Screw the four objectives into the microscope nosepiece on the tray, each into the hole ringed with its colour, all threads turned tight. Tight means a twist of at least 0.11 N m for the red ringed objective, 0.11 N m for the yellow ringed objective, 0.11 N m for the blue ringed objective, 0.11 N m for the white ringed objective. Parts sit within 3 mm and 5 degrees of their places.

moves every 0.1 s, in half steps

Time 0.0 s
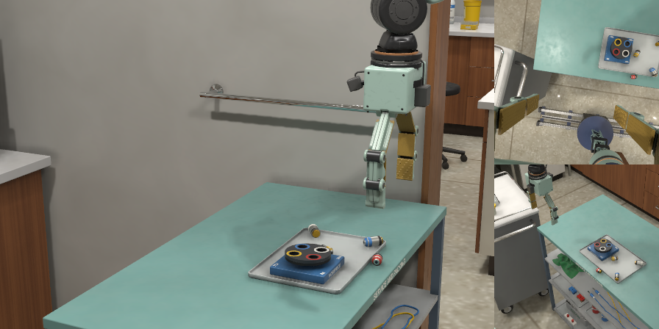C515 R564614616500600500544500590176e662462620

R500500500500500500460
R502506510500500500460
R503516527500498500460
R505530552500496500500
R510546577500496500500
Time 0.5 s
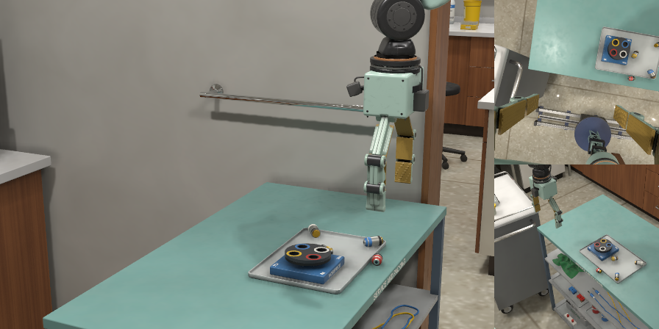C515 R565618624500600500542500591176e660463623

R511554594500494500500
R511554600502494501500
R514552600504494501460
R514550600504494501460
R511552600503494500460
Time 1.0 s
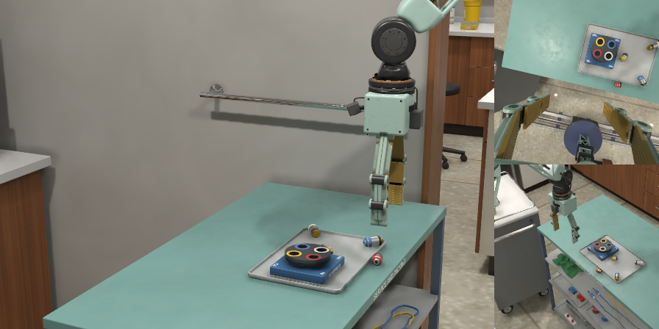C515 R569633650500600498537501593130e654467637

R511552600503494500460
R511554600504494501460
R512556598504494501460
R512556598504494501460
R511558597504494501468
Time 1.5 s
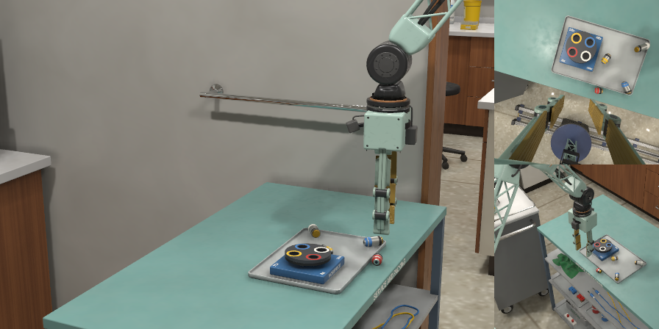C515 R572648677500600498531502595058e648474653

R510562591504494501500
R510566583504494501500
R509560563504494501500
R504548541
R501532520
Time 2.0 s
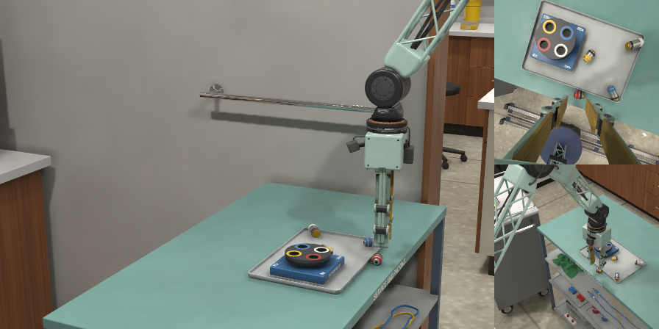C515 R575663694500600498527501596048e641484667

R499518507
R500506500
hold
hold
R500502500500500500494
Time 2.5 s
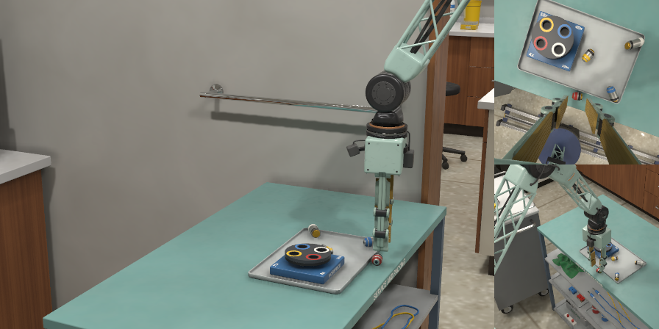C515 R575665694500600500527500596048e639485667

R498512499
R498522499500498500500
R498536499
R500542500
R499538502
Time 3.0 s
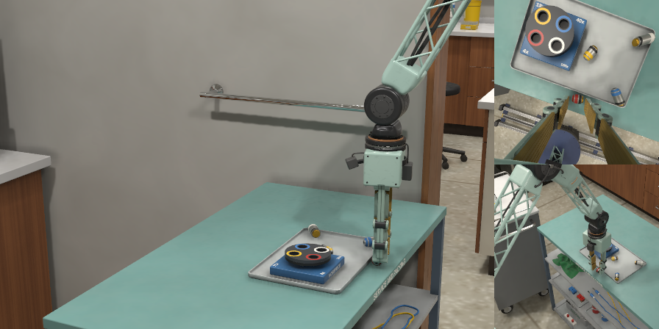C515 R574673694500600500526500597042e635489669

R500524500
R500512500
R500508500
hold
R500502500
R500500500500500500484
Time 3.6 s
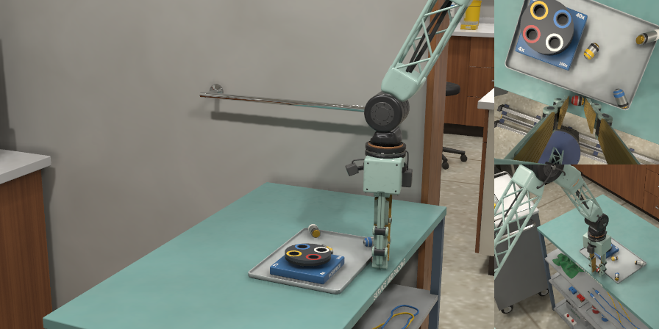C515 R574676694500600500526500597042e633492670

hold
hold
hold
hold
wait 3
R499484502
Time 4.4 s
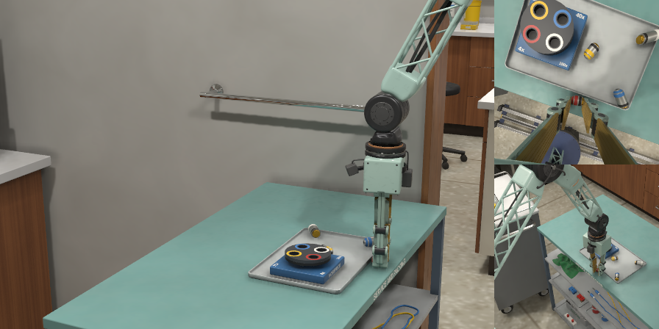C515 R574676694500600500526500597030e633492670

R495468506
R482456530
R464460556
R453474576
R447494582
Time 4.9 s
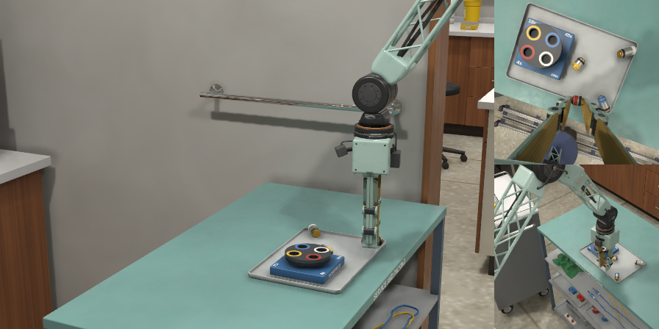C515 R568666705501600499526501597030e636491674

R451518577
R459534565
R477536538
R491528513
R499518502
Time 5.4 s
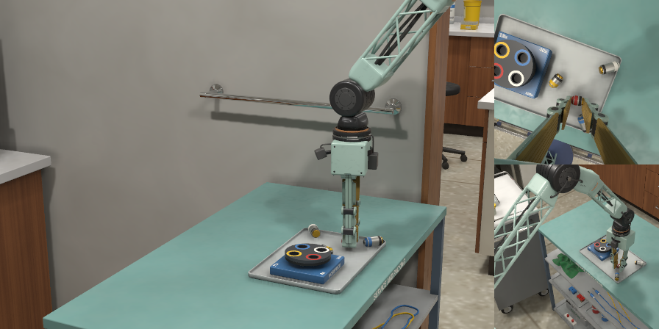C515 R559673718501600499526501597030e630501683

R500510500
R500504500
R500502500500500500514
hold
hold
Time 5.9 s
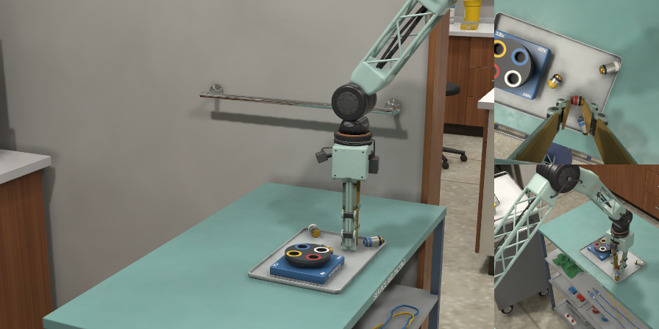C515 R559675718500600500526500597031e629502682

hold
hold
hold
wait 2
R500484500
R501468498501496498500
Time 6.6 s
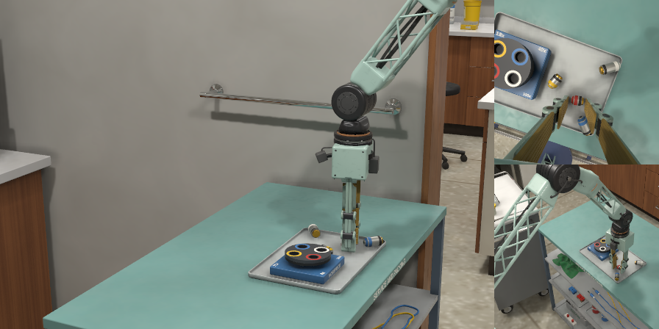C515 R559674718500600500526500597044e630501682

R501468498505486491500
R498484499509474484500
R498494499511470481500
R500492497511468481503
R498488499511468481500
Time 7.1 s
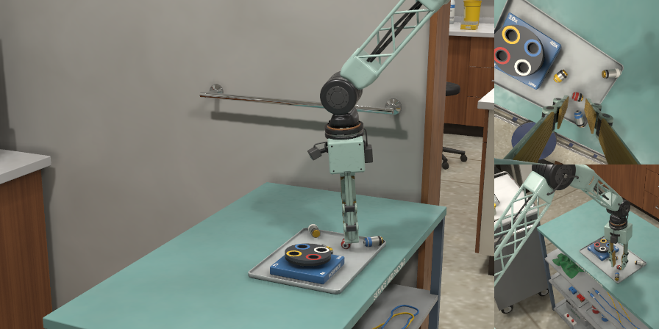C515 R560668718511599508504492600044e627501677

R498490499511468481500
R500490497513468482500
R498492496513468482500
R497492495514470481500
R497490497514470481500
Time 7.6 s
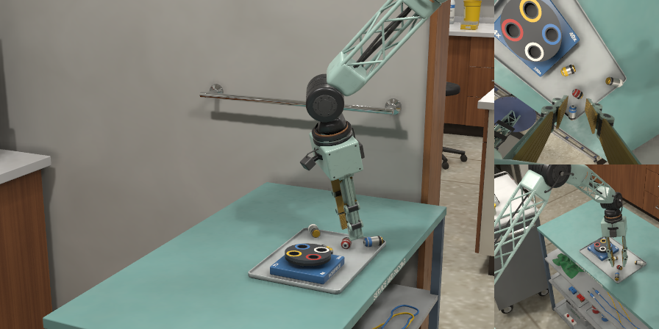C515 R559665717523595523473484595047e621504669

R497492495511468481500
R497492495511468481500
R495492493513470482500
R497494492513468482500
R497496492513468482500
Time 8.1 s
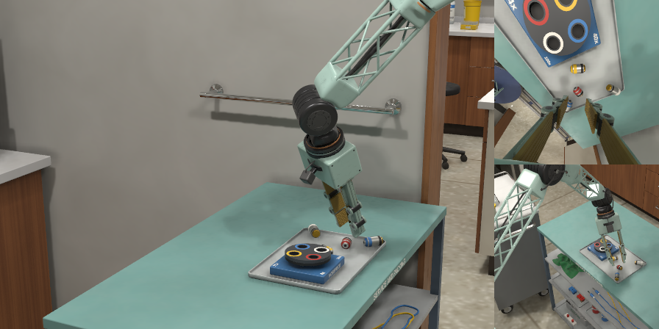C515 R558663716529587539443483581047e616507660

R495496490513468482500
R495496490513470482500
R495496490513470482500
R494498492511468481500
R494498492511468481500
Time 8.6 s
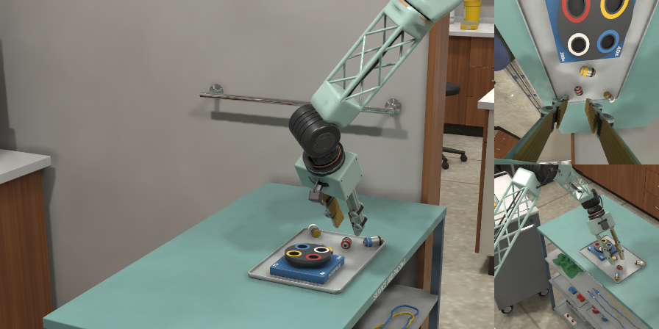C515 R557662714529578556420487558047e611510650

R495500490513470482500
R495500490513470482500
R494502489512470484500
R494504492510472485500
R495506493509478487500
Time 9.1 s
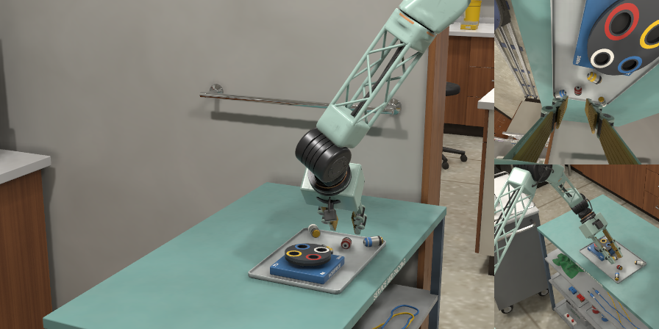C515 R555662711522567571406497533047e608512642

R497506495505486491500
R497508497503492497500
R498506499
R500504500500500500500
hold
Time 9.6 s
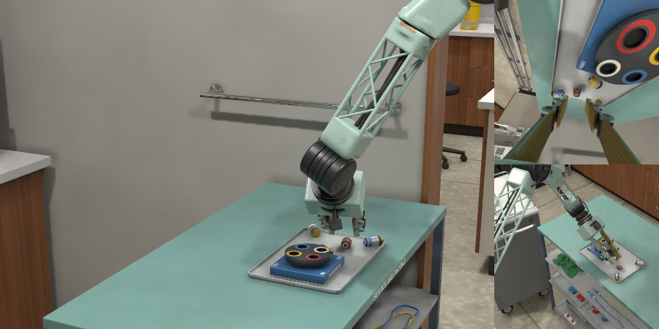C515 R555664711520564574403500526047e607514640

hold
hold
R502510504500500500495
R503522508
R507534514
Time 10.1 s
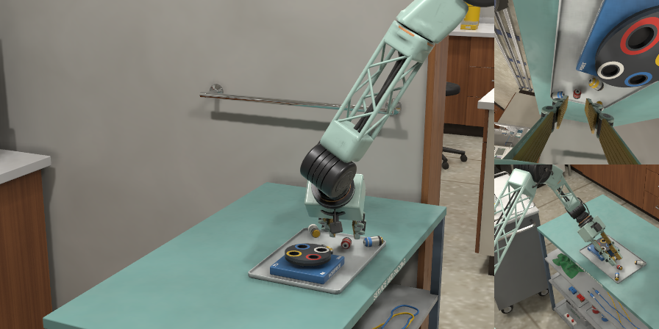C515 R555667712520564574403500526042e606515641

R507540517
R504534514500500500500
R502522510
R502512504
R502510501
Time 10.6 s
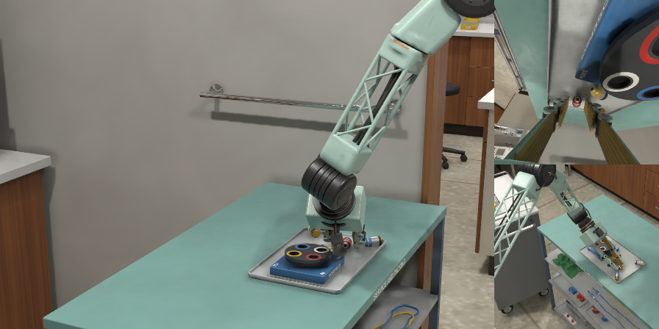C515 R556674715520564574404500526042e603520643

hold
R500500500
hold
R500500500500500500472
hold
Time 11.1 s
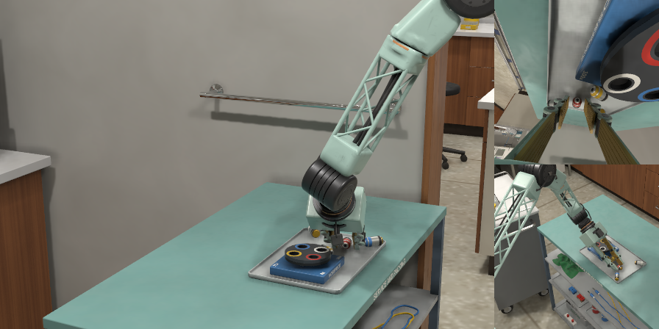C515 R556674715520564574403500526036e603521643

hold
hold
hold
hold
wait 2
R500490500497498500500
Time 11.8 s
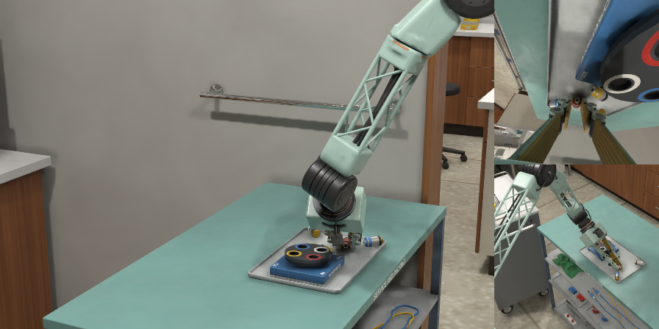C515 R556674715520564574403500526023e603521643

R498478499494496498500
R498470496484492494500
R495470493474488490500
R492468491470484489500
R489468488467482490500
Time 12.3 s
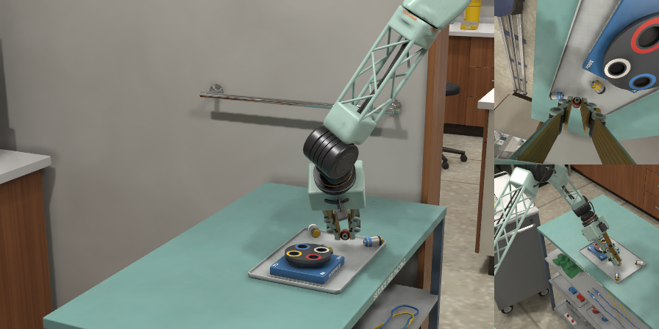C515 R555666713517576563402511514023e610510646

R489470485467482490500
R486472483467482490500
R483476477468482491500
R483478477468482488500
R481480476468482488500
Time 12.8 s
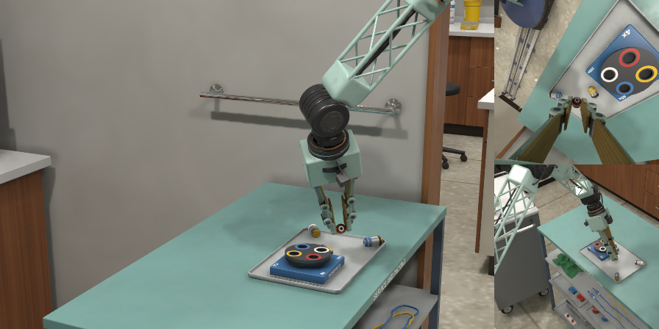C515 R551660707517589542403522492023e618501652

R479482476467482490500
R480484474467482490500
R480488474467482490500
R480490472467482490500
R480490472467482490500
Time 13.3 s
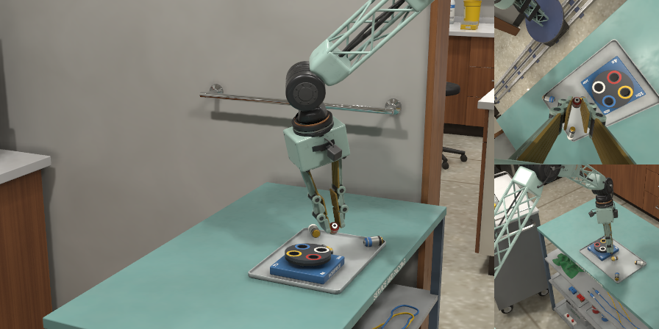C515 R546656700521596518409526469023e619503658

R480492472467482490500
R480496472467482490500
R480496472468482488500
R478498470468482488500
R478500470468482488500
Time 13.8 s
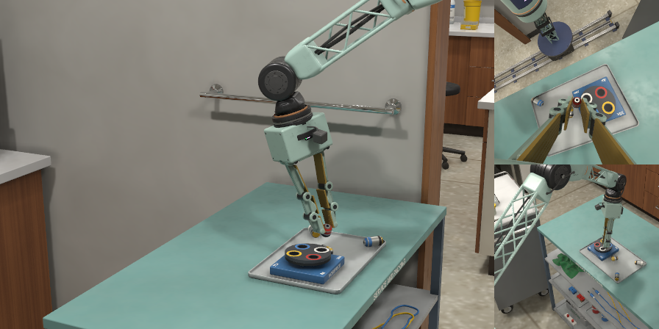C515 R540654693530595495418523447023e613513665

R478502470467482490500
R479502469467484490500
R480504472467484490500
R480506472466482487500
R481508470466482487500
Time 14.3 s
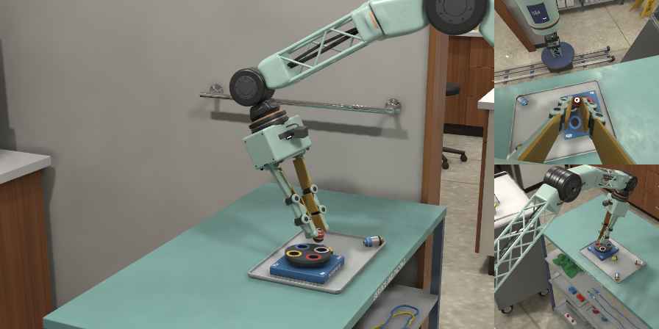C515 R534654685541588475431512429023e604532671

R482514471468484488500
R484516476471484488500
R489516482475488489500
R495516488481492491500
R500512494490496496500
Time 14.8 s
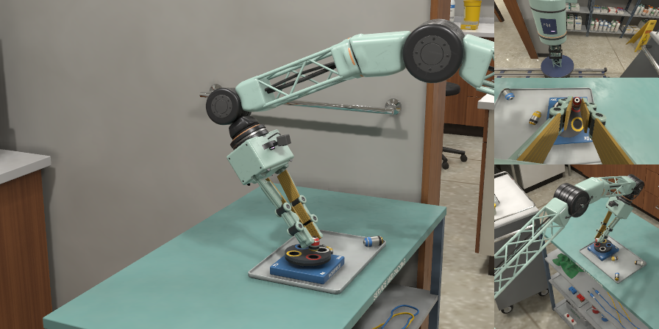C515 R531658680551578463441501420023e594556674

R500508497494498498500
hold
hold
hold
hold
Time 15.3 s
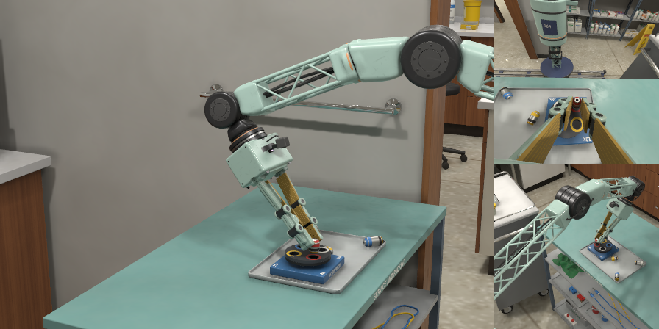C515 R531658680552577462441500419023e594559675

R498508499
R498514499
R498516499
R500514500
R500510500
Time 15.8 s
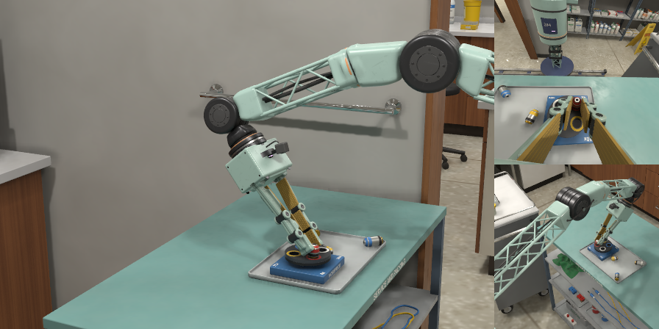C515 R531662680552577463441501419023e593561675

R498508499
hold
hold
R500506500499500502510
R500506500500500503507
hold
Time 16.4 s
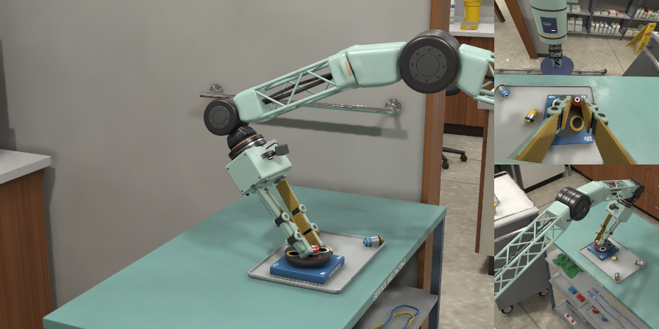C515 R531663680552577462441500419033e593561675

hold
R500498500502500504500
R501496498506500511500
R503494497513500519500
R504494495519500524500
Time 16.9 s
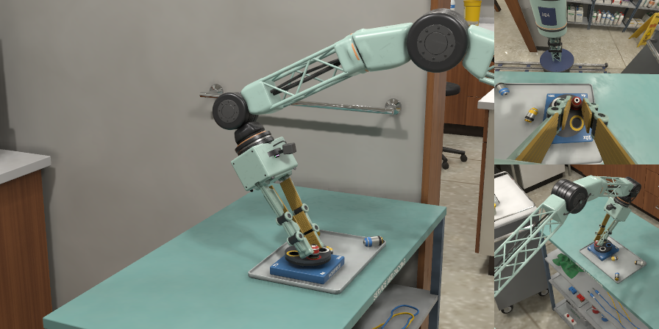C515 R531662679545583467441500419030e596550673

R505494497522500530500
R505496497523500531500
R505494497525500532500
R504496495525500532500
R507496495522500533500
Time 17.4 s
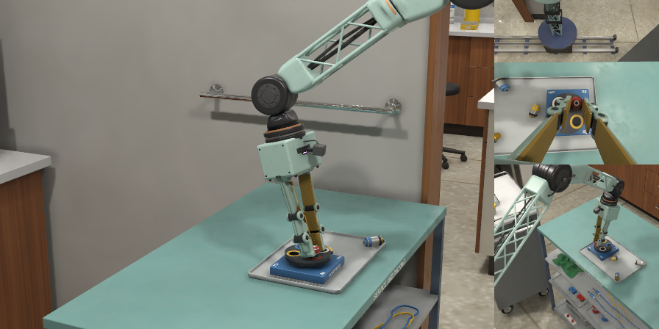C515 R533662678520597485441500419030e609518664

R505498497522500533500
R505498497520500528500
R504498495517500520500
R501500498512500513500
R501500498506500508500
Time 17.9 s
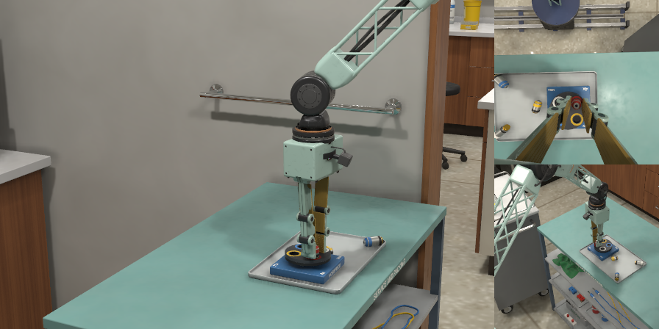C515 R534662677501600499441500419030e620501656

hold
hold
hold
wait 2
R499502502500500500484
hold
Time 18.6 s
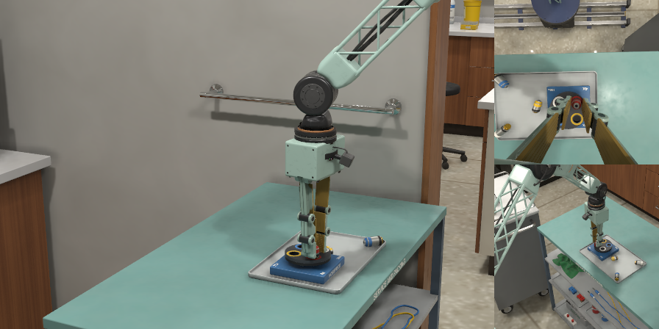C515 R534662677500600500441500420030e620500655

hold
hold
R500500500500504500500
R500500500500532500500
R500500500500562500500
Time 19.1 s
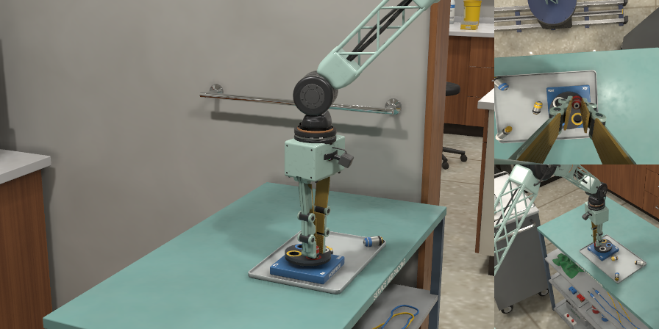C515 R534662677500600500433500426023e620500655

R500500500500576500500
R500500500500580500500
R500500500500580500500
R500500500500580500500
R500500500500580500500
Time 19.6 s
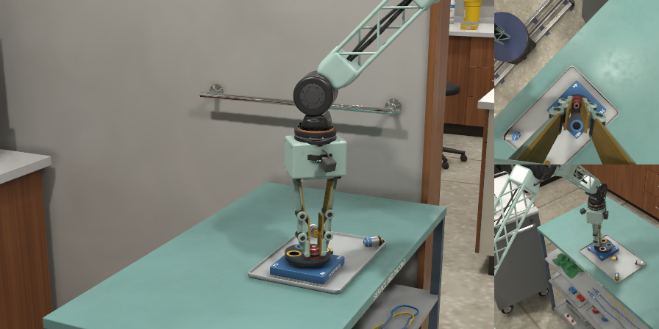C515 R534662677500600500400500491023e620500655

R500500500500580500500
R500500500500580500500
R500500500500578500500
R500500500500578500500
R500500500500580500500
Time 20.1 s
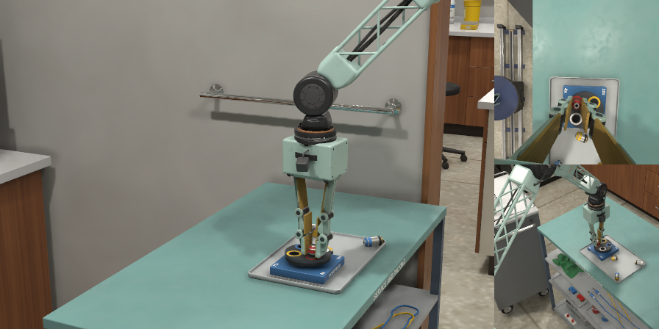C515 R534662677500600500421500561023e620500655

R500500500500580500500
R500500500500580500500
R500500500500580500500
R500500500500580500500
R500500500500580500500
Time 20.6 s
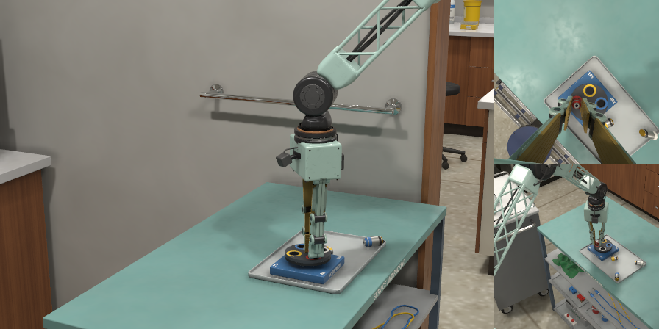C515 R534662677500600500484500599023e620500655

R500500500500580500500
R500500500500580500500
R500500500500580500500
R500500500500580500500
R500500500500580500500
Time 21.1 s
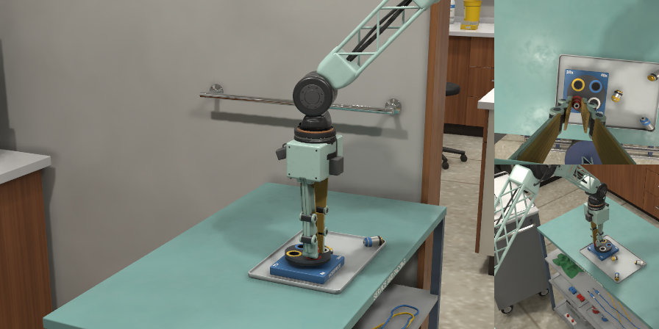C515 R534662677500600500556500583023e620500655

R500500500500580500500
R500500500500578500500
R500500500500578500500
R500500500500580500500
R500500500502580501500
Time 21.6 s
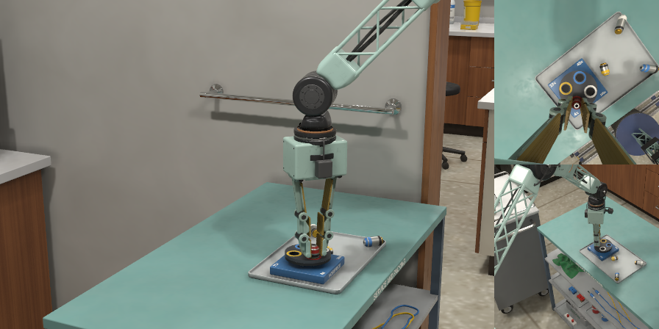C515 R534662677500600500598500522023e620500655

R500500500502580501500
R500500500500580500500
R499500502499580502500
R500500500499580502500
R500500500500580500500
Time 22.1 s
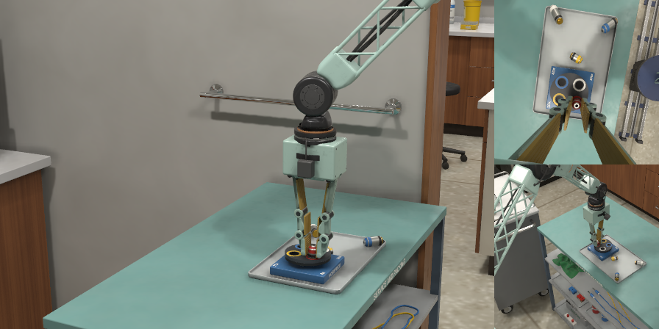C515 R534662677500600500586500449023e620500655

R500500500500580500500
R500500500499580502500
R500500500499580502500
R500500500500578500500
R500500500500578500500
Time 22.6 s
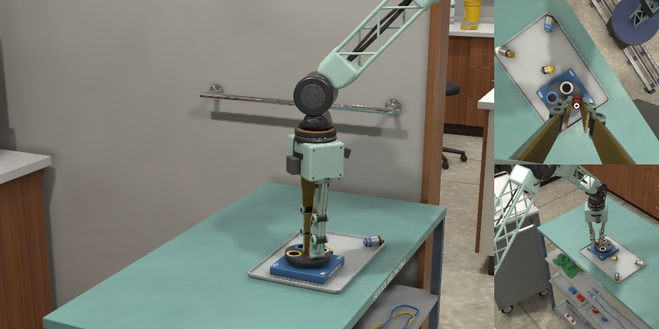C515 R534663677500600500528500404023e620500655

R500500500500568500510
R500500500500538500507
R500500500500512500500
hold
hold
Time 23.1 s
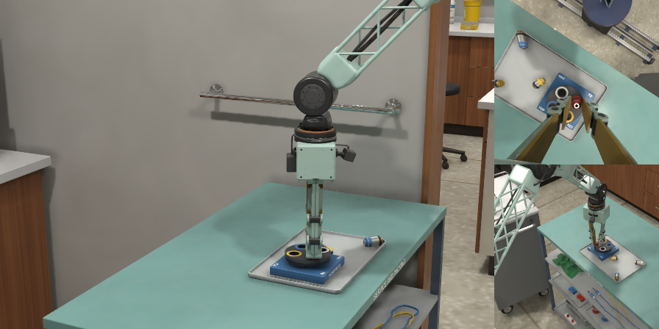C515 R534663677500600500496500400030e620500655

hold
R500500500500490500500
R500500500500460500500
R500500500500434500500
R500500500500422500500
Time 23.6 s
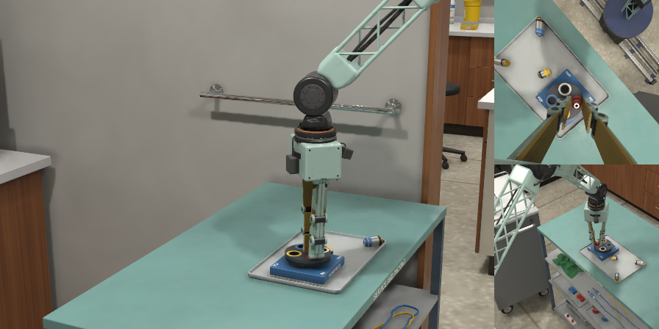C515 R534663677500600500530500405030e620500655

R500500500500418500500
R500500500500418500500
R500500500500418500500
R500500500500418500500
R500500500500418500500
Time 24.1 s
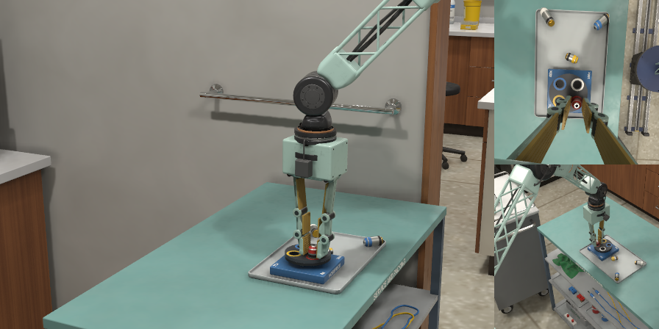C515 R534663677500600500588500453030e620500655

R500500500500418500500
R500500500500418500500
R500500500502418501500
R500500500502418501500
R500498500501418498500
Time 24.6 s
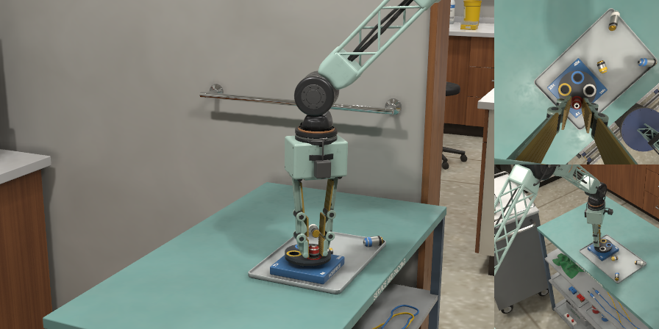C515 R534662677499600500596500528030e620500655

R500500500501418498500
R500500500500418500500
R500500500500418500500
R500500500500418500500
R500500500500418500500
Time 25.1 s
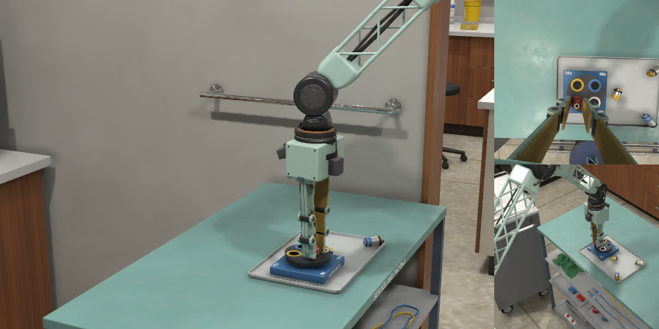C515 R534662677500600500548500588030e620500655

R500500500500418500500
R500500500500418500500
R500500500501418498500
R500500500501418498500
R500500500500418500500
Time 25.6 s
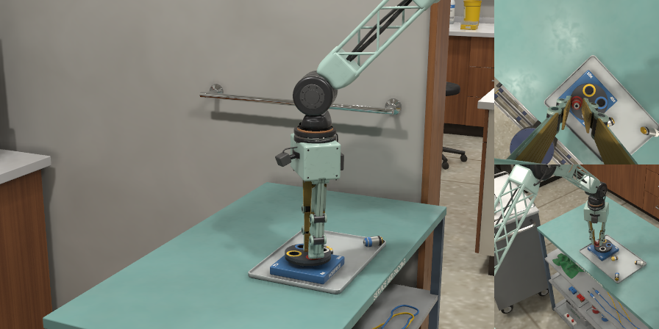C515 R534662677500600500473500596030e620500655

R500500500500418500500
R500500500500420500500
R500502500500420500500
R500500500500418500500
R500498500500418500500
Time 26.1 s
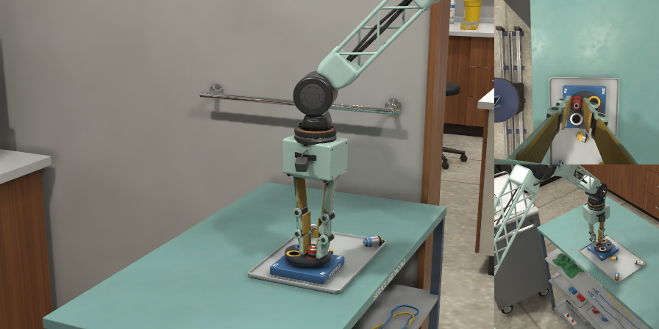C515 R534662677500600500413500550030e620500655

R500500500500418500500
R500500500500418500500
R500500500500418500500
R500500500500418500500
R500500500500418500500
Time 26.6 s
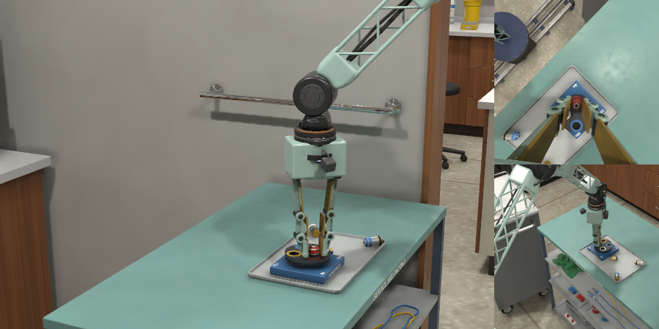C515 R534662677500600500403500475030e620500655

R500500500500418500500
R500500500500420500500
R500500500500422500500
R500500500500446500500
R500500500500478500500
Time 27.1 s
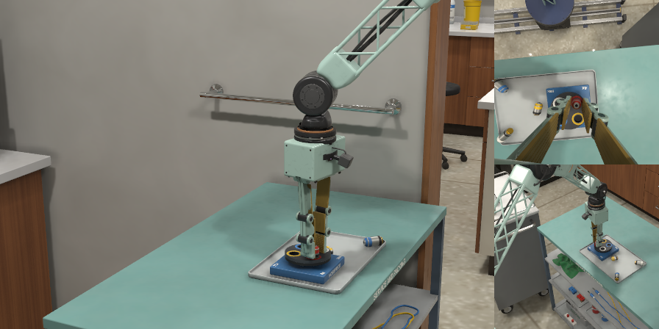C515 R534662677500600500436500423030e620500655

hold
hold
R500500500500500500484
hold
hold
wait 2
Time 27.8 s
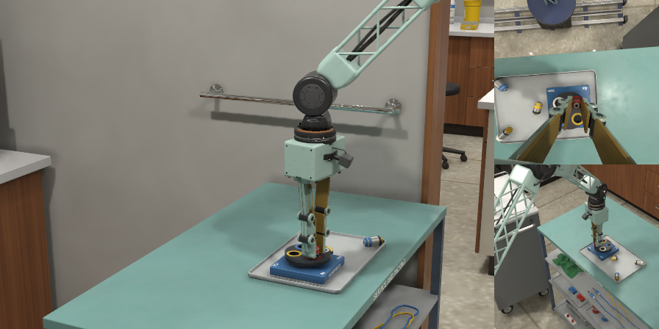C515 R534662677500600500437500423023e620500655

hold
hold
hold
R500500500500510500500
R500500500500540500500
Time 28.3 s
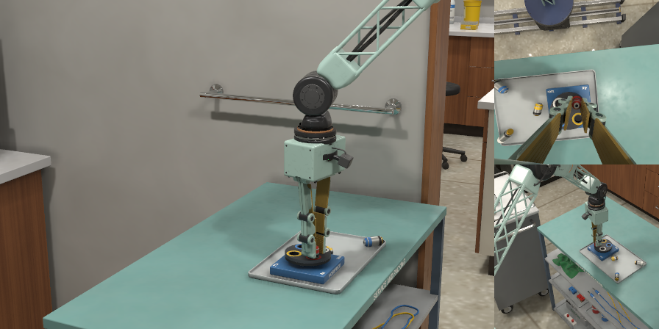C515 R534662677500600500432500427023e620500655

R500500500500566500500
R500500500500578500500
R500500500500582500500
R500500500500582500500
R500500500500582500500
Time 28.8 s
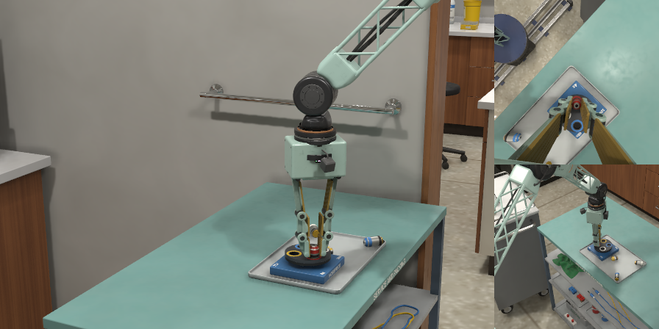C515 R534662677500600500400500493023e620500655

R500500500500582500500
R500500500500582500500
R500500500500582500500
R500500500500582500500
R500500500500582500500
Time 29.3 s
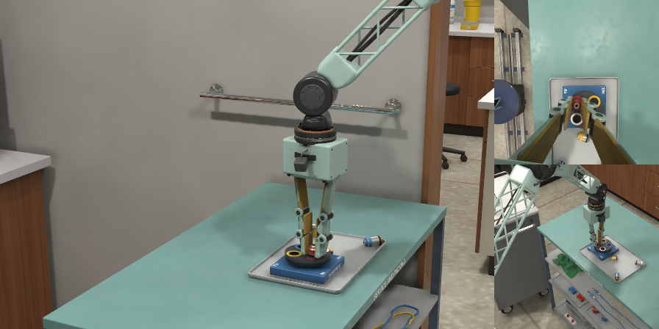C515 R534662677500600500424500565023e620500655

R500500500500582500500
R500500500500582500500
R500500500500582500500
R500500500500582500500
R500500500500582500500
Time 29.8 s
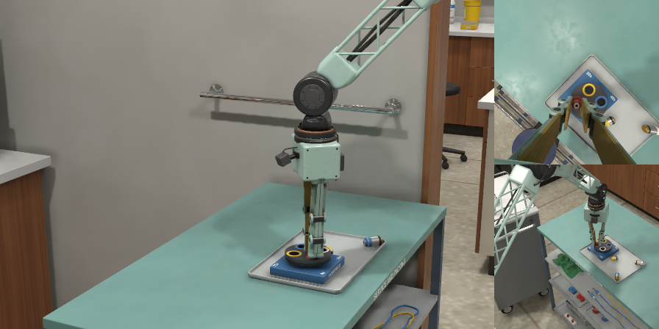C515 R534662677500600500491500600023e620500655

R500500500500582500500
R500500500500582500500
R500500500500582500500
R500500500500582500500
R500500500500584500500
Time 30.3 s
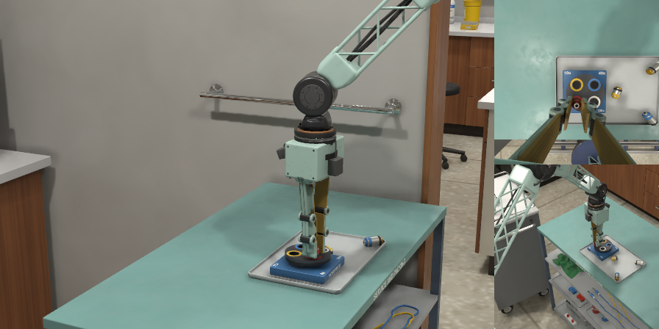C515 R534663677500600500563500577023e620500655

R500500500500584500500
R500500500500582500500
R500500500500582500500
R500500500500582500500
R500500500500582500500
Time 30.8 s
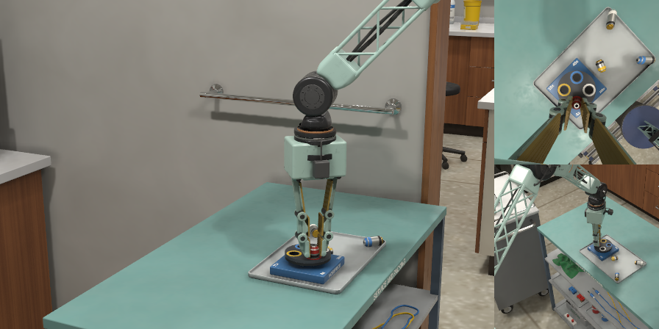C515 R534663677500600500599500510023e620500655

R500500500500582500500
R500500500500582500500
R500500500500582500500
R500500500500582500500
R500500500502582501500
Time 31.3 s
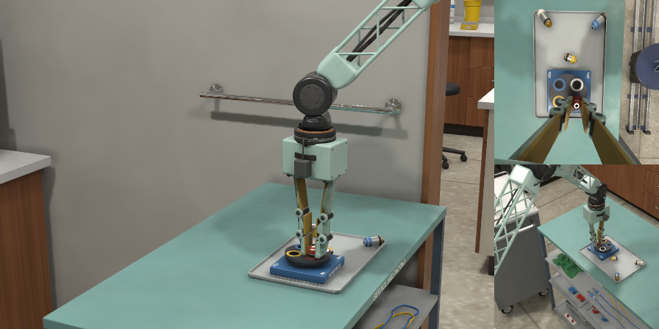C515 R534663677500600500578500438023e620500655

R500500500502582501500
R500500500500582500500
R500500500499582502500
R500500500499580502500
R500500500500578500510
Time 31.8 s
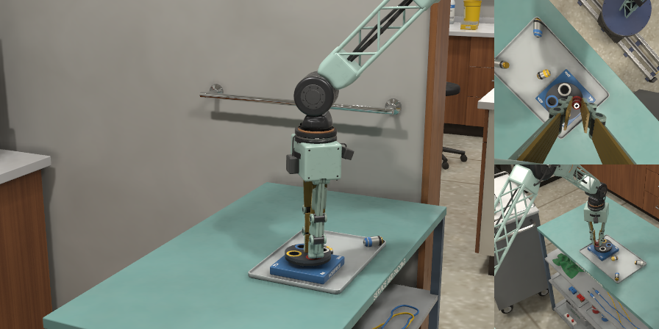C515 R534663677500600500513500401023e620500655

R500500500500554500507
R500500500500522500500
hold
hold
R500500500500476500500
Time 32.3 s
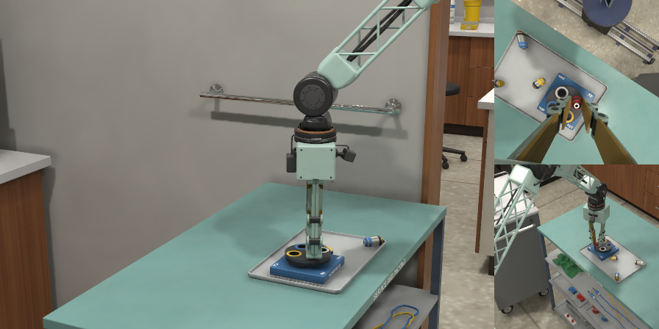C515 R534663677500600500498500400030e620500655

R500500500500446500500
R500500500500426500500
R500500500500418500500
R500500500500418500500
R500500500500418500500
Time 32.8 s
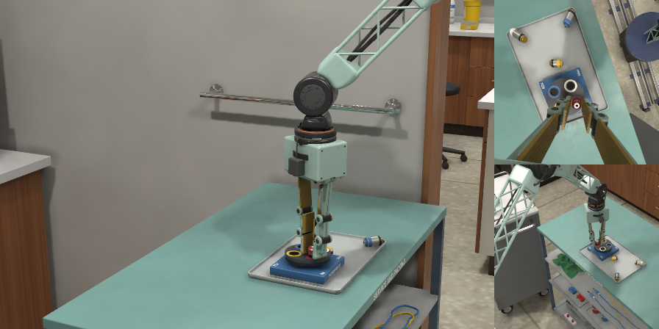C515 R534663677500600500563500423030e620500655

R500500500500418500500
R500500500500418500500
R500500500500418500500
R500500500500418500500
R500500500500418500500
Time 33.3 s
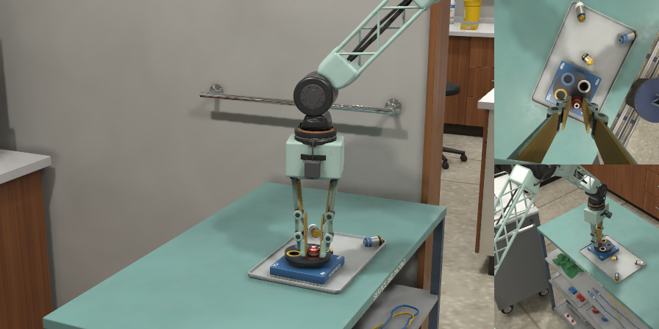C515 R534663677500600500599500489030e620500655

R500500500500418500500
R500500500500418500500
R500500500501418498500
R500500500503418500500
R500500500502418501500
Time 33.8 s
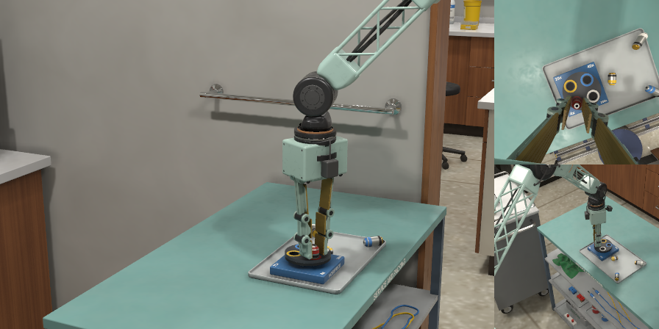C515 R534663677500600501578500562030e620500655

R500498500500418500500
R500500500500418500500
R500502500500418500500
R500500500500418500500
R500500500501418498500
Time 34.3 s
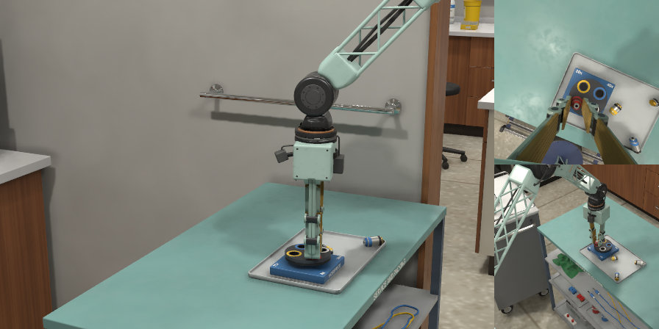C515 R534663677500600500512500599030e620500655

R500500500501418498500
R500500500500418500500
R500500500500418500500
R500500500500418500500
R500500500500418500500
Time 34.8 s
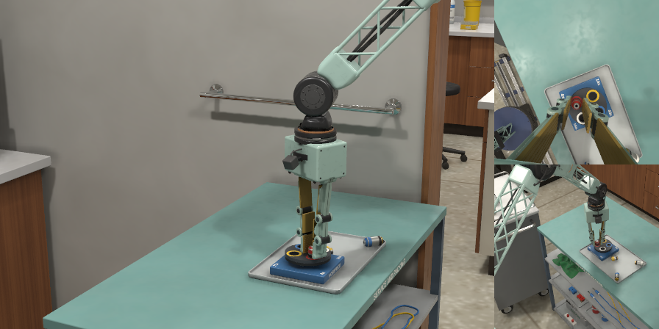C515 R534663677500600500439500579030e620500655

R500500500500418500500
R500500500500418500500
R500500500500418500500
R500500500500418500500
R500500500500420500500
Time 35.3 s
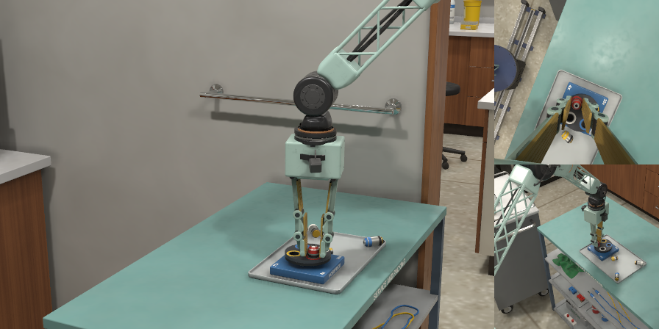C515 R534663677500600500401500514030e620500655

R500500500500420500500
R500500500500418500500
R500498500502418501500
R500500500502418501500
R501500498500420500500
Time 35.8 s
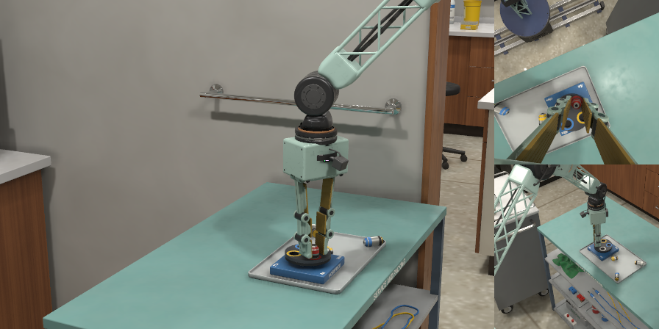C515 R534662677499600500419500441030e620500655

R500500500501432498500
R500500500500462500500
R500500500
R502500501500500500500
R500500500
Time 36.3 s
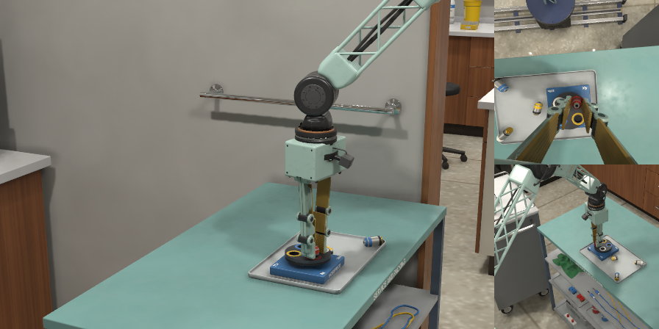C515 R534662677500600500436500423030e620500655

hold
hold
hold
R502500501500500500484
hold
hold
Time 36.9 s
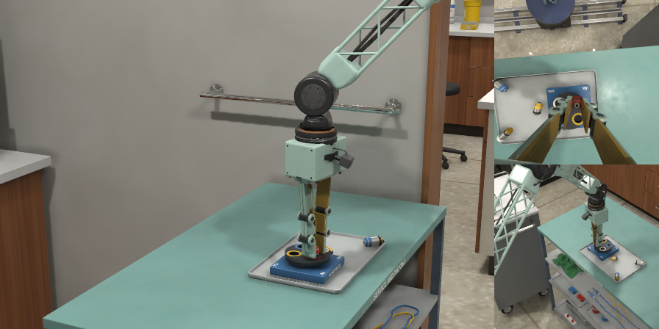C515 R534663677500600500436500423023e620500655

hold
hold
hold
R500500500500510500500
R500500500500538500500
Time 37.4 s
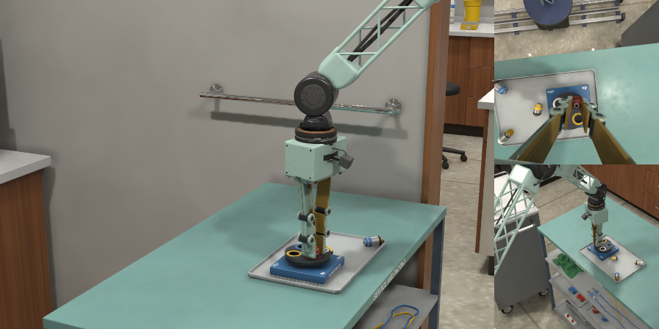C515 R534663677500600500431500428023e620500655

R500500500500566500500
R502500501500578500500
R502500501500582500500
R502500501500582500500
R500500500500582500500
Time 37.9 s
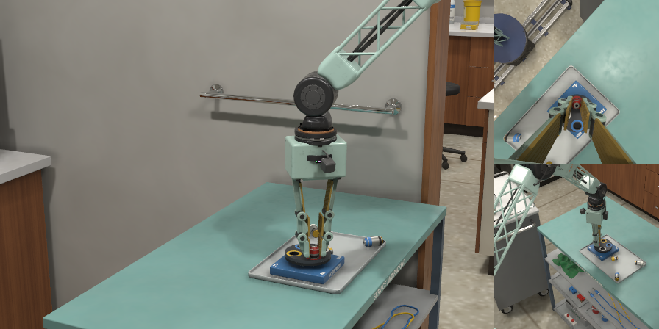C515 R534663677500600500400500493023e620500655

R500500500500582500500
R500500500499582502500
R502500501499582502500
R502500501500582500500
R500500500500582500500
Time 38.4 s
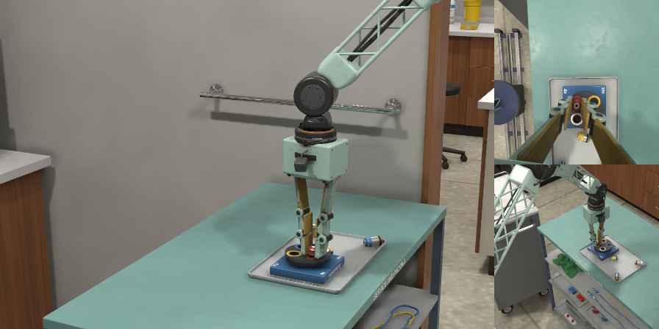C515 R534663677500600500424500565023e620500655

R500500500500582500500
R500500500500582500500
R500500500500582500500
R502500501500582500500
R502500501500582500500
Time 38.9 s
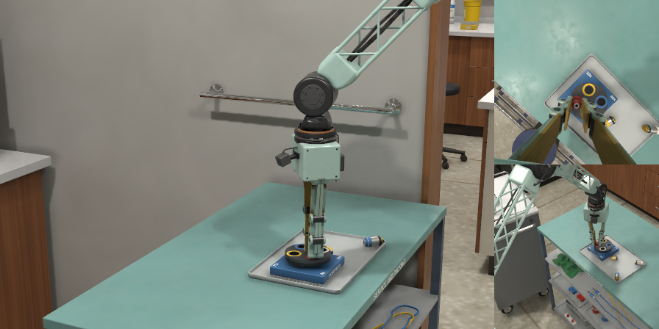C515 R534663677500600500492500600023e620500655

R500500500500582500500
R500500500500582500500
R500500500500582500500
R502500501499582502500
R502500501500582500500
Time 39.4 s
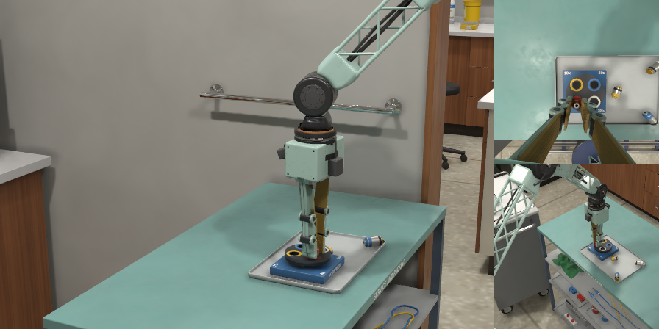C515 R534663677500600500564500577023e620500655

R502500501500582500500
R500500500500582500500
R500500500500582500500
R502500501500582500500
R502500501499582502500
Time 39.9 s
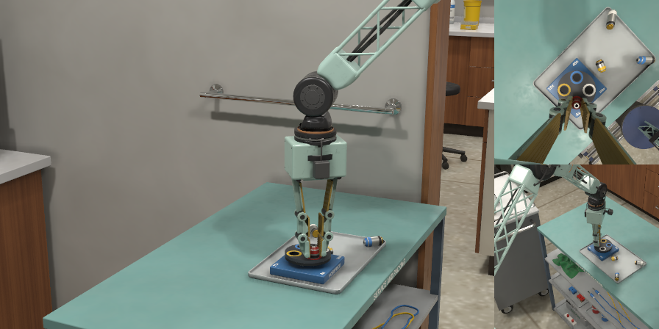C515 R534663677500600500599500510023e620500655

R502500501500582500500
R502500501500582500500
R500500500500582500500
R502500501500582500500
R502500501500582500500
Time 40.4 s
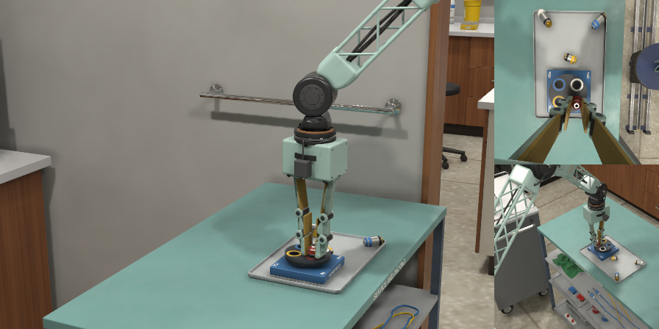C515 R534663677500600500578500438023e620500655

R502500501500582500500
R502500501500582500500
R502500501500582500500
R502500501500580500500
R502500501500576500510
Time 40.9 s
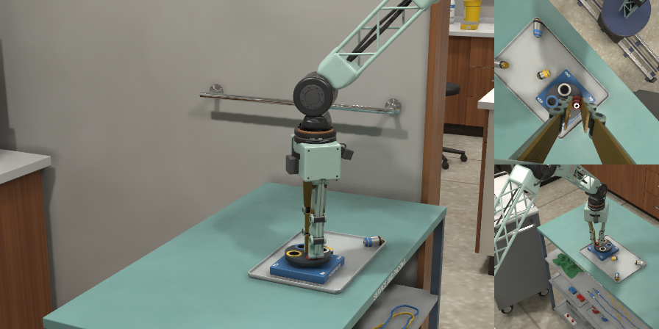C515 R534663677500600500513500401023e620500655

R502500501500554500507
R500500500500524500500
hold
R500500500500498500500
R500500500500476500500
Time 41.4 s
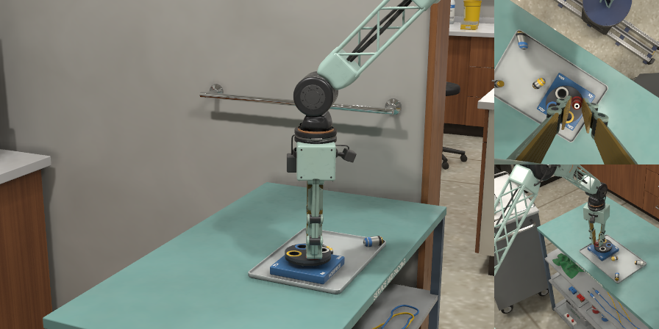C515 R534663678500600500498500400030e620500655

R500500500500444500500
R500500500500424500500
R500500500500418500500
R500500500500418500500
R500500500500418500500
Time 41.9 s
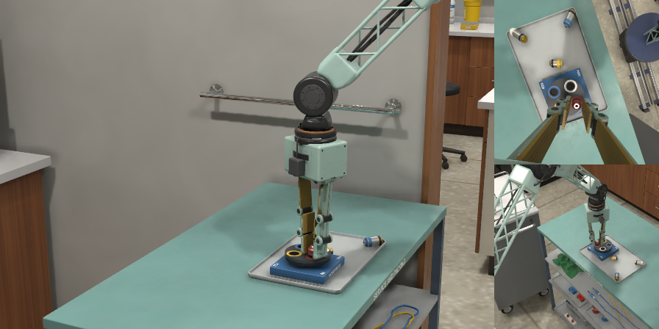C515 R534663678500600500564500423030e620500655

R500500500500418500500
R500500500500418500500
R500500500500418500500
R500500500500418500500
R500500500500418500500
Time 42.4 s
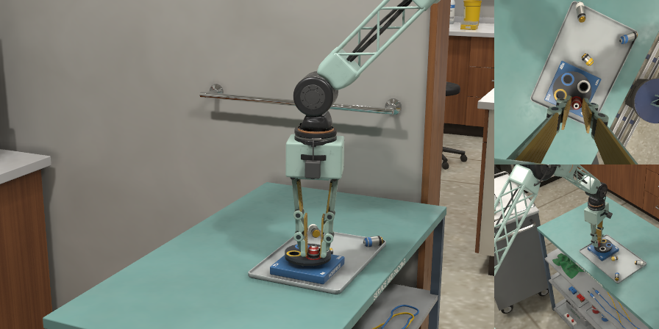C515 R534663678500600500599500490030e620500655

R500500500500418500500
R500500500500418500500
R500500500500420500500
R500500500500418500500
R500500500500418500500
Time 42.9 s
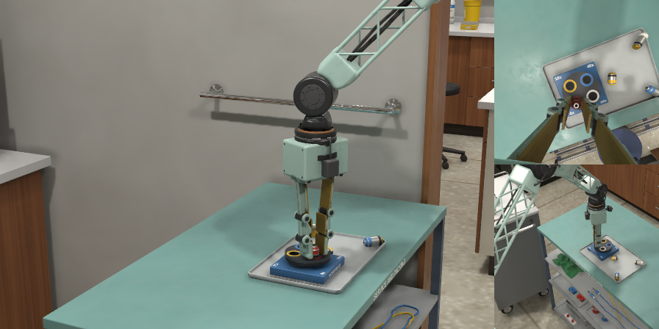C515 R534663677500600500578500563030e620500655

R500500500500418500500
R500500500502418501500
R500500500502418501500
R500500500500418500500
R500500500501418498500
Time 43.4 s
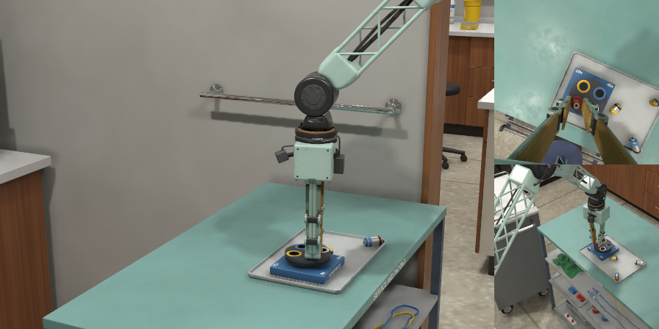C515 R534663678500600500512500599030e620500655

R500500500501418498500
R500500500500420500500
R500500500500420500500
R500500500500418500500
R500500500500418500500
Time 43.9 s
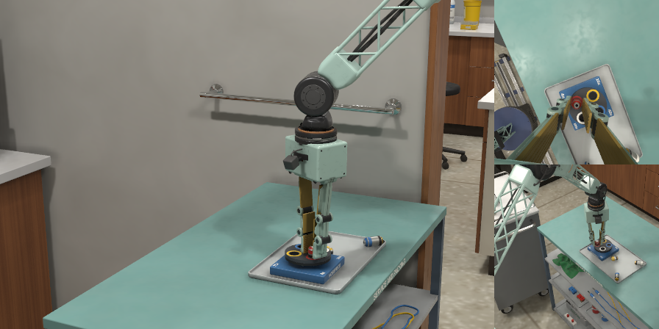C515 R534663677500600500439500579030e620500655

R500502500500418500500
R500500500500418500500
R500498500500418500500
R500500500500418500500
R500500500500418500500
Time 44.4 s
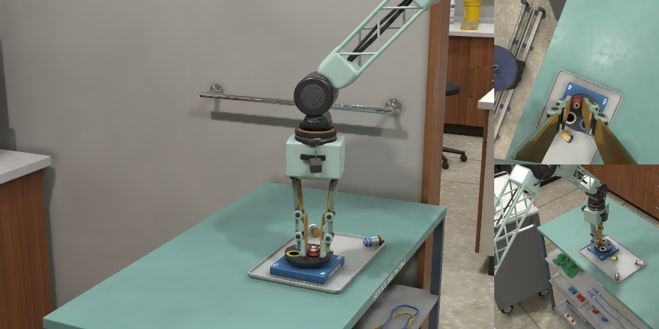C515 R534663677500600500401500514030e620500655

R500500500500418500500
R500500500500418500500
R500500500500418500500
R500500500500418500500
R500500500502420501500
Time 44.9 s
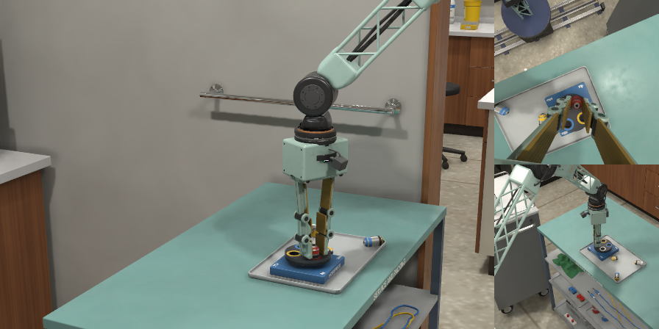C515 R534663678500600500420500440030e620500655

R500500500502432501500
R500500500500462500500
hold
hold
hold
R500500500500502500484
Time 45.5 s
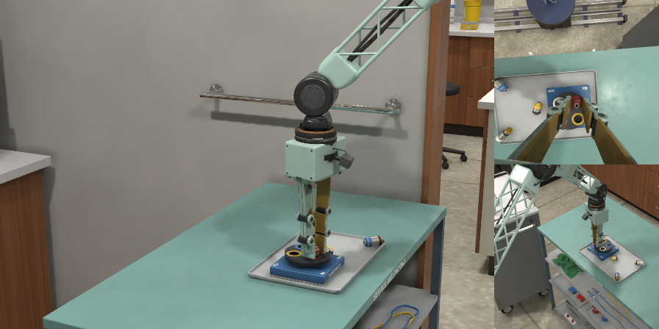C515 R534663678500600500436500423030e620500655

hold
hold
hold
hold
hold
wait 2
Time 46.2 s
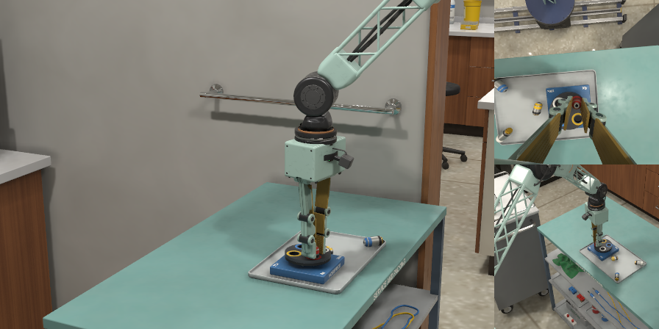C515 R534663677500600500436500423023e620500655

R500500500500508500500
R500500500500538500500
R500500500500566500500
R500500500500578500500
R500500500500582500500
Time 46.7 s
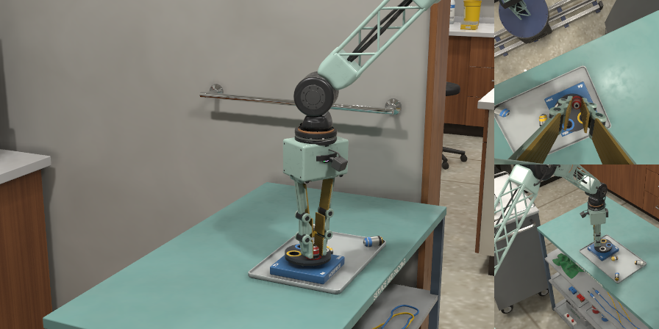C515 R534663677500600500410500456023e620500655

R500500500500582500500
R500500500500582500500
R500500500500582500500
R500500500500582500500
R500500500500582500500
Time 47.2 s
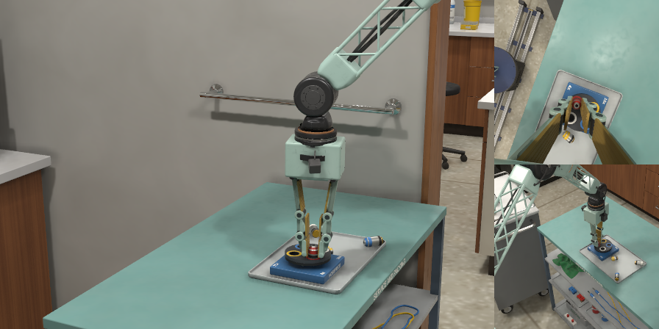C515 R534663677500600500405500531023e620500655

R500500500500582500500
R500500500500582500500
R500500500499582502500
R500500500499582502500
R500500500500582500500
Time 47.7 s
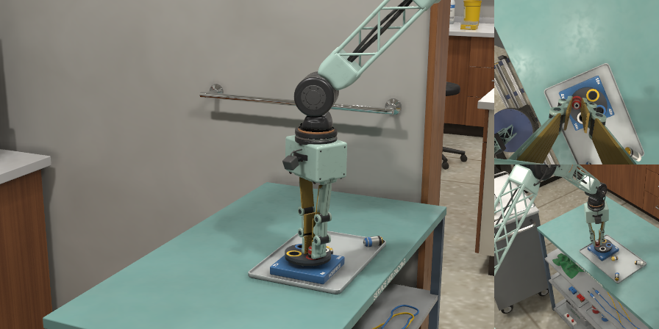C515 R534663677500600500454500589023e620500655

R500500500500582500500
R500500500500582500500
R500500500499582502500
R500500500500582500500
R500500500500584500500
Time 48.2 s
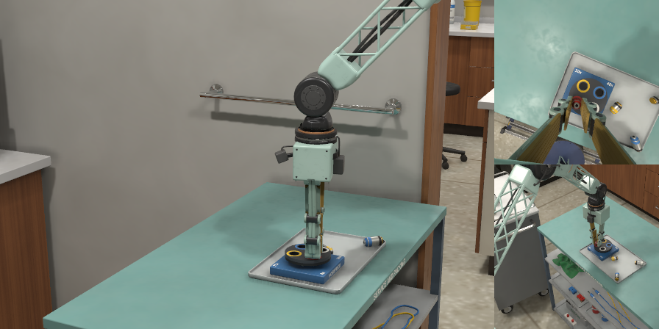C515 R534663677500600500530500595023e620500655

R500500500500584500500
R500500500499582502500
R500500500499580502500
R500500500500582500500
R500500500499582502500
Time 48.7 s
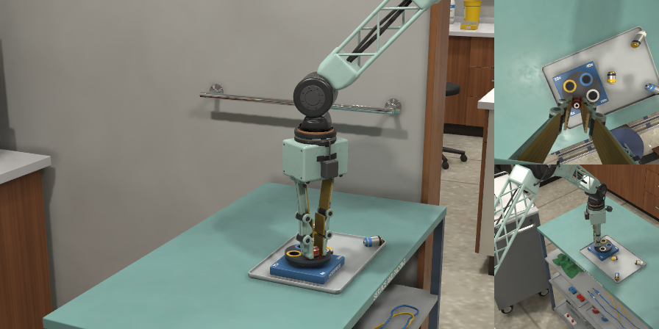C515 R534663677500600501588499547023e620500655

R500500500499582502500
R500500500500582500500
R500500500500582500500
R502500501499582502500
R502500501500582500500
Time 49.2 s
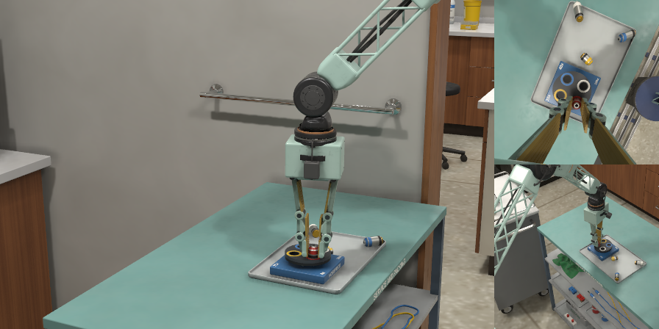C515 R534663677500600500596500472023e620500655

R502500501500584500500
R500500500500584500500
R500500500500582500500
R500500500500582500500
R502500501500582500500
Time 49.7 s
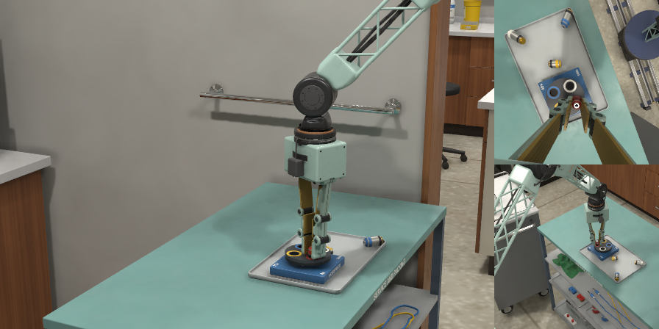C515 R534663677500600500548500412023e620500655

R502500501500580500500
R502500501500578500510
R500500500500554500507
R500500500500522500500
hold
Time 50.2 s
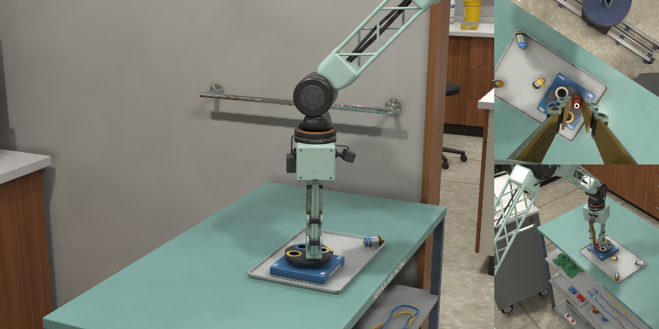C515 R534663677500600500495500400030e620500655

hold
R500500500500476500500
R500500500500446500500
R500500500500426500500
R500500500500418500500
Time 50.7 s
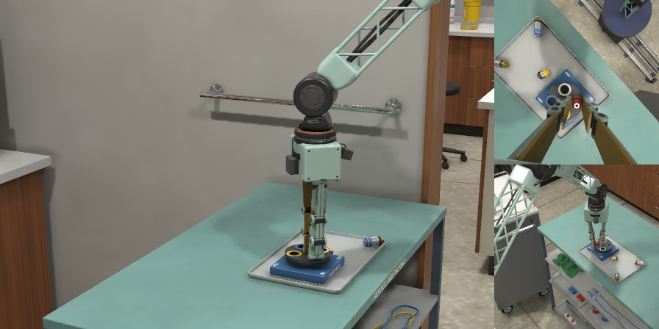C515 R534663677500600500528500404030e620500655

R500500500500416500500
R500500500500418500500
R500500500500418500500
R500500500500418500500
R500500500500418500500
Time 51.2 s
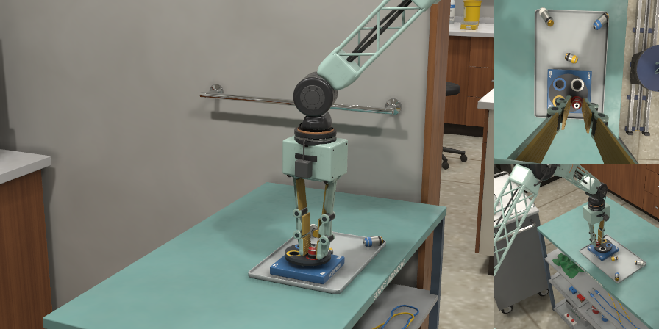C515 R534663677500600500588500452030e620500655

R500500500500418500500
R500500500500418500500
R500500500500418500500
R500500500500418500500
R500500500500418500500
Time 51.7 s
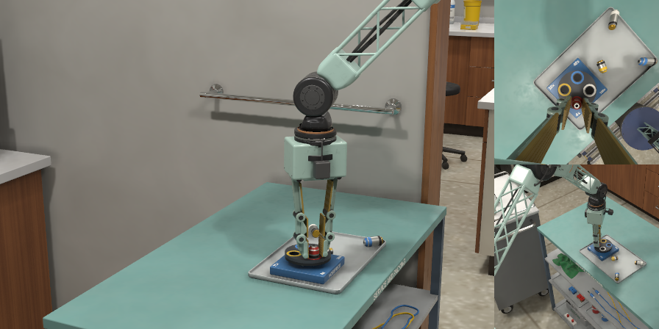C515 R534663677500600500596500528030e620500655

R500500500502418501500
R500500500502420501500
R501498498501418498500
R500500500501418498500
R500500500500418500500
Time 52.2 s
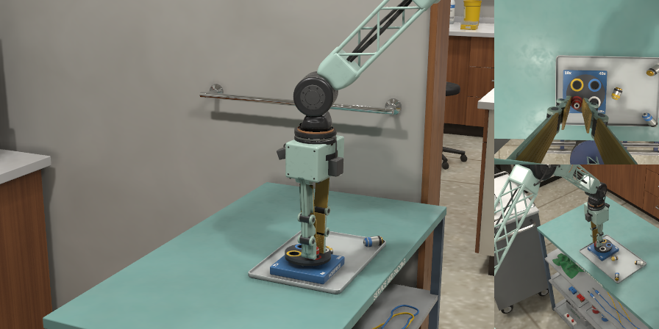C515 R534663677500600500549500587030e620500655

R502500501500418500500
R500500500500418500500
R500500500500418500500
R500500500500418500500
R500500500500418500500
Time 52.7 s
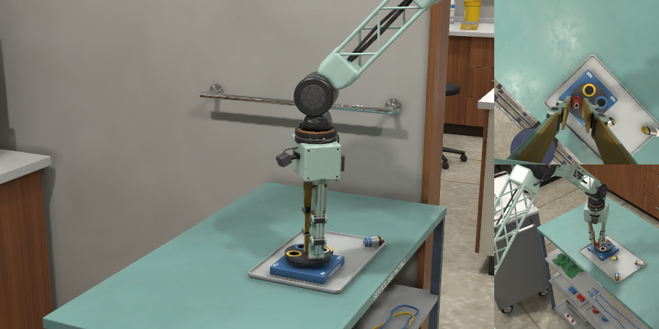C515 R534663677500600500474500597030e620500655

R500500500500418500500
R500500500501420498500
R500500500501420498500
R500500500500418500500
R500500500500418500500
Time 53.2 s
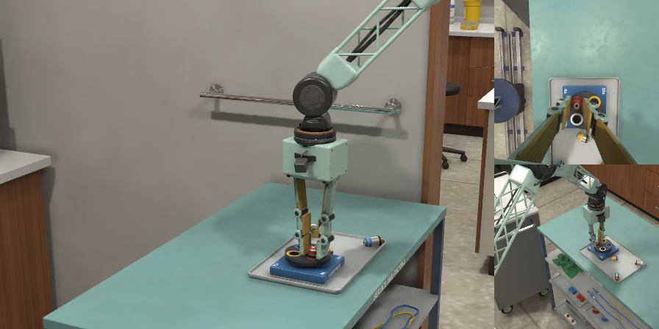C515 R534663677500600500414500551030e620500655

R500500500500418500500
R500500500500418500500
R500500500500418500500
R500500500500418500500
R500502500500418500500
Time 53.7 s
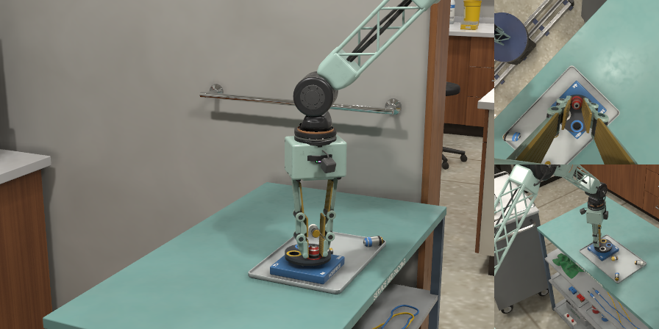C515 R534663677500600500403500476030e620500655

R500500500500418500500
R500498500500420500500
R500500500500432500500
R500500500500462500500
hold
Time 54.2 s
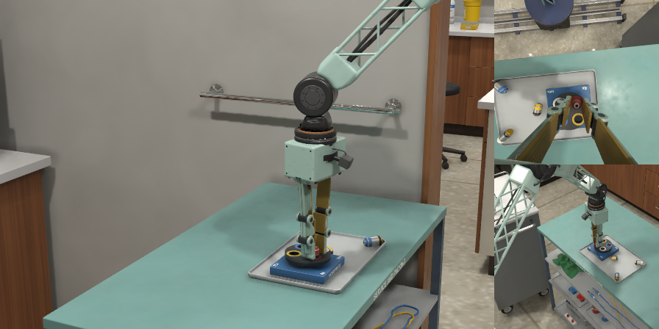C515 R534663677500600500436500423030e620500655

hold
R500500500500502500484
hold
hold
hold
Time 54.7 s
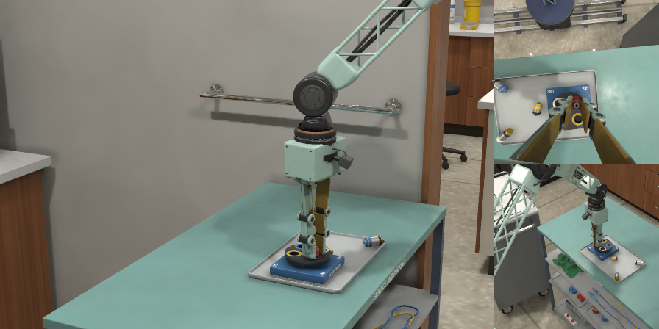C515 R534663677500600500435500424023e620500655

hold
R500500500500524500500
R500500500500556500500
R500500500500576500500
R500500500499582502500
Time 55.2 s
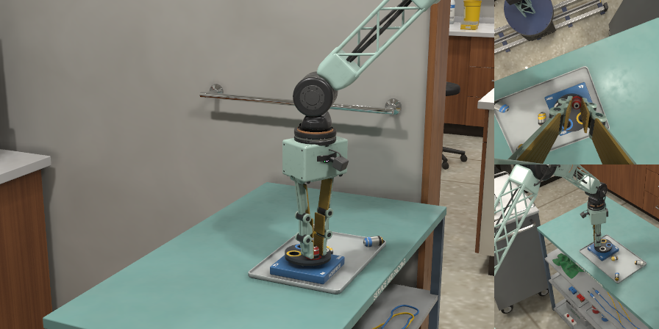C515 R534663677500600500413500451023e620500655

R500500500499582502500
R500500500500582500500
R500500500500582500500
R500500500500582500500
R500500500500582500500
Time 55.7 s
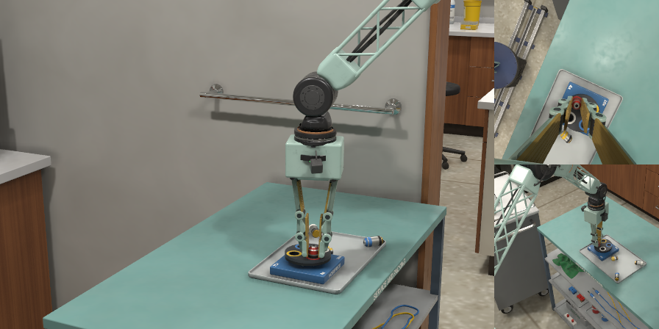C515 R534663677500600500403500526023e620501655

R500500500500580500500
R500500500499580502500
R500500500500582500500
R500500500500582500500
R500500500500582500500
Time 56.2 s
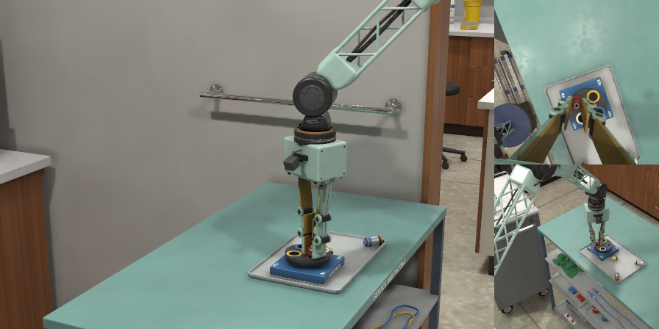C515 R534663677500600500449500586023e620500655

R500500500500582500500
R500500500500582500500
R500500500500582500500
R500500500500582500500
R500500500500582500500
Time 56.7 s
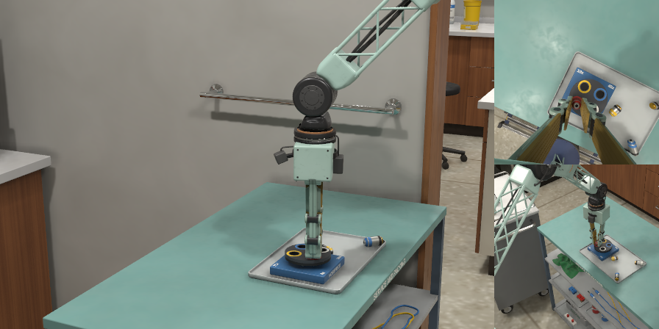C515 R534663677500600500523500597023e620501655

R500500500500582500500
R500500500500584500500
R500500500502584501500
R500500500499584502500
R500500500499584502500
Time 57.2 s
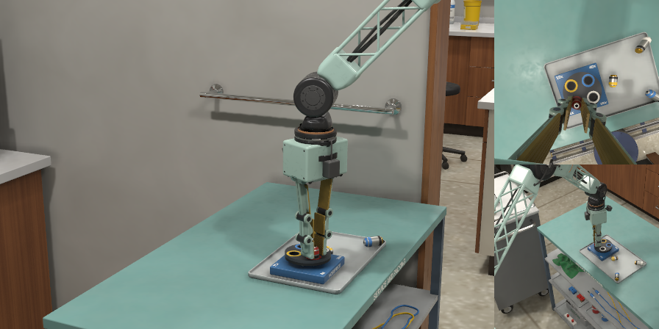C515 R534663677500600500584500554023e620500655

R500500500500580500510
R500500500501552498506
R500500500500520500500
hold
hold
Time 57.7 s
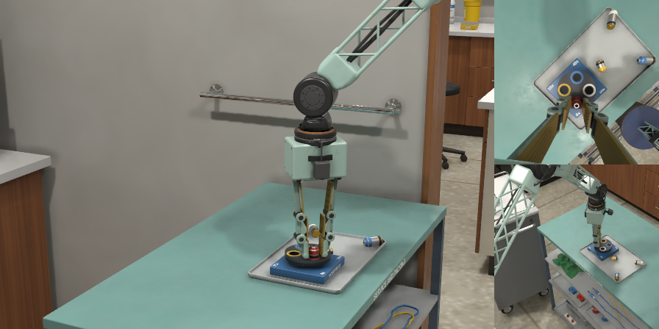C515 R534663677500600500598500518030e620500655

hold
R502484501500500503500
R503468503502498507516
R508462509501494517500
R508470515500490527500
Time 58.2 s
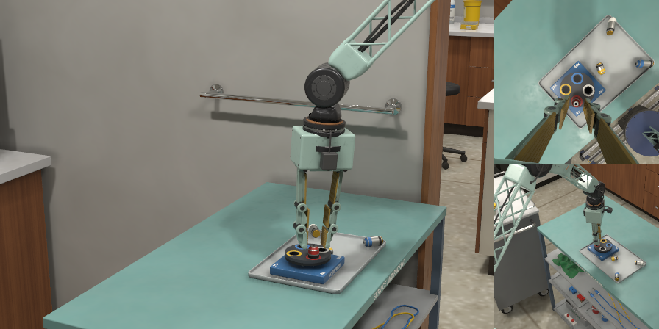C515 R535657678491600501597508521045e625495655

R519478524504490532500
R522484530508490533500
R525494532512490532500
R525498535518490529500
R526502534520490526500
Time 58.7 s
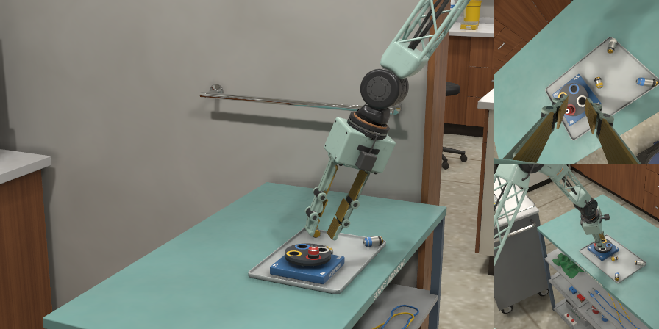C515 R541655687462592509588533533046e639482657

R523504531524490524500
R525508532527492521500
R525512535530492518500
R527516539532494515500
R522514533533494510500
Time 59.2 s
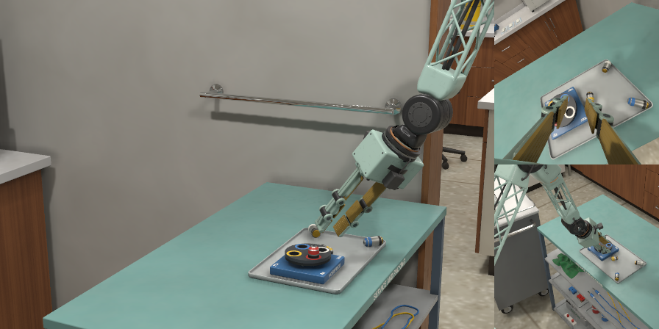C515 R547657695446579527579537550046e640481657

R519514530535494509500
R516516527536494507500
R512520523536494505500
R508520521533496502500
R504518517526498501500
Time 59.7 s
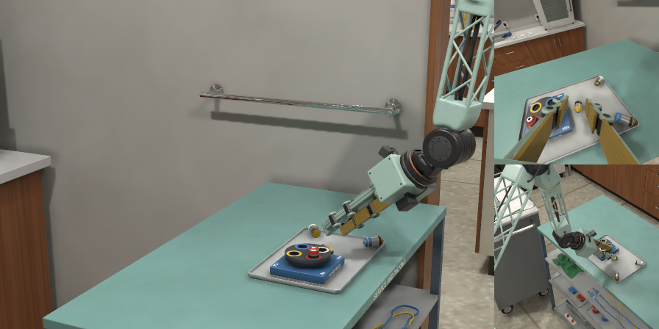C515 R552661703440566545573523564046e631490656

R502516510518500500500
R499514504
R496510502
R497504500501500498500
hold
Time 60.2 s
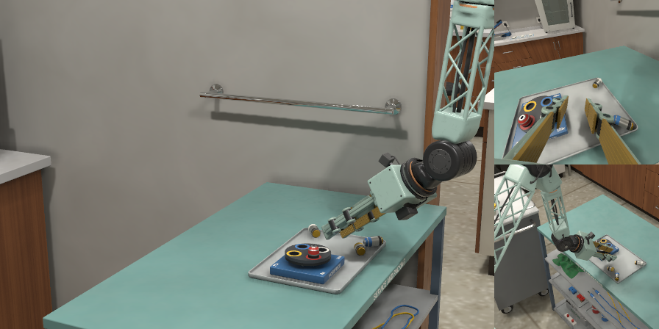C515 R551663703440563549573519565046e626494656

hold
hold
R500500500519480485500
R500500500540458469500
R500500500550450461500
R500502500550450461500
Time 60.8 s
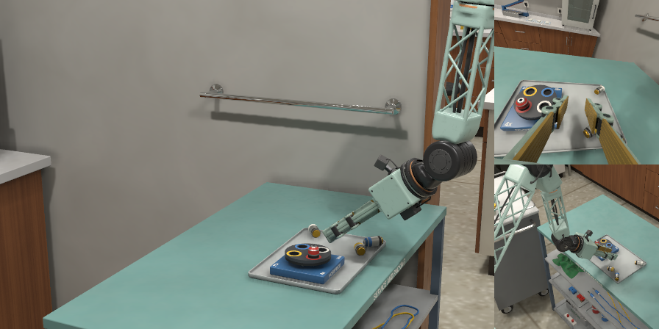C515 R551663704440563549556489582046e626494655

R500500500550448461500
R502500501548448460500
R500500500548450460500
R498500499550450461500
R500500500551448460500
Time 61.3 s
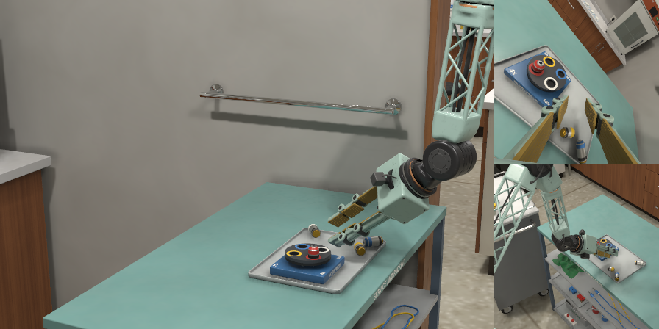C515 R551663703440563549500439579046e626494656

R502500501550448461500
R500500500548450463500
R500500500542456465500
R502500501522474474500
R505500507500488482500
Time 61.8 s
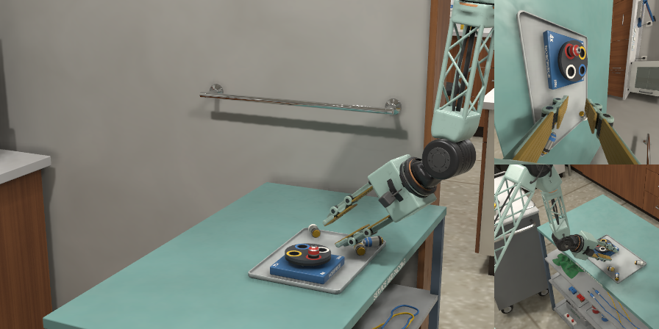C515 R552663704441564548451424542046e626493656

R506500511487492478500
R509498514483492474500
R511498512480488472500
R511498512477486472500
R512498513476484473500
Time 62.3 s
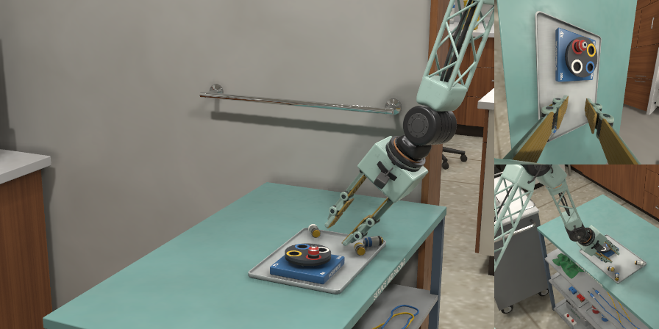C515 R554663707454582533432443546046e637485663

R509498514476484476500
R509496514474482478500
R508496512473480479500
R506496511473480482500
R505496510472480483500
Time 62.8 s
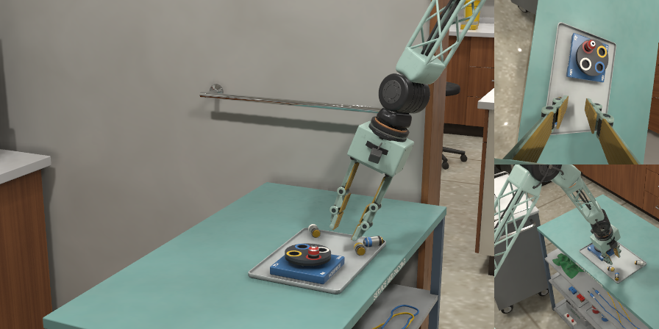C515 R557663710468595506415468542046e643485675

R506498511473478485500
R507498514472478486500
R508500512472478489500
R508502512471478491500
R509502511470478492500
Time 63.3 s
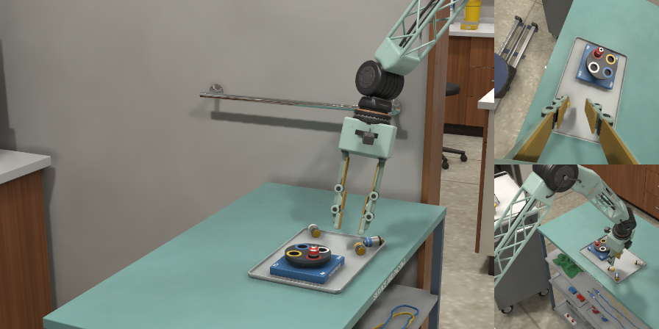C515 R559662712481596477405488529046e641493689

R509502511470478492500
R508502509470478495500
R508502509471478496500
R508504509470476498500
R508504509470476498500
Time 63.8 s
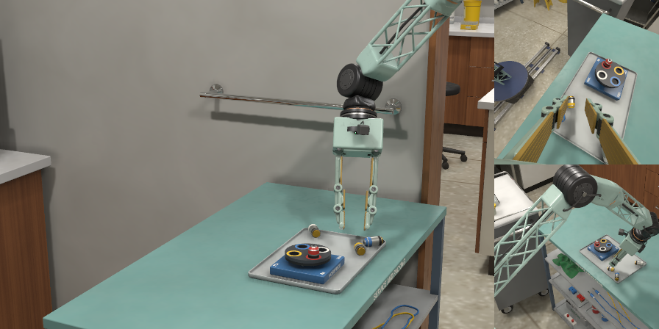C515 R561661715494587451400498509046e636509704

R508506509470478498500
R508508507473482498500
R506512505480486499500
R505512504486492501500
R503510503492498501500
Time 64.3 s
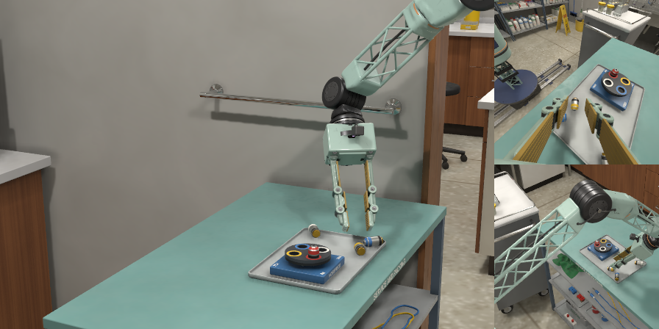C515 R563662717504575434400499494046e631525714

R503510500496500499500
hold
hold
hold
R501510496500500500497
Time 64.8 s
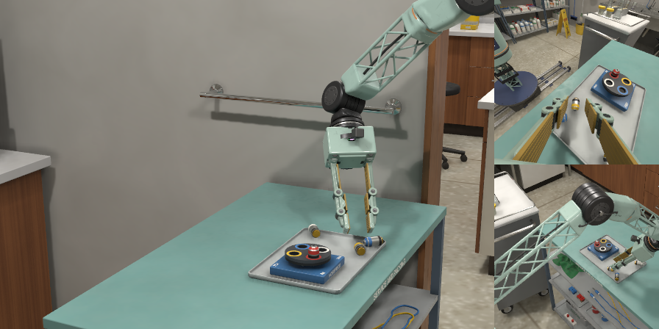C515 R563664717504574433400500494046e631527715

R502522489
R502536483
R502542483
R502536486
R501524493503498500500
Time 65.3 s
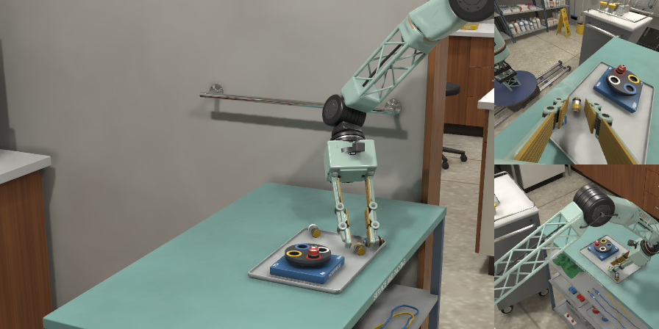C515 R564672713504574433400500493043e628530715

R500512497
R500508497
hold
hold
hold
R500502500500502500472
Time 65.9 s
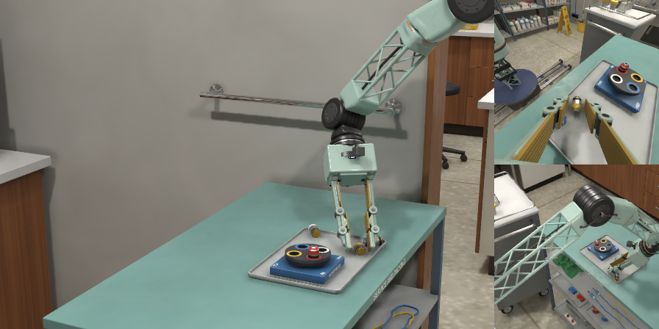C515 R564674713505575434400500493043e628531714

hold
hold
hold
hold
hold
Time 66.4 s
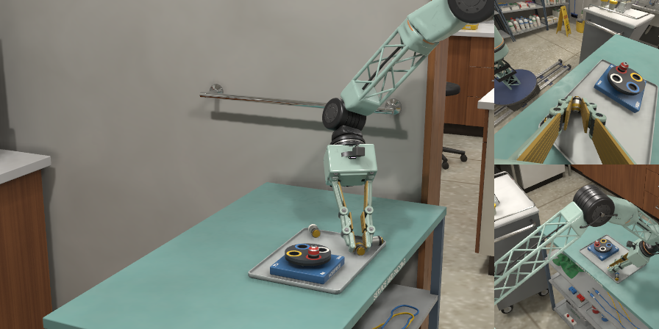C515 R564674713504575434400500493023e628531715

hold
hold
hold
R500490500503500500500
R497476497507502498500
R492462493518504497500
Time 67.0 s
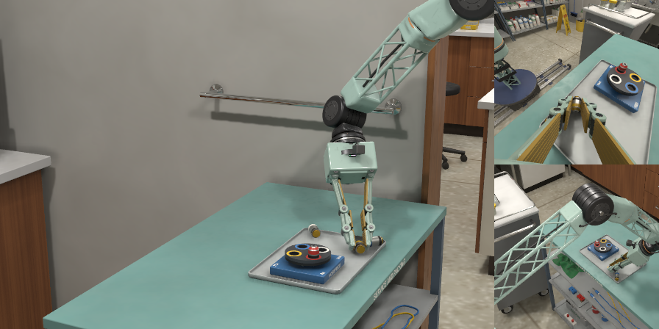C515 R564672712504576435400500494023e629528713

R488460489529506494500
R482458484536508492500
R473462479539508492500
R469466475539508492500
R467472474538508493500
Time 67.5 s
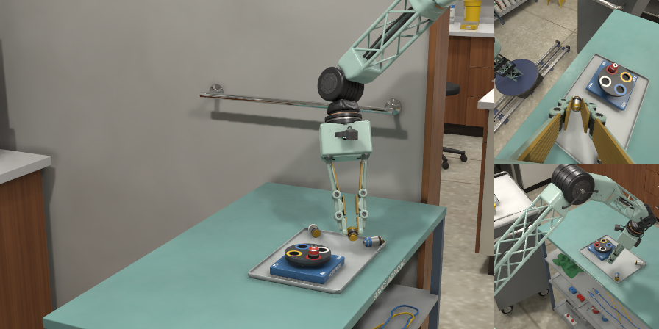C515 R558662708505591460400507503023e630508694

R466476473538508493500
R464478471538510493500
R463482470539510494500
R463486470539508494500
R461486469538508493500
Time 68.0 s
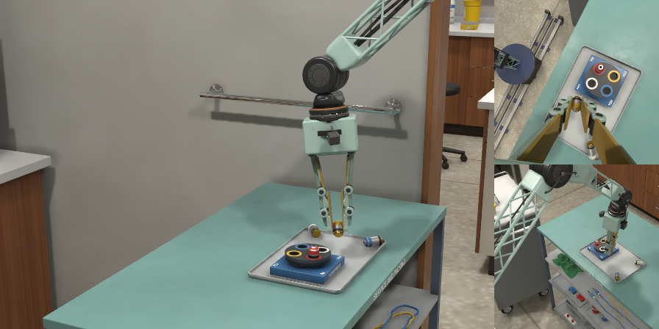C515 R549657701509599492402510515023e626500672

R460490467538510493500
R460494467538510493500
R461494469539508492500
R461496469539508492500
R461498469541510493500
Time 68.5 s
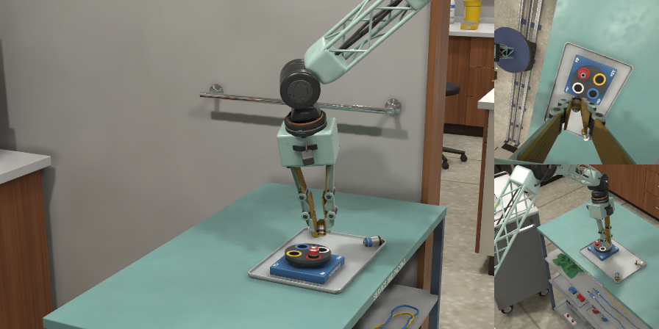C515 R538654692517596523404510528023e617504652

R461502469539510494500
R462502467538508493500
R462504467539508492500
R461506469541508493500
R464512471539508492500
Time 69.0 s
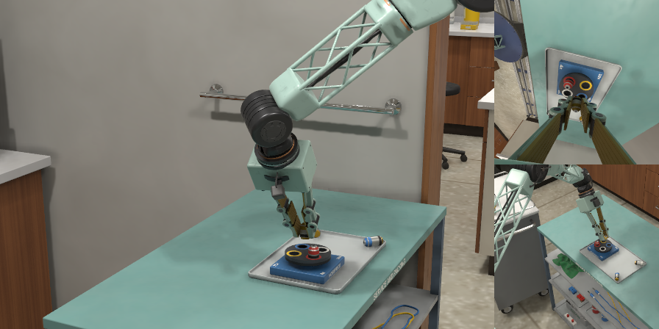C515 R528655684526582551408505539023e603519634

R467514474536508492500
R475516480531506495500
R486516485521504497500
R495512493511500499500
R498508499506500500500
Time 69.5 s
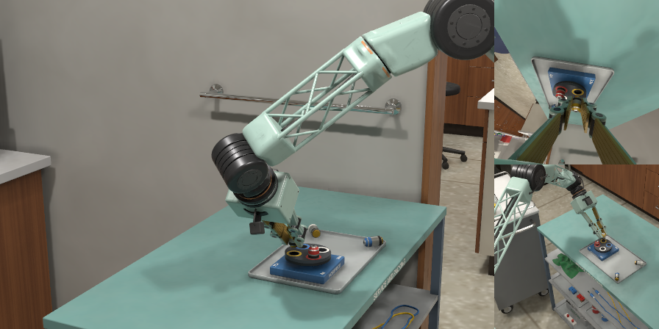C515 R522658679533567566410500544023e593537623

R500504500
hold
hold
hold
R500508500
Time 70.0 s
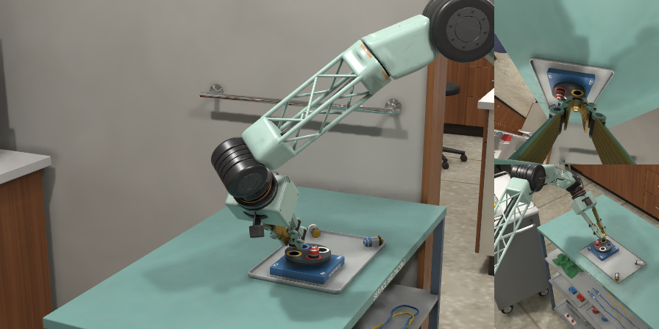C515 R522659679533567567410500544023e593538623

R500516500
R500520500
R500516497
R498512499
R500506500
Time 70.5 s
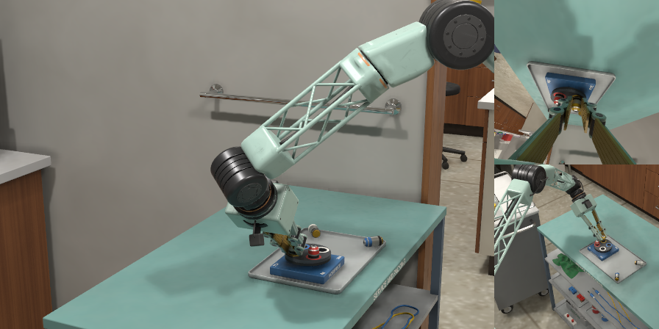C515 R522663679533566567410500544023e592541623

hold
hold
R500504500500500500510
R499504502500500500507
hold
hold
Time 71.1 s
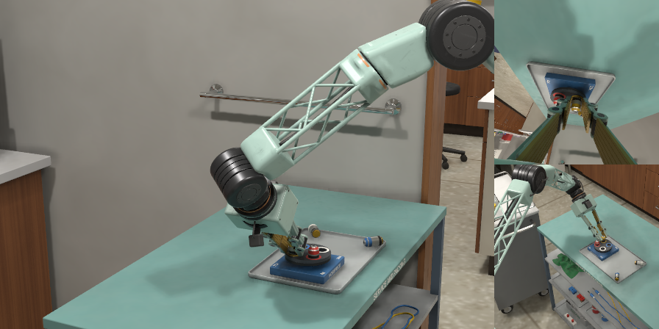C515 R521663679533566567410500544031e592541623

hold
hold
R502500501495500503500
R502494501486500507500
R503492503478500510500
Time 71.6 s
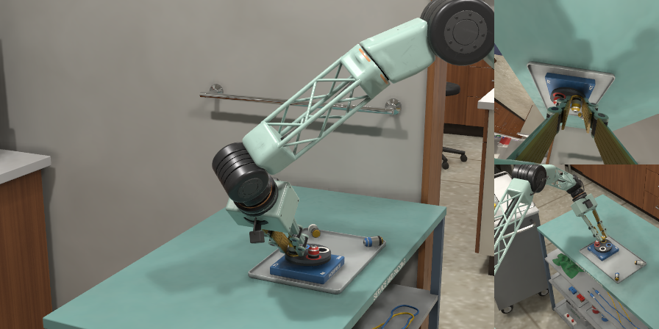C515 R522663679532570565410500544030e593538625

R505490504470500513500
R502490507466500515500
R502492507464500517500
R502496504463502518500
R503494505463502518500
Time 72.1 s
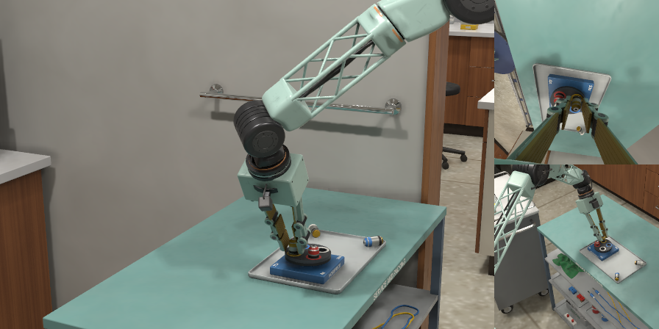C515 R522661680521588543410500544030e602521636

R502494507463500518500
R503498508463500515500
R505498507463500515500
R502500507463500518500
R502498507467502516500
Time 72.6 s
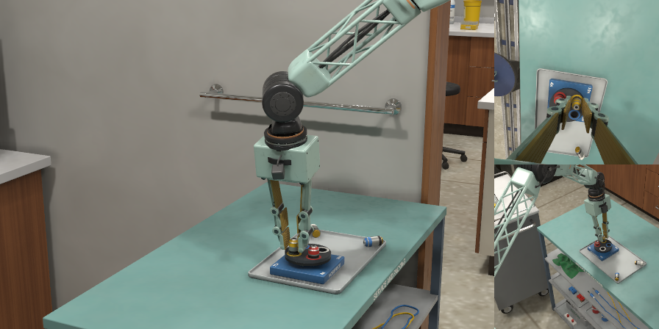C515 R523661682507599514410500544030e612509651

R502498507474502512500
R500500503481500507500
hold
R500500500496500502500
hold
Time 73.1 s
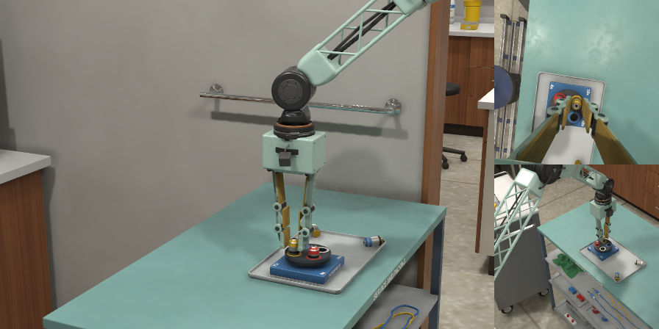C515 R523660683500600501410500544030e616507658

hold
hold
hold
hold
R502500501499500502484
hold
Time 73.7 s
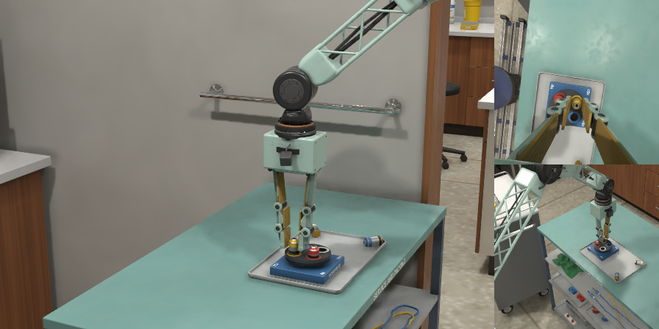C515 R524660683500600500410500544030e616506658

R502500501500500500500
hold
hold
hold
R500502500500506500500
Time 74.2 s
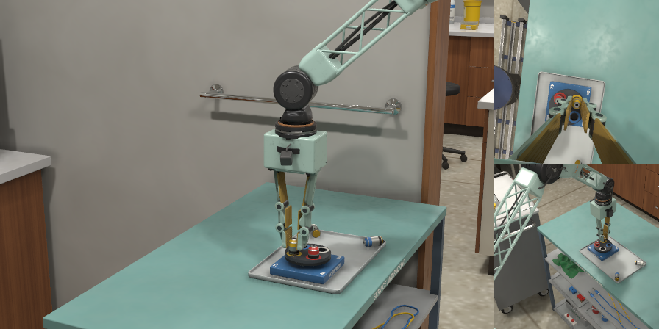C515 R524660683500600500411500545023e616506658

R500502500500534500500
R500502500500564500500
R498502499500578500500
R498502499500582500500
R498502499500582500500
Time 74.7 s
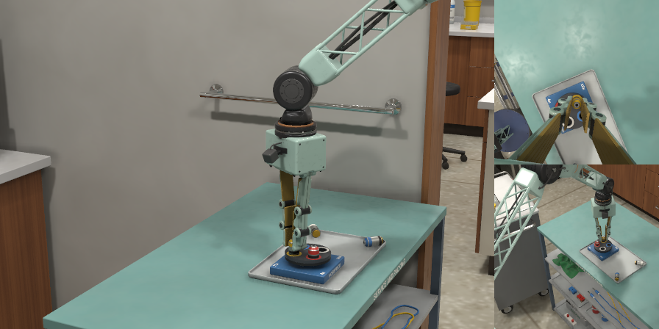C515 R524660683500600500454500589023e616506658

R500502500499580502500
R499502502499580502500
R499502502500580500500
R497502500498580499500
R499502502499580502500
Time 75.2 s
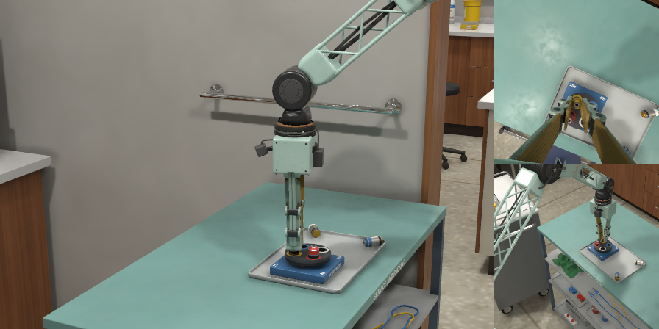C515 R524660683500600500527500596023e616506658

R499502502499580502500
R499502502500582500500
R499502502500580500500
R499502502499580502500
R500502503500580500500
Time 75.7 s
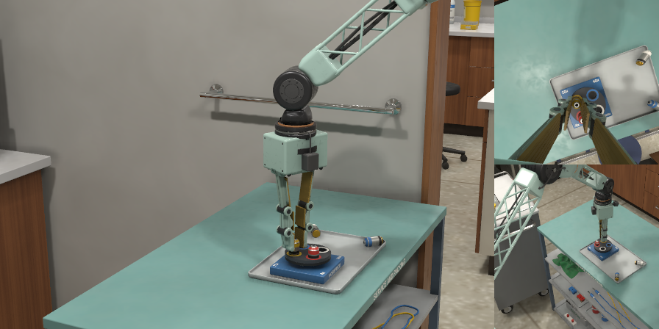C515 R524660682500600500586500551023e616506658

R500502503500580500500
R500502503500580500500
R500502503500582500500
R500502503500582500500
R502502504500580500500
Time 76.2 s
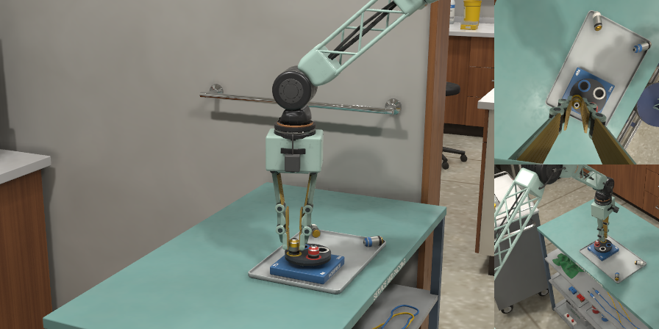C515 R523660682500600500598500478023e616507658

R502502504500580500500
R502502504500580500500
R503502503500580500500
R503502503500580500500
R503502503501580498500
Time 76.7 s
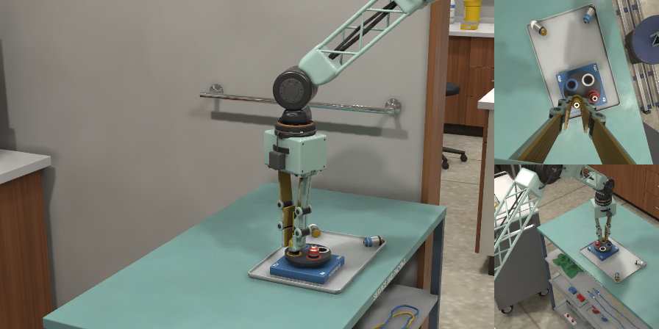C515 R523660683499600500556500417023e616506658

R503502503501580498500
R503502503500580500500
R503502503500580500510
R504502501501558498507
hold
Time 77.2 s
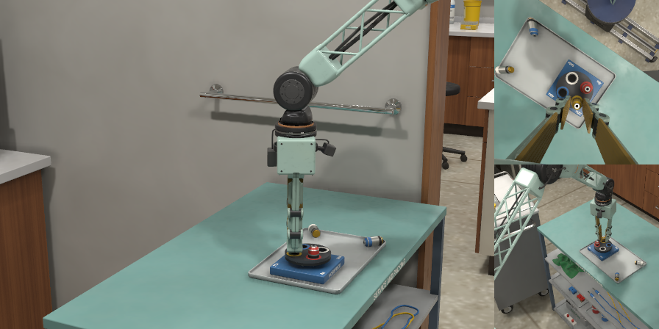C515 R524661683500600500495500400033e616506658

R500498500500504500500
hold
R500500500500476500500
R500502500500442500500
R500500500500424500500
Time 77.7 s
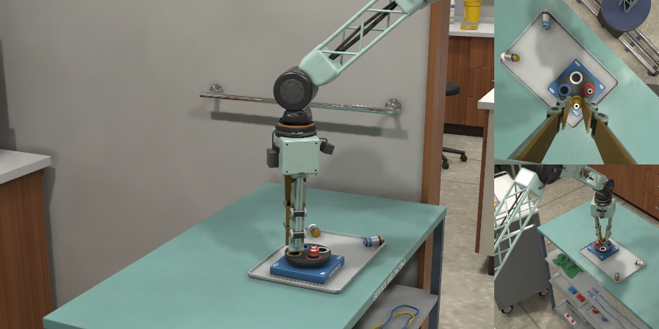C515 R524661683500600500523500403030e616506658

R500500500500418500500
R500500500500418500500
R500500500500418500500
R500500500500418500500
R500500500500418500500
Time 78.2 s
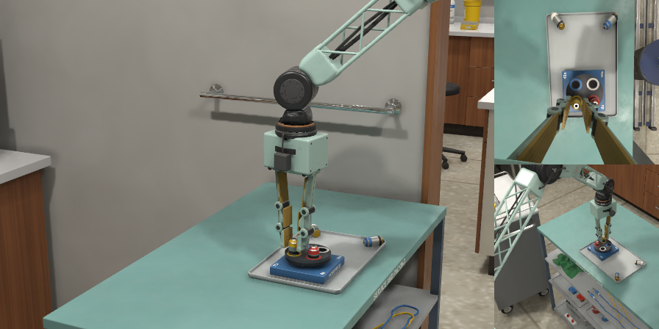C515 R524661683500600500584500446030e616506658

R500500500501418498500
R500500500501420498500
R500500500500418500500
R500500500500418500500
R500500500500418500500
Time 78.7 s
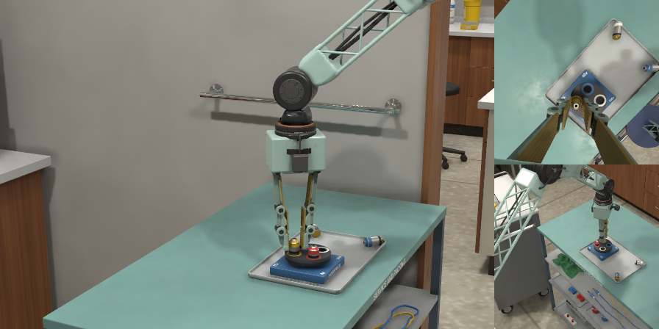C515 R524661683500600500598500521030e616506658

R500500500500418500500
R500500500500420500500
R500500500500420500500
R500500500500418500500
R500500500500418500500
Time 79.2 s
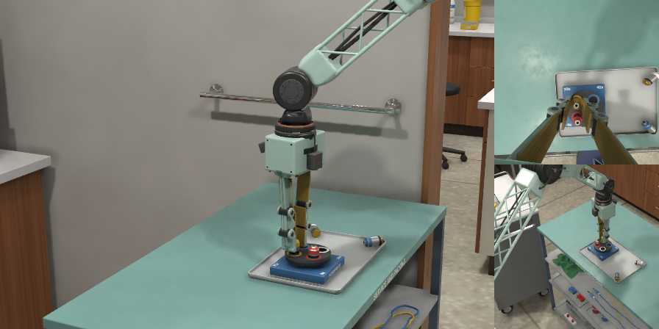C515 R524661683500600500556500583030e616506658

R500500500500418500500
R500500500500418500500
R500500500500418500500
R500500500500420500500
R500500500500420500500
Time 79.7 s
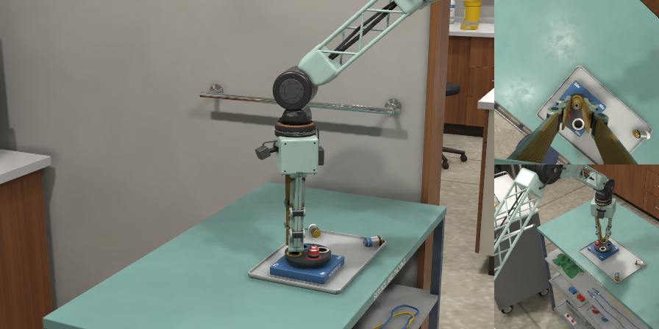C515 R524661683500600500482500598030e616506658

R500500500500418500500
R500500500502418501500
R500500500502418501500
R500500500500418500500
R500500500500418500500
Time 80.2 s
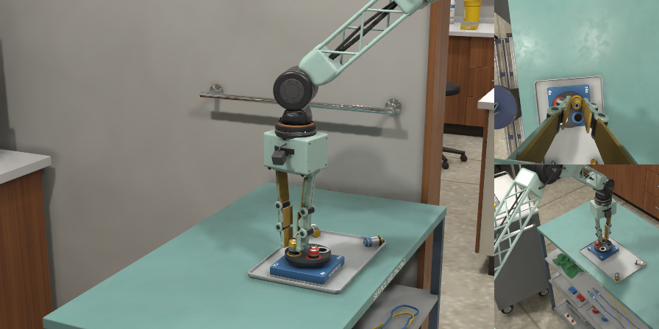C515 R524661683500600500418500558030e616506658

R500500500500420500500
R500500500500420500500
R499500502500418500500
R500500500500418500500
R500500500500418500500
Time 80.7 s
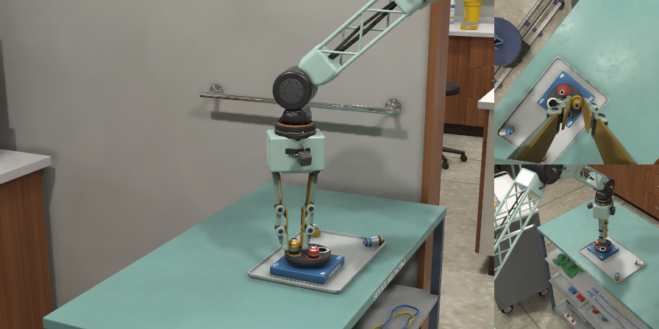C515 R524661683500600500401500485030e616506658

R500500500502418501500
R500500500502418501500
R501498498500418500500
R500500500500420500500
R500502500500424500500
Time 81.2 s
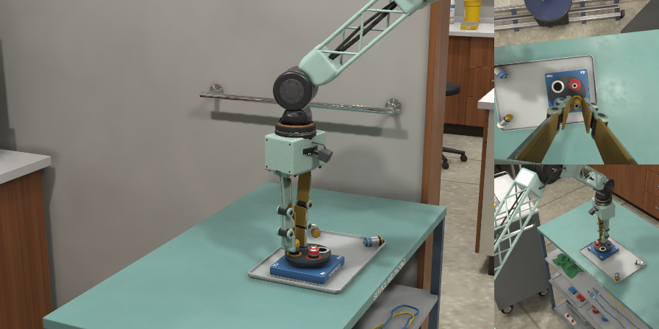C515 R524661683500600500440500420030e616506658

R500500500500450500500
hold
hold
hold
R500500500500500500484
hold
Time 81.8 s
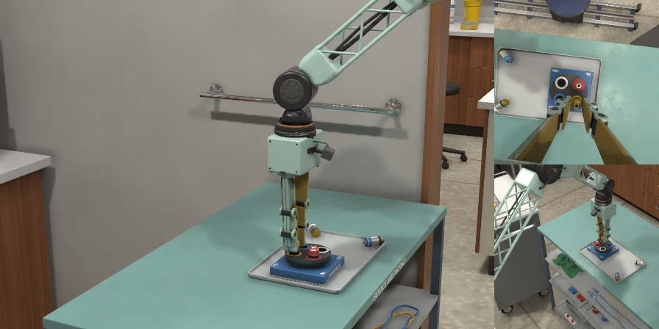C515 R524661683500600500452500412030e616506658

hold
hold
hold
hold
R502500501500516500500
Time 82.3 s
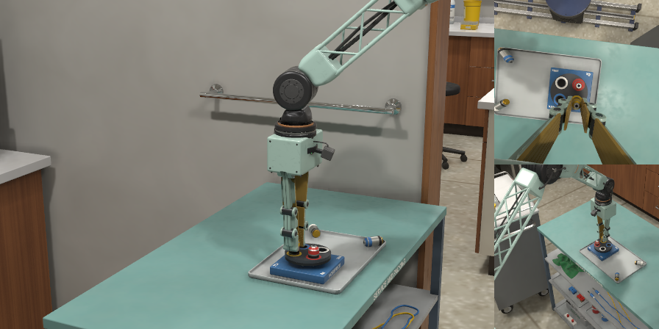C515 R524661683500600500452500412023e616506658

R500500500500548500500
R500500500500572500500
R500500500500580500500
R502500501500582500500
R502500501500582500500
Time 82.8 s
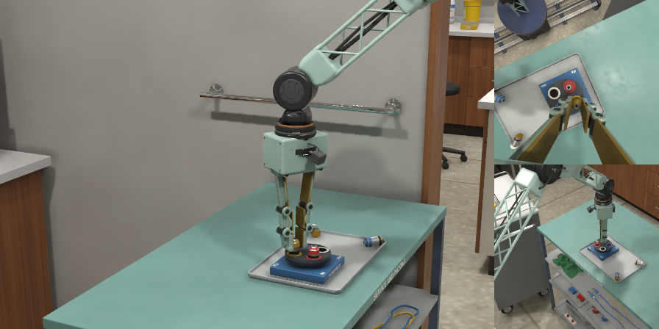C515 R524661683500600500410500456023e616506658

R500500500500582500500
R500500500500582500500
R502500501500582500500
R502500501500582500500
R502500501500582500500
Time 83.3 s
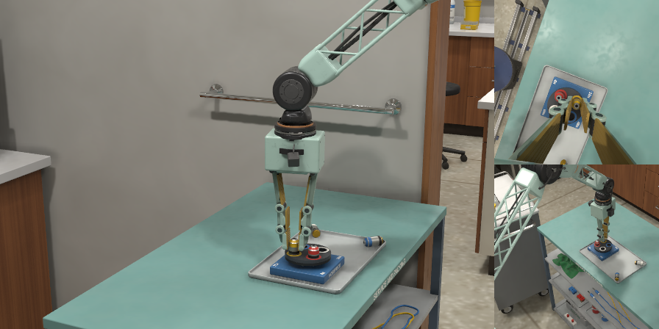C515 R524661683500600500405500532023e616506658

R502500501500582500500
R502500501500582500500
R502500501500582500500
R502500501500582500500
R502500501500582500500
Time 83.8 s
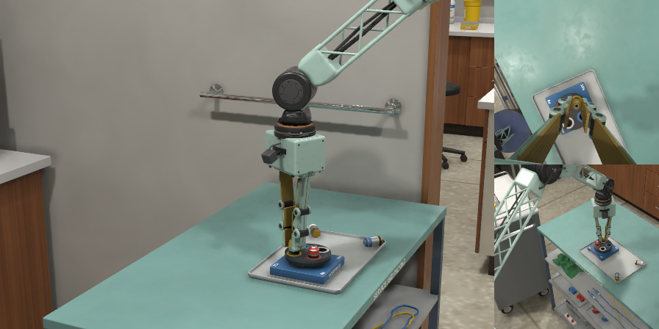C515 R523661683500600500455500589023e616507658

R502500501500582500500
R502500501500582500500
R502500501500580500500
R502500501500582500500
R502500501500582500500
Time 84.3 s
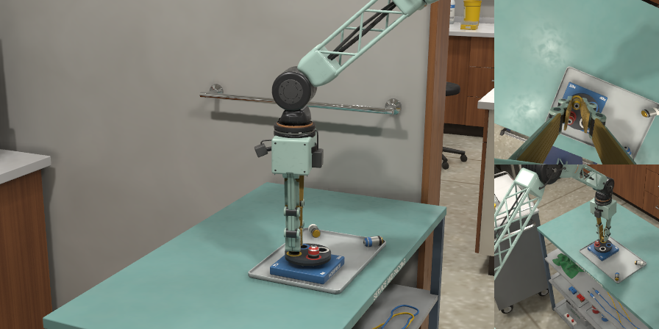C515 R523661683500600500530500596023e616507658

R502500501500582500500
R502500501500582500500
R502500501500582500500
R502500501500582500500
R502500501500582500500
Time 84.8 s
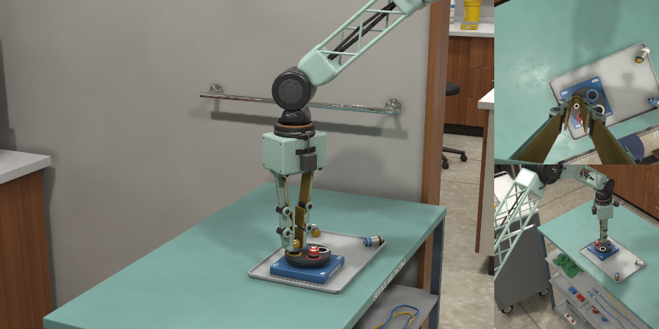C515 R523661683500600500588500547023e616507658

R500500500500582500500
R500500500500582500500
R500500500502582501500
R502500501502582501500
R500500500500582500500
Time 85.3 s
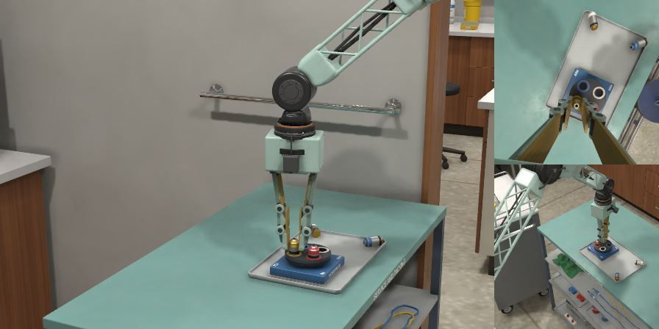C515 R524661683500600501596500472023e616507658

R500500500499582502500
R500500500499582502500
R500500500500582500500
R500500500500582500500
R500500500500580500500
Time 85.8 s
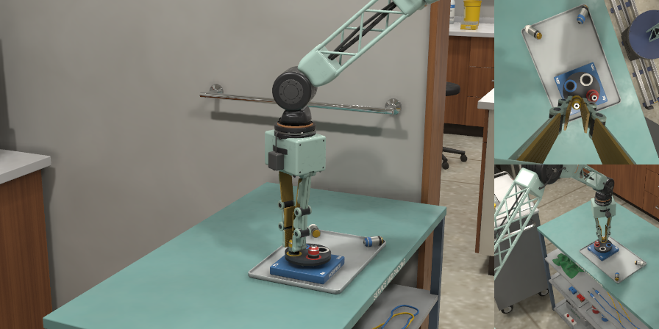C515 R524661683500600500549500413023e616507658

R500500500500580500500
R500500500500580500510
R500500500500560500507
R500500500500528500500
hold
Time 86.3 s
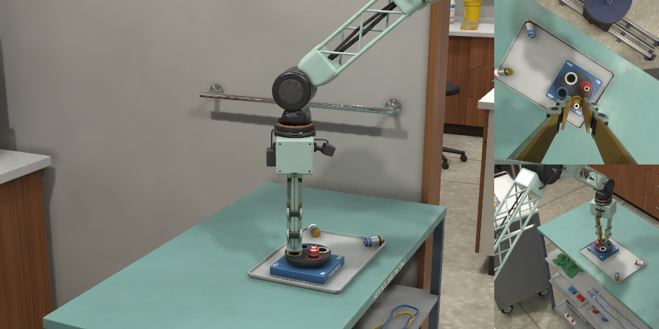C515 R524661683500600500493500400030e616507658

hold
R500500500500478500500
R500500500500446500500
R500500500500424500500
R500500500500418500500
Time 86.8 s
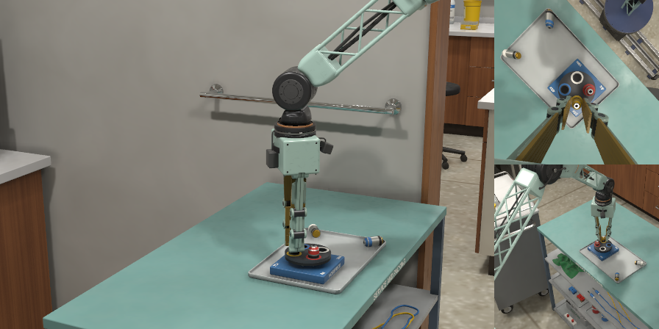C515 R524661683500600500527500404030e616507658

R500500500500418500500
R500500500500418500500
R500500500500418500500
R500500500500418500500
R500500500500418500500
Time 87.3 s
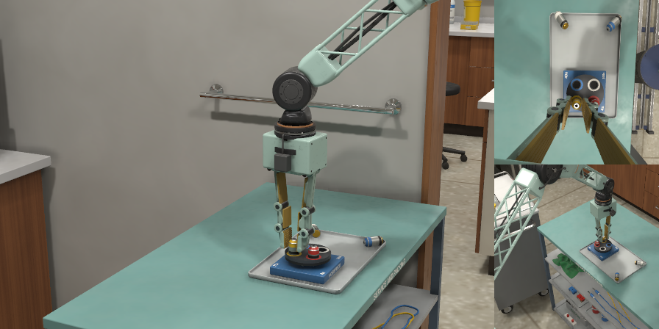C515 R524661683500600500587500450030e616507658

R500500500500418500500
R500500500500418500500
R500500500500420500500
R500500500500420500500
R500500500500418500500
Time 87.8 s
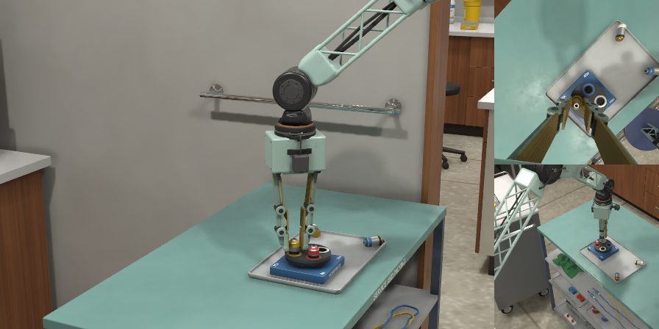C515 R524661683500600500597500525030e616507658

R500500500500418500500
R500500500500418500500
R500500500500418500500
R500500500500420500500
R502500501500420500500
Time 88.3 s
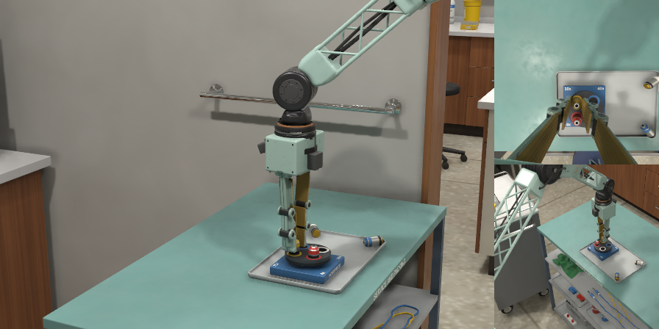C515 R524661683500600500552500585030e616507658

R502500501500418500500
R500500500500418500500
R498500499502418501500
R500500500502418501500
R500500500500418500500
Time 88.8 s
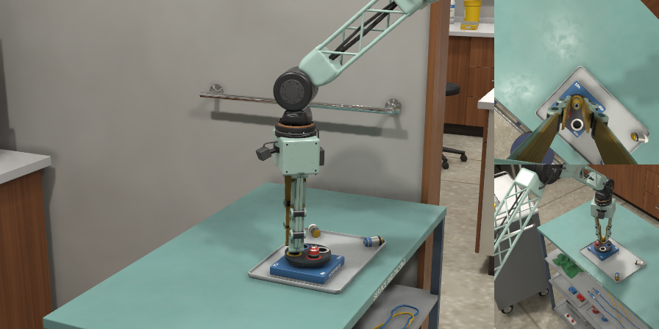C515 R524661683499600500477500597030e616506658

R500500500501420498500
R500500500501420498500
R500498500500418500500
R499500502500418500500
R500500500500418500500
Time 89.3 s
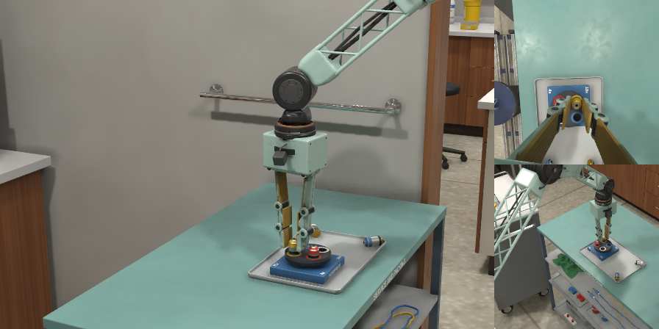C515 R524661683500600500416500554030e616507658

R501500498500418500500
R500500500500418500500
R500500500500420500500
R500500500500420500500
R500500500500418500500
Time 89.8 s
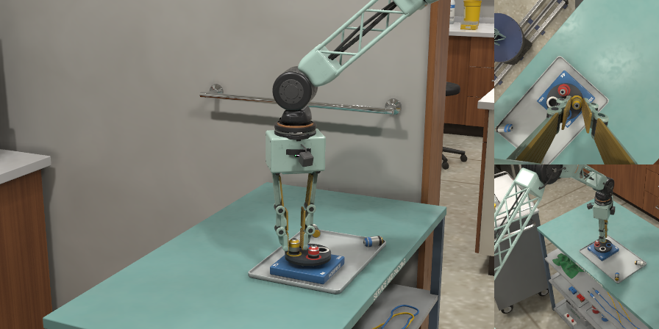C515 R524661683500600500402500480030e616506658

R500500500500418500500
R500500500500418500500
R500500500500420500500
R500500500500422500500
R500500500500448500500
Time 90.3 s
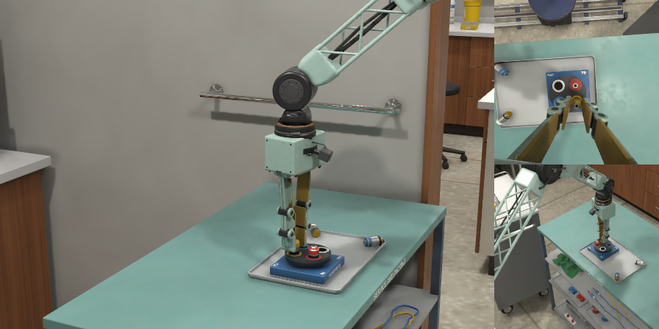C515 R524661683500600500443500418030e616507658

R500500500500480500500
hold
R500500500500500500500
hold
R500500500500500500484
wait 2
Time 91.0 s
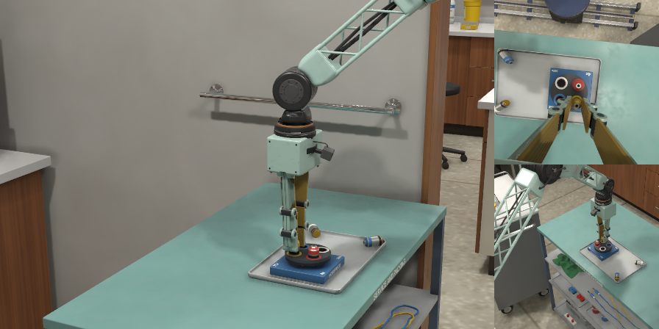C515 R524661683500600500451500413024e616507658

hold
R500500500500502500500
R500500500500528500500
R502500501500560500500
R502500501500576500500
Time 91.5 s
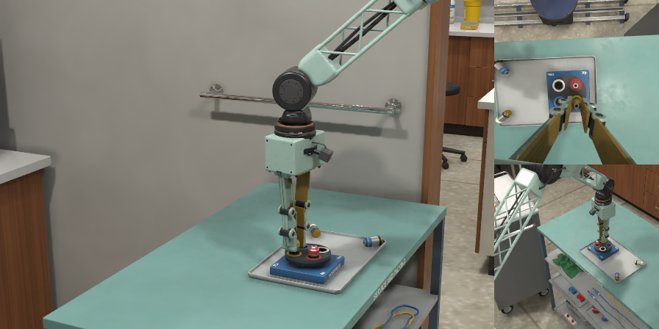C515 R524661683500600500433500426023e616507658

R502500501500580500500
R500500500500582500500
R500500500500582500500
R502500501500582500500
R502500501500582500500
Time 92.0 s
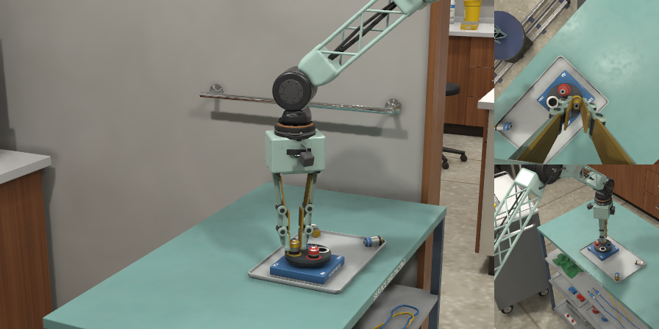C515 R524661683500600500400500493023e616507658

R502500501500582500500
R502500501500582500500
R502500501500582500500
R502500501500580500500
R502500501500580500500
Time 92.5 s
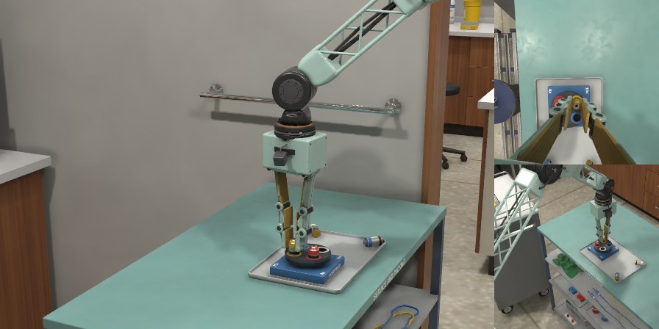C515 R523661683500600500423500564023e616507658

R502500501500582500500
R502500501500582500500
R502500501500582500500
R502500501500582500500
R502500501500582500500
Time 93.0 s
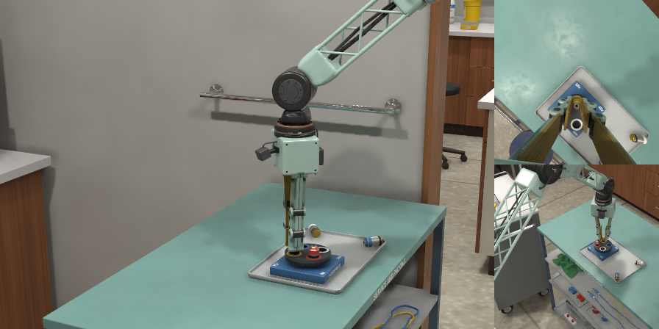C515 R523661683500600500490500600023e616507658

R502500501500582500500
R502500501500582500500
R502500501500580500500
R502500501500580500500
R502500501500582500500
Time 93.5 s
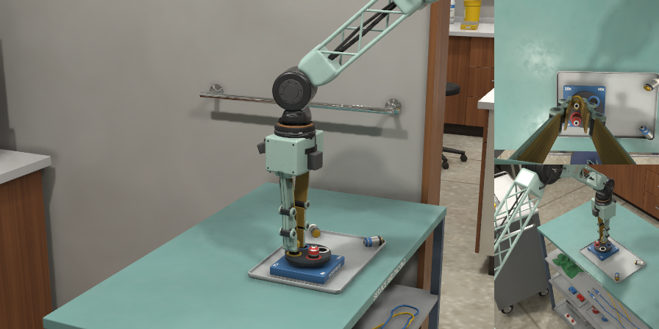C515 R523661683500600500562500578023e616507658

R502500501500582500500
R502500501500582500500
R500500500500582500500
R500500500500582500500
R500500500500582500500
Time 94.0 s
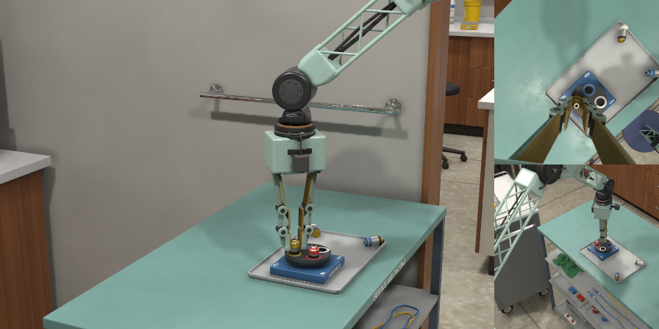C515 R524661683500600500599500512023e616507658

R502500501500582500500
R502500501500580500500
R500500500500580500500
R500500500500582500500
R500500500500582500500
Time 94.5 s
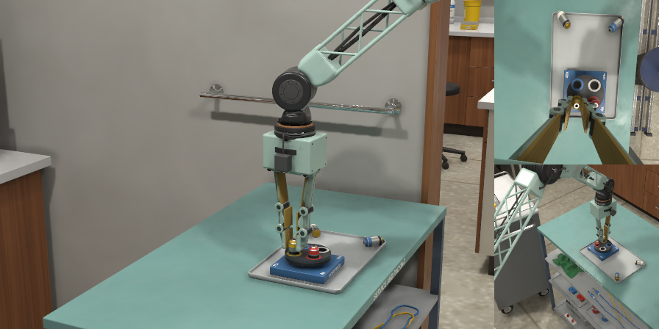C515 R524661683500600500580500440023e616507658

R500500500500582500500
R500500500500582500500
R500500500500582500500
R500500500500580500500
R500500500500574500510
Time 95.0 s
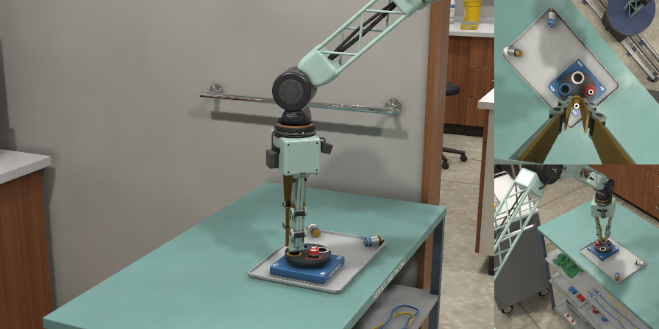C515 R524661683500600500515500401023e616507658

R500500500500546500507
hold
R500500500500502500500
R500502500500494500500
R500500500500466500500
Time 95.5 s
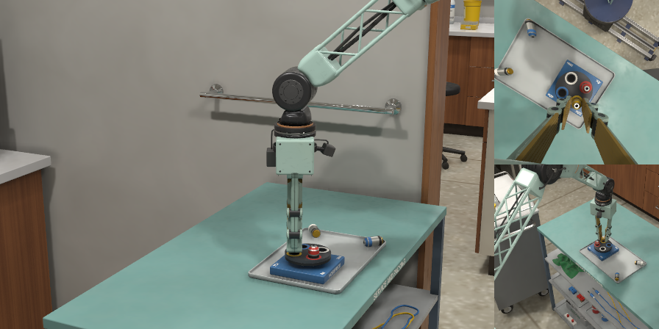C515 R524661683500600500496500400030e616507658

R500500500500436500500
R500500500500420500500
R500500500500418500500
R500500500500418500500
R500500500500418500500
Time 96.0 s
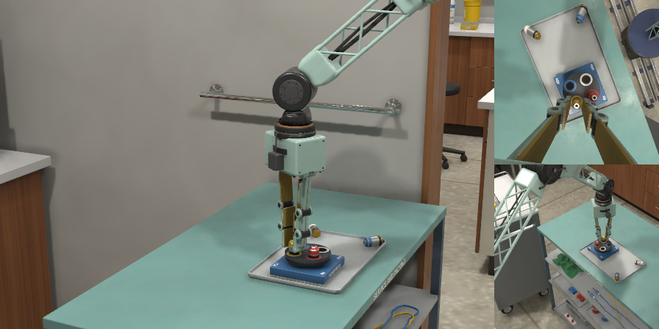C515 R524661683500600500561500421030e616507658

R500500500500418500500
R500500500500418500500
R500500500500418500500
R500500500500420500500
R502500501500420500500
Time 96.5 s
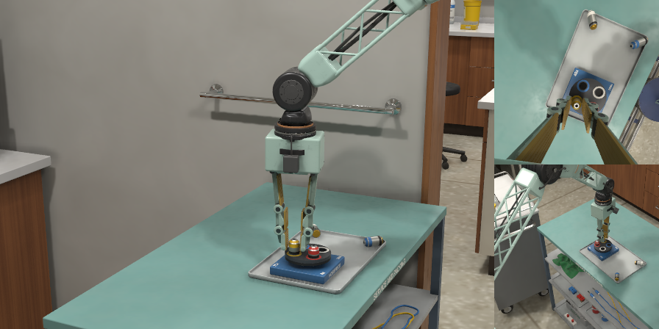C515 R524661683500600500599500486030e616507658

R502500501500418500500
R500500500500418500500
R498500499500418500500
R500500500500418500500
R500500500500418500500
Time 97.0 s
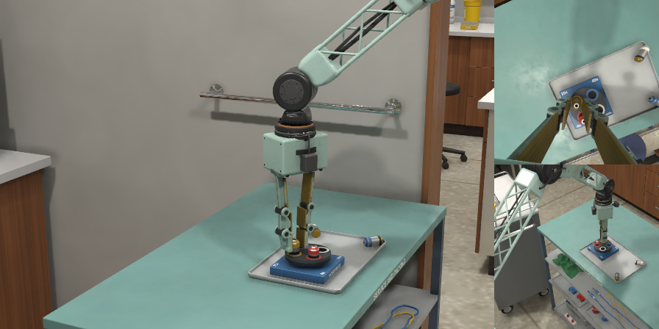C515 R524661683500600500581500559030e616507658

R500500500500420500500
R500500500500420500500
R500500500500418500500
R500500500502418501500
R500500500502418501500
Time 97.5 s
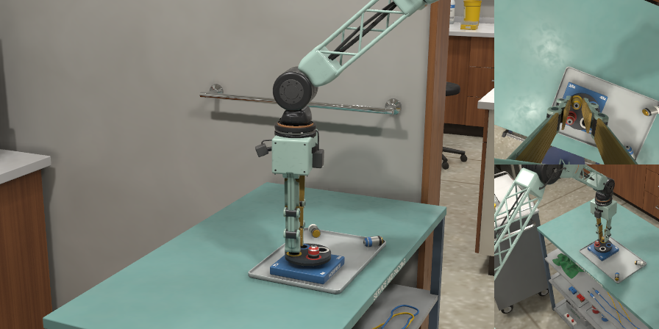C515 R524661683500600500517500599030e616506658

R500500500501418498500
R500500500501418498500
R500500500500420500500
R500500500500420500500
R500500500500418500500
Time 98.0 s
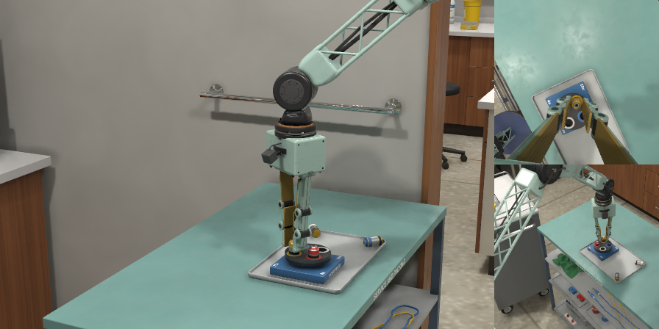C515 R524661683500600500443500582030e616507658

R500500500500418500500
R502498501500418500500
R500500500500418500500
R500502500500418500500
R500500500500418500500
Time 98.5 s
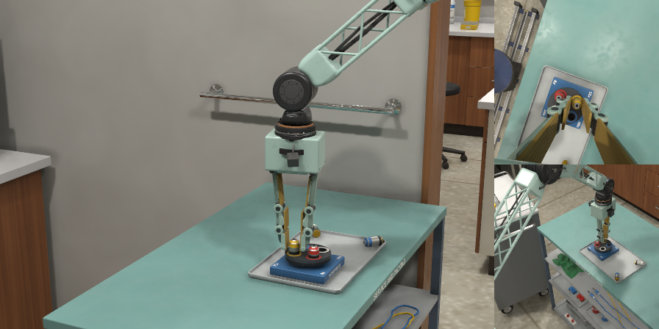C515 R524661683500600500402500519030e616507658

R500500500500420500500
R500500500500420500500
R500500500500418500500
R500500500500418500500
R500500500500418500500
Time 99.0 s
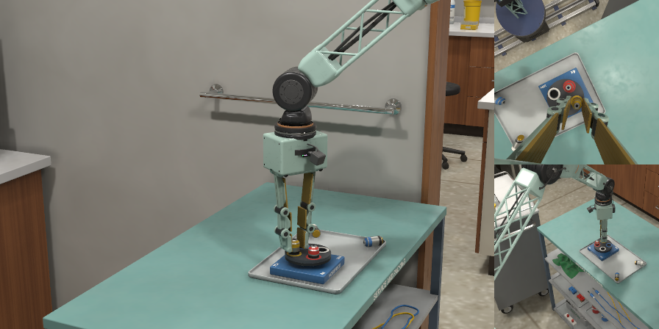C515 R524661683500600500416500445030e616507658

R500500500500420500500
R500500500500430500500
R500500500500460500500
hold
hold
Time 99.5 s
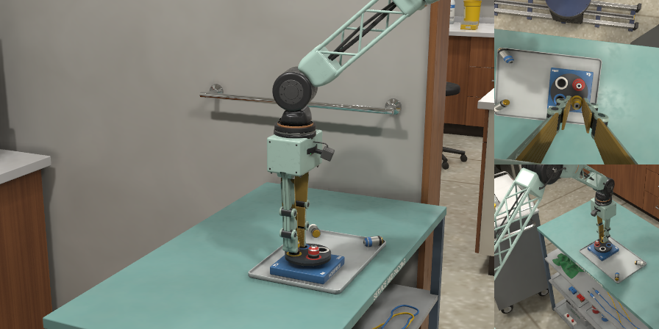C515 R524661683500600500452500412030e616507658

hold
R500500500500500500484
hold
hold
hold
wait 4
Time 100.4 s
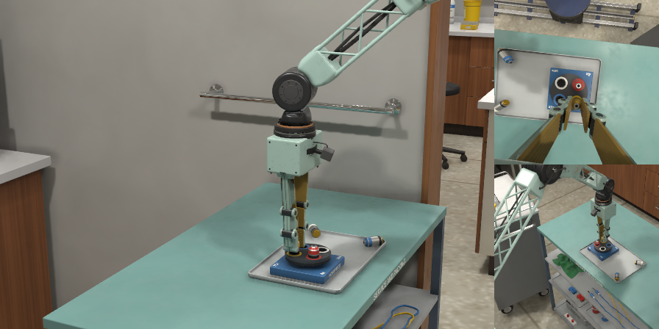C515 R524661683500600500452500412023e616507658

hold
hold
R500500500500510500500
R500500500500540500500
R500500500500568500500
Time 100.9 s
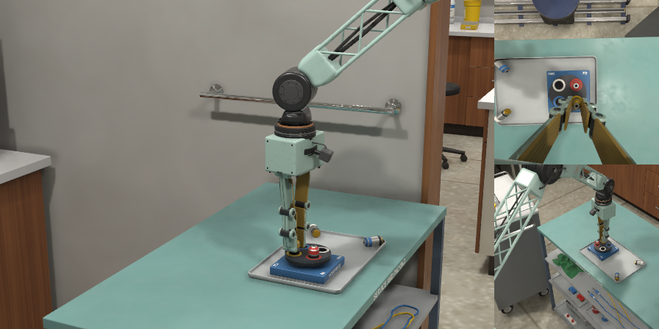C515 R524661683500600500435500424023e616507658

R500500500500580500500
R500500500500582500500
R500500500500582500500
R500500500500582500500
R502500501500582500500
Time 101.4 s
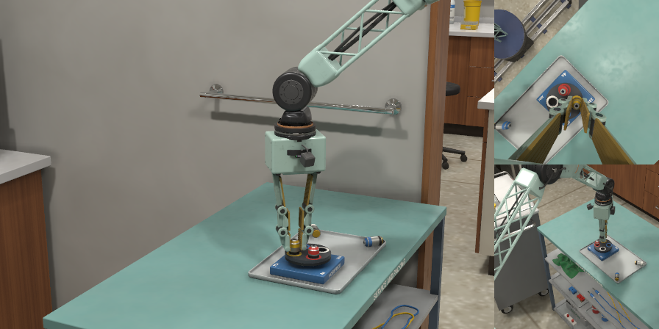C515 R524661683500600500400500491023e616507658

R502500501500582500500
R502500501500582500500
R500500500500582500500
R500500500500582500500
R502500501500582500500
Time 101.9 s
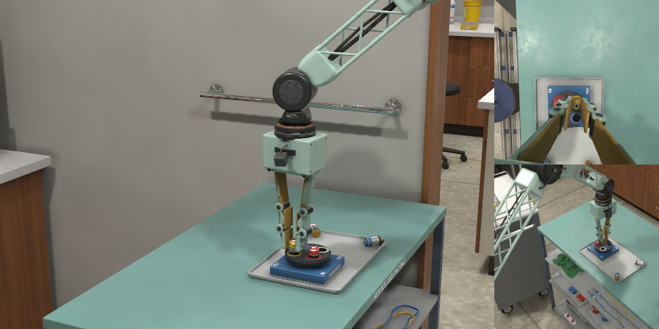C515 R523661683500600500423500563023e616507658

R502500501500580500500
R502500501500580500500
R502500501500582500500
R502500501500582500500
R502500501500582500500
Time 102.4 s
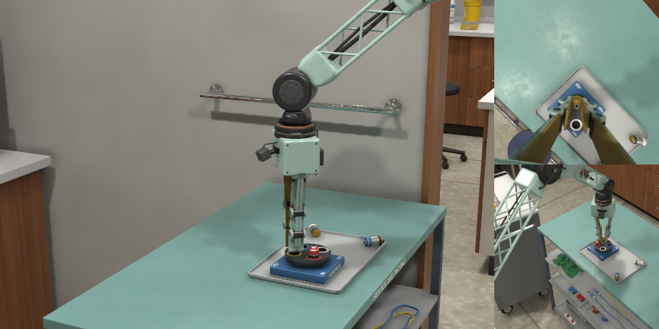C515 R523661683500600500488500599023e616507658

R502500501500582500500
R502500501500582500500
R502500501500582500500
R500500500500582500500
R500500500500582500500
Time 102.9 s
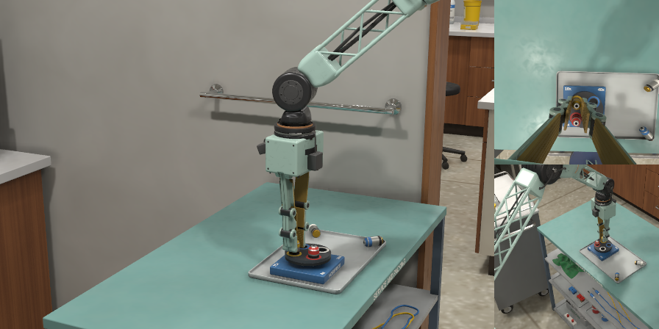C515 R523661683500600500561500579023e616507658

R502500501500580500500
R502500501500582500500
R500500500500582500500
R500500500500582500500
R500500500499582502500
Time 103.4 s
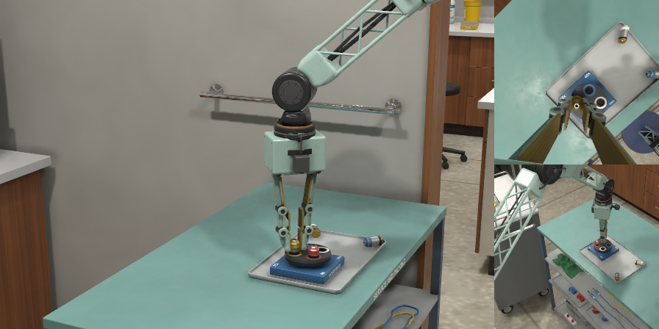C515 R524661683500600500599500514023e615507658

R500500500499582502500
R500500500500582500500
R500500500500582500500
R500500500500582500500
R500500500500580500500
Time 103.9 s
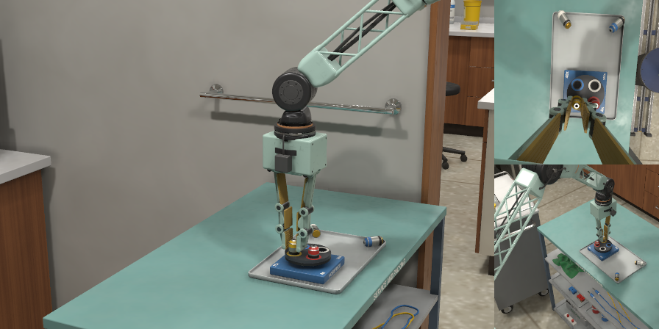C515 R524661683500600500580500441023e615507658

R500500500500580500500
R500500500499582502500
R500500500500582500500
R500500500500582500500
R500500500500580500500
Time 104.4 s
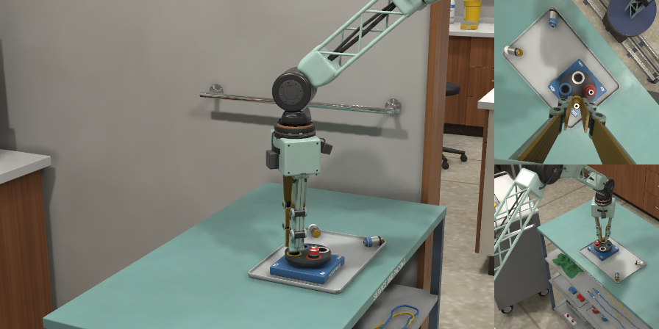C515 R524661683500600500516500401023e616507658

R500500500500564500510
R500500500500534500507
hold
hold
R500500500500484500500
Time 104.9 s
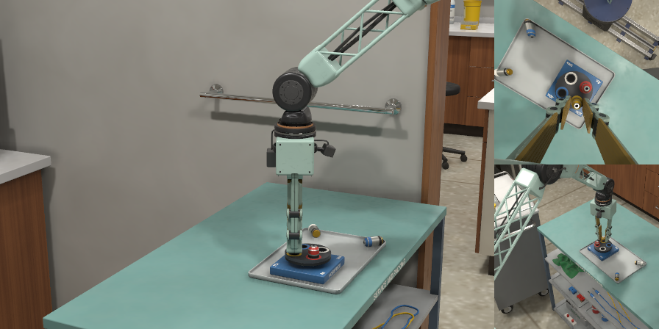C515 R524661683500600500495500400030e616507658

R500500500500452500500
R500500500500428500500
R500500500500420500500
R500500500500418500500
R500500500500418500500
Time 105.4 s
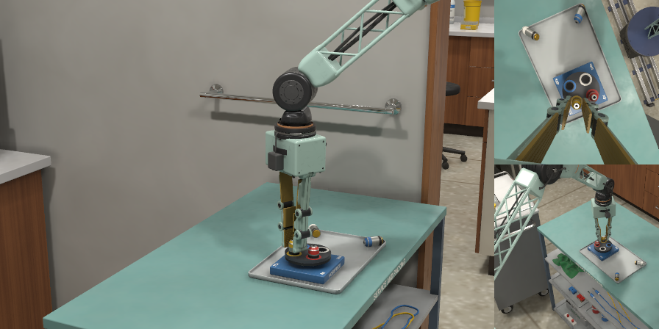C515 R524661683500600500559500419030e616507658

R500500500500418500500
R500500500500418500500
R500500500500418500500
R500500500500418500500
R500500500500418500500
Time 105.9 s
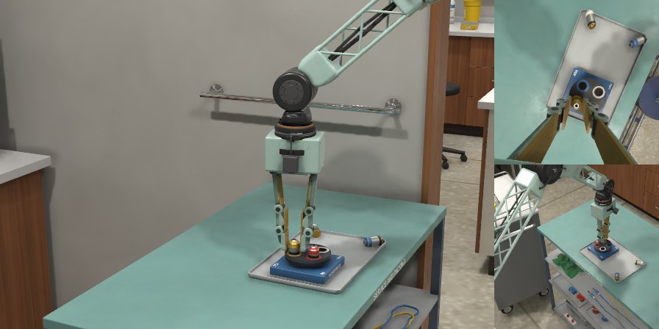C515 R524661683500600500599500484030e616507658

R500500500500418500500
R500500500500418500500
R500500500500420500500
R500500500500420500500
R500500500500418500500
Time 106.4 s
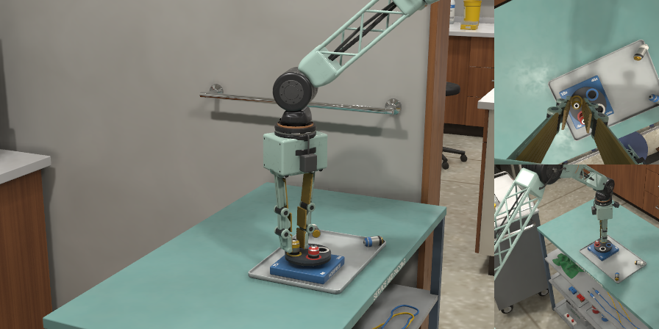C515 R524661683500600500582500557030e616507658

R500500500500418500500
R500500500502418501500
R500500500502418501500
R500498500500420500500
R500500500501420498500
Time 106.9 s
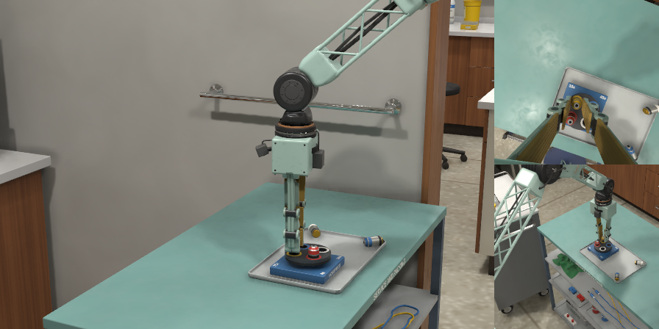C515 R524661683500600500519500598030e616506658

R500500500501418498500
R500500500500418500500
R500500500500418500500
R500500500500418500500
R500500500500418500500
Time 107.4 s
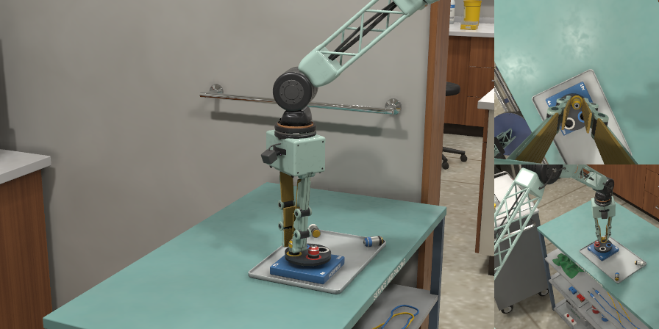C515 R524661683500600500444500583030e616507658

R502500501500420500500
R500500500500420500500
R500500500500418500500
R500500500500418500500
R500500500500418500500
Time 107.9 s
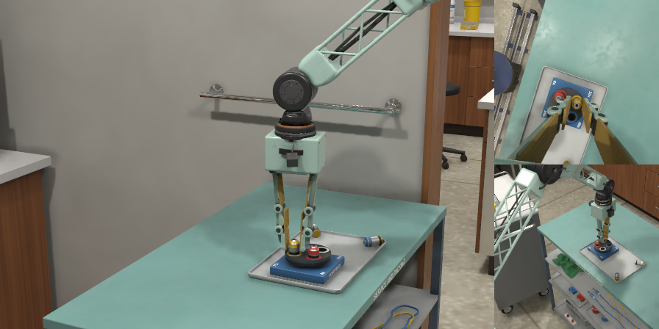C515 R524661683500600500402500521030e616507658

R500500500500418500500
R500500500500418500500
R500500500502420501500
R500500500502420501500
R500500500500418500500
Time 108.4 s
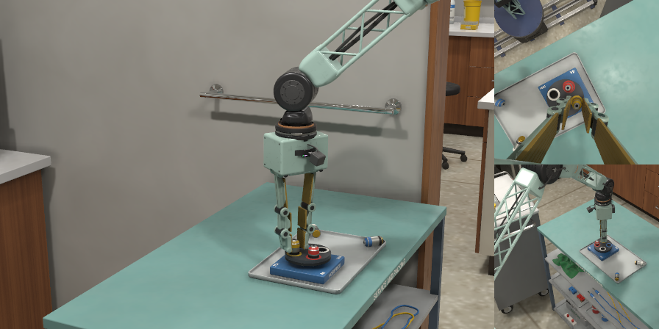C515 R524661683500600500415500447030e616506658

R500500500500418500500
R500500500500420500500
R500500500500442500500
R500500500500474500500
hold
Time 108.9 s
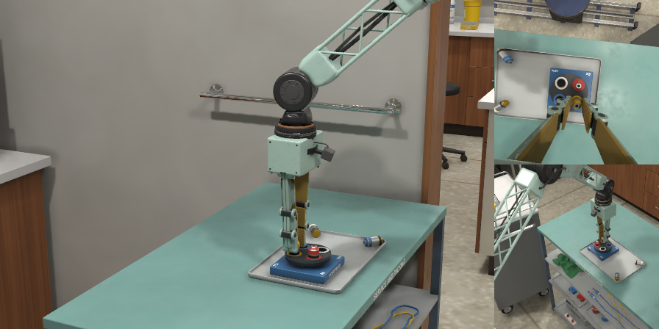C515 R524661683500600500452500413030e616506658

R500500500
R500500500500502500484
hold
R500500500
hold
hold
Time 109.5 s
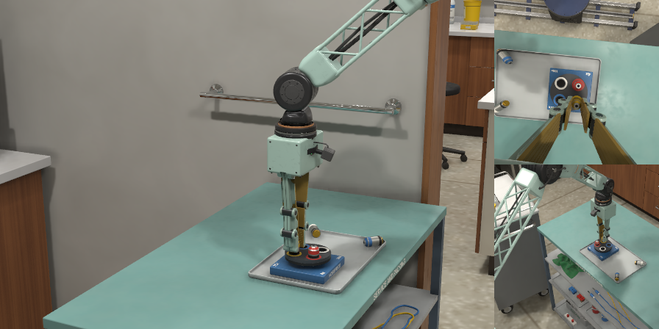C515 R524661683500600500451500413023e616506658

R500500500500520500500
R500500500500552500500
R500500500500574500500
R500500500500582500500
R500500500500582500500
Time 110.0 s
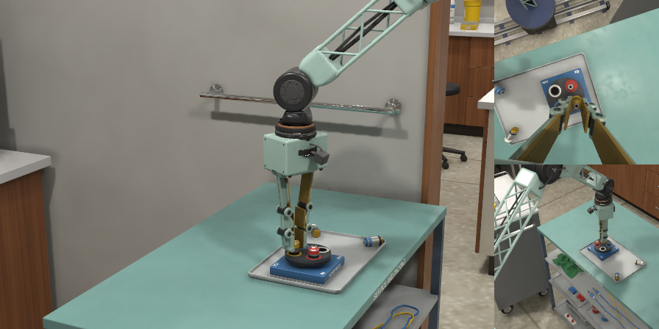C515 R524661683500600500416500446023e616506658

R500500500500582500500
R500500500500582500500
R502500501500582500500
R502500501500582500500
R502500501500582500500
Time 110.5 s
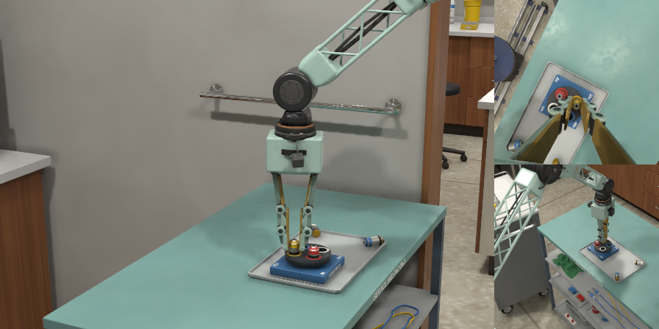C515 R524661683500600500402500521023e616507658

R502500501500582500500
R502500501500582500500
R502500501500582500500
R502500501499582502500
R502500501499582502500
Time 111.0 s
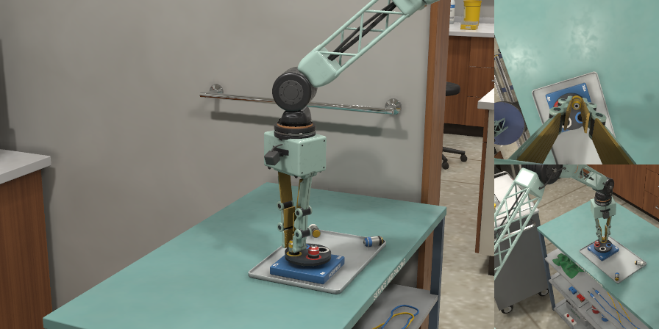C515 R523661683500600500445500583023e616507658

R502500501500582500500
R502500501501582498500
R502500501500580500500
R502500501500580500500
R502500501500582500500
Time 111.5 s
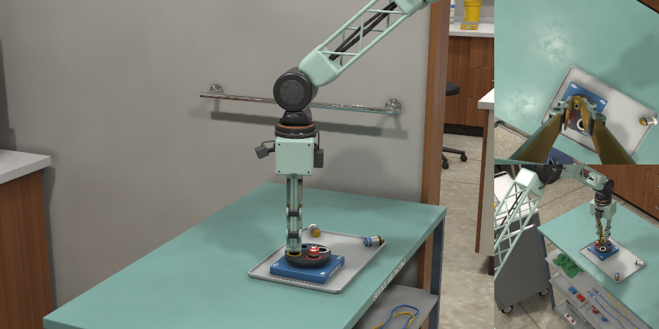C515 R523661683500600500518500598023e616506658

R503500500498582499500
R503500500498582499500
R503500500500582500500
R503500500500582500500
R501500498499582502500
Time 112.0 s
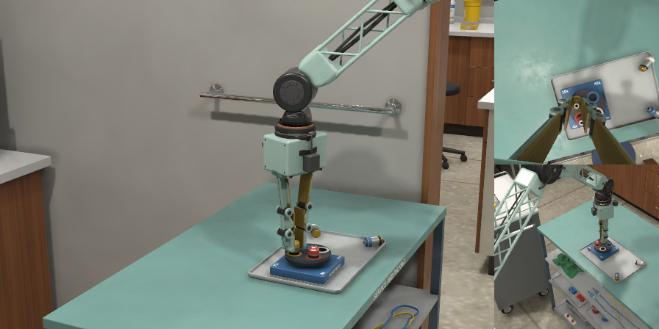C515 R524661683500600501581500558023e616507658

R500500500499584502500
R500500500500586500500
R502500501498584499500
R501500498498584499500
R500500500500582500510
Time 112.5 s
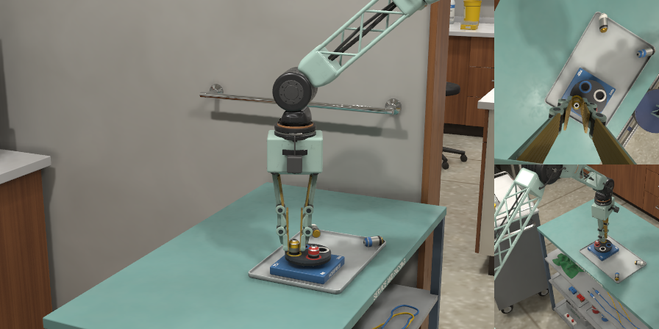C515 R524661683500600500599500485023e615507658

R502500501500562500506
R502500501
hold
R498500499500500500500
hold
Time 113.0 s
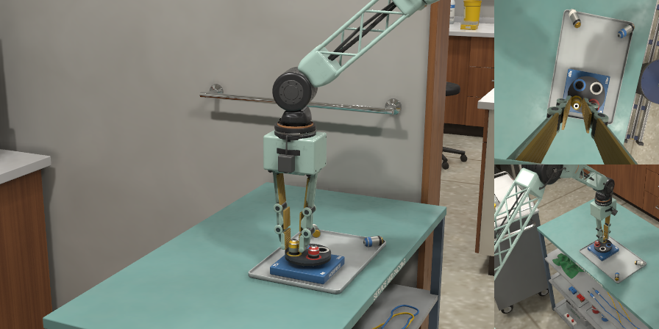C515 R524661683500600500591500458030e616507658

hold
R500498500
R500484503
R504468511499498502516
R507460541490490499500
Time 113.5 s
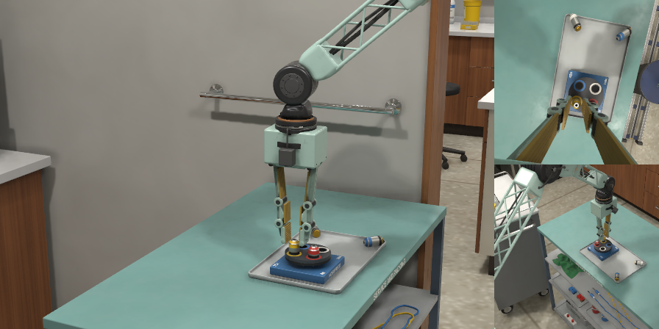C515 R524657684500600499592500460031e617505658

R510462570483482498500
R513476591477478496500
R518486595477476496500
R517498600477476496500
R518504598477478496500
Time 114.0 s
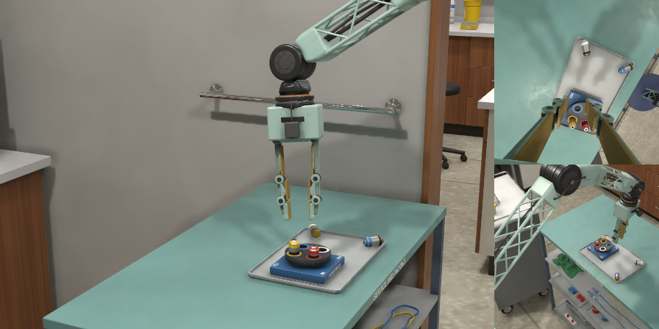C515 R528651709505598480598491481046e619512679

R518508598477478496500
R518514598477476496500
R518518598477476496500
R521522595479478497500
R522528588479480497500
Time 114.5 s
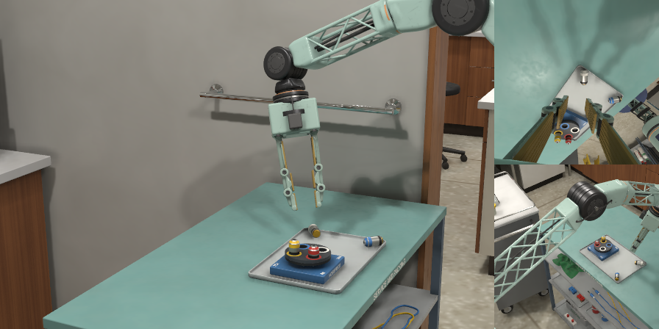C515 R534655734514592463599487504046e616536703

R519534578481480497500
R515538556486484498500
R513534530490490496500
R508524512
R502516504498498499500
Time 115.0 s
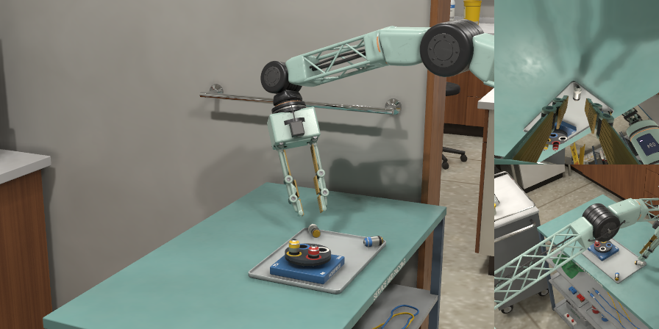C515 R537662745519587455598486515046e614560715

hold
R500502500
hold
hold
R501510498500500500485
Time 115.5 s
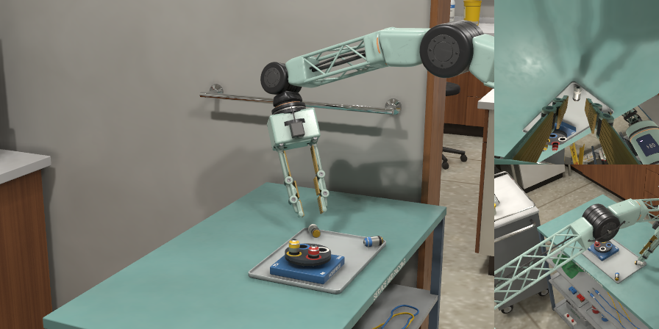C515 R537663745519587455598486516046e614561716

R503522497
R505536494
R507542492
R507536492
R504524495
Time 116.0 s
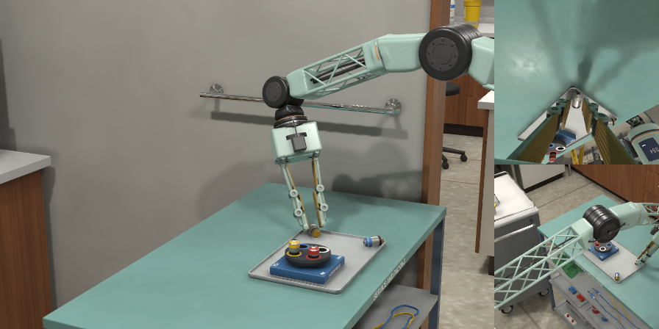C515 R539672743520587455598486516031e614562716

R503514497
R500510500
R500504500
hold
R500502500502500501484
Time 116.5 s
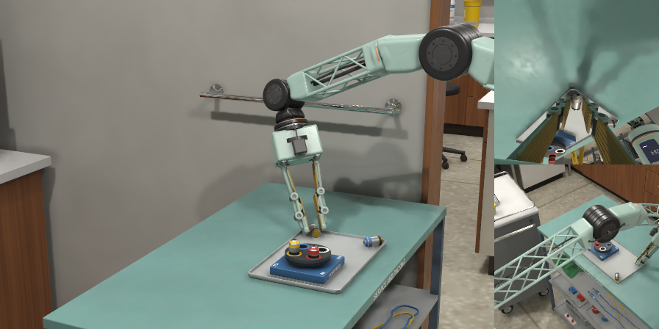C515 R539673743520587455598486516031e613562716

hold
hold
hold
hold
hold
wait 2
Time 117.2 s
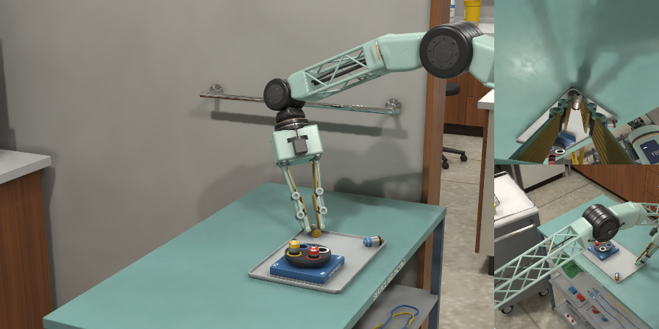C515 R539673743519588456598487516023e614561715

R501492498500498503500
R500482497502494507500
R500472494504486514500
R499470492506478521500
R501470487509476526500
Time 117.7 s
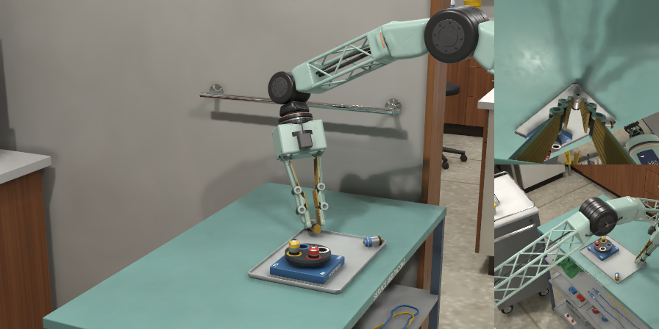C515 R539669742515590459597496525023e616550713

R502470486510476528500
R503472481509474529500
R501476480508474528500
R503476479506474527500
R503478476506474527500
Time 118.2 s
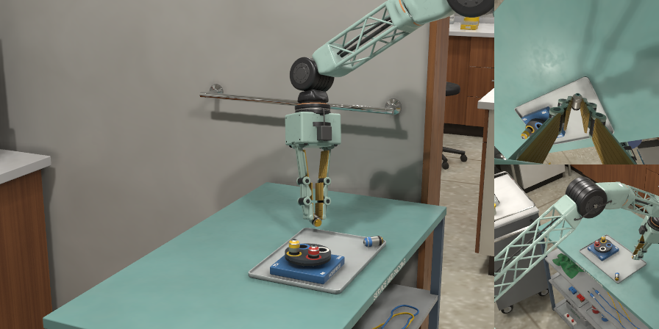C515 R539663736499595468586518548023e625525705

R503482476508474528500
R502484473508474528500
R502484473506474527500
R502486473506474527500
R504488471506474527500
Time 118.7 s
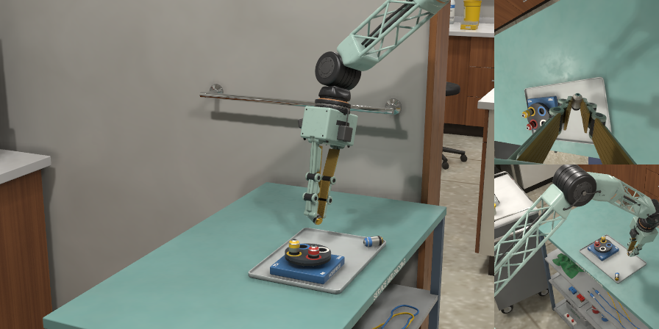C515 R540659729481594472565533569023e633508699

R504488471506474527500
R504490471506474527500
R504490471506474527500
R504492471506474527500
R504492471505474528500
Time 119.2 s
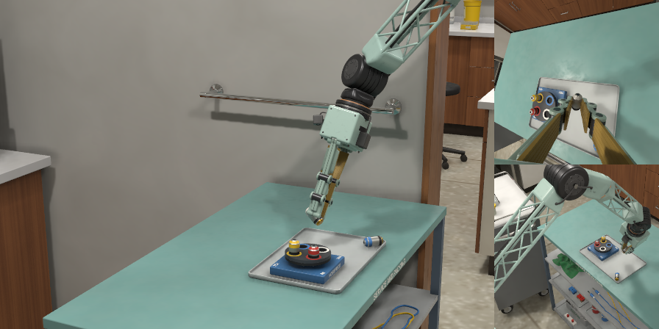C515 R540656721464589473536540584023e640499695

R502496470505474528500
R504494469505472528500
R502494467506472527500
R504496469506472527500
R504498469505472528500
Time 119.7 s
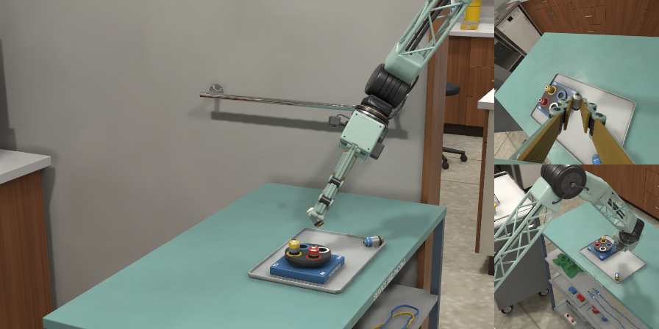C515 R541655713450581468504539592023e644495696

R504498469505472528500
R504500469505472528500
R504500469503472527500
R502500470505472528500
R504500469505472528500
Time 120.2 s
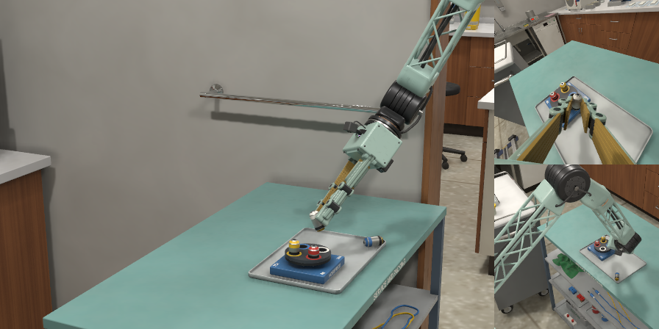C515 R542655704440569459472530591023e644498699

R504502469505474528500
R504504469505474528500
R504506469505472528500
R504506471505472528500
R505508473505474528500
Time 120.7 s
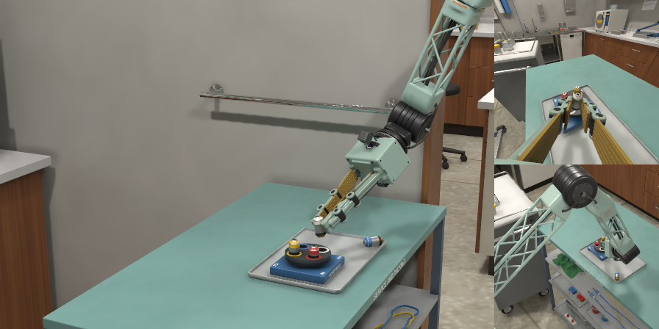C515 R543656696436556448444513582023e641505705

R504512474503476527500
R501512480501480520500
R502512489501486514500
R502508494501492508500
R500506497
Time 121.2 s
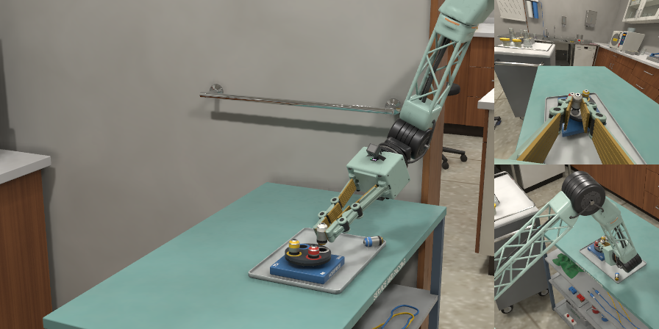C515 R543659692436547439431500573023e637513710

hold
hold
hold
R500506500
R498516499
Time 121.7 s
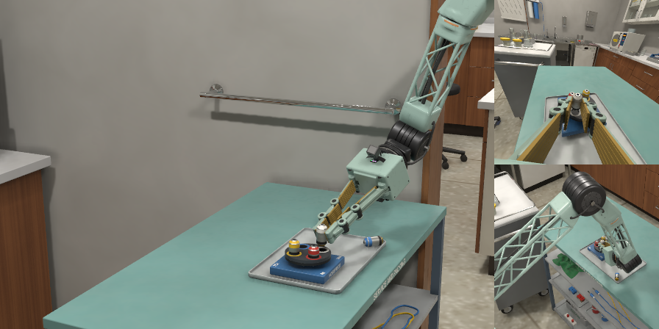C515 R543659691436547439431500572023e637514710

R498520499
R500516500
R500512500
R500508500
hold
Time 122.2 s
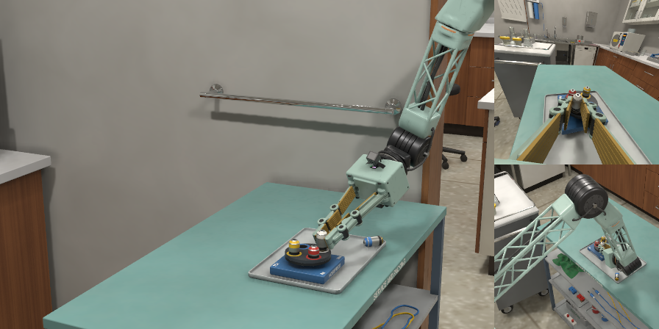C515 R543663691436546439431500572023e635517711

hold
R498508499503500500510
R498508499503500500507
R498506499501500498500
hold
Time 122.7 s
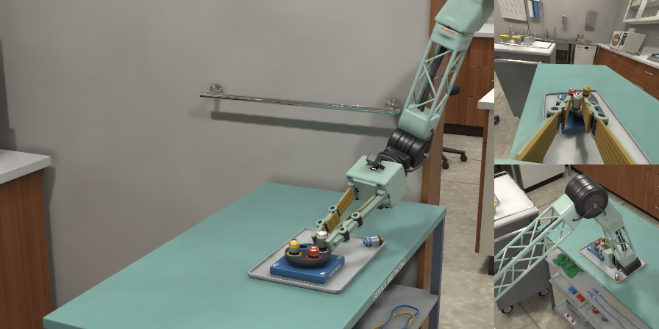C515 R543664691436546439431500572030e635517711

R500496500504500495500
R500488500511500491500
R497484497517500483500
R498486496523500477500
R495488496525500474500
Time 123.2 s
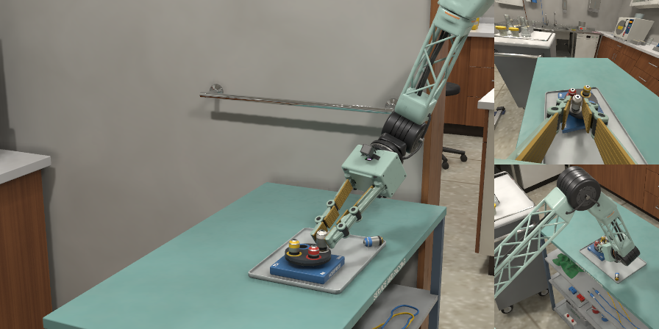C515 R542661691442559444431500572030e637508703

R497488497526500473500
R495490496526500473500
R497492495528500474500
R495494496529500472500
R495494496528500471500
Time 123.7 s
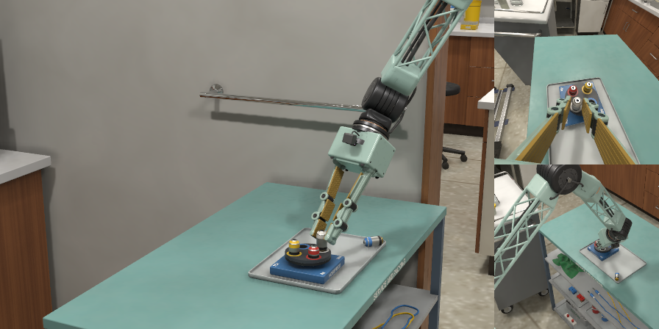C515 R542659690459582460431500572030e638496687

R494494495526500473500
R494498495528500474500
R494498495528500474500
R494498495528502474500
R494500495528502474500
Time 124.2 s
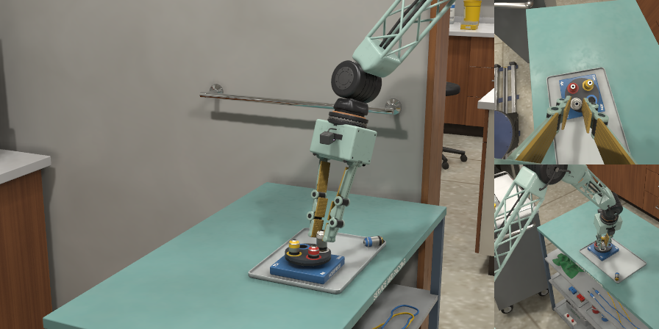C515 R540658689480596480431500572030e633493672

R495500493528500474500
R495502496525500474500
R497502497520500480500
R498502499513500488500
R500502500508500494500
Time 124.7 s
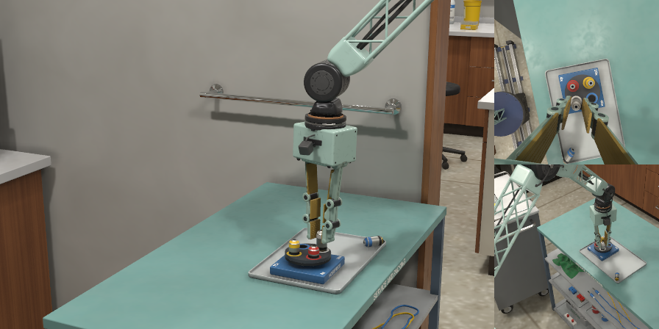C515 R539658688498600498431500572030e626496662

R500502500505500497500
hold
hold
hold
hold
R503500500
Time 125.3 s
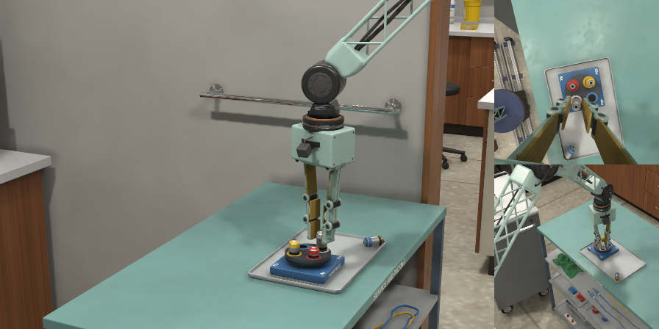C515 R539658688500600501431499572030e625497660

R504500501498500499484
hold
hold
hold
R500500500500506500500
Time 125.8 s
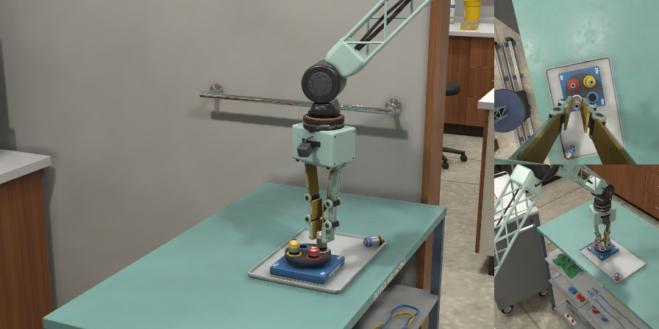C515 R539658688500600500431500572023e625497661

R500500500500532500500
R500500500500560500500
R500500500500574500500
R500500500500578500500
R501500498500580500500
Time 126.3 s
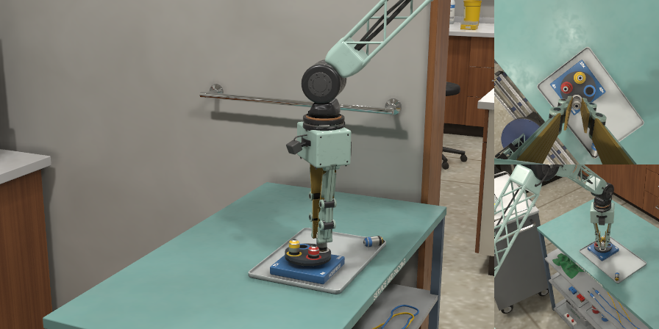C515 R539658688500600500477500597023e625497661

R501500498500582500500
R501500498500580500500
R500500500500580500500
R501500498500580500500
R501500498500580500500
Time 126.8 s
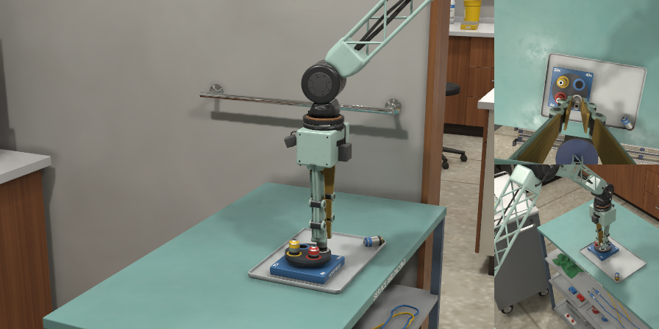C515 R539658688500600500551500586023e625497661

R501500498500580500500
R501500498500580500500
R501500498500580500500
R501500498500580500500
R501500498499580502500
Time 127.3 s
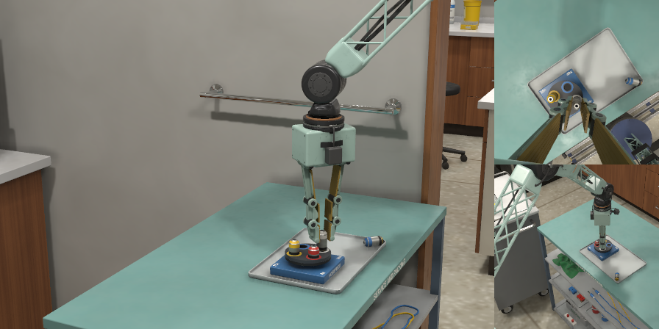C515 R539658688500600500596500528023e625497661

R500500497499580502500
R500500497500580500500
R498500499499580502500
R500500500499580502500
R500500500499580502500
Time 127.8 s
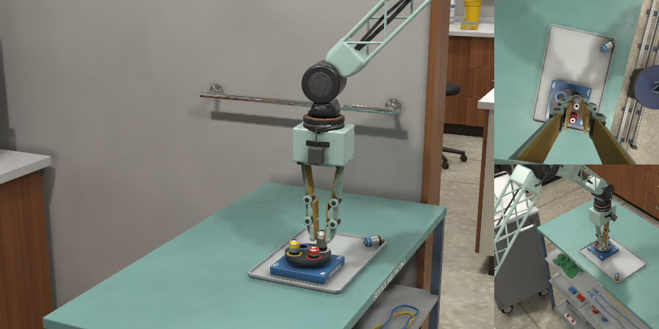C515 R539658688500600500589500454023e625497661

R500500497500580500500
R498500499500580500500
R498500499499580502500
R498500499499582502500
R498500499500580500500
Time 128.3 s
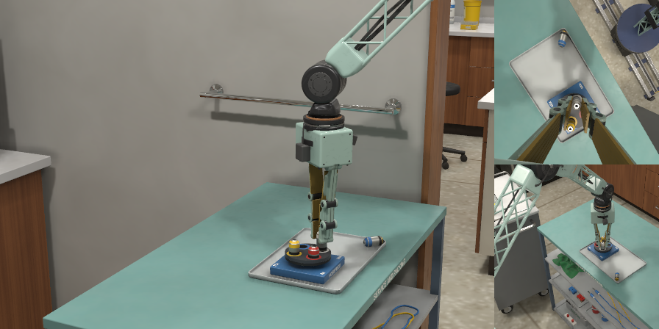C515 R539658688500600500532500405023e625497661

R498500499500576500500
R498500499499558502510
R498500499500528503507
hold
R501500498500500500500
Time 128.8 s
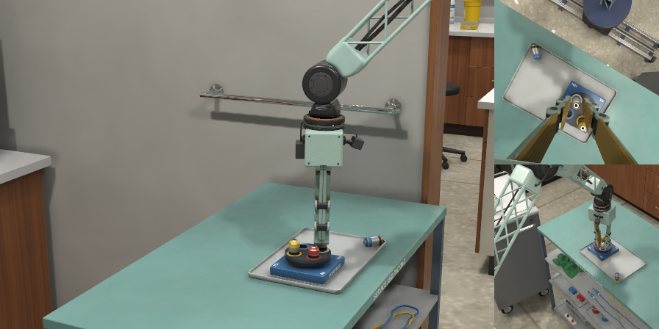C515 R539658687499600500491500400033e625496661

R502500501500480500500
R500500500500448500500
R500500500500426500500
R500500500501418498500
R500500500501418498500
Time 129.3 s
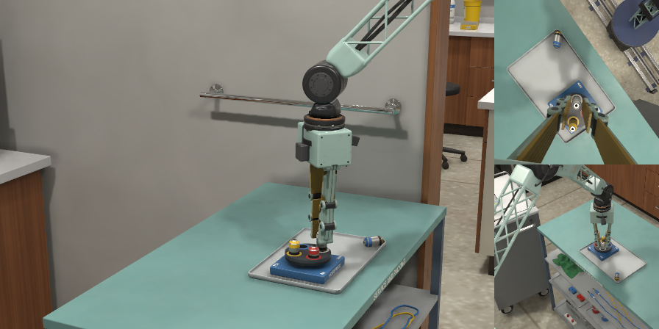C515 R539658688500600500539500408030e625496661

R500500500500418500500
R500500500500418500500
R500500500500418500500
R500500500500418500500
R502500501500420500500
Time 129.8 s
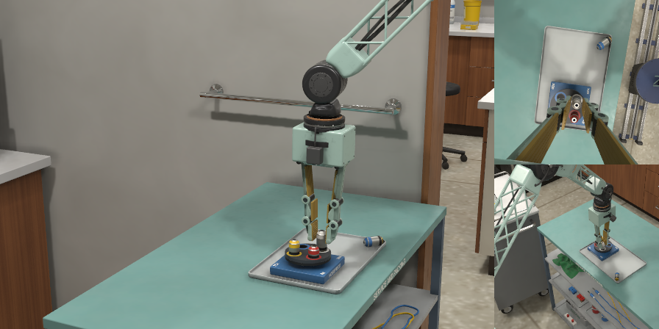C515 R539658688500600500592500461030e625496661

R500500500500420500500
R500500500501420498500
R500500500501418498500
R500500500500418500500
R500500500500418500500
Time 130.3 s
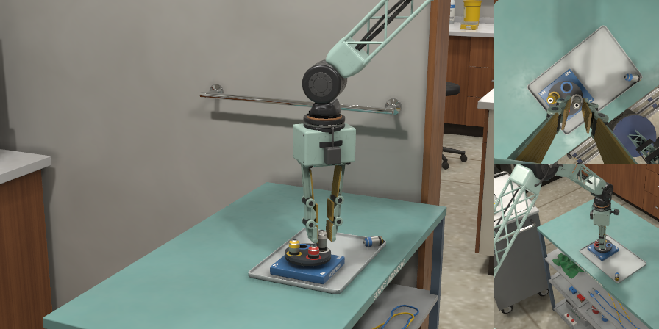C515 R539658688500600500593500536030e625496661

R500500500500420500500
R500500500500420500500
R500500500500420500500
R500500500500418500500
R500500500500418500500
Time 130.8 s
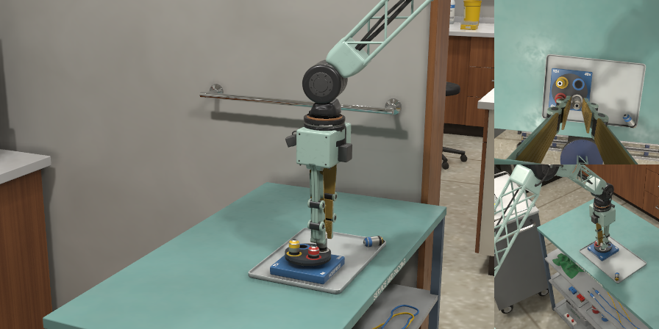C515 R539658688500600500542500591030e625496661

R500500500501420498500
R500500500501420498500
R498500499500418500500
R500500500500418500500
R500500500500420500500
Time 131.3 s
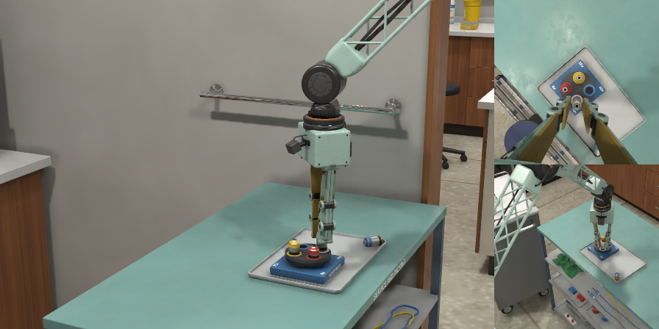C515 R539658688500600500467500594030e625497661

R500500500500420500500
R499500502500418500500
R500500500500418500500
R500500500500420500500
R500500500500420500500
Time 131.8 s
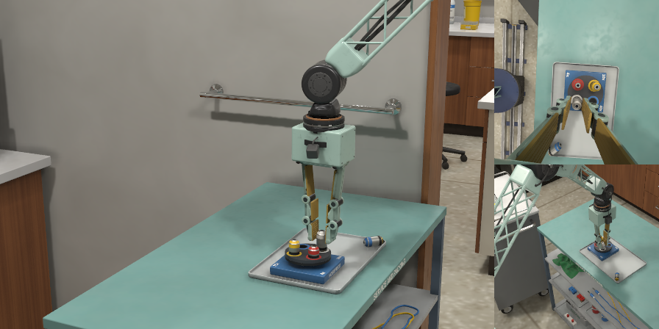C515 R539658688500600500411500545030e625497661

R500500500500418500500
R500500500500418500500
R500500500500418500500
R500500500500420500500
R500500500500420500500
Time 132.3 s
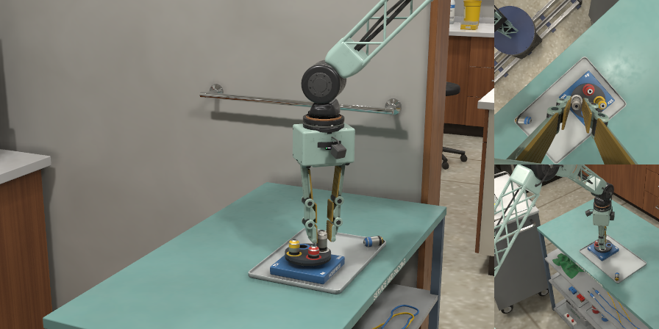C515 R539658688500600500405500470030e625497661

R500500500500418500500
R500500500500426500500
R500500500500456500500
hold
hold
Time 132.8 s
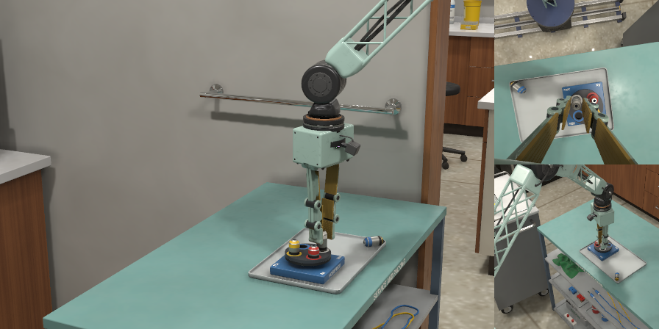C515 R539658688500600500431500427030e625497661

hold
R500500500500500500484
hold
hold
hold
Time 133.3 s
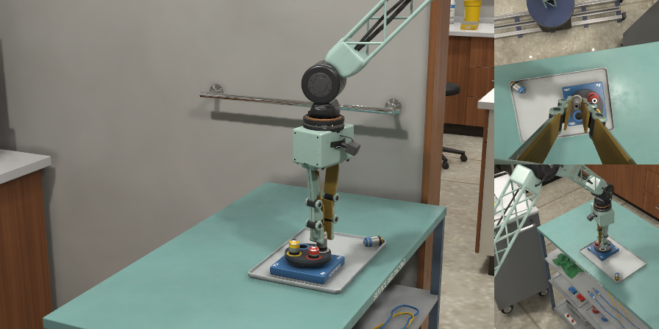C515 R539658688500600500431500428023e625497661

R500500500500508500500
R500498500500536500500
R500498500499564502500
R500498500499578502500
R500498500500580500500
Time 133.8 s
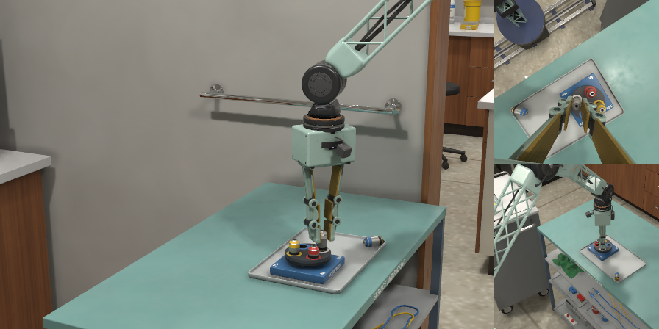C515 R539658688500600500405500468023e625497661

R500498500500580500500
R500500500500582500500
R500500500500582500500
R500500500500582500500
R500498500500582500500
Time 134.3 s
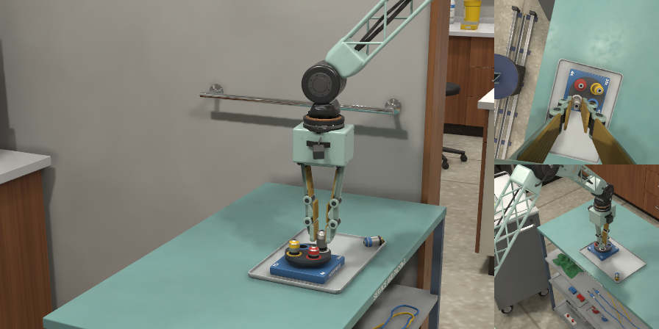C515 R539658688500600500410500543023e625497661

R500500500500582500500
R500500500500582500500
R500500500500582500500
R500500500500582500500
R500500500500582500500
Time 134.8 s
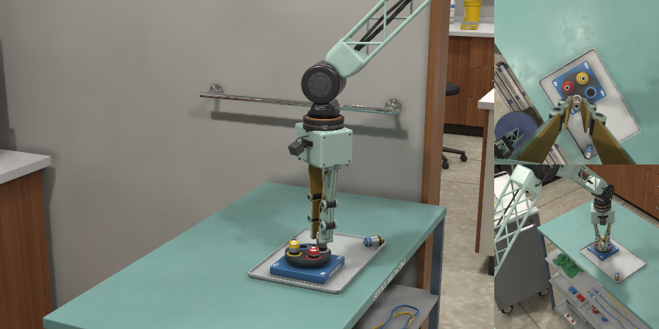C515 R539658688500600500466500594023e625497661

R500500500500582500500
R500500500500582500500
R500500500500582500500
R501500498502582501500
R501500498500582500500
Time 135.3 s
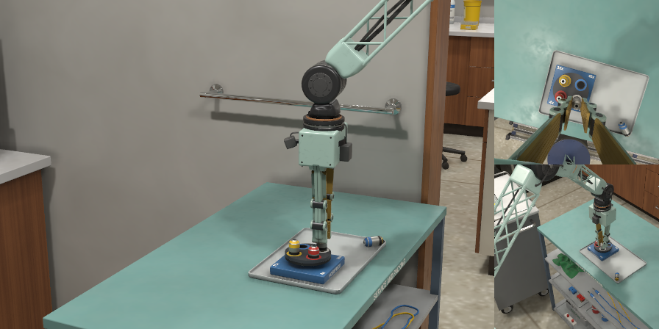C515 R539658688500600500541500591023e625497661

R500500500500580500500
R500498500500580500500
R501498498499582502500
R500500500499582502500
R500500500500582500500
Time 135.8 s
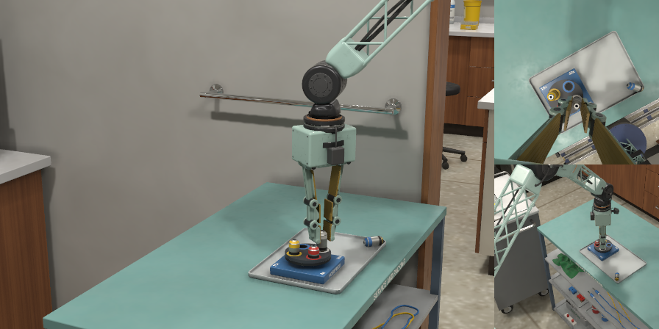C515 R539658688500600501593500537023e625497661

R500500500499582502500
R500500500499582502500
R500500500499582502500
R500500500500582500500
R500500500499582502500
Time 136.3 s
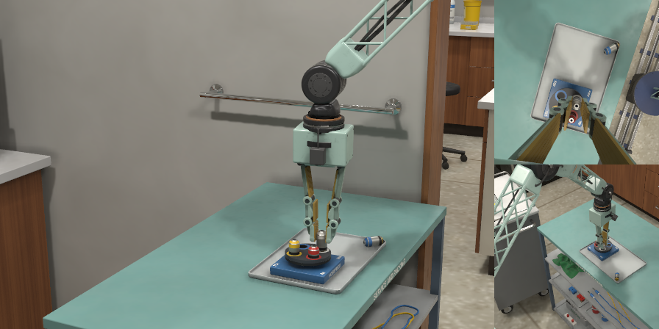C515 R539658688500600500592500461023e625497661

R500500500499582502500
R500500500499582502500
R498500499500582500500
R498500499500582500500
R500500500500582500500
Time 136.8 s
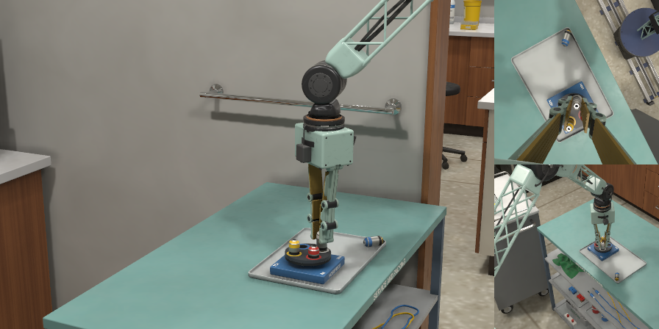C515 R539658688500600500538500408023e625497661

R500500500499580502500
R500500500499578502510
R500500500500556500507
R500500500500526500500
hold
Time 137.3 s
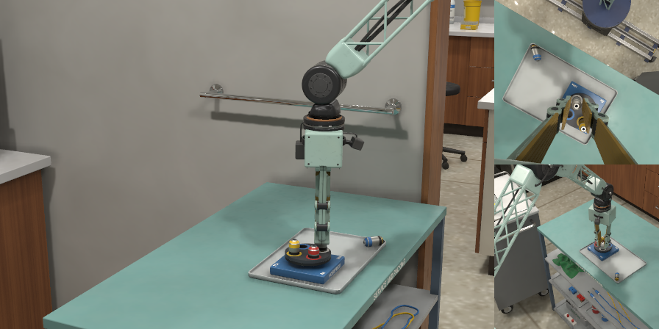C515 R539658688500600500490500401030e625497661

R500498500
R500500500500476500500
R500500500500444500500
R500500500500424500500
R500500500500418500500
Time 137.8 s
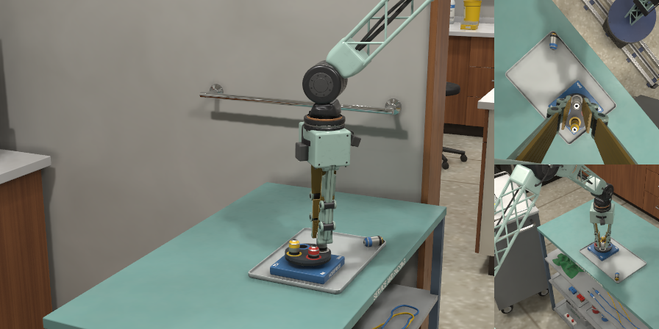C515 R539658688500600500532500405030e625497661

R500500500500418500500
R500500500500418500500
R500500500500418500500
R500500500501418498500
R500500500501420498500
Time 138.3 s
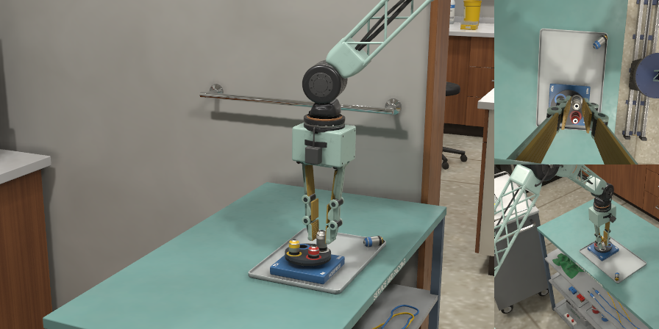C515 R539658688500600500589500455030e625497661

R498500499500420500500
R500500500500418500500
R500500500500418500500
R500500500500420500500
R500500500500420500500
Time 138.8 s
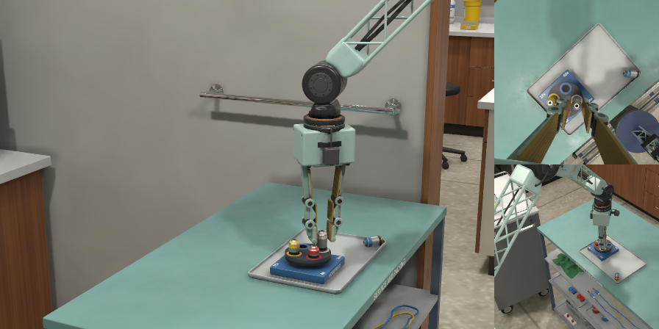C515 R539658688500600500596500529030e625497661

R500500500500418500500
R500500500500418500500
R500500500500420500500
R500500500500420500500
R500500500500420500500
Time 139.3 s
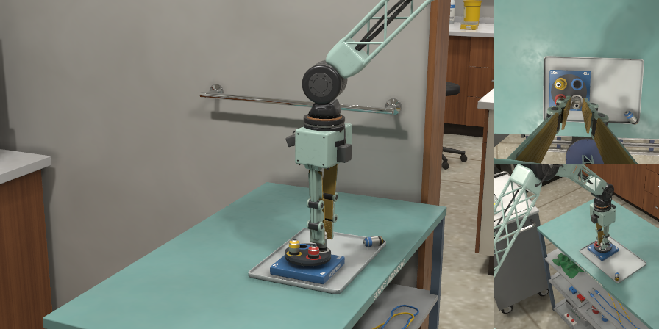C515 R539658688500600500548500588030e625497661

R500500500500418500500
R500500500502418501500
R500500500502418501500
R500500500501420498500
R500500500501420498500
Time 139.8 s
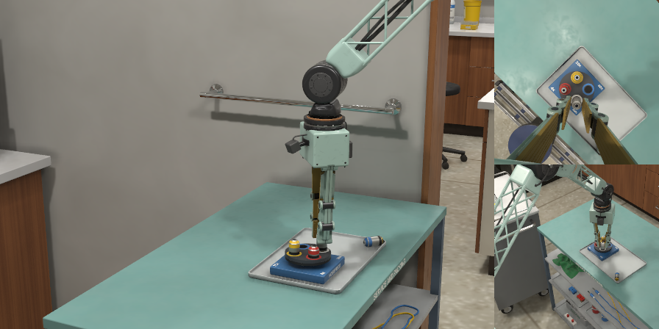C515 R539658688500600500474500597030e625497661

R500500500500418500500
R500498500500418500500
R500500500500420500500
R500500500500420500500
R500500500500418500500
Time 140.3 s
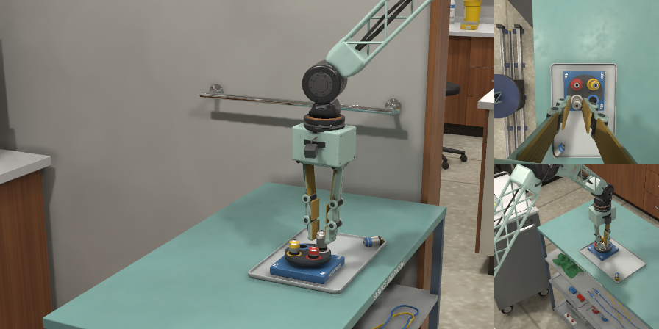C515 R539658688500600500414500551030e625497661

R500500500500418500500
R500500500500420500500
R500500500500420500500
R500500500500418500500
R500500500502418501500
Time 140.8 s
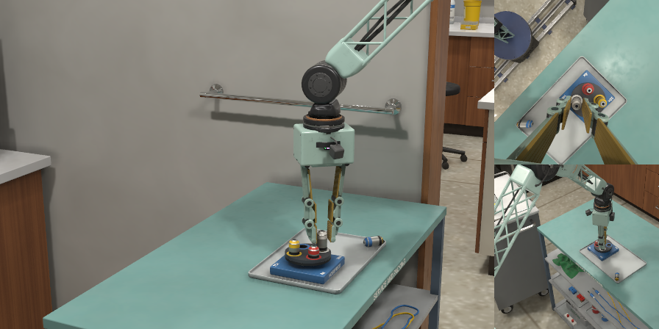C515 R539658688500600500403500477030e625497661

R500500500502420501500
R500500500500418500500
R500500500500428500500
R500500500500460500500
hold
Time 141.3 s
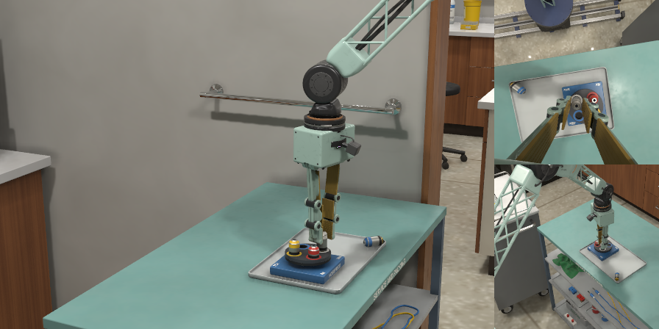C515 R539658688499600500431500428030e625496661

hold
R500500500500500500500
hold
R500500500
R500498500500502500484
R500500500
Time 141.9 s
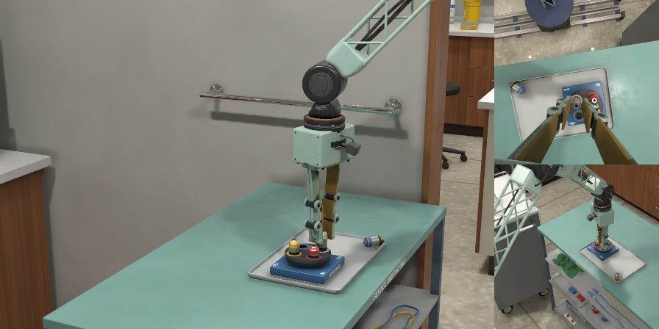C515 R539658688500600500430500428030e625497661

R500500500500500500500
hold
hold
hold
R500500500500510500500
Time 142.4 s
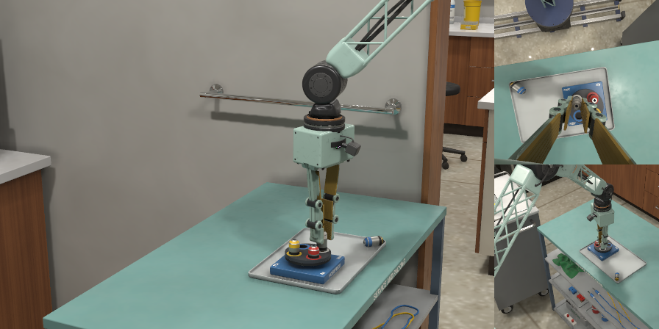C515 R539658688500600500430500429023e625497661

R500500500500538500500
R500500500500564500500
R500500500500578500500
R500500500500582500500
R500500500500582500500
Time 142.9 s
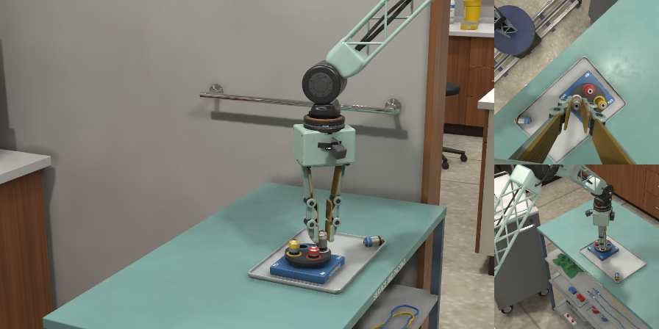C515 R539658688500600500401500485023e625497661

R500500500500582500500
R500500500500582500500
R500500500499582502500
R500500500499582502500
R500500500500582500500
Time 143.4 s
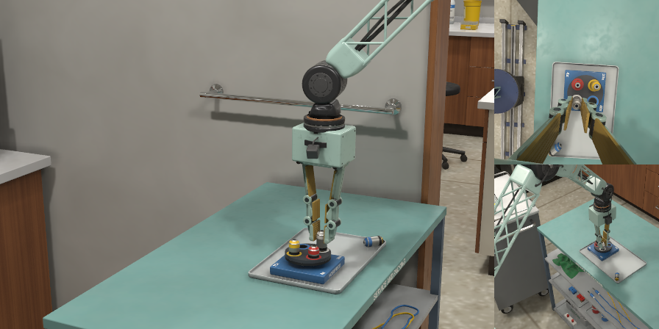C515 R539658688500600500419500559023e625497661

R500500500500582500500
R500500500500582500500
R500500500499580502500
R500500500500580500500
R500500500500582500500
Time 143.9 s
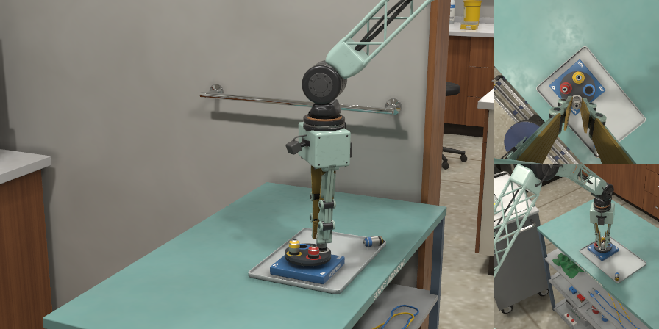C515 R539658688500600500482500598023e625497661

R500500500500582500500
R500500500499582502500
R500500500500582500500
R500500500500582500500
R500500500499582502500
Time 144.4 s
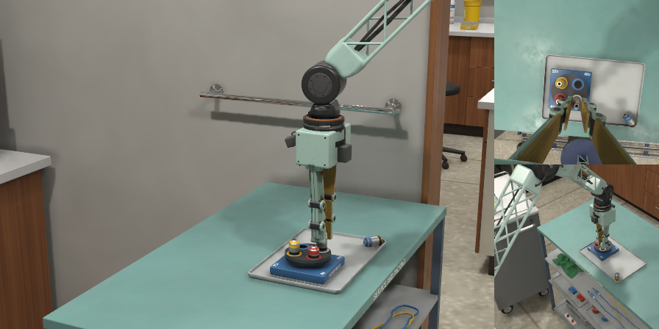C515 R539658688500600500557500582023e625497661

R500500500499582502500
R500500500500582500500
R500500500500582500500
R500500500499582502500
R500500500499582502500
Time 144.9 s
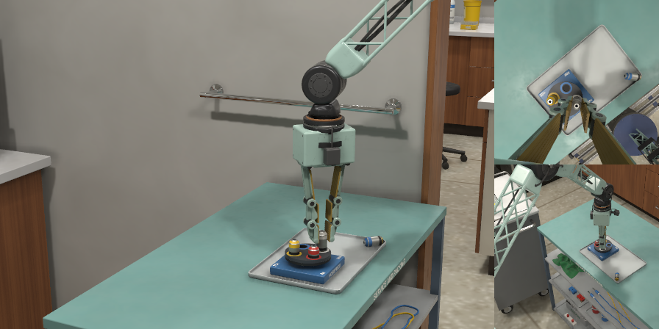C515 R539658688500600500598500519023e625497661

R500500500500582500500
R500500500499582502500
R500500500499582502500
R500500500500582500500
R500500500500582500500
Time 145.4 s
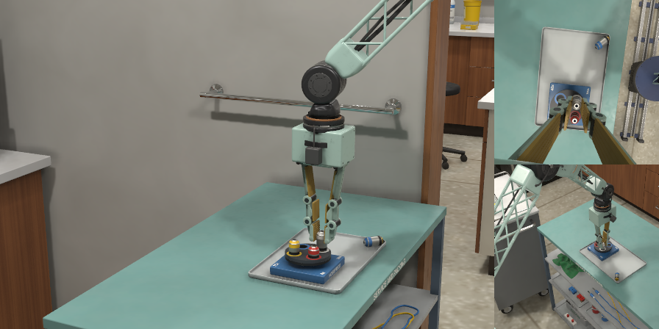C515 R539658688500600500584500445023e625497661

R500500500500580500500
R500500500500580500500
R500500500500582500500
R500500500500582500500
R500500500500580500500
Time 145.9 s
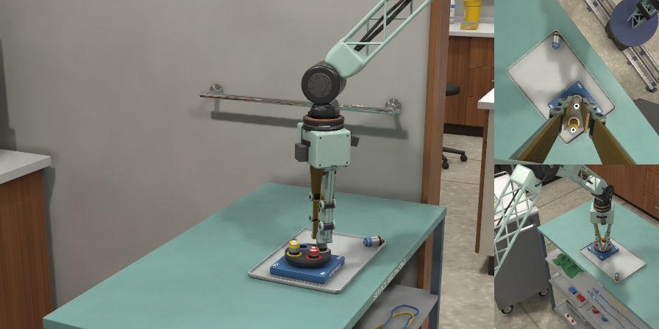C515 R539658688500600500522500402023e625497661

R500500500500578500510
R500500500500554500507
R500500500500522500500
hold
hold
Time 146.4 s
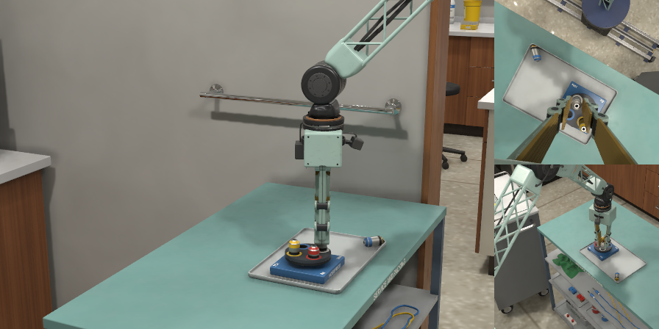C515 R539658688500600500490500400030e625497661

R500500500502474501500
R500500500502442501500
R501498498500422500500
R500500500498418499500
R500500500500418500500
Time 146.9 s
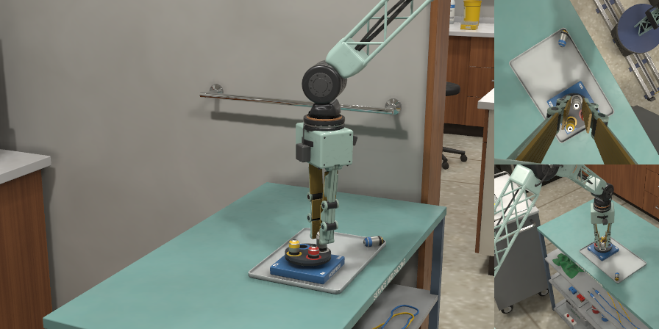C515 R539658688500600500547500412030e625497661

R500500500500418500500
R501500498500418500500
R500502500500420500500
R500500500500420500500
R500498500500418500500
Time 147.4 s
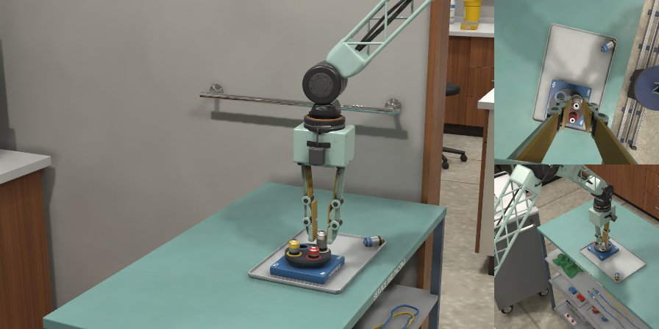C515 R539658688500600500595500470030e625497661

R500500500500418500500
R500500500500418500500
R500500500501420498500
R500500500501420498500
R500502500500420500500
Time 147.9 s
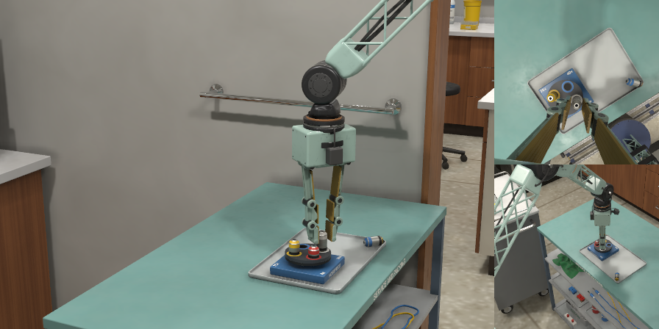C515 R539658688500600500590500544030e625497661

R499500502500418500500
R500498500500418500500
R500500500500418500500
R500500500500420500500
R500500500500420500500
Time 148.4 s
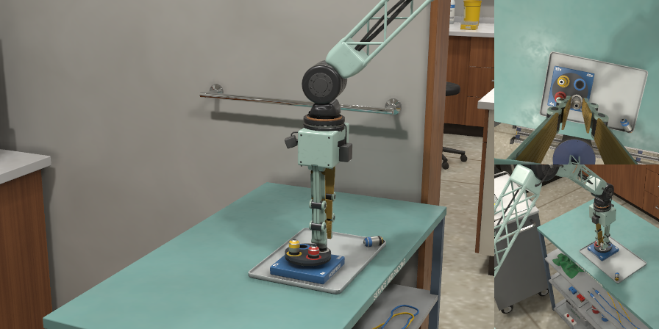C515 R539658688500600500533500594030e625497661

R500500500500418500500
R500500500500418500500
R500500500500420500500
R500500500500420500500
R500500500500418500500
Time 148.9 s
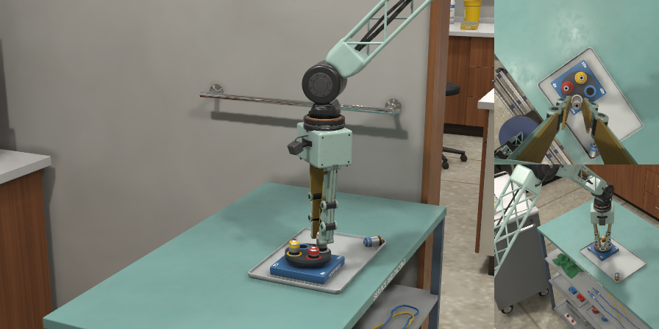C515 R539658688500600500458500591030e625497661

R500500500500418500500
R500500500502420501500
R500500500502420501500
R500500500500418500500
R500500500501418498500
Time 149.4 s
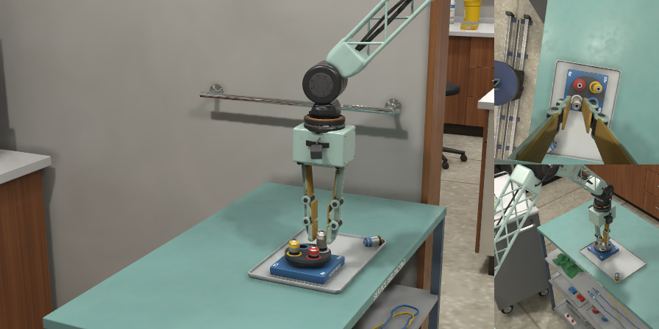C515 R539658688500600500407500536030e625497661

R500500500500420500500
R500500500500420500500
R502500501500418500500
R500500500500418500500
R500500500500420500500
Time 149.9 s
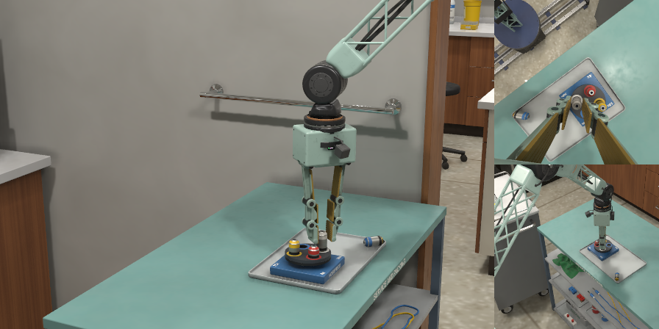C515 R540658688500600500408500461030e625497661

R500500500500420500500
R500500500500430500500
R500500500500462500500
hold
R500500500500500500500
hold
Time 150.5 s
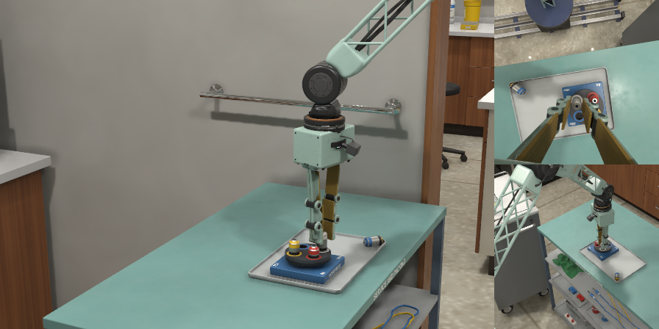C515 R540658688500600500430500428030e625497661

hold
R500500500500500500484
hold
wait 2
R500500500
hold
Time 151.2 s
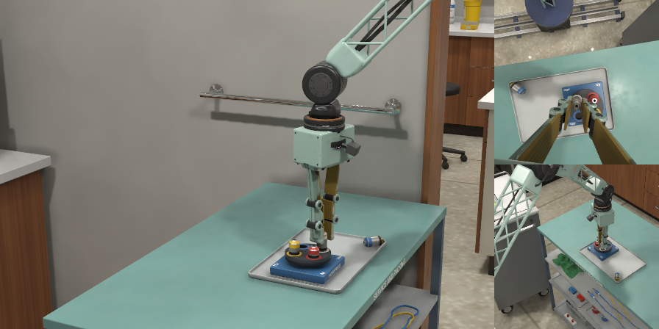C515 R539658688500600500430500428023e625497661

R500500500500514500500
R500500500500546500500
R500500500500572500500
R500500500500580500500
R500500500500580500500
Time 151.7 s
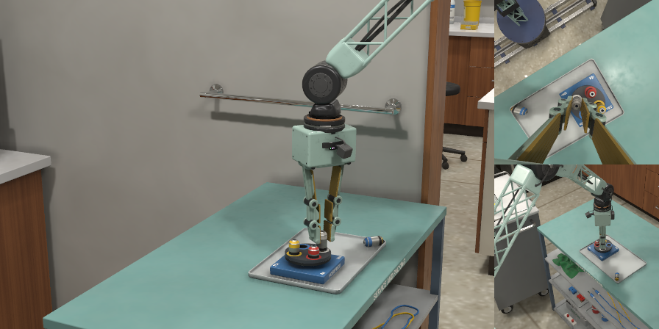C515 R539658688500600500406500467023e625497661

R500500500500582500500
R500500500500582500500
R500500500500582500500
R500500500500580500500
R500500500500580500500
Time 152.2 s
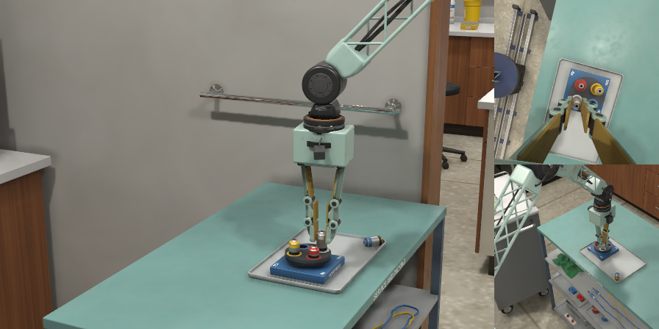C515 R539658688500600500409500541023e625497661

R500500500500582500500
R500500500500582500500
R500500500500582500500
R500500500500582500500
R500500500499580502500
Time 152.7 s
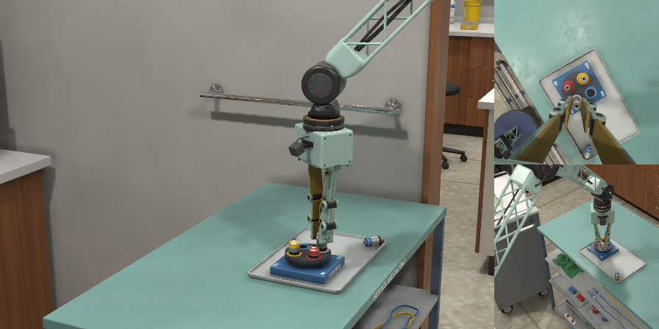C515 R539659688500600500464500593023e625497661

R500500500499580502500
R501500498500582500500
R501500498500582500500
R501500498500580500500
R500500500500580500500
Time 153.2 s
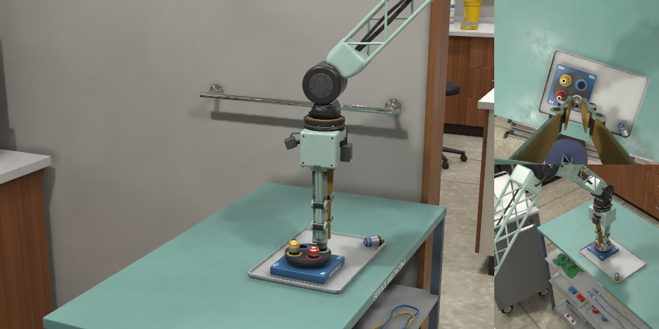C515 R539659688500600500538500592023e625497661

R500500500500582500500
R501500498499582502500
R501500498499582502500
R501500498500582500500
R500500500497580500500
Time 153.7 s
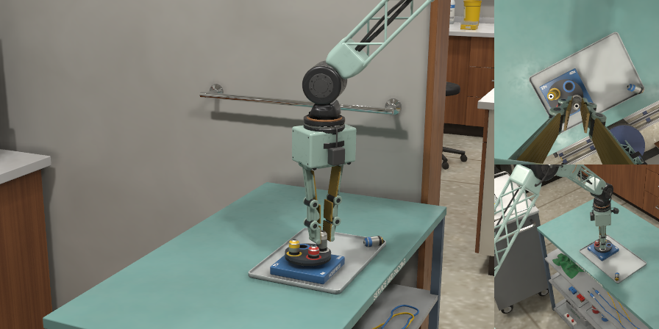C515 R539659688500600501592500539023e625497660

R500500500497580500500
R500500500500582500500
R501500498502582501500
R501500498500582500500
R500500500499580502500
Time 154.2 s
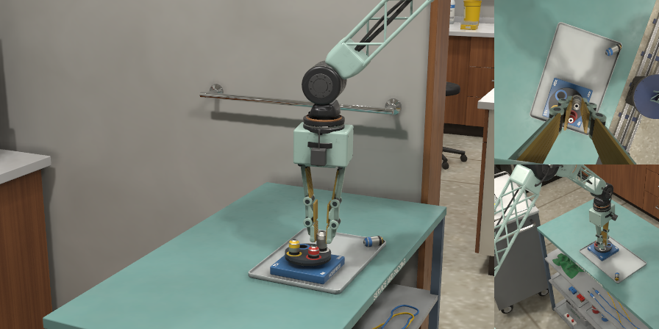C515 R539659688500600501593500464023e625497661

R500500500499580502500
R500500500499582502500
R500500500499582502500
R500500500499580502500
R500500500500580500500
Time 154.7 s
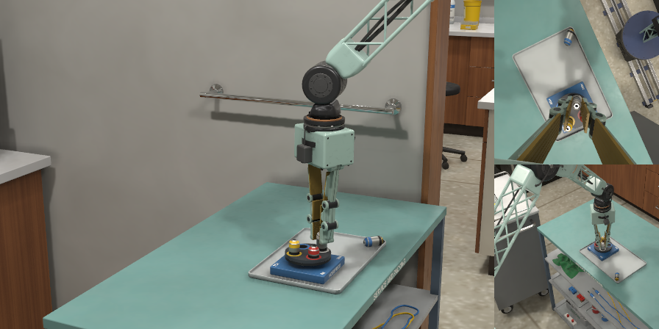C515 R539659688500600500543500410023e625497661

R500500500500582500500
R500500500500578500510
R500500500500552500507
hold
hold
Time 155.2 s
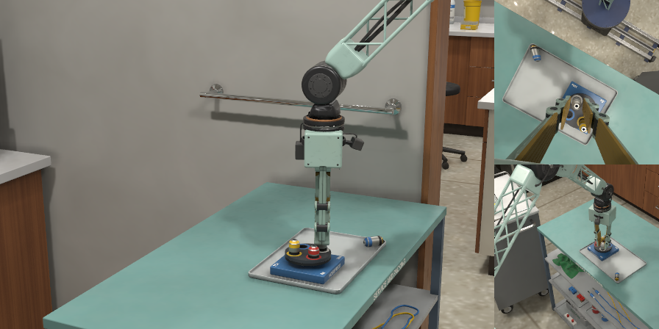C515 R539659688500600500490500401031e625497661

R500500500500496500500
R500500500500468500500
R500500500500436500500
R500500500500420500500
R500500500500418500500
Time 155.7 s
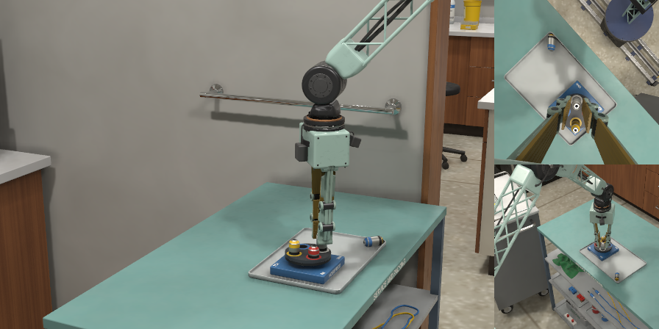C515 R539659688500600500529500404030e625497661

R500500500500418500500
R500500500500418500500
R500500500500420500500
R500500500500420500500
R500500500500418500500
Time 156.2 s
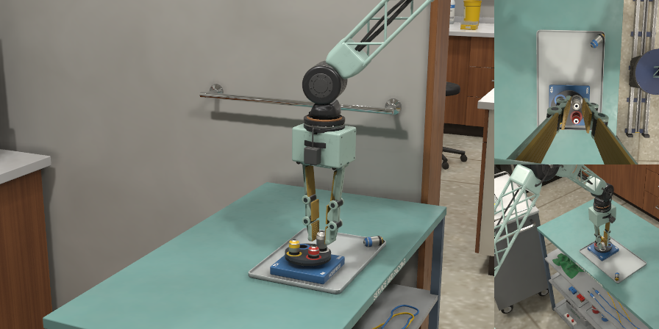C515 R539659688500600500587500451030e625497661

R500500500500418500500
R500500500500420500500
R500500500500420500500
R500500500500418500500
R500500500501418498500
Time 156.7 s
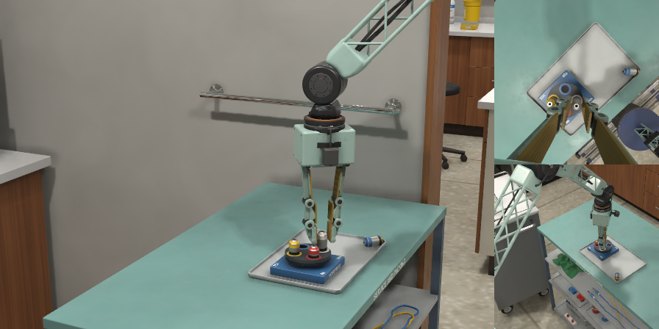C515 R539659688500600500597500526030e625497661

R500500500501418498500
R498500499500420500500
R500500500500420500500
R500500500500418500500
R500500500500418500500
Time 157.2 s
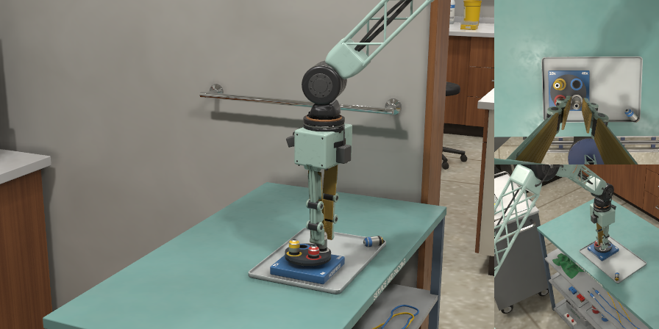C515 R539659688500600500551500586030e625497661

R500500500500420500500
R500500500500420500500
R500500500500418500500
R500500500500418500500
R500500500500420500500
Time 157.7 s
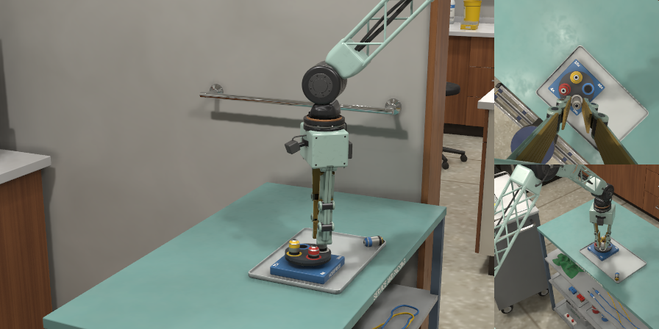C515 R539659688500600500477500597030e625497661

R500500500500420500500
R500500500500418500500
R500500500500418500500
R500500500502420501500
R500500500502420501500
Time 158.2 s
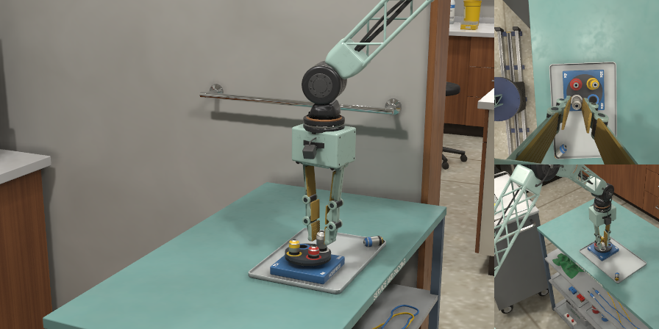C515 R539659688500600500416500554030e625497661

R500498500500418500500
R500500500500418500500
R500500500500420500500
R501500498501420498500
R500500500501418498500
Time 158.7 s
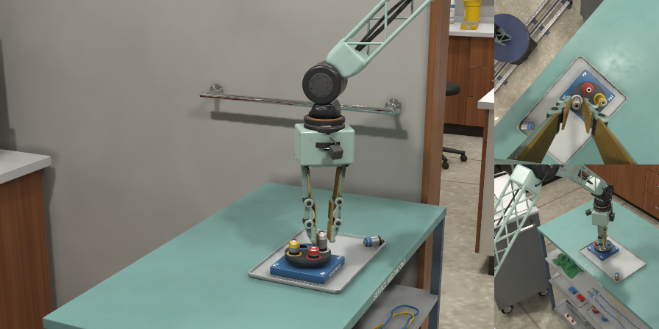C515 R540659688500600500402500481030e625497661

R500500500500418500500
R500500500500418500500
R500500500500436500500
R500500500500470500500
hold
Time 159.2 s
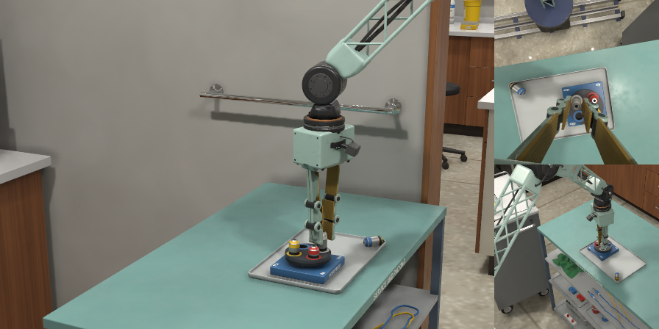C515 R540659688500600500430500428030e625497661

hold
hold
R500500500500500500484
hold
hold
hold
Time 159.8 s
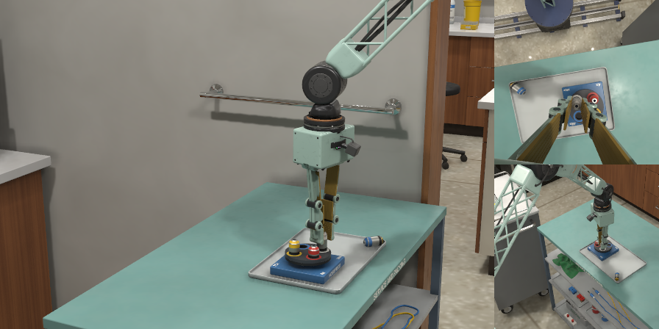C515 R539659688500600500430500429023e625497661

hold
hold
R500500500500518500500
R500500500500552500500
R500500500500576500500
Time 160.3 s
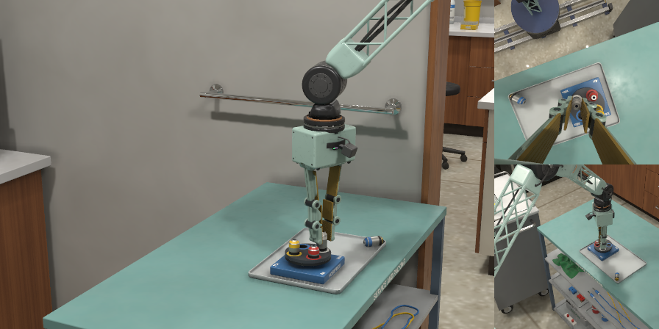C515 R539659688500600500414500449023e625497661

R500500500500582500500
R500500500500580500500
R500500500500580500500
R502500501499582502500
R502500501499582502500
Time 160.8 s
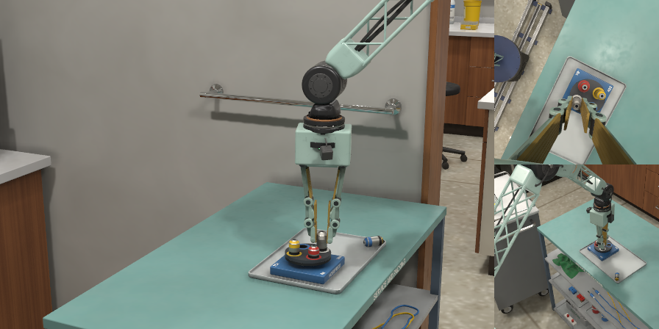C515 R539659688500600500403500523023e625497661

R502500501500582500500
R500500500500580500500
R500500500500580500500
R502500501500582500500
R502500501500582500500
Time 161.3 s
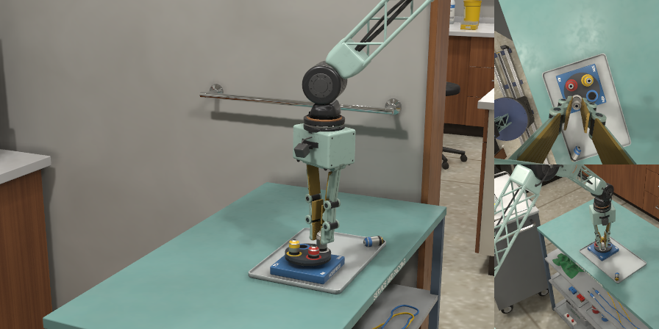C515 R539659688500600500446500584023e625497661

R502500501500580500500
R500500500500580500500
R500500500500582500500
R502500501500582500500
R502500501500580500500
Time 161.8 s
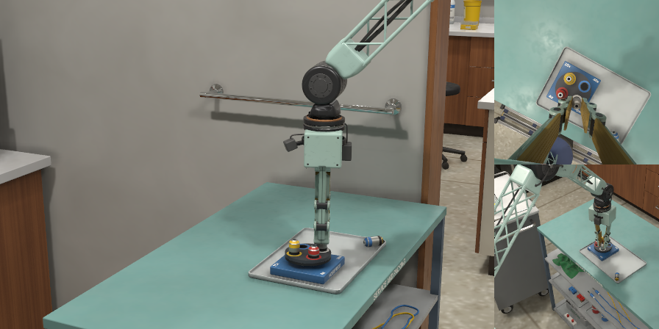C515 R539659688500600500519500598023e625497661

R502500501500580500500
R500500500500582500500
R500500500500582500500
R500500500500582500500
R500500500499580502500
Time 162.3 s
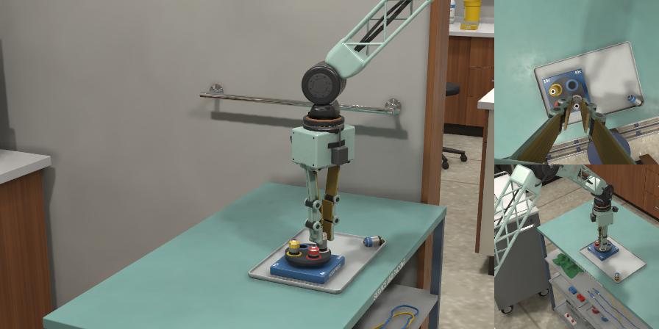C515 R539659688500600500582500557023e625497661

R500500500499580502500
R500500500500582500500
R500500500499582502500
R500500500499582502500
R500500500500582500500
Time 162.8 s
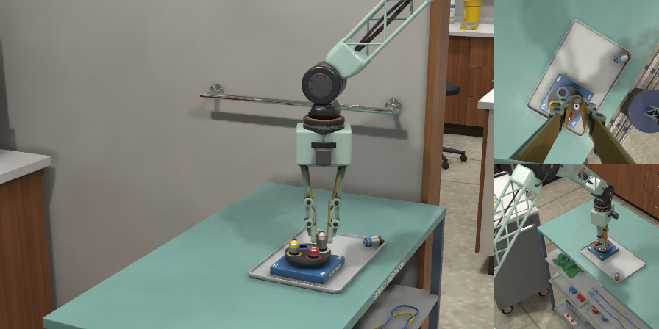C515 R539659688500600500599500484023e625497661

R500500500500580500500
R500500500499580502500
R500500500499582502500
R500500500500584500500
R500500500500584500500
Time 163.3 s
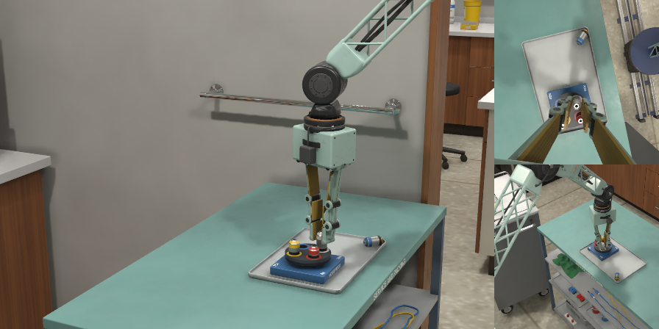C515 R540659688500600500561500421024e625497661

R500500500500584500500
R500500500500584500500
R498500499500584500500
R500500500500576500510
R500500500500546500506
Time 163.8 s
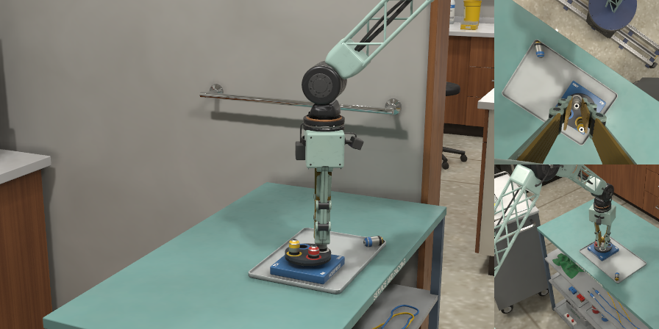C515 R539659688500600500494500400024e625497661

hold
hold
hold
hold
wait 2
R500500500500468500500
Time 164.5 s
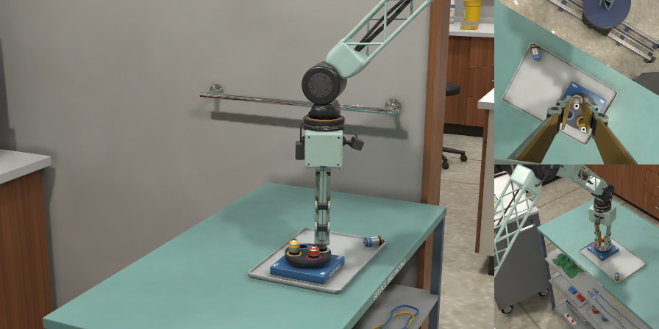C515 R539659688500600500494500400030e625497661

R500500500500434500500
R500500500500420500500
R500500500500418500500
R500500500500418500500
R500500500500418500500
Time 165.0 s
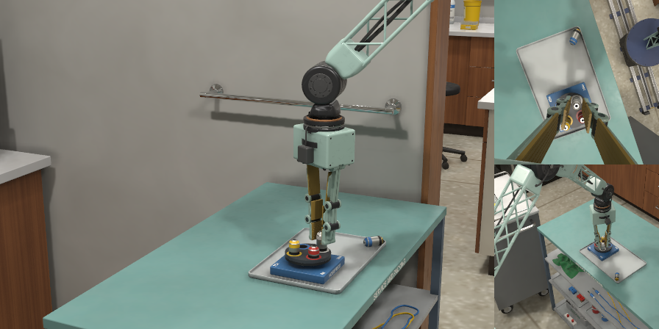C515 R539659688500600500564500423030e625497661

R500500500500420500500
R500500500500420500500
R500500500500418500500
R500500500500418500500
R500500500500420500500
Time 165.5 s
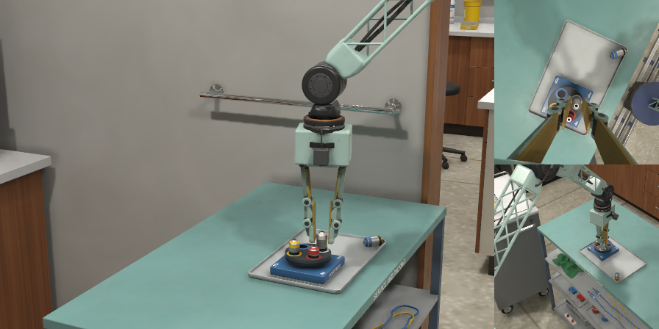C515 R539659688500600500599500489030e625497661

R500500500500420500500
R500500500500418500500
R500500500500418500500
R500500500500418500500
R500500500500420500500
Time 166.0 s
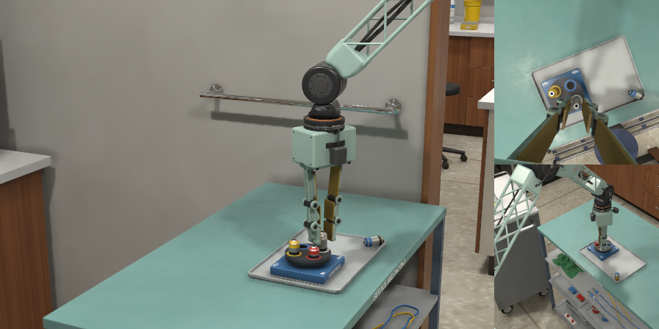C515 R539659688500600500579500561030e625497661

R500500500500420500500
R500500500500420500500
R500500500502420501500
R500492500500434500500
R502476501501466498500
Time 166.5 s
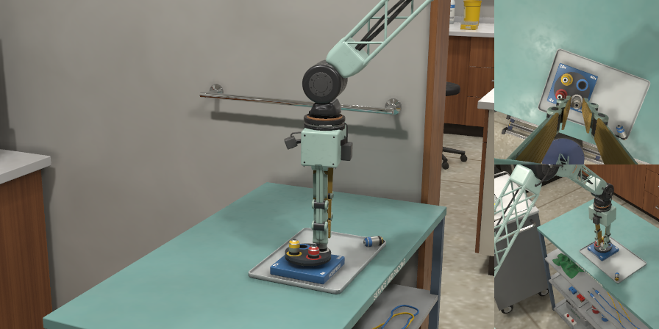C515 R540657688500600500524500597030e625497661

R506466511501488493516
R518466521501490480500
R525478535501486472500
R531492540501484466500
R536498544502484464500
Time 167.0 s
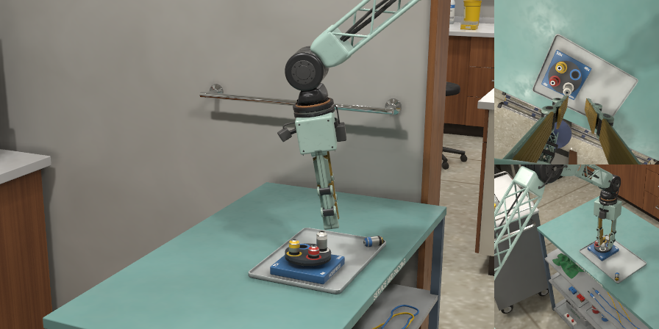C515 R546651695520598501511497599046e623500663

R536508544502484464500
R537510546503484466500
R536514547503482466500
R537516546505482464500
R536520544505482464500
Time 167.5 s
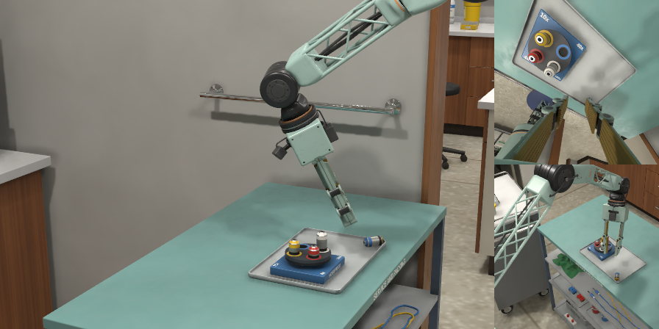C515 R555653707547588507493495600046e612516668

R537522543505482464500
R535524542505482464500
R534526540505482464500
R532528536503484466500
R529530531505486470500
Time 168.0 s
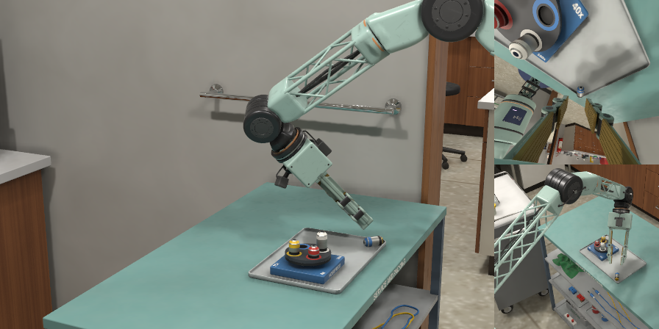C515 R564660717568571516477499597046e602535671

R524528521504488477500
R515522510505492486500
R508514507504496493500
R503508503
hold
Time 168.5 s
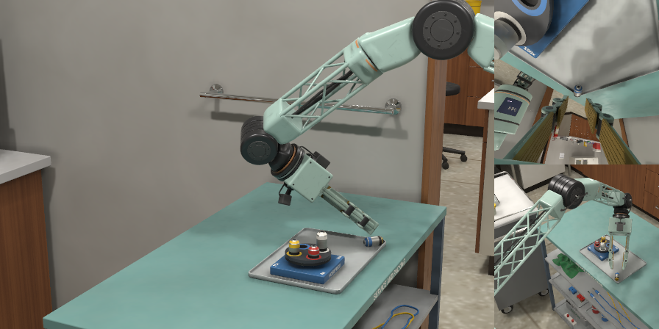C515 R567664720574564521473500596046e598544671

hold
hold
R504510501500498500496
R509522502
R512536505
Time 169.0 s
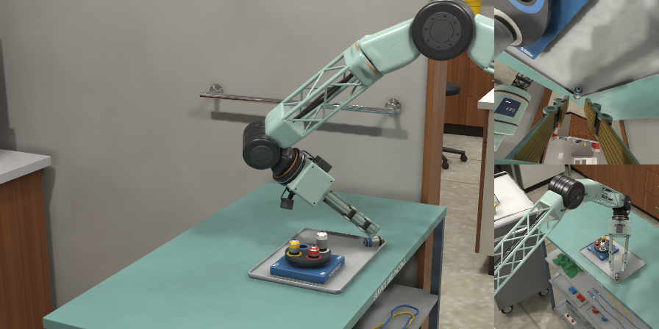C515 R568667720574564522472500596042e598544671

R513540506
R512534505
R507522504
R504514501
R503508500
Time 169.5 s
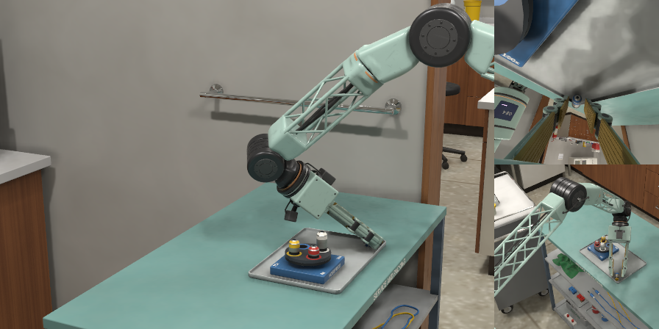C515 R570674721574564522472500596042e597548672

R500504500
hold
R500500500499500502472
hold
R500500500500500500500
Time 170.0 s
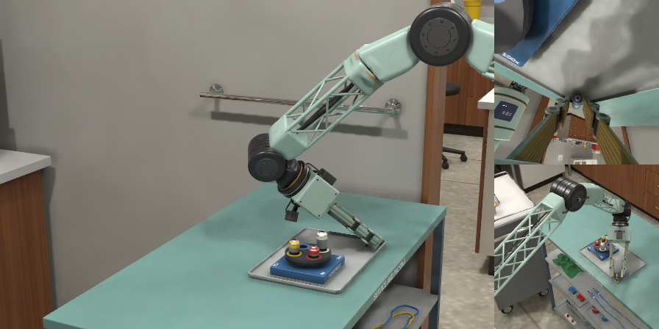C515 R570674721573565521472500596029e597547673

hold
hold
hold
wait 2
R500490500497498503500
R498478499493496505500
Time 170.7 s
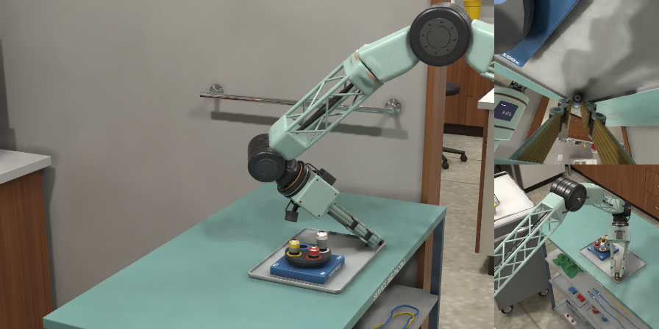C515 R570674721573565522471500596023e597546672

R494468498488490511500
R491466495480486517500
R488464492476484521500
R484466491475484523500
R481468489473484522500
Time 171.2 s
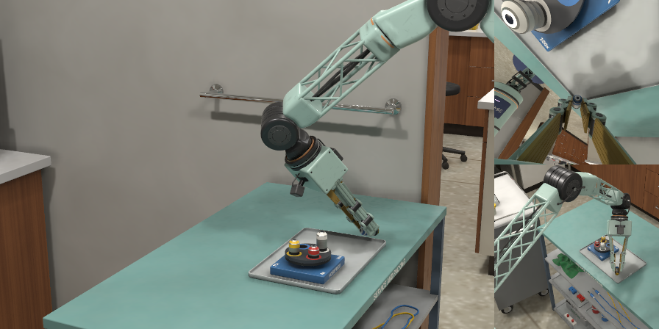C515 R568665719560578518458511590023e606528672

R476470487473484522500
R475472486473484522500
R473476485474484520500
R472480486474482520500
R472482483473482522500
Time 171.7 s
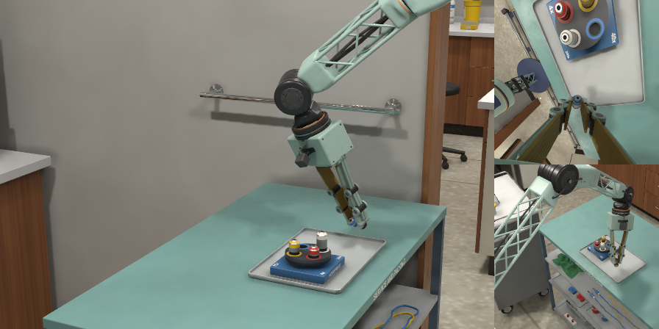C515 R561658715542591507441521578023e615514674

R470484482473484522500
R468484482473484522500
R468488482472484520500
R469490481473484522500
R466492481472482523500
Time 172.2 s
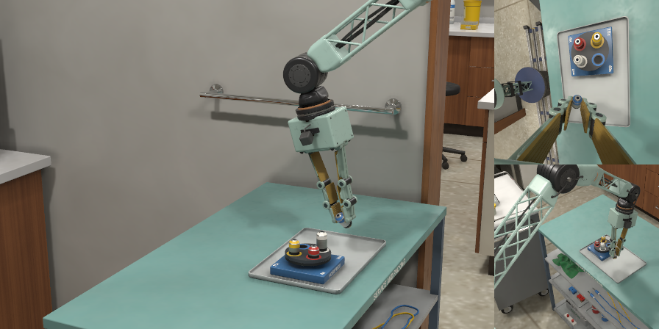C515 R552655711524597491425525561023e622508678

R469492481472482523500
R466494481473484522500
R467496480473484522500
R467498480472484520500
R467500480470482522500
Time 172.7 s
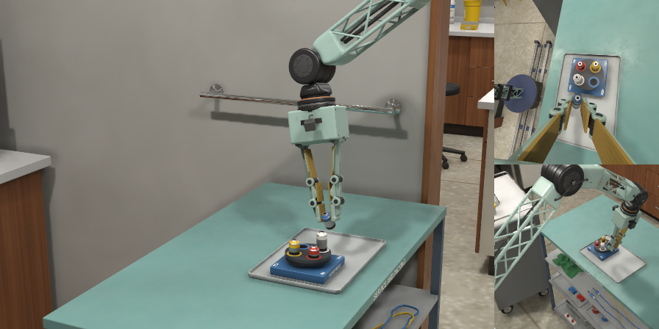C515 R543653705509595471411521542023e624508684

R466502481472482523500
R468502482472484523500
R466504481473484522500
R466508481472484520500
R469510481472484520500
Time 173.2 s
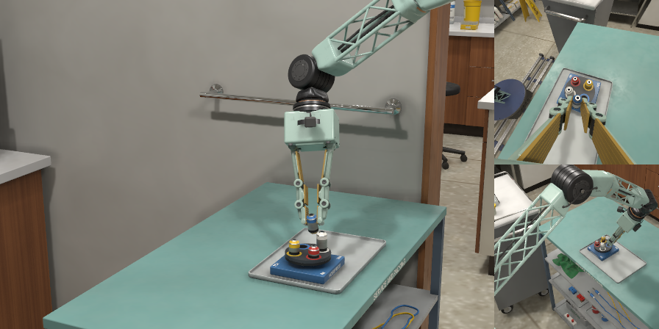C515 R534653700498587450403510522023e623517693

R473514485474484520500
R481516486478488516500
R488516492485494511500
R495512496491496508500
R498506499
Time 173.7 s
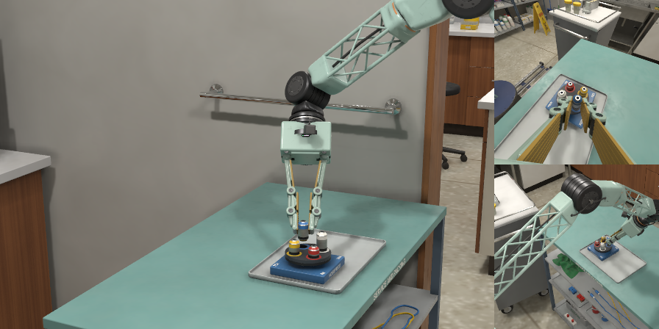C515 R530657697493577437401500511023e619527699

R498502499499500502500
hold
hold
hold
R498508499
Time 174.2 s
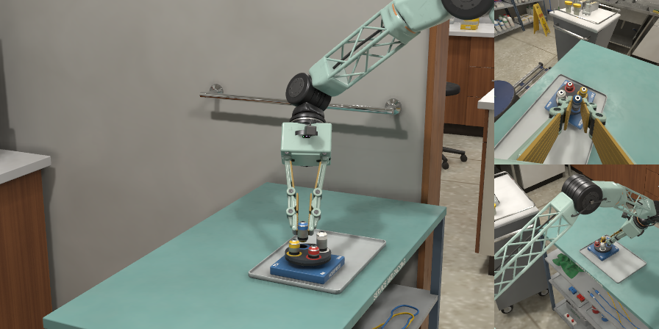C515 R529657697492577436401499511023e619527699

R498516499498500499500
R498518499
R500516500
R500512500
R500508500
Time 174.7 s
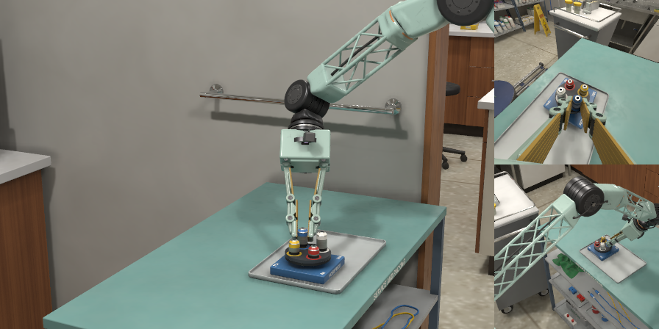C515 R529661697493576435401500511023e618530700

hold
hold
R498504499502500501510
R498504499502500501506
hold
hold
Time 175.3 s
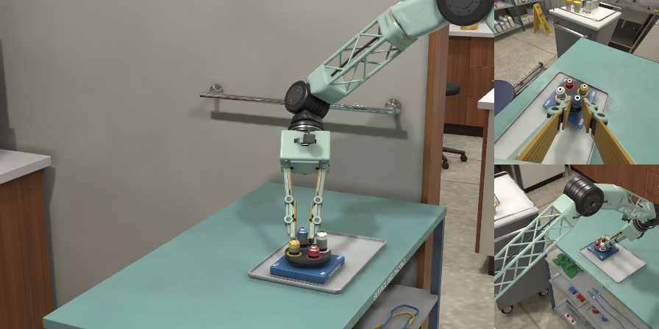C515 R529662697493576436401500511029e618530700

R501494498506500500500
R500488497514500499500
R500482494524500497500
R500486494532500496500
R501490493538500496500
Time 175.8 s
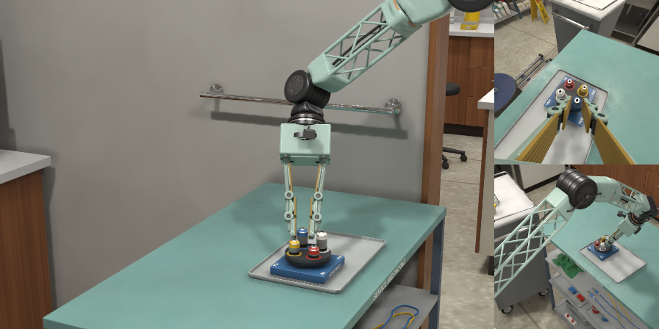C515 R529659696494585447401500511029e619521693

R499490492539500494500
R498492493539500494500
R498494493541500496500
R499496492541500496500
R499496492538498496500
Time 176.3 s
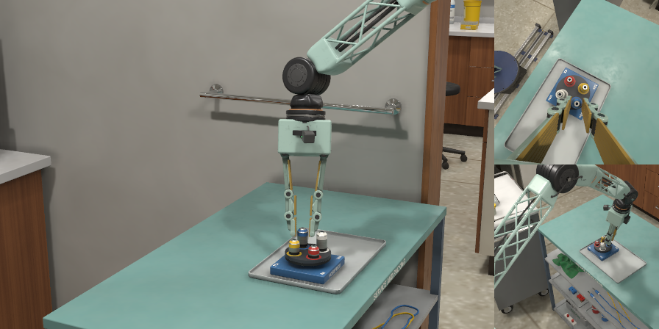C515 R529658694497598478401500512029e621508675

R498498493535498496500
R500498494528500495500
R498498496520500499500
R498500499511500499500
hold
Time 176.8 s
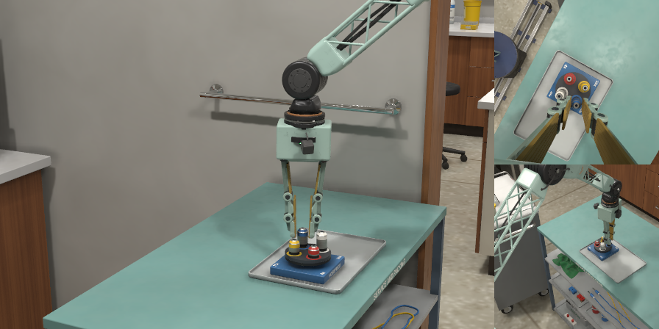C515 R529657693499600499401499511029e620503664

hold
R500502500501500498500
hold
hold
R503500500
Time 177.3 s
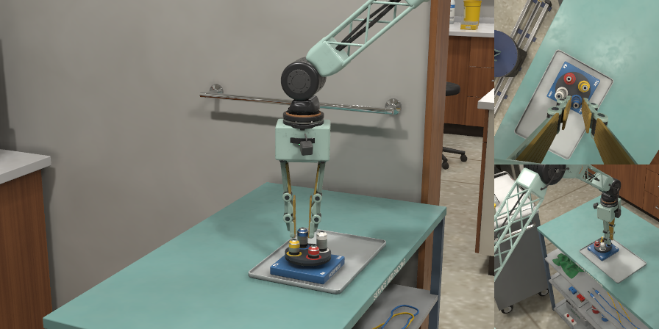C515 R529657693500600500401500511029e620503663

R504500501500500500485
hold
hold
hold
R502500501500504500500
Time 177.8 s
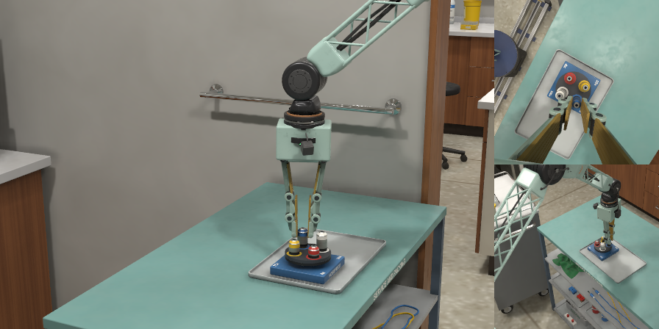C515 R529657693500600500401500511023e620503663

R500500500500534500500
R500500500500564500500
R500500500500578500500
R502500501500580500500
R502500501500580500500
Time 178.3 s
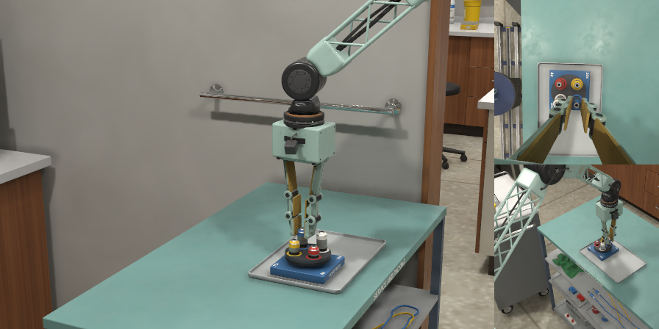C515 R529657693500600500421500561023e620503663

R502500501500580500500
R500500500500580500500
R500500500500580500500
R502500501499580502500
R502500501499580502500
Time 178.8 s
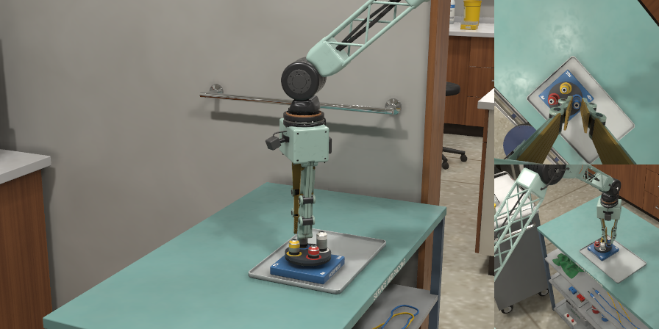C515 R529657693500600500485500599023e620503664

R502500501500580500500
R500500500498580499500
R500500500498580499500
R500500500500580500500
R502500501500580500500
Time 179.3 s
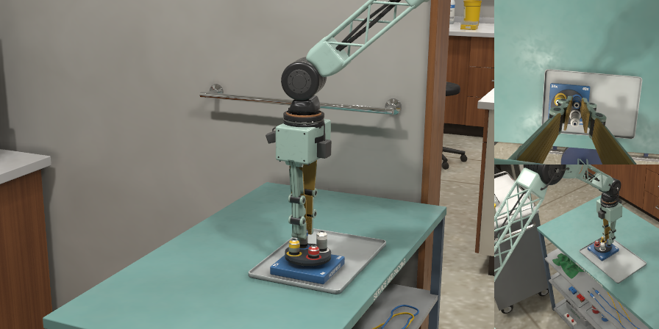C515 R529657693500600500557500582023e620503663

R502500501500580500500
R502500501500580500500
R500500500500580500500
R500500500500580500500
R502500501499580502500
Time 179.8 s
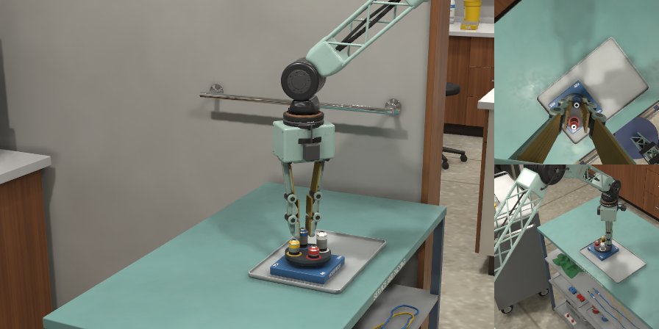C515 R529657693500600500598500521023e620503663

R502500501499580502500
R502500501500580500500
R500500500500580500500
R500500500500580500500
R502500501500580500500
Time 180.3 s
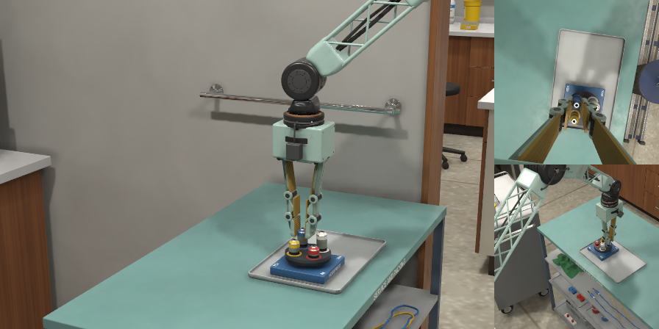C515 R529657693500600500585500448023e620504664

R502500501500580500500
R502500501500580500500
R500500500500580500500
R500500500500580500500
R500500500500580500500
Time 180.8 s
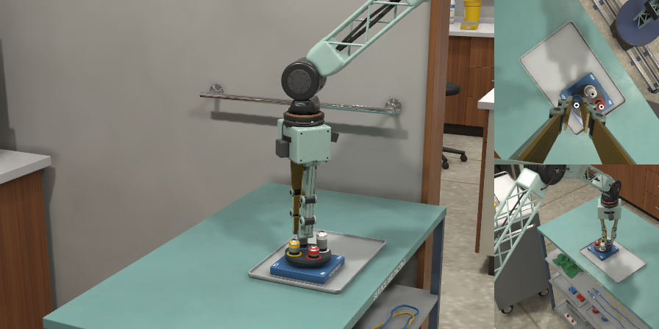C515 R529657693500600500526500403023e620504664

R502500501500576500510
R502500501500548500506
hold
hold
R498500499500494500500
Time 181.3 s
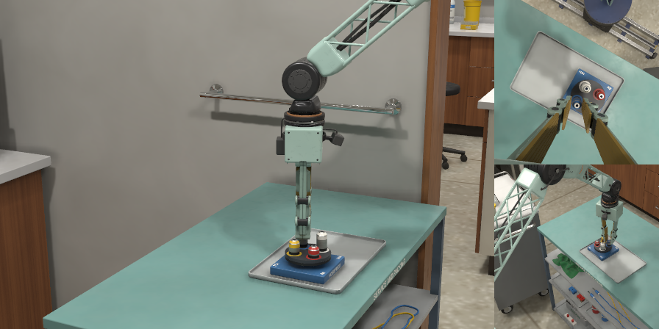C515 R529657693500600500490500401029e620503664

R498500499500466500500
R500500500500436500500
R500500500500420500500
R500500500500418500500
R500500500500418500500
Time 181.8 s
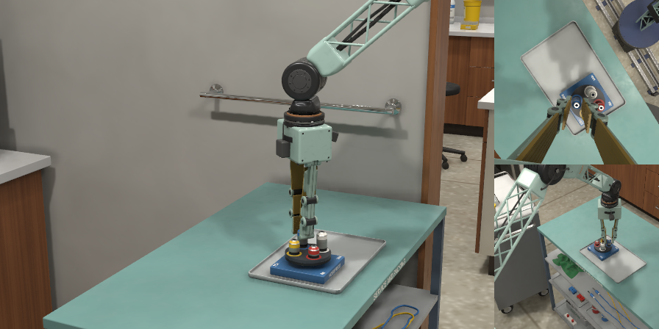C515 R529657693500600500544500410029e620503664

R500500500500418500500
R500500500500418500500
R500500500500418500500
R500500500500418500500
R500500500500420500500
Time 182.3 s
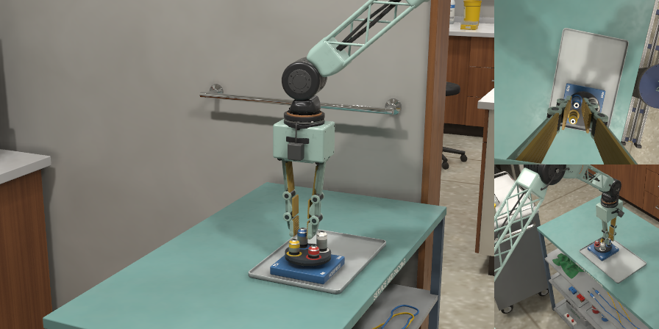C515 R529657693500600500594500467029e620503664

R500500500500420500500
R500500500500418500500
R500500500500418500500
R500500500500418500500
R500500500500418500500
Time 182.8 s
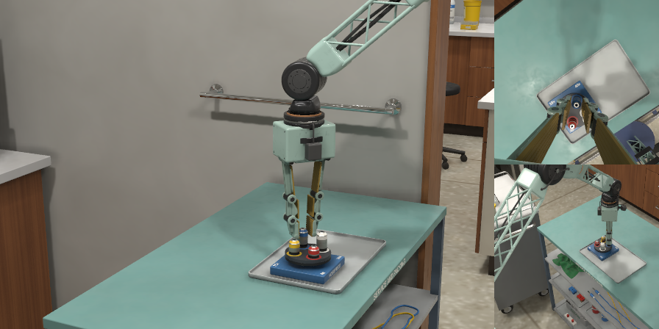C515 R529657693500600500591500542029e620503664

R500500500500418500500
R500500500502418501500
R500500500502420501500
R501500498500420500500
R500500500501418498500
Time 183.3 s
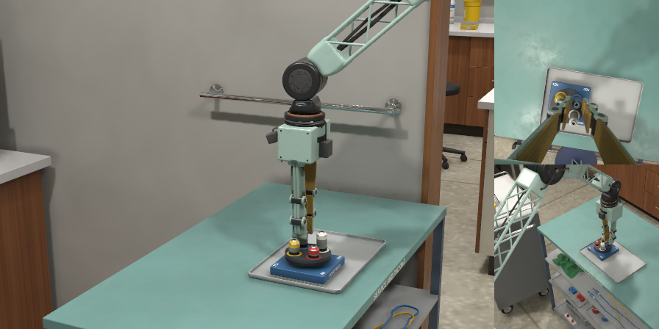C515 R529657693500600500536500593029e620503664

R500500500501418498500
R500500500500418500500
R500500500500418500500
R500500500500418500500
R500500500500418500500
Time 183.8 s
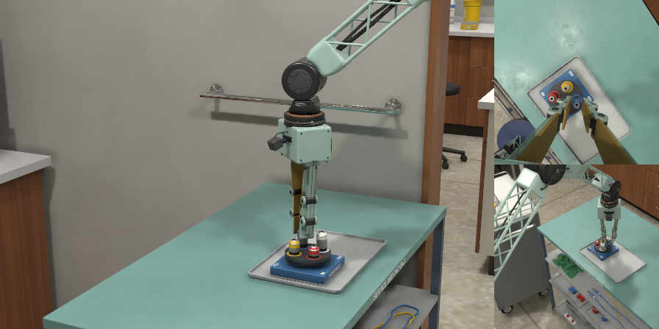C515 R529657693500600500460500592029e620503664

R500500500500420500500
R500500500500420500500
R500500500500418500500
R500500500500418500500
R500500500500418500500
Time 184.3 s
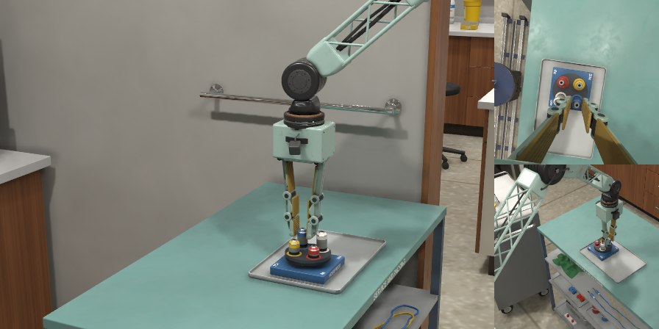C515 R529657693500600500408500538029e620503664

R500500500500418500500
R500500500500418500500
R500500500500420500500
R500500500500420500500
R500500500500422500500
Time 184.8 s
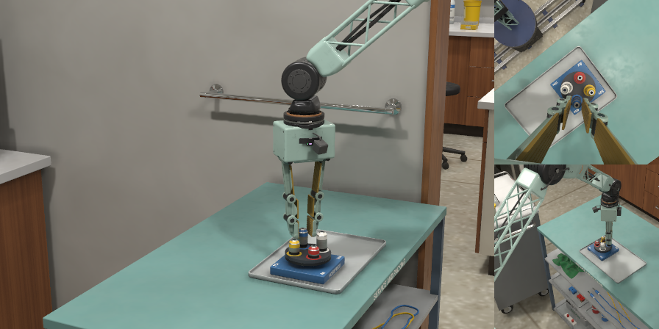C515 R529657693500600500407500463029e620503664

R500500500500448500500
R500500500500480500500
hold
hold
R500500500500500500485
hold
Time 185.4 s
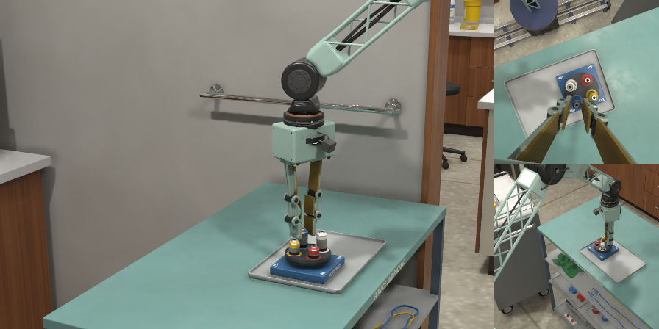C515 R529657693500600500418500442029e620504664

hold
hold
hold
hold
R502500501500502500500
R500500500500528500500
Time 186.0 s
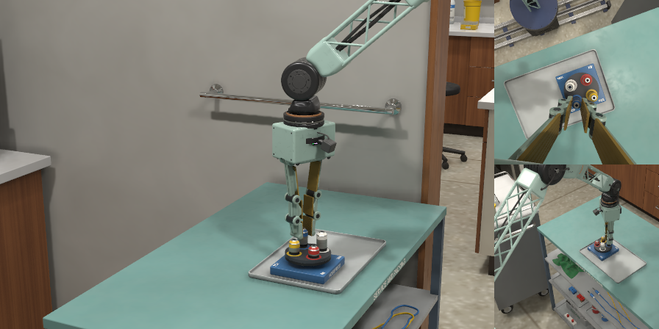C515 R529657693500600500418500443023e620503664

R500498500500560500500
R500498500500578500500
R502498501500580500500
R502498501500580500500
R502498501500582500500
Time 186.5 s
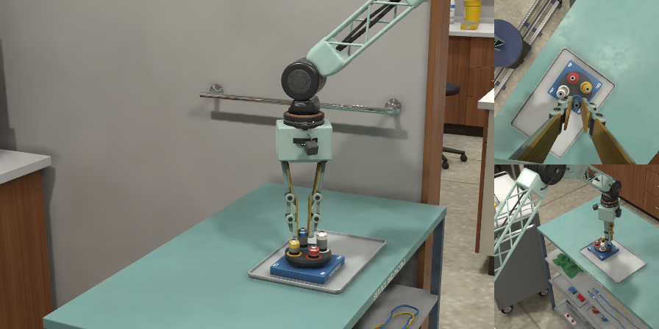C515 R529657693500600500400500506023e620503664

R500498500500582500500
R502498501500582500500
R502498501500582500500
R502498501500582500500
R502498501500582500500
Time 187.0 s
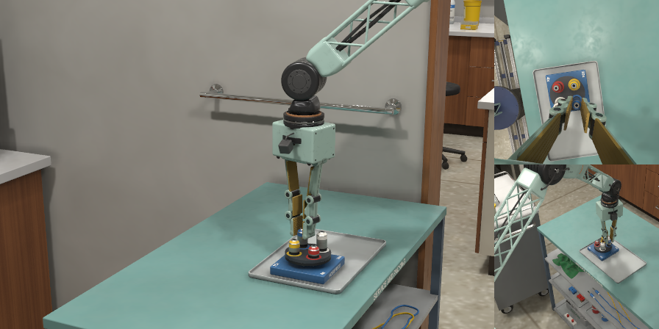C515 R529657693500600500433500574023e620503664

R502498501500582500500
R502498501500582500500
R503498500500582500500
R503498500500582500500
R503498500500582500500
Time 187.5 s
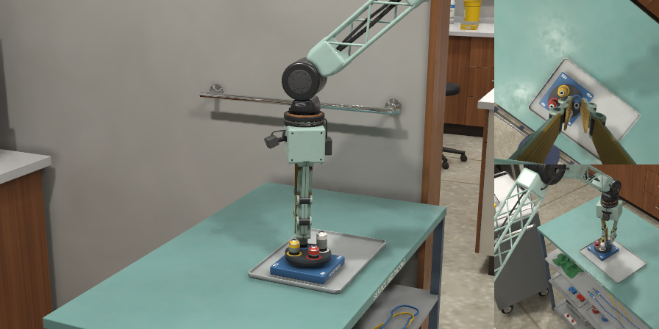C515 R529657693499600500504500600023e620503664

R503498500500582500500
R503498500500580500500
R503498500498580499500
R501498498498582499500
R501498498498582499500
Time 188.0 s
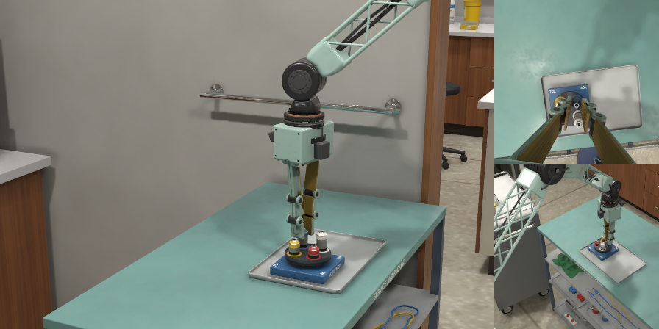C515 R529658693500600500573500569023e620503664

R501498498500582500500
R503498500500582500500
R501498498500582500500
R501498498497582500500
R501498498499582502500
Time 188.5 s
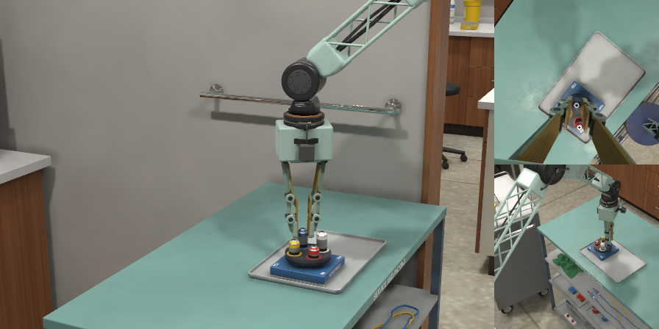C515 R529658693500600500600500498023e620503664

R501498498499582502500
R501498498500580500500
R500498500500580500500
R500498500500582500500
R500498500499582502500
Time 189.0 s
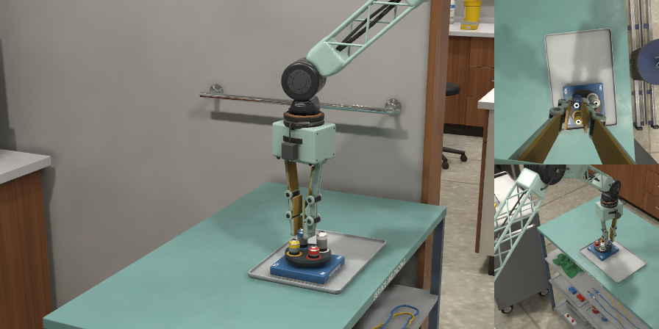C515 R529658693500600500570500429023e620504664

R500498500499582502500
R500498500500582500500
R500498500500582500500
R500498500500580500510
R500498500500558500506
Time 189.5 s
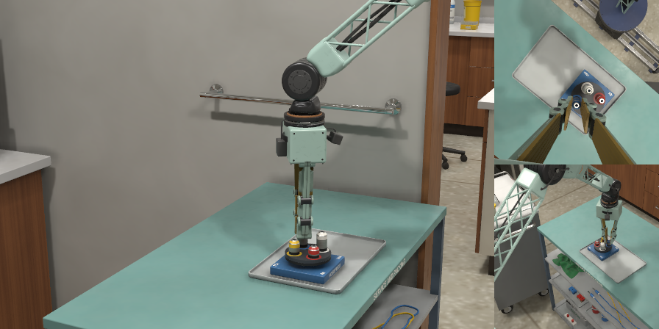C515 R529658693500600500501500400023e620503664

R500498500500526500500
hold
hold
R500502500500478500500
R500502500500446500500
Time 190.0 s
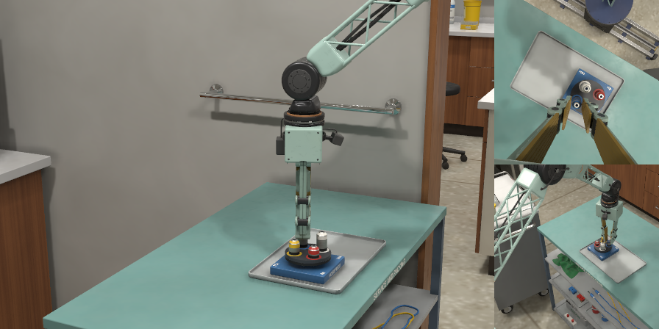C515 R529657693500600500495500400029e620503664

R500500500500424500500
R500500500500418500500
R500500500500418500500
R500500500500418500500
R500500500500420500500
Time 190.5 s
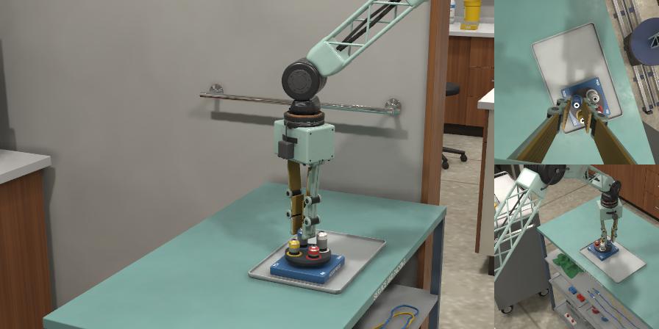C515 R529657693500600500564500423029e620503664

R500500500500418500500
R500500500500418500500
R500500500500418500500
R500500500500418500500
R500500500500420500500
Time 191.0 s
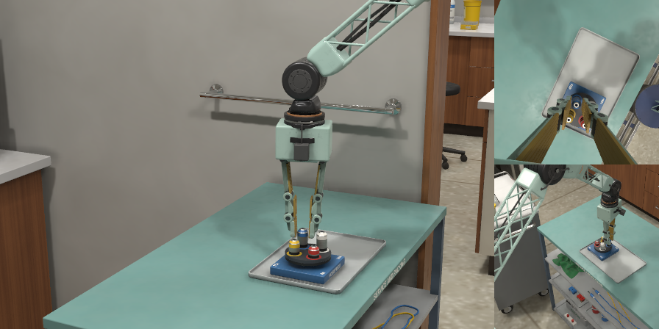C515 R529657693500600500600500490029e620503664

R500500500500420500500
R500500500500418500500
R500500500500418500500
R500500500500418500500
R500500500502418501500
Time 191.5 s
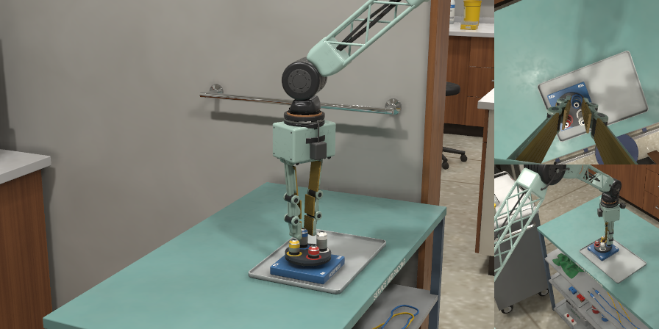C515 R529657693500600499578501562029e620503664

R500500500502418501500
R501500498501418498500
R500500500501420498500
R500502500500420500500
R500498500500418500500
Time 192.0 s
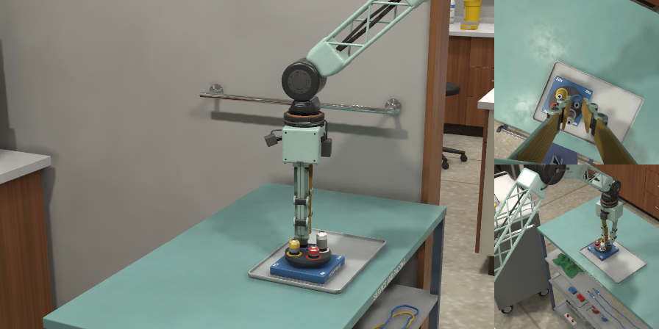C515 R529658693500600500513500599029e620503664

R500500500500418500500
R498500499500418500500
R500500500500418500500
R500500500500420500500
R500500500500420500500
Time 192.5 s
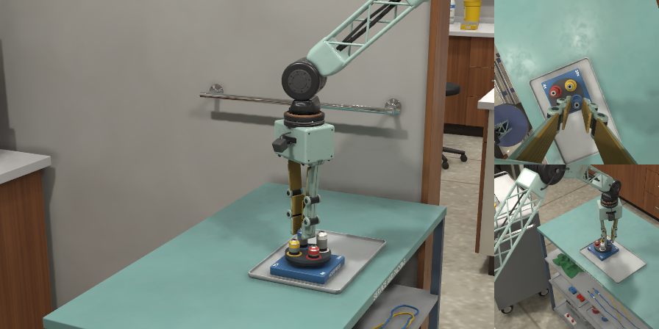C515 R529657693500600500440500580029e620503664

R500500500500418500500
R500500500500418500500
R500500500500418500500
R500500500502418501500
R500500500502418501500
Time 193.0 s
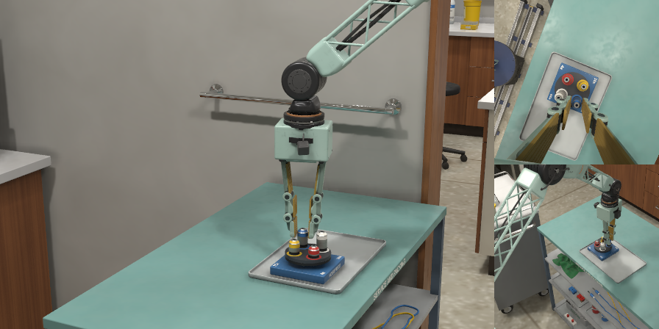C515 R529657693500600500401500515029e620503664

R500500500500418500500
R500500500500420500500
R500500500500420500500
R500500500500436500500
R499500502500468500500
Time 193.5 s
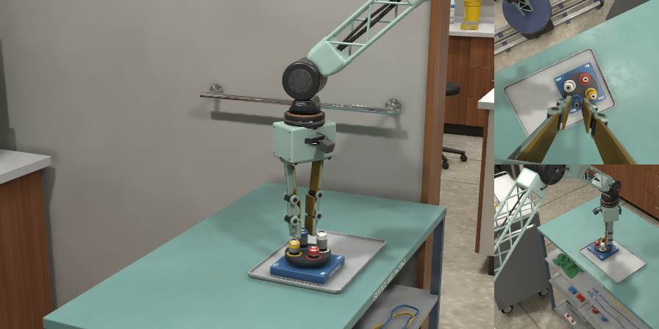C515 R529657693500600500416500446029e620503664

R500500500500492500500
hold
hold
R500500500500500500485
hold
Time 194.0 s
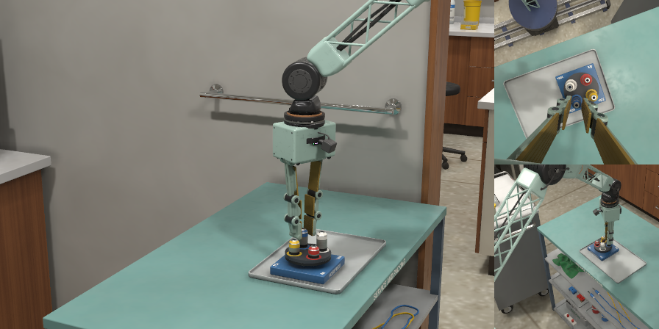C515 R529657693500600500418500442024e620503664

hold
hold
hold
hold
R500500500500516500500
R500502500500548500500
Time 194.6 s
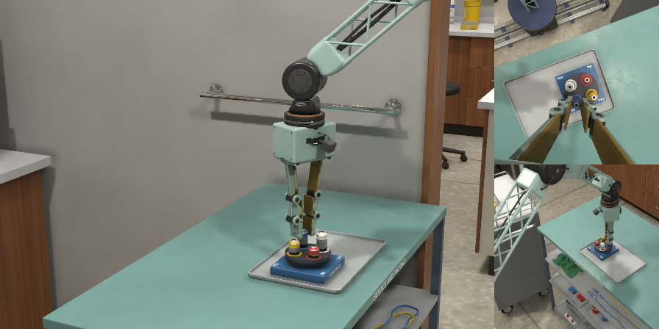C515 R529657693500600500416500446023e620503664

R500502500500572500500
R500502500500580500500
R500502500500580500500
R500502500500582500500
R502502501500582500500
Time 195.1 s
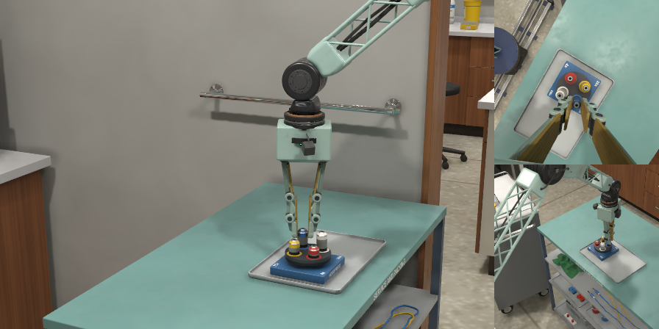C515 R529657693500600500401500516023e620503663

R502502501500582500500
R502502501500582500500
R500502500500582500500
R502502501500582500500
R502502501500582500500
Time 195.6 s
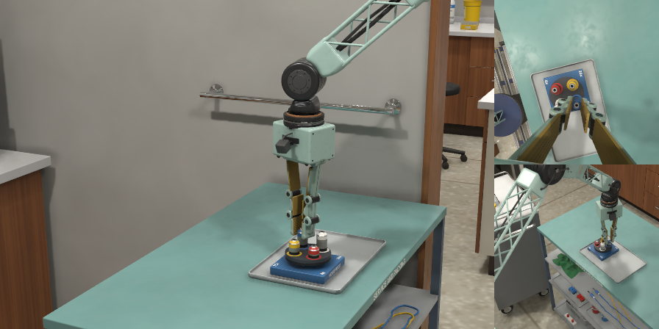C515 R529657693500600500441500581023e620503663

R502502501500582500500
R502502501500582500500
R502502501500580500500
R503502500500580500500
R503502500499582502500
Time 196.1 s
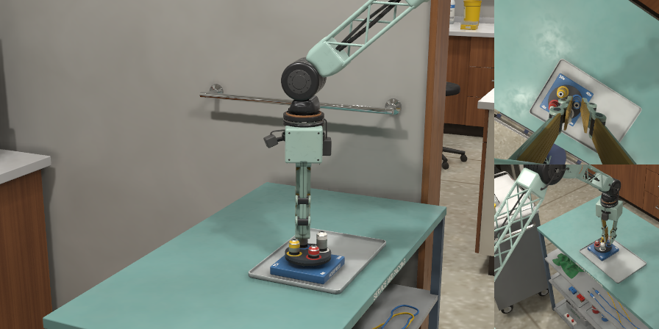C515 R529657693500600500513500599023e620503663

R503502500499582502500
R502502501498582499500
R500502500498582499500
R501502498498582499500
R501502498500582500500
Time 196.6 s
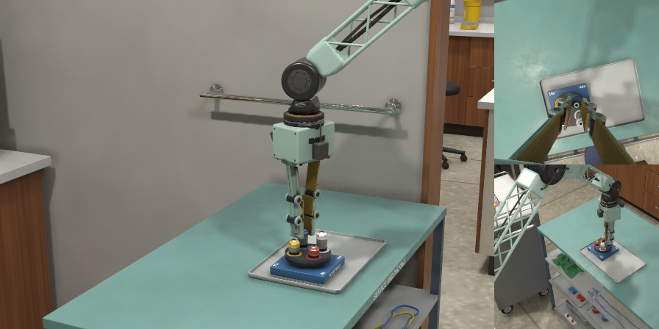C515 R529657693500600500579500561023e620504663

R503502500500582500500
R502502501499582502500
R500502500499582502500
R501502498500582500500
R501502498500582500500
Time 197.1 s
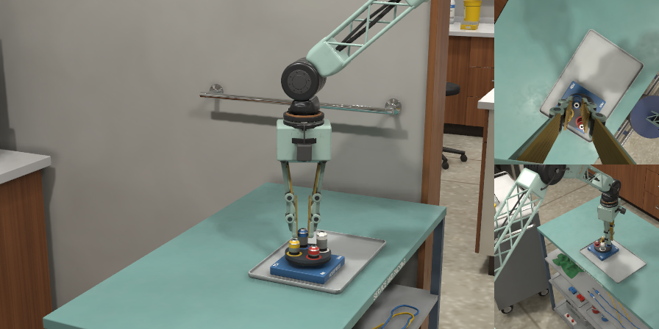C515 R529657693500600500599500488023e620504663

R501502498499582502500
R500502500499580502500
R500502500500580500500
R500502500500582500500
R500502500500582500500
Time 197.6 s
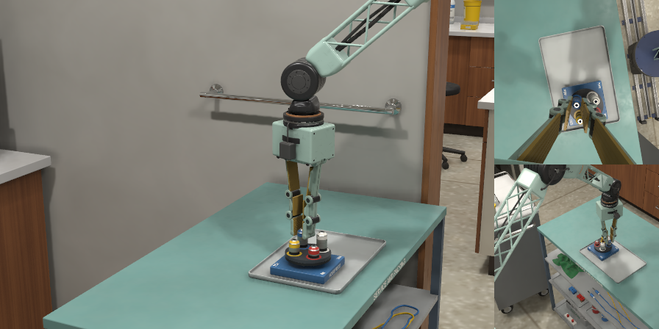C515 R529657693500600500563500422023e620504664

R500502500499582502500
R500502500500582500500
R500502500500580500500
R500502500500570500510
R500502500502540501506
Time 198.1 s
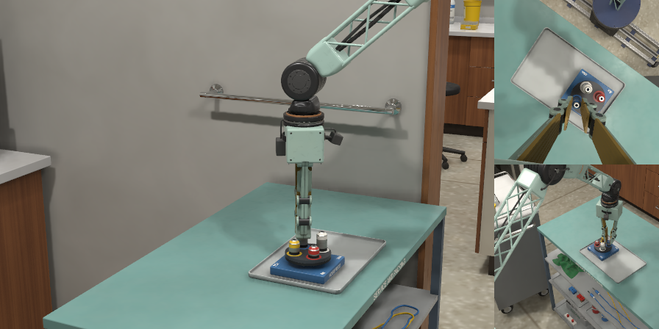C515 R529658693500600500495500400024e620504664

R500500500500512500500
hold
R500498500500490500500
R500502500500460500500
R500500500500432500500
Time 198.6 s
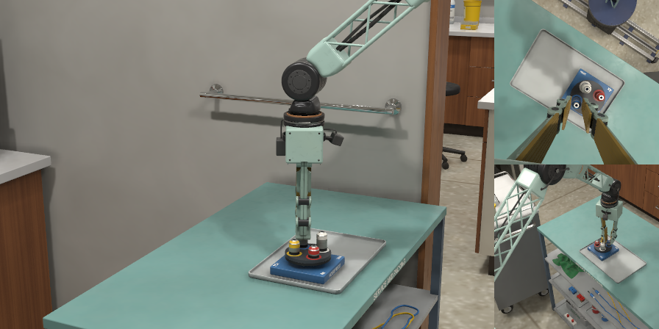C515 R529658693500600500502500400029e620504664

R500500500500420500500
R500500500500418500500
R500500500500418500500
R500500500500418500500
R500500500500418500500
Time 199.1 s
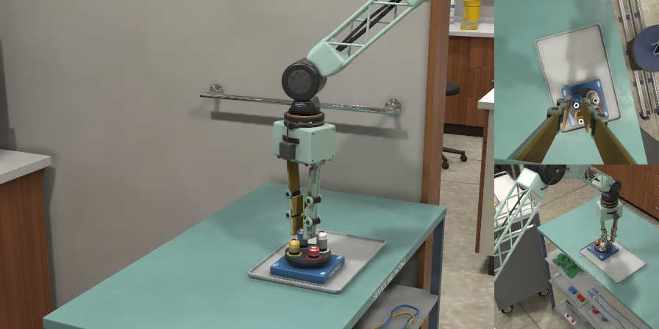C515 R529658693500600500570500429029e620503664

R500500500500418500500
R500500500500418500500
R500500500500418500500
R500500500500418500500
R500500500500418500500
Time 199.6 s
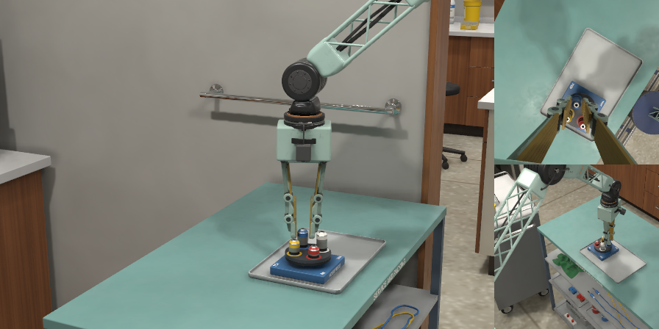C515 R529658693500600500600500499029e620503664

R500500500500418500500
R500500500500420500500
R500500500500420500500
R500500500500418500500
R500500500500418500500
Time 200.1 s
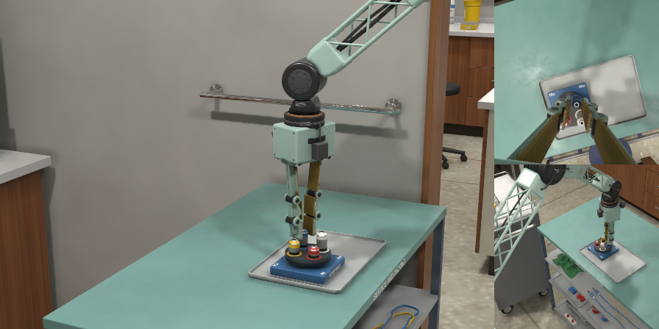C515 R529658693500600500572500569029e620503664

R500500500502418501500
R500500500502418501500
R500500500501418498500
R500500500501418498500
R500500500500420500500
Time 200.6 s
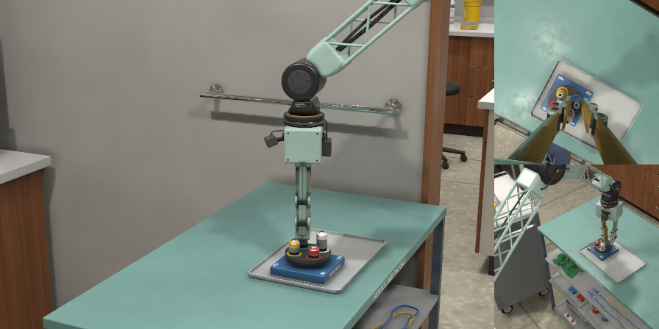C515 R529658693500600500503500600029e620503664

R500500500500420500500
R500502500500418500500
R500500500500418500500
R500498500500418500500
R500500500500418500500
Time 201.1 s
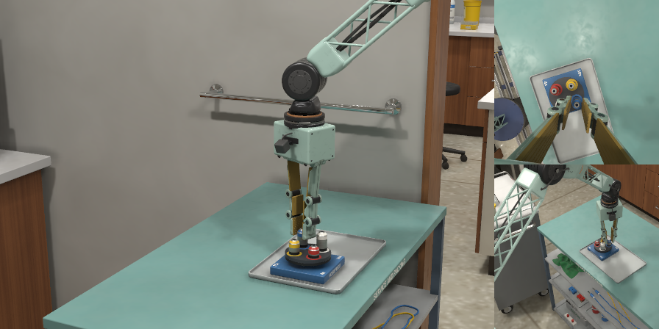C515 R529658693500600500433500574029e620503664

R500500500500420500500
R500500500500420500500
R500500500500418500500
R500500500500418500500
R500500500500418500500
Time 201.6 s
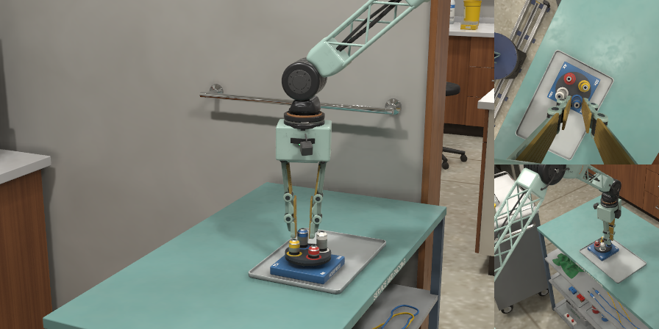C515 R529658693500600500400500506029e620503664

R500500500500418500500
R500500500500420500500
R500500500500426500500
R500500500502454501500
hold
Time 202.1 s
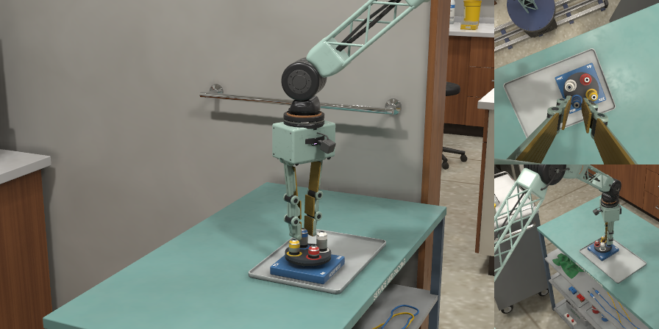C515 R529658693500600500417500444029e620503664

R500500500500498500500
hold
hold
R500500500500502500485
hold
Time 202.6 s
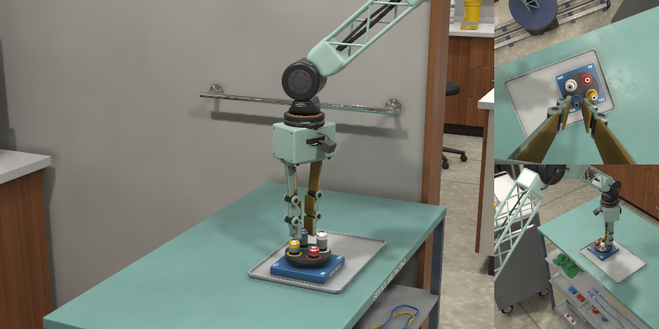C515 R529658693500600500418500443029e620503664

hold
hold
hold
hold
R500500500500506500500
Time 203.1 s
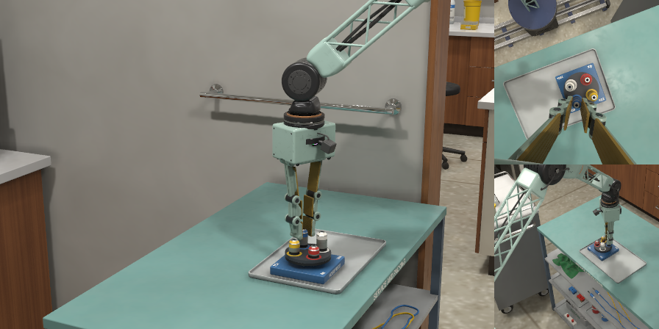C515 R529658693500600500418500443023e620503664

R500500500500534500500
R500500500500562500500
R500500500500578500500
R500500500500582500500
R500500500500582500500
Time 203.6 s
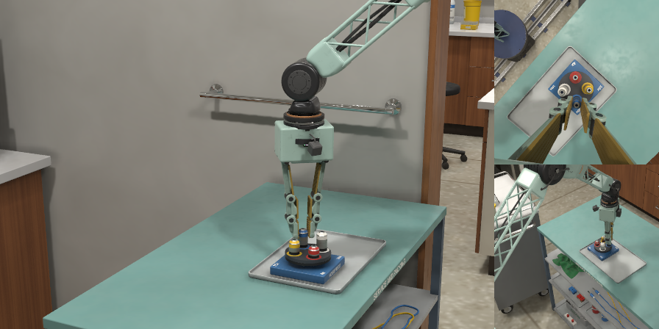C515 R529658693500600500400500495023e620504664

R500500500500580500500
R500500500500582500500
R500500500500582500500
R500500500500582500500
R500500500500582500500
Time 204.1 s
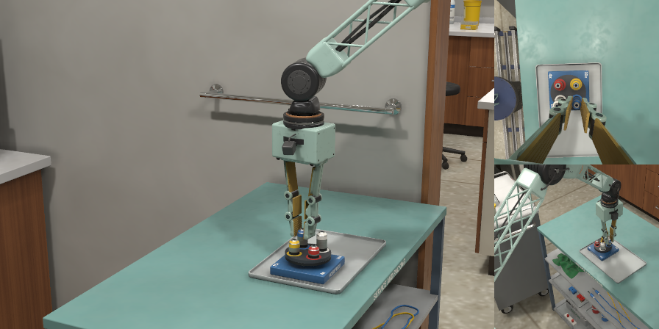C515 R529658693500600500425500566023e620504664

R500500500499582502500
R500500500499582502500
R500500500500582500500
R500500500500580500500
R500500500500580500500
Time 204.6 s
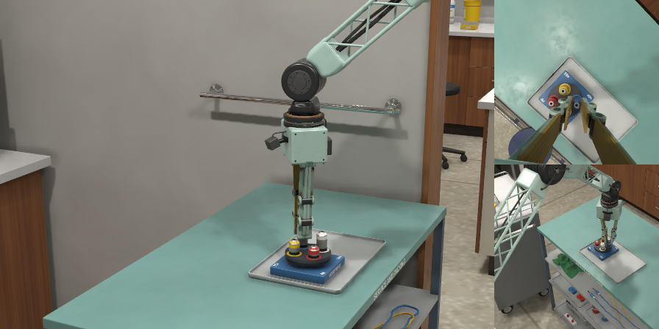C515 R529658693500600500492500600023e620504664

R500500500500582500500
R500500500500582500500
R500500500500582500500
R500500500500582500500
R500500500500582500500
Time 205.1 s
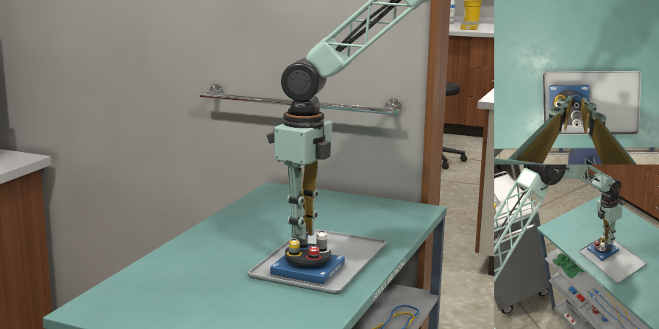C515 R529658693500600500564500577023e620504664

R500500500500582500500
R500500500500582500500
R500500500500582500500
R500500500500582500500
R500500500500580500500
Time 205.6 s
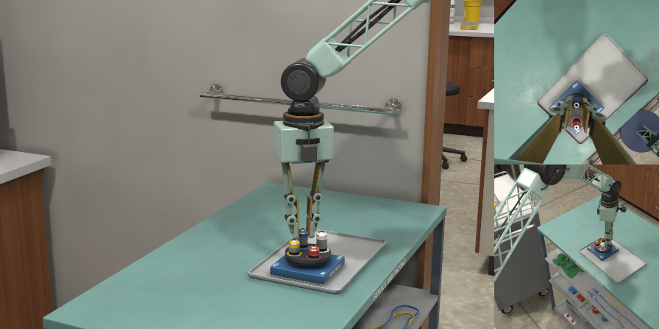C515 R529658693500600500600500510023e620504664

R500500500500580500500
R500500500499582502500
R500500500499582502500
R500500500500582500500
R500500500500582500500
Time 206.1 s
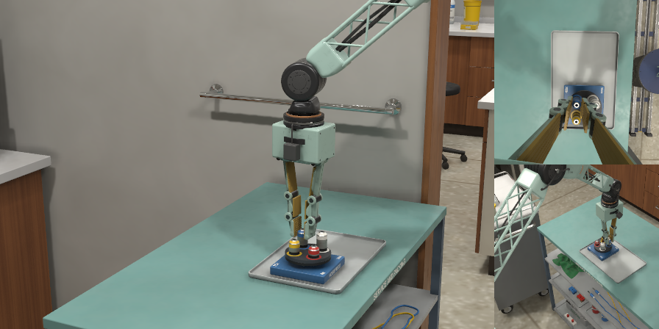C515 R529658693500600500578500438023e620504664

R500500500500582500500
R500500500500582500500
R500500500500582500500
R500500500500580500500
R500500500500578500510
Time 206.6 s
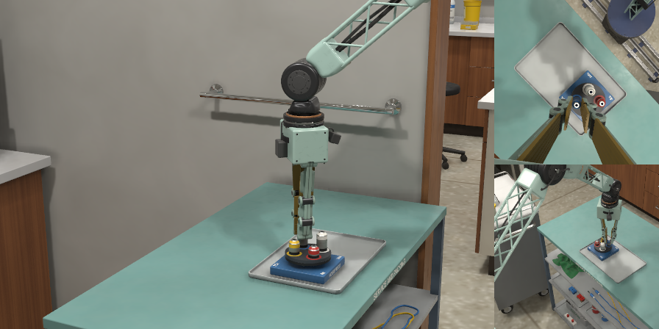C515 R529658693500600500513500401023e620504664

R500500500500554500506
hold
hold
hold
hold
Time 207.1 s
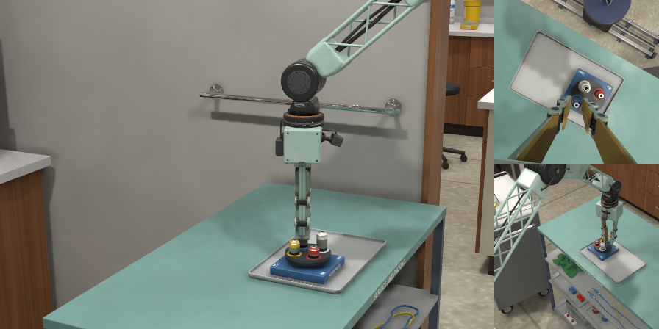C515 R529658693500600500489500401029e620504664

R500500500500498500500
R500500500500474500500
R500500500500440500500
R500500500500422500500
R500500500500418500500
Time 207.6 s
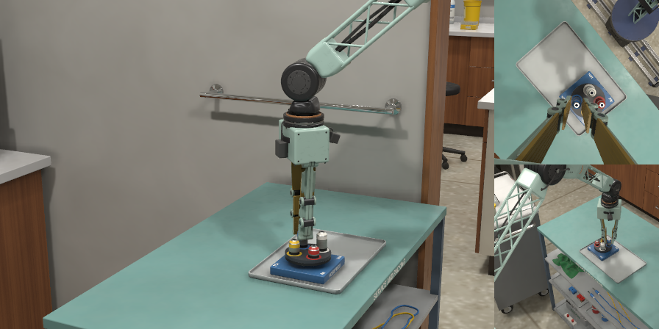C515 R529658693500600500533500406029e620504664

R500500500500418500500
R501500498500418500500
R501500498500420500500
R500500500500420500500
R499500502500418500500
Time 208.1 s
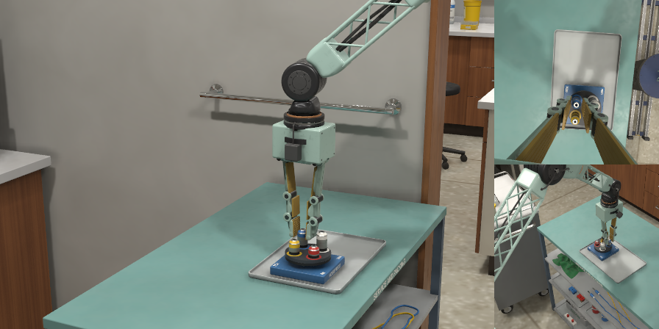C515 R529658693500600500589500455029e620504664

R500500500500418500500
R500500500500418500500
R500500500500418500500
R500500500500418500500
R500500500500420500500
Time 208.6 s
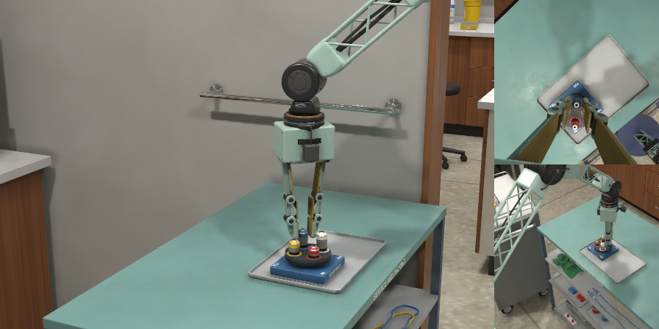C515 R529658693500600500595500531029e620504664

R500500500500420500500
R500500500500418500500
R500500500500418500500
R500500500500418500500
R500500500500418500500
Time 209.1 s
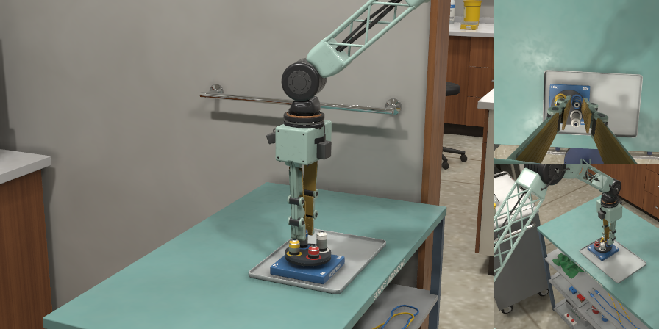C515 R529658693500600500547500588029e620504664

R500500500500418500500
R500500500500418500500
R500500500500420500500
R500500500502420501500
R500500500502418501500
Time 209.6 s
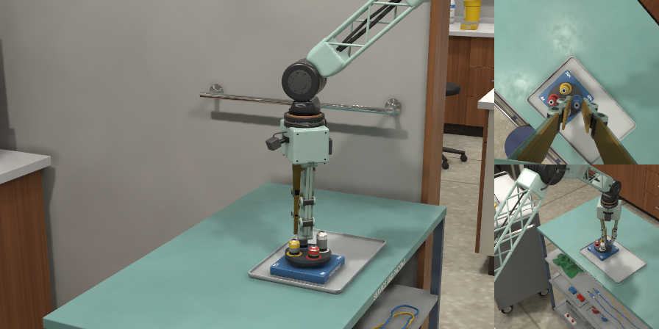C515 R529658693500600500472500596029e620504664

R500500500500418500500
R500500500501418498500
R500500500500418500500
R500498500500418500500
R500500503500420500500
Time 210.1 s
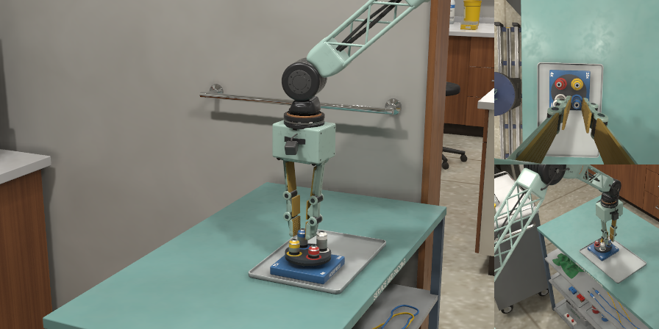C515 R529658693500600500413500549029e620504664

R500500500500420500500
R500500500500418500500
R500500500500418500500
R500500500500418500500
R500500500500420500500
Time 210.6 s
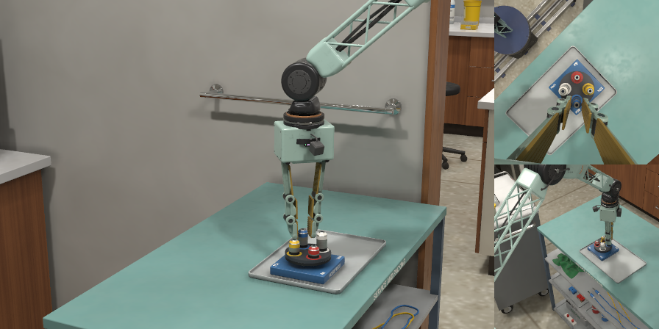C515 R529658693500600500403500474029e620504664

R500500500500420500500
R500500500500440500500
R500500500500474500500
hold
hold
R500500500500502500485
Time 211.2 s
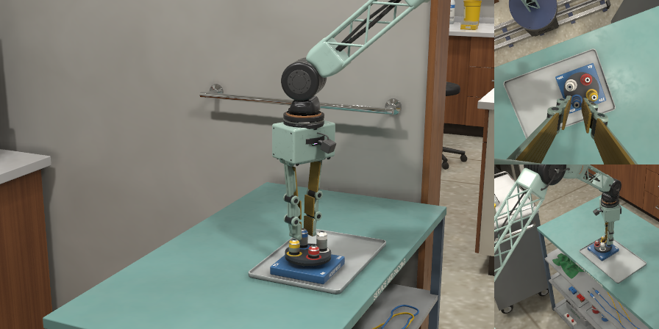C515 R529658693500600500418500443029e620504664

hold
hold
hold
R501500498500506500500
R501500498500536500500
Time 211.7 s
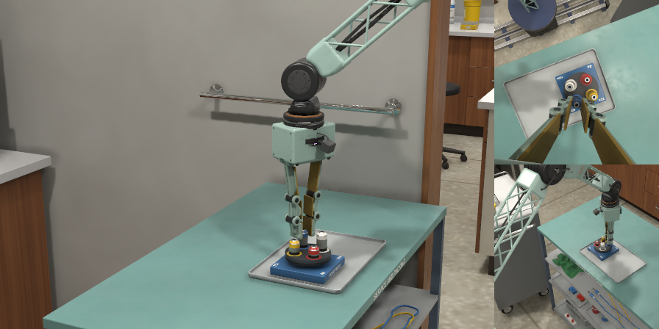C515 R529658693500600500417500445023e620504664

R501502498500566500500
R501502498500580500500
R501502498500582500500
R500502500500582500500
R500502500500582500500
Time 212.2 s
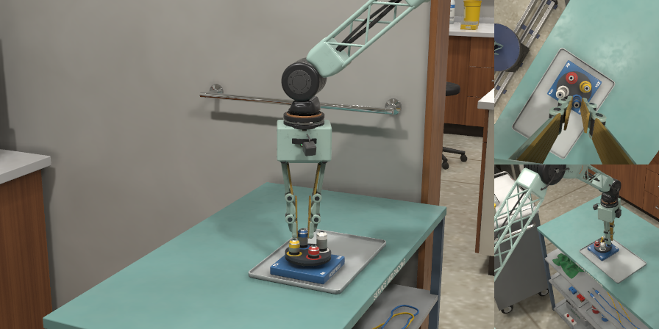C515 R529658693500600500401500511023e620504664

R501502498500582500500
R501500498500582500500
R501500498500582500500
R500500500500582500500
R500502500500582500500
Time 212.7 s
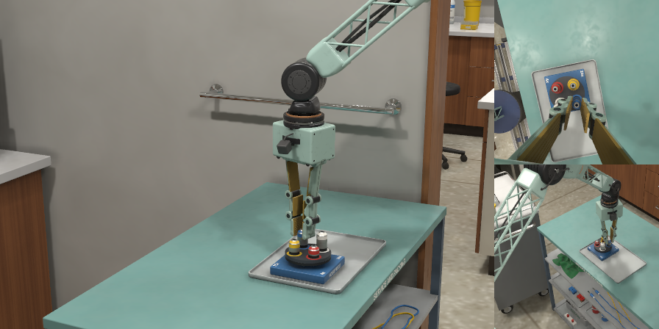C515 R529658693500600500437500578023e620504664

R500502500500582500500
R501502498500582500500
R501500498500582500500
R500500500500582500500
R500502500500582500500
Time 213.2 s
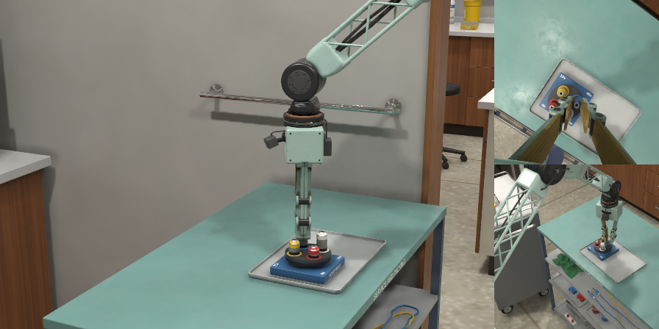C515 R529658693500600500509500600023e620504664

R500502500500582500500
R500502500500582500500
R500502500500582500500
R501500498500580500500
R500500500500580500500
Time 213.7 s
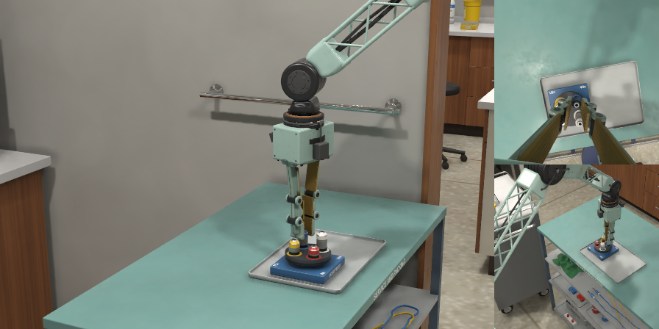C515 R529658693500600500576500565023e620504664

R500500500500582500500
R500500500500582500500
R501500498500582500500
R500500500500582500500
R500500500500582500500
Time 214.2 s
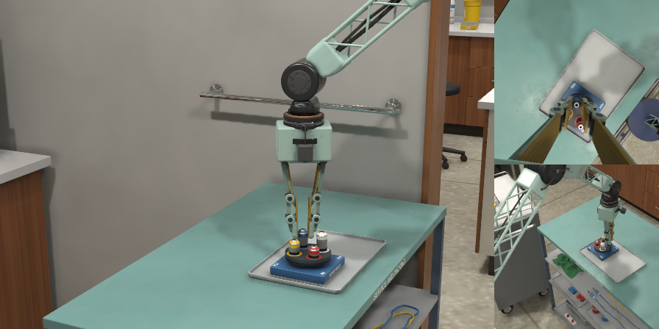C515 R529658693500600500600500493023e620504664

R500500500500582500500
R501500498500582500500
R501500498500582500500
R500500500500582500500
R502500501500584500500
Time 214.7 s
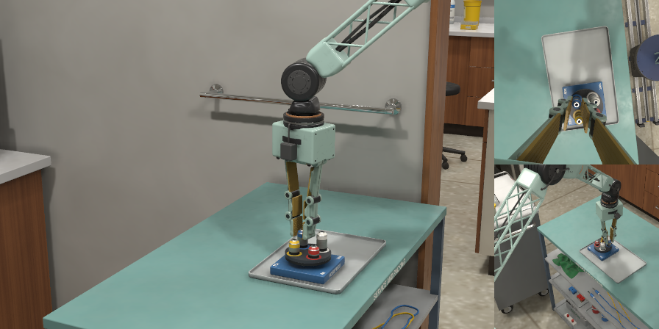C515 R529658693500600500567500426024e620504664

R502502501500584500500
R503502500500584500500
R501500498500584500500
R498500499500580500510
R500500500500552500505
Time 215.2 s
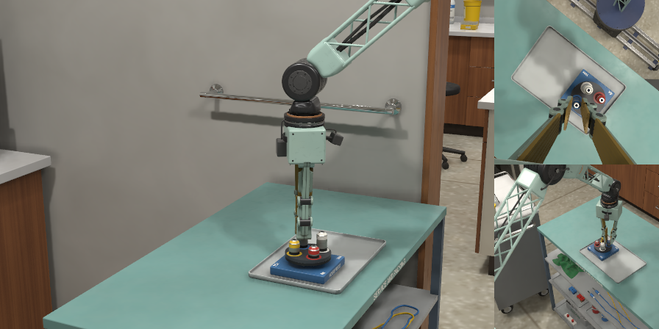C515 R529658693500600500498500400025e620503664

hold
hold
R500500500500500500500
hold
hold
R500482500
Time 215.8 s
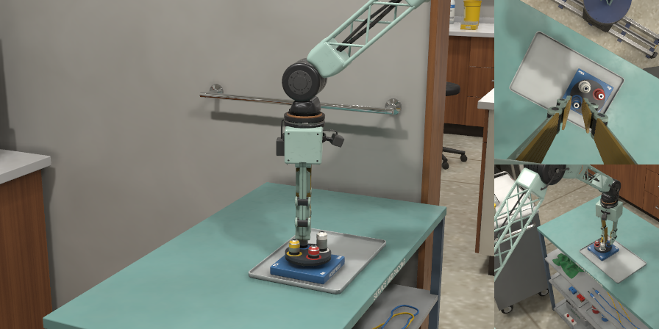C515 R529658693500600500489500401029e620503664

R500458500500500500540
R500430500500500500540
R498416499500500500540
R500412500498500499540
R500418500498500499540
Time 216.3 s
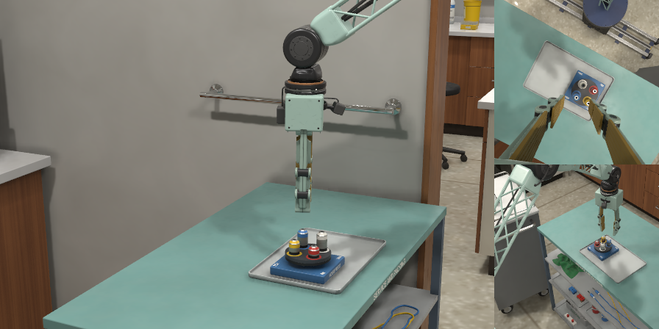C515 R529638693499600500489500401072e626495661

R499440502
R500462500
R500484500
R500496500
hold
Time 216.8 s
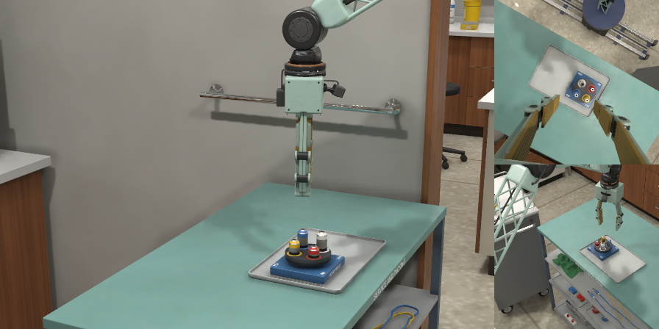C515 R529630693500600500489500401090e629492661

hold
hold
hold
hold
hold
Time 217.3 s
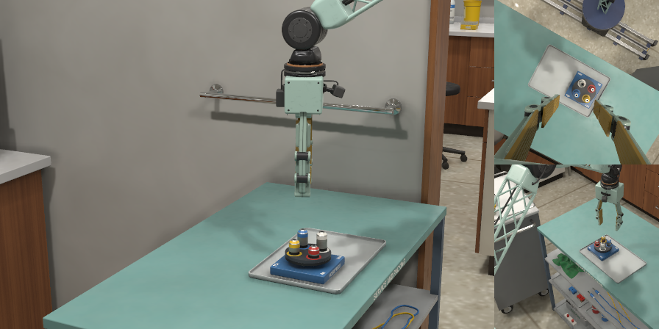C515 R529630693500600500489500401090e629492661

hold
hold
hold
hold
hold
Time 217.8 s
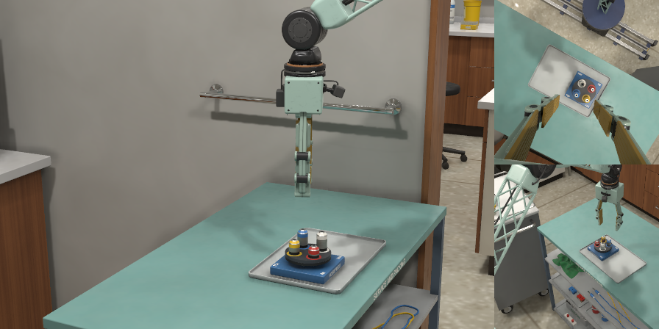C515 R529630693500600500489500401090e629492661

done
